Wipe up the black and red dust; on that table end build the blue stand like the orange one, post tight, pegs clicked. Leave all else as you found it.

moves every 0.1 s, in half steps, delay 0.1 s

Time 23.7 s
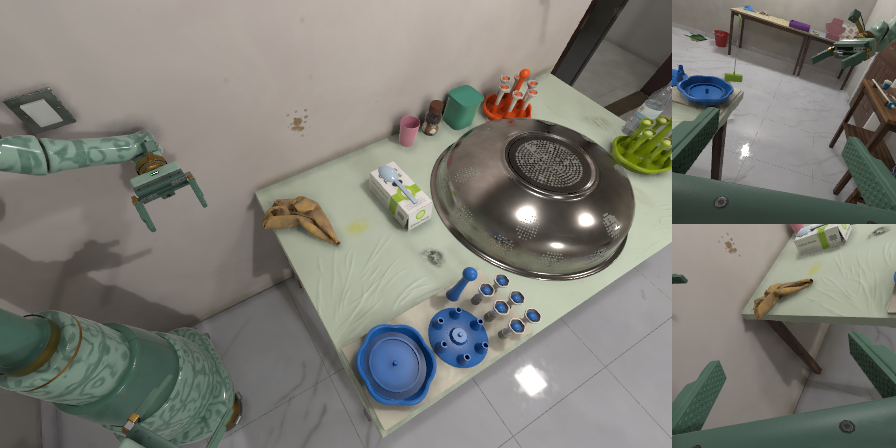C557 R438660266528540587586531459110e380586189 L409653355556520419418496443110e336600358

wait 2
Le488506506
Le480510510
Le480510512
R498498500 Le482508512
L498500500e482506512
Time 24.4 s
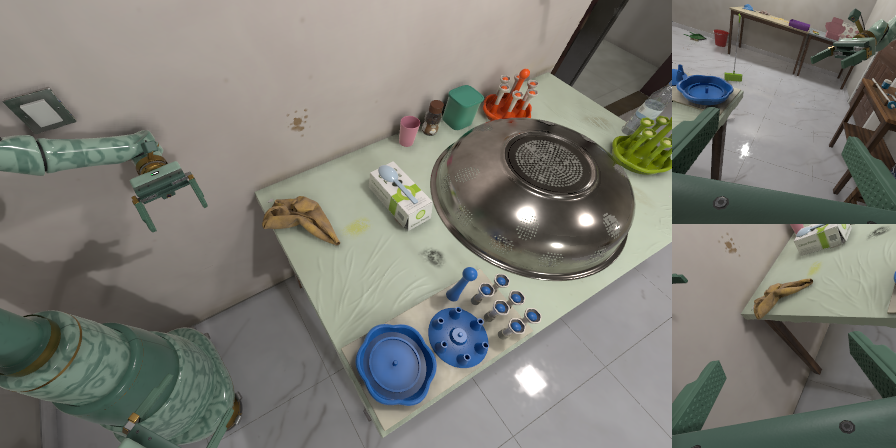C557 R438660266527540587586531459110e381586189 L409653355555520419418496443110e333601360

Le486504510
hold
hold
hold
hold
B502499498
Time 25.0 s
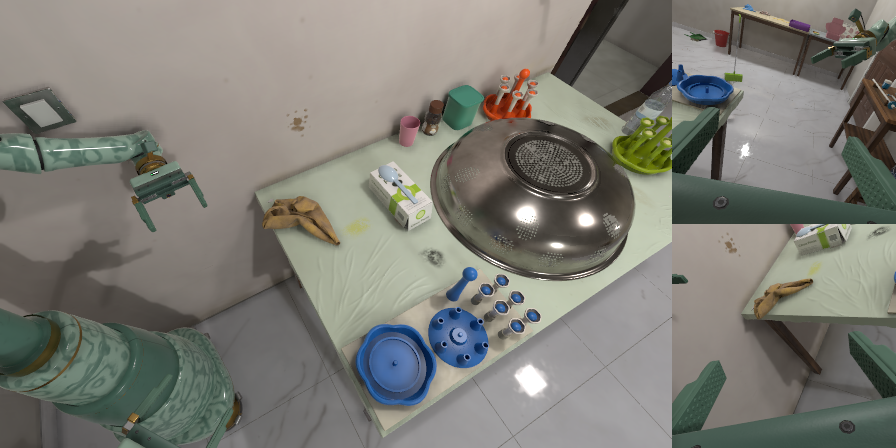C557 R438660266527540587586531459110e380586189 L409653355555520419418496443110e331602362

B505497496
B508495494
B510493492
B513491489
B516489487
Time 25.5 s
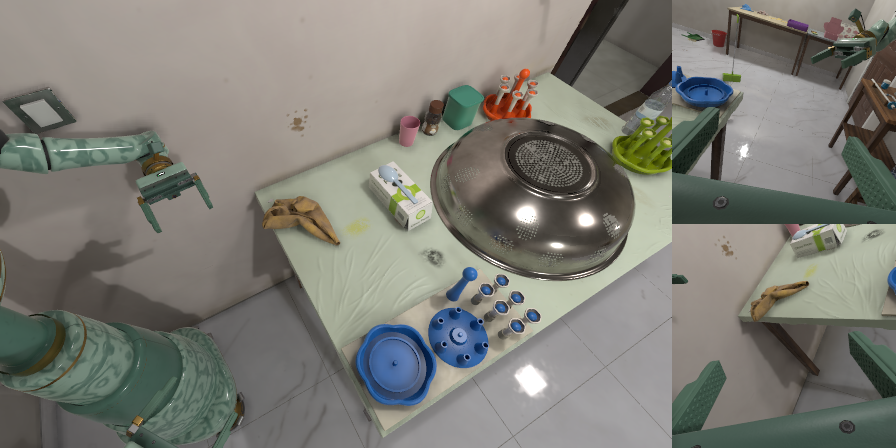C557 R441660264529540587585531457110e382586189 L413653354554520418417496444110e336602362

B518488485
B520486483
B522484481
B525483480
B527482479
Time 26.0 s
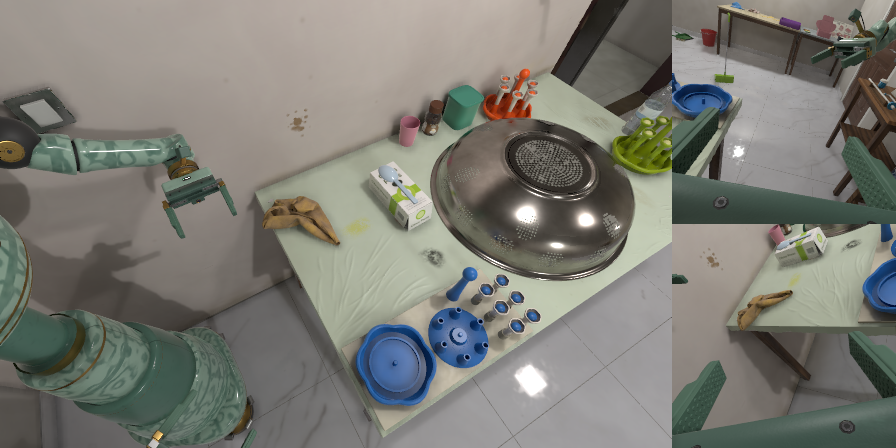C557 R451659258534540585582531452110e388586186 L429653349549520415414496449110e352602361

B529480476
B530479475
B532478474
B533477473
B533476472
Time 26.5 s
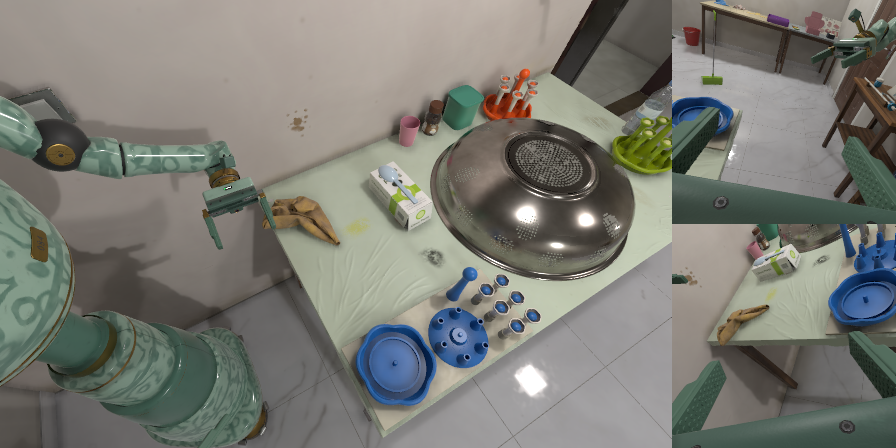C557 R466659248541540582578531445110e397586181 L452653340542520411410496457110e377602359

B534476471
B535476471
B535475471
B536475470
B535475471
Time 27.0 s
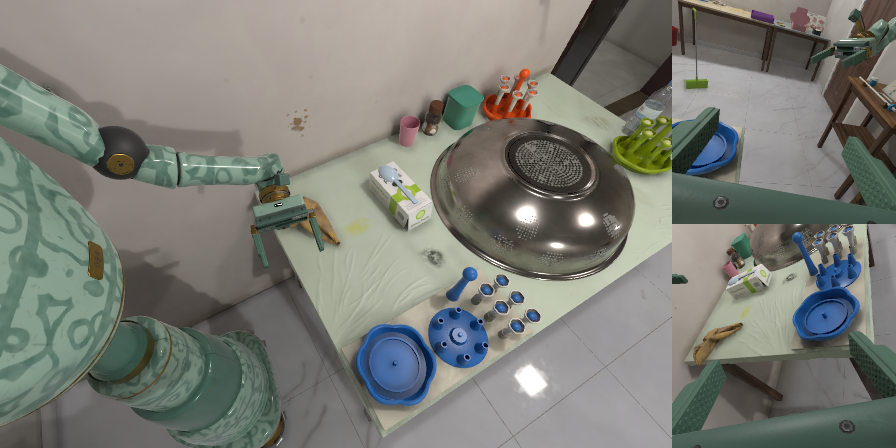C557 R483659233550540577572531437110e408586174 L479653327532520407406496467110e406602353

B535475471
B534476472
B534476472
B533477472
B532479474
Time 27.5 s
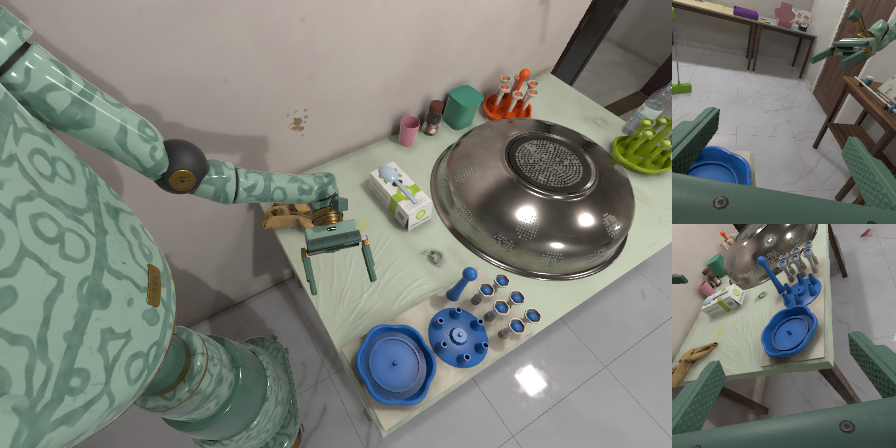C557 R499660216558540571564531430110e417586166 L505653310522520404403496477110e435602345

B530479475
B528480476
B527481477
B525483480
B523484482
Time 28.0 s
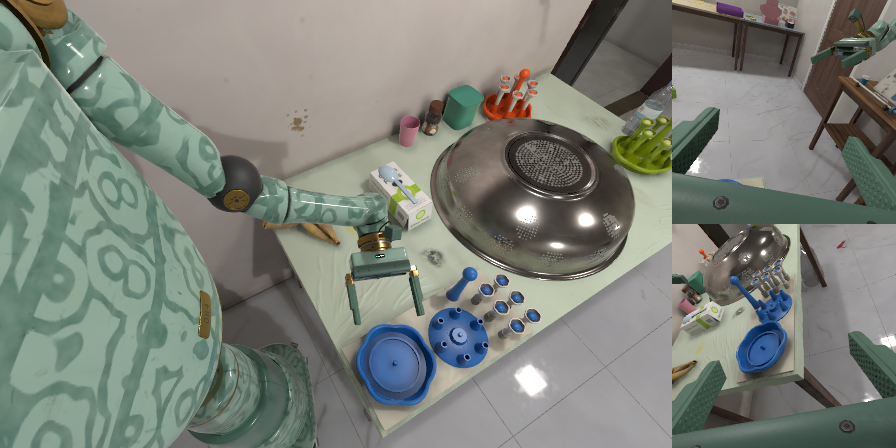C557 R510660201564540566558531425110e424586159 L525653294513520403401496486110e458602335

B521486483
B519488484
B516489487
B513491489
B510493491
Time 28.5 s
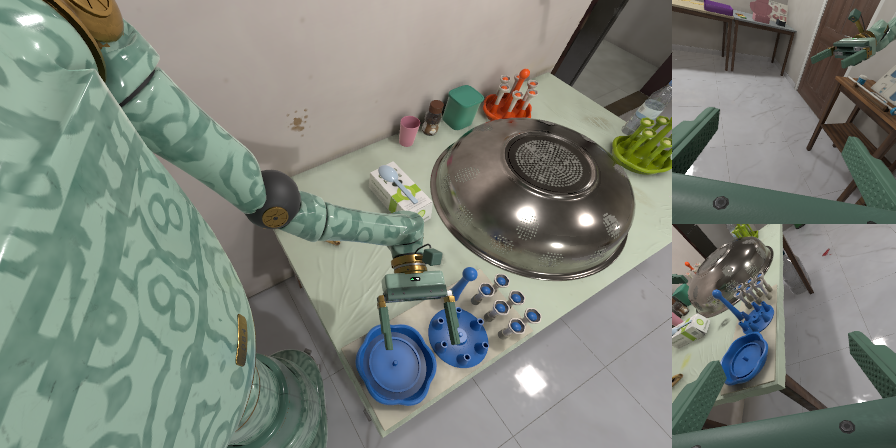C557 R517660191568540562553531421110e429586153 L538653282507520402400496492110e473602327

B508494493
B505496496
hold
hold
hold
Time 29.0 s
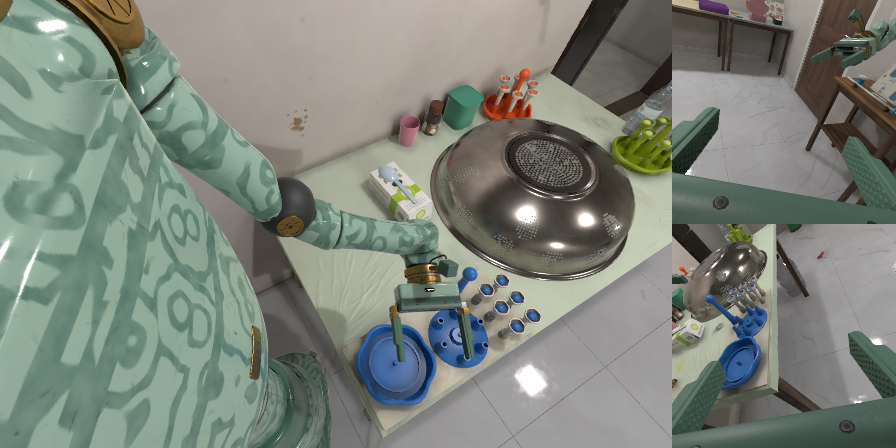C557 R520660186569540560551531420110e430586151 L542653278505520402400496494110e478602324

R514472534498498496460 L500494520508506488500
R534446566496498492460 L502490538514514476500
R540436580496498492460 L504490546518516472500
R540434582496498490470 L504490548518516470500
R538434582498496490500 L500488548518518470500
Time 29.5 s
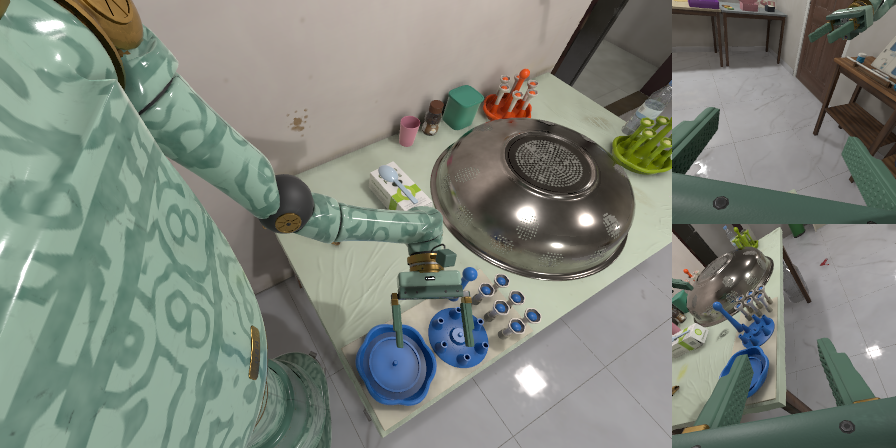C557 R525651198570538560554527420058e431585150 L542651284501528404401510502110e478603326

R538434580498496490500 L500488546516520472500
R538434578496498490500 L502488548516520474500
R540434580496498490500 L504488550518520474500
R540434582496496492500 L504488552518520474500
R538432582496496492500 L502488550516520474500
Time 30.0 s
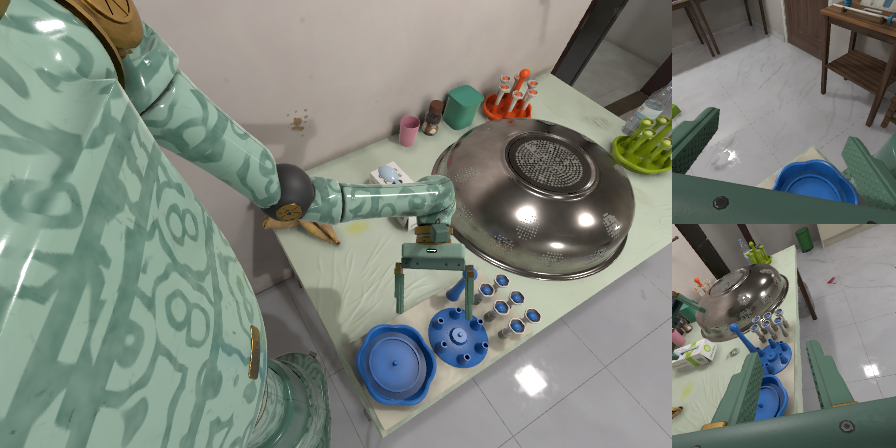C557 R535634219572534560557520420040e442585147 L542648297494544410408533522110e478602332

R538434580496496490500 L502488550516522474500
R538434580498496490500e582504515 L502486552518522474500
R538434582498496492500e580510526 L502484554518524476500
R538434582496496492500 L502486554518524476500
R538434582496496490500 L502486556518524478500
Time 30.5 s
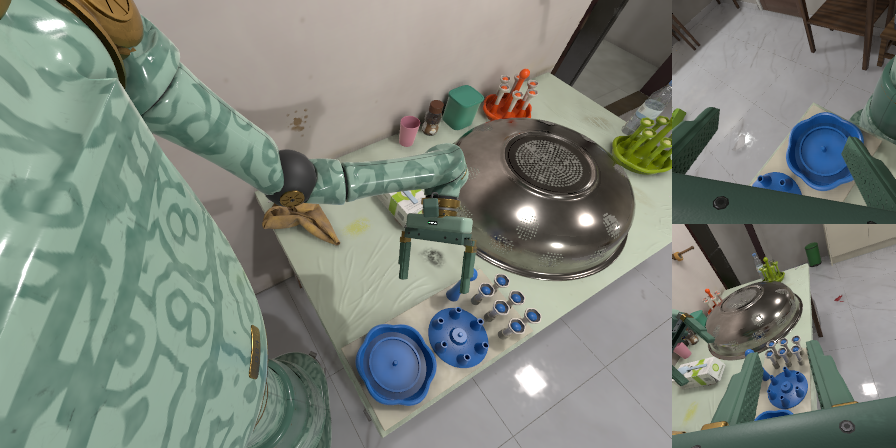C557 R546616240573530561561512422040e465585149 L543645311490560420425548546110e479601339

R538434580496496490500 L502486558518524478500
R538432580496496492500 L502484556518526480500e510488520
R538432580496498492500 L502484556518528480500e512488518
R538434582496498490500 L502484558518528480500e508486528
R534440576496498490500 L502482560518526482500e502484542
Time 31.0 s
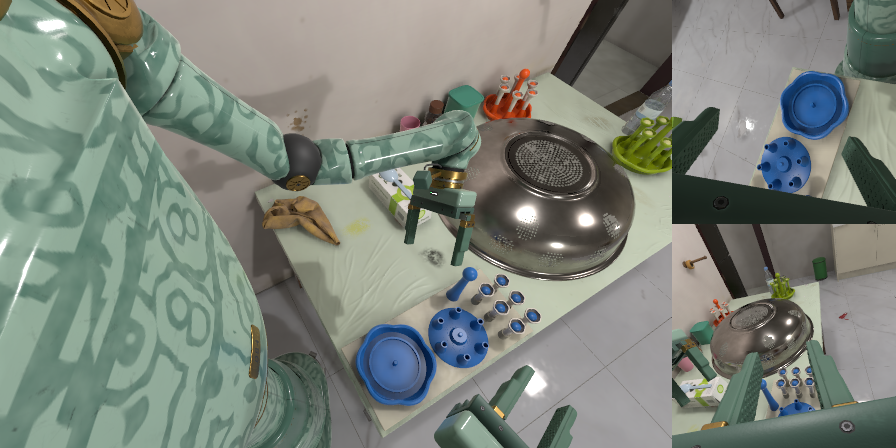C557 R557599262574526562564504423040e486587162 L544641326487574434449552569110e481598345

R520460546 L502480560518528484500e502480548
R506486516 L500482562518528484500e502478552
L500480560518528484500e500474554
R496498496 L498478560518530486500e502474548
L498480564518530488500e504472546
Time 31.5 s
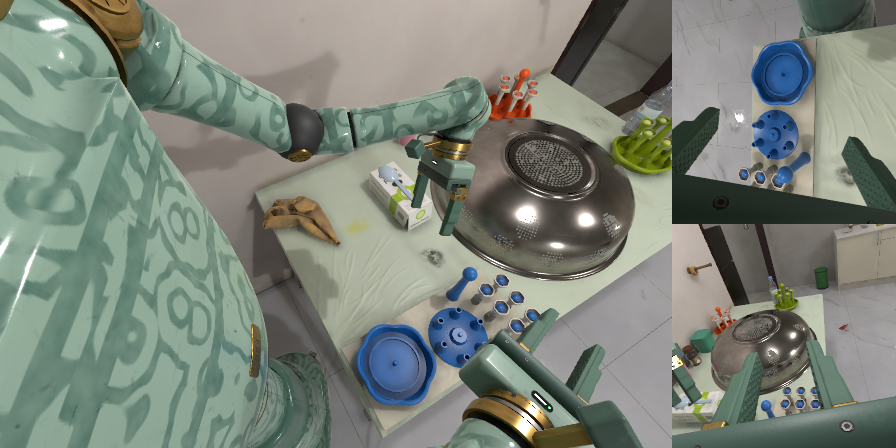C557 R562591273574524562564500424040e495587171 L545636342485586452478544587110e482593358

L502480566518530490500e504472540
L502478566518530490500e504472534
R500500500 L500474568520532492500e504470536
L498474568520530494500e502468536
L498474568520532494500e502466536
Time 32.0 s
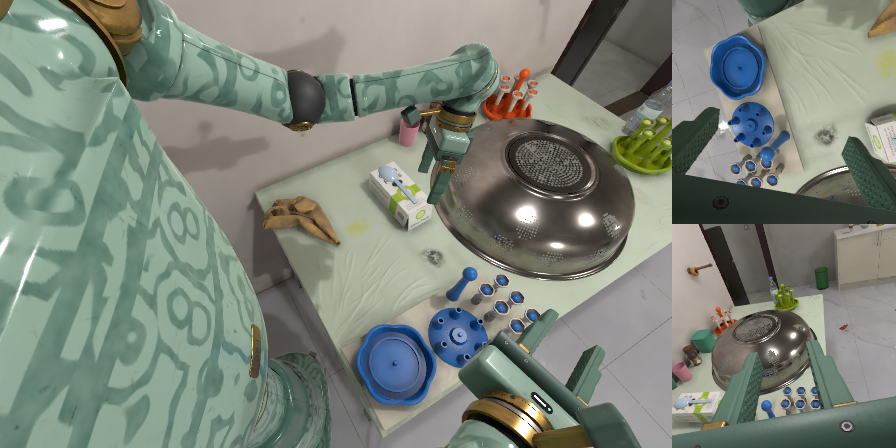C557 R562591272574524563564500424040e495587171 L545631359483595472508529595110e483586368

R498498500500498500500 L498472570520532496500e502468530
L498472572520532498500e502470528
L498472572520532500500e502468528
L498470570520532502500
L496468572518530504500e502468522
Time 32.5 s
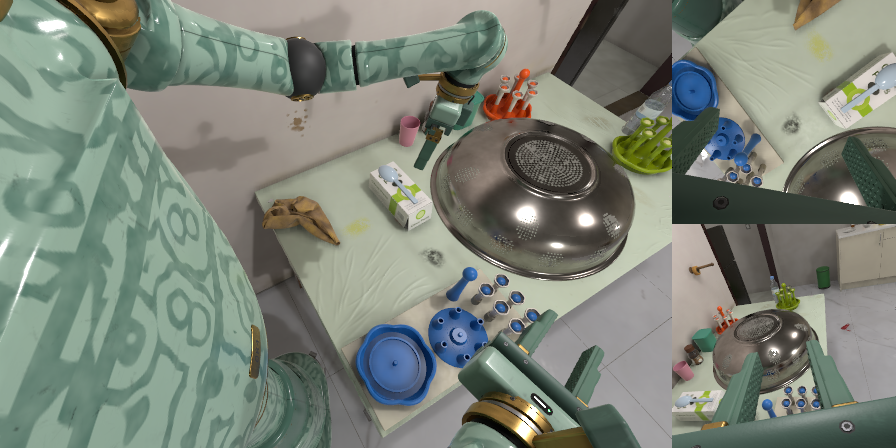C557 R562591272574524563565500424040e495587171 L545623378481598496537511592110e483577376

L494468574518530504500e502468522
L494466574520532506500
R500500500 L494466572520532510500
L492464574520530512500
L494462574518530512500
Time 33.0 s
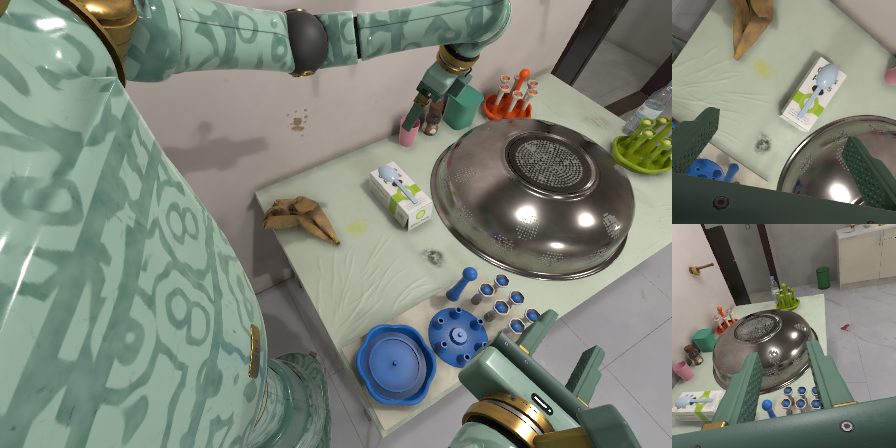C557 R562591272574524563565500424040e495586171 L544615398478596519562499578110e484570381

L492462576518530514500
L490462576518528516500
L488460578518528520500
L490462572518526520500
L494476544512516512500
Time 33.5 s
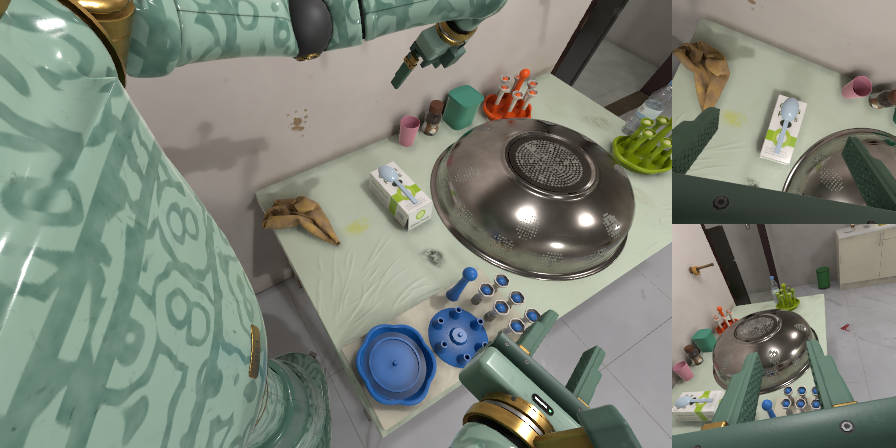C557 R562591272574524563565500424040e495586171 L542605418473588540581499558110e486564383

L498490514
hold
hold
hold
hold
L500502500
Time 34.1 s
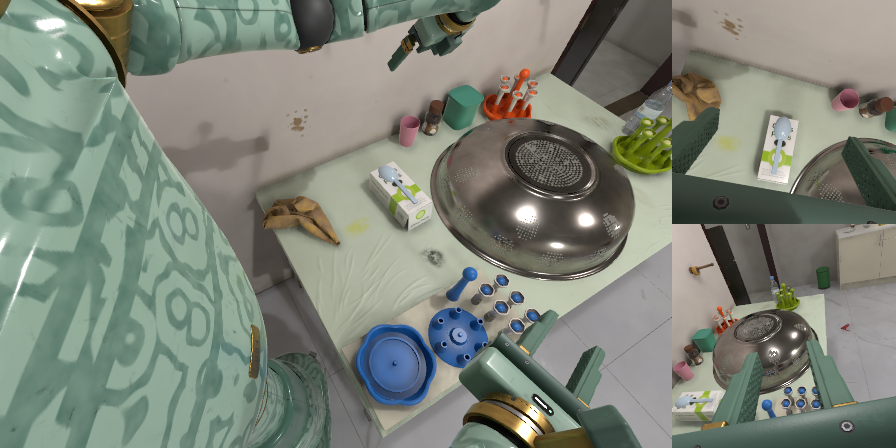C557 R562591272574524563565500424040e495586171 L542602424471584547585500553110e487562383

R498506500e500506500 L500506500e502510498
R498512500e504512498 L500512500e502518498
R500520498e506516498 L498520500e500526498
R500524498e506520498 L500526500e500530498
R500532500e506526498 L500532498e502536498
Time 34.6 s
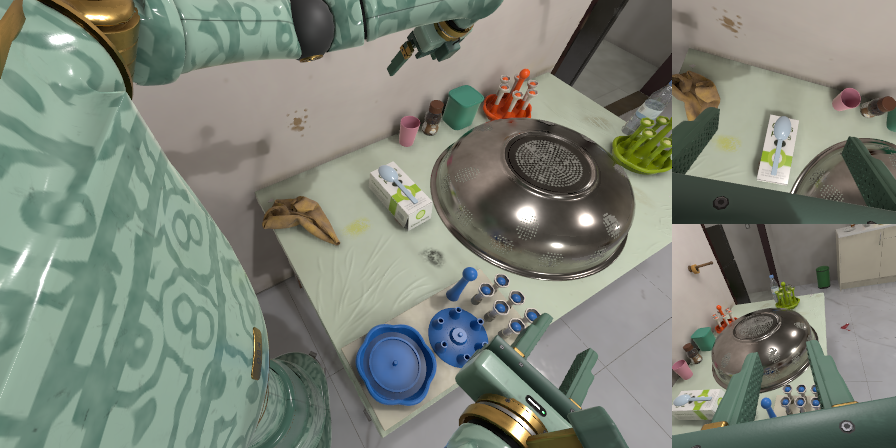C557 R562594272574524563565500424040e495589171 L542605424471584546585500553110e487565383

R498540500e506534498 L498538500e502542498
R500546500e504540498 L498544500e500548498
R500548500e502542500 L500550500e502548498
R500552500e500542500 L500552500e502548496
R498546500e502538498 L500546500e500544498
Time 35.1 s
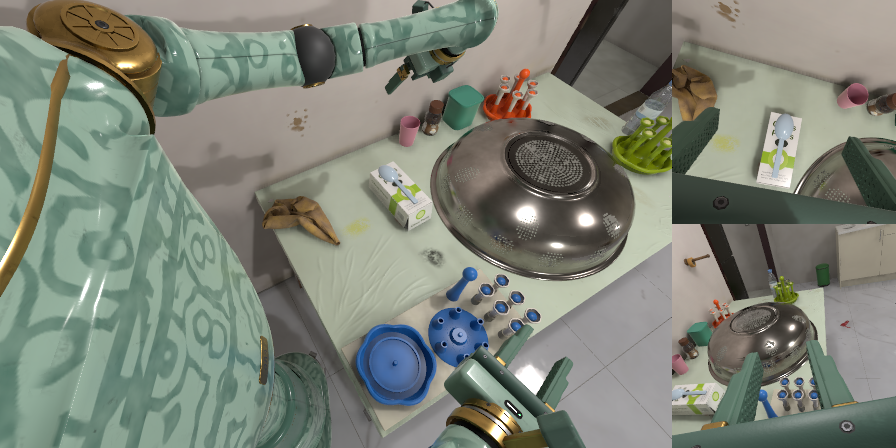C557 R562606272574524563565500424040e496598170 L542617424471584546585500553110e487577382

R498542500e502538498 L498542500e500544500
R500540498e502540500 L498540500e500544500
R500542498e502540500 L498542498e500546498
R500538500e504538500 L500538498e502542500
R498540500e504538500 L500540498e502544500
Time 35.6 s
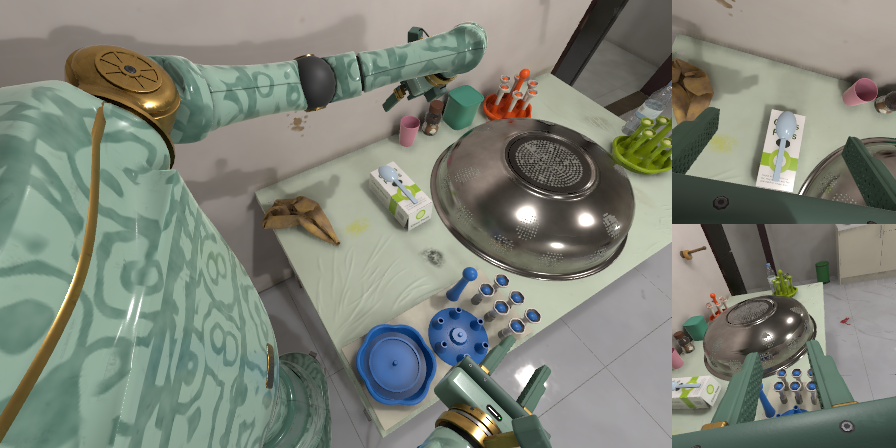C557 R562618272574524563565500424040e497608170 L541629424471584546585500553110e487589382

R498540500e504540500 L500538500e502544500
R498542500e504542500 L500542500e502546500
R500544500e504542500 L500544500e502546500
R500544500e504542500 L498544500e500546500
R500540500e504540500 L498540500e500544500
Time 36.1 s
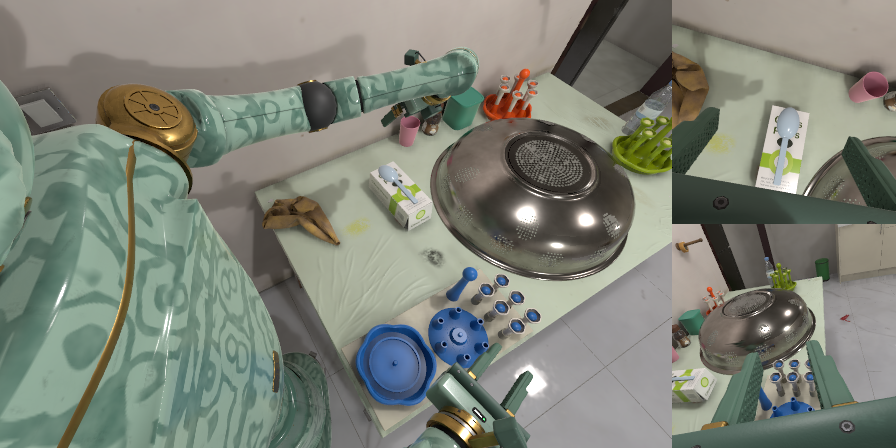C557 R562628272574524563565500424040e498619169 L542639424471584546585500553110e487601382

R498540500e504540498 L498540500e502544500
R498538498e504540498 L500540500e502544500
R500538498e504542498 L500540500e502546500
R500540500e504542500 L500540500e502546502
R500542500e504542500 L500542498e502546500
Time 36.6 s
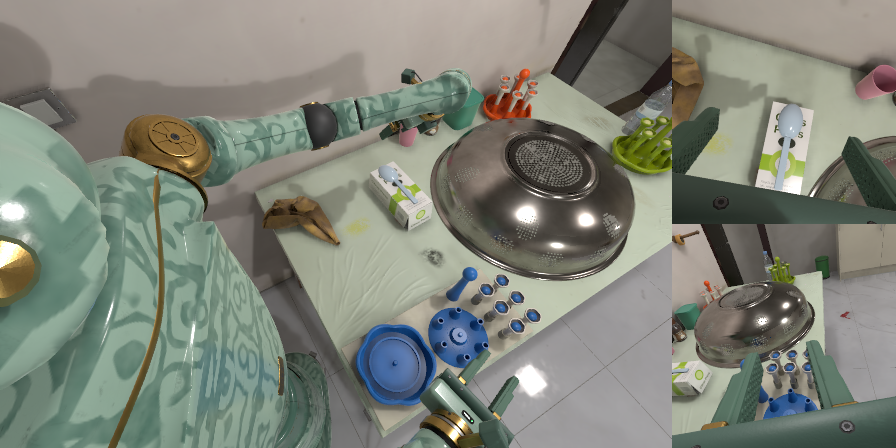C557 R562640272574524563565500424040e498630169 L542651424471584546585500553110e487613382

R500542500e504542500 L498542500e500546500
R498542500e504542500 L498540500e500546502
R498540500e504542498 L498540500e502546502
R500538498e504540498 L500538500e502544502
R500538498e506540498 L500538498e502544502
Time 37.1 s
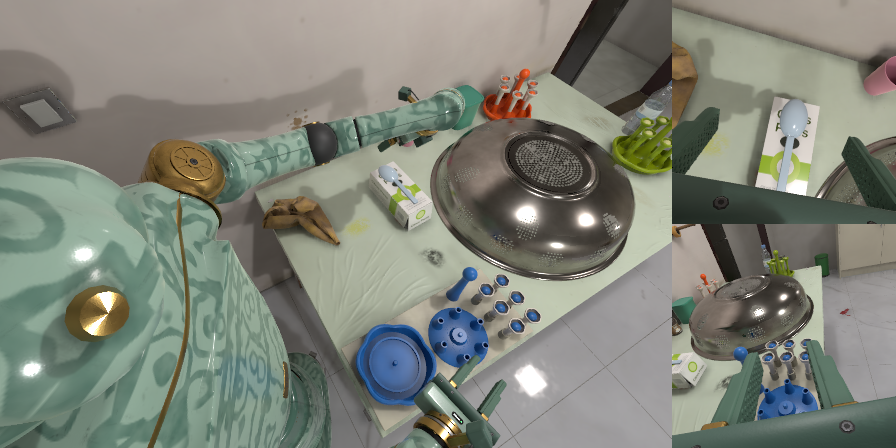C557 R562651272574524563565500424040e499641169 L542663424471584546585500553110e487625383

R500542500e506542500 L500540500e502546502
R498544500e504544500 L498544500e502548500
R498540500e504542500 L498540500e502546502
R498536500e506540500 L498536498500500502500e502544502
R500538500e508542500 L498538500e502546502
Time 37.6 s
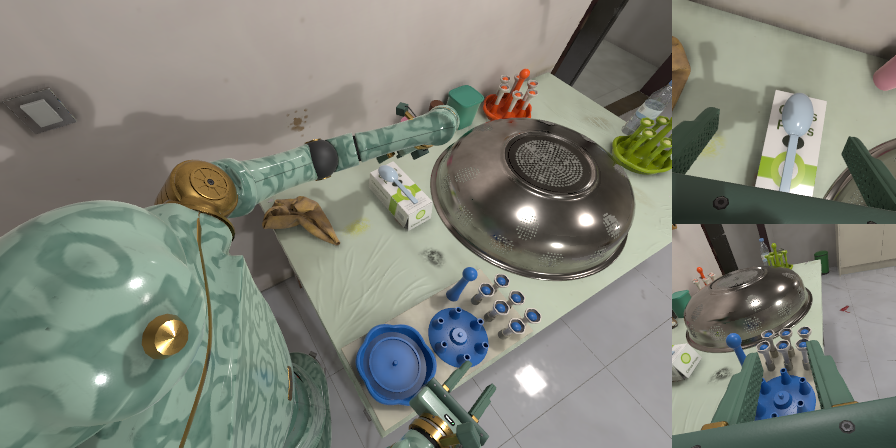C557 R562662272574524563565500424040e500652168 L542673424471584546585500553110e487638383

R500542500e506544500 L500542500500500500500e502550502
R500542500e504546500 L500544500e500550502
R498540500e506544500 L500540500e502550502
R498540500e508544500 L500538500e502548502
R500542500e506544500 L500542500e502550504
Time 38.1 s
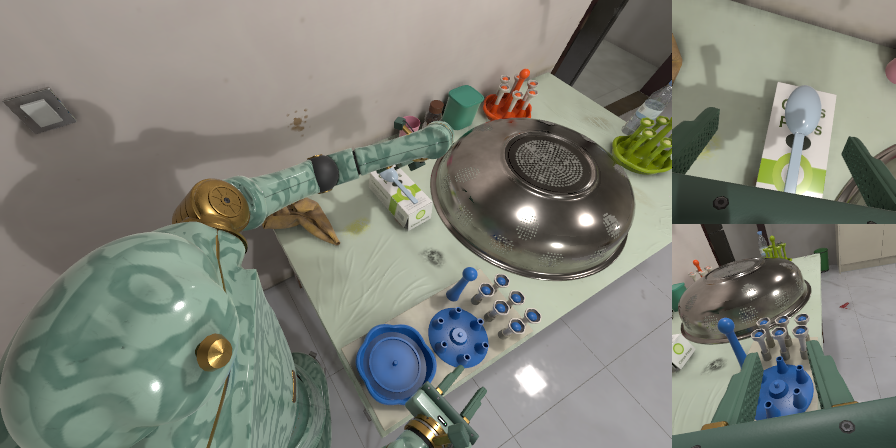C557 R562673272574524563565500424040e502664168 L542684424471584546585500553110e488651384

R500542500e506546500 L498542500e500550504
R500540500e506544500 L498540500e498542510
R498538500e508542498 L498538500e496534516
R498532500e510540498 L498532500e496530520
R500524498e512538498 L498524500e496524520
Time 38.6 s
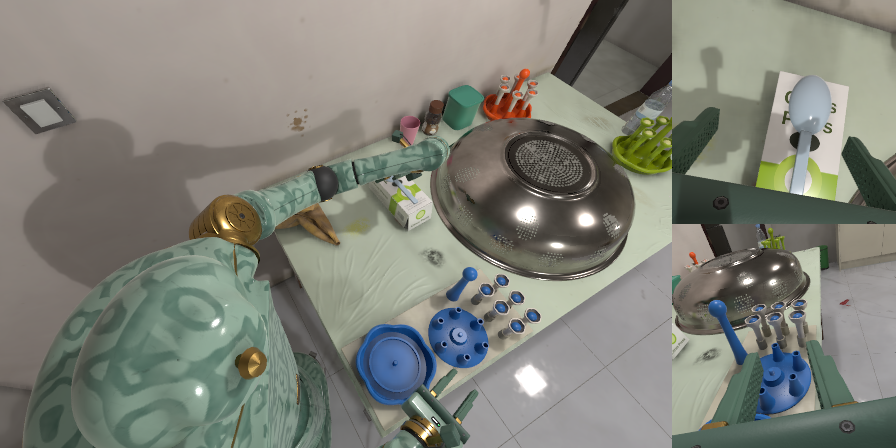C557 R562684272574524563565500424040e504675168 L542695424471584547585500553110e487662386

R500516498e508528500 L500518500e496514518
R498510500e504514500 L500510500e496502512
Re502504500 Le496494508
hold
hold
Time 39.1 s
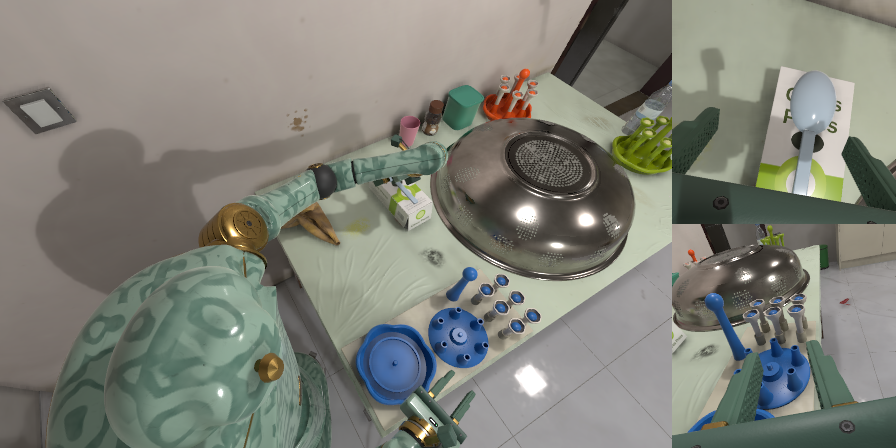C557 R562687272574524563565500424040e506681167 L542698424471584547585500552110e487665390

hold
L518522504486498490500e508502492
L536542510472498482500
L544554514470500480500
L538556512474502482500
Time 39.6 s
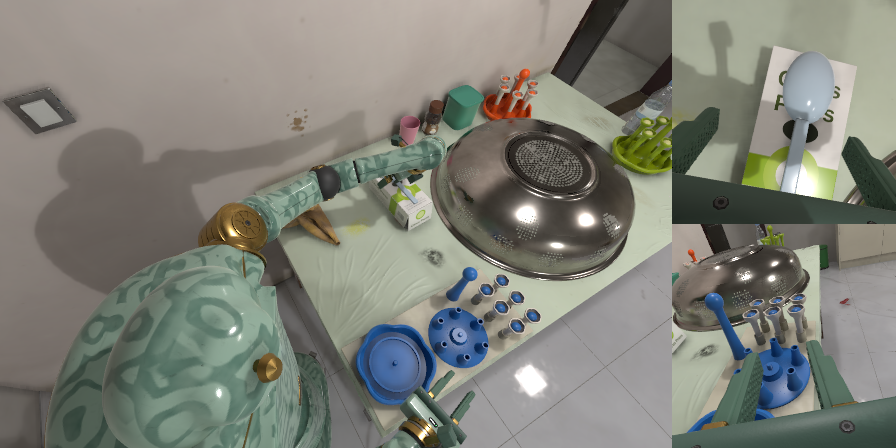C557 R562687272574524563565500424040e505681167 L546704425477591535584501554110e489665389

L524564506484502486500
L508570502
L500554500
L500530500
L500512500
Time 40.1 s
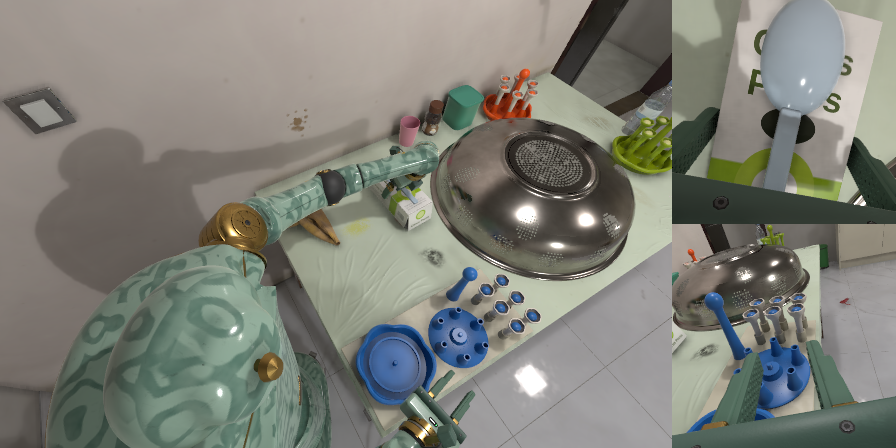C557 R562687272574524563565500424040e505681167 L551719427484595526585500553110e492666386

L500504498
hold
hold
hold
L498500500500500500460
L498500500500500500460
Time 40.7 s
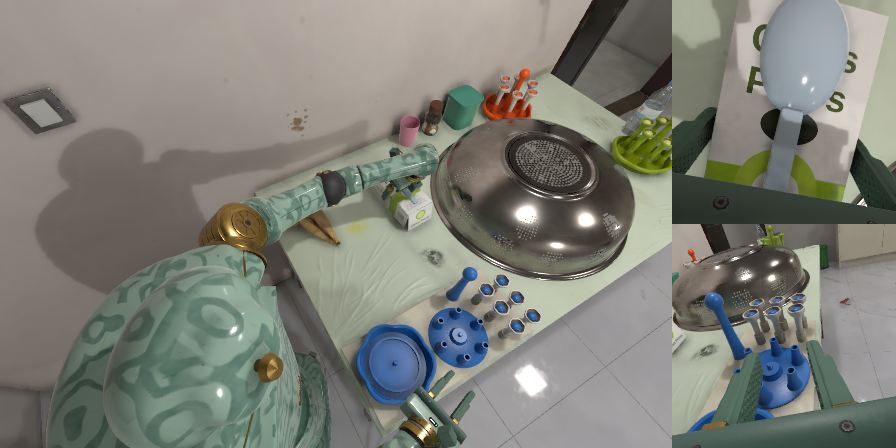C557 R562687272574524563565500424040e505681167 L551720426484595526585500553110e492667385

L500500500500500500460
L500498500500500500490
L498488504500502500490
L492470508500506500490
L486466516500514500500
L480476524500526500500
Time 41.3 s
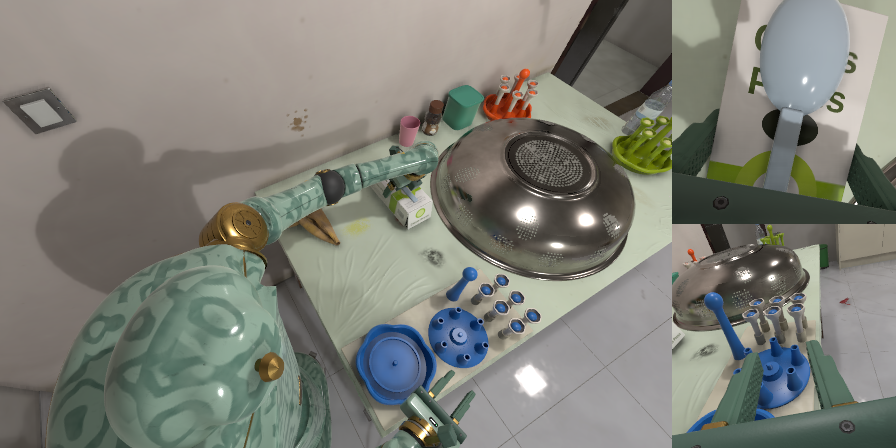C557 R562687272574524563565500424040e505681167 L550718427485595526586500551098e491666387

L476490530500534500500
L474496532500538500500
L474498534500538500500
L474498534500538500500
L472498534500536500500
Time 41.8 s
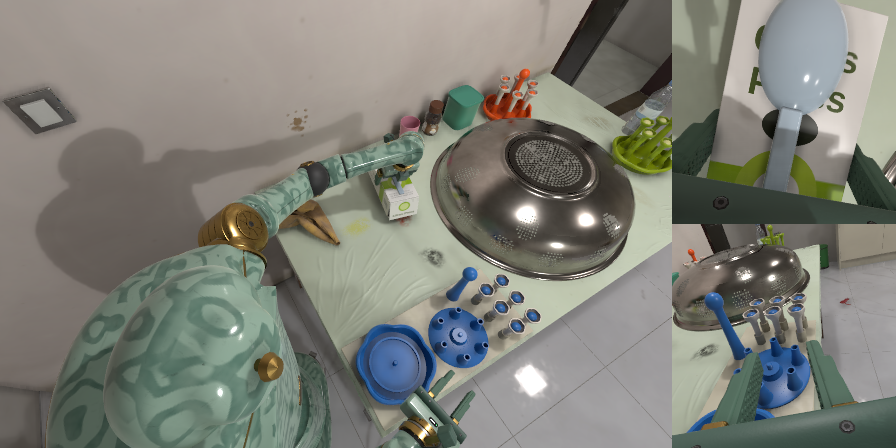C557 R562687272574524563565500424040e505681167 L544715435493595530597500523098e480665393

L472498534500536500500
L472498534500538500500
L472498534500538500500
L474498532500538500500
L474498532500538500500
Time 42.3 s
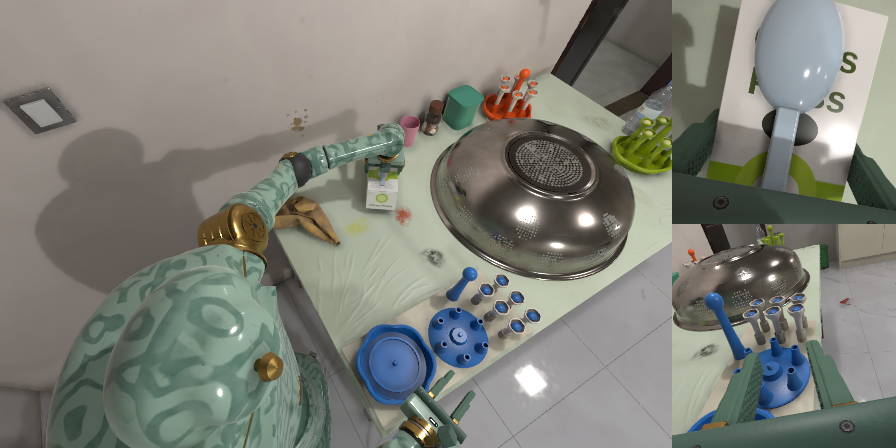C557 R562687272574524563565500424040e505681167 L538715443503595531600500491098e469663399

L472496534500536500500
L472496534500536500500
L472498532500538500500
L472498532500538500500
L472496532500536500500
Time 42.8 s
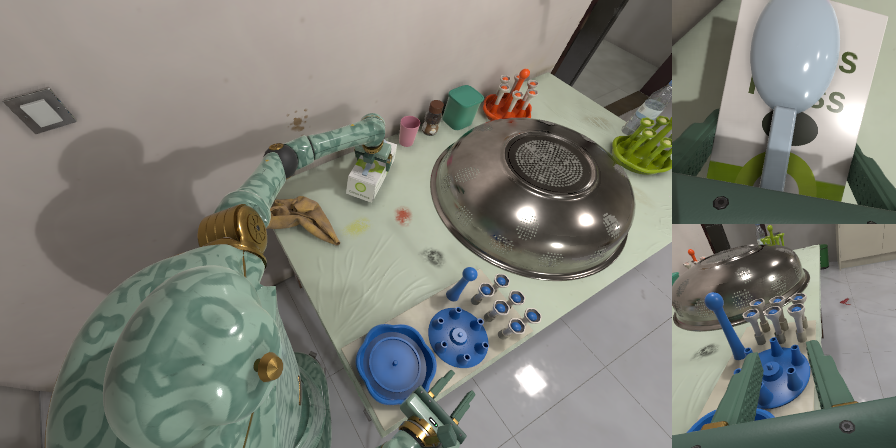C557 R562687272574524563565500424040e505681167 L531715452513595527591500458098e460658402

L472498532500538500500
L474502528500536500500
L478508526502534500500
L482516520502524500500
L490524510
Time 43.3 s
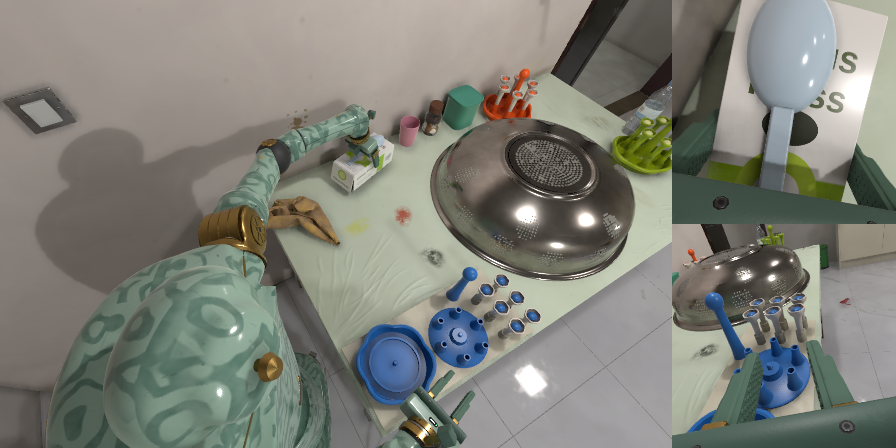C557 R562687272574524563565500424040e505681167 L524716461522595521569500427098e456656404

L496522504
L498512500
L498504500500502500513
hold
hold
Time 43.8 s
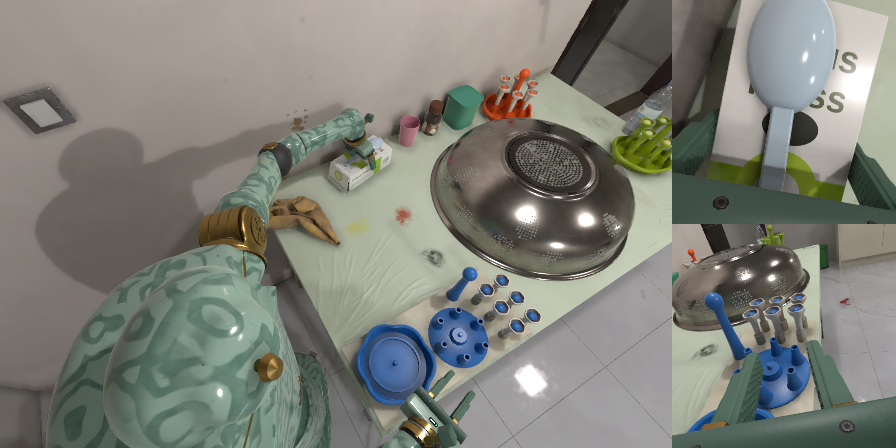C557 R562687272574524563565500424040e505681167 L523721463523595520565500424110e457659403

hold
hold
hold
hold
L500454500
L498414498
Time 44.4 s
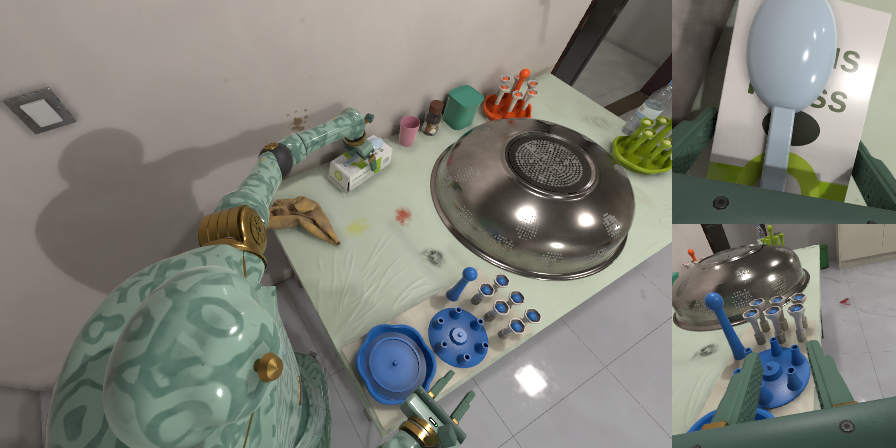C557 R562687272574524563565500424040e505681167 L523720463523595520565500424110e458659403

L488410494502498498500
L482430488502498496500e450446514
L484450478502500494500e446468506
L478476470504500494500e442514494
L468498470506498494500
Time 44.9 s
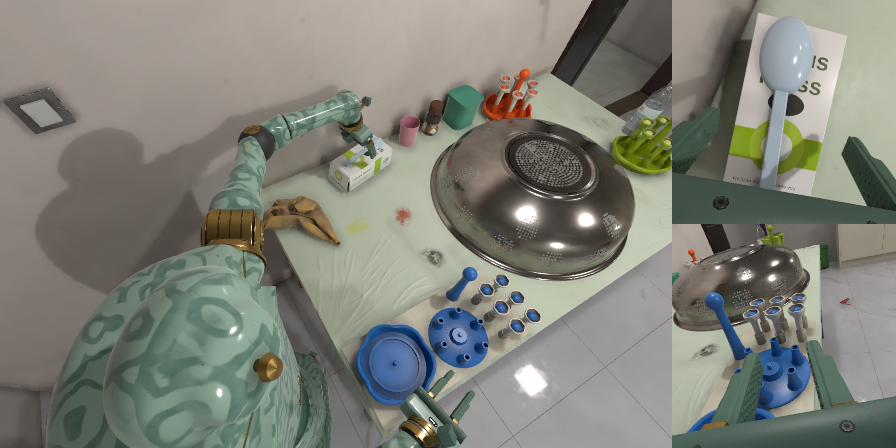C557 R562687272574524563565500424040e505681167 L520702460526594522565500424110e447647406

L462506472506498492500
L460508470508498492500
L448512456510496490500
L434516442514496486500
L422518436516496484500
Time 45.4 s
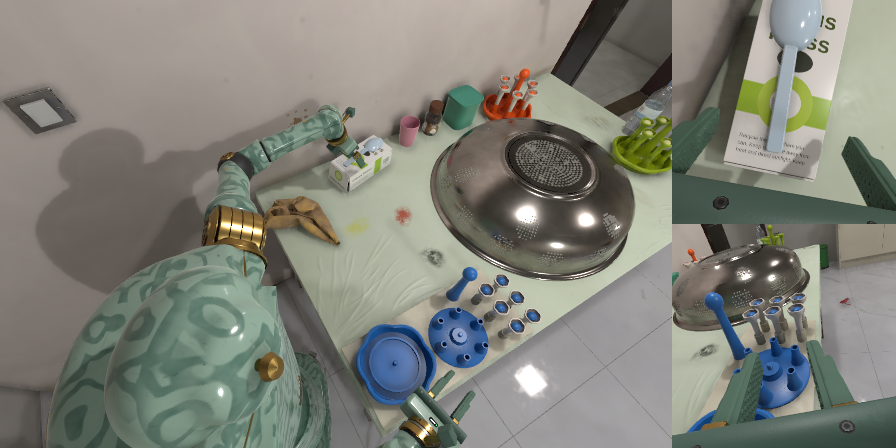C557 R562687272574524563565500424040e505681167 L508704450533589531567500426110e430663399

L420518436516494484500
L422518436516494484500
L424516436516496484490e421556382
L422516436516496484500e429550370
L424516436514496484500e437538362
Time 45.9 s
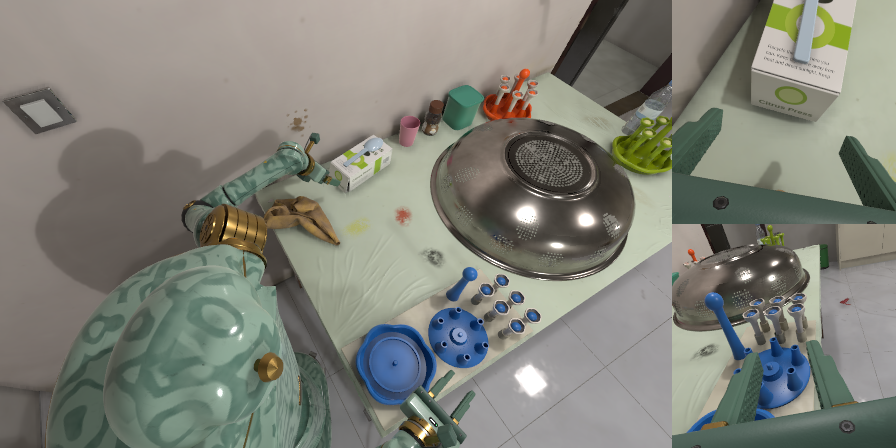C557 R562687272574524563565500424040e505681167 L487708434544578545571501429100e406681373

L428516438514496484500
L434514444514496484500
L436514448512496486500
L438514448512496488500e457472388
L458508466508496492500e468470432
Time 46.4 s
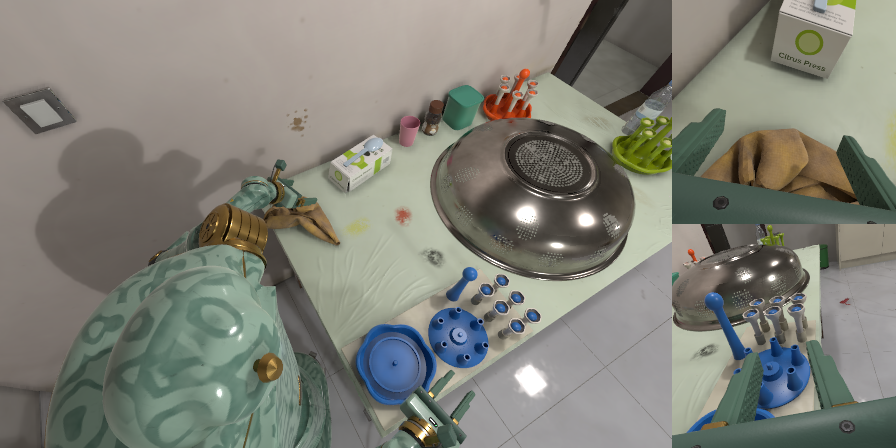C557 R562687272574524563565500424040e505681167 L470712420551566555573500432100e392685339

L482502488504498496500
hold
hold
L500530498e496494504
L500562498e492490508
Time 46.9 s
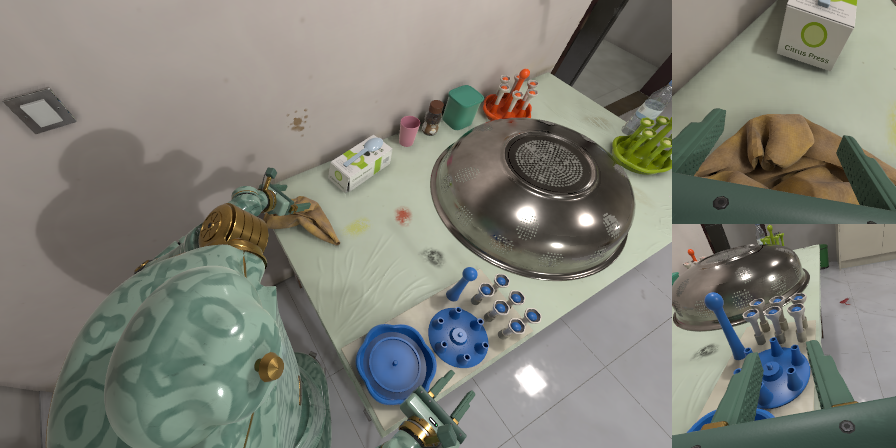C557 R562687272574524563565500424040e506681167 L465713416553562558574500433100e388682330

R500500500 L498576500e494492514
L498568500e496494516
L498544498e496494512
L498518498500500500490e496492512
L500506498500500500490e494492510
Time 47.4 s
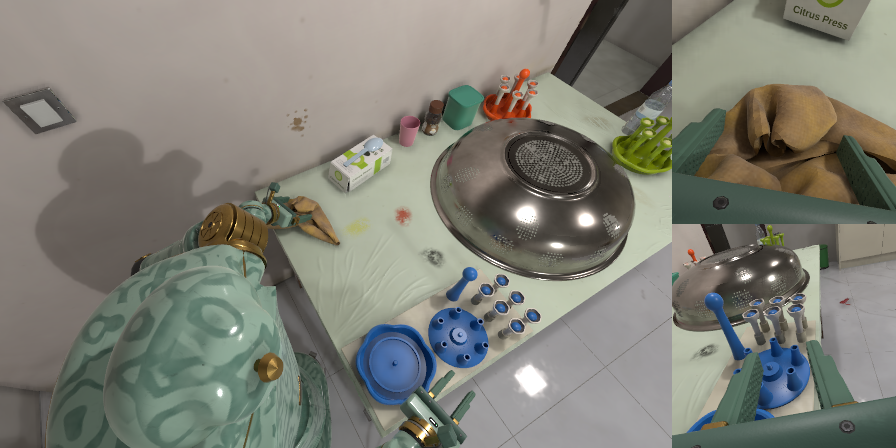C557 R562687272574524563565500424040e505681167 L465729416553562558574500433100e387680333

L500504500500500500490e496492510
L500504500500500500490e496492510
L498506500500500500490e496494508
L500506500500500500490
L500506500498500500490
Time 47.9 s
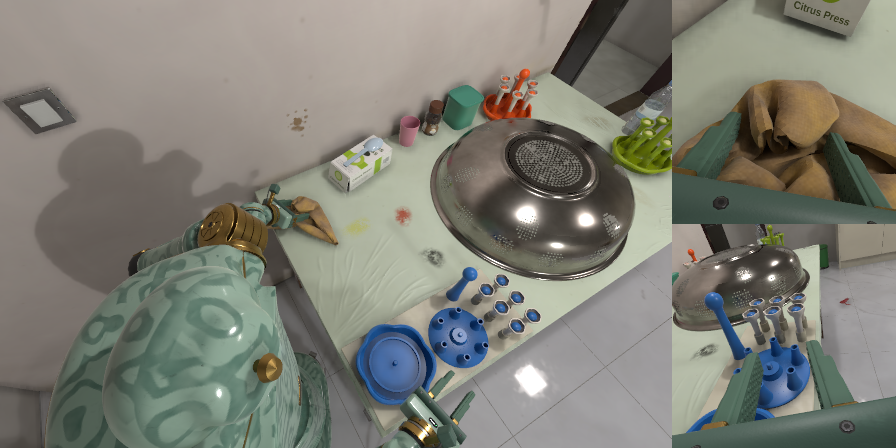C557 R562687272574524563565500424040e505681167 L465730416553561558574500433070e386678335

L500504500498500500490
L500502500498500500490
L500500500498500500490
L504490500498502500490
L526458502498512500490
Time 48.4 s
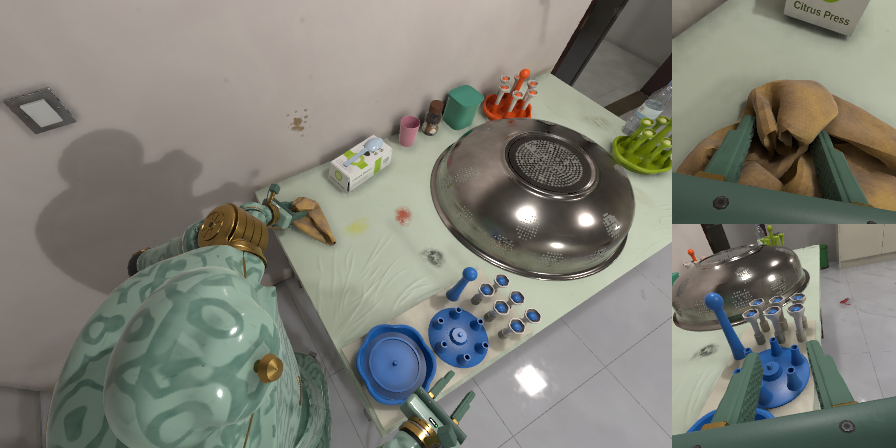C557 R562687272574524563565500424040e505681167 L465730416553562558574500433045e385678335

L548424504498524502490
L560410502498530502490e485440586
L562408500498530502490e493438586
L562406500500530502490e501428592
L566408498498530502490e511444584
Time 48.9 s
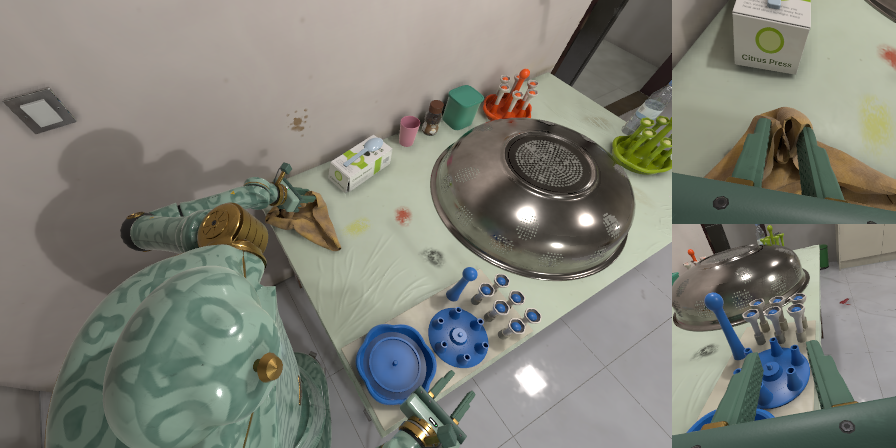C557 R562687272574524563565500424040e505681167 L478710416563564544557500418021e382665353

L574418490498530500490e524486564
L584428479500526500492e540524556
L592444469500518498489e558556550
L596458461500512498500e570564550
L598470457502508496500
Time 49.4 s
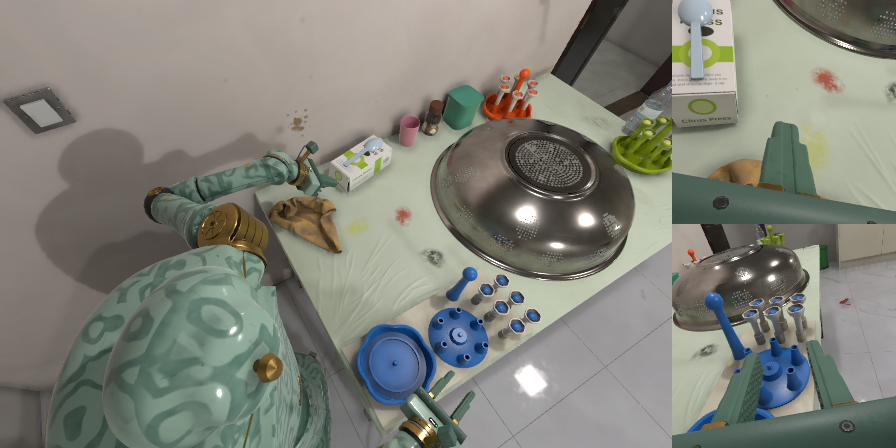C557 R562687272574524563565500424040e505681167 L500691411571564529538499407000e391664371

L598476455502506496500
L598484453500506498500
L598486453500508498500
L598488453502508496500e594488563
L600492451502506496500e600482559
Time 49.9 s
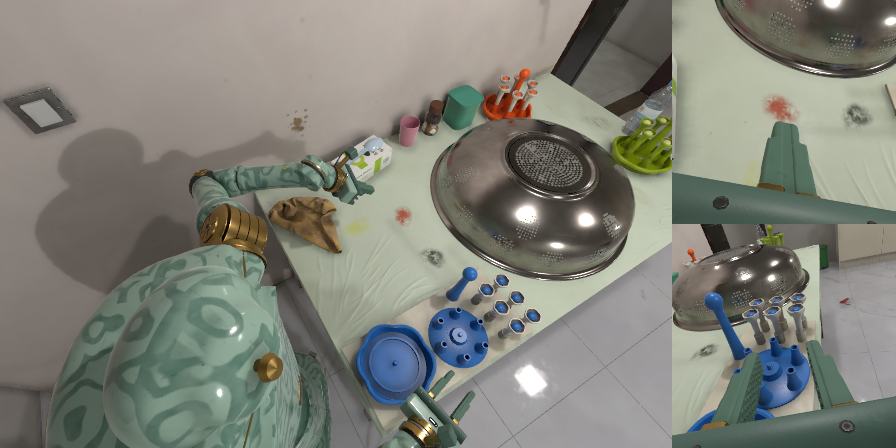C557 R562687272574524563565500424040e505681167 L526686399575562525532500405000e412668389

L600496451500506496500e606466557
L596498451500508496500e606446553
L584500457500508498500e596444541
L572500466500506498500
L564504472500504498500e570504504
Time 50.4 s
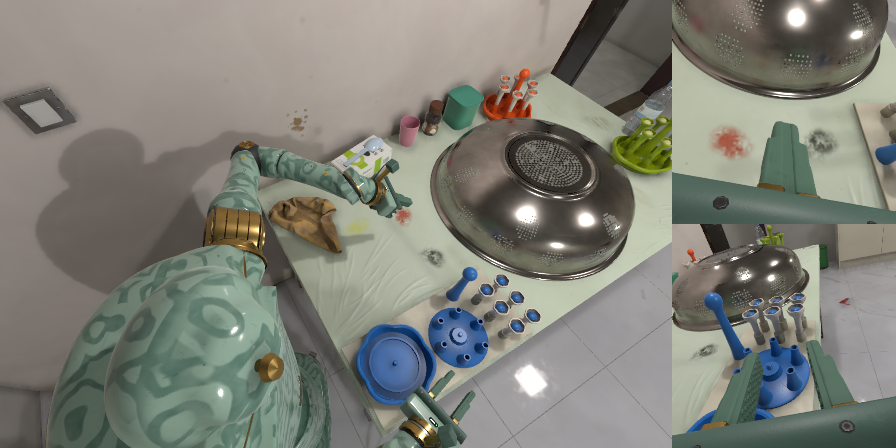C557 R562687272574524563565500424040e505681167 L551685387577560521526500404000e440657403

L572516468500506496500e568566478
L584532455500510496500e576596458
L576560456e566592450
L554582466500504498500e540576452
L528600480e510562458
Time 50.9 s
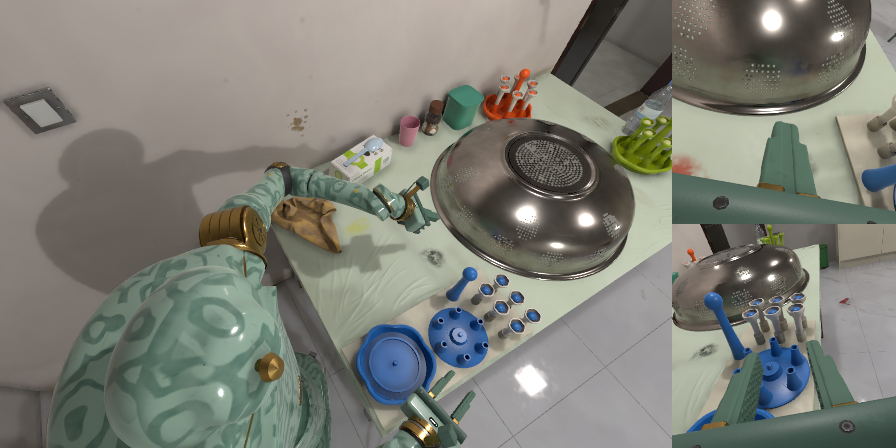C557 R562687272574524563565500424040e505681167 L570694378579558518522500403000e459671397

L508608490e492552464
L500614494e486546466
L498614494e488544466
L496602496e490538468
L496582496e494532472
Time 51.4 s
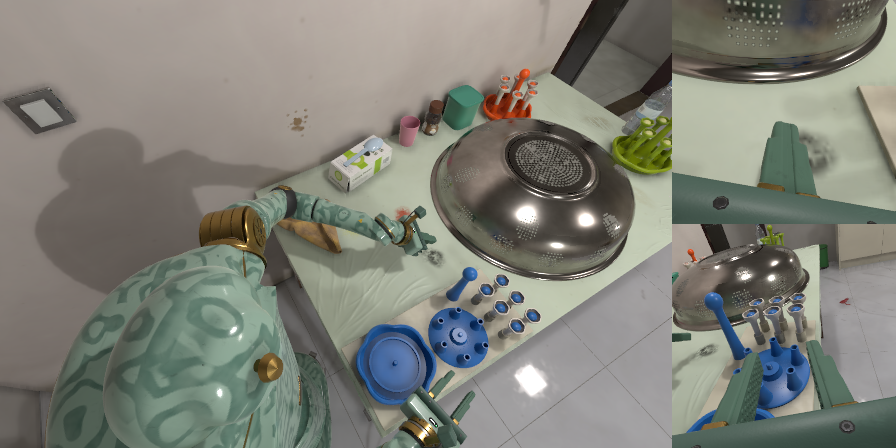C557 R562687272574524563565500424040e505681167 L573722377580558518522500402000e460684388

L496550496500502500500e496520482
L498520496
hold
hold
L478466510498496500540
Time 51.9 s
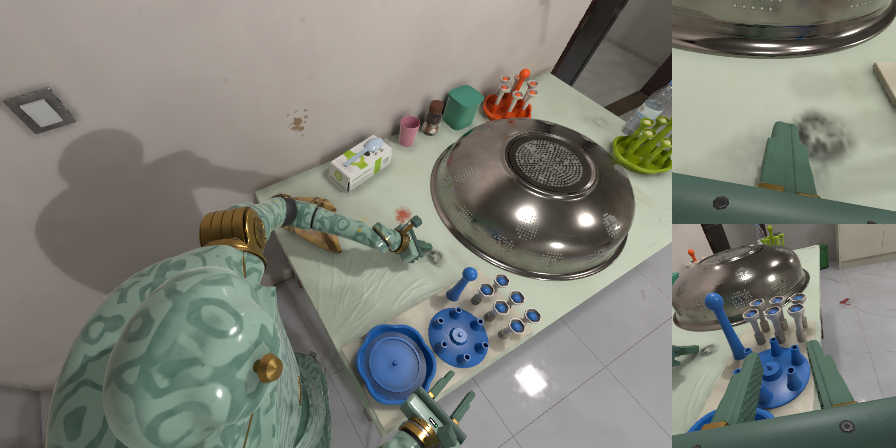C557 R562687272574524563565500424040e505681167 L572730376580557517521500402000e459688384

L454430522498492502540
L436418534500490502540
L426432538500490502540e440444544
L416454545498488502540
L410472551498486502536
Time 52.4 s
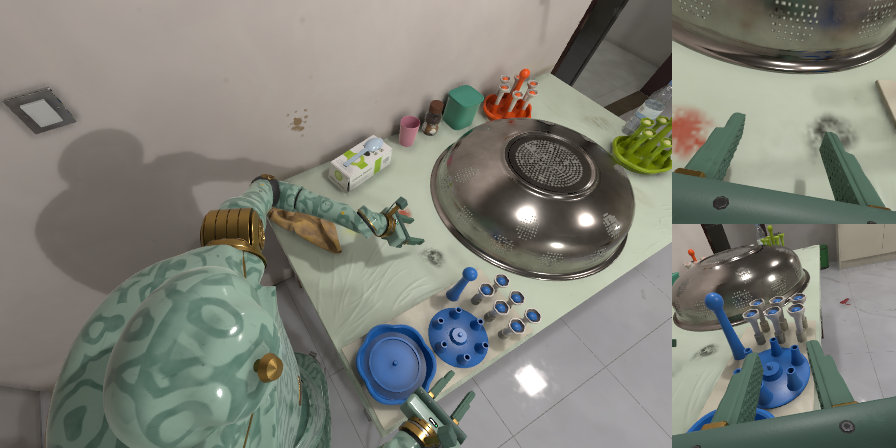C557 R562687272574524563565500424040e505681167 L558715384578558523528500404080e448678393

L406484553500486502500e420440522
L404490553500486502500
L404494551500486502500
L404494551500486500500
L402492555500484502500e402484465
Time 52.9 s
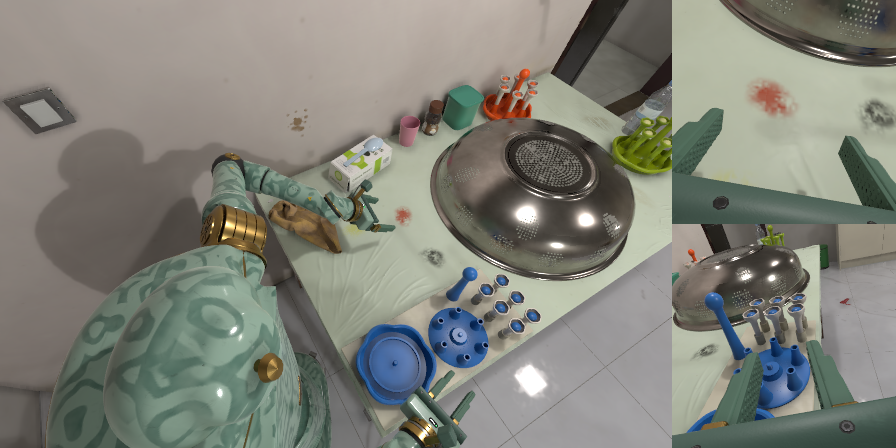C557 R562687272574524563565500424040e505681167 L536711396574560530538499408104e427663398

L400492555500484502500e404490453
L398494553500484502500e404500439
L400496549502484502500e410514425
L400498545502486502500e415518415
L398502541500488500500e423514410
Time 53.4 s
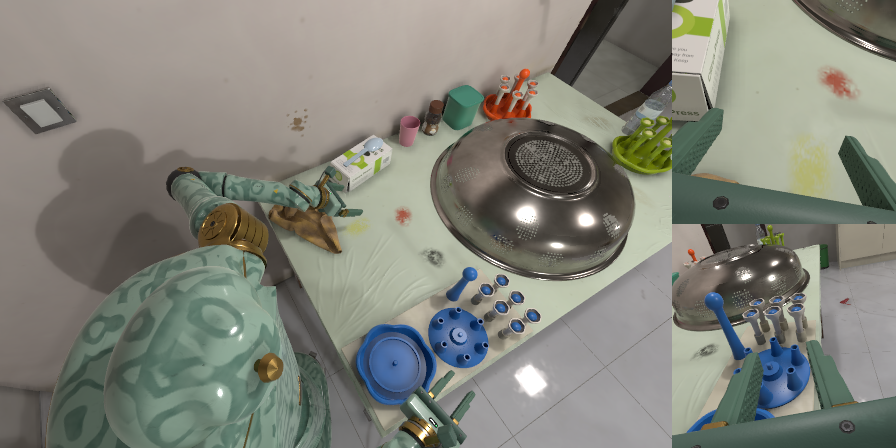C557 R562687272574524563565500424040e505681167 L507710411568561541552500414104e402661385

L400504535500488500500e435510412
L404506527500490500500e446502418
L404510523500492500500e452478434
L402512521500492500500e456458448
L406512519500492500500e464470446
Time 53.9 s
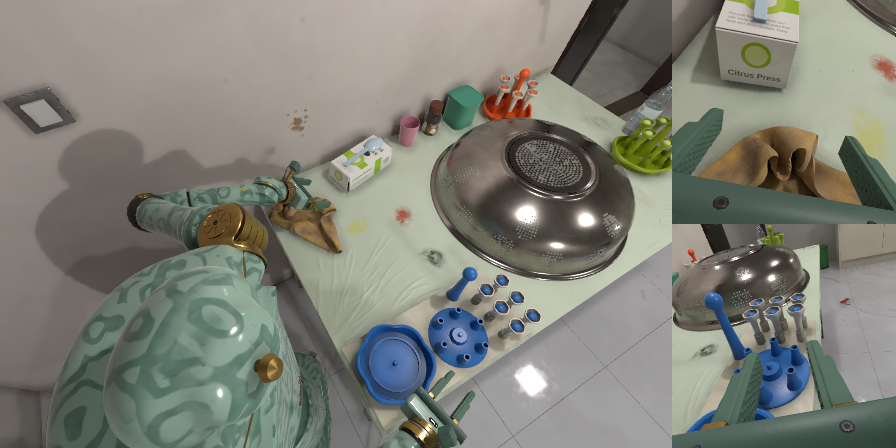C557 R562687272574524563565500424040e505681167 L481712419564561546559499419104e384661364

L410512517500492502500e470488438
L446506508e484502456
L480502502500498500500e494504480
Le500502498
hold
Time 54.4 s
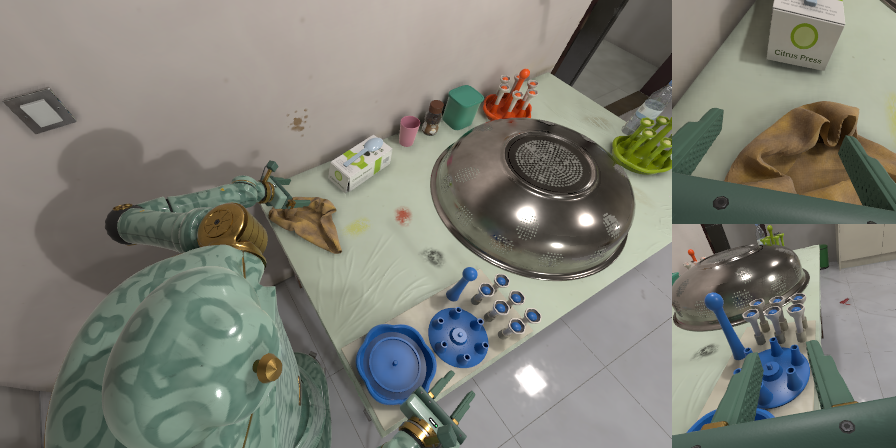C557 R562687272574524563565500424040e505681167 L466714421562562549562500422104e378657353

hold
L500498500
hold
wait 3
L506530500
L512560500
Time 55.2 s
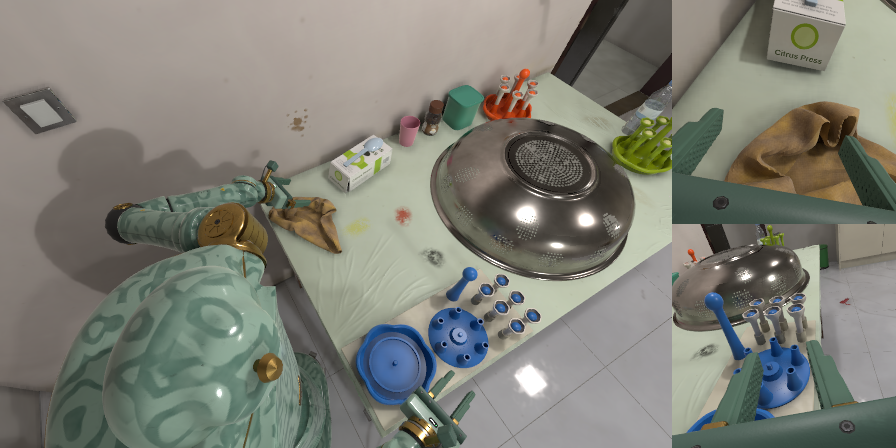C557 R562687272574524563565500424040e505681167 L467714421562562549562500422104e378656353

L514574500
L512568500
L506546500
L500520500500500500460e504506504
L498508498500500500460e500496506
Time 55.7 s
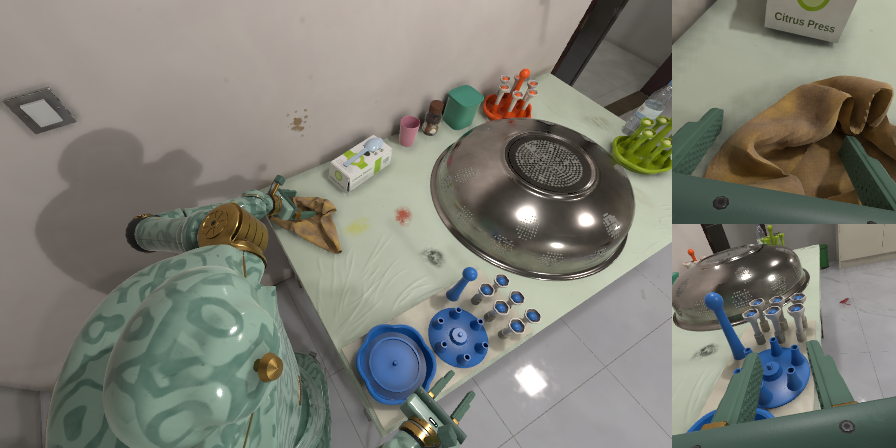C557 R562687272574524563565500424040e505681167 L470730422562562549562500422104e383668353

L500506498500500500460e500494508
L498506500500500502490e500496506
L498508502500500502490e502498508
L496510502500500502490
L496510502500500504490
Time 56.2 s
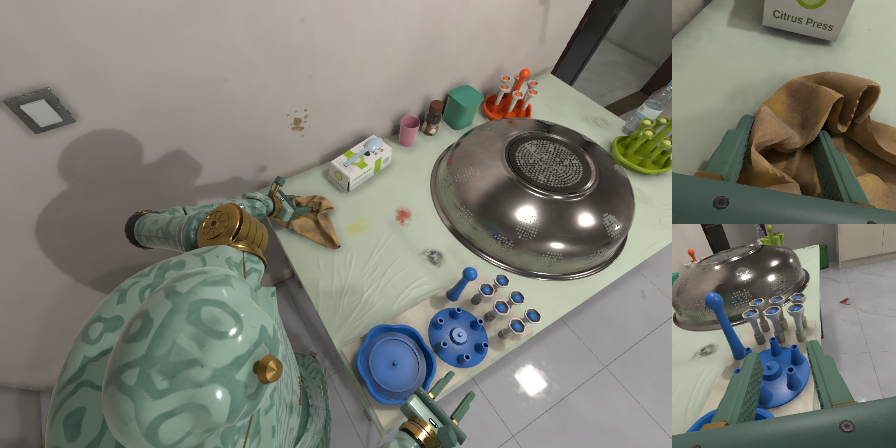C557 R562687272574524563565500424040e505681167 L470731421563561548562499421051e383666355

L496510502500498504490
L496508504500498504490
L496506504500500504490
L496504504500500504490
L496502502500500504490
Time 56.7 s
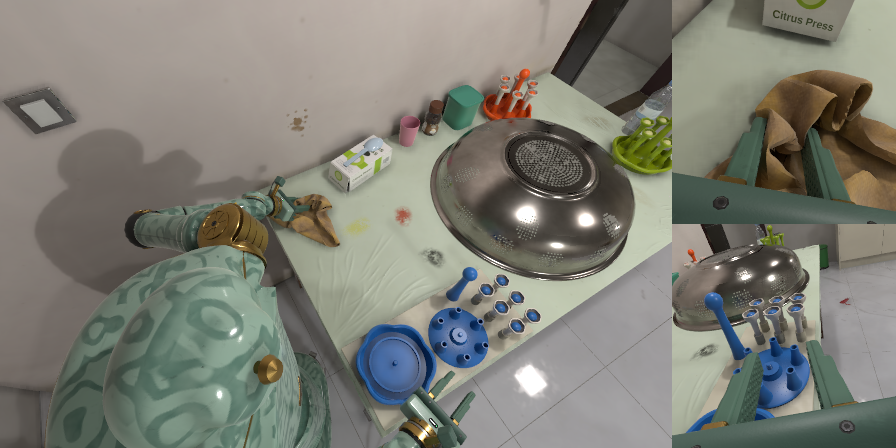C557 R562687272574524563565500424040e505681167 L470730421563561548562499421023e383666355

L498496502500500502490
L510480502502500500490
L522462502504502498493
L528448500504502496494
L532442500504502494500
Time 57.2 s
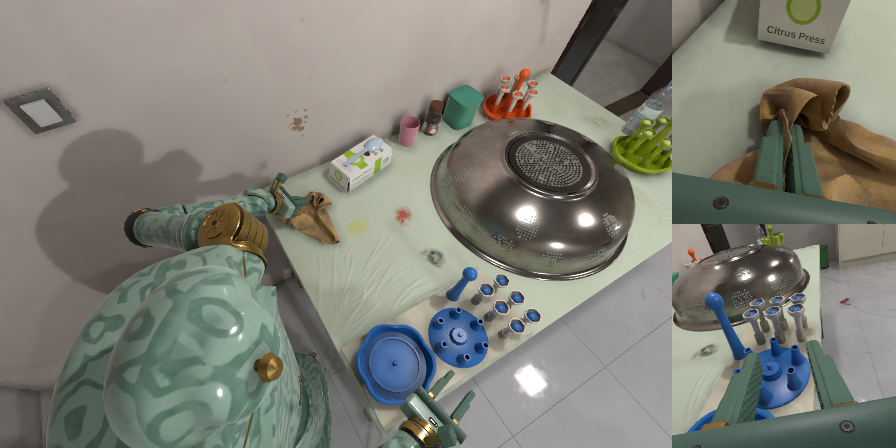C557 R562687272574524563565500424040e505681167 L472725422563560549561500421005e383665356

L538432500504504494500e500492510
L542424502504504494500e504498512
L544418502504504492500e504500512
L544418500506504492500e506496518
L544416500506504492500e510490528
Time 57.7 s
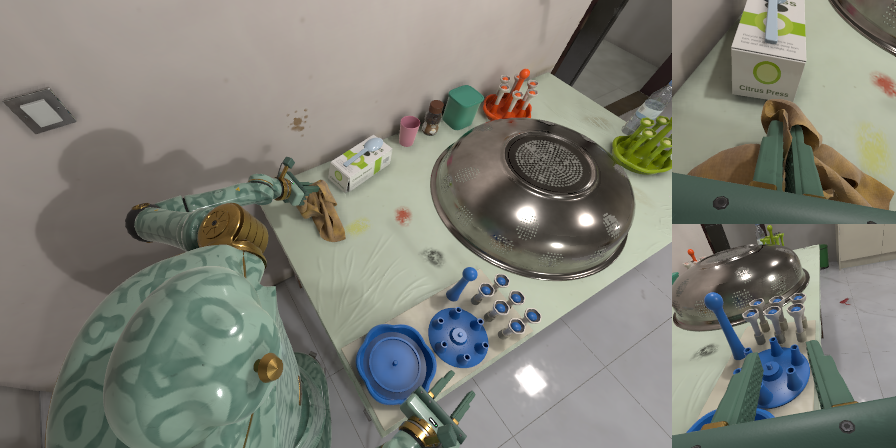C557 R562687272574524563565500424040e505681167 L482708422567555549559499419005e384664358

L540424500506504494500e508490528
L524452500504504496500e506496516
Le500500502
L500498500500500498500
L500500500
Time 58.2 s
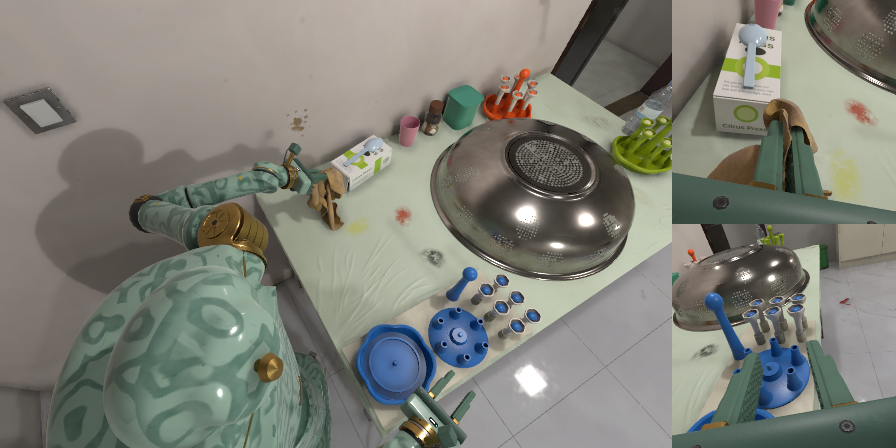C557 R562687272574524563565500424040e505681167 L489693421571550549556500417005e385662363

hold
hold
hold
hold
hold
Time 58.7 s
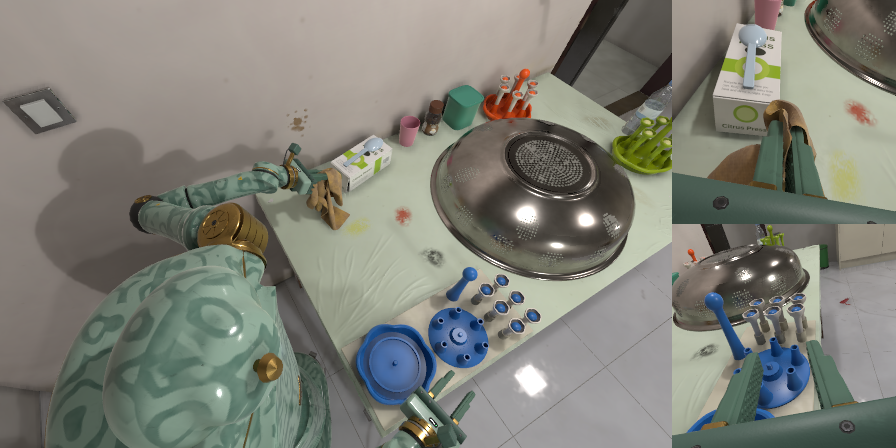C557 R562687272574524563565500424040e505681167 L490693421571550549557500418005e385662363

hold
hold
hold
hold
hold
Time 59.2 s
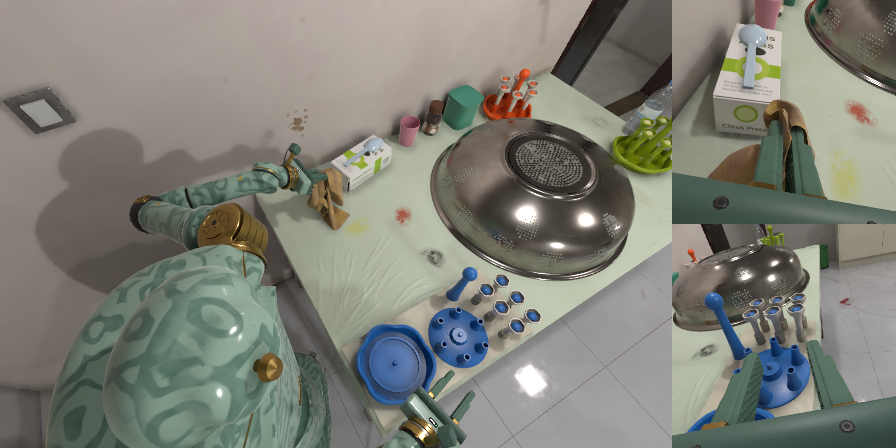C557 R562687272574524563565500424040e505681167 L490693421571550549557500418005e385662363

hold
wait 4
L538470492502504496500
L576442484506508490500
L596434475508510488500
L598442467508510490500e562540554
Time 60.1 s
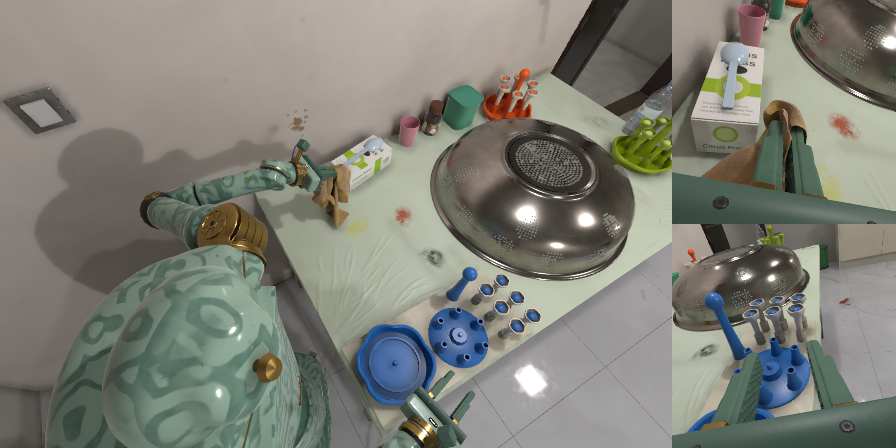C557 R562687272574524563565500424040e505681167 L500686419575546548554500416005e389664368

L600458457504512494500e572538558
L600474449502514498500e578522564
L600488443500514500500
L598498439498514502500
L598502435498514502500
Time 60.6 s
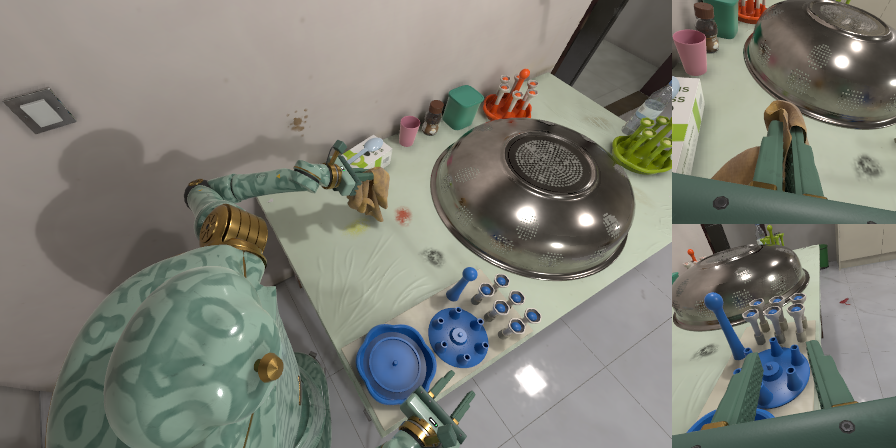C557 R562687272574524563565500424040e505681167 L526678407582542540544500410005e409672384

L598502435500516502500e598492553
L598502435500516500500
L598502435498516500500
L596504437498514502500e608476533
L594510439498514502500e606502509
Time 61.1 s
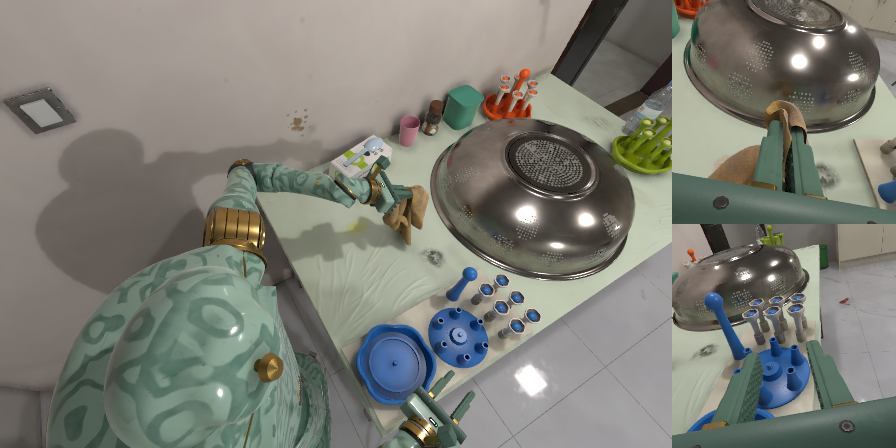C557 R562687272574524563565500424040e505681167 L550678391585543530533500406005e436668398

L588530441498516504500e592532485
L578554446498516506500
L556582458496512508500
L530604472496506510500
L508614486496502510500
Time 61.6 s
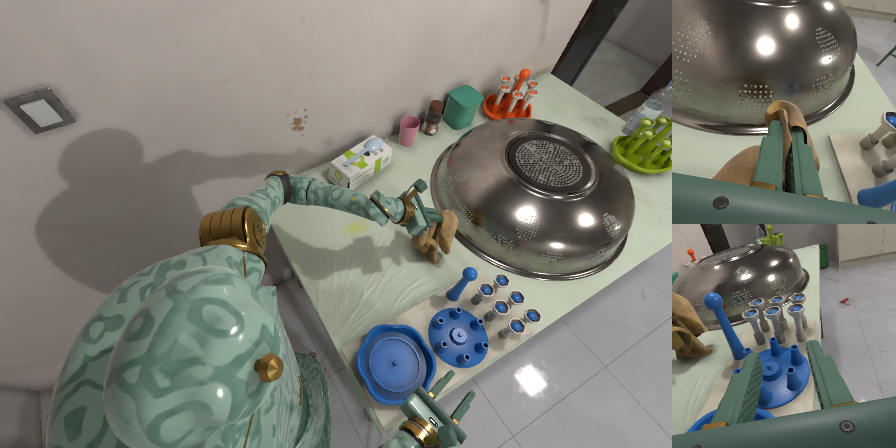C557 R562687272574524563565500424040e505681167 L572692378585548520522500403005e458676394

L498618494496502512500e496540470
L496620496496502512500
L496616496496502510500
L496598498498500506500
L494582498500500504500
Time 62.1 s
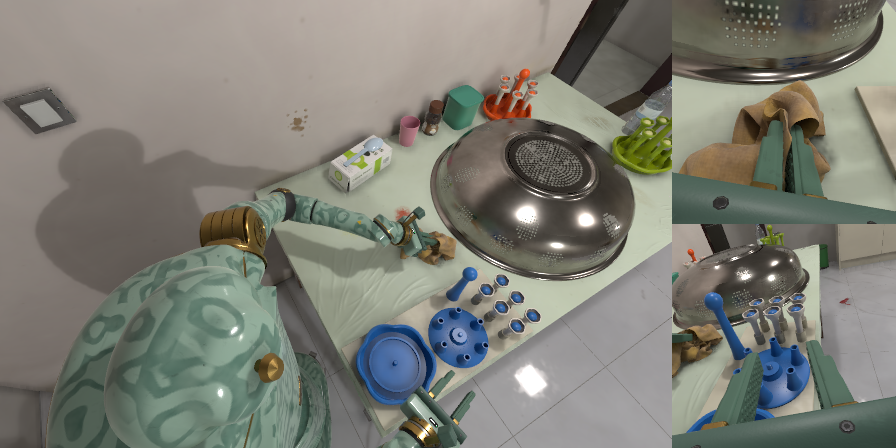C557 R562687272574524563565500424040e505681167 L573722376581557517521500402005e459685387

L496548498
hold
L498518500498500504500
hold
hold
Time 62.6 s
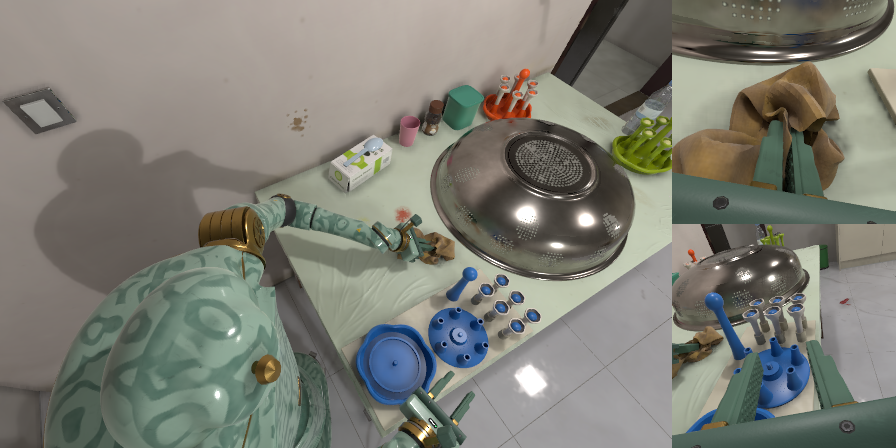C557 R561687272574524563565500424040e505681167 L573728376581556517521500402005e458688384

L480514464
L470510430e480532468
L497510416
L542510430
L572512474
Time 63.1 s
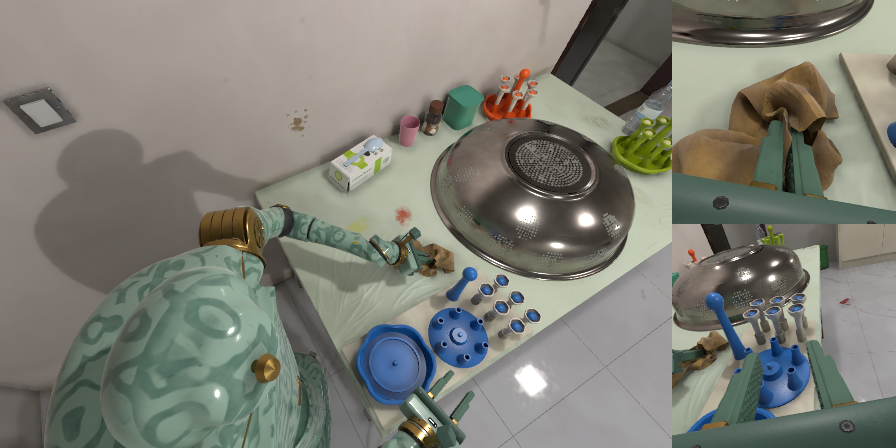C557 R561687272574524563565500424040e505681167 L571728364581556518521500402005e457693378

L576512520
L546510562
L502510582
L452510568e454478542
L420510532
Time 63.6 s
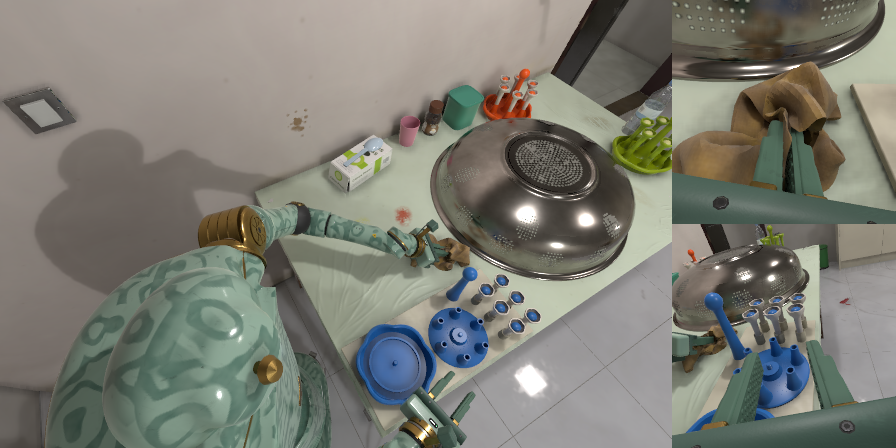C557 R562687272574524563565500424040e505681167 L582728373581557517521500402005e468690379

L424510478
L450510436
L498512420
L542512430
L572510474
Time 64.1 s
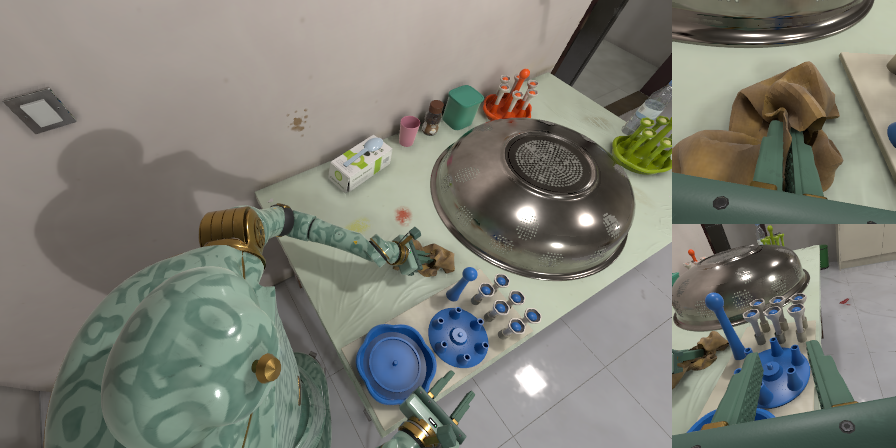C557 R561687272574524563565500424040e506681167 L572728364581556518521500402005e457693379

L576510520e568494484
L546510562e536480514
L500510582
L452510568
L422510542500498502500
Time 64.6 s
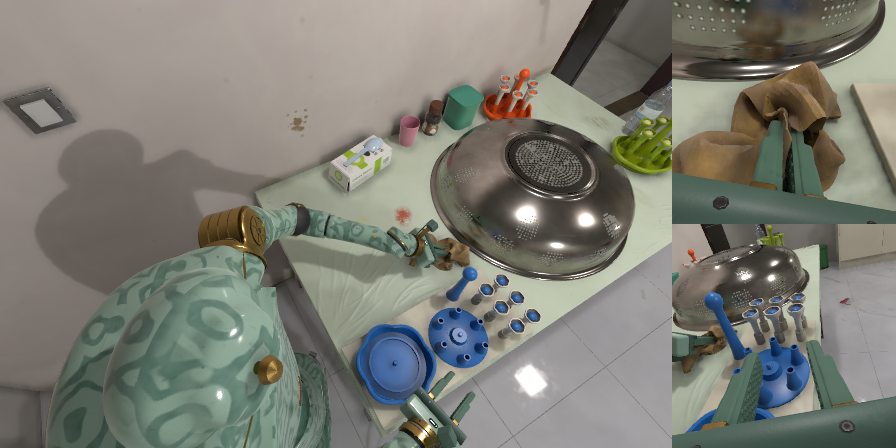C557 R562687272574524563565500424040e505681167 L582728373581557517521500402005e468691378

L426510546500486502500
L444510566500474504500e456502504
L456512580500470504500e468506496
L457510586500468504500
L457510586500466504500
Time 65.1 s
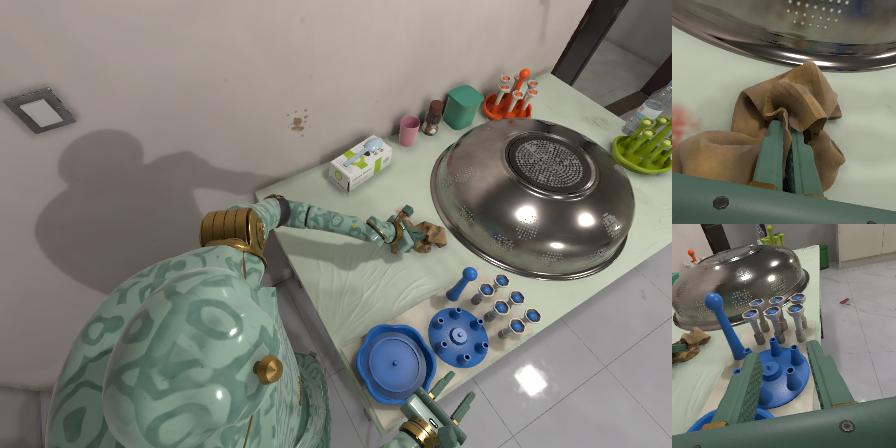C557 R562687272574524563565500424040e505681167 L566728389577557530537499407005e454689384

L463510584500468502500
L491510586500480502500
L515510588
L495510586500496504500
L452510570e466470526
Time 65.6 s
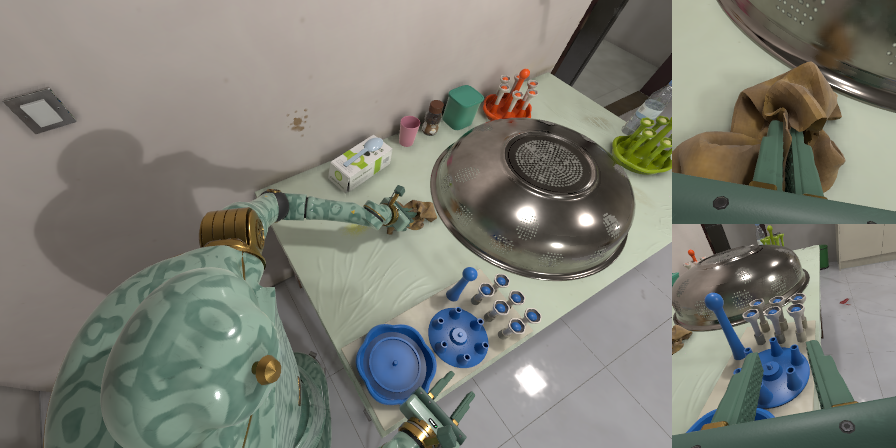C557 R562687272574524563565500424040e505681167 L563728411570557543553499415005e453686386

L422510528
L418510481
L452510438
L496510418
L544510434e540548464
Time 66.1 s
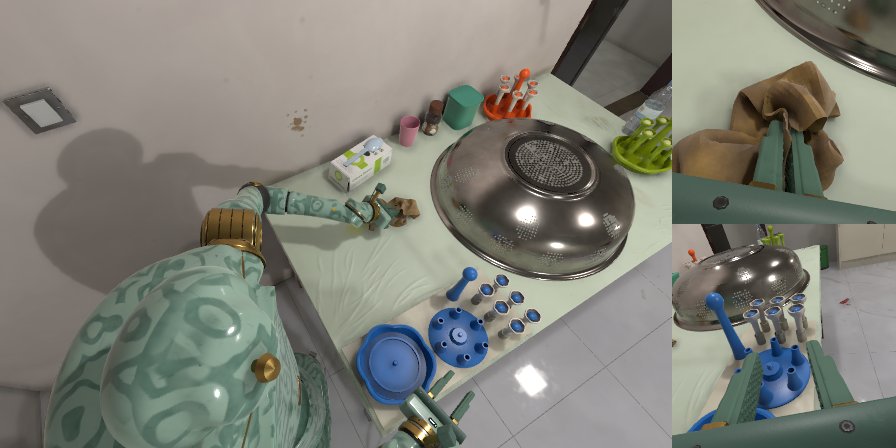C557 R561687272574524563565500424040e505681167 L549728409570557544553500415005e440682389

L576510470e570538470
L574510522
L550510562
L498510578
L452510568
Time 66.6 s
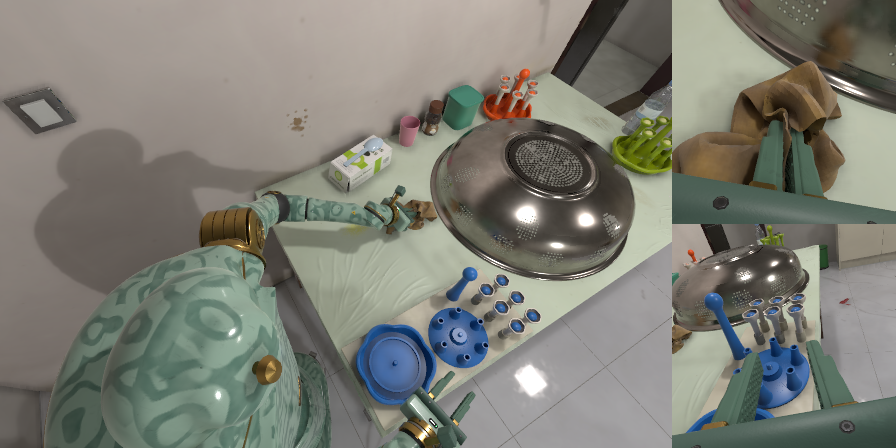C557 R562687272574524563565500424040e505681167 L563728411570557544554500416005e453687386

L424510526
L420510478e426492502
L452510438e450520478
L496510420
L544510436
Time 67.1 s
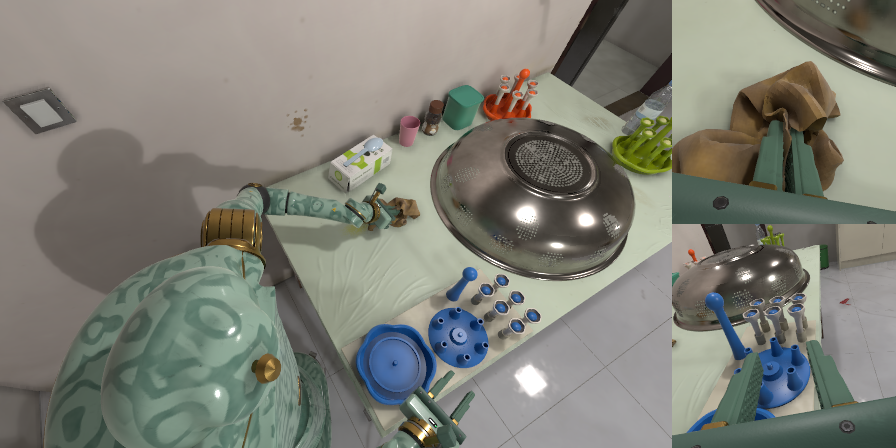C557 R561687272574524563565500424040e505681167 L549728409570557544553500415005e440682389

L572510464
L556510486
L522510494
hold
L500510498
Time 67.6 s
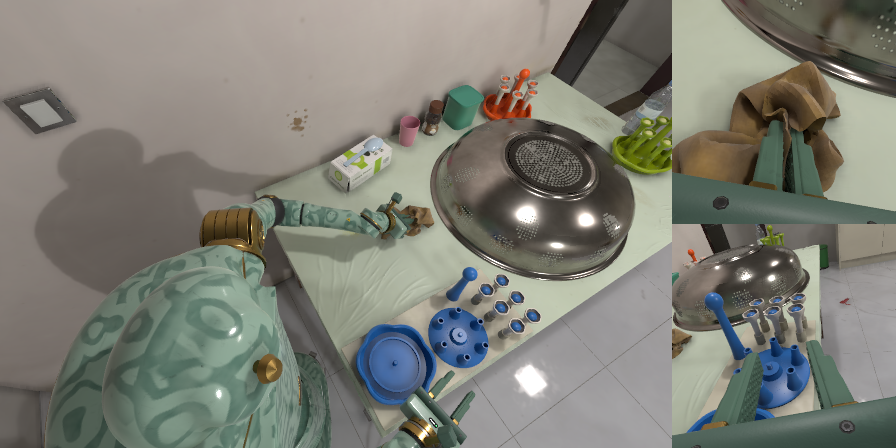C557 R562687272574524563565500424040e505681167 L560728403569557544554500416005e450689384

L498502498
L488466500500500498500
L478422504504500494500e470476524
L474392508506500492500e466466530
L472388506504500492500e468460532
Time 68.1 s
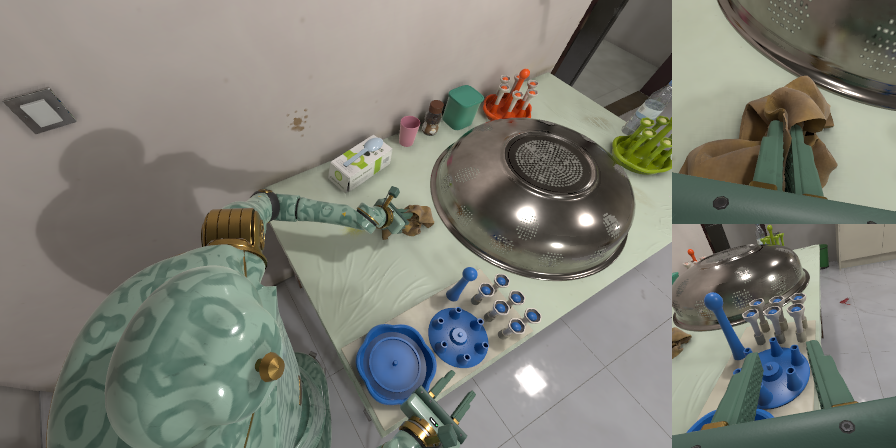C557 R562687272574524563565500424040e505681167 L557718403571554545554500416005e447686386

L472388506504500492500e470456530
L472390506506500492500e472458528
L464392510506500492500e464458524
L450400512506500492500e450464516
L428422514504500494500e426474498
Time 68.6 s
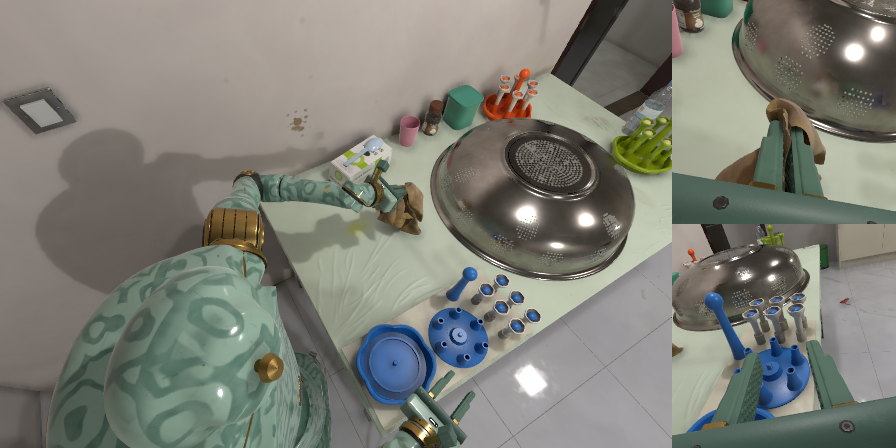C557 R562687272574524563565500424040e505681167 L548690405575547547553500415005e438675394

L410448519502500496500e406488477
L398476521500502498500e392498455
L394496523
L390510525
L392520523500498502500
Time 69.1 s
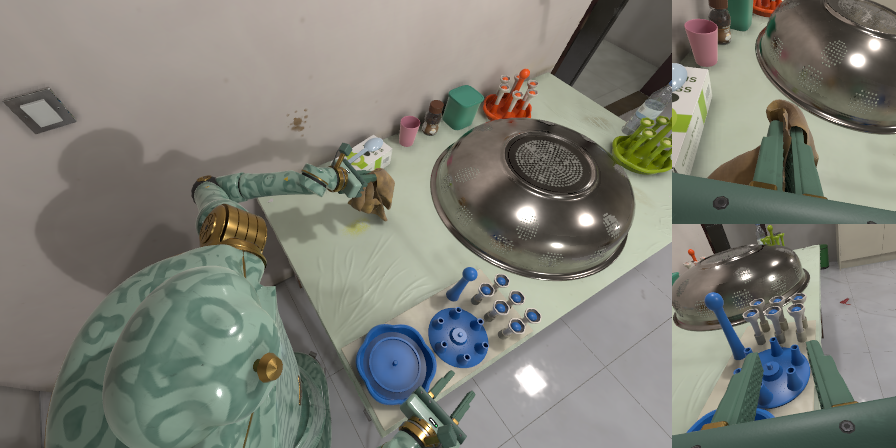C557 R562687272574524563565500424040e505681167 L526681410577545546552499415005e413672387

L392530521498496506500e406478425
L396538519496494506500e424488418
L400548513494492506500e435490416
L408554507494490508500e448488424
L414562501494488508500
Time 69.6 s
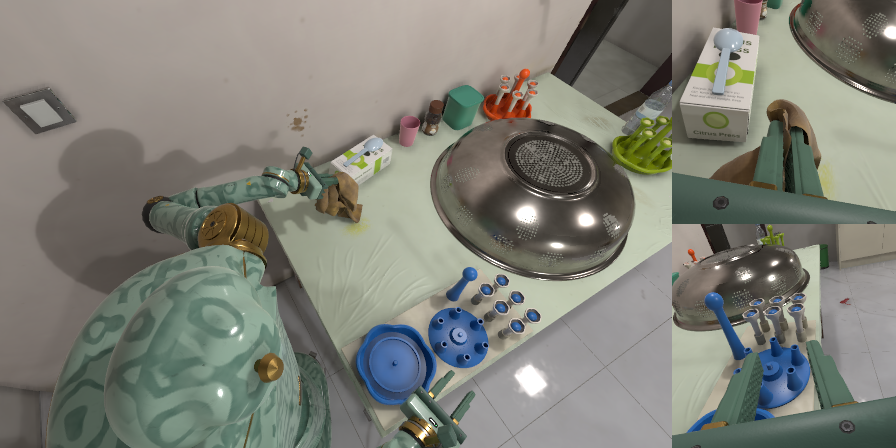C557 R562687272574524563565500424040e506681167 L498690415573549548555499417005e389667366

L420568496494486506500
L426570492496484506500
L428572492496484508500
L428572490494484508500e490512434
L426572490492484506500e492508438
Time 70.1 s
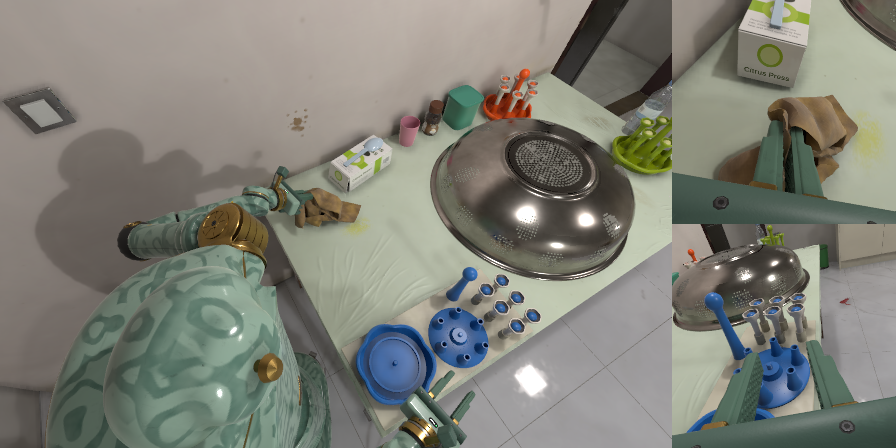C557 R562687272574524563565500424040e505681167 L475710414562557555567500425005e381667347

L428570490494484506500
L432566490494484506500
L456542492496490504500
L482514498
hold
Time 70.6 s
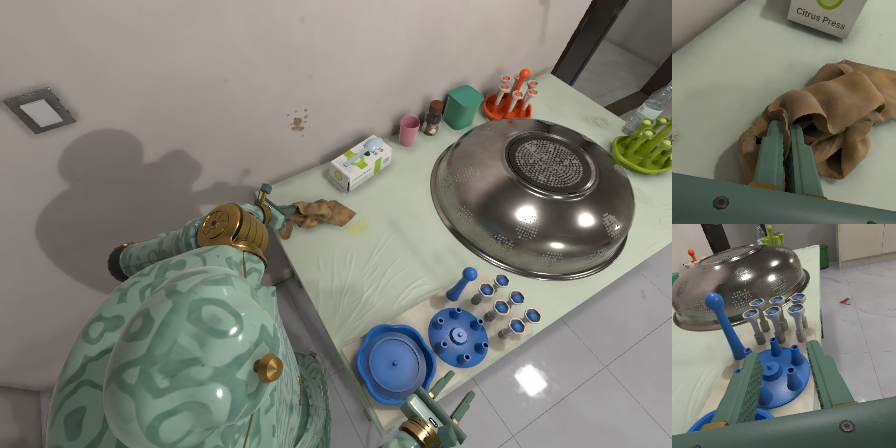C557 R562687272574524563565500424040e506681167 L460725412553561559575499434005e380668334

L500500500
L498500500
L482502500
L464502500
L456504500
L460502500500500500540
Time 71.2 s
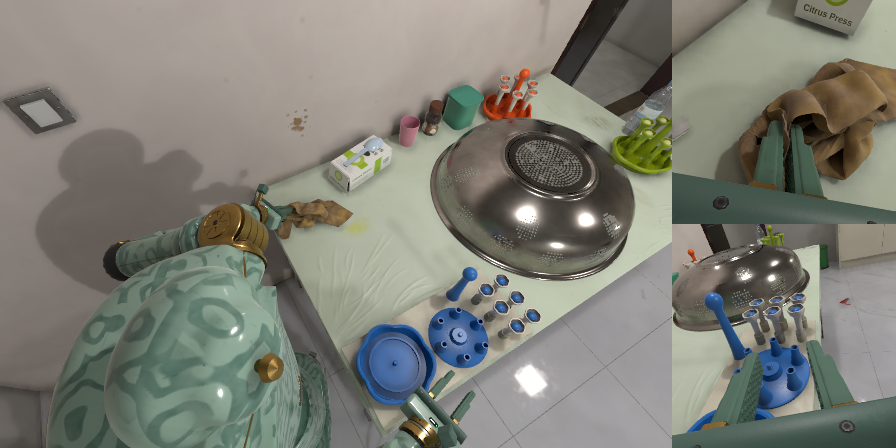C557 R562687272574524563565500424040e505681167 L457725412552562559575500434005e378665334

L476494502500500500540
L494480502500500500540
L514448506500500500519e496490498
L530422512500498500540e502502500
L560424516496496504540e514532524
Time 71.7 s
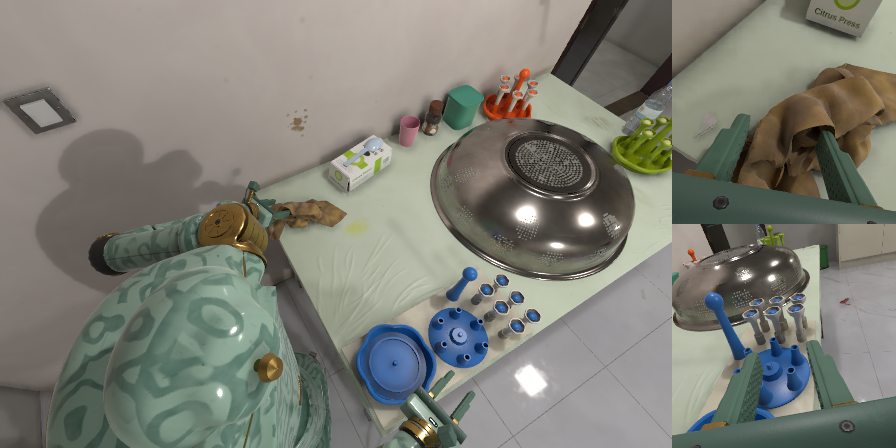C557 R562687272574524563565500424040e505681167 L452721413552562559575499434060e375658334

L584446517492494506521e538572552
L600464519488492508500e554588580
L602472519488492508500e567572606
L604474519490492510500e577550626
L602476517490490510500e587532631
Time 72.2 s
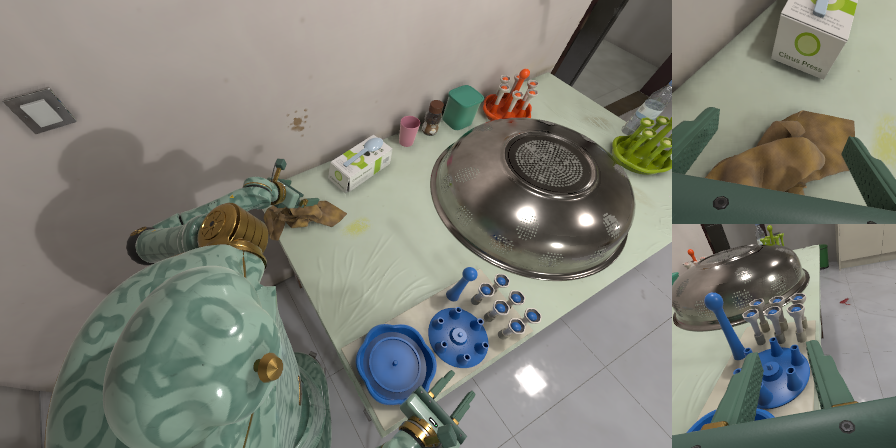C557 R562687272574524563565500424040e505681167 L474707417546569556578498438110e386673350

L602476519488490510500e597514631
L600476521488490510500e607496625
L598478531488490510500
L592482543488492510500
L582486557490498510500
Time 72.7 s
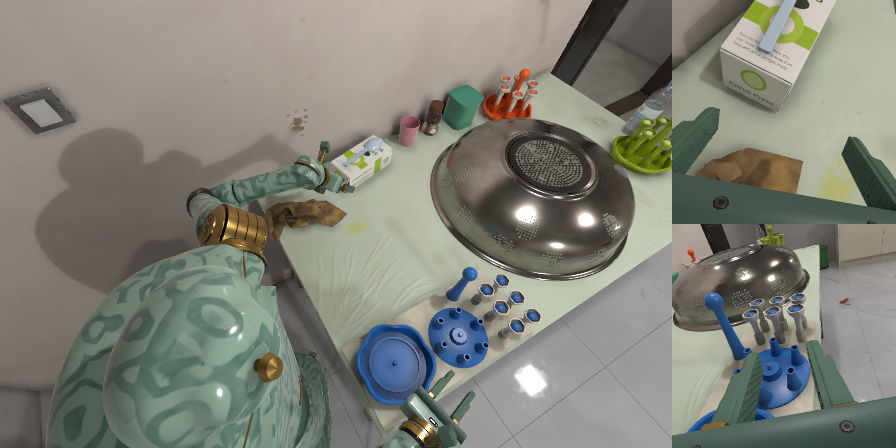C557 R562687272574524563565500424040e505681167 L501701423535578552584499445110e412676383

L570492570490508508500
L556498578492518504500
L545502584494524502500
L533508590496526502500
L525512592496526502500e540478518
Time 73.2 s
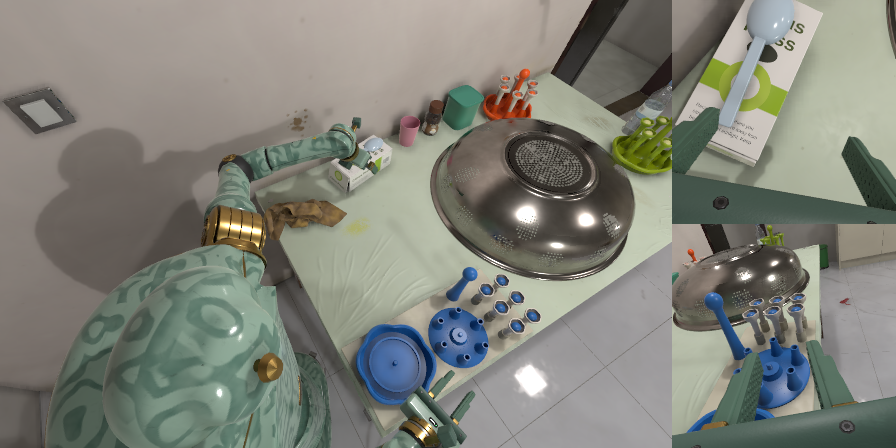C557 R562687272574524563565500424040e505681167 L519699442533584543579501438110e432663399

L519514596498524500500
L515512588498522500500
L506506558500514500500
hold
hold
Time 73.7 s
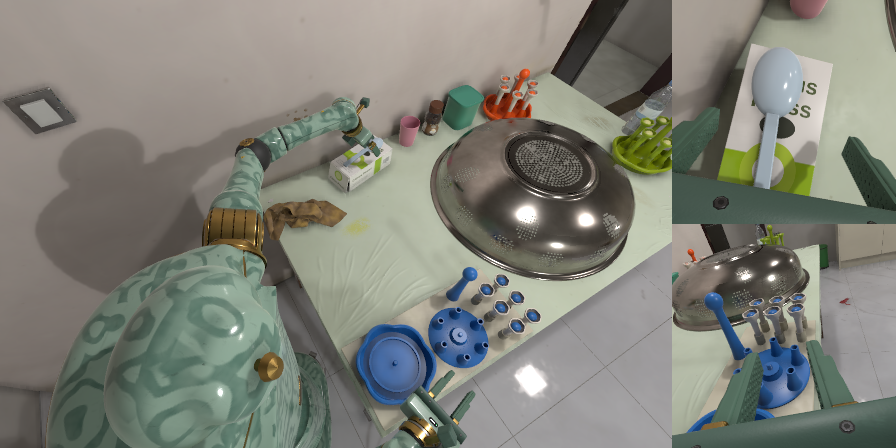C557 R562687272574524563565500424040e505681167 L524702464538586533566500425110e444655404

hold
hold
hold
L498502500
hold
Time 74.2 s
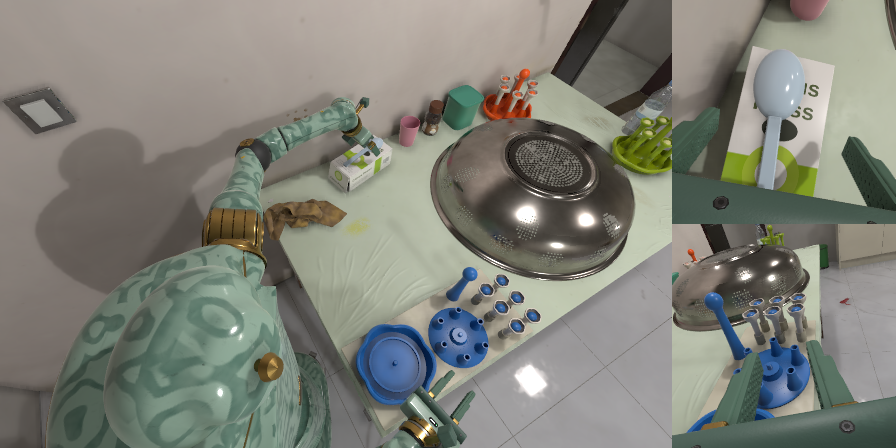C557 R562687272574524563565500424040e505681167 L524702464539586533565500424110e443656404

hold
L500500498
hold
hold
L498514498490500510500
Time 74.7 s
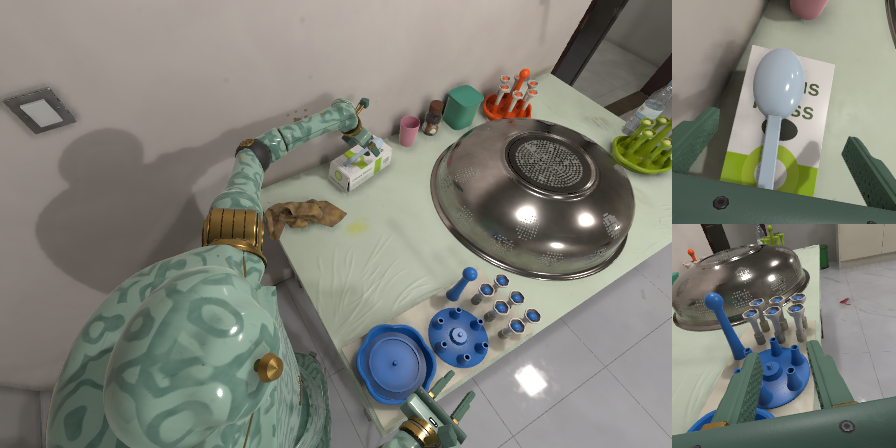C557 R562687272574524563565500424040e505681167 L524703464539586533565500424110e443656404

L494530496480500522500
L492534500480498524500
L492540498484498518500
L496554496490500510500
L498562496
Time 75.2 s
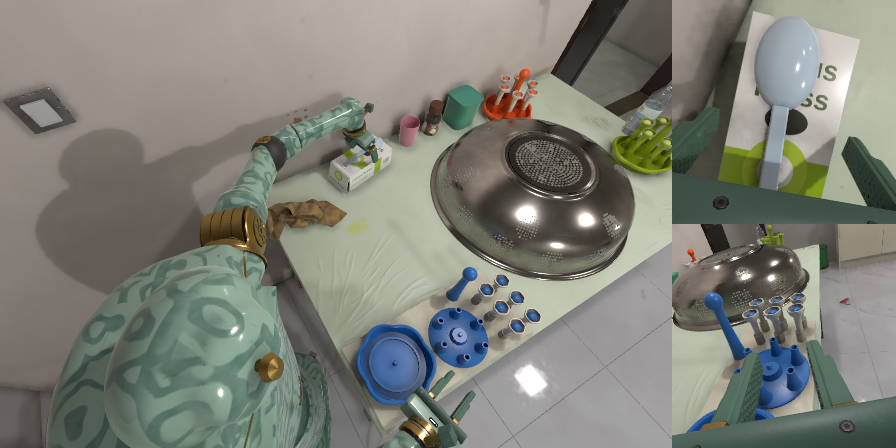C557 R562687272574524563565500424040e505681167 L523710463525594522566500425110e454654404

L500548498500500502500
L500526500
L500510500
hold
hold
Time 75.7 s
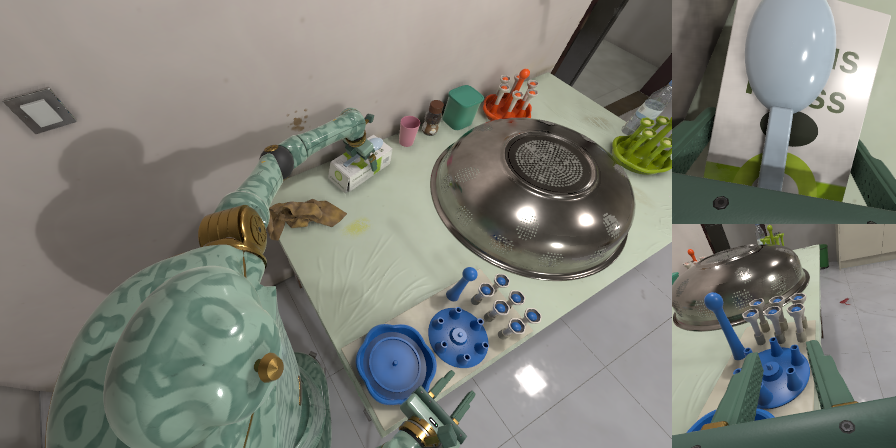C557 R562687272574524563565500424040e505681167 L523721463523595520566500424110e458660402

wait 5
L500498500500500500460
L500498500500500500460
L498498500500500500460
L498498500500500500490
L502488496500498500490
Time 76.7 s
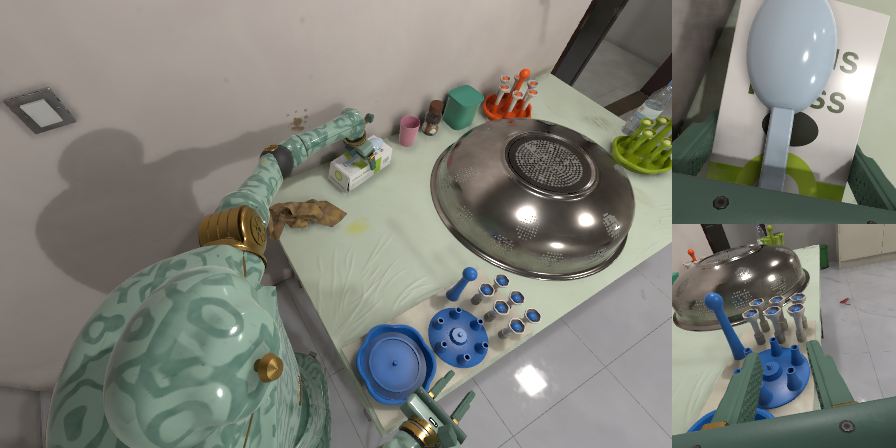C557 R562687272574524563565500424040e505681167 L523721463523595520566500425098e458660402

L506470492500494500490
L512464486500484500500
L518476476500472500500
L522490472500466500500
L526496470500464500500
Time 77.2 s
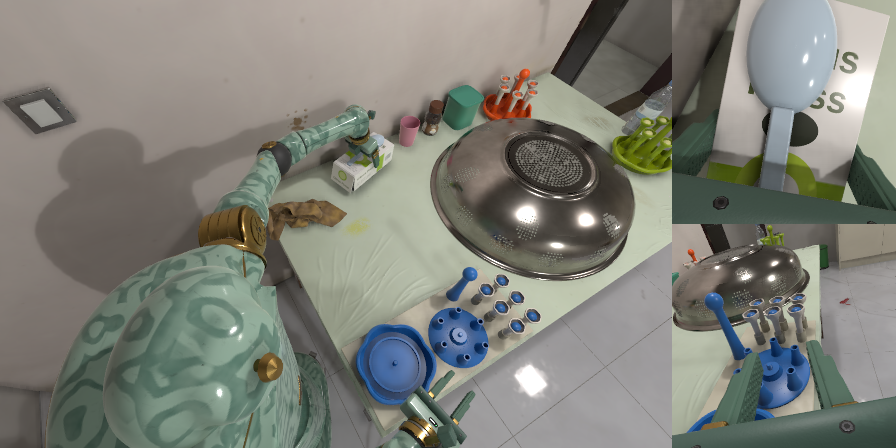C557 R562687272574524563565500424040e505681167 L525716460520595522574500433098e457658403

L526498466500464498500
L528498464500462498500
L526498466500462500500
L526498468500462500500
L526500466500464500500
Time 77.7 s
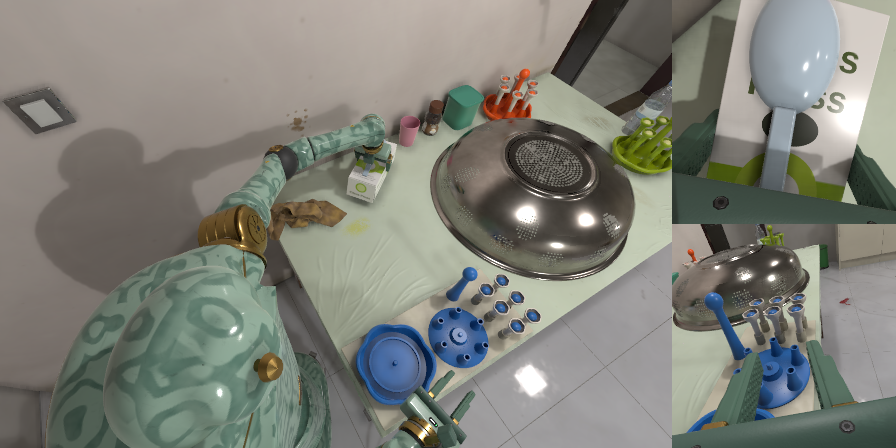C557 R562687272574524563565500424040e505681167 L532715451512595528593500462098e462660402

L526498466500464500500
L526498466500464500500
L526498464500462500500
L526498464502462500500
L526498466502462500500
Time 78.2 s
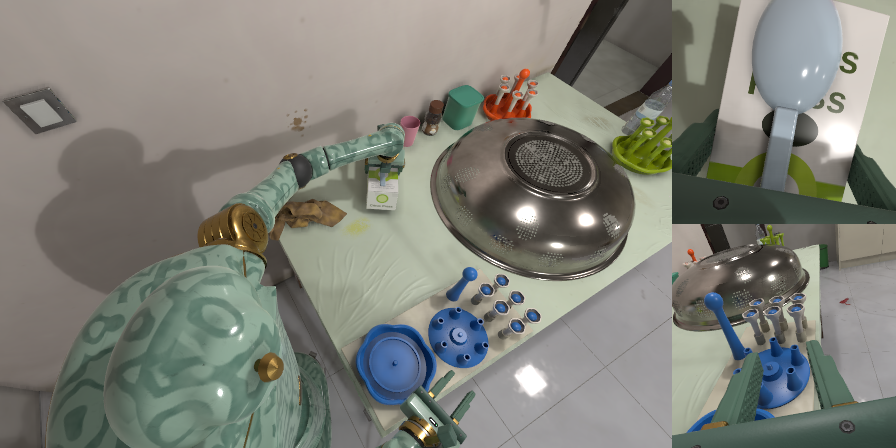C557 R562687272574524563565500424040e505681167 L538715443503595530600500492098e471664398

L524498466500464500500
L526498464500464500500
L526498464500462500500
L526498464500462500500
L522502468500466500500
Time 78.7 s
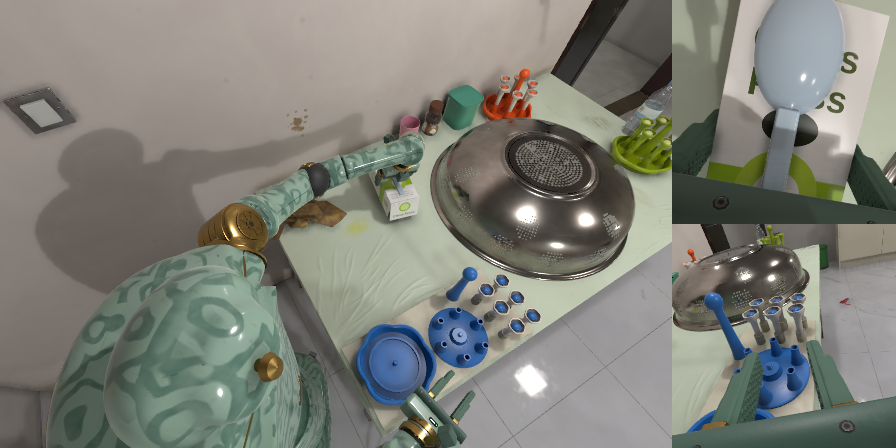C557 R562687272574524563565500424040e505681167 L546715433491595529595500531098e483666391

L520508470502468500500
L514516478502476500500
L508524488500488500500
L504524494
hold
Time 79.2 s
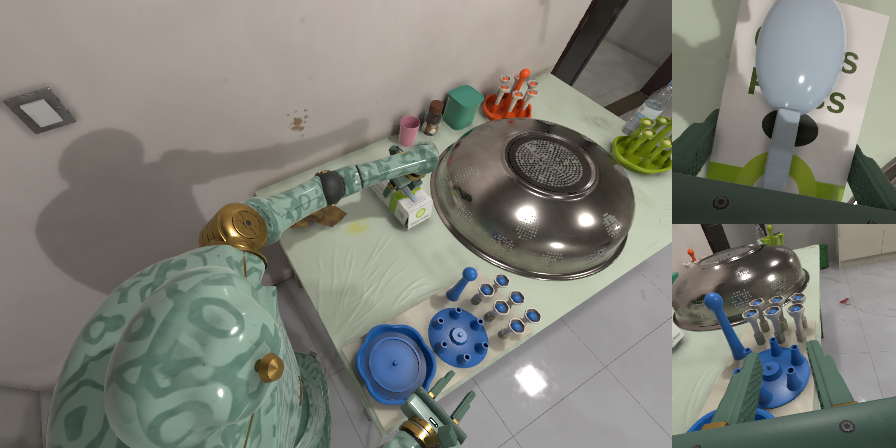C557 R562687272574524563565500424040e505681167 L550719426484595526585500553098e492667385

L500502498500500500513
L498502500
hold
hold
hold
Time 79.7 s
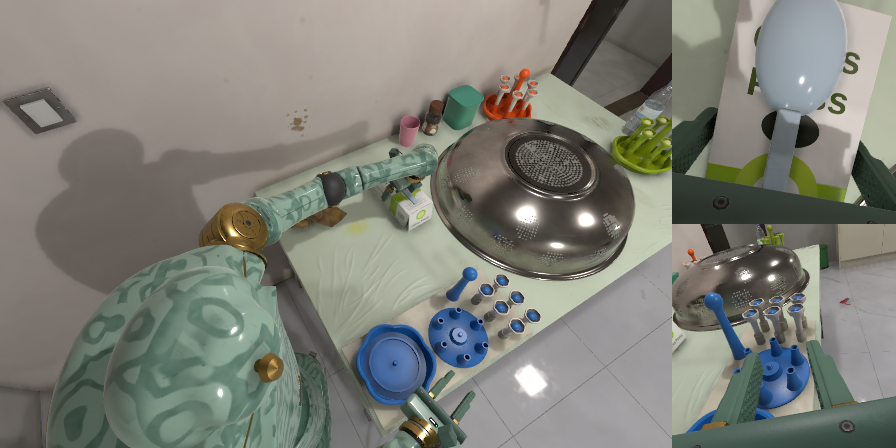C557 R562687272574524563565500424040e505681167 L551721426484595526585500553110e492667385

hold
L500454500
L500412498500502500500
L496406490504508500500
L492430480506516500500
L492460470508526502500
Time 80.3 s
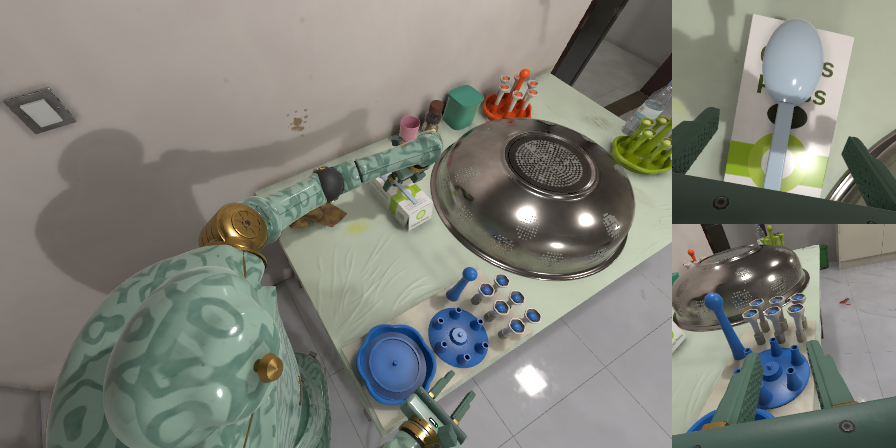C557 R562687272574524563565500424040e505681167 L551707425485595527586499551110e491665387

L490480466508532502500
L488492460510536502500
L488492460510536502500
L488494458510536502500
L490494458510536502500
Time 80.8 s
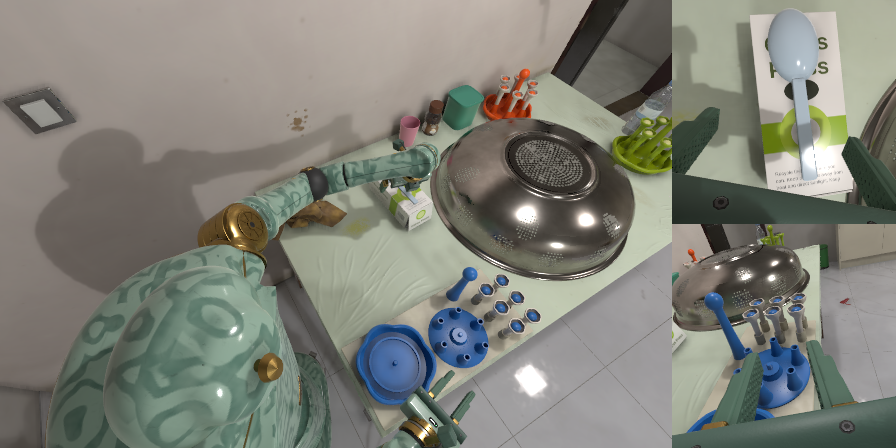C557 R562687272574524563565500424040e505681167 L548701415495591540598496521110e481669391

L490494458510536502500
L490492458510536502500
L490492458510538502500
L490494456510538500500
L490494456510536500500
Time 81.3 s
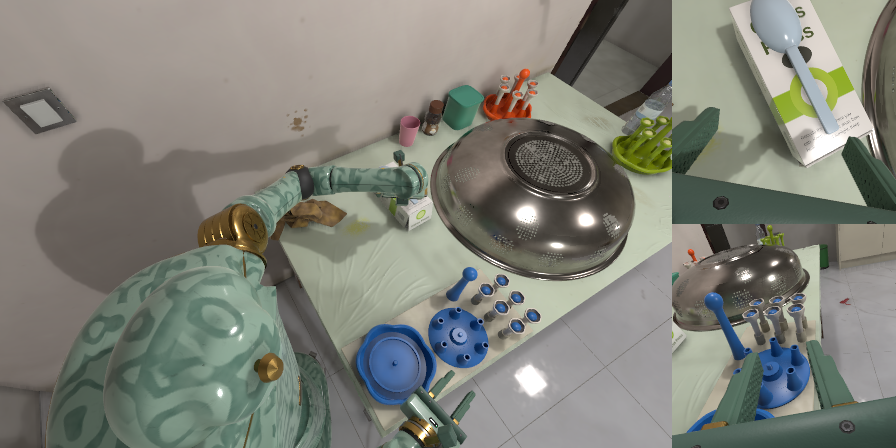C557 R562687272574524563565500424040e505681167 L545699404510587549599496487110e473670394

L490492458510536502500
L490494456510536502500
L492494460508532502500
L494496474506520500500e488506500
L498498490502508500500
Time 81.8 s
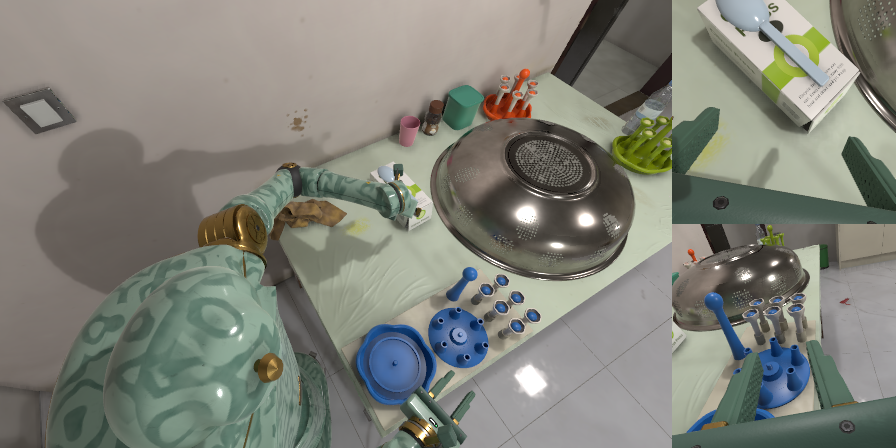C557 R562687272574524563565500424040e505681167 L543697393525582551590500457110e467670396

hold
hold
L498500500 B500500501
B501498509
B502496523
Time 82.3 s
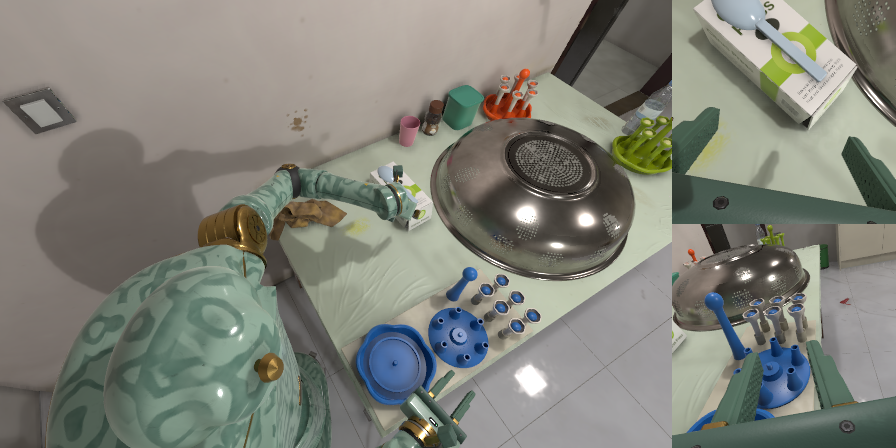C557 R562687273573524563565500424040e506681167 L543697393525582551590500456110e466671396

B502494539
B503492553
B504490563
B505489568
B505489569
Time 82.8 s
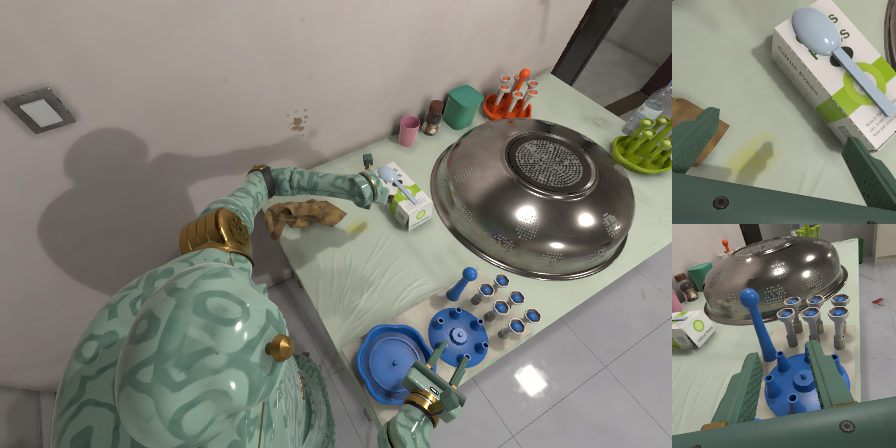C557 R561687288563524574576500435040e522681176 L524697404517582555595500470110e448671395

B505490564
B504491557
B503493544
B501496528
hold
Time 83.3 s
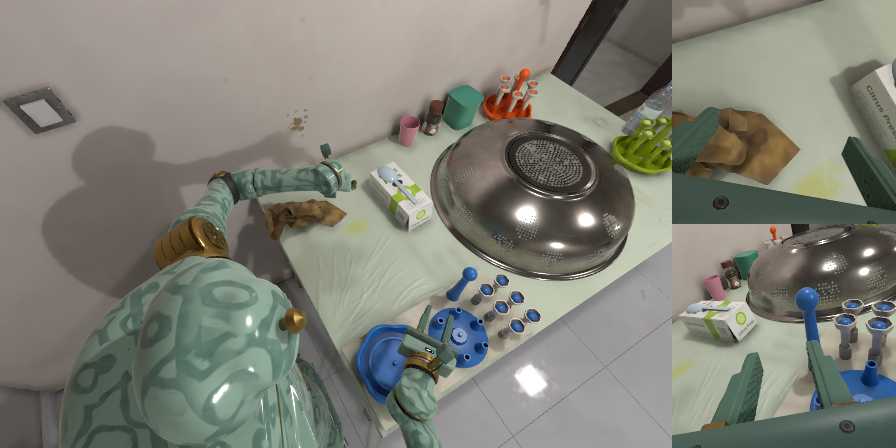C557 R557687311545524586589500454040e543681191 L494697415505582557600500492110e423671390

hold
hold
R498504496498500502494 L502500498500502500500
R480528480488506508500 L506500494502514496500
R462556462476510514500 L510500488504528490500
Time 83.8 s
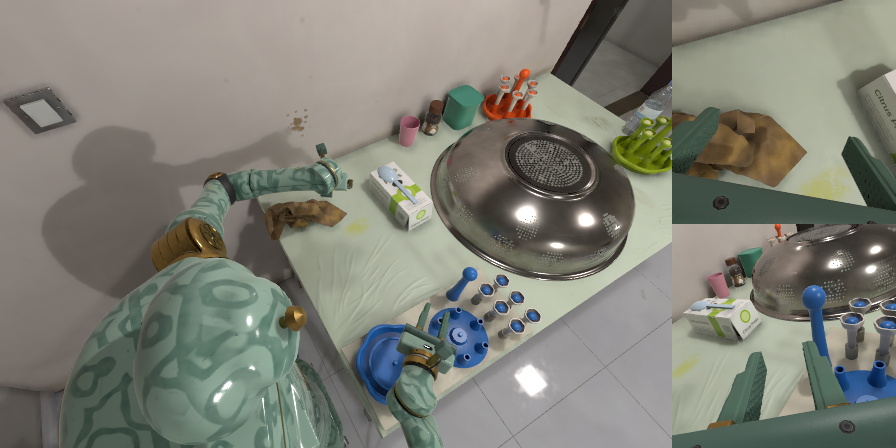C557 R556688311544525586589500455034e545681193 L493698415504582557600500493110e420671389

R452570452470512518500 L512498484506536488500
R452572450470512518500 L514498484506536488500
R454572452470512518500 L516500484506536490500
R454572452468514518500 L514500484506536490500
R452572450468514520500 L514500482506536488500
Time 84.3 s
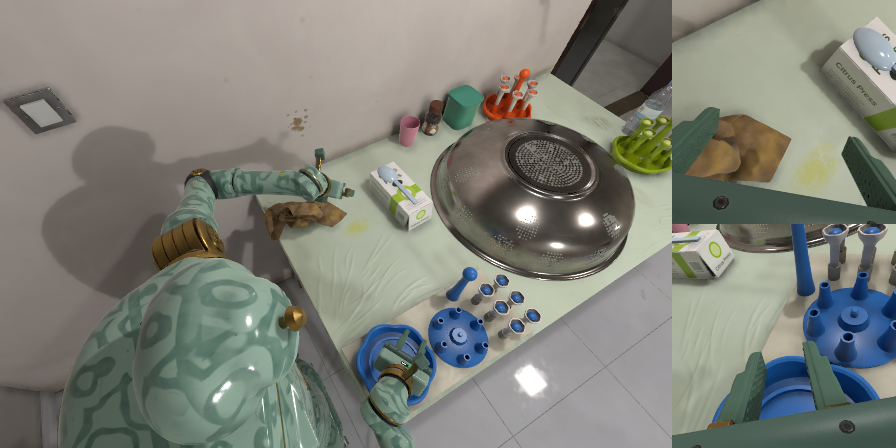C557 R544707299546554571583501445034e539686191 L497698411531577555592492461110e410667388

R452566452470512518500 L514500480504536488500e456468498
R470542470482508512500 L514500480504536488500e460464498
R488516488 L514500482504536488500e462462498
L514500482506536488500e466466496
R498500500498500500500 L512500480506536488500e470472494
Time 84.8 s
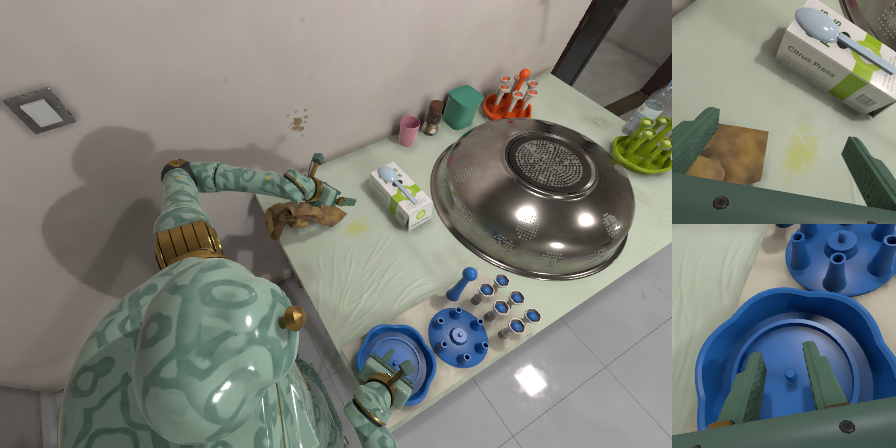C557 R536718291544569557579500439034e533691191 L501698406555570545572486432110e399658388

L512498480504536488500e472480492
R500500500 L512498482504534490500
L508498488504520494500
hold
L500500498500502498500
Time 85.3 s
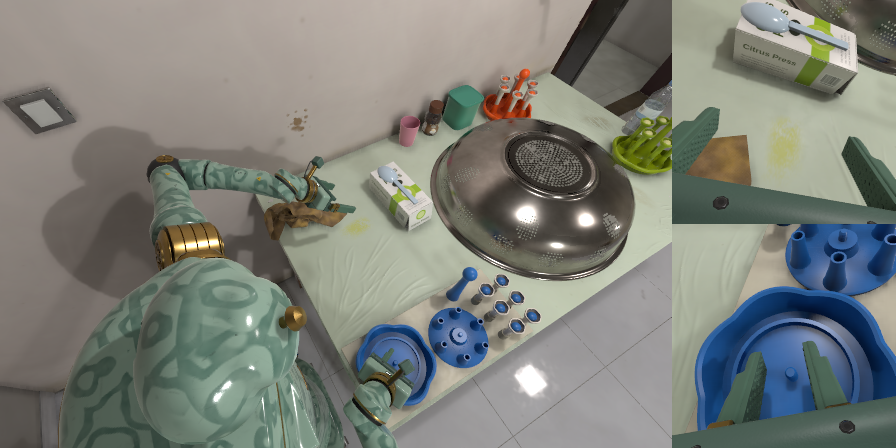C557 R536718291544569557579500439034e533692192 L503698402570564531551485416110e393653387

hold
hold
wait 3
L498500500
hold
hold
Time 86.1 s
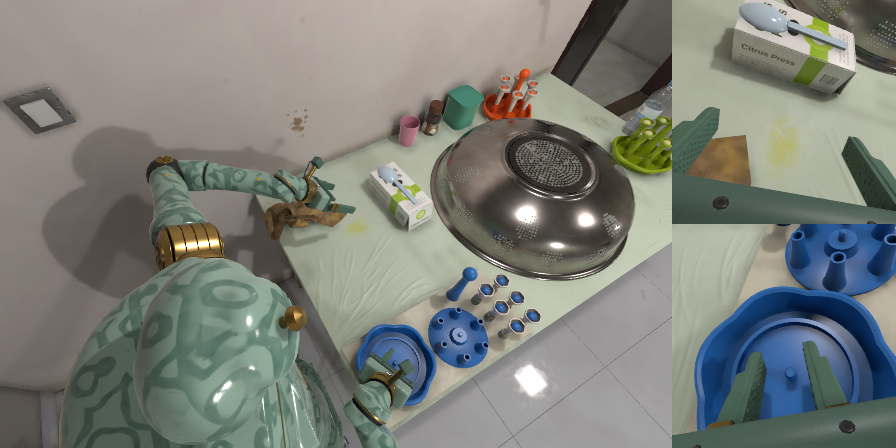C557 R536718291544570557579500439034e533692192 L503698402571564531551484415110e392653386

hold
R500528498
R500552498
R498546498
R498526498
R500510498
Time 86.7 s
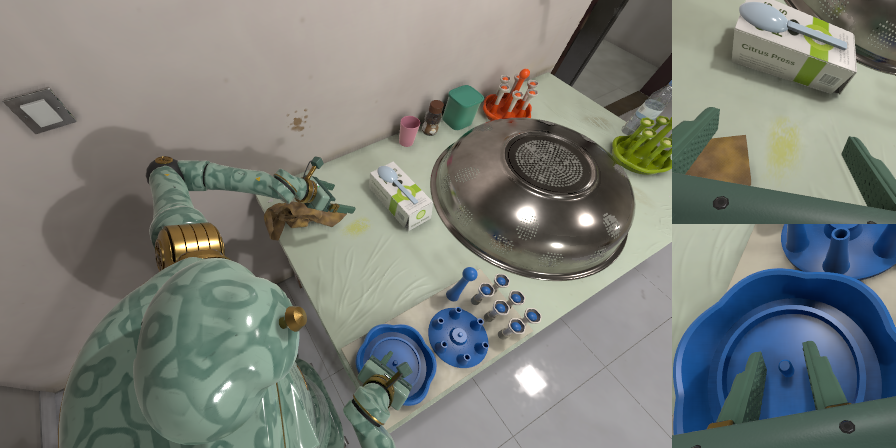C557 R536726291544570557579500439034e532692190 L503698402571564531551484415110e392653386

R500504500
hold
hold
R498498500500500500466
hold
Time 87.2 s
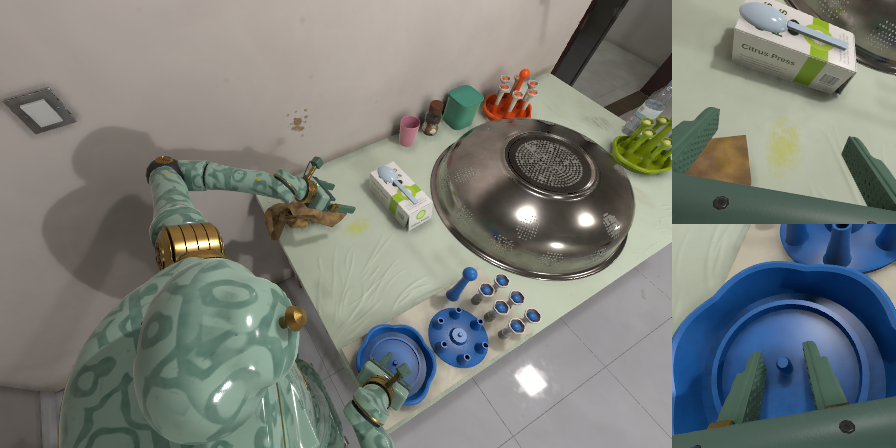C557 R536727291544570557579500439034e532692190 L503698402571564531551484415110e392653386

hold
hold
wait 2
R496478524500496500500 L510494496504506488500
R492462552500490500500 L522490492510514474500
R488470580500486500500 L524488490514520470500
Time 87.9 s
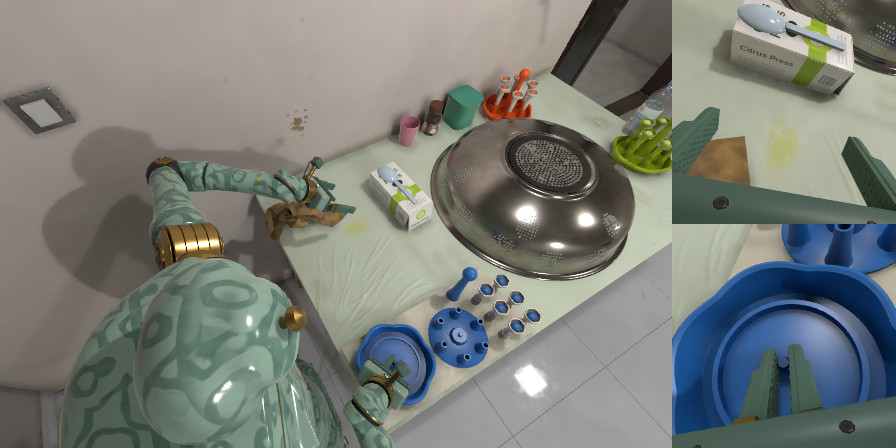C557 R536726292543569557580500440010e532693192 L504698402573561530549484414110e392655386

R487490594500484500500 L522486490514522472500
R485498602500480500500 L522486486514524472500
R485500600502480500500 L518490482512526474500
R483502600502480500500 L516490480512530478500
R483502600502480500500 L514492480514532482500
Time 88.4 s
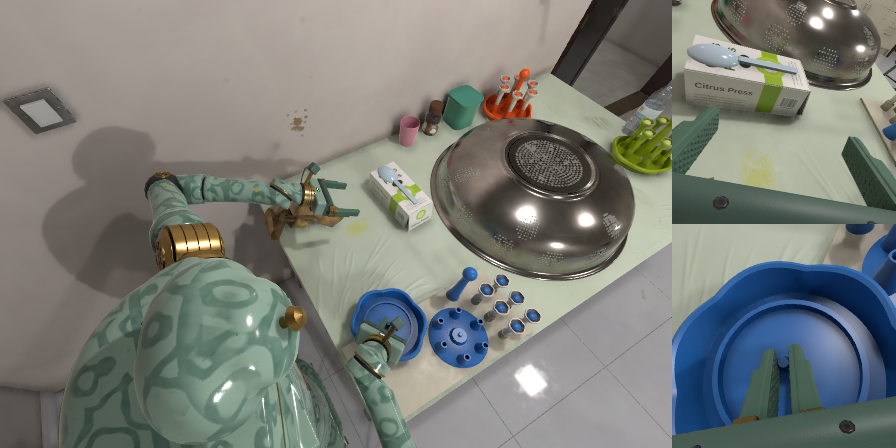C557 R532723317534570563588500453010e535694214 L510695398591537519526485405110e389661381

R483500602500482500500 L510494478512534486500
R485502598500482500500 L508496476512536490500
R487508586502482500500 L506500474510536494500
R488516570502486500500 L504502474510536496500
R492526540500492500500 L500504474510536500500
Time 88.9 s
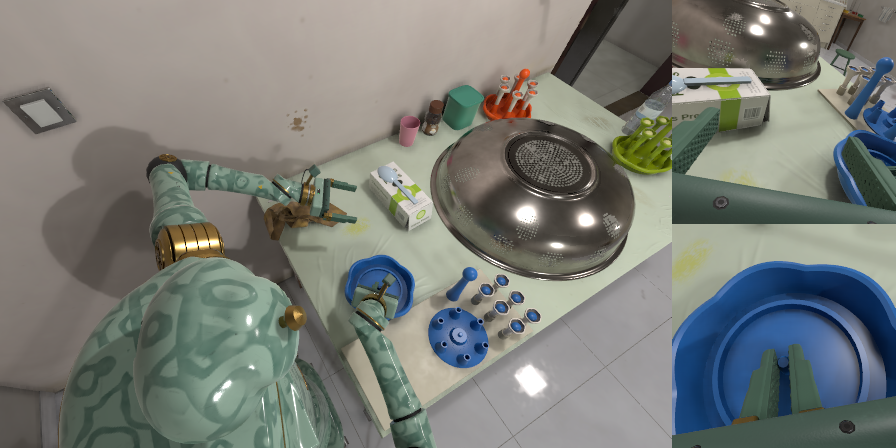C557 R528724343523570568595500468010e536689236 L513694392596526492494494400110e394651388

R496530514 L494506476510538504500
R500520500 L490510476508538508500
L488512474506536512460
R500502498 L488516476506534516460
L486516480506532516460
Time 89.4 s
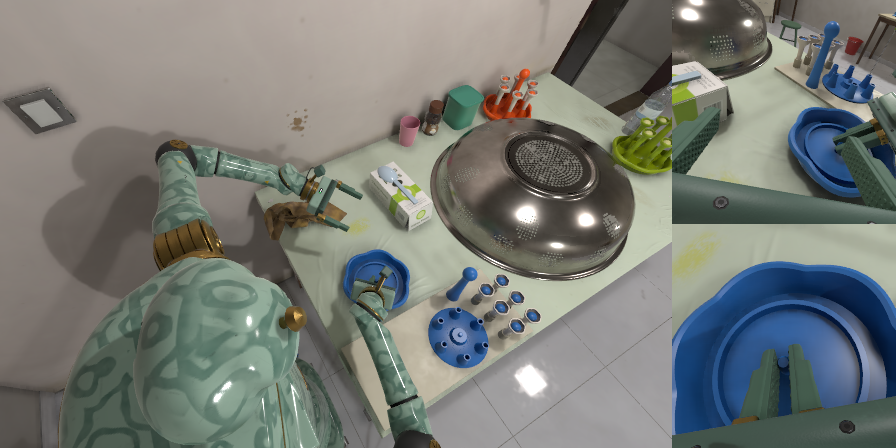C557 R527729348521570569596500471010e535689241 L511696386588531463461501408095e400645392

L490510488504520512475
L496504496
hold
hold
hold
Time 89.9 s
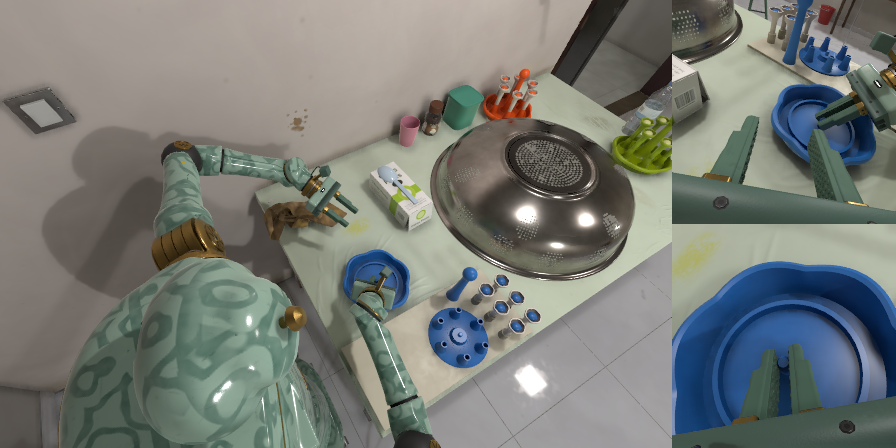C557 R527729348521570569596500471010e535689241 L510698383579539452448500415045e403647393

hold
R500502498500500500519
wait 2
R500500500 L500498500500502500500
R504476498
R510436492502502500500e514488494
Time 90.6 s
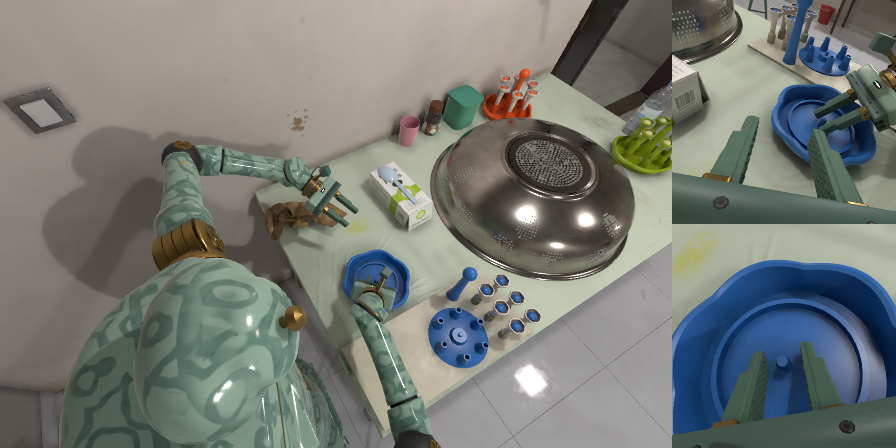C557 R527729348521570569596500471029e535689241 L510698383578539452447500415045e403647393

R532426476502508500500e522488480
R562452454502516498500e524494460
R584476437502522498500
R590484433502524498500
R588482433502524498500
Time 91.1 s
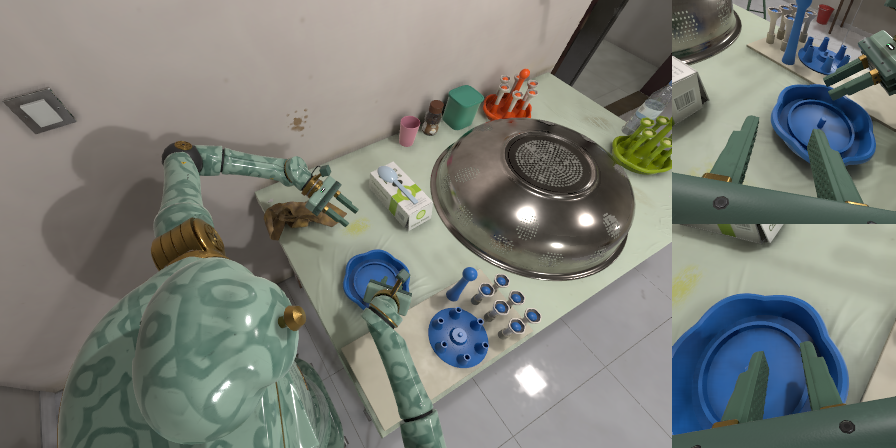C557 R539717339528568567592500462029e540687233 L510698383578539451447500415045e403647393

R590478431504526498500
R588480433504524498500
R590486431502524498500
R586492435502524498500
R576498442502522498500
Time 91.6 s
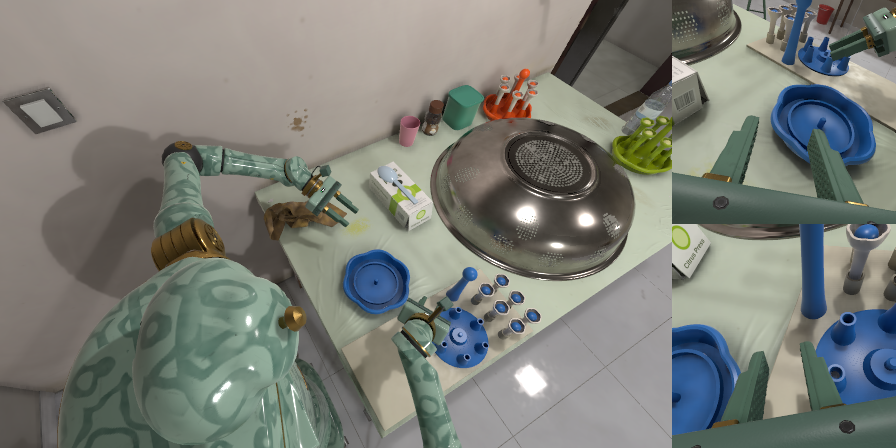C557 R562712322543566561582500442029e546684216 L510698383578539451447500415045e403647393

R568504446502518498500
R566510450502518498500
R550512460502514498500
R524506480
R506500494500502500500
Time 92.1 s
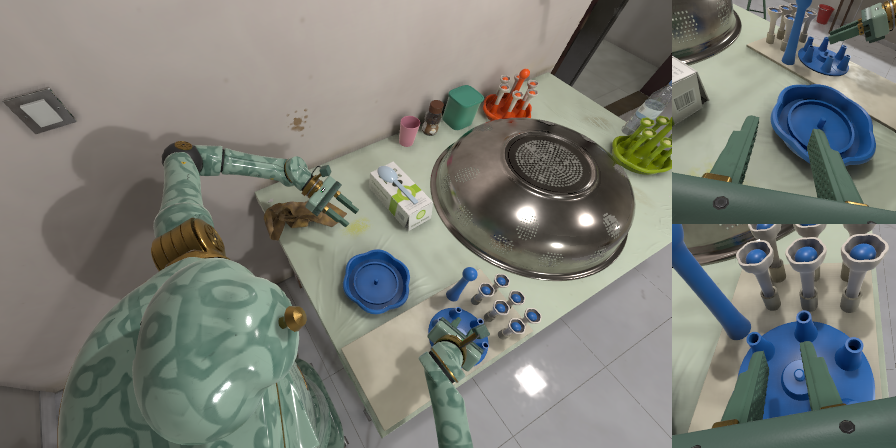C557 R580713308554564554571500429029e547682206 L510698383578539451447500415045e403647393

hold
hold
hold
hold
R498498502
hold
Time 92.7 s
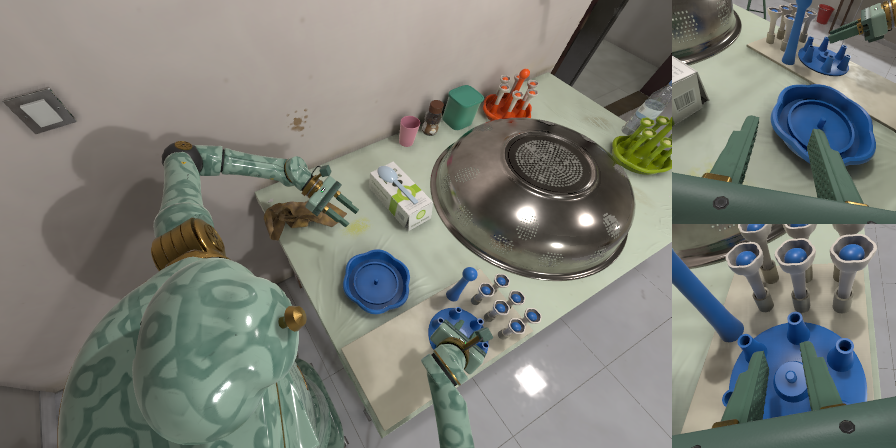C557 R581714307554564554570500429029e547681205 L510698383578539451447500415045e403647393

hold
R498500500
hold
R498504500
R500530498
R500556498
R498550498e482522502
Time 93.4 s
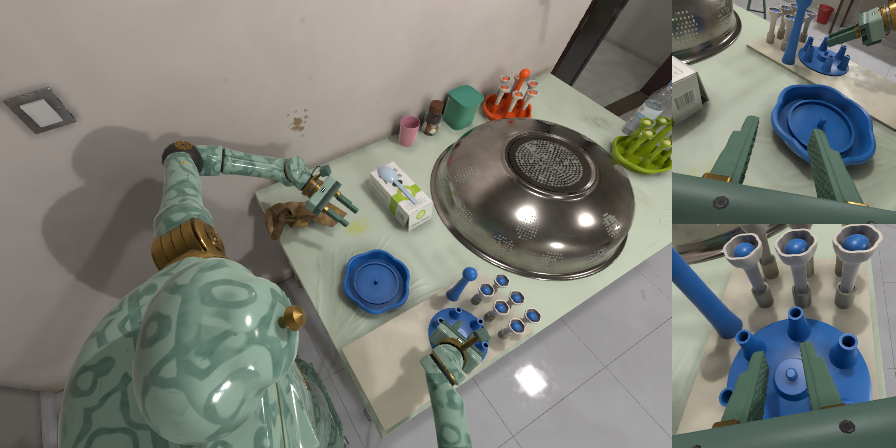C557 R581716308554564554570500429029e547682206 L510698383578539451447500415045e403647393

R498528500
R500510500
hold
R498502498
R498500498500500500470
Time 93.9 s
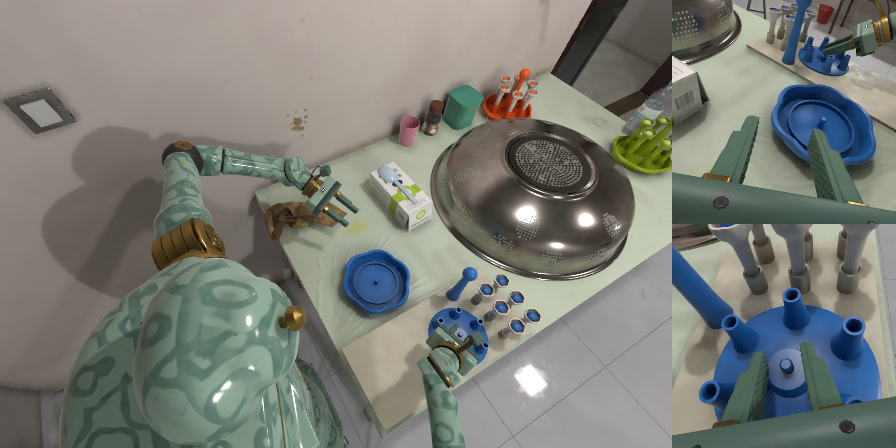C557 R581723308554564554570500429029e544685206 L510698383578539451447500415045e403647393

hold
hold
hold
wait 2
R484464504500496500500
R464434508500490500500
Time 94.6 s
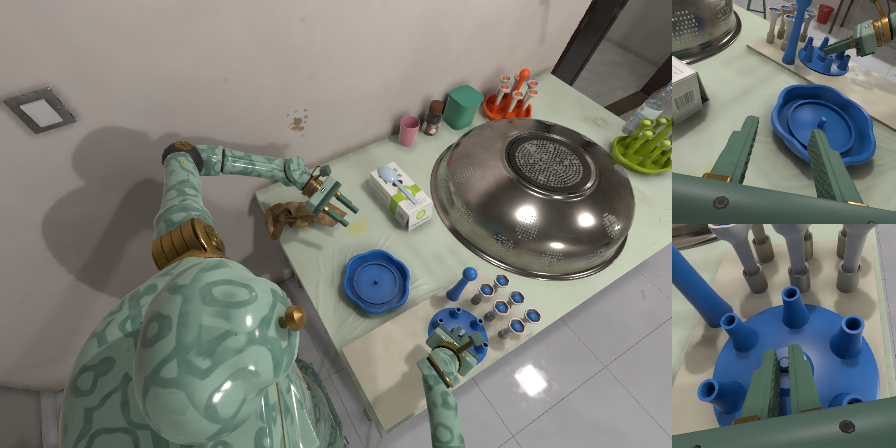C557 R580723307554564554570500429010e544685206 L510698383578539451447500415045e403647393

R436438514500482500500
R414460523500476500500
R404478541500470500500
R408488559500466500500
R418498574500466500500
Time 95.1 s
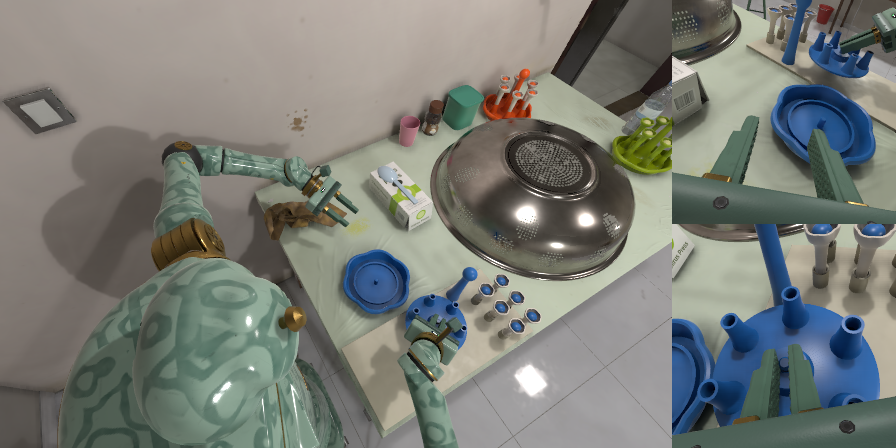C557 R561712315542564564583500445010e546684207 L510698383578539451447500415045e403647393

R430506580500468500500
R432510580500468500500
R430508580502468500500
R424504576502468500500e490498566
R422502572500468500500e488496564
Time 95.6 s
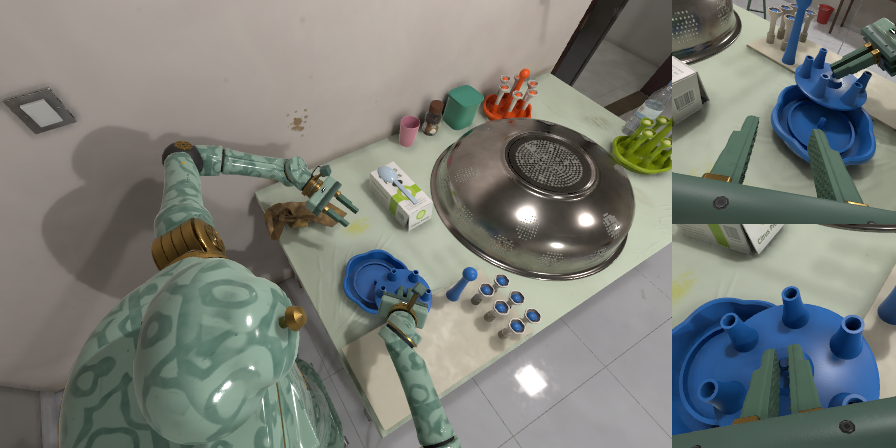C557 R542714336522564573596500471010e546683223 L510698383578539451447500415045e403647393

R424502560500470502500
R432506550500474502500
R460504528502484500500
hold
R498498498
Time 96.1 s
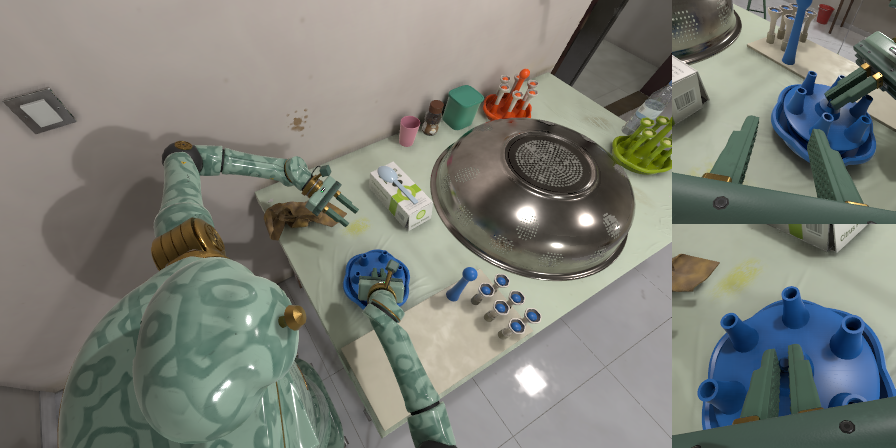C557 R527715349506564576600500492010e543682237 L510698383578539451447500415045e403647393

hold
hold
hold
R504512490
R506524484
R504528486
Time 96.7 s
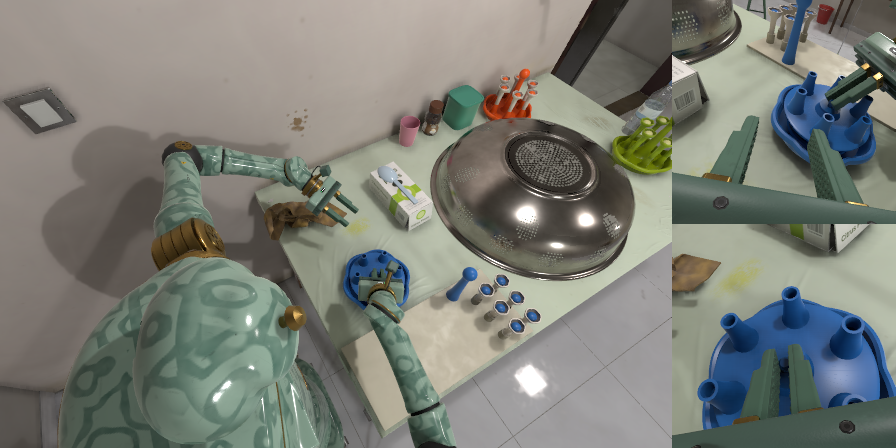C557 R527716348506564576600500492010e543682236 L510698383578539451447500415045e403647393

R500526494
R500524498
R500532498
R500534500
hold
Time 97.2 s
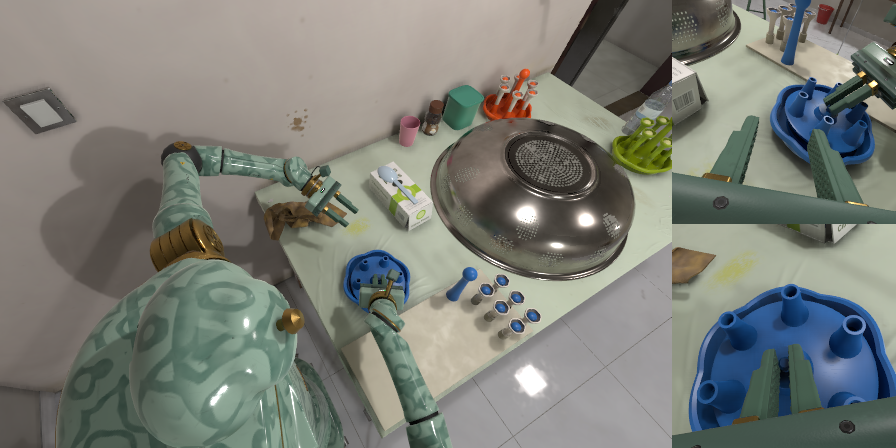C557 R528720346506562578600500492010e542684233 L510698383578539451447500415045e403647393

R500506504498500500500
hold
hold
R500506498498500500520
hold
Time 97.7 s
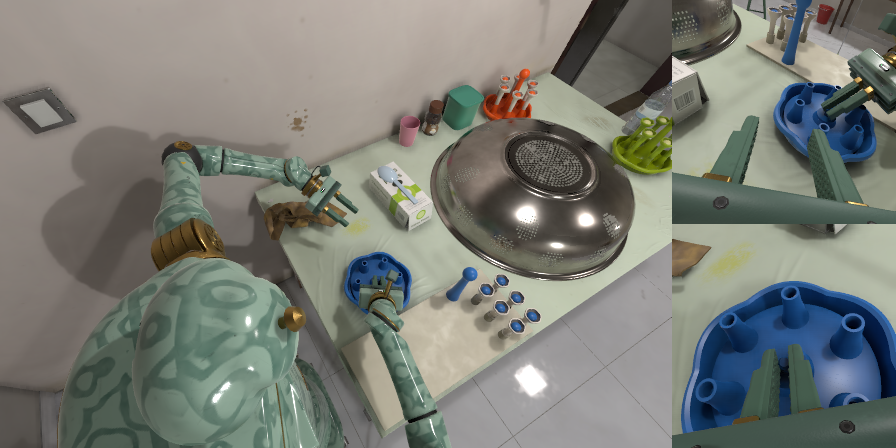C557 R528723346506564577600500492010e542685234 L510698383578539451447500415045e403647393

R498506498
hold
hold
R500506500e520474510
Re540444520
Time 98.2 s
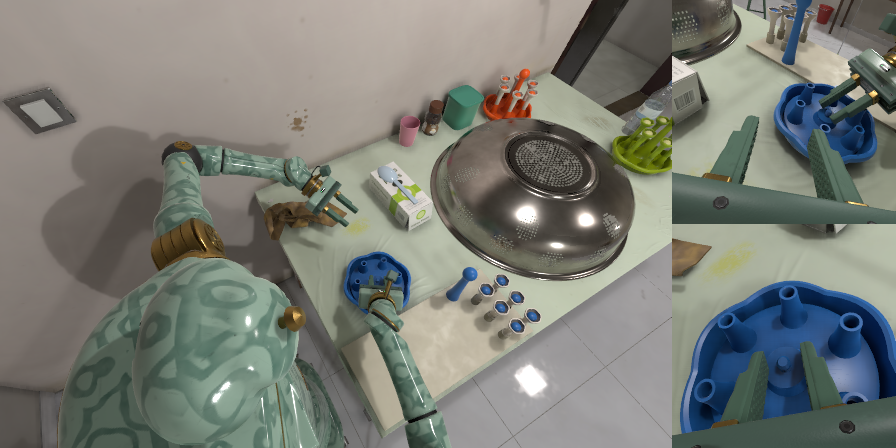C557 R527723346506564577600500492030e542685234 L510698383578539451447500415045e403647393

Re546426528 L500500500
Re540424530
Re534422534
Re526422538
Re518422542
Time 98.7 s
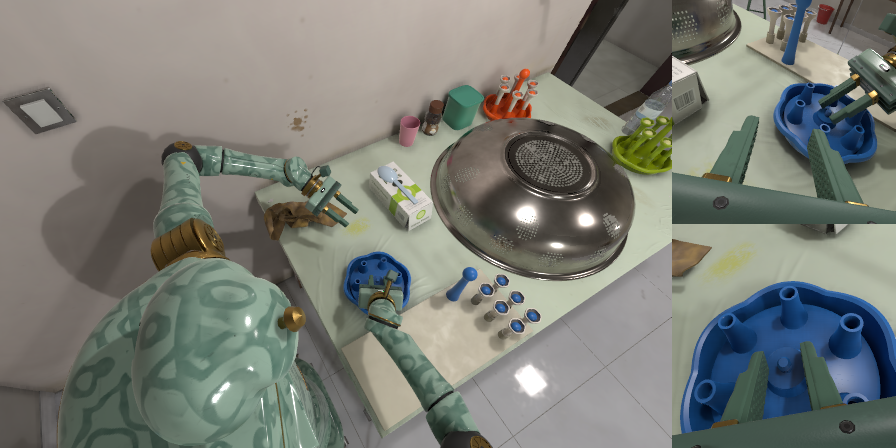C557 R527723346506563577600500492030e552668241 L510698383578539451447500415045e403647393

Re510426542
Re502428544
R502494498498500500517e498426540
R512458494e506416522
R528424492e516410496
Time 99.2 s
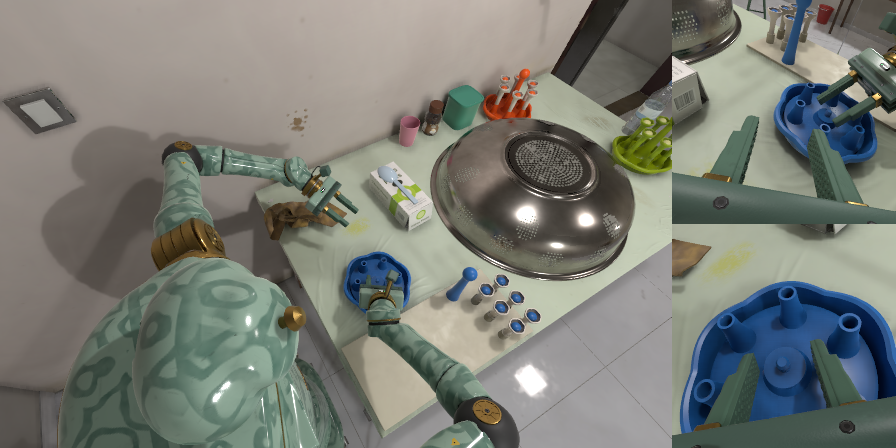C557 R528722346506564577600500492047e554649251 L510698383578539451447500415045e403647393

R560434480500502500500
R590460467502504500500
R604476459504504500500
R604476455504504500500
R600474449502504500500
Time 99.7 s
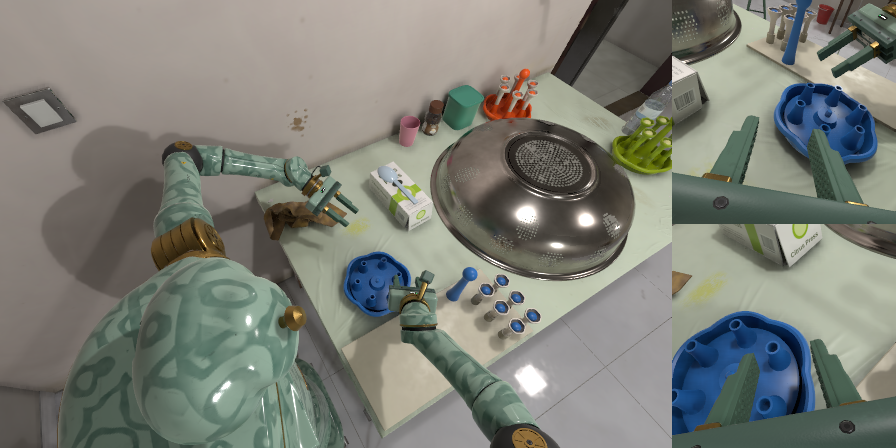C557 R548709339508562578599500489047e560634241 L510698383578539451447500415045e403647393

R596470445502504498500
R596472445504504500500
R600474449504504500500
R604480457504504500500
R602484467502504500500
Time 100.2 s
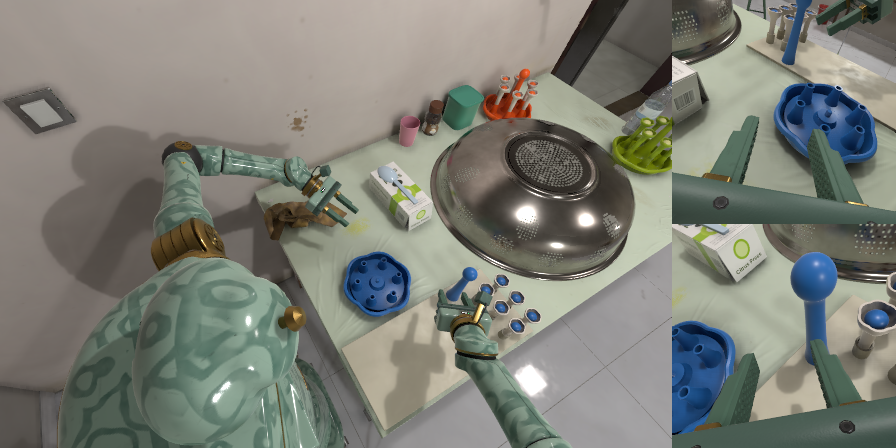C557 R574702325511560579599500486047e564627224 L510698383578539451447500415045e403647393

R600490477502504498500
R596496487502504498500
R592502495504504500500
R582502502504504500500
R550504502
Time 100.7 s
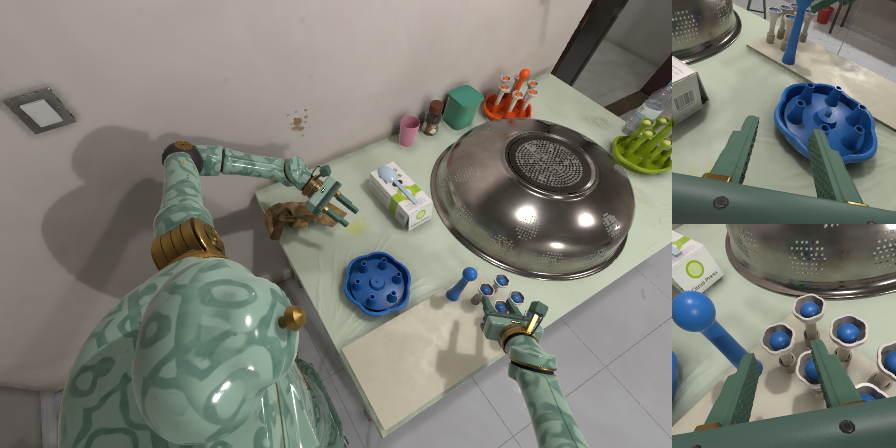C557 R598700321514558580599500483047e565629222 L510698383578539451447500415045e403647393

R516500502
hold
hold
R500522500
R502542502
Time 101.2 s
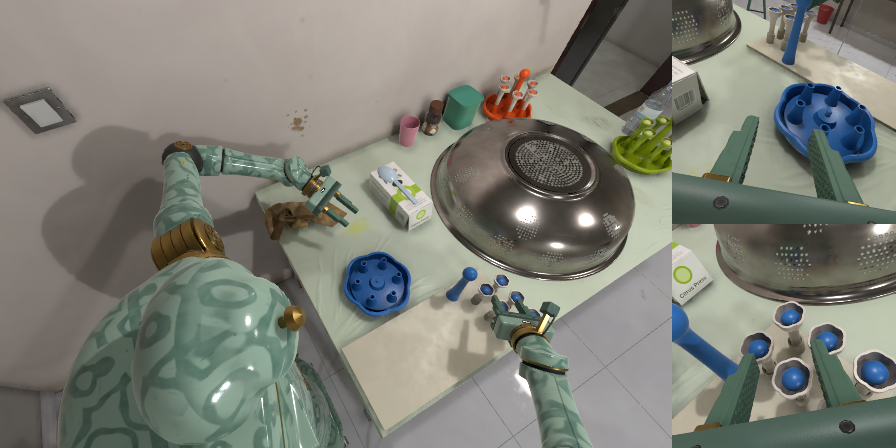C557 R604701321515557581598500482047e564631224 L510698383578539451447500415045e403647393

R500540500
R500524500
R498510498
hold
R500500500
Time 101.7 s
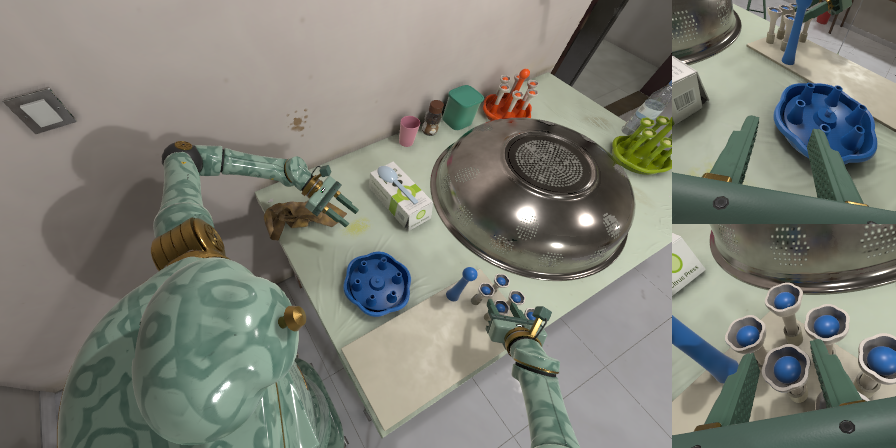C557 R604709322515557581598500482047e564638225 L510698383578539451447500415045e403647393

hold
R500498500500500500460
R498498500500500500460
R498498500500500500461
hold
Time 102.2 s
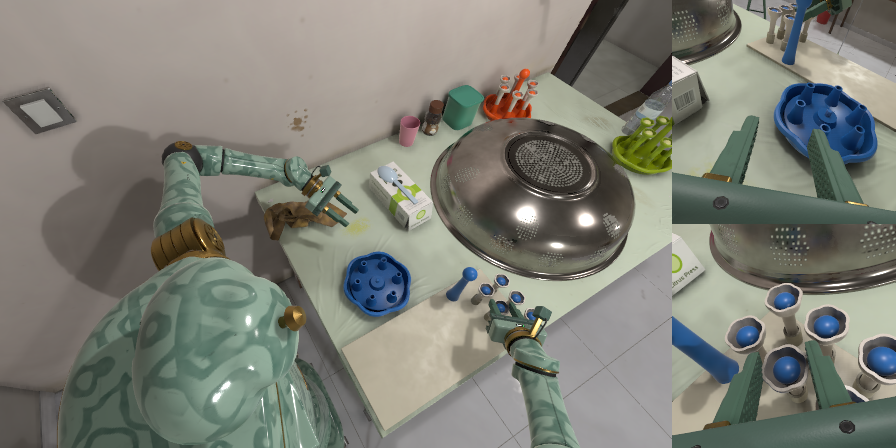C557 R604709322515557581598500482038e564638225 L510698383578539451447500415045e403647393

R494476498
R486438500
R458428500500502500500
R420454502
R394480509500504500500
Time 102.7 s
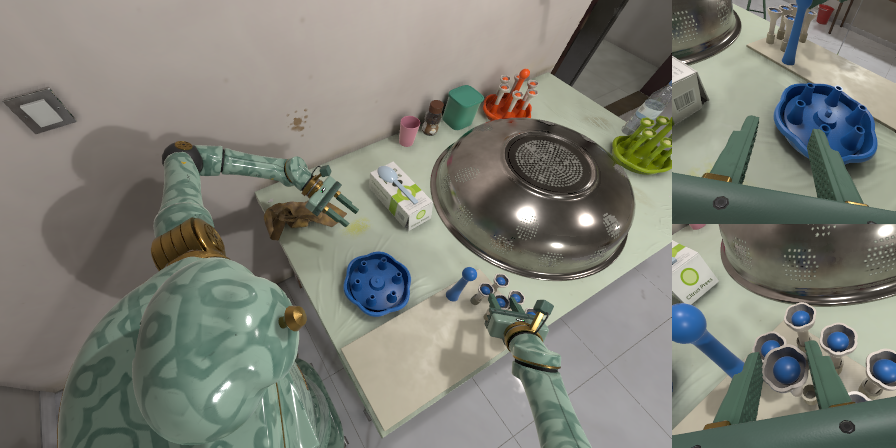C557 R598698322516557581598500481038e565629223 L510698383578539451447500415045e403647393

R388488519
R390490531500502500500
R396488543500502500500e496496536
R400488555500504502500e492498554
R404490559e486496568
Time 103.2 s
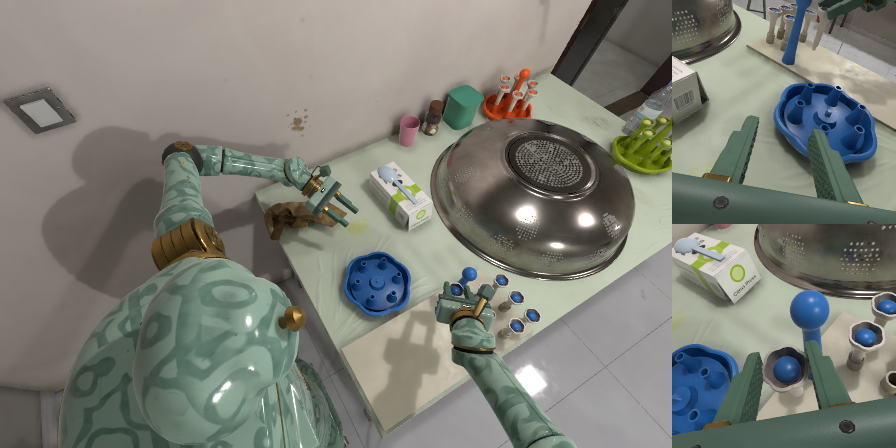C557 R570695330518557580597500478038e564624224 L510699383578539451447500415045e403647393

R404488563500502500500e482498572
R404490561500504500500
R404488561500504500500
R404488559500504500500
R402488555
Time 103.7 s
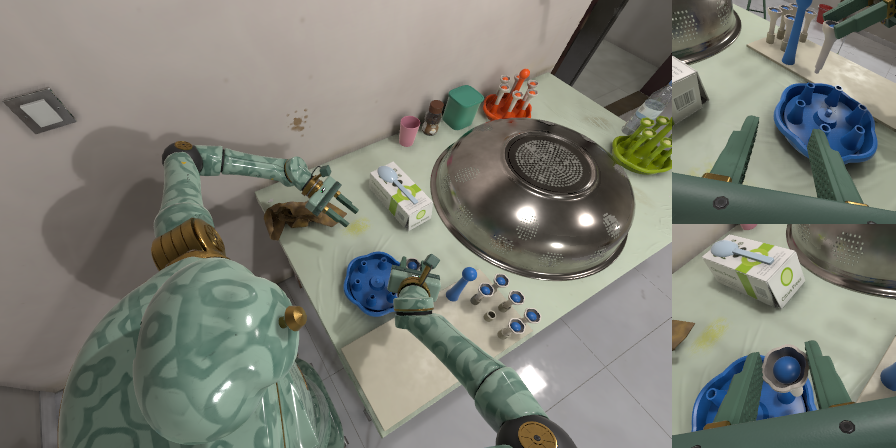C557 R545692346521558579597500474038e559623244 L510698383578539451447500415045e403647393

R398488549500504500500
R402494543
R414508537
R440512526502502500500
R472506510
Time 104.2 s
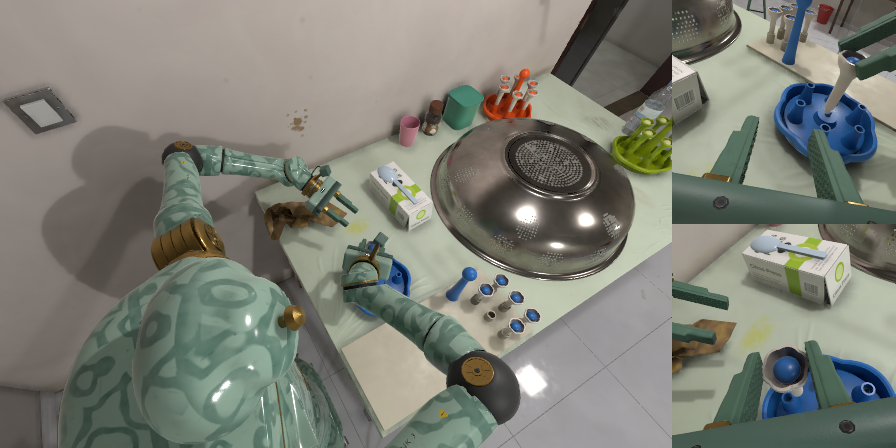C557 R520692358523558578596500472038e548625263 L510698383578539451447500415045e403647393

R492500500
R500498498
hold
R500502500
R500508500498500500500
R498512498
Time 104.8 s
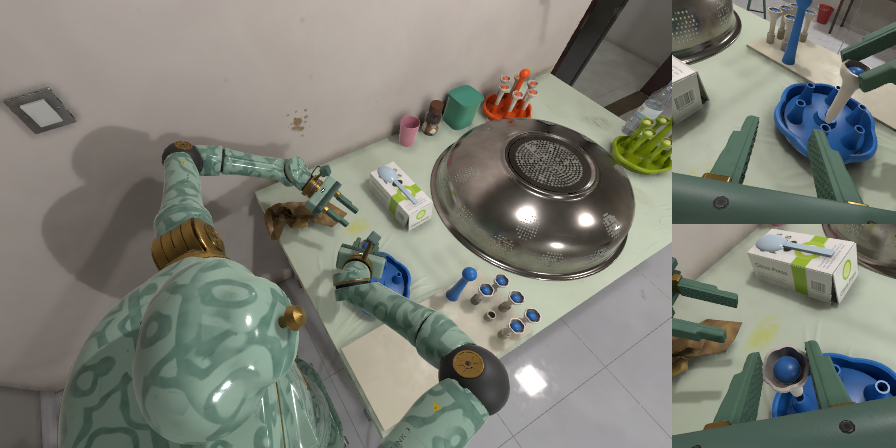C557 R519693359523557579596500471038e546627266 L510698383578539451447500415045e403647393

R498512498
R498512498
R500514500498500500500
R500520500
R498530498
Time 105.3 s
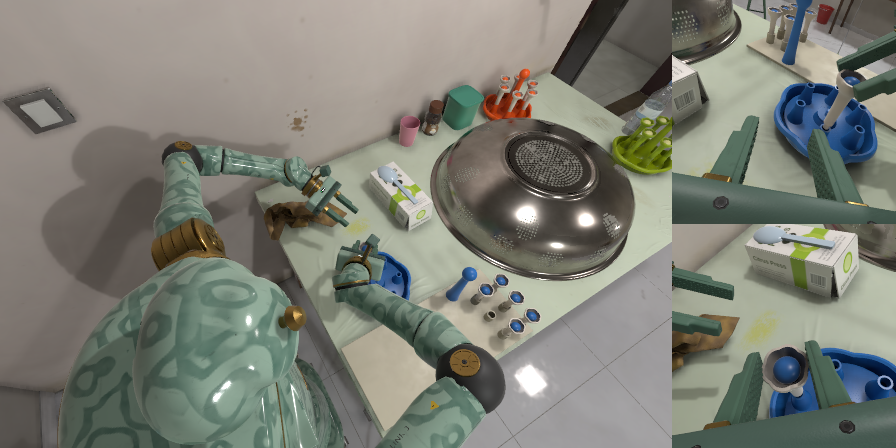C557 R518696359523558578596500471038e545629267 L510698383578539451447500415045e403647393

R500532498
R502524498
hold
hold
R502508498
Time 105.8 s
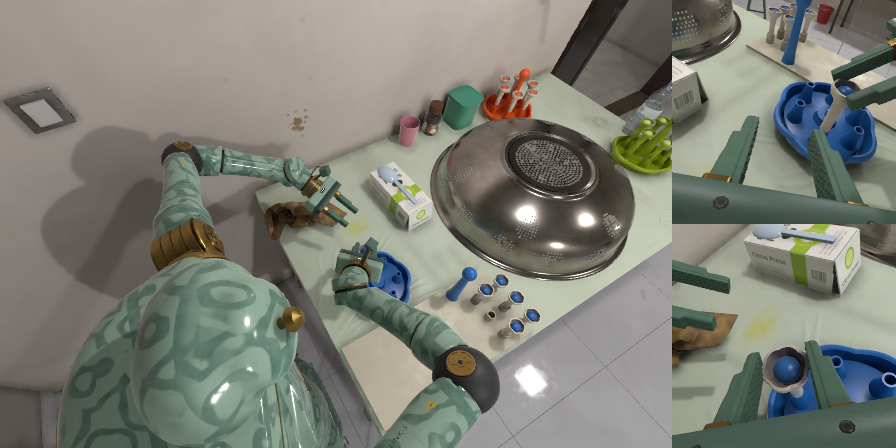C557 R518699359523557579596500472038e545632267 L510698383578539451447500415045e403647393

R502502498
hold
R500500498498500500510
R500500498500500500507
hold
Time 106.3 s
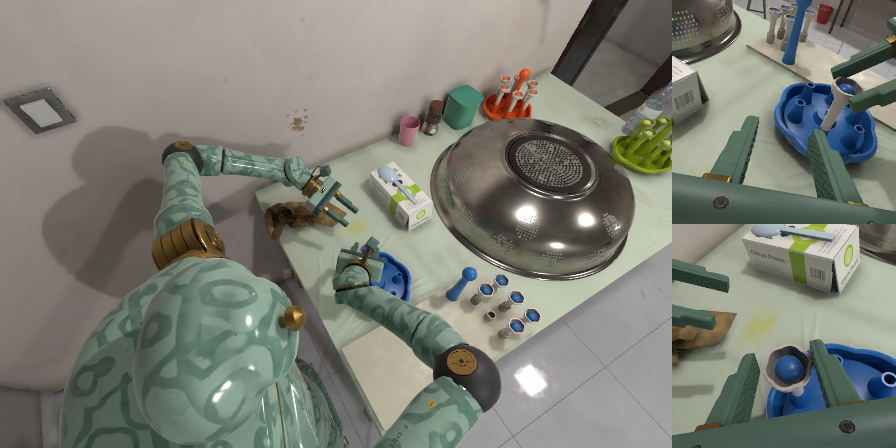C557 R518699359523558578596500471046e545632267 L510698383578539451447500415045e403647393

hold
R502492498
R510462490
R524432482
R554432478500500500503
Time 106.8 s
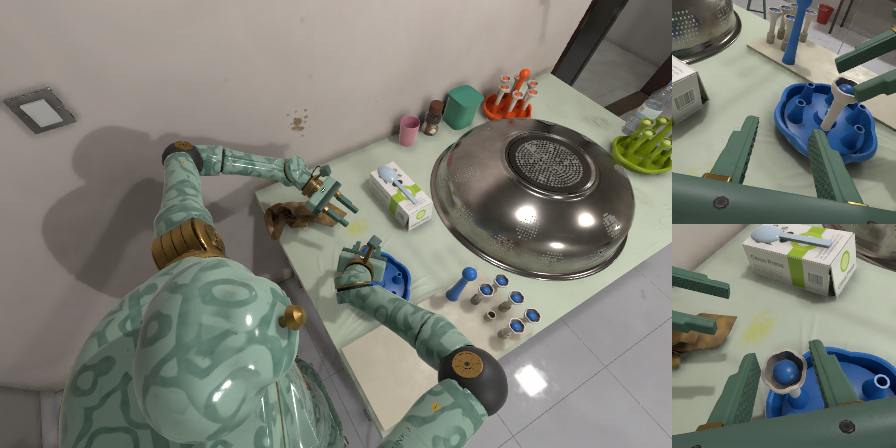C557 R520694358523558578596500471045e546629266 L510698383578539451447500415045e403647393

R582450480
R598462485
R600466489
R600470491
R602470493
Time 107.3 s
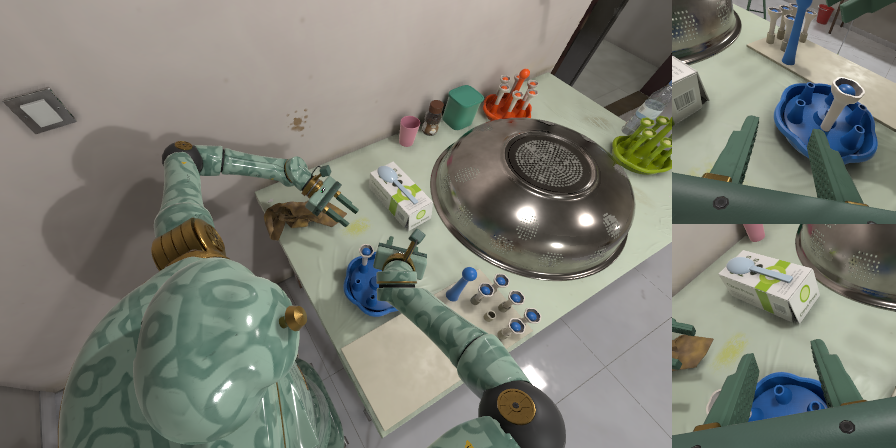C557 R542682353523558578596500471048e553617253 L510698383578539451447500415045e403647393

R604474495
R602476499
R602478499
R602482497
R602494491
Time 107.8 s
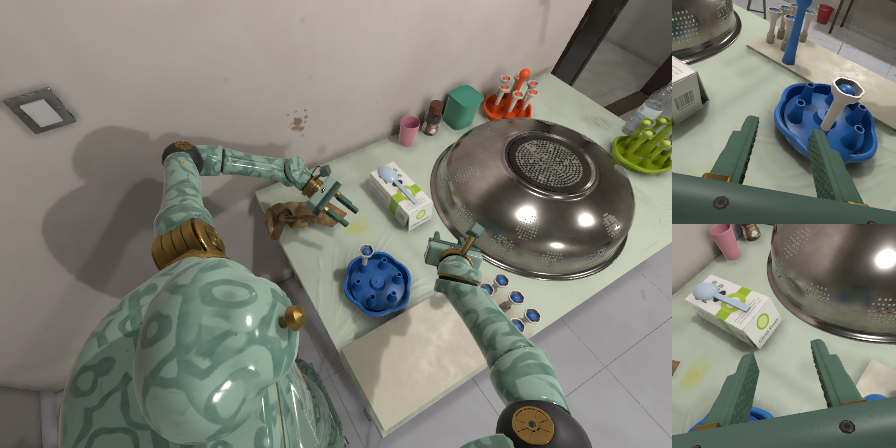C557 R567676353523558578596500472048e554609247 L510698383578539451447500415045e403647393

R598508487502500498500
R588522483
R578536480
R566546476
R558554474
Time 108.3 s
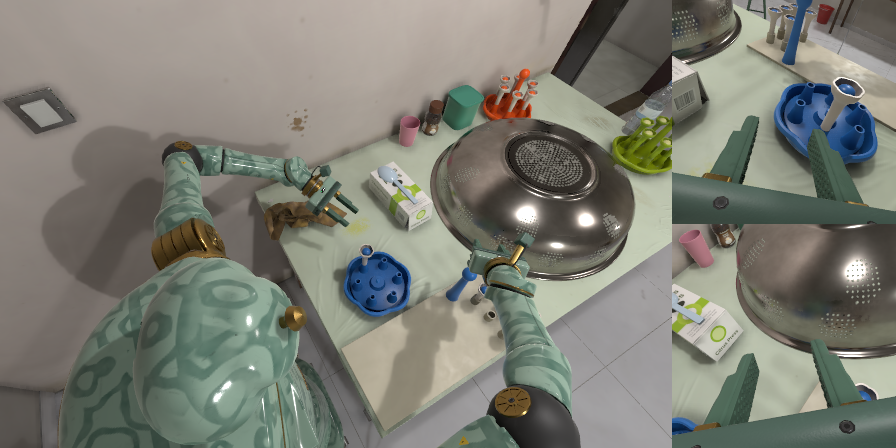C557 R594681349523558578596500472048e553611250 L510698383578539451447500415045e403647393

R554560472
R550564472
R548566472
R544560474
R526536482
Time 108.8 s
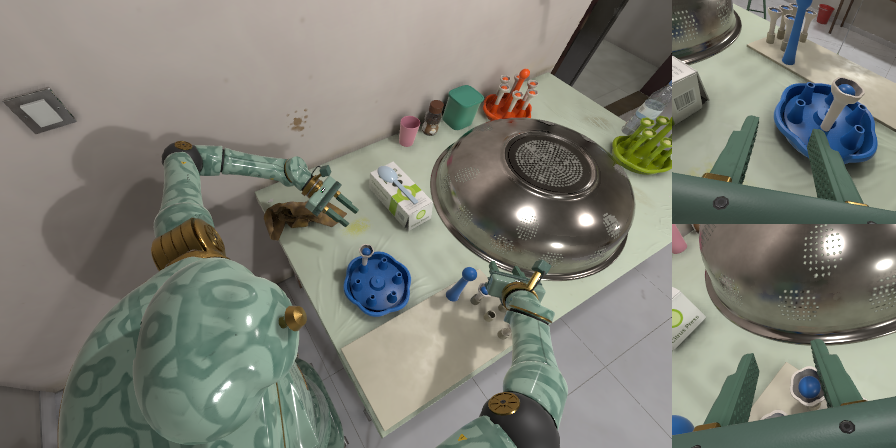C557 R608698342523558578596500472048e556627250 L510698383578539451447500415045e403647393

R508514492
hold
R500498500
hold
hold
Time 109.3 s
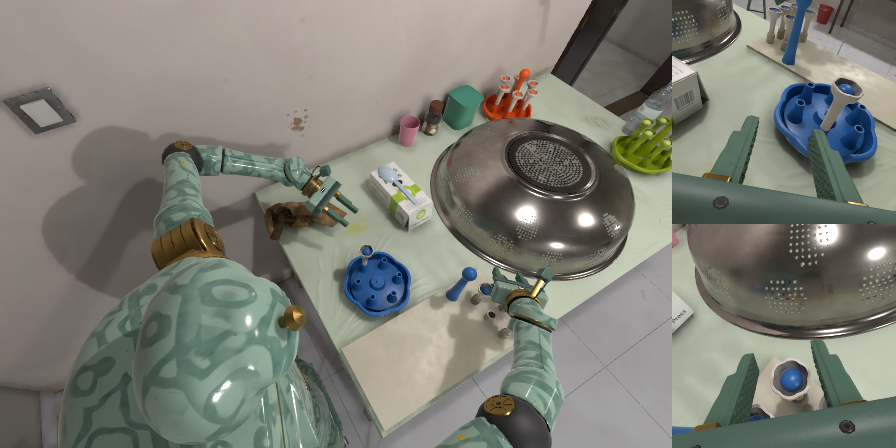C557 R610701340523557578596500471048e557632250 L510698383578539451447500415045e403647393

R498520500
R498540500e500544498
R498540500e500544496
R502524498e498528498
R500508498e498514498
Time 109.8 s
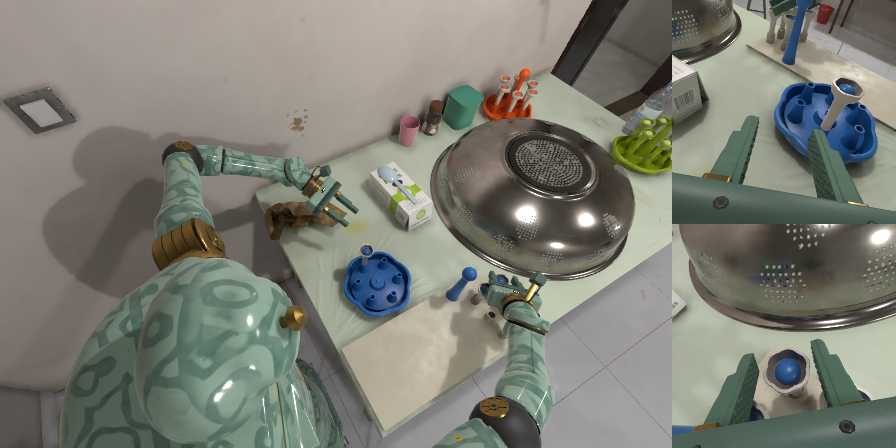C557 R610708340523558578596500471048e556639250 L510698383578539451447500415045e403647393

Re500506498
R500502498
hold
hold
R498496500500500500460
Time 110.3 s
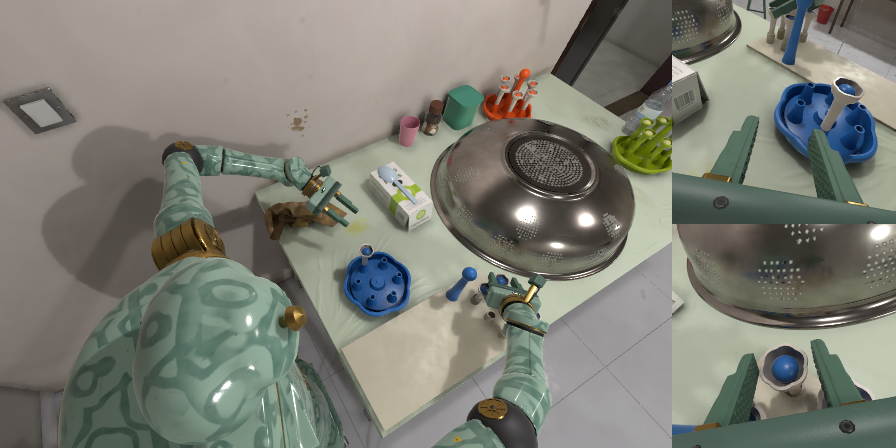C557 R610709340523557578596500471048e556641250 L510698383578539451447500415045e403647393

R498498500500500500460
R500498500500500500461
hold
R500492500
R496458502
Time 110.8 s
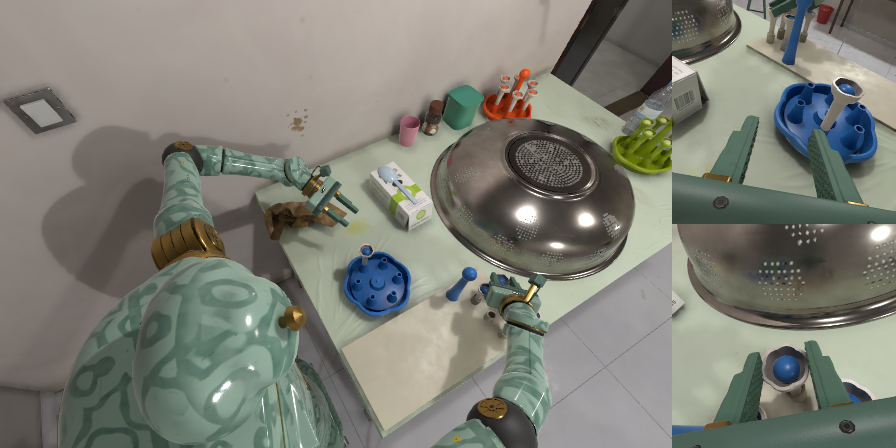C557 R610709340523558578596500471037e556641250 L510698383578539451447500415045e403647393

R490422506
R466416524
R442436542
R428448552
R422454548
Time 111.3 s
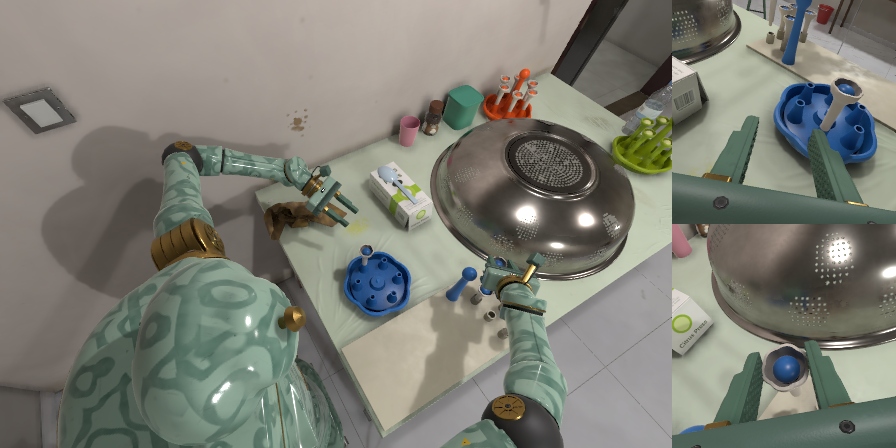C557 R602692347524557578596500471037e556626250 L510698383578539451447500415045e403647393

R410466539
R404478527
R400492517
R398500509
R396504505
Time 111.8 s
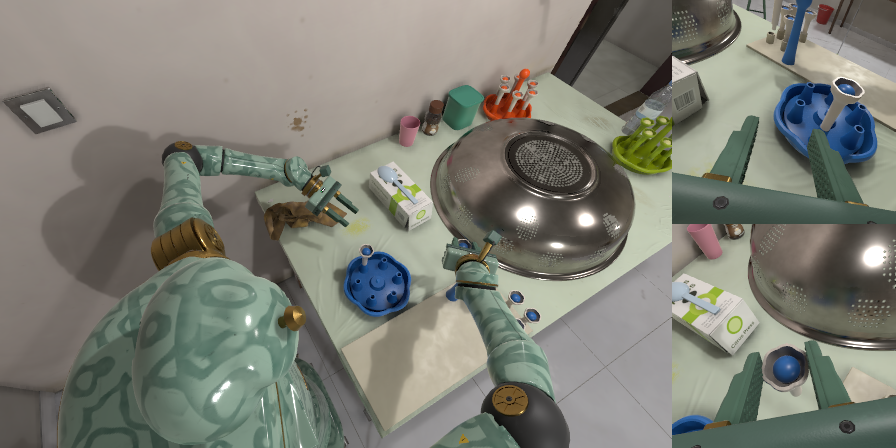C557 R577686355524558578596500471037e553616252 L510698383578539451447500415045e403647393

R396506505
R398508509
R396508513
R398510517
R402514521
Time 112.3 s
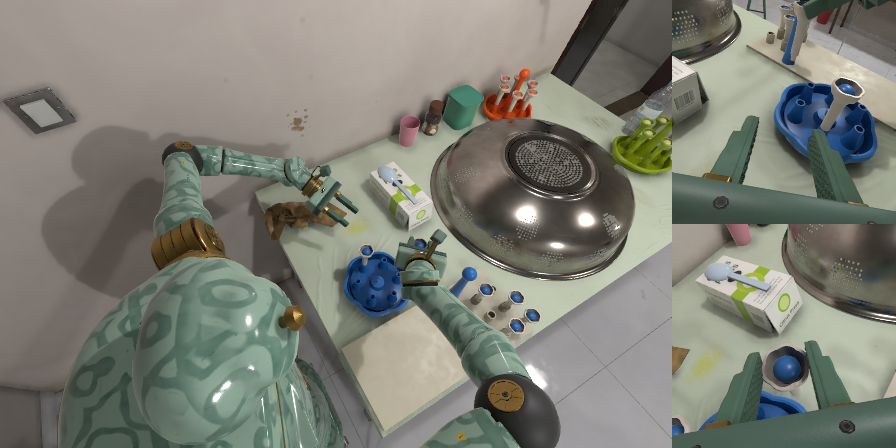C557 R550688357524558578596500471037e552616254 L510698383578539451447500415045e403647393

R414524521
R430530516
R462520510
hold
R498500498
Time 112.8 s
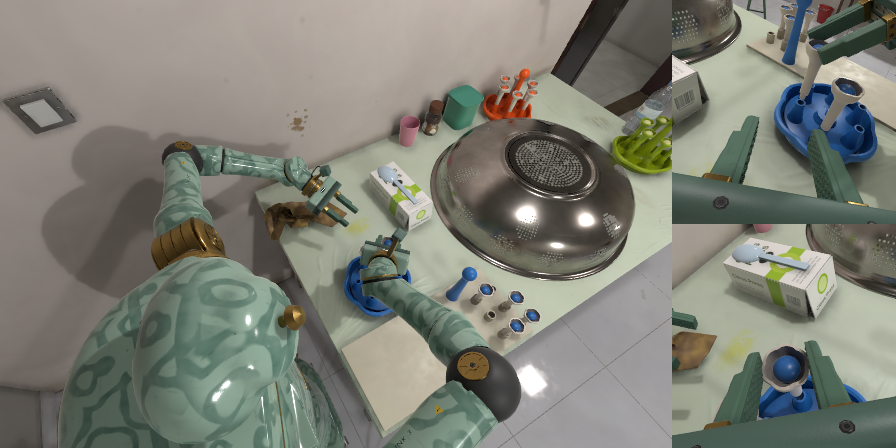C557 R533693362524558578596500471037e547622264 L510698383578539451447500415045e403647393

hold
R500500500
R500506498
R500512496
R502514498
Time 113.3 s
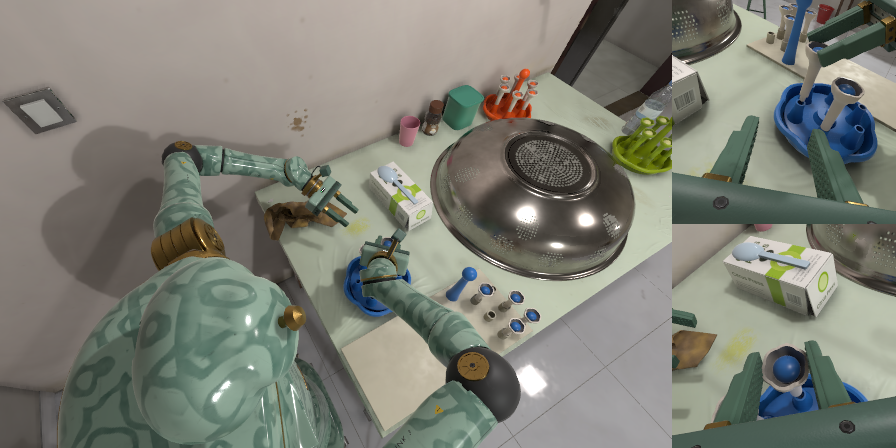C557 R533695361523558578596500472037e547623264 L510698383578539451447500415045e403647393

R502516500
R498518500
R498522498
R498526498
R500528500498500500500
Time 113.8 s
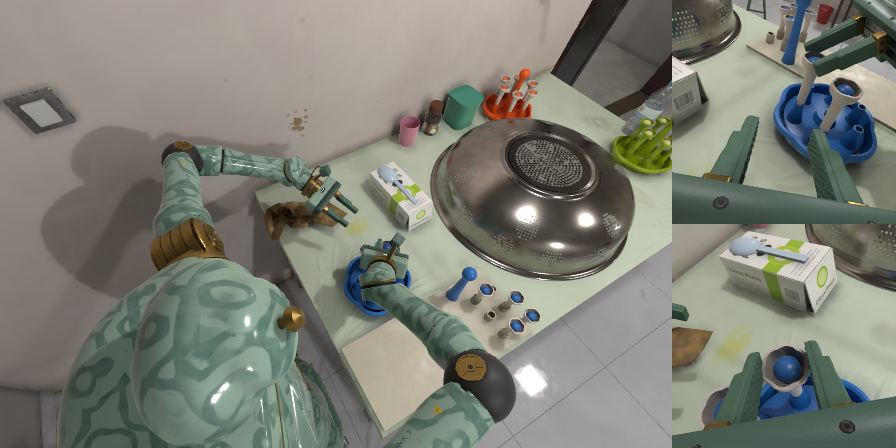C557 R533698361524557579596499471037e547627264 L510698383578539451447500415045e403647393

R500526500
hold
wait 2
R500512498
R500504498
R500502498
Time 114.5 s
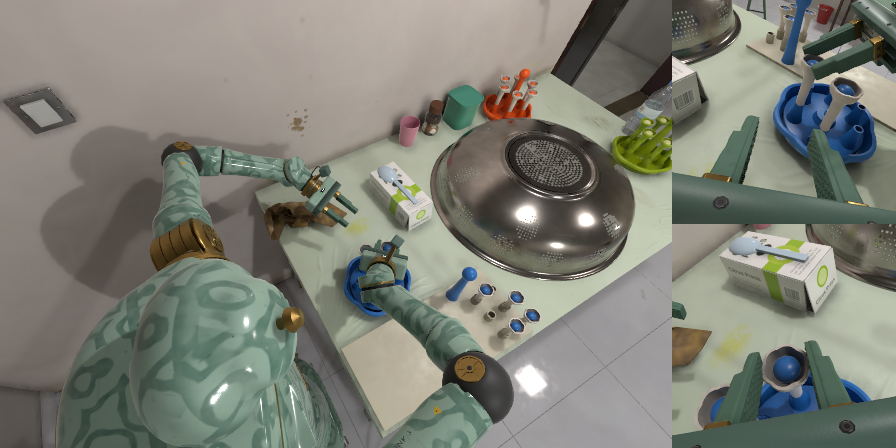C557 R533699361524556579596499471037e547628264 L510698383578539451447500415045e403647393

R500502498498500502510
R498502498498500500508
hold
R500498500
R500494496
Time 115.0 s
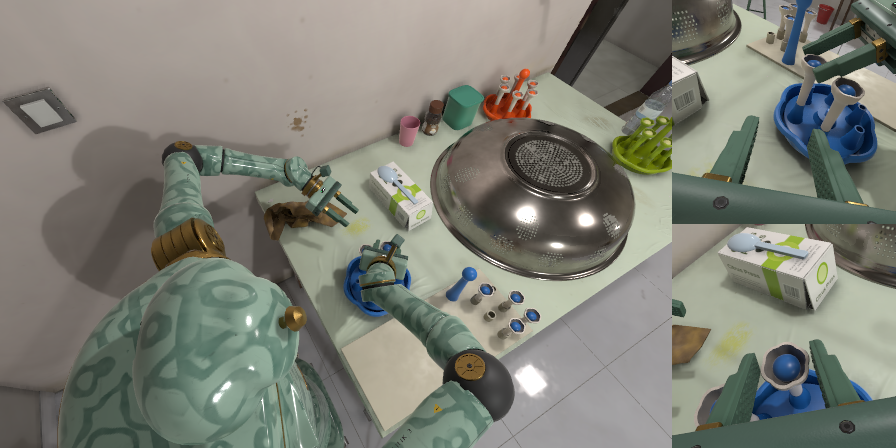C557 R533699361524557578596499471045e547628264 L510698383578539451447500415045e403647393

R504468478
R510444456500498500500
R524460432500496500500
R535490416500494502500
R549510414500492502500
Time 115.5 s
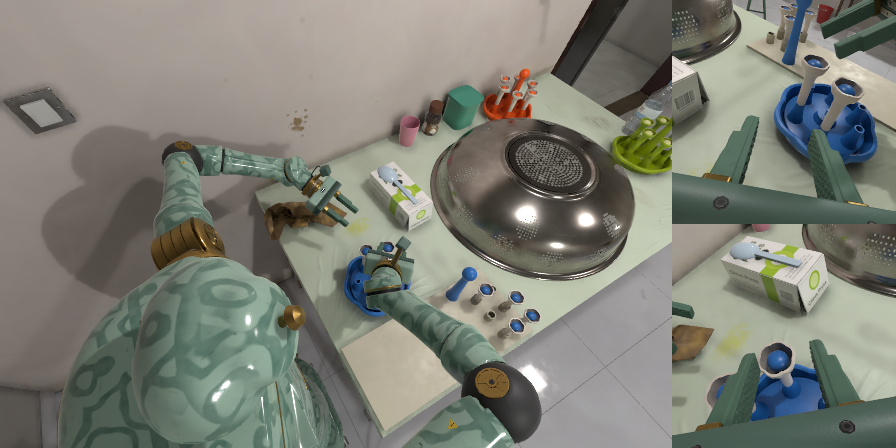C557 R536692353523558579596499473045e552620256 L510698383578539451447500415045e403647393

R561514418500492500500
R574516430500492500500
R584514441500490500500
R590516453500490500500
R592516459500490500500
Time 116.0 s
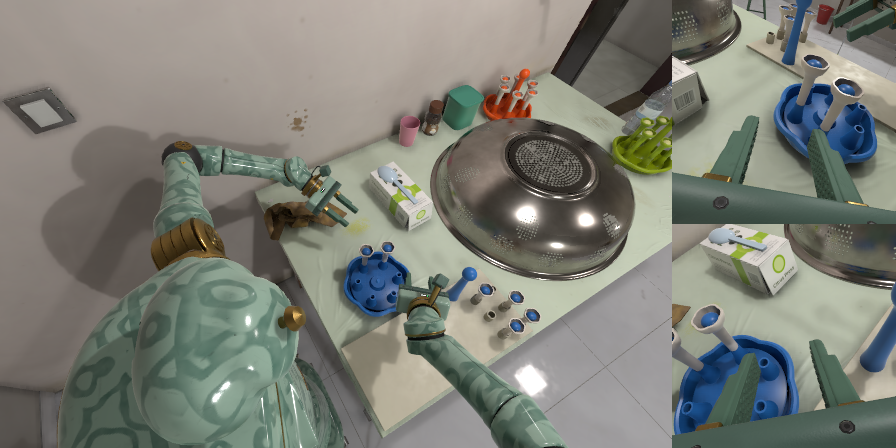C557 R553695333517557580598500480045e562622233 L510698383578539451447500415045e403647393

R596516461500490500500
R594514463500492500500
R594514467500492500500
R594514477500490500500
R588512501500492502500
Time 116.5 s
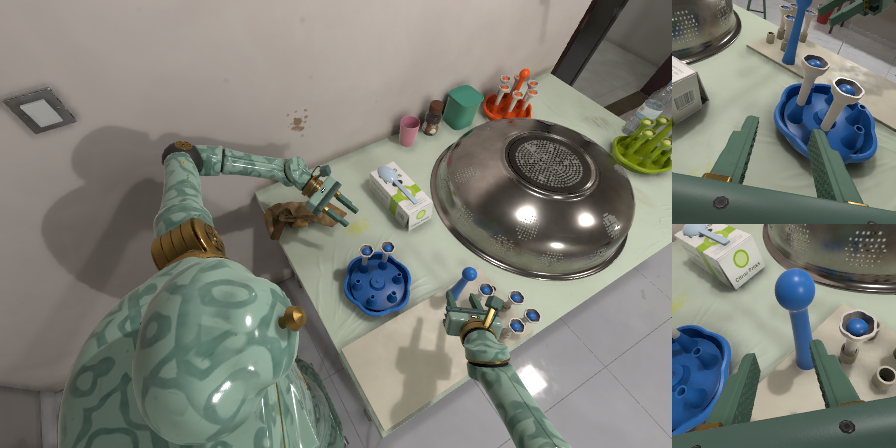C557 R578699323510557581599500489045e565626220 L510698383578539451447500415045e403647393

R578508530500494502500
R562504554
R542502564
R520500544
R506498518
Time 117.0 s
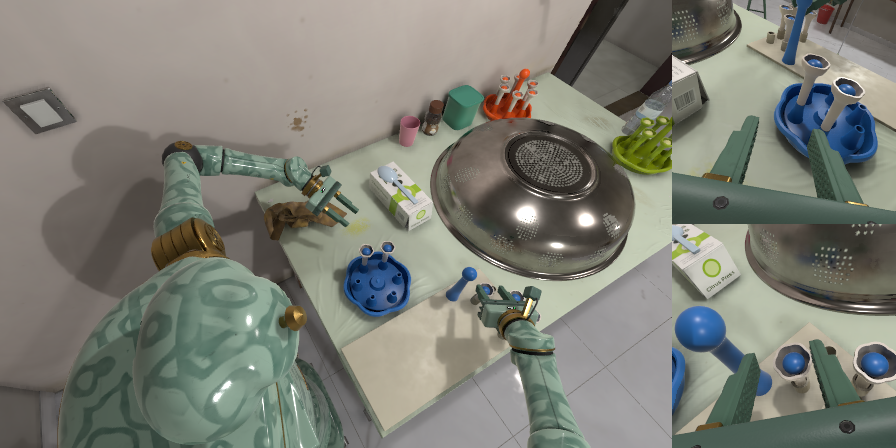C557 R597702331504558582600501494045e563635231 L510698383578539451447500415045e403647393

R500496502
hold
hold
hold
R498520500
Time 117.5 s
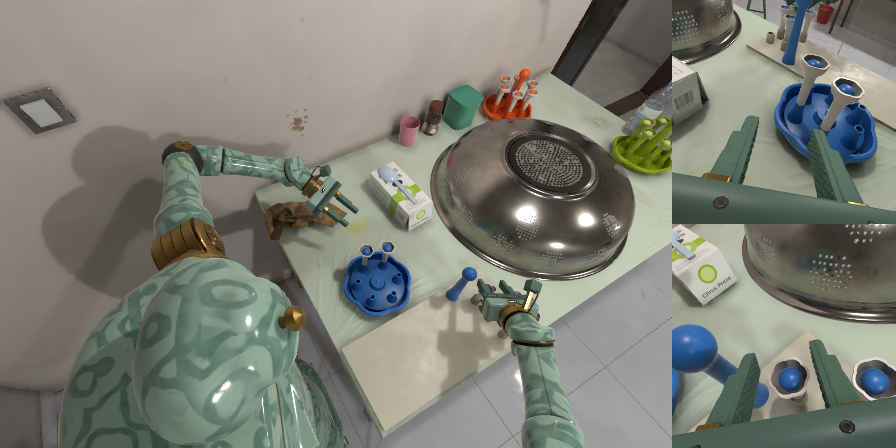C557 R598701334505557582600500493045e563636234 L510698383578539451447500415045e403647393

R496538500
R496536500
R500522500
R500510500
hold
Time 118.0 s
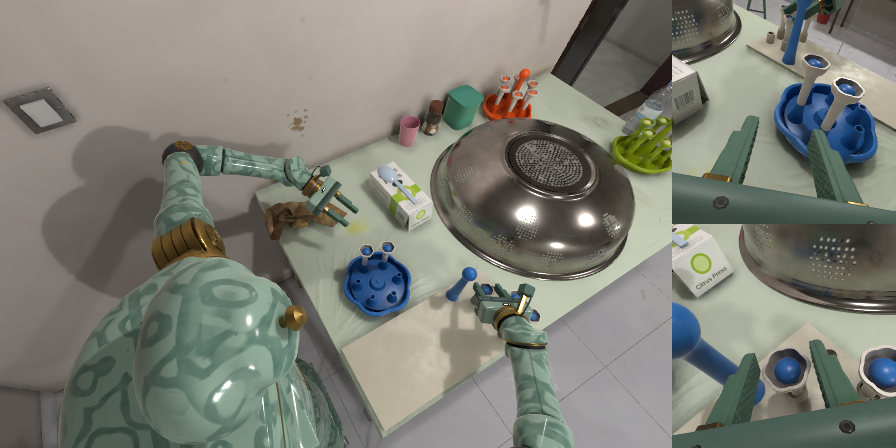C557 R597708334505557582600500494045e562641235 L510698383578539451447500415045e403647393

hold
R498500498500500500460
R498500498500500500460
R500498500500500500461
hold
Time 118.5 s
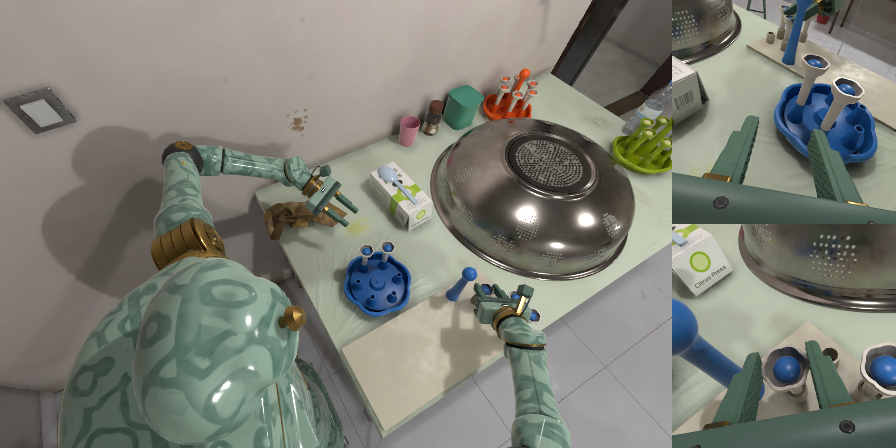C557 R597709334505557582600500493038e562642235 L510698383578539451447500415045e403647393

R500492498
R498460494
R494430482
R484442450
R470474426
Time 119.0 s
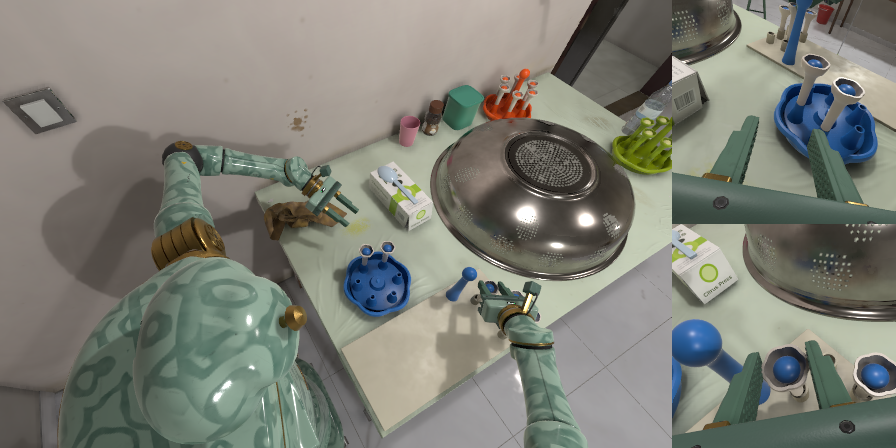C557 R596699331506557582600500493038e563635232 L510698383578539451447500415045e403647393

R444492442500502500500
R422490478500506500500
R410488515500510500500
R408488537500510500500e494470534
R410488545500510500500e490472552
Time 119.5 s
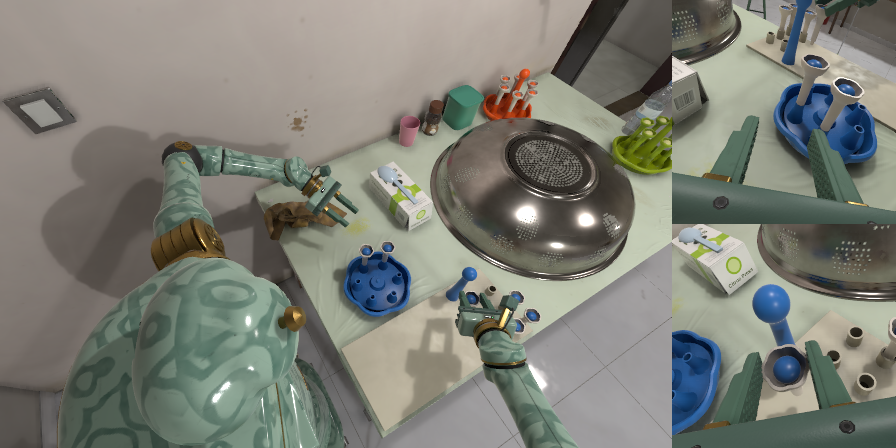C557 R581696323510557582599500488038e565624220 L510698383578539451447500415045e403647393

R412486547500512502500e488480558
R412484549500512500500e484482564
R410486551500510500500e480486570
R418486556500510500500e474486576
R424490562500510500500e469492582
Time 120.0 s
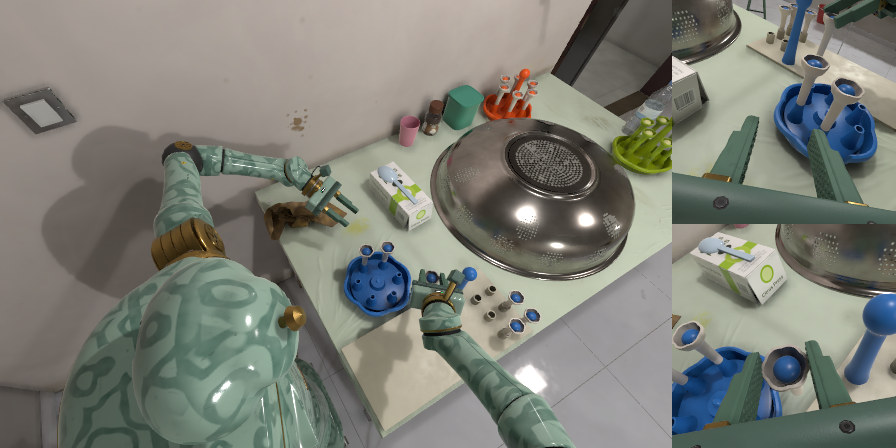C557 R556693337518557580597500477038e561619235 L510698383578539451447500415045e403647393

R434500560500510500500e468504576
R448510550500508500500
R472510530
R490502510
hold
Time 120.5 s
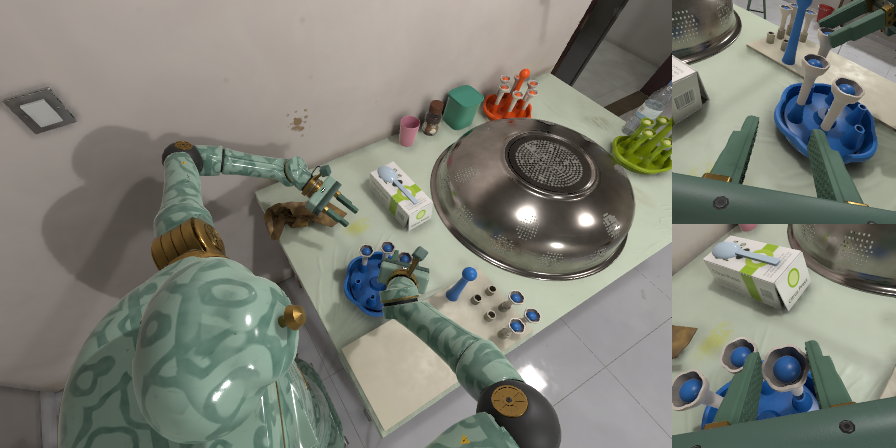C557 R543694350524558578596500471038e554620253 L510698383578539451447500415045e403647393

hold
hold
hold
R500508498500500502500
R502516498498500504500
R502520500
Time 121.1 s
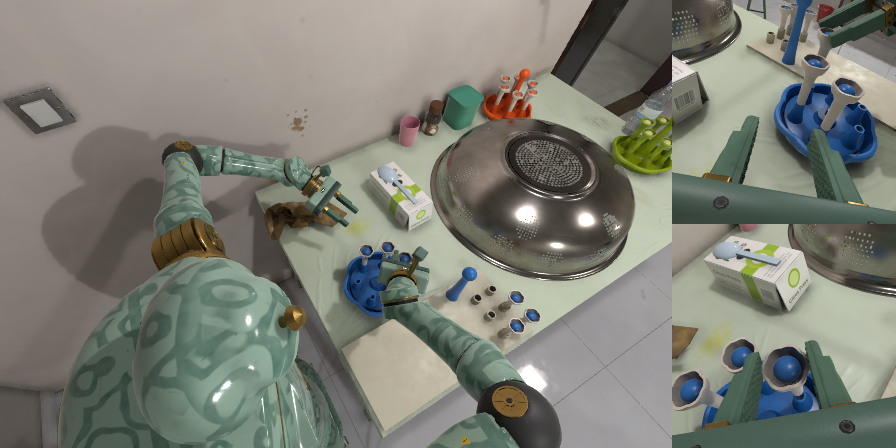C557 R543694350523558578596501471038e554620253 L510698383578539451447500415045e403647393

R500518500
R498526500
R500534498
R500532498
hold
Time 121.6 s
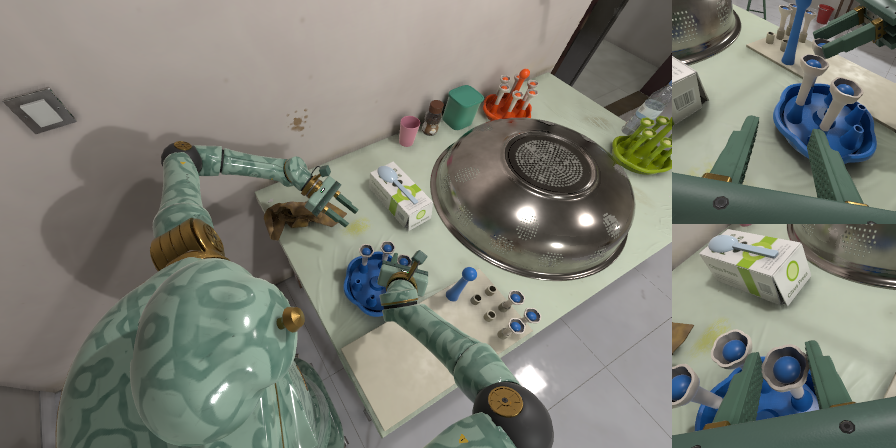C557 R543699350523558579596501471038e554625253 L510698383578539451447500415045e403647393

hold
R498512498
R500506498
R500504498
R500504498498500500510
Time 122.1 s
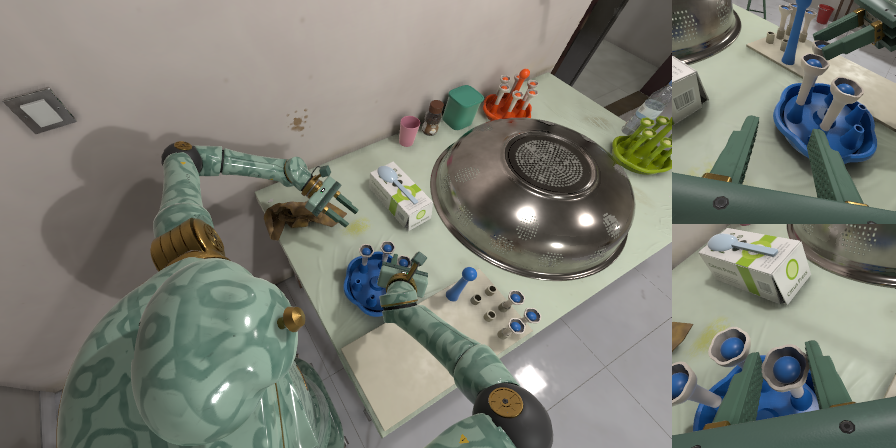C557 R543699350523558579596502471038e554625253 L510699383578539451447500415045e403647393

R498504498498500500507
hold
R500498500
R500492498500500500509
R510458490
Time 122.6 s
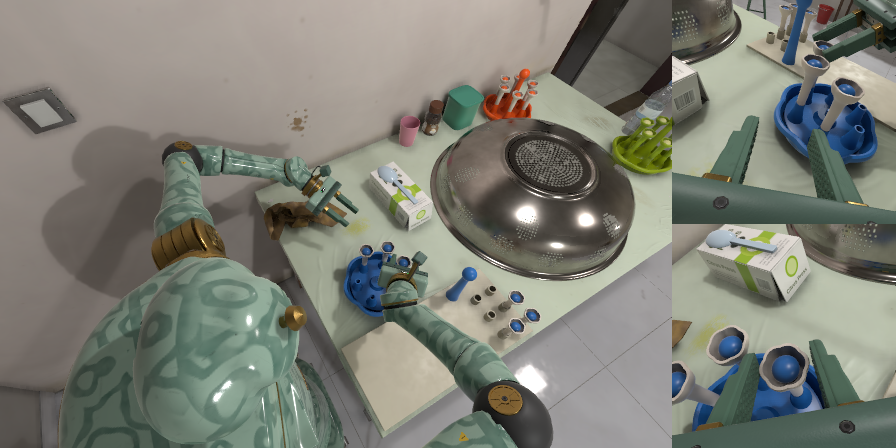C557 R543700350522559578596502471045e554625253 L510698383578539451447500415045e403647393

R526424482500502500500 L500502494500498500540
R558422484500506498500 L498512466502494506540
R586440493500506498500 L498526436506488512540
R604454505500506500500 L500532422508486514519
R602464511500508500500 L500530424506486514500
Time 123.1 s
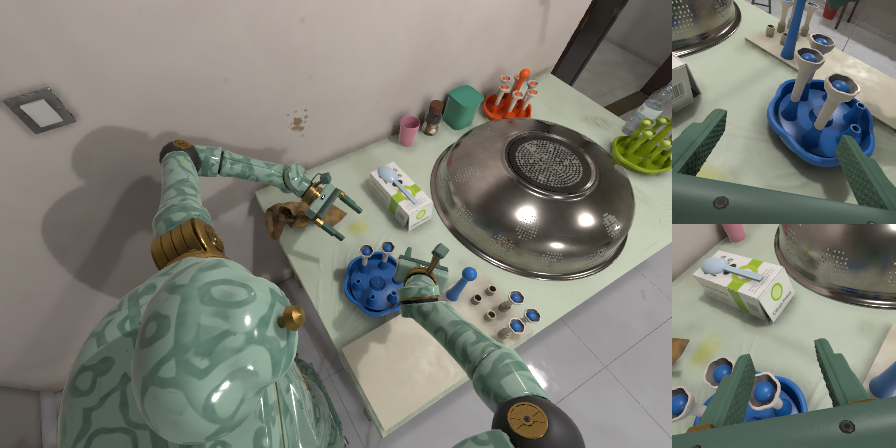C557 R552686347525558577595501469054e555611247 L510700379578542454450499414098e402646393

R574480506 L498520444504490510500
R544496498500504498500 L498510466502494506500
R530504492 L498510476502496506500
R528506490 L500510476502496504500
R528506490502502500500 L498510476502496504500
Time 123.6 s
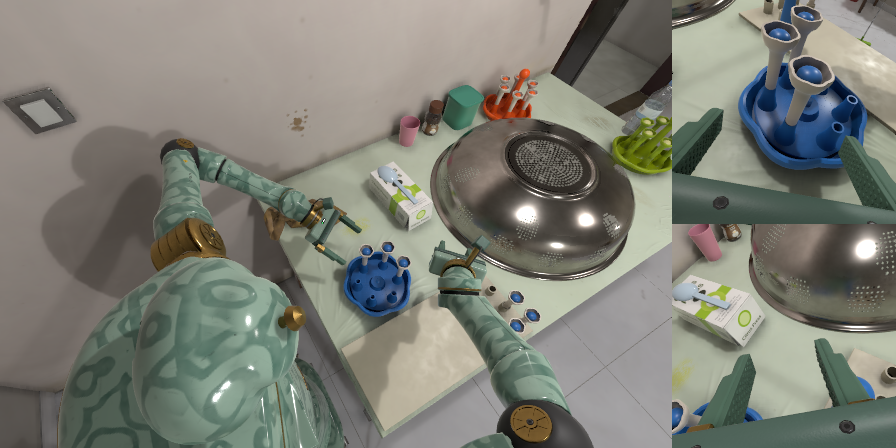C557 R572681348529558576593500464054e554608246 L509707363578551464459499409104e403645393

R528506490502504500500 L498508476502496506500e510500504
R528512486 L500510470502496506500e508510502
R530522476500502498500 L500512464502494506500
R530530468500502498500 L498516460504492506500
R526528470500502500500 L500512468504492506500
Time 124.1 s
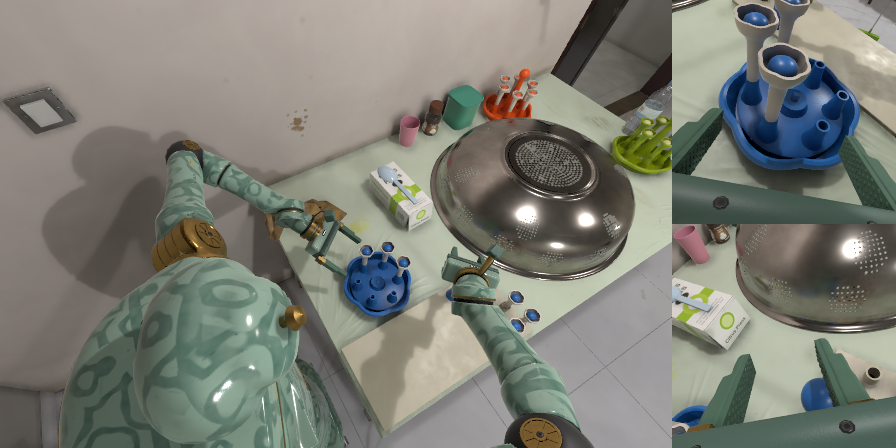C557 R580684344531557576593500463054e557612243 L509709355577555468462499408104e405648394

R514514482500502500500
L500500496
L498500500
hold
R498508500 L508508496
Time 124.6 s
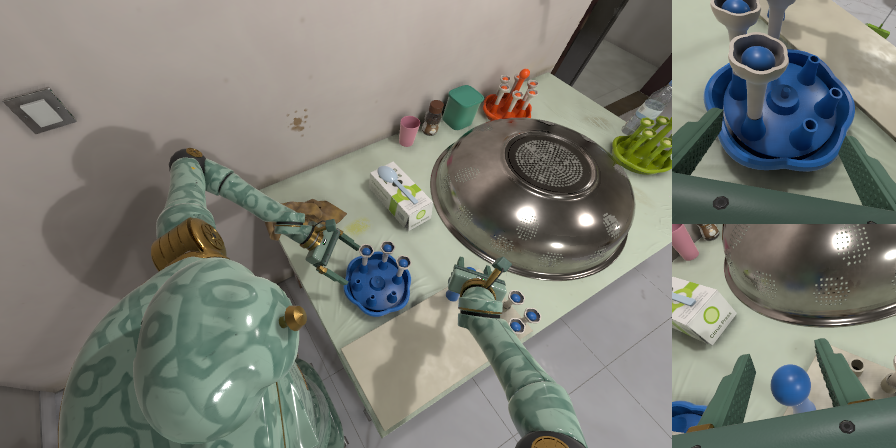C557 R584688340532557576592500461054e559616239 L509711351577557471465500406104e405652393

R498530500 L530526488
R500544500 L542542482
R502536498 L538550482
R500518498 L522542488
R498506500 L508524494e504530486
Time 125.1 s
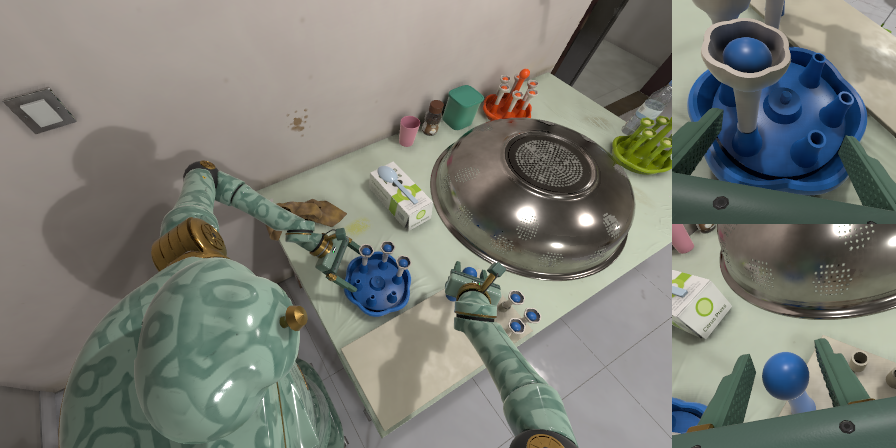C557 R584695340532558575592500461054e560622239 L517719348577557471465500406104e411664391

Le496516490
hold
hold
L500500500
R500498498500500500460 L500500500500500500460
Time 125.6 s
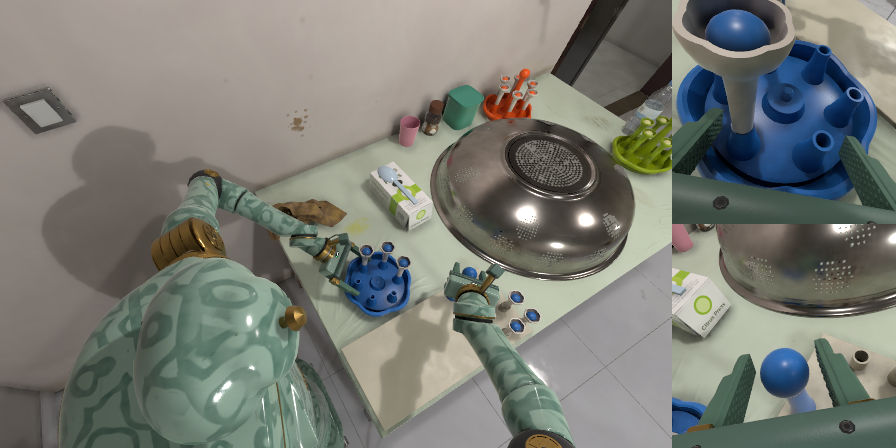C557 R584696340532557576592500461054e561624239 L518722348577557472465500406104e411668389

R500498498500500500460 L500500500500500500460
R500500500500500500460 L498498500500500500460
R498500500500500500490 L498498500500500500490
R498500500500500500490 L500498500500500500490
R498500498500500500490 L500498500500500498490
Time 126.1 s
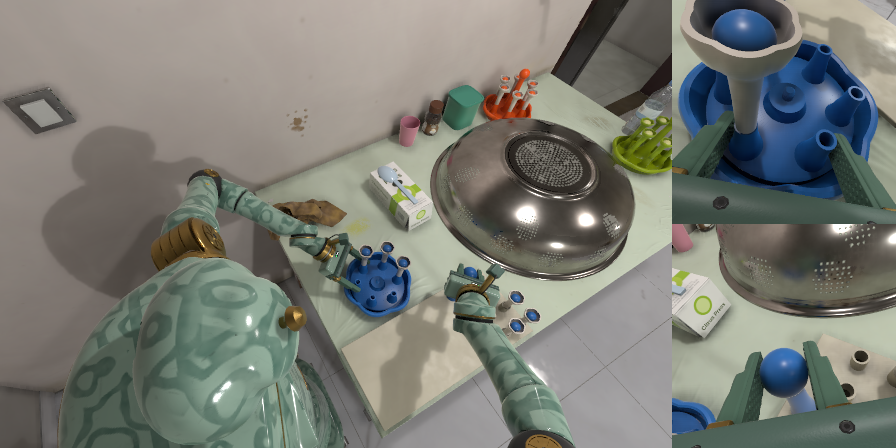C557 R584696340532557576592500461035e561623239 L518722348577558471465500406082e411667389

hold
hold
R500500500
hold
hold
R488460488
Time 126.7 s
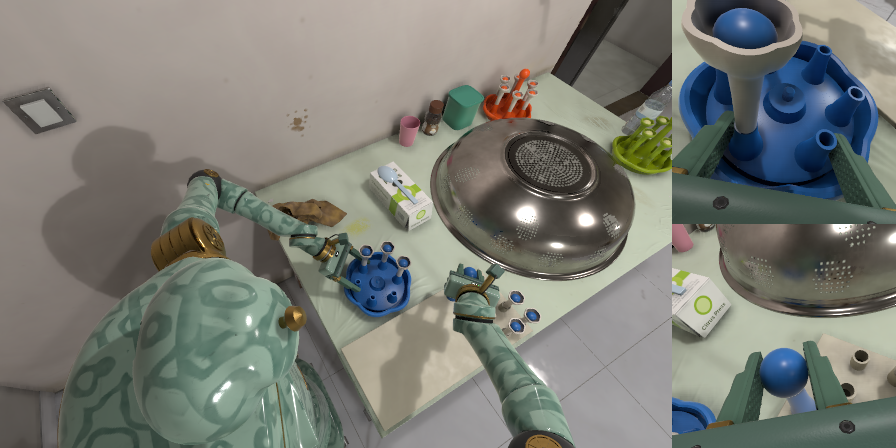C557 R584696340532557576592500461035e561624239 L518722348577557471465500406082e411668389

R472426474
R448426454
R428452444
R410464457 L500500498
R400468481
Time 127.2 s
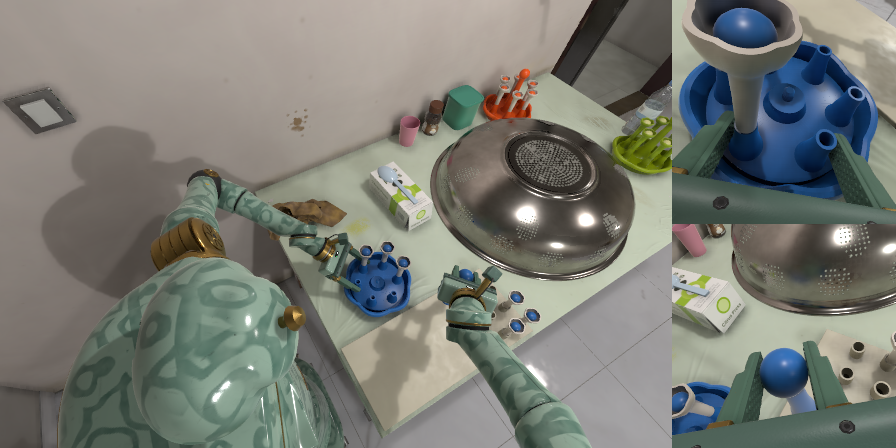C557 R574683332532557575592500461035e560611231 L518722348577557471465500406082e411668389

R394474511
R394480537
R400488551
R402492555
R406500563
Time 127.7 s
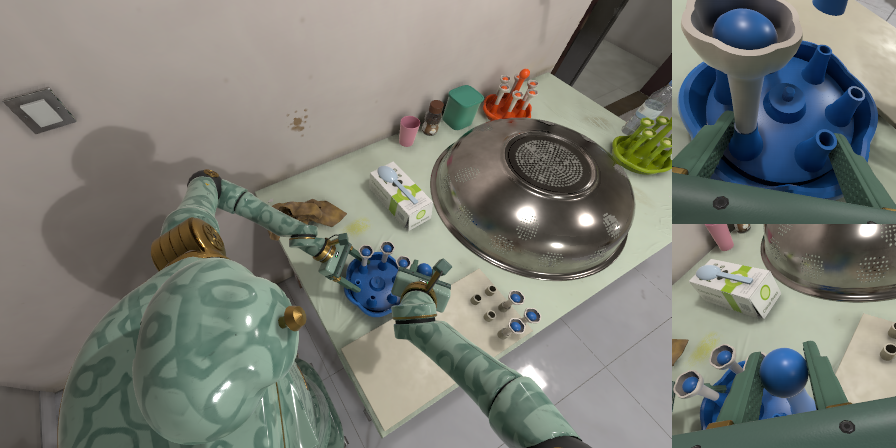C557 R548677335532558575592500461035e555605240 L518722348577557471465500406082e411668389

R414512565
R438530548
R466542526
R488530510
R496512502
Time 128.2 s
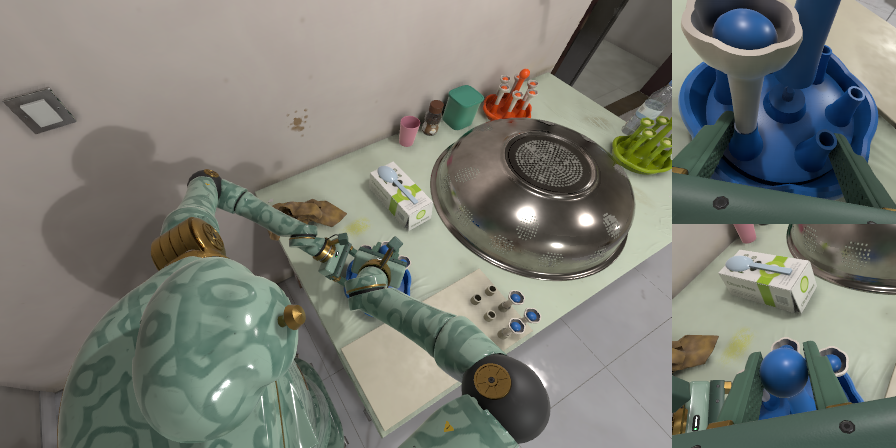C557 R529683349532558575592500461035e547610259 L518722348577557471465500406082e411668389

hold
hold
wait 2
R500498498
R502498496
hold
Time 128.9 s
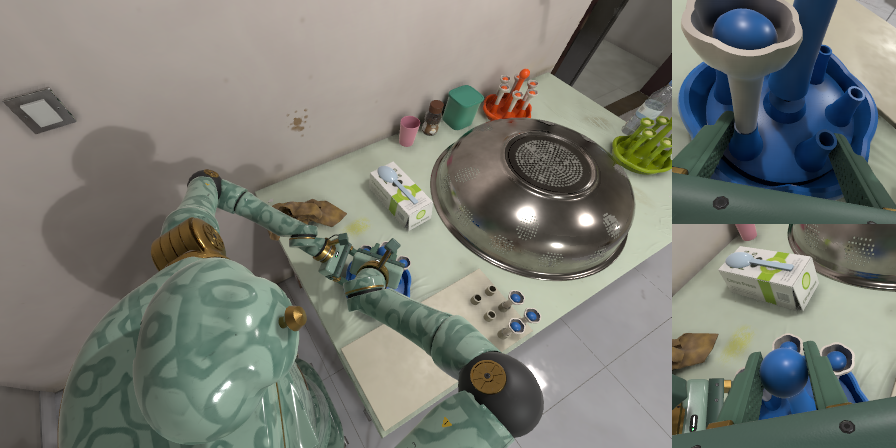C557 R529684349532558575592500461035e547612260 L518722348577557471465500406082e411668389

hold
hold
R498506498
R498514496
R498516496
R498514498
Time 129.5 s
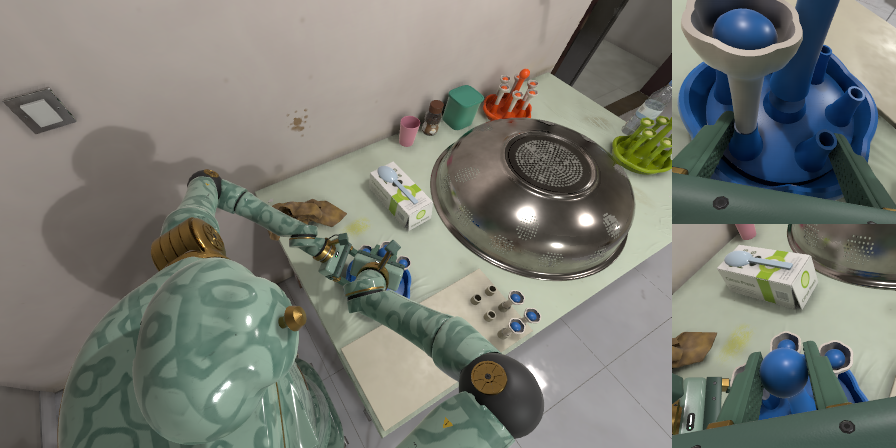C557 R529686349532557575592500461035e547613260 L518722348577557471465500406082e411668389

R500512498
R500512498
R500508500
R498506498
hold
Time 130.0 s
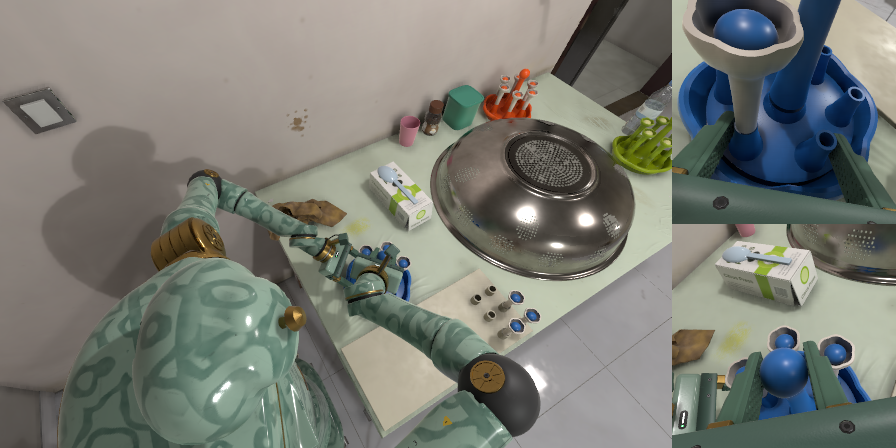C557 R529688349532557576592500461035e548615260 L518722348577557471465500406082e411668389

hold
R498504498
R498502498500500500521
hold
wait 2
R500500500496500502500
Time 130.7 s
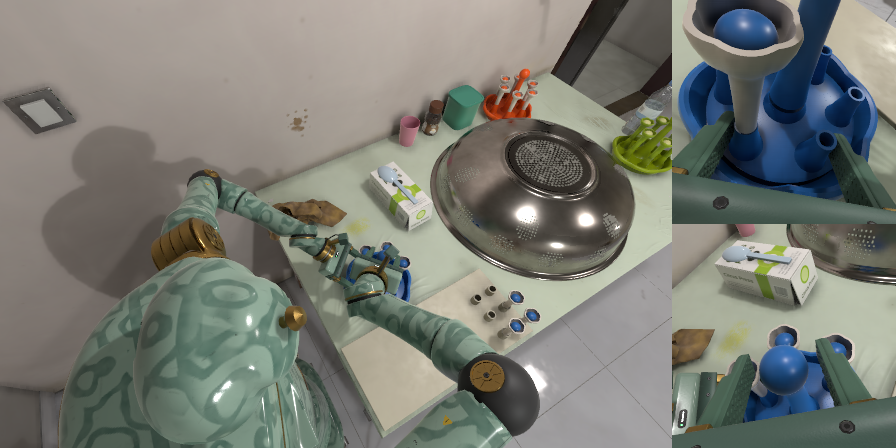C557 R529689348532557576592500461056e548616260 L518722348577557471465500406082e411668389

R500502498484500506500
R500504496472500510500
R498504496468500514500
R498502496466500514500e468452512
R498502494466500514500e480474508
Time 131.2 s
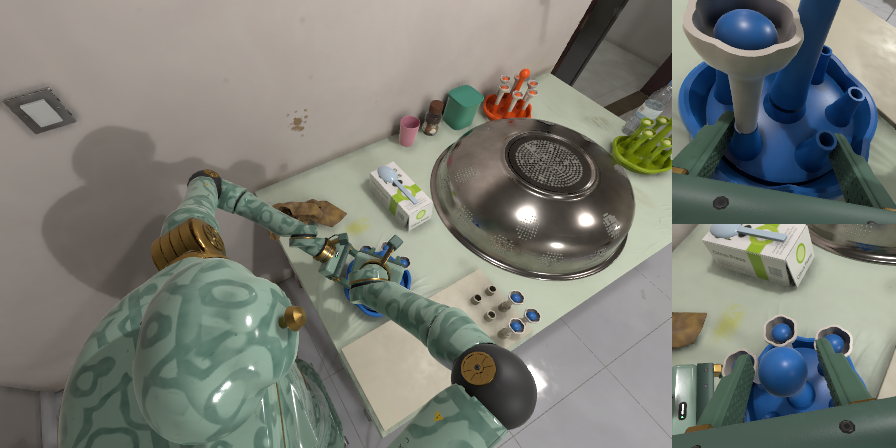C557 R529690348528568567592500461056e543608262 L518722348577557471465500406082e411668389

R498500494466500514500e488494510
R496502494466500514500e496510510
R496502494464500514500
R496502492464500514500
R496502492466500514500
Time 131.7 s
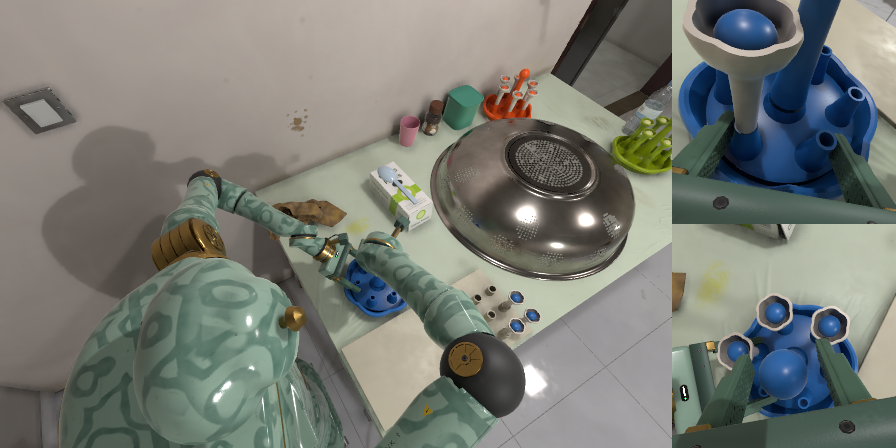C557 R529690347517590539592500461056e540606265 L518722348577557471465500406082e411668389

R496502492466500514500
R496500492464500514500
R496498492466500514500
R496498492468500514500e480546532
R496500496480500510500
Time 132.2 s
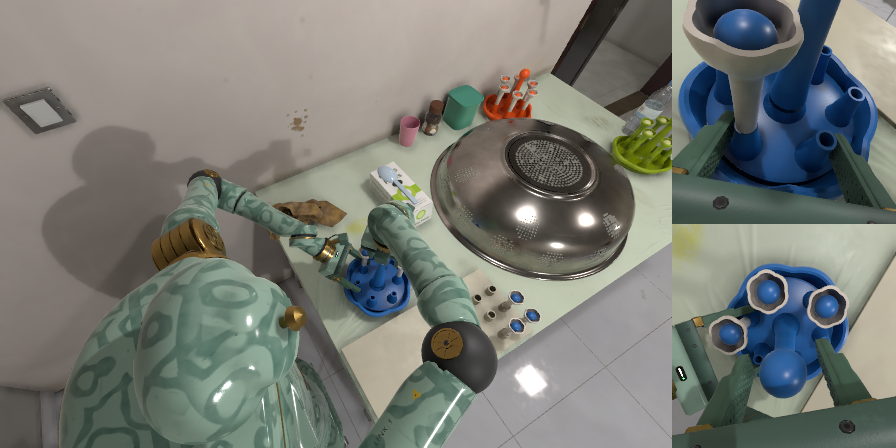C557 R528691345504600509592500462056e537614272 L518722348577557471465500406082e411668389

hold
hold
hold
hold
hold
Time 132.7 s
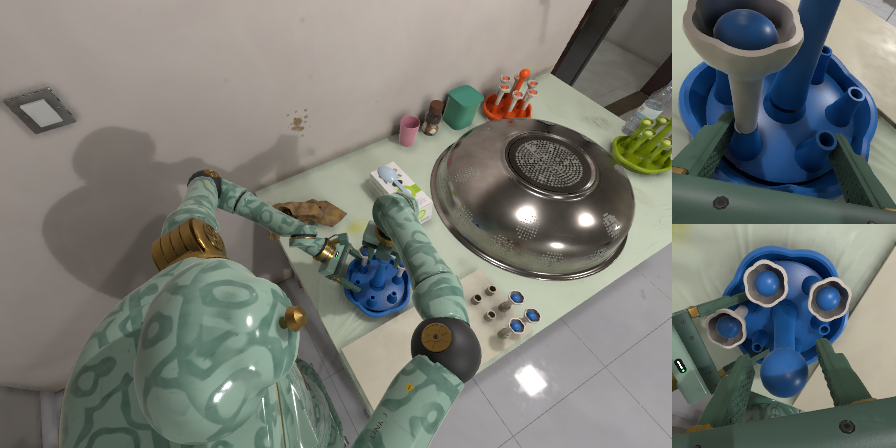C557 R527691345499600500592501462056e535619274 L518722348577557471465500406082e411668389

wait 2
R498498498500500500460
R498500500500500500460
R500500500500502500460
R500500500500502500490
R500500498500524500490e504508500
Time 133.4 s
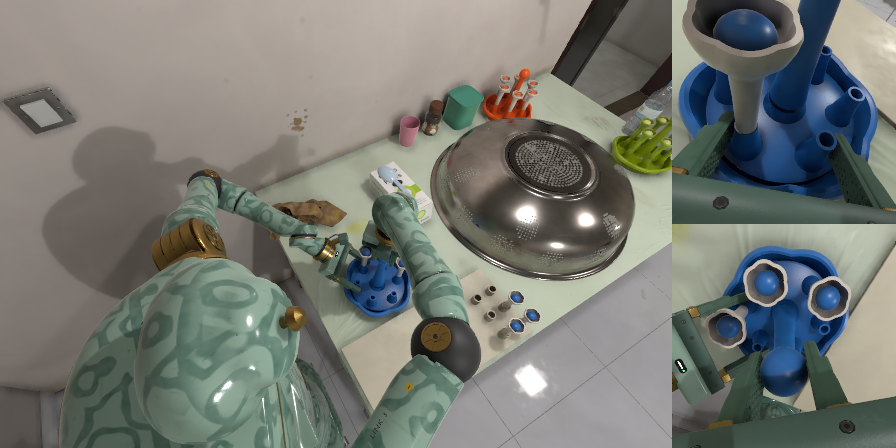C557 R527691345499600500592501461034e535619275 L518722348577557471465499406082e411668389

R500500498500568500490e508518500
R500500500500602500500e508524500
R500500500500612500500e504516502
R500500500500614500500e502508500
R498500500500614500500e500502500
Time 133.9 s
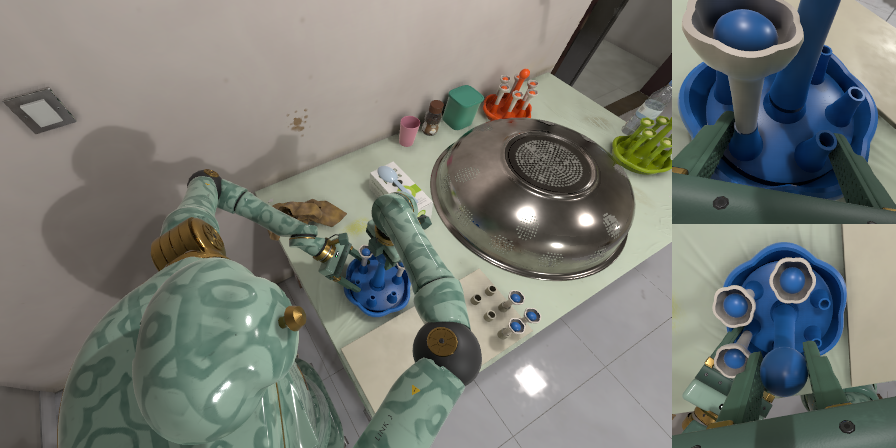C557 R527691344500600500542500409034e536622274 L518722348577557471465499406082e411668389

R498500500500614500500e498500502
R498500500500614500500e500500498
R500500500502614500500e502500498
R500500500502612500500e502500498
R500500500502612500500e502500498
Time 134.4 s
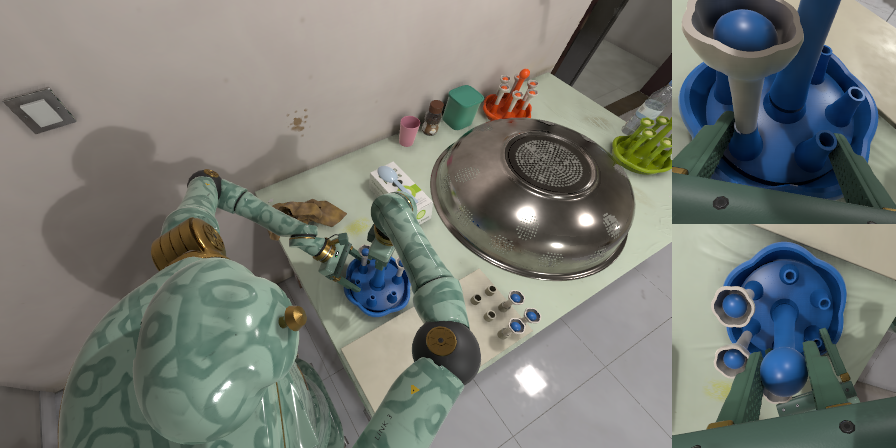C557 R527691344500600500442500418034e536622274 L518722348577557471466500406082e411668389

R500500500502612500500e502502500
R500500500502614500500
R500500500502614500500e500498502
R500500500500612500500e502508500
R500500500500614500500e500502500
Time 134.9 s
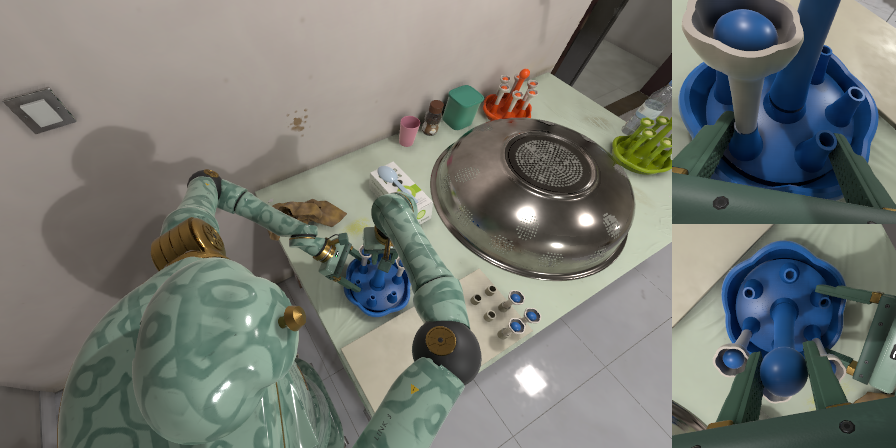C557 R527691344500600500400500498034e536622274 L518722348577557471466499406082e411668388

R500500500500612500500e500502500
R500500500500612500500e502504498
R500500500502614500500e502500500
R500500500502614500500e502498498
R500500500502614500500e502502500
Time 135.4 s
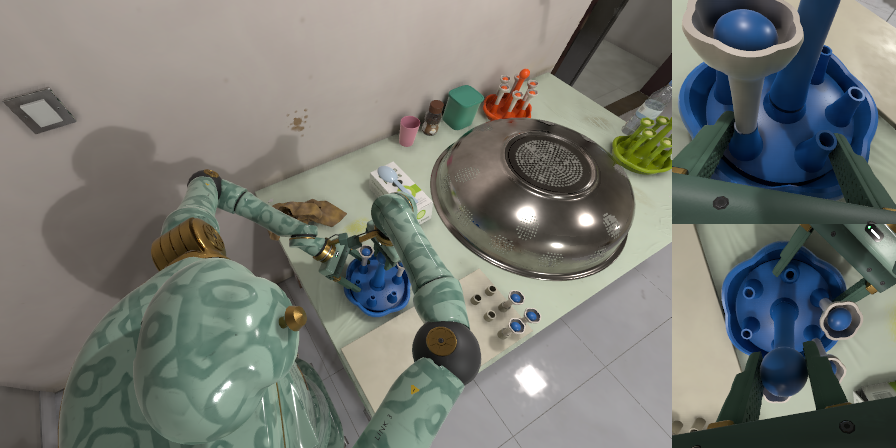C557 R527691344500600500457500590034e536622274 L518722348577557471465500406082e411668389

R500500500500614500500
R500500500502614500500
R500500500502612500500
R500500500502586500500
R500500502500544498500
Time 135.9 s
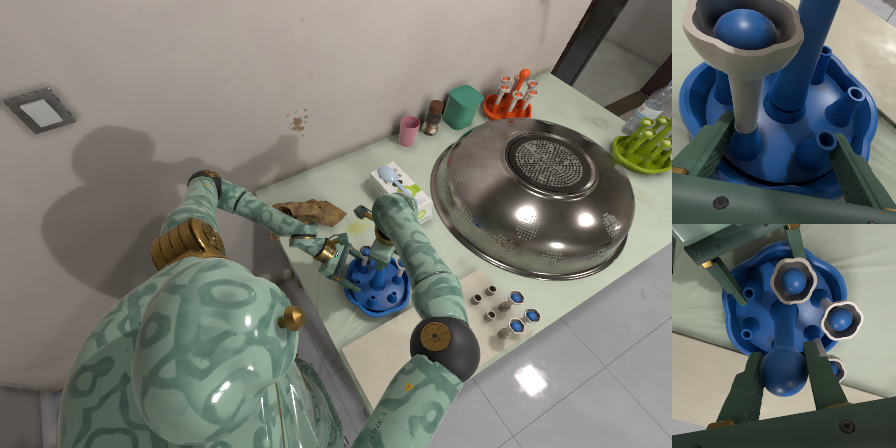C557 R527691344499600500555501584034e535619275 L518722348577557471465500406082e411668388

hold
hold
hold
R502498500502498500521
hold
R500498500502500498500
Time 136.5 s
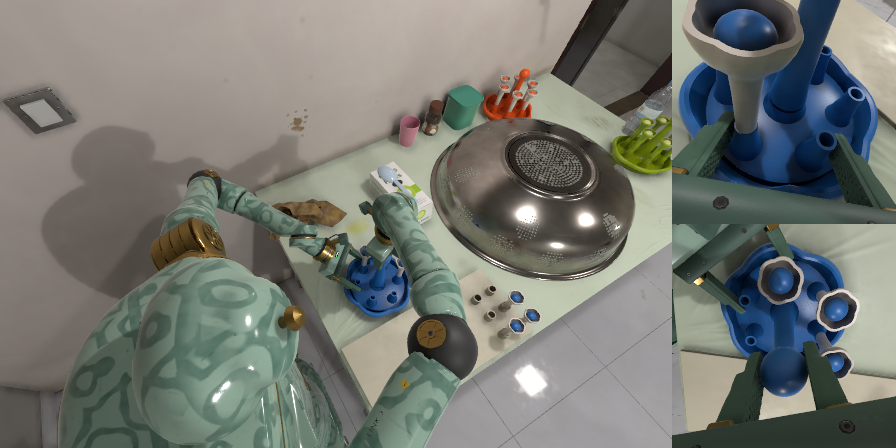C557 R527691344499600499564501577036e534618275 L518722348577557471466500406082e411668388

hold
R498500498500476500500
R500500498500430500500
R500500500500398500500
R500500500500388500500
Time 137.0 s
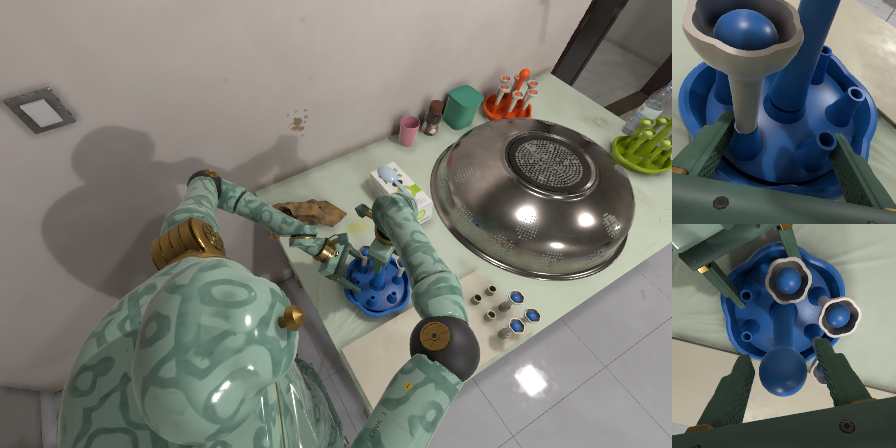C557 R527691344500600500553500585055e535619274 L518722348577557471465500406082e411668388

R498500500500386500500
R500500498500386500500
R500500498500388498500
R500500498500388500500
R498500500500388500500
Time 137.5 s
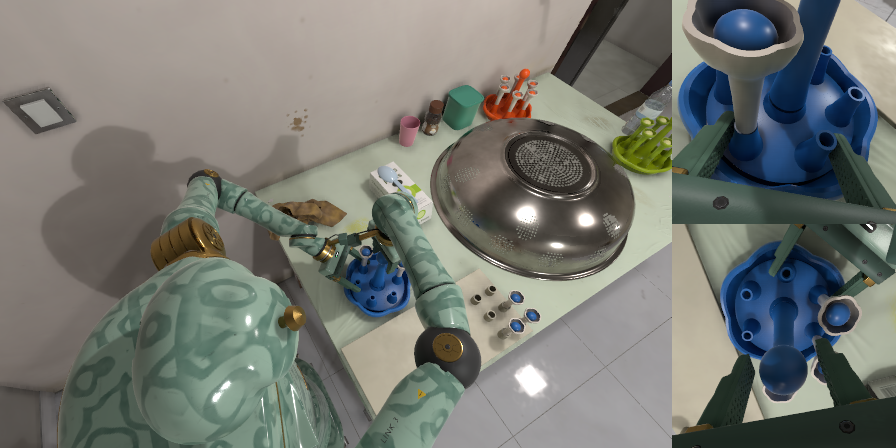C557 R527691344500600500445500584055e538628273 L518722348577557471465500406082e411668389

R498500500500388500500
R498500500500388500500
R500498498500390500500
R500498498500390500500
R500500500500388500500
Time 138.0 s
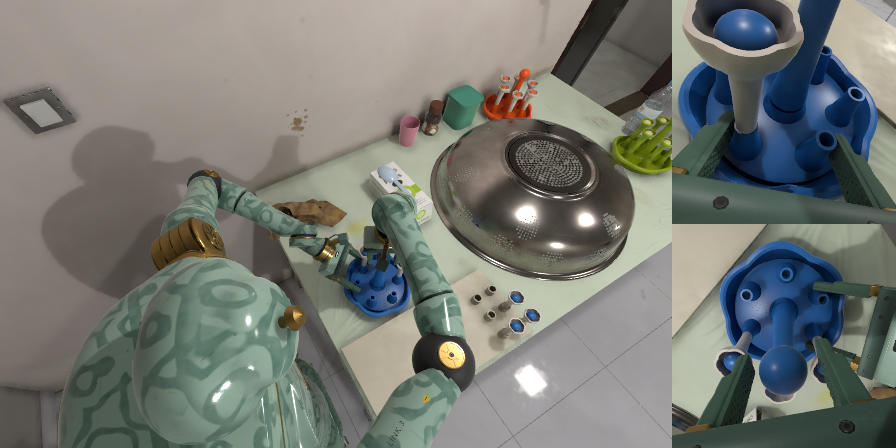C557 R527691344500600500400500495055e538635273 L518722348577557471465500406082e411668389

R498500500500386500500
R498500498502386498500
R500500498502388498500
R500500500500388500500
R500500500500388500500
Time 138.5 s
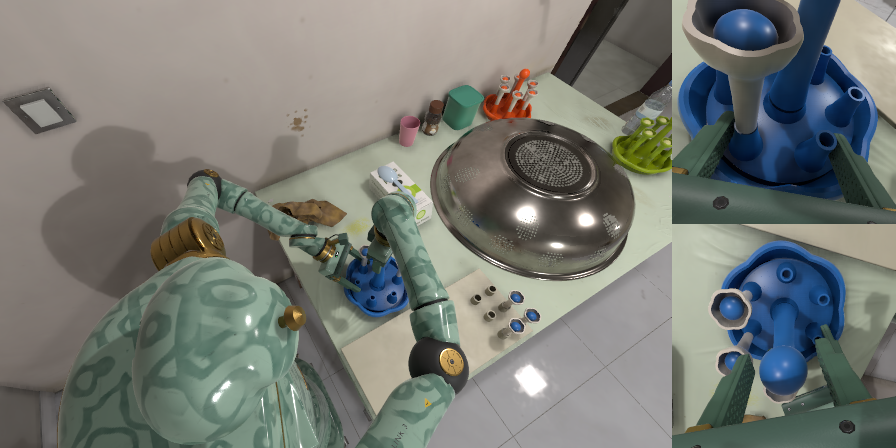C557 R527691344500600500454500411055e538642273 L518722348577557471465500406082e411668389

R498500500500388500500
R498500498500386500500
R498500500500386500500
R500500500502386500500
R500498500502386500500
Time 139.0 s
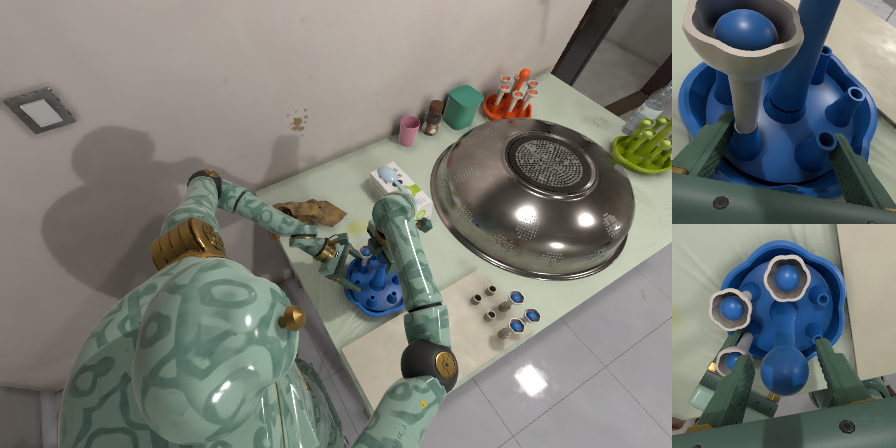C557 R527691344499600500544500410055e536648274 L518722348577557471465500406082e411668389

R500500498500388500500
R498500498500388500500e494510502
R498500500500412500500e502498500
R500498500502458498500
hold
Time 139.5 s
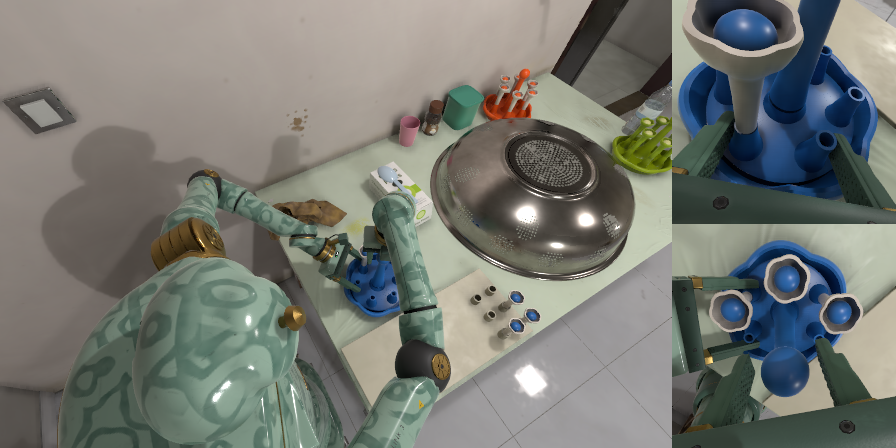C557 R527691344500600500600500497055e534651274 L518722348577557471465500406082e411668389

R500498498500500500500
hold
hold
R498500500500500500460
R498500500500500500460
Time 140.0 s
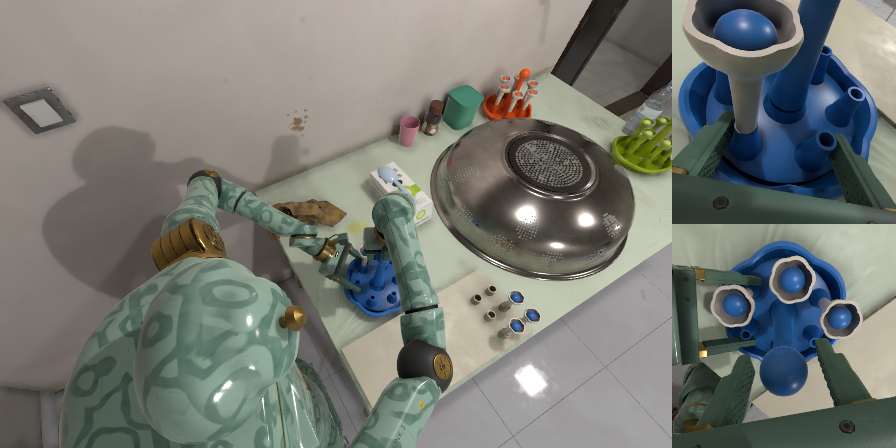C557 R527691344500600500600500502055e535650274 L518722348577557471465500406082e411668389

R498500500500500500460
R500500500500500500490
R500500500500524500490
R500500498500570500490
R500500498500602500500
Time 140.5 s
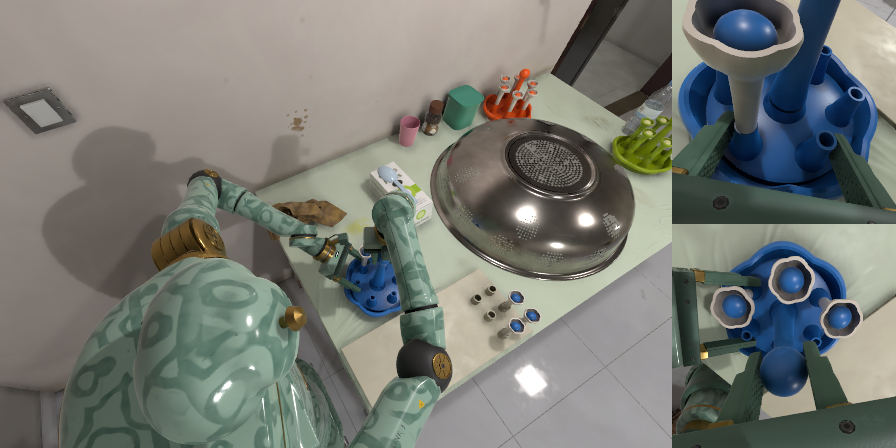C557 R527691345500600500600500495034e535650274 L518722348577557471465499406082e411668389

R500500500500610500500
R500500500500612500500
R498500500500614500500
R500500500500614500500
R500498500500612500500
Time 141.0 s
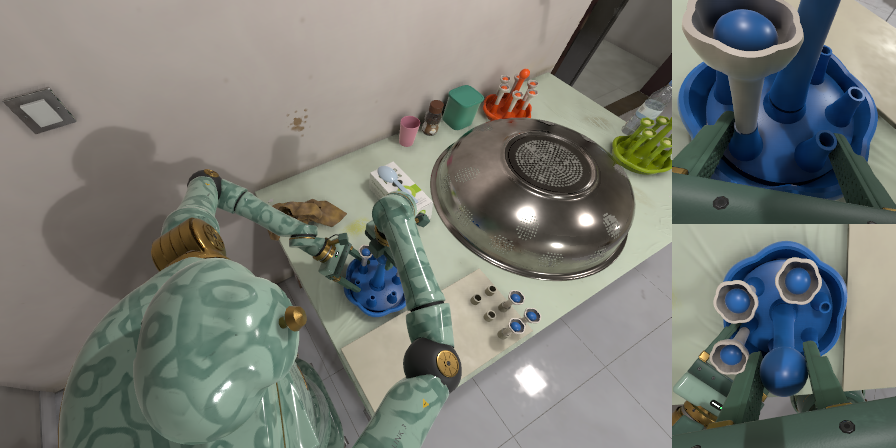C557 R527691344500600500559500419034e537645273 L518722348577557471465499406082e411668389

R500498500502614500500
R498498500502612498500
R500498500500612500500
R500500500500612500500
R500500500500614500500
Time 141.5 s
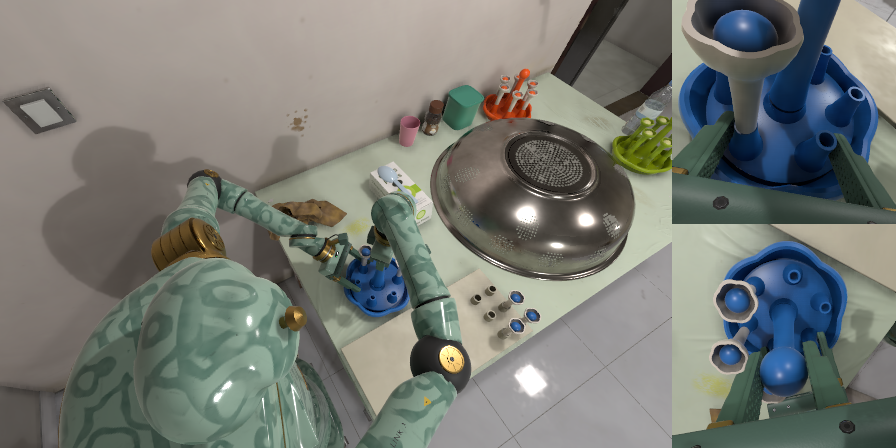C557 R527691344500600500451500413034e538639273 L518722348577557471465500406082e411668389

R500498500500614498500
R500498500500612498500
R500498500500612498500
R500498500500614498500
R500498500500614498500
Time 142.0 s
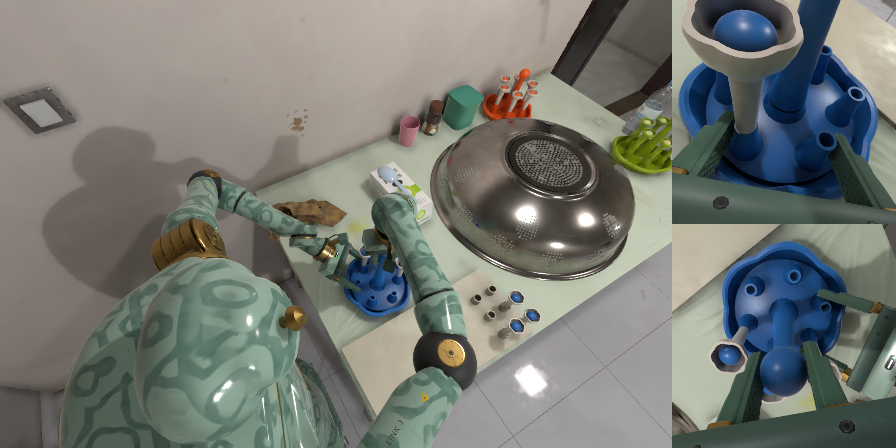C557 R527691344500600499400500498034e538632273 L518722348577557471465499406082e411668389

R500498500502612500500e496464502
R500498500502614500500
R500498500500614500500
R500498500500614500500
R500498500500612500500e496488502
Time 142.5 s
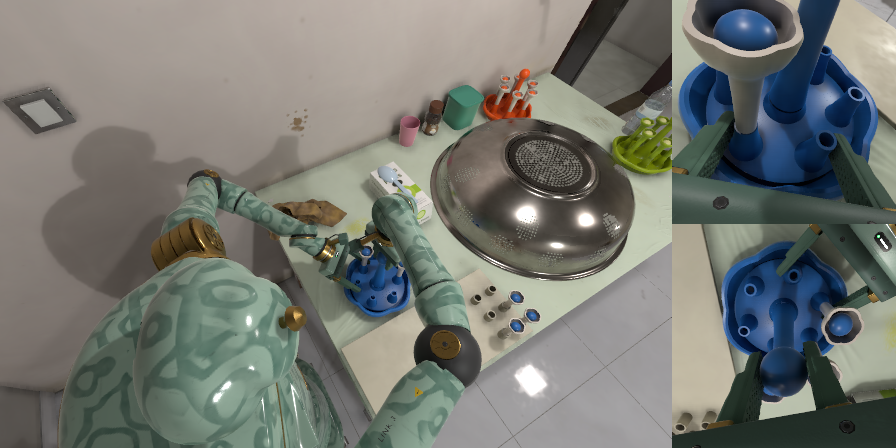C557 R527691344500600500449500586034e537624274 L518722348577557471466499406082e411668389

R500498500500612500500
R500498500500588500500
R500498500500544498500
hold
hold
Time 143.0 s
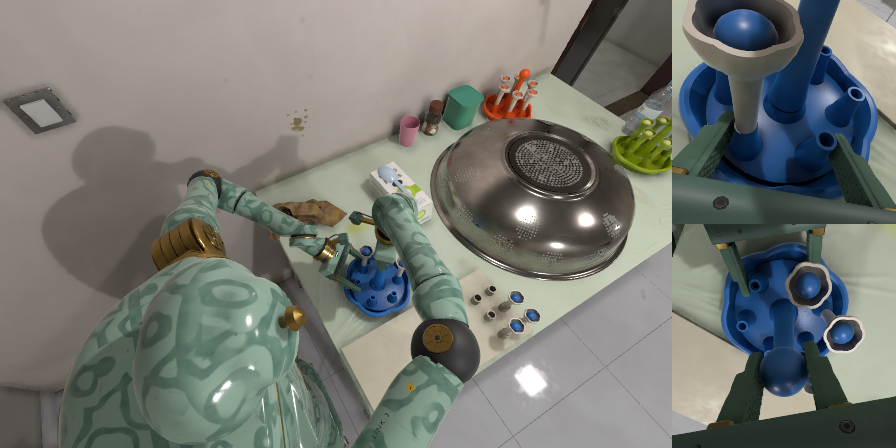C557 R527691345500600500527501596034e535621275 L518722348577557471466499406082e411668389

hold
R500498498500498500521
hold
hold
hold
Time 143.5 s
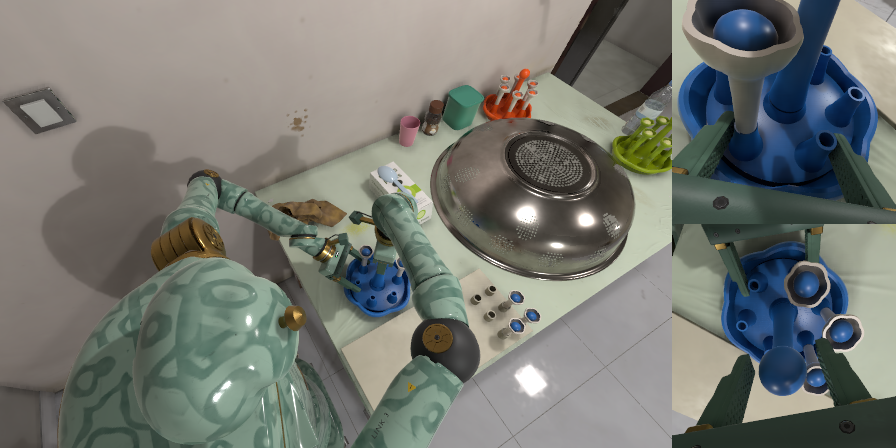C557 R527691344500600499527501596055e535621275 L518722348577557471465500406082e411668389

R498498500500476500500
R498498500500432500500
R500500500502400500500
R500500498500390500500
R500500498500386500500
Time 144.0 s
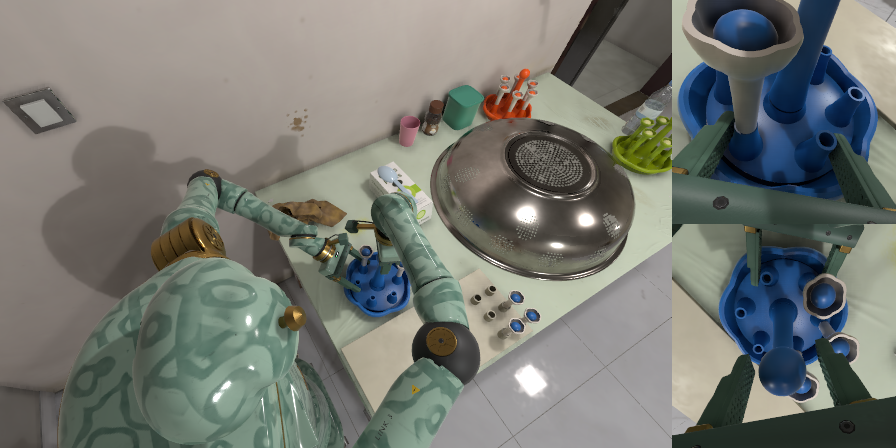C557 R527691345500600500485500599055e537624274 L518722348577557471465500406082e411668389

R500500500500386500500
R500500500500386500500
R500500498500388500500
R498500498500388500500
R498500498500388500500
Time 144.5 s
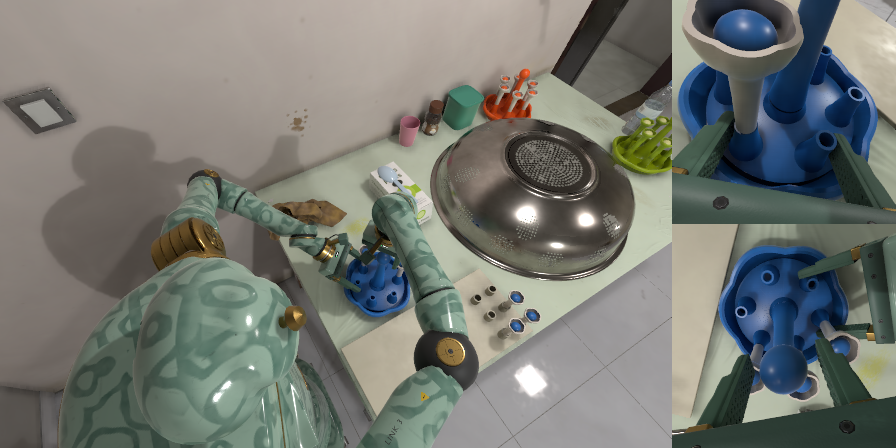C557 R527691344500600500407500536055e539632273 L518722348577557471465500406082e411668389

R500500500500388498500
R500500500500388498500
R498500500500386500500
R498500500500386500500
R500498500500386500500
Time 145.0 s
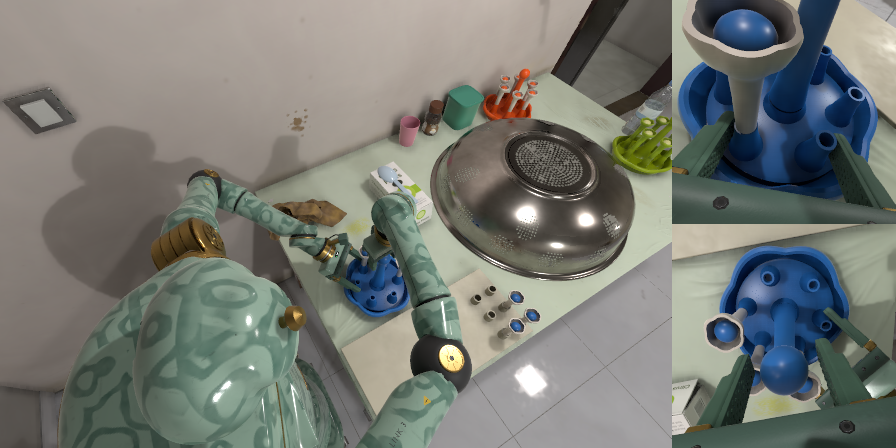C557 R527691344500600500422500438055e538639273 L518722348577557471465500406082e411668389

R500498498500388500500
R498500498500388500500
R498500500502388500500
R498500500502388500500
R498500498500386500500
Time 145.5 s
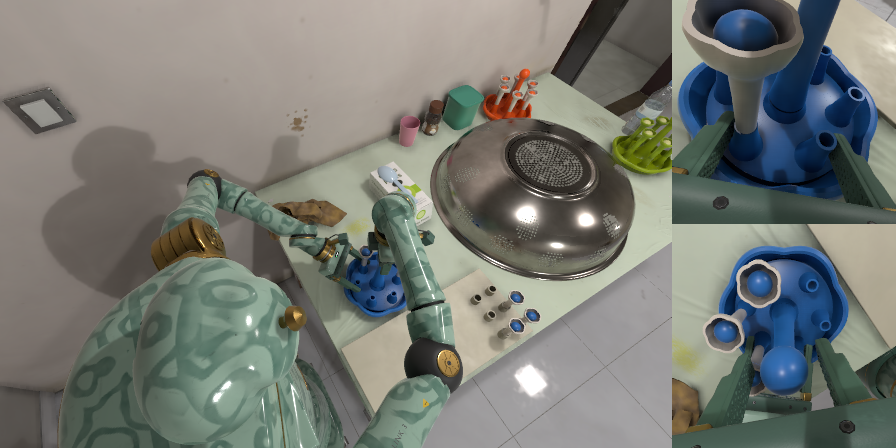C557 R527691345500600500514500401055e537645273 L518722348577557471465500406082e411668389

R500500500500388500500
R500500500500386500500
R500500498500386500500
R500498498502386500500
R498498500502386500500e498504500
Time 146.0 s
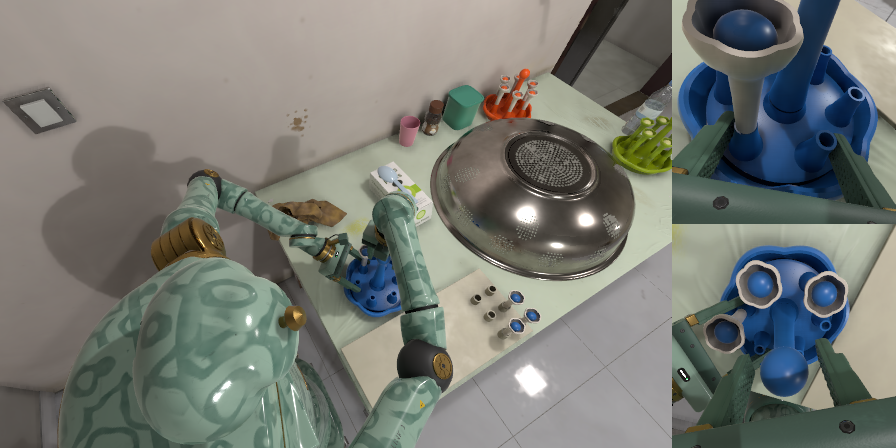C557 R527691344500600500593500463055e534650274 L518722348577557471465500406082e411668389

R500500500500388498500
R500500500500414500500
R498500500500458500500
hold
R500498498
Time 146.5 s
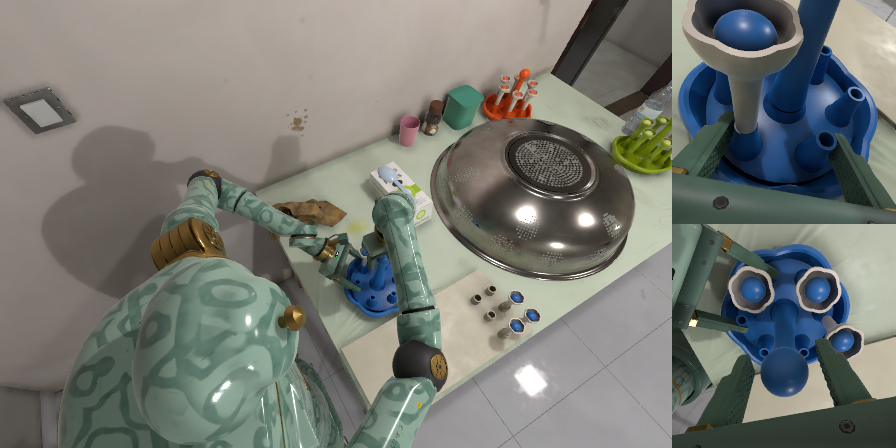C557 R527691345500600500591500542055e533652274 L518722348577557471465500406082e411668389

hold
R500500498500500500460
R500500500500500500460
R500500500500500500462
hold
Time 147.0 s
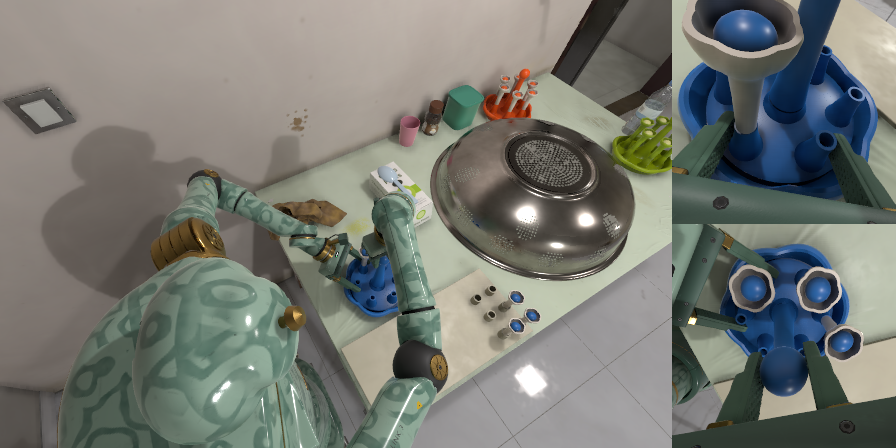C557 R527691344500600500591500542035e533652274 L518722348577557471465500406082e411668389

R500500498500526500500
R500500498500570500500
R500500500500602500500
R500500500500610500500
R500500500500612500500
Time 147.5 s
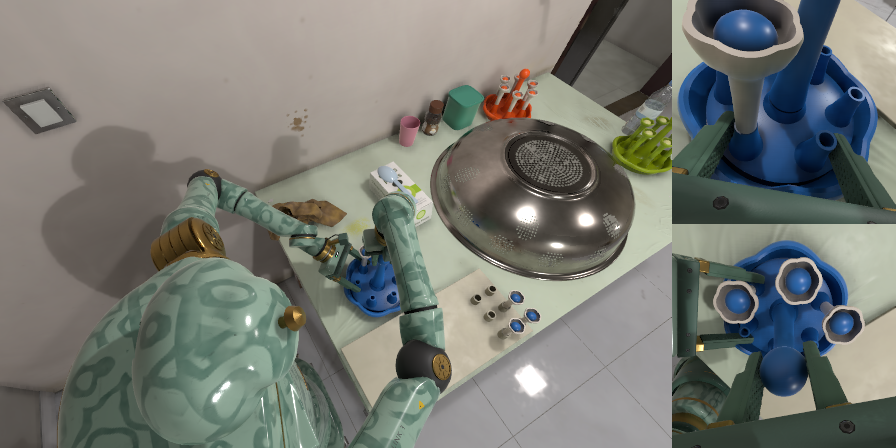C557 R527691344500600500600500500034e534650274 L518722348577557471465500406082e411668389

R500498500500614500500
R500498500500614500500
R498498500500614498500
R498498500500612498500
R500498500500612500500
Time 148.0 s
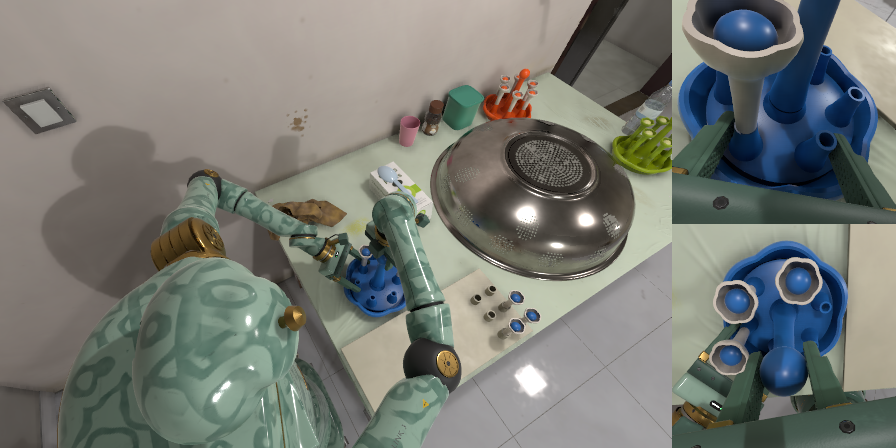C557 R527691344500600500550500414034e537645273 L518722348577557471465500406082e411668389

R500498500500614500500
R500498500500612500500
R500498500500612500500
R500498500502612500500
R500498500500614498500e502468500
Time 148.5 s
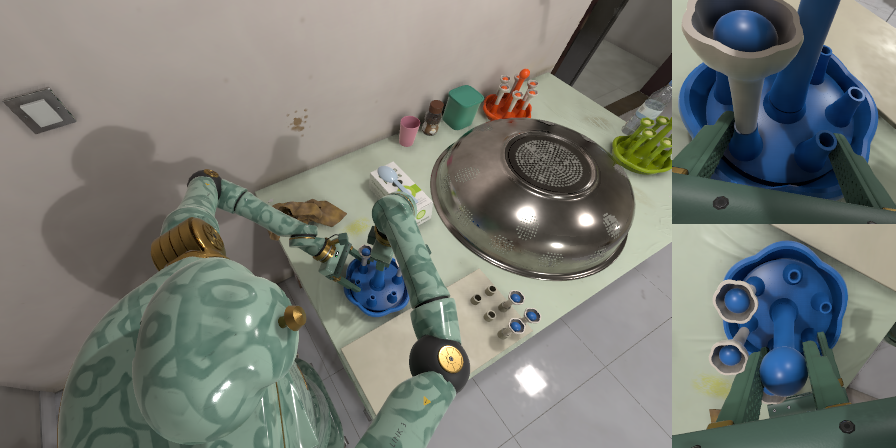C557 R527692345500600500451499413034e538639273 L518722348577557471465500406082e411668388

R500498500500614498500
R500498500500612498500
R500498498500612500500
R500498498500612500500
R500498500500612500500
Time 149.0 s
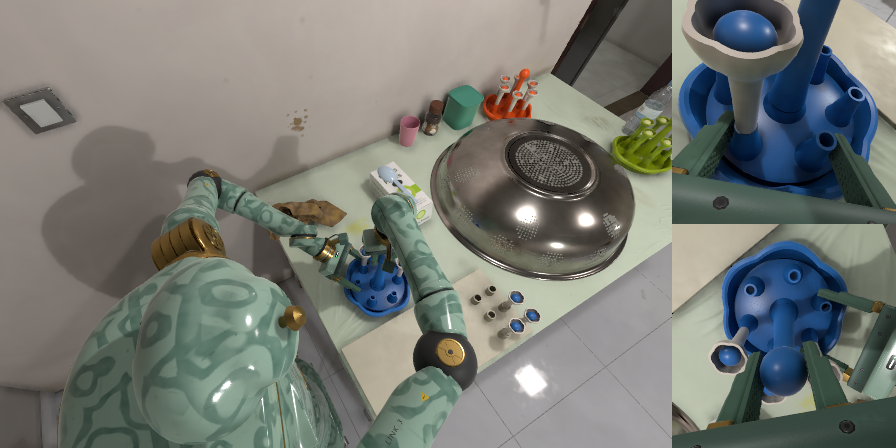C557 R527692344500600500400500499034e538632273 L518722348577557471465499406082e411668388

R500498500500614498500
R500498500500614498500e492468504
R500498500500612500500
R500498500500612500500
R500498500500612500500e494482502
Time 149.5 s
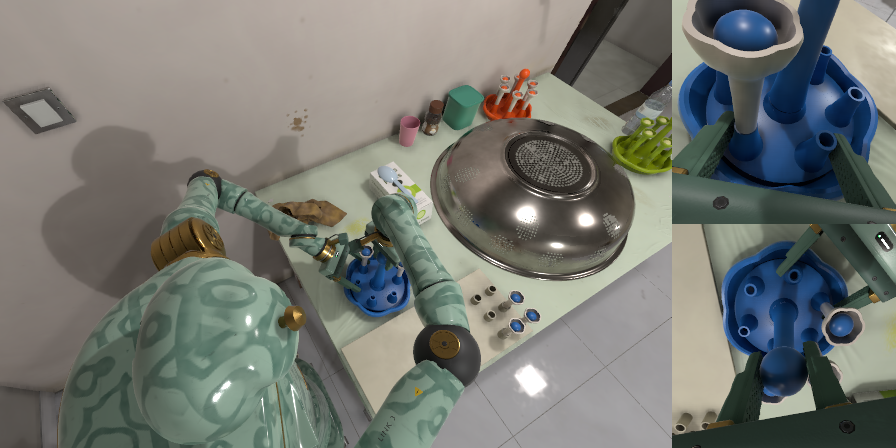C557 R527692344500600500448500586034e537624274 L518722348577557471465499406082e411668388

R500498500500614500500
R500498500500588498500
R500498500500542498500
hold
R500498500502502500500
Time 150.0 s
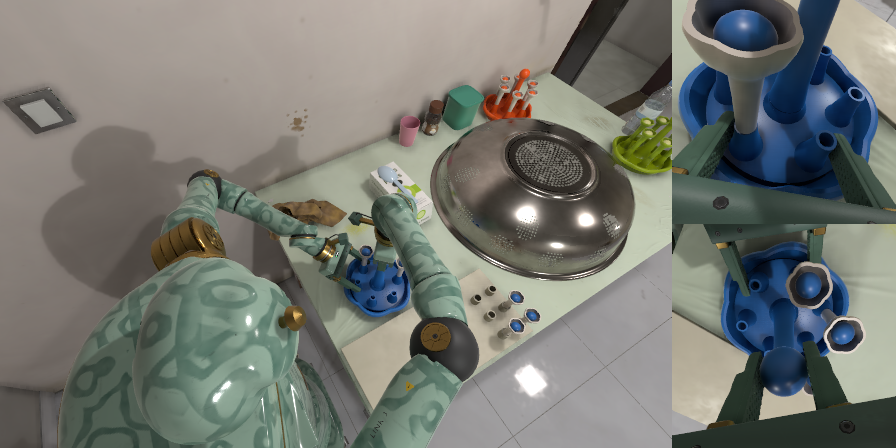C557 R527692344500600499526501597034e535620275 L518722348577557471465499406082e411668389

hold
hold
R500498500500500500521
hold
hold
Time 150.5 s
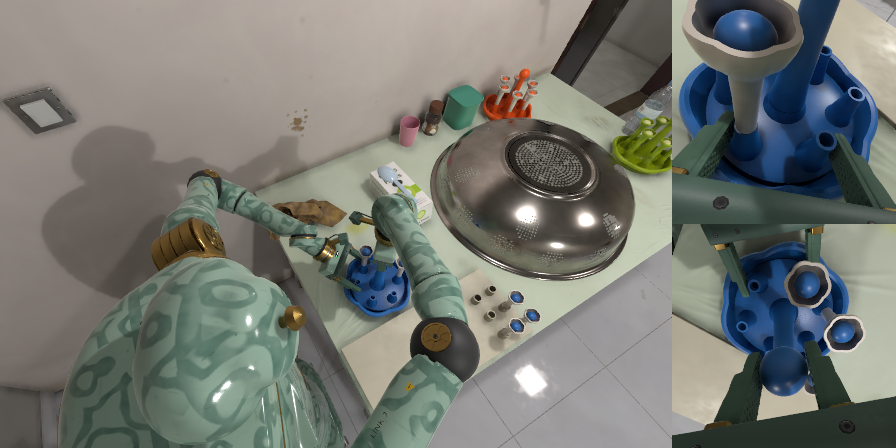C557 R527692344500600499527501596052e535620275 L518722348577557471465500406082e411668388

hold
R500498500502474500500
R498498500500430500500
R498500498500398500500
R500500498500388500500
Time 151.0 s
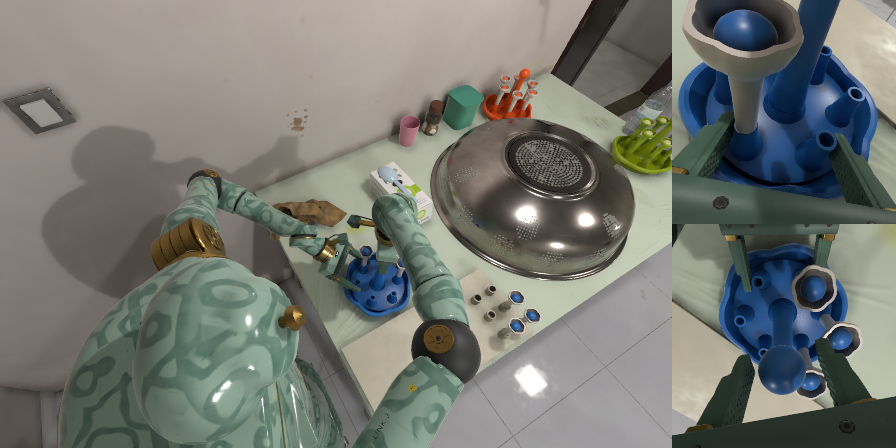C557 R527691345500600500504500600055e536622274 L518722348577557471465500406082e411668389

R500500498500388500500
R500500500500386500500
R498500500500388500500
R498500498500386500500
R500500498500388498500
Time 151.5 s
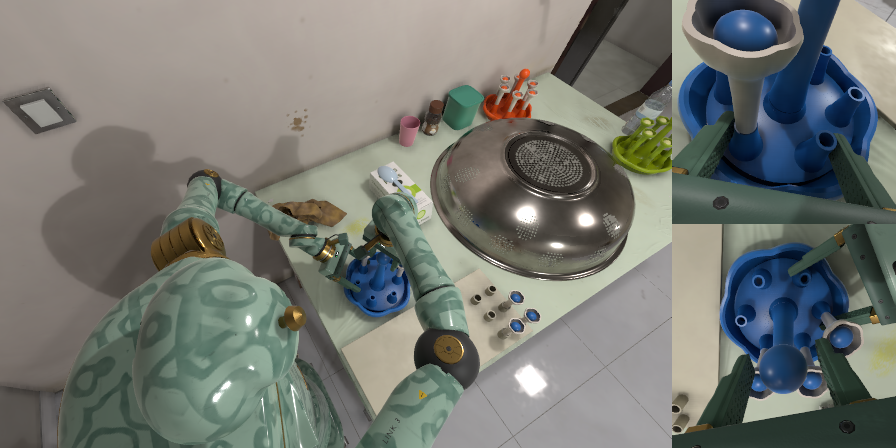C557 R527692345500600500416500554055e538630273 L518722348577557471465500406082e411668389

R500500500500388498500
R500500500500388500500
R498500500500388500500
R500500498500388500500
R498500498500386500500
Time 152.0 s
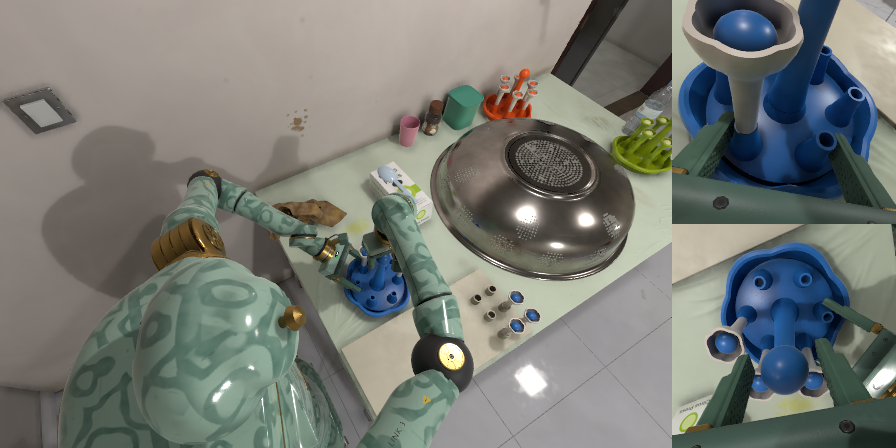C557 R527692345500600500410500456055e538637273 L518722348577557471465500406082e411668389

R500498498500386500500
R500498500500386500500
R498500500500388500500
R498500500502388500500
R498500498502388500500
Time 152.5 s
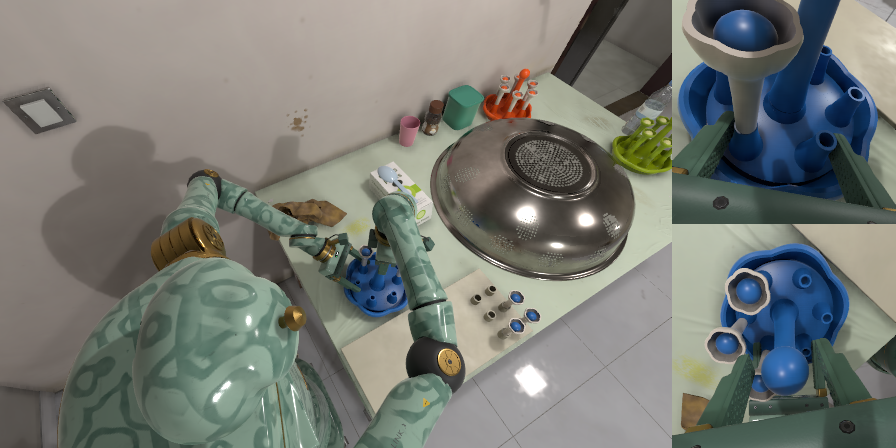C557 R527691345500600500494500400055e537644273 L518722348577557471465500406082e411668389

R500500498500388500500
R500500500500412498500
R500500500500456498500
hold
hold
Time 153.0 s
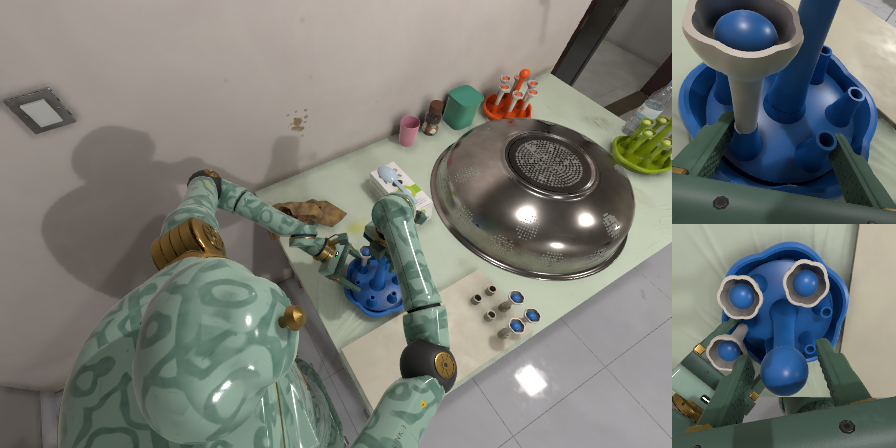C557 R527692344500600500569500427055e536648274 L518722348577557471465500406082e411668389

R500498500500502500460
R500498500500500500460
R498500500502500500460
R498500498502500500490
R498500498500508502490
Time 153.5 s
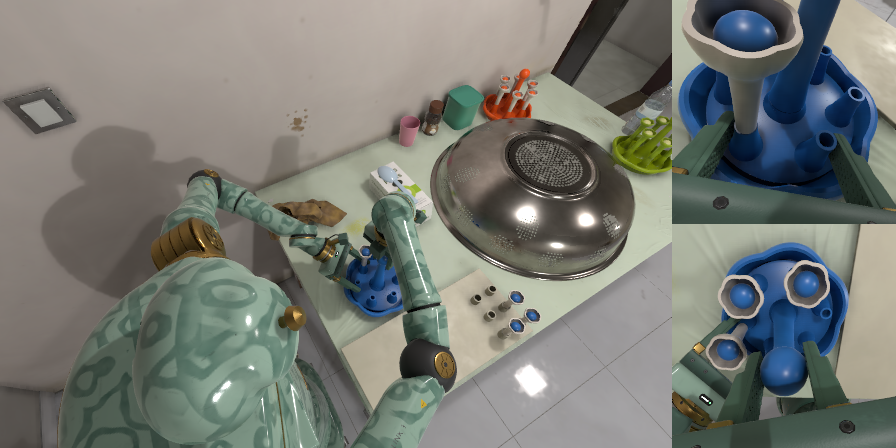C557 R527692345500600500569500427034e536648274 L518722348577557471465500406082e411668389

R498500500500546502490
R498500500500586500500
R500500500500606500500
R500500500502610500500
R500500500502612500500
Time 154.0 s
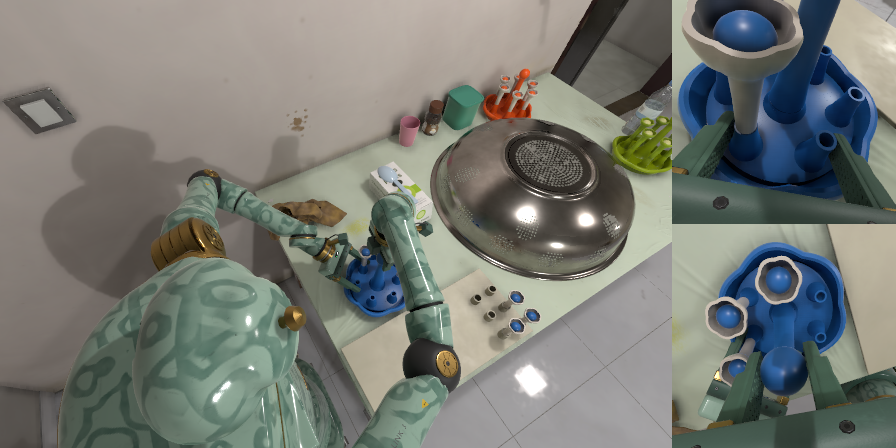C557 R527692344500600500524500403034e537645273 L518722348577557471465500406082e411668389

R500500500502610500500
R500500502502612500500
R500500502500610500500
R500500500500610498500e504470500
R500500500502612498500
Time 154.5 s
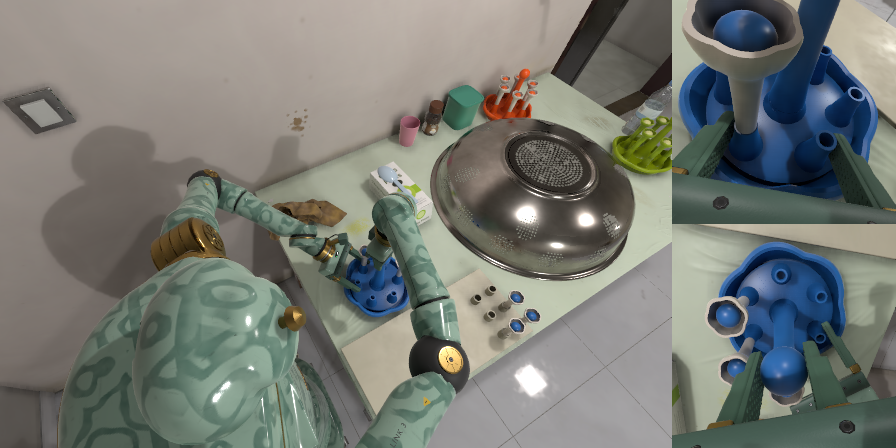C557 R527692344499600499437499423034e538639273 L518722348577557471465500406082e411668389

R500500500502610498500
R502500500500610498500
R502500500500610498500
R500498500500610498500
R500498500500610498500
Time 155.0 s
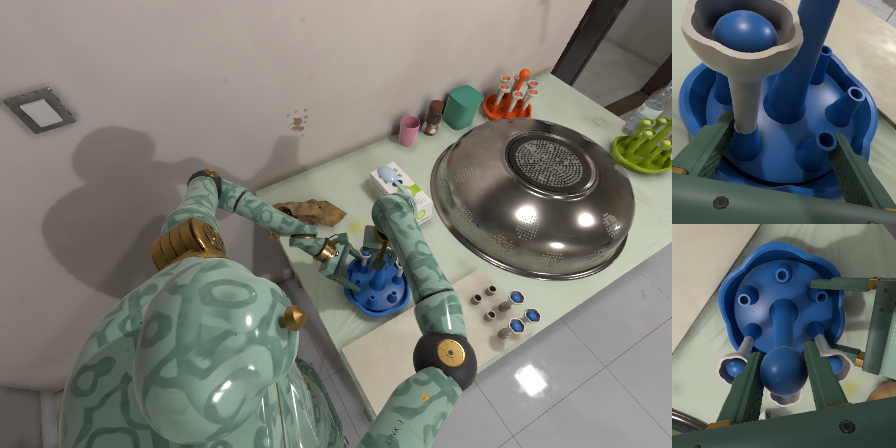C557 R527692344499600500403500524034e538632273 L518722348577557471466499406082e411668389

R500498500500608498500
R500498500500596500500
R500498500500580500500
R500498500500562500500
R500498500500548500500
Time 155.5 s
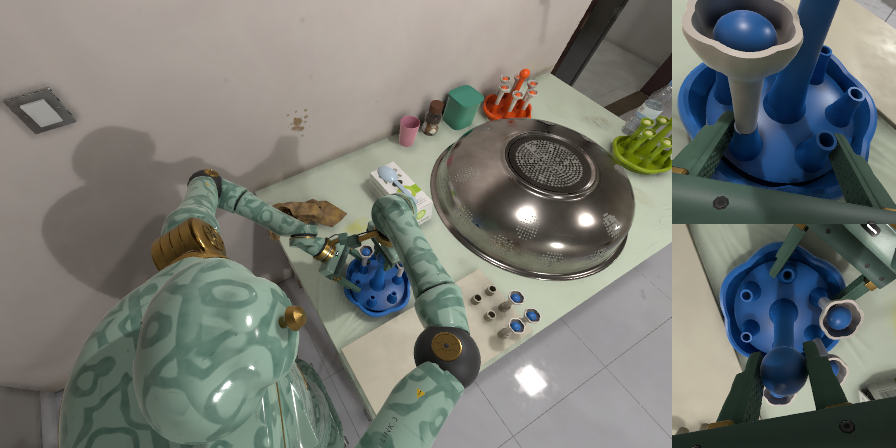C557 R527692344500600500452500588034e538626274 L518722348577557471465499406082e411667389

R500498500500528500500
hold
R500500500
hold
R500500500500504500522 L502498502502496500522
hold
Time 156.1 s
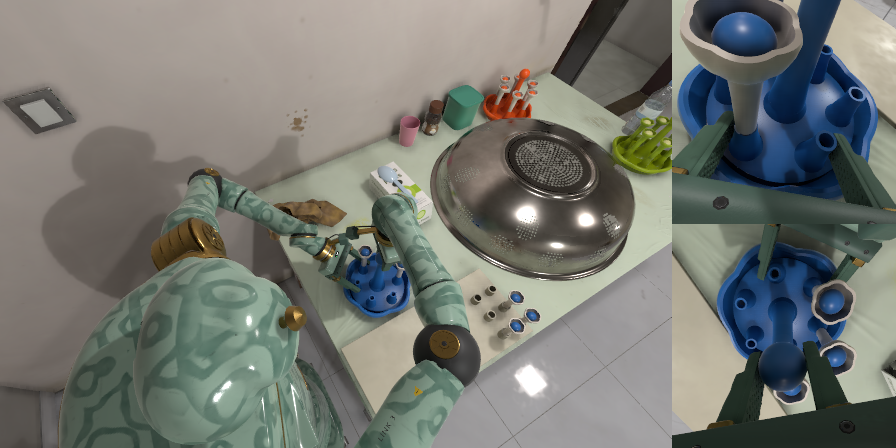C557 R527692344500600500477500597034e537625274 L517722348576557470464499407082e412667389

L500500502
hold
R498498498500494500500 L498496500
R498498498500456500500e502502498 L488478502500502500500
R500500498500412500500 L474460506
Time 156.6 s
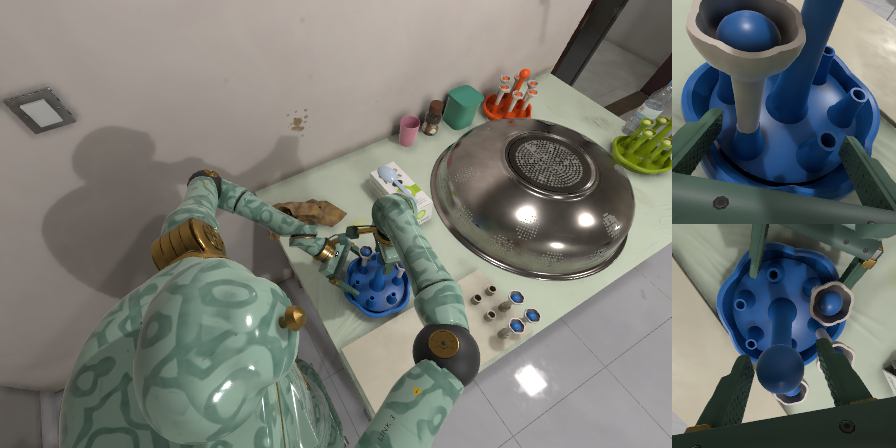C557 R527692344500600500477500597056e537625274 L518722348577557472465500406104e411668389

R500500500502392500500 L464456512
R500500500502388500500 L460460516
R500500498500386498500 L464462532498504496500
R500500498500394498500 L474464544496508494500
R500500500500424500500 L488474540496508494500
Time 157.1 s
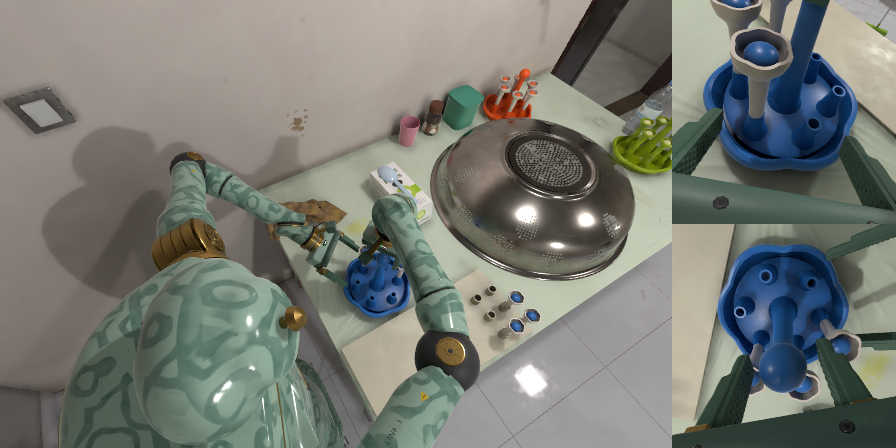C557 R527692344500600500408500539056e539631273 L509712352577557470463500407104e404652392

R500500500500454500500 L498484530498504494500
R498500500500470500500 L502490522498502496500
R498498500500472500500 L502492522498502496500e502488502
R500498500500474500500 L502490522498504496500
R500500498500474498500 L502490522498504496500
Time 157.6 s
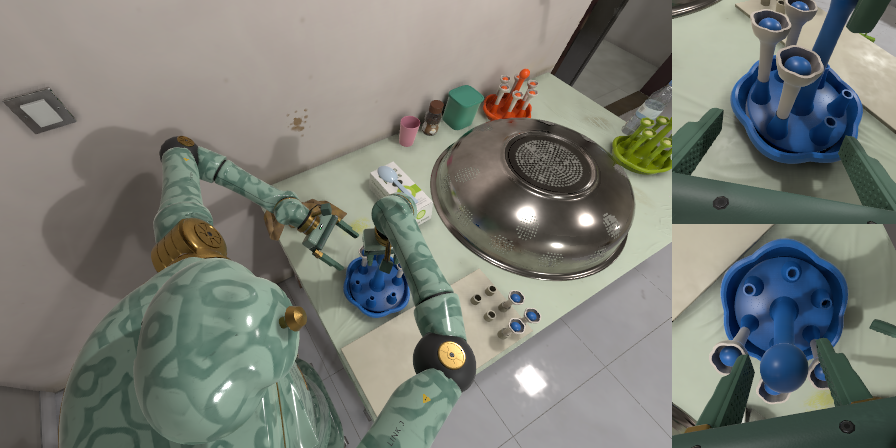C557 R527692345500600500400500492056e539635273 L508707361578553465459499409104e403643394

R500500498500472498500 L500492518498504496500
R498498498500468500500 L502488524498504494460
R500498500500442500500 L504480546496508492460
R500500500500410500500 L508470570494514488460
R500500500500392500500 L508466580494514484481
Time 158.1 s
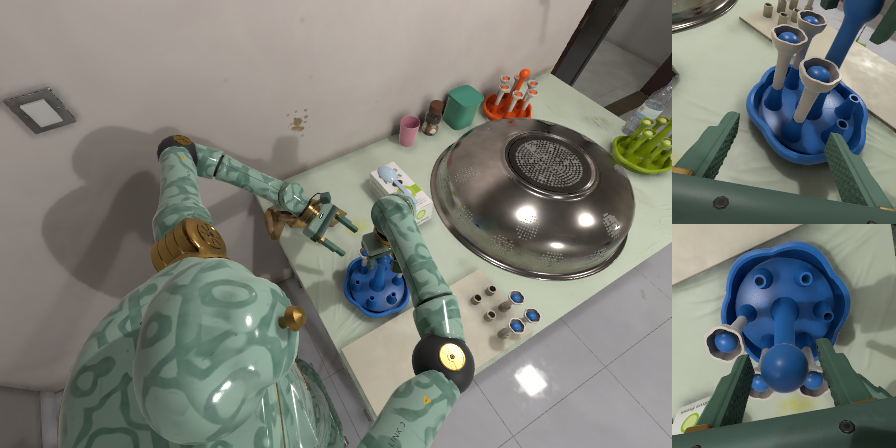C557 R527692344500600500406500466056e539637273 L508705367578549462456499410077e402642394

R498500500500386500500 L506468572494512484500
R498500498500386500500 L504478544496508490500
R498500498500386500500 L502490516
R500498498500388500500
R500496500500390500500
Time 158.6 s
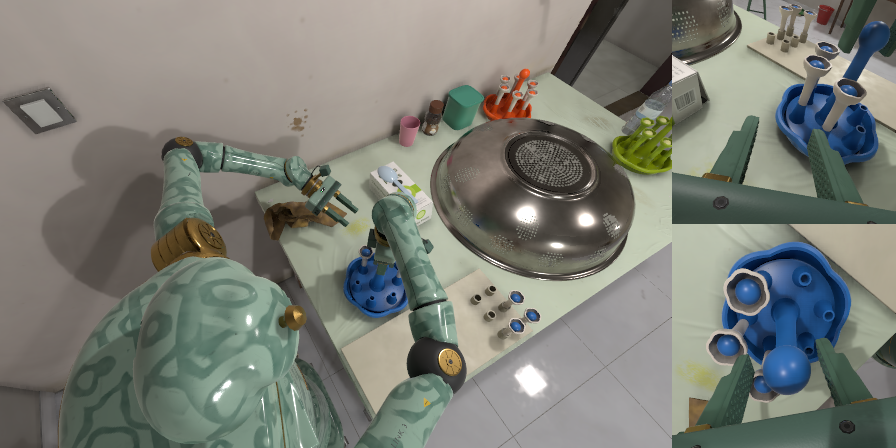C557 R527692344500600500488500401056e537643273 L510698383578539451447500415045e404645394

R500470500502414500500
R498440500502444500500
R502426498500460498500
R508434496502464498500
R526460490510474490500
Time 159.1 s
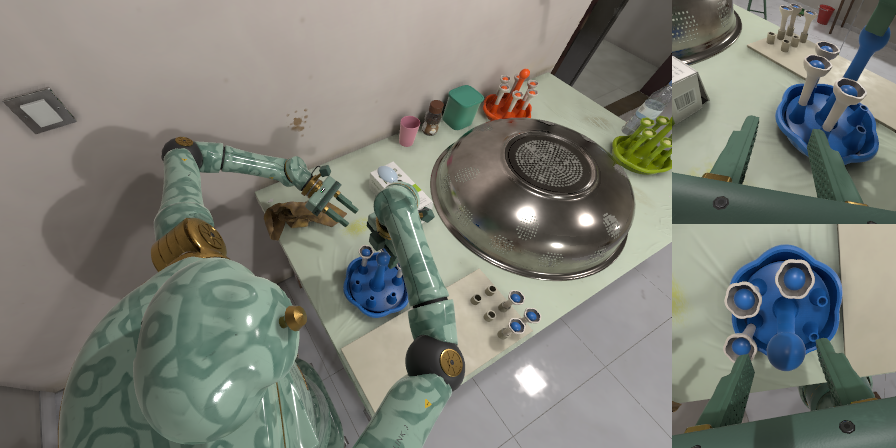C557 R527682344500600500555500417056e537641274 L510698383578539452447500415045e404645394

R548488484520488480500
R560506478526494474500
R564512478528496472500
R564512478526496474500
R564512478526494474500
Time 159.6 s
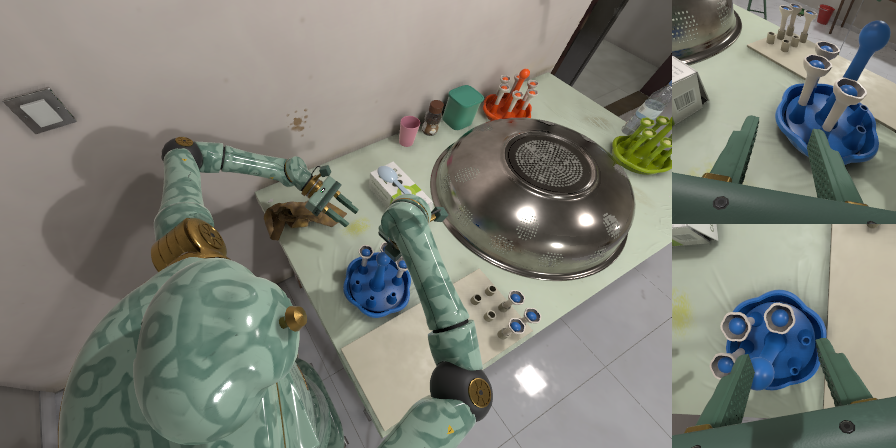C557 R538678341515598516566502425056e547645263 L510698383578539452447500415045e404645394

R564512478526494472500
R564510478528494472500
R562510478528494474500
R562510476526494474500
R562510476526496472500
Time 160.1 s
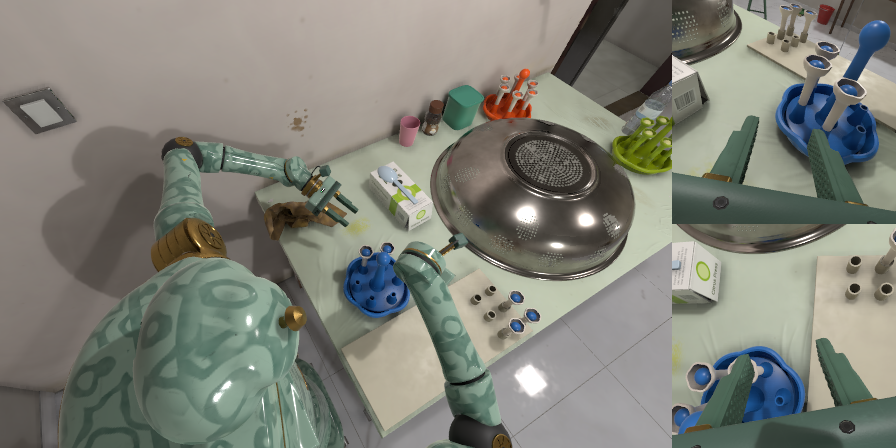C557 R557681335538582542571503430056e554658245 L510698383578539452447500415045e404645394

R562510478528496472500
R562510478528494474500
R558508478526494474500
R536504484518496482500e514488448
Re526446476
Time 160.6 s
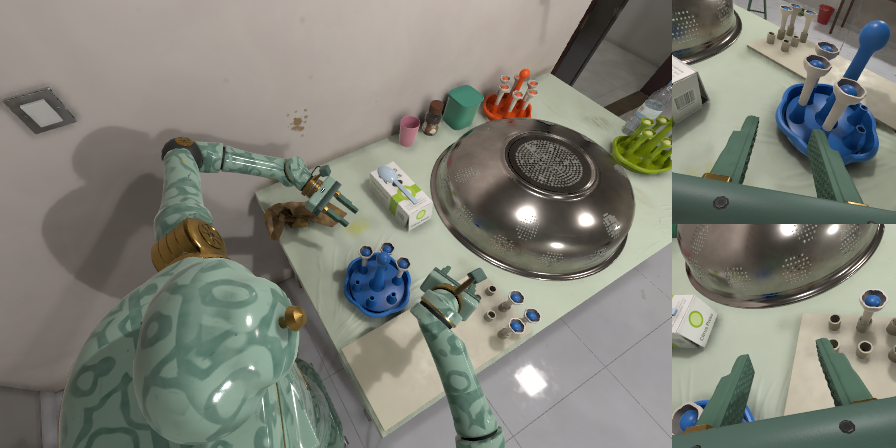C557 R573683328553559561575501434056e556667225 L510698383578539452447500415045e404645394

Re530422496
Re526418504
Re522416508
Re516416512
Re510416514
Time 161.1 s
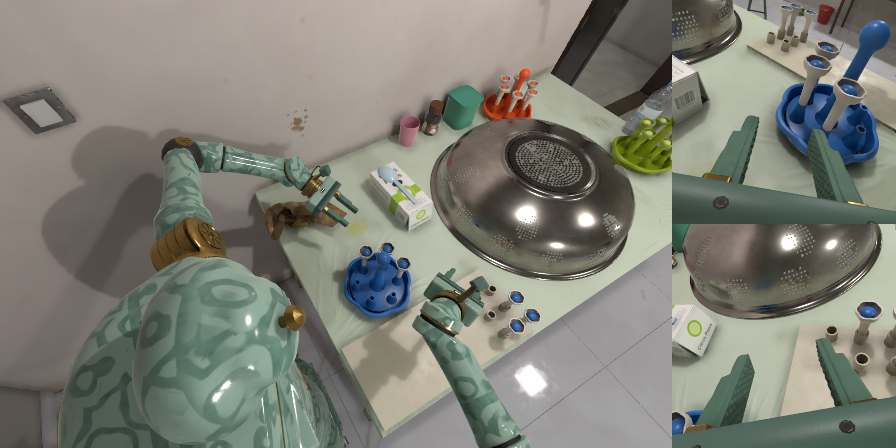C557 R574684328554555564576501434056e563649223 L510698383578539452447500415045e404645394

Re504414520
R510500496504498496491e502434510
R534506486512496488500e504488480
R554514476514490486500e506522452
R566524466506482492500e504512444
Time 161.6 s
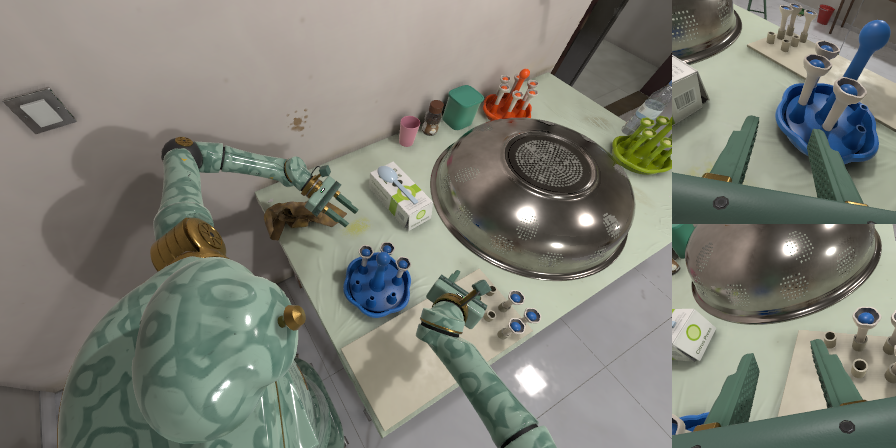C557 R578684327556550566576501435047e565633224 L510698383578539452447500415045e404645394

R570530464496476500500e502490446
R570534464492474504500
R570536464490472504500
R570538462490472506500
R568536462492474506500
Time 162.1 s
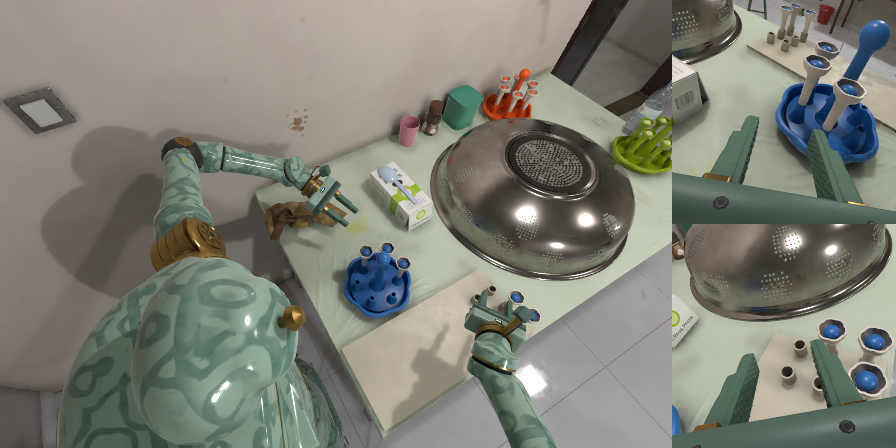C557 R596693318541551576588499452047e565632212 L510698383578539452447500415045e404644394

R568536464492474506500
R556530470492478504500
R530516482494488502500
R506504494498496502500
hold
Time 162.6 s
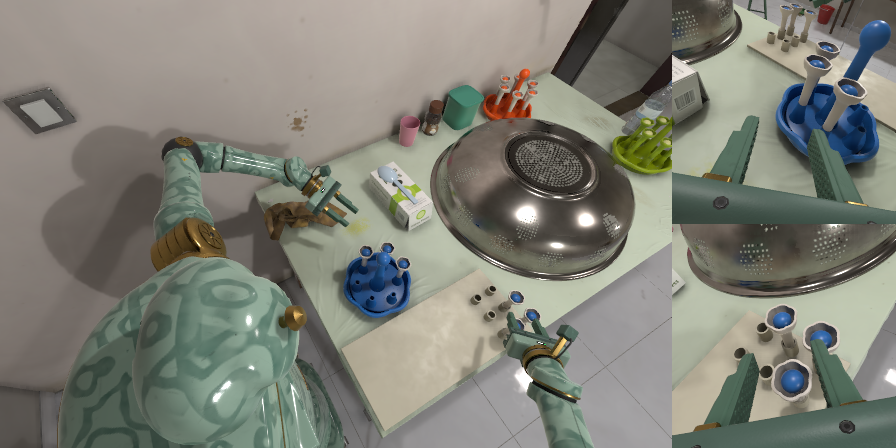C557 R611701310524557578596500471047e565630215 L510698383578539452447500415045e404644394

hold
R498520498
R498538498
R498538498
R500522500
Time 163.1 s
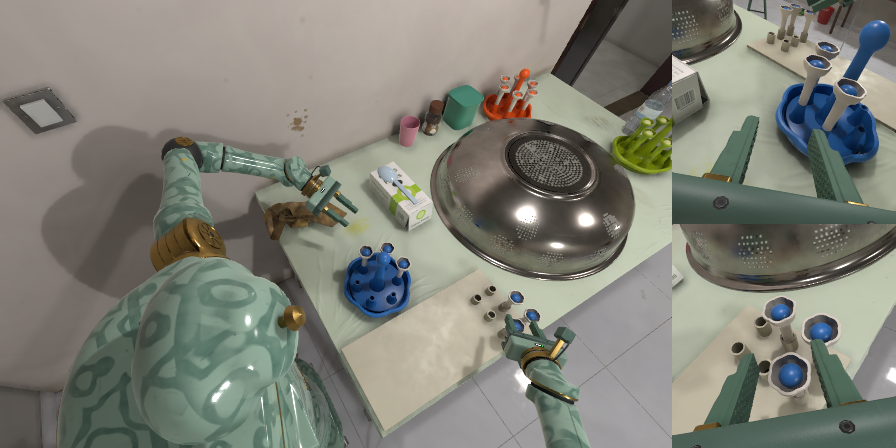C557 R611705309523558578596500471047e565633216 L510698383578539452447500415045e404645394

R498510500
hold
R500500498
hold
R500500498500500500460
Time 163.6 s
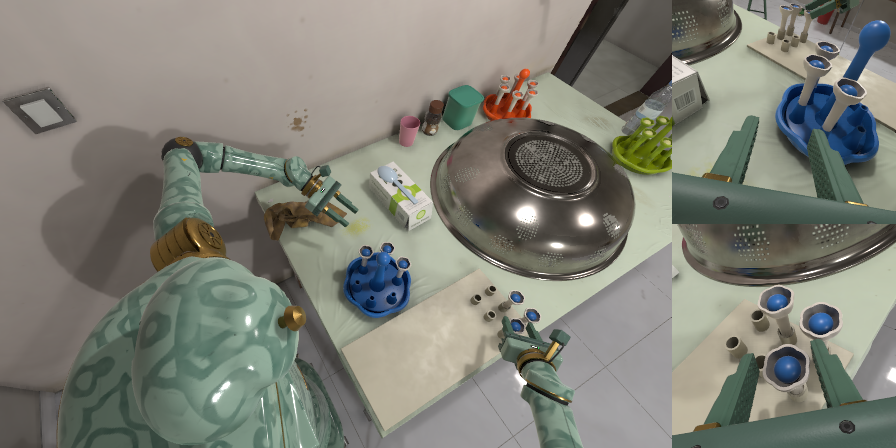C557 R611708309523557578596500471047e565636216 L510698383578539452447500415045e404644394

R498498500500500500460
R498498500500500500490
R500498500500500500490
R494478500500500500490
R484438500
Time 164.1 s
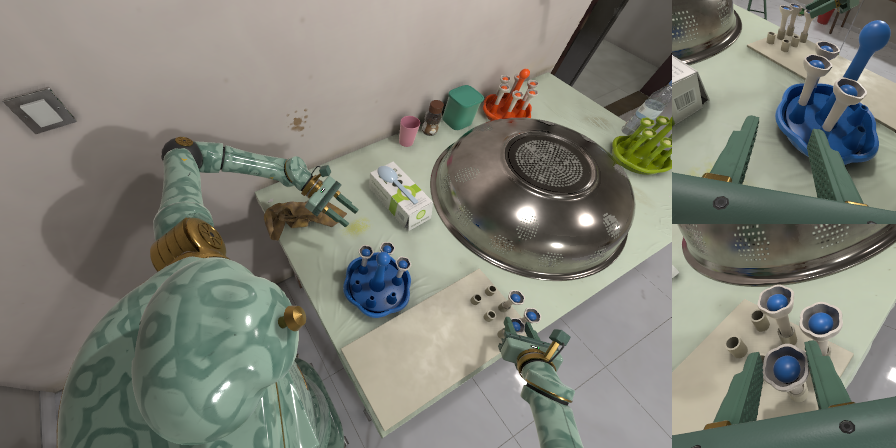C557 R611708309523557578596501471037e565636216 L510698383578539452447500415045e404644394

R456426500
R418454498
R394480505
R388490509
R386490519
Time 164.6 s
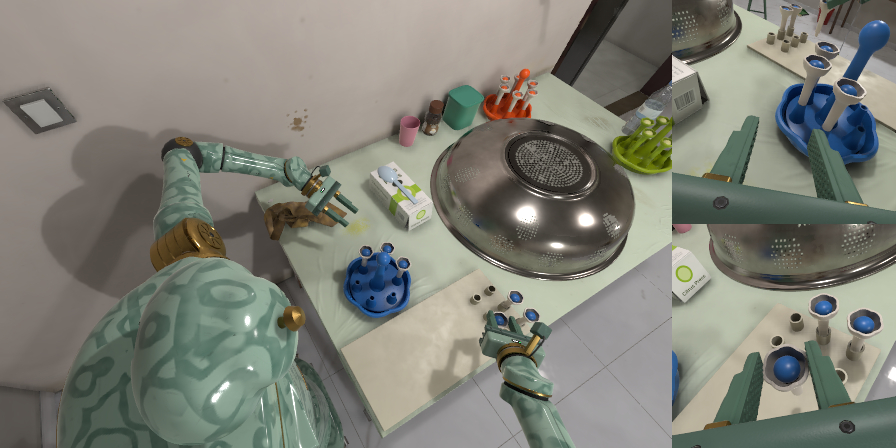C557 R593696310524557578596500471037e565625209 L510698383578539452447500415045e404645394

R386490527
R388490535
R392490541
R394490543
R392490545
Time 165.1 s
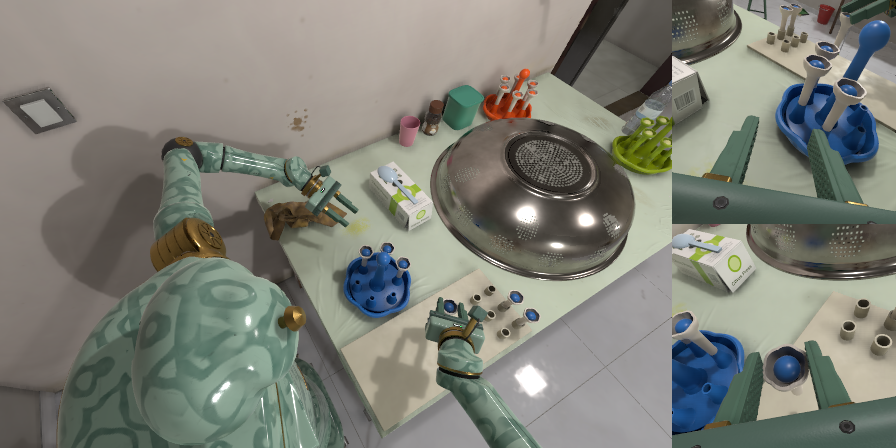C557 R563694318524558578596500471037e565626213 L510698383578539452447500415045e404645394

R392490545
R394490545
R394490545
R392490545
R392490543
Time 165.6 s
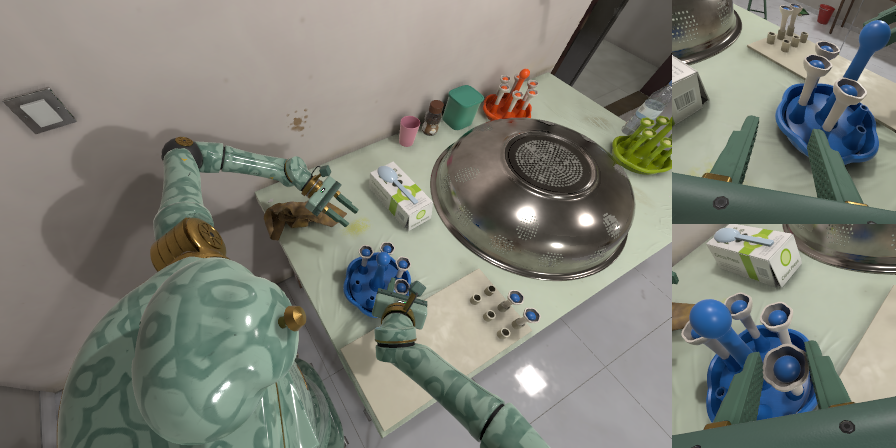C557 R535692330523558578596500471037e563629233 L510698383578539452447500415045e404644394

R394488543
R410496547
R442510552
R470516542
R490508520
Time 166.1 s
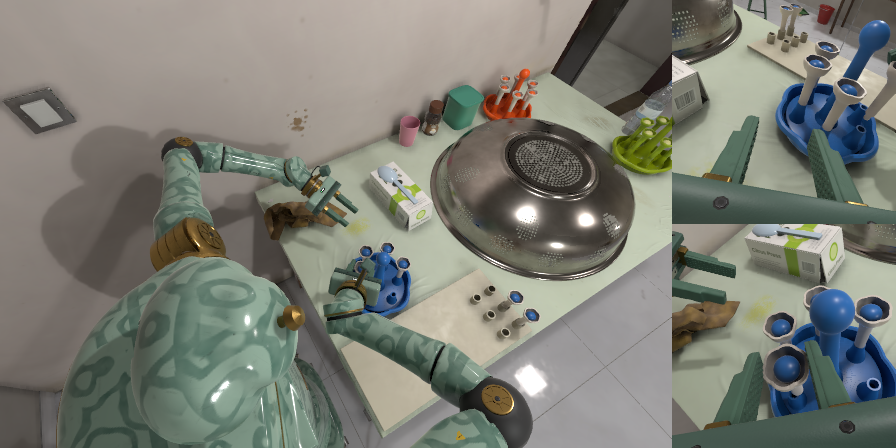C557 R514692343524558578596500471037e553634256 L510698383578539452447500415045e404644394

hold
hold
R500500498
hold
hold
R500508496
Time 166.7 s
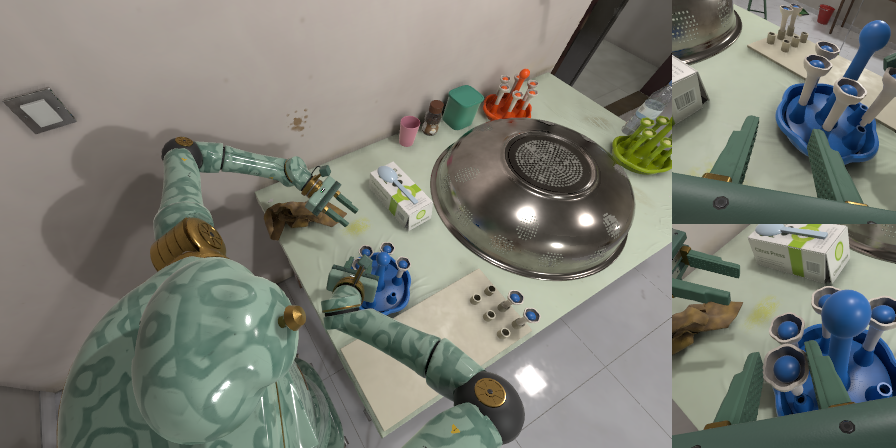C557 R513692345523558578596500471037e552635258 L510698383578539452447500415045e404644394

R498514492498500502500
R498514494
R500510496
R500510498
R500512500
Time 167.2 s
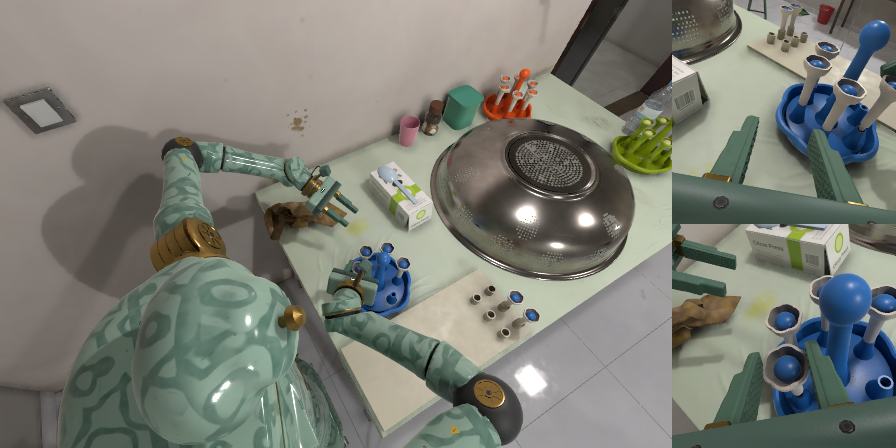C557 R513696344523559578596501471037e552637258 L510698383578539452447500415045e404644394

R500524500
R500534500
R502530498
hold
hold
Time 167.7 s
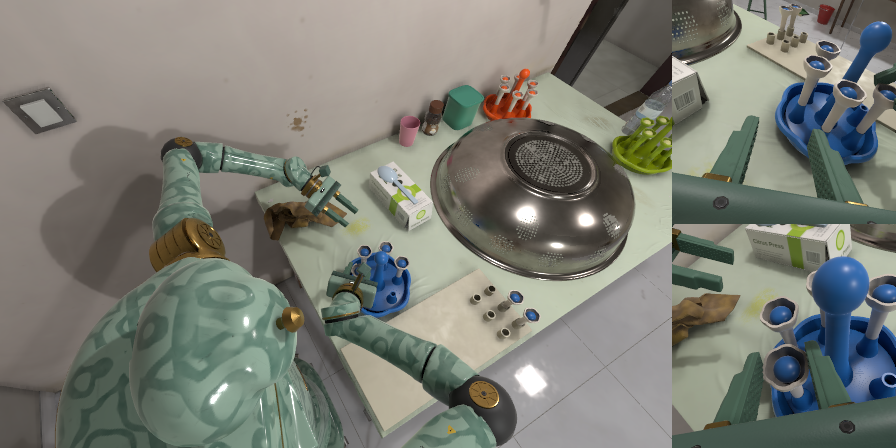C557 R513699344523557579596501471037e552640258 L510698383578539452447500415045e404644394

R502510498
R502504498
R502502498
R500502498496500500510
R500502498498500500508
hold
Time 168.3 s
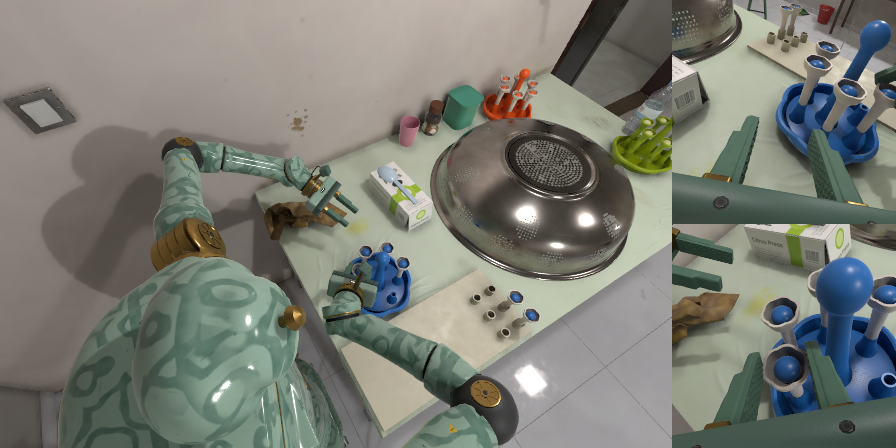C557 R513699344523558578596501471039e552640258 L510698383578539452447500415045e404645394

hold
R498494496
R494466476
R498442456
R524458450
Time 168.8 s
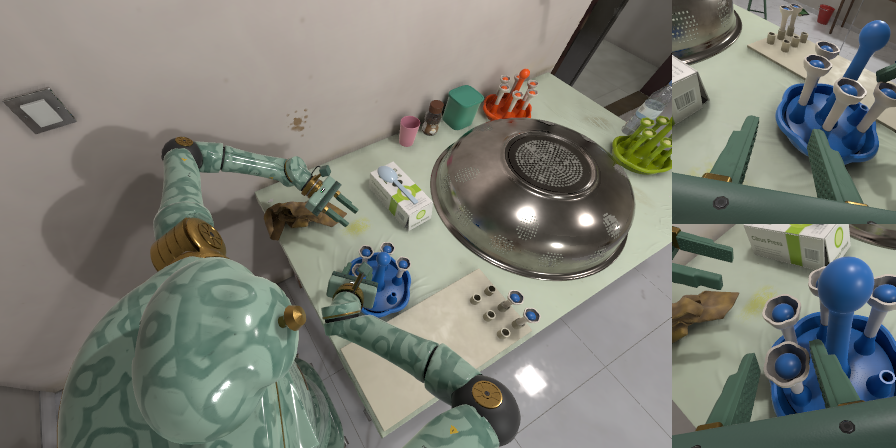C557 R513698343523558578596501471045e552638257 L510698383578539452447500415045e404644394

R558488454500498500500
R586506471
R600510489500498498500
R606510497500496498500
R606510497
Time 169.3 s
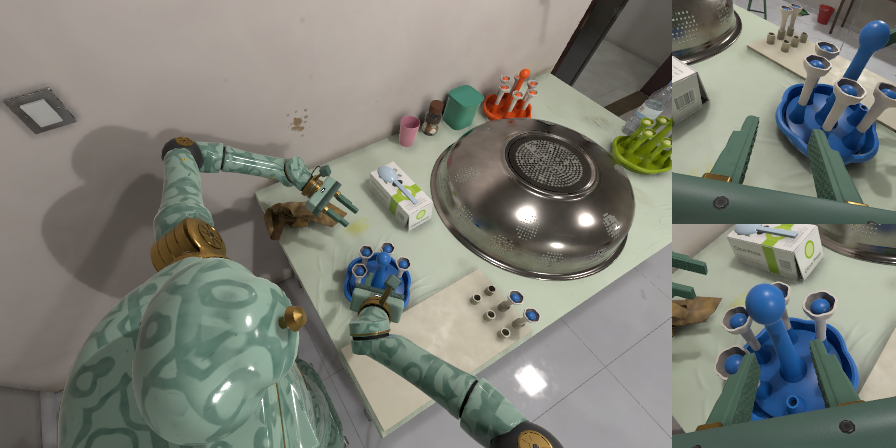C557 R526692333522558578596501472045e561632240 L510698383578539452447500415045e404644394

R606508495500496500500
R608510495
R608508495500498500500
R606510495500498500500
R604508497500496500500
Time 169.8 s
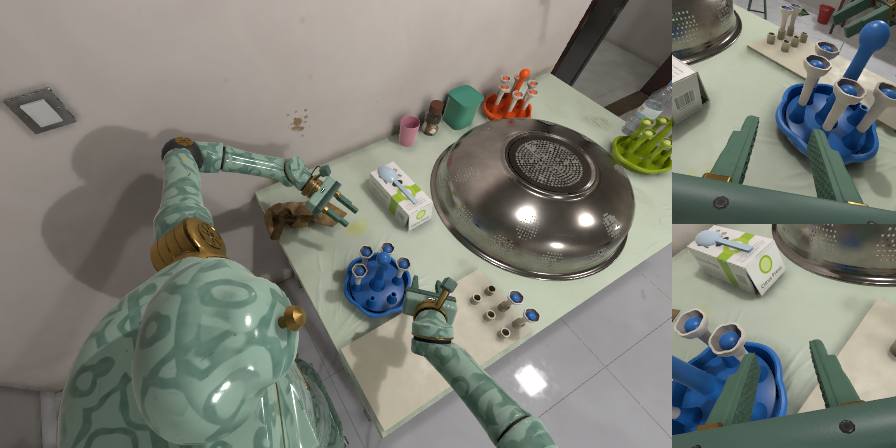C557 R554695332520558579597500475045e564628228 L510698383578539452447500415045e404644394

R604508497
R604510495500498500500
R604510493500498500500
R600508491502496498500
R592506491
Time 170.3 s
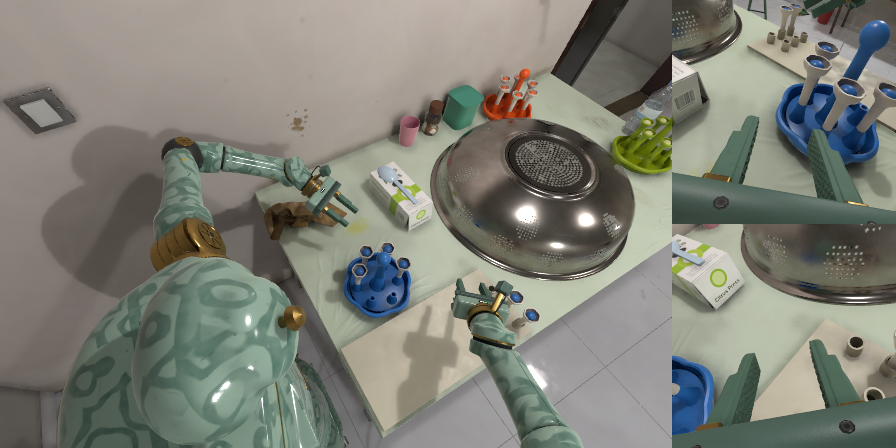C557 R583698331518558579598501478045e564626228 L510698383578539452447500415045e404644394

R586508489500498500500
R586508489
R584508491500498500500
R580506492
R550504492e494538520
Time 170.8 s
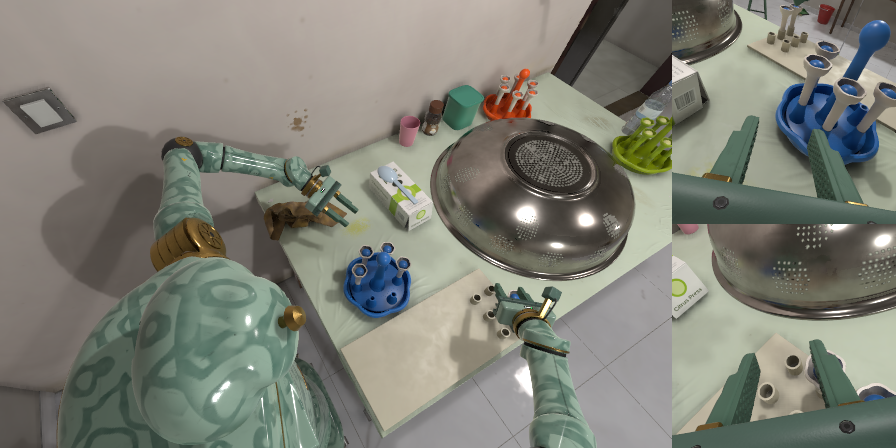C557 R609700329515558580598501481045e562632236 L510698383578539452447500415045e404644394

R518500496
hold
R500498500500500498500
hold
hold
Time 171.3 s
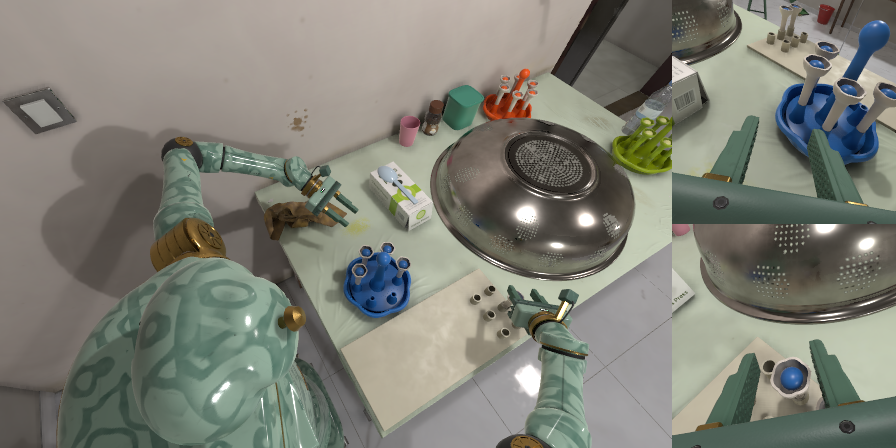C557 R616701328515558580598500481045e561637238 L510698383578539452447500415045e404644394

R498520500
R498540502
R498540502e494544506
R500524500
R500510498
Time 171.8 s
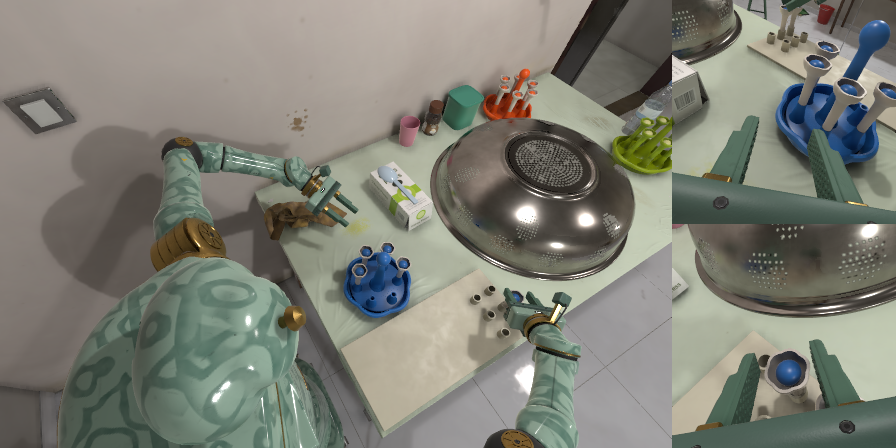C557 R616707328515558580598500482045e560643240 L510698383578539452447500415045e404645394

hold
hold
R500500500500500500460
R500500500500500500460
R500500498500500500460
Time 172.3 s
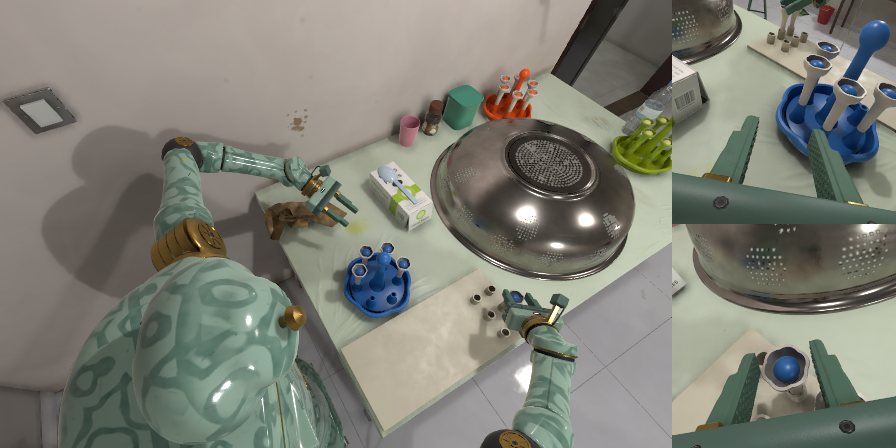C557 R616708328515558580598500481040e560645240 L510698383578539452447500415045e404645394

hold
R498494498
R490458500
R476426502
R442436502500502500500
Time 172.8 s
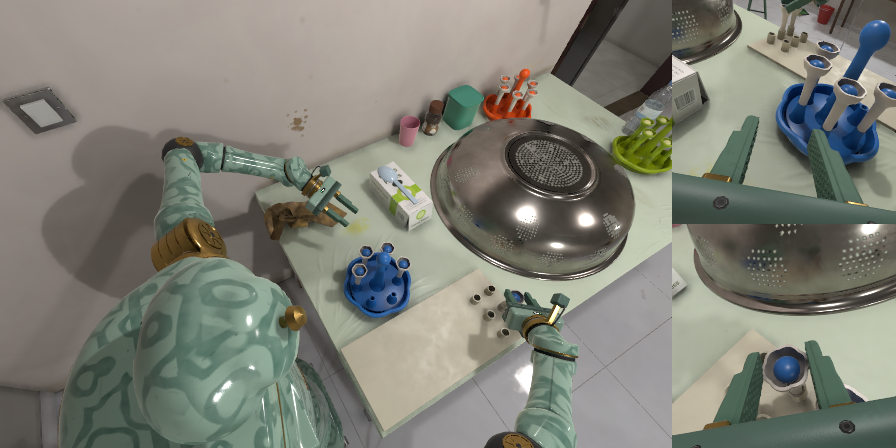C557 R615705328515557580598500481038e561642238 L510698383578539452447500415045e404645394

R406468503
R390488503500502502500
R388490503500504502500
R388490505
R388490505500502500500
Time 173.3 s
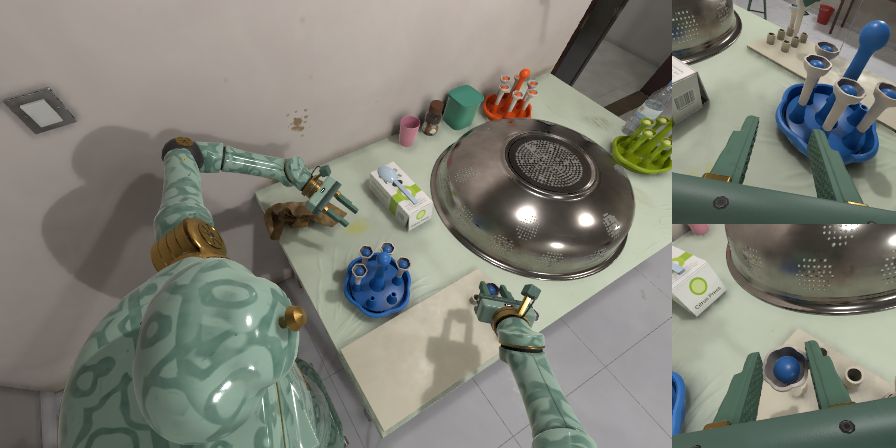C557 R592696329518557580598500478038e564625228 L510698383578539452447500415045e404645394

R388492505500502500500
R390490505500504500500
R388490505
R388490505500502502500
R388490505500504502500
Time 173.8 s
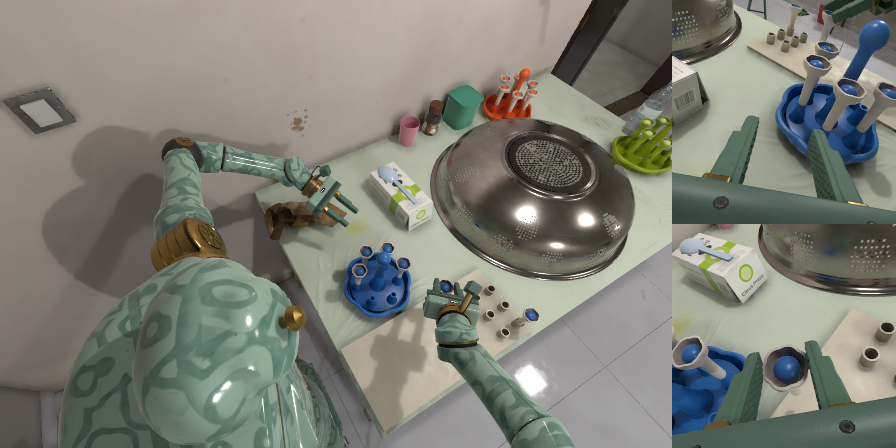C557 R563694330520557579597500475038e563619229 L510698383578539452447500415045e404645394

R388490505500504500500
R388492505
R390494505500502500500
R402504505500504500500
R420512502
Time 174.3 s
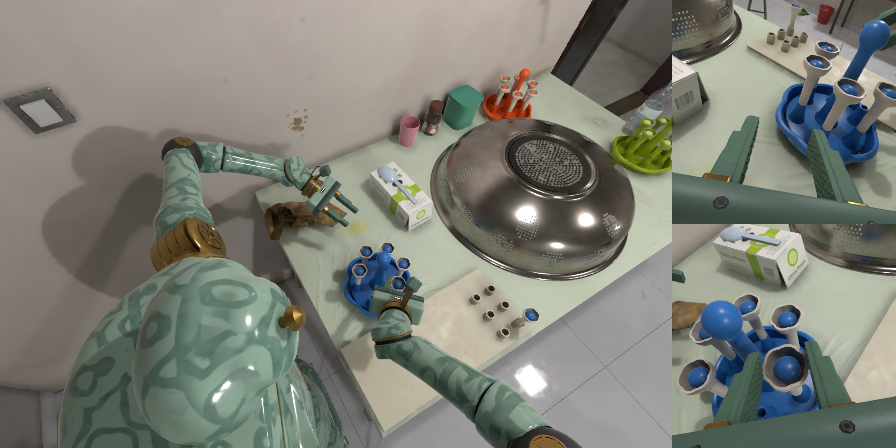C557 R536692331522558579596500473038e559620242 L510698383578539452447500415045e404645394

R454510502
R484504500
hold
hold
R500506500
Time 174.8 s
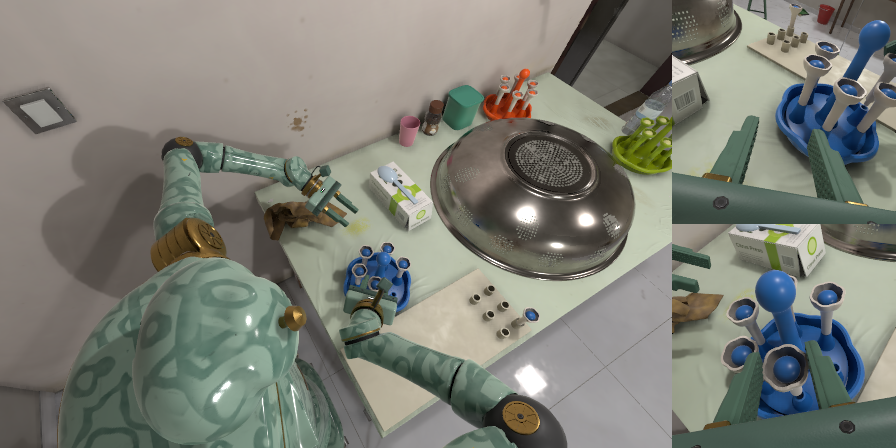C557 R523693332523558578596500471038e556624249 L510698383578539452447500415045e404645394

R500512500498500498500
R500516500
R500518500
R500526498
R500534498
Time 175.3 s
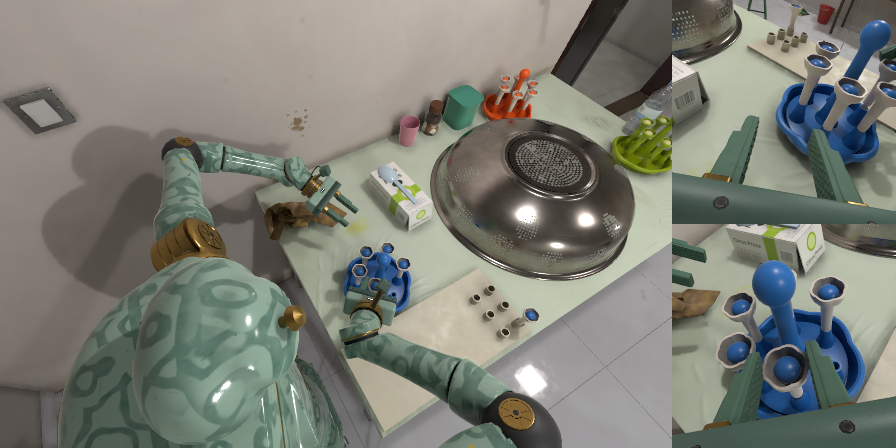C557 R523696332524558578596499471038e556626250 L510698383578539452447500415045e404644394

R500530498
hold
hold
R500512498
R500504498
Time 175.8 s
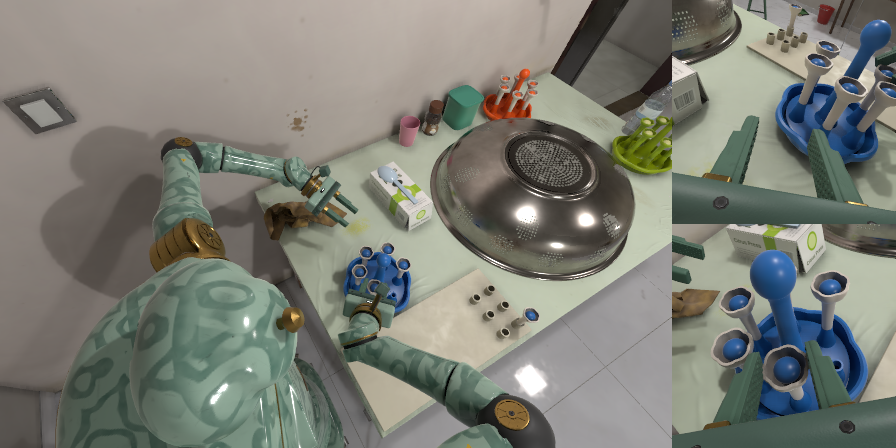C557 R522699332524556579596499471038e556629250 L509698383578539452447500415045e404645394

hold
R500502500498500502510
R500502500498500502507
hold
R500498500500500500500
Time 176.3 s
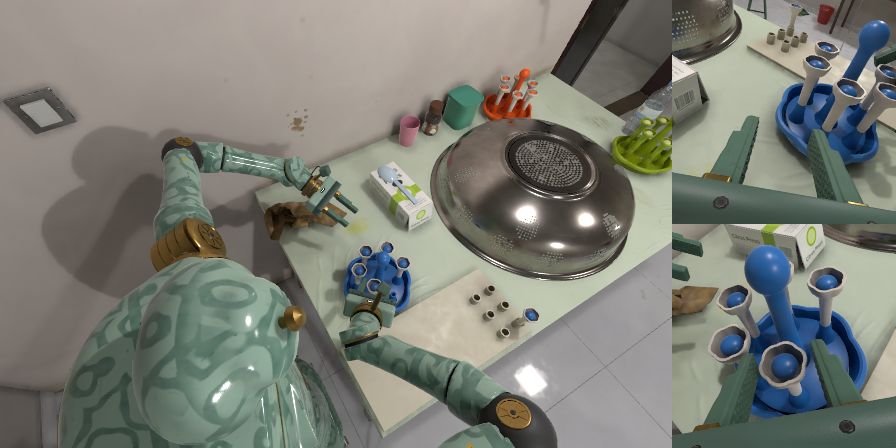C557 R523699332524558578596499471048e556628250 L510698383578539452447500415045e404645394

R502492496
R514464488
R532438482
R564448480500500500503
R592476483
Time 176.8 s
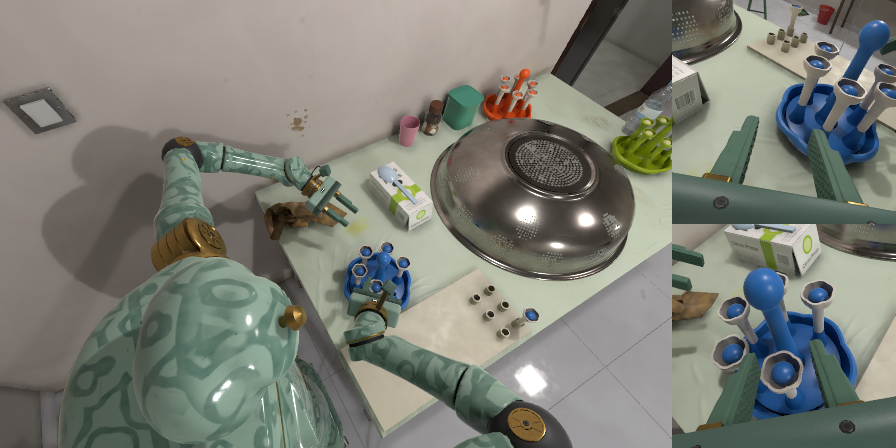C557 R525694331524558578596499471045e558622246 L510698383578539452447500415045e404644394

R608494485
R608500485
R604506483
R606512483
R608516483
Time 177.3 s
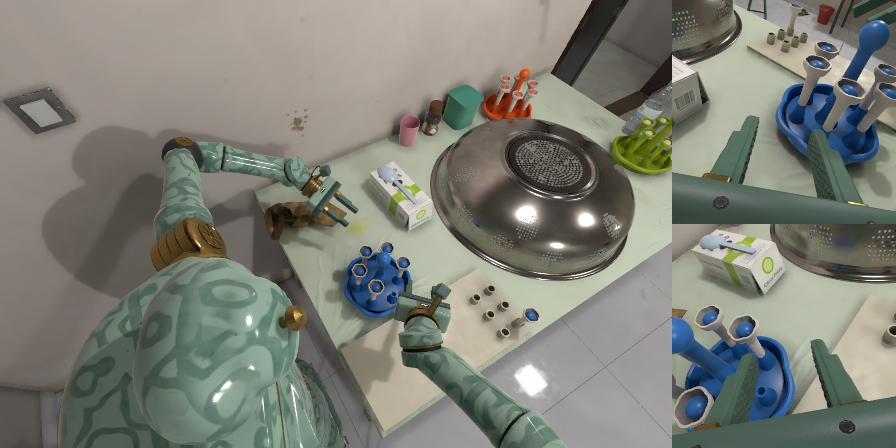C557 R549689326523558578596500471048e562617228 L510698383578539452447500415045e404645394

R606520483
R606520483
R604520485
R604520485
R602518485
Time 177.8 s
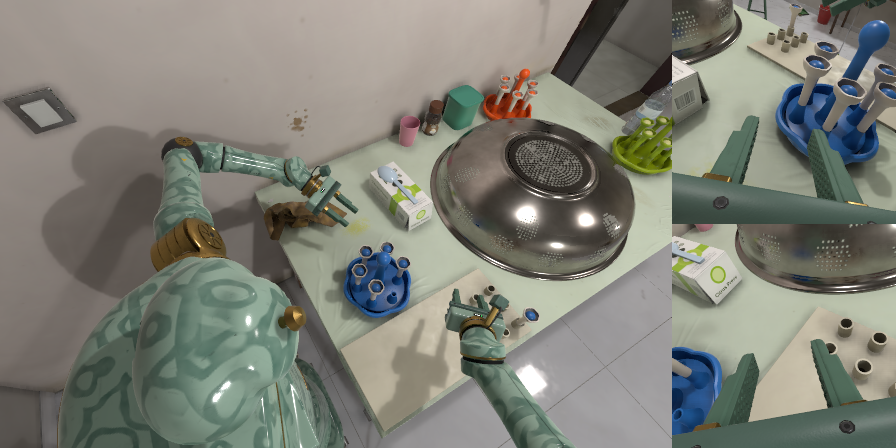C557 R581695322523558578596500472048e564621221 L510698383578539452447500415045e404644394

R598516485
R596514485502502500500
R588512487
R586510487
R584508487
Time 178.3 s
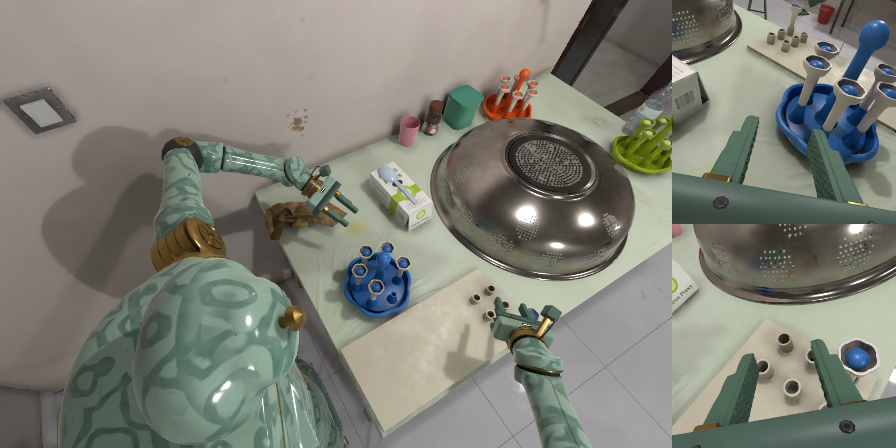C557 R607699318523558578596500471048e565629222 L510698383578539452447500415045e404644394

R580508488
R550504492
hold
hold
hold
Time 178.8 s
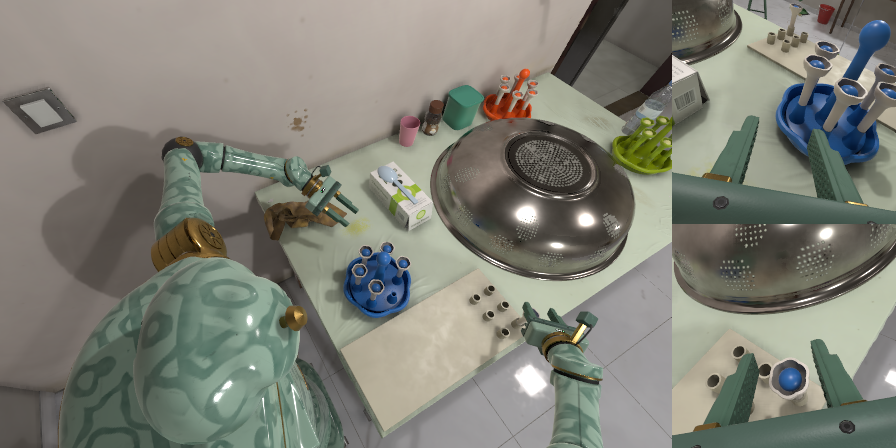C557 R623701316523558578596500471048e564636228 L510698383578539452447500415045e404644394

R498520500
R498540500
R498538500
R498522500
R498508500
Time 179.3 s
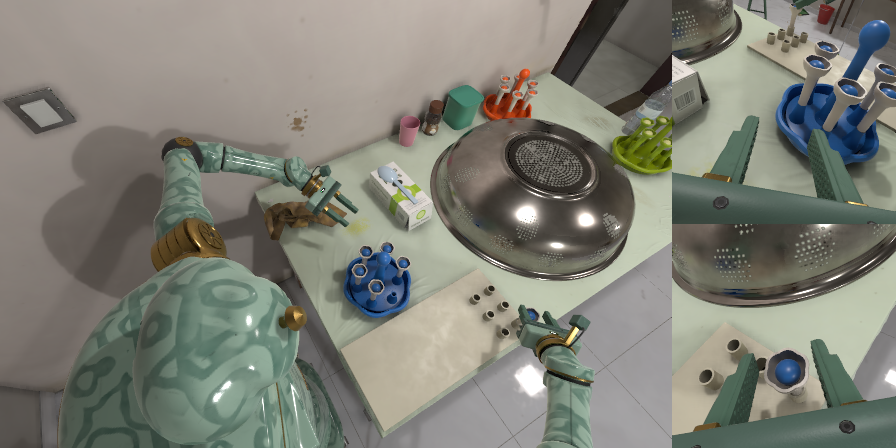C557 R622707316524558578596500471048e563642229 L510698383578539452447500415045e404645394

hold
hold
R500500500500500500460
R500500498500500500460
R498500498500500500460
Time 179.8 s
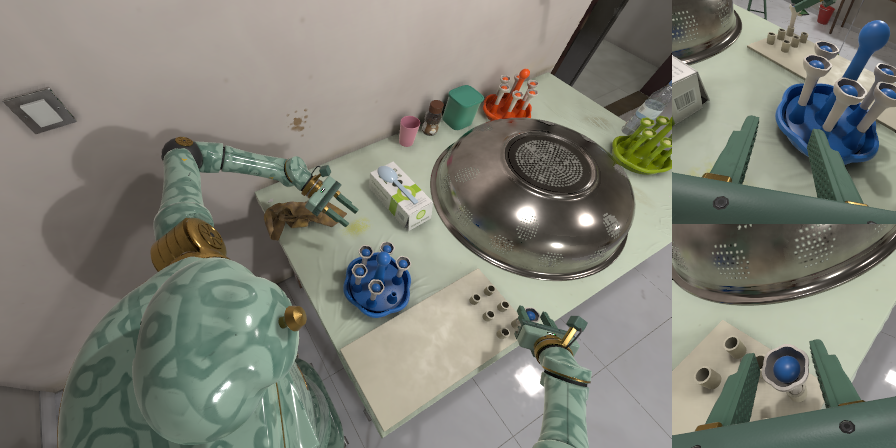C557 R622708316524557578596500471037e563643229 L510698383578539452447500415045e404645394

R498500498500500500490
R498492500500500500490
R494458502500500500490
R482426504
R448438510
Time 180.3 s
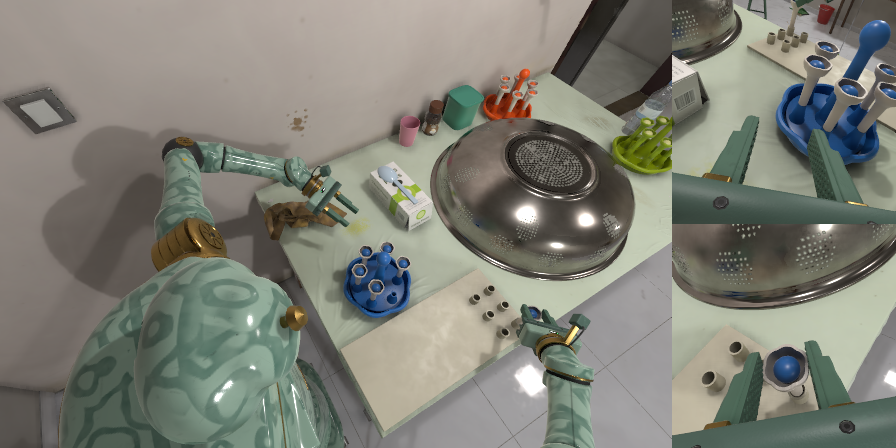C557 R621703317524557578596500471037e564640228 L510698383578539452447500415045e404645394

R416470517
R400488521
R398490523
R398490521
R398490521
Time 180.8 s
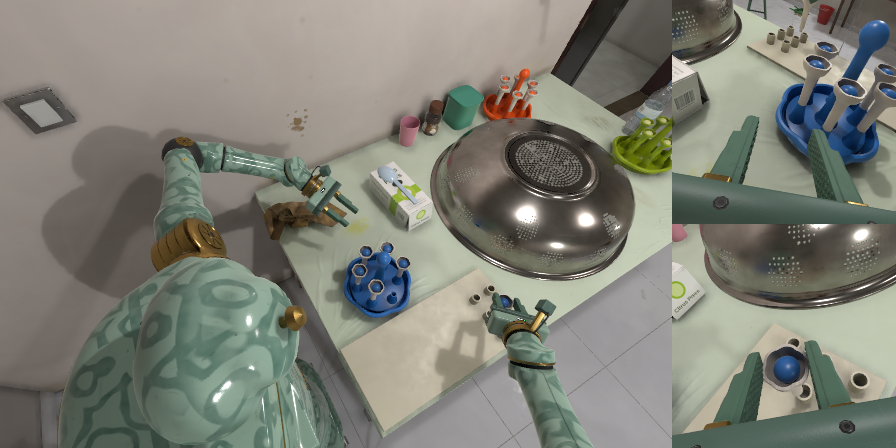C557 R599696321524557578596500470037e564625222 L510698383578539452447500415045e404645394

R398490521e496480510
R396492523
R398492523
R398490523
R398490523
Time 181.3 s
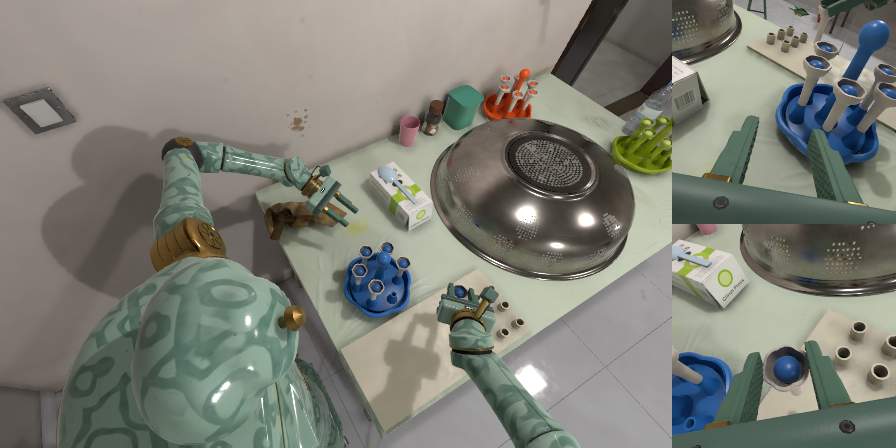C557 R574694326524557578596500470037e563619225 L510698383578539452447500415045e404645394

R398490523
R398490521
R398492521
R410504519
R426514516
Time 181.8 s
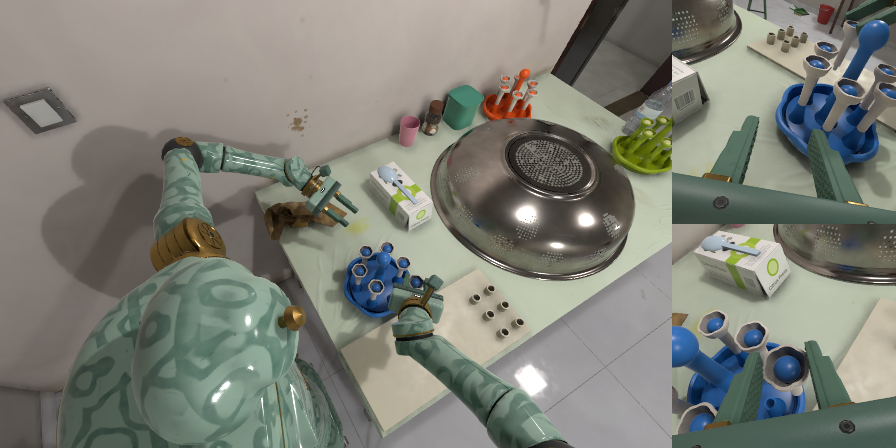C557 R545692333524558578596500471037e560618237 L510698383578539452447500415045e404645394

R458512508
R486504502
hold
hold
R500504500
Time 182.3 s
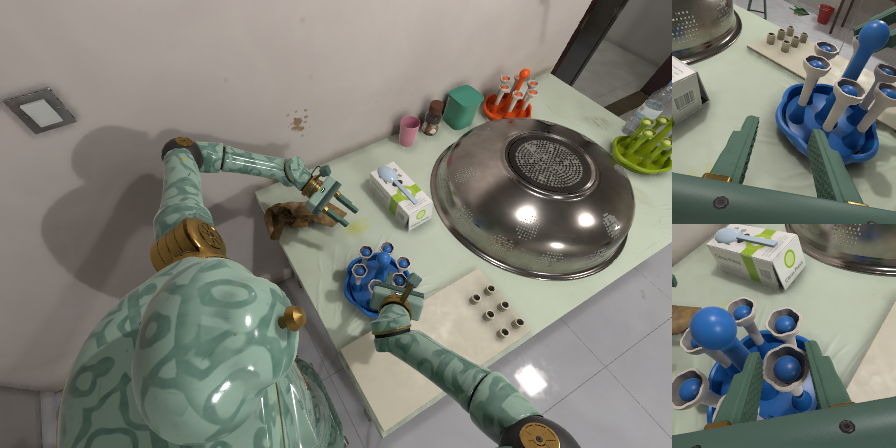C557 R538694334524558578596500471037e559621243 L510698383578539452447500415045e404644394

R500510502
R500514502
R500518500
R500526498
R498534498
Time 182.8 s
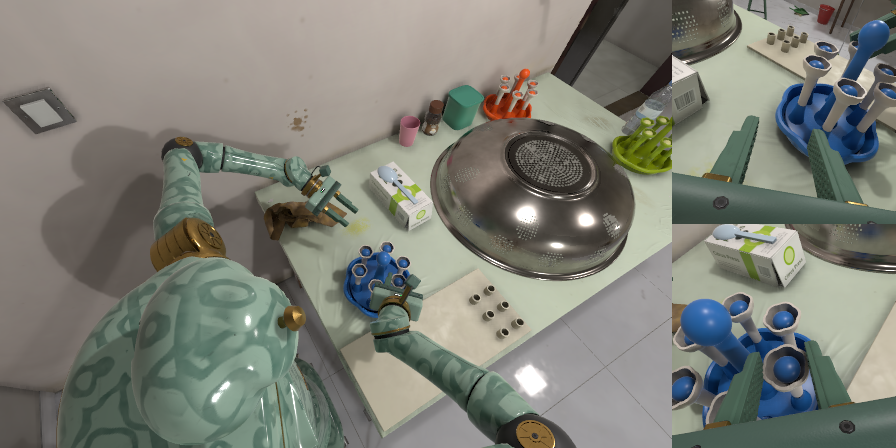C557 R538697335524557578596500471037e559624244 L510698383578539452447500415045e404644394

R498530498498500502500
R500522500
hold
hold
R500512498
R500504498
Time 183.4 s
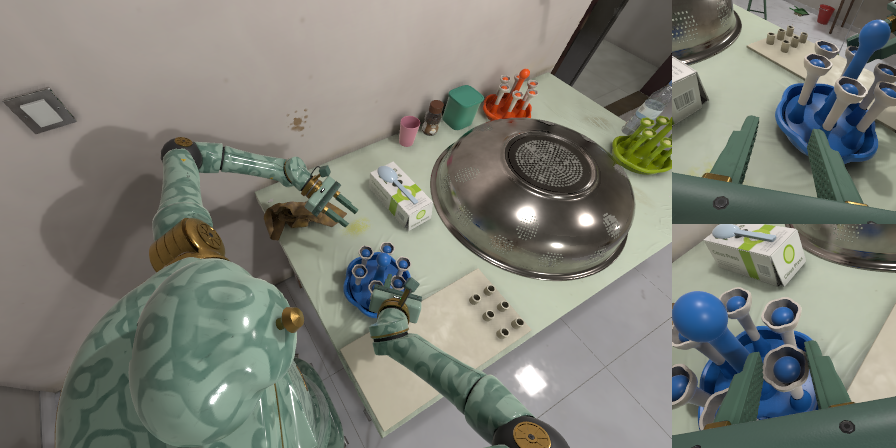C557 R538699335524556579596499471037e559627243 L509698383578539452447500415045e404645394

R498502500
R498502498496500502510
R498502498498500502508
hold
hold
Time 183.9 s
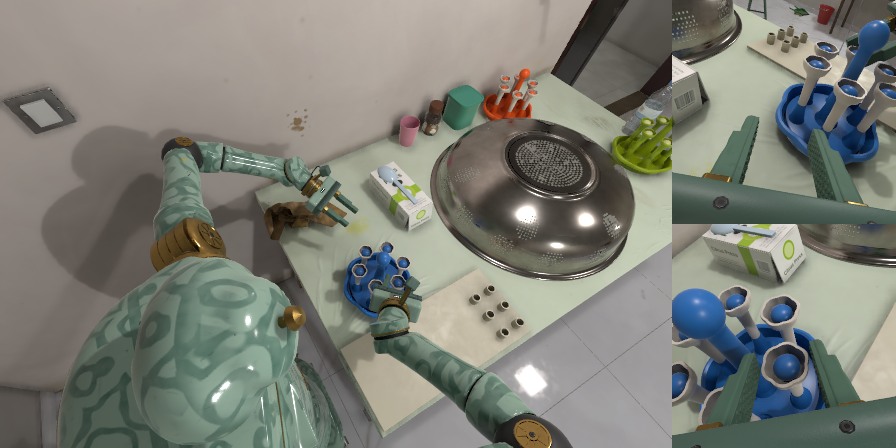C557 R538699335524558578596501471045e559626244 L510698383578539452447500415045e404645394

R500492496500500500524
R500460482
R500428466
R506424444
R514432426
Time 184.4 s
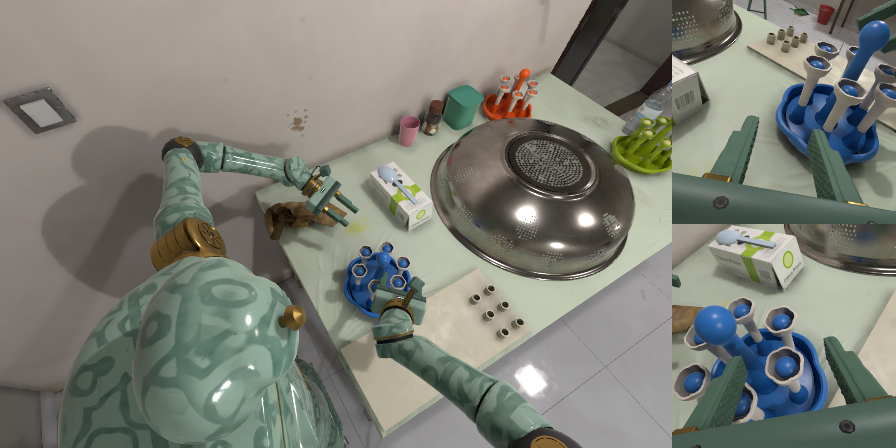C557 R538691331524558578596501471069e560619240 L510698383578539452447500415045e404644394

R517440416498500500500
R516446420
R510466450
hold
hold
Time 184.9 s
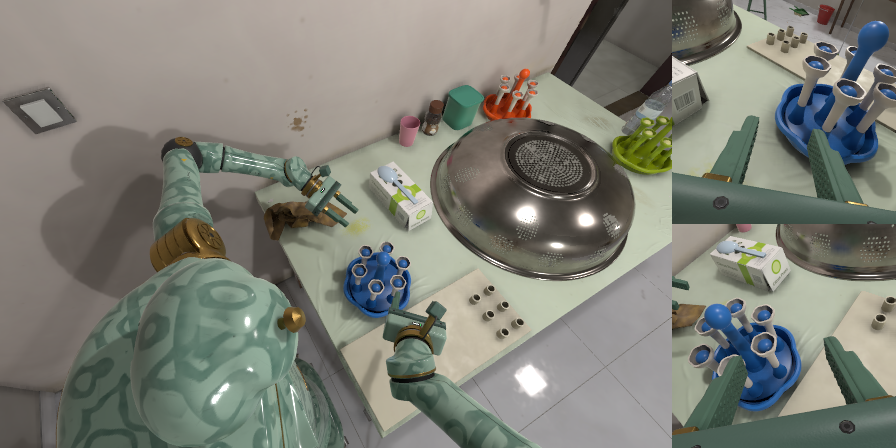C557 R541676313524558578596500471069e560605219 L510698383578539452447500415045e404644394

hold
hold
hold
hold
hold
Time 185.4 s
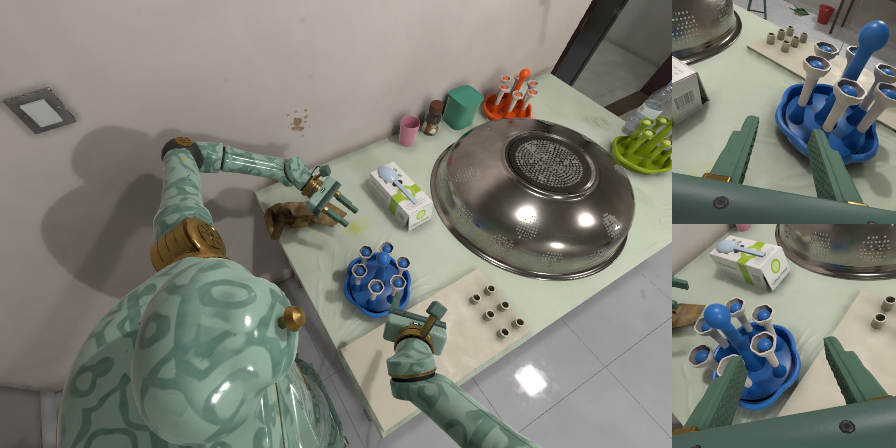C557 R541677313524558578596500471069e560605219 L510698383578539452447500415045e404644394

hold
hold
hold
hold
hold
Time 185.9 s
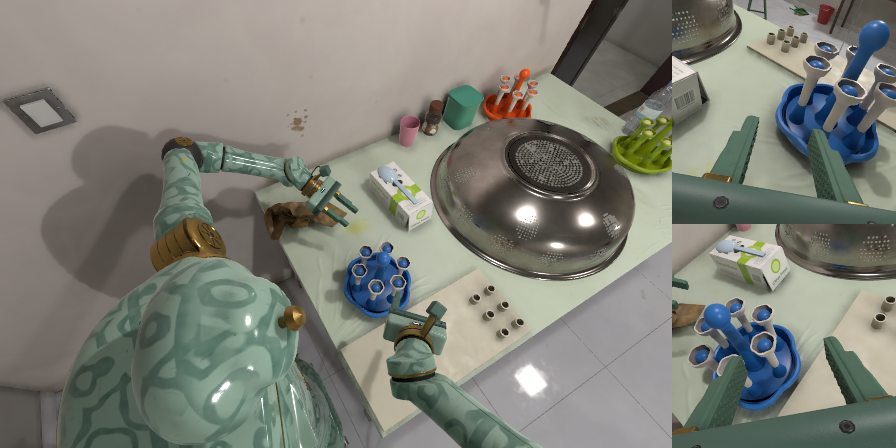C557 R541677313524558578596500471069e560605219 L510698383578539452447500415045e404644394

done
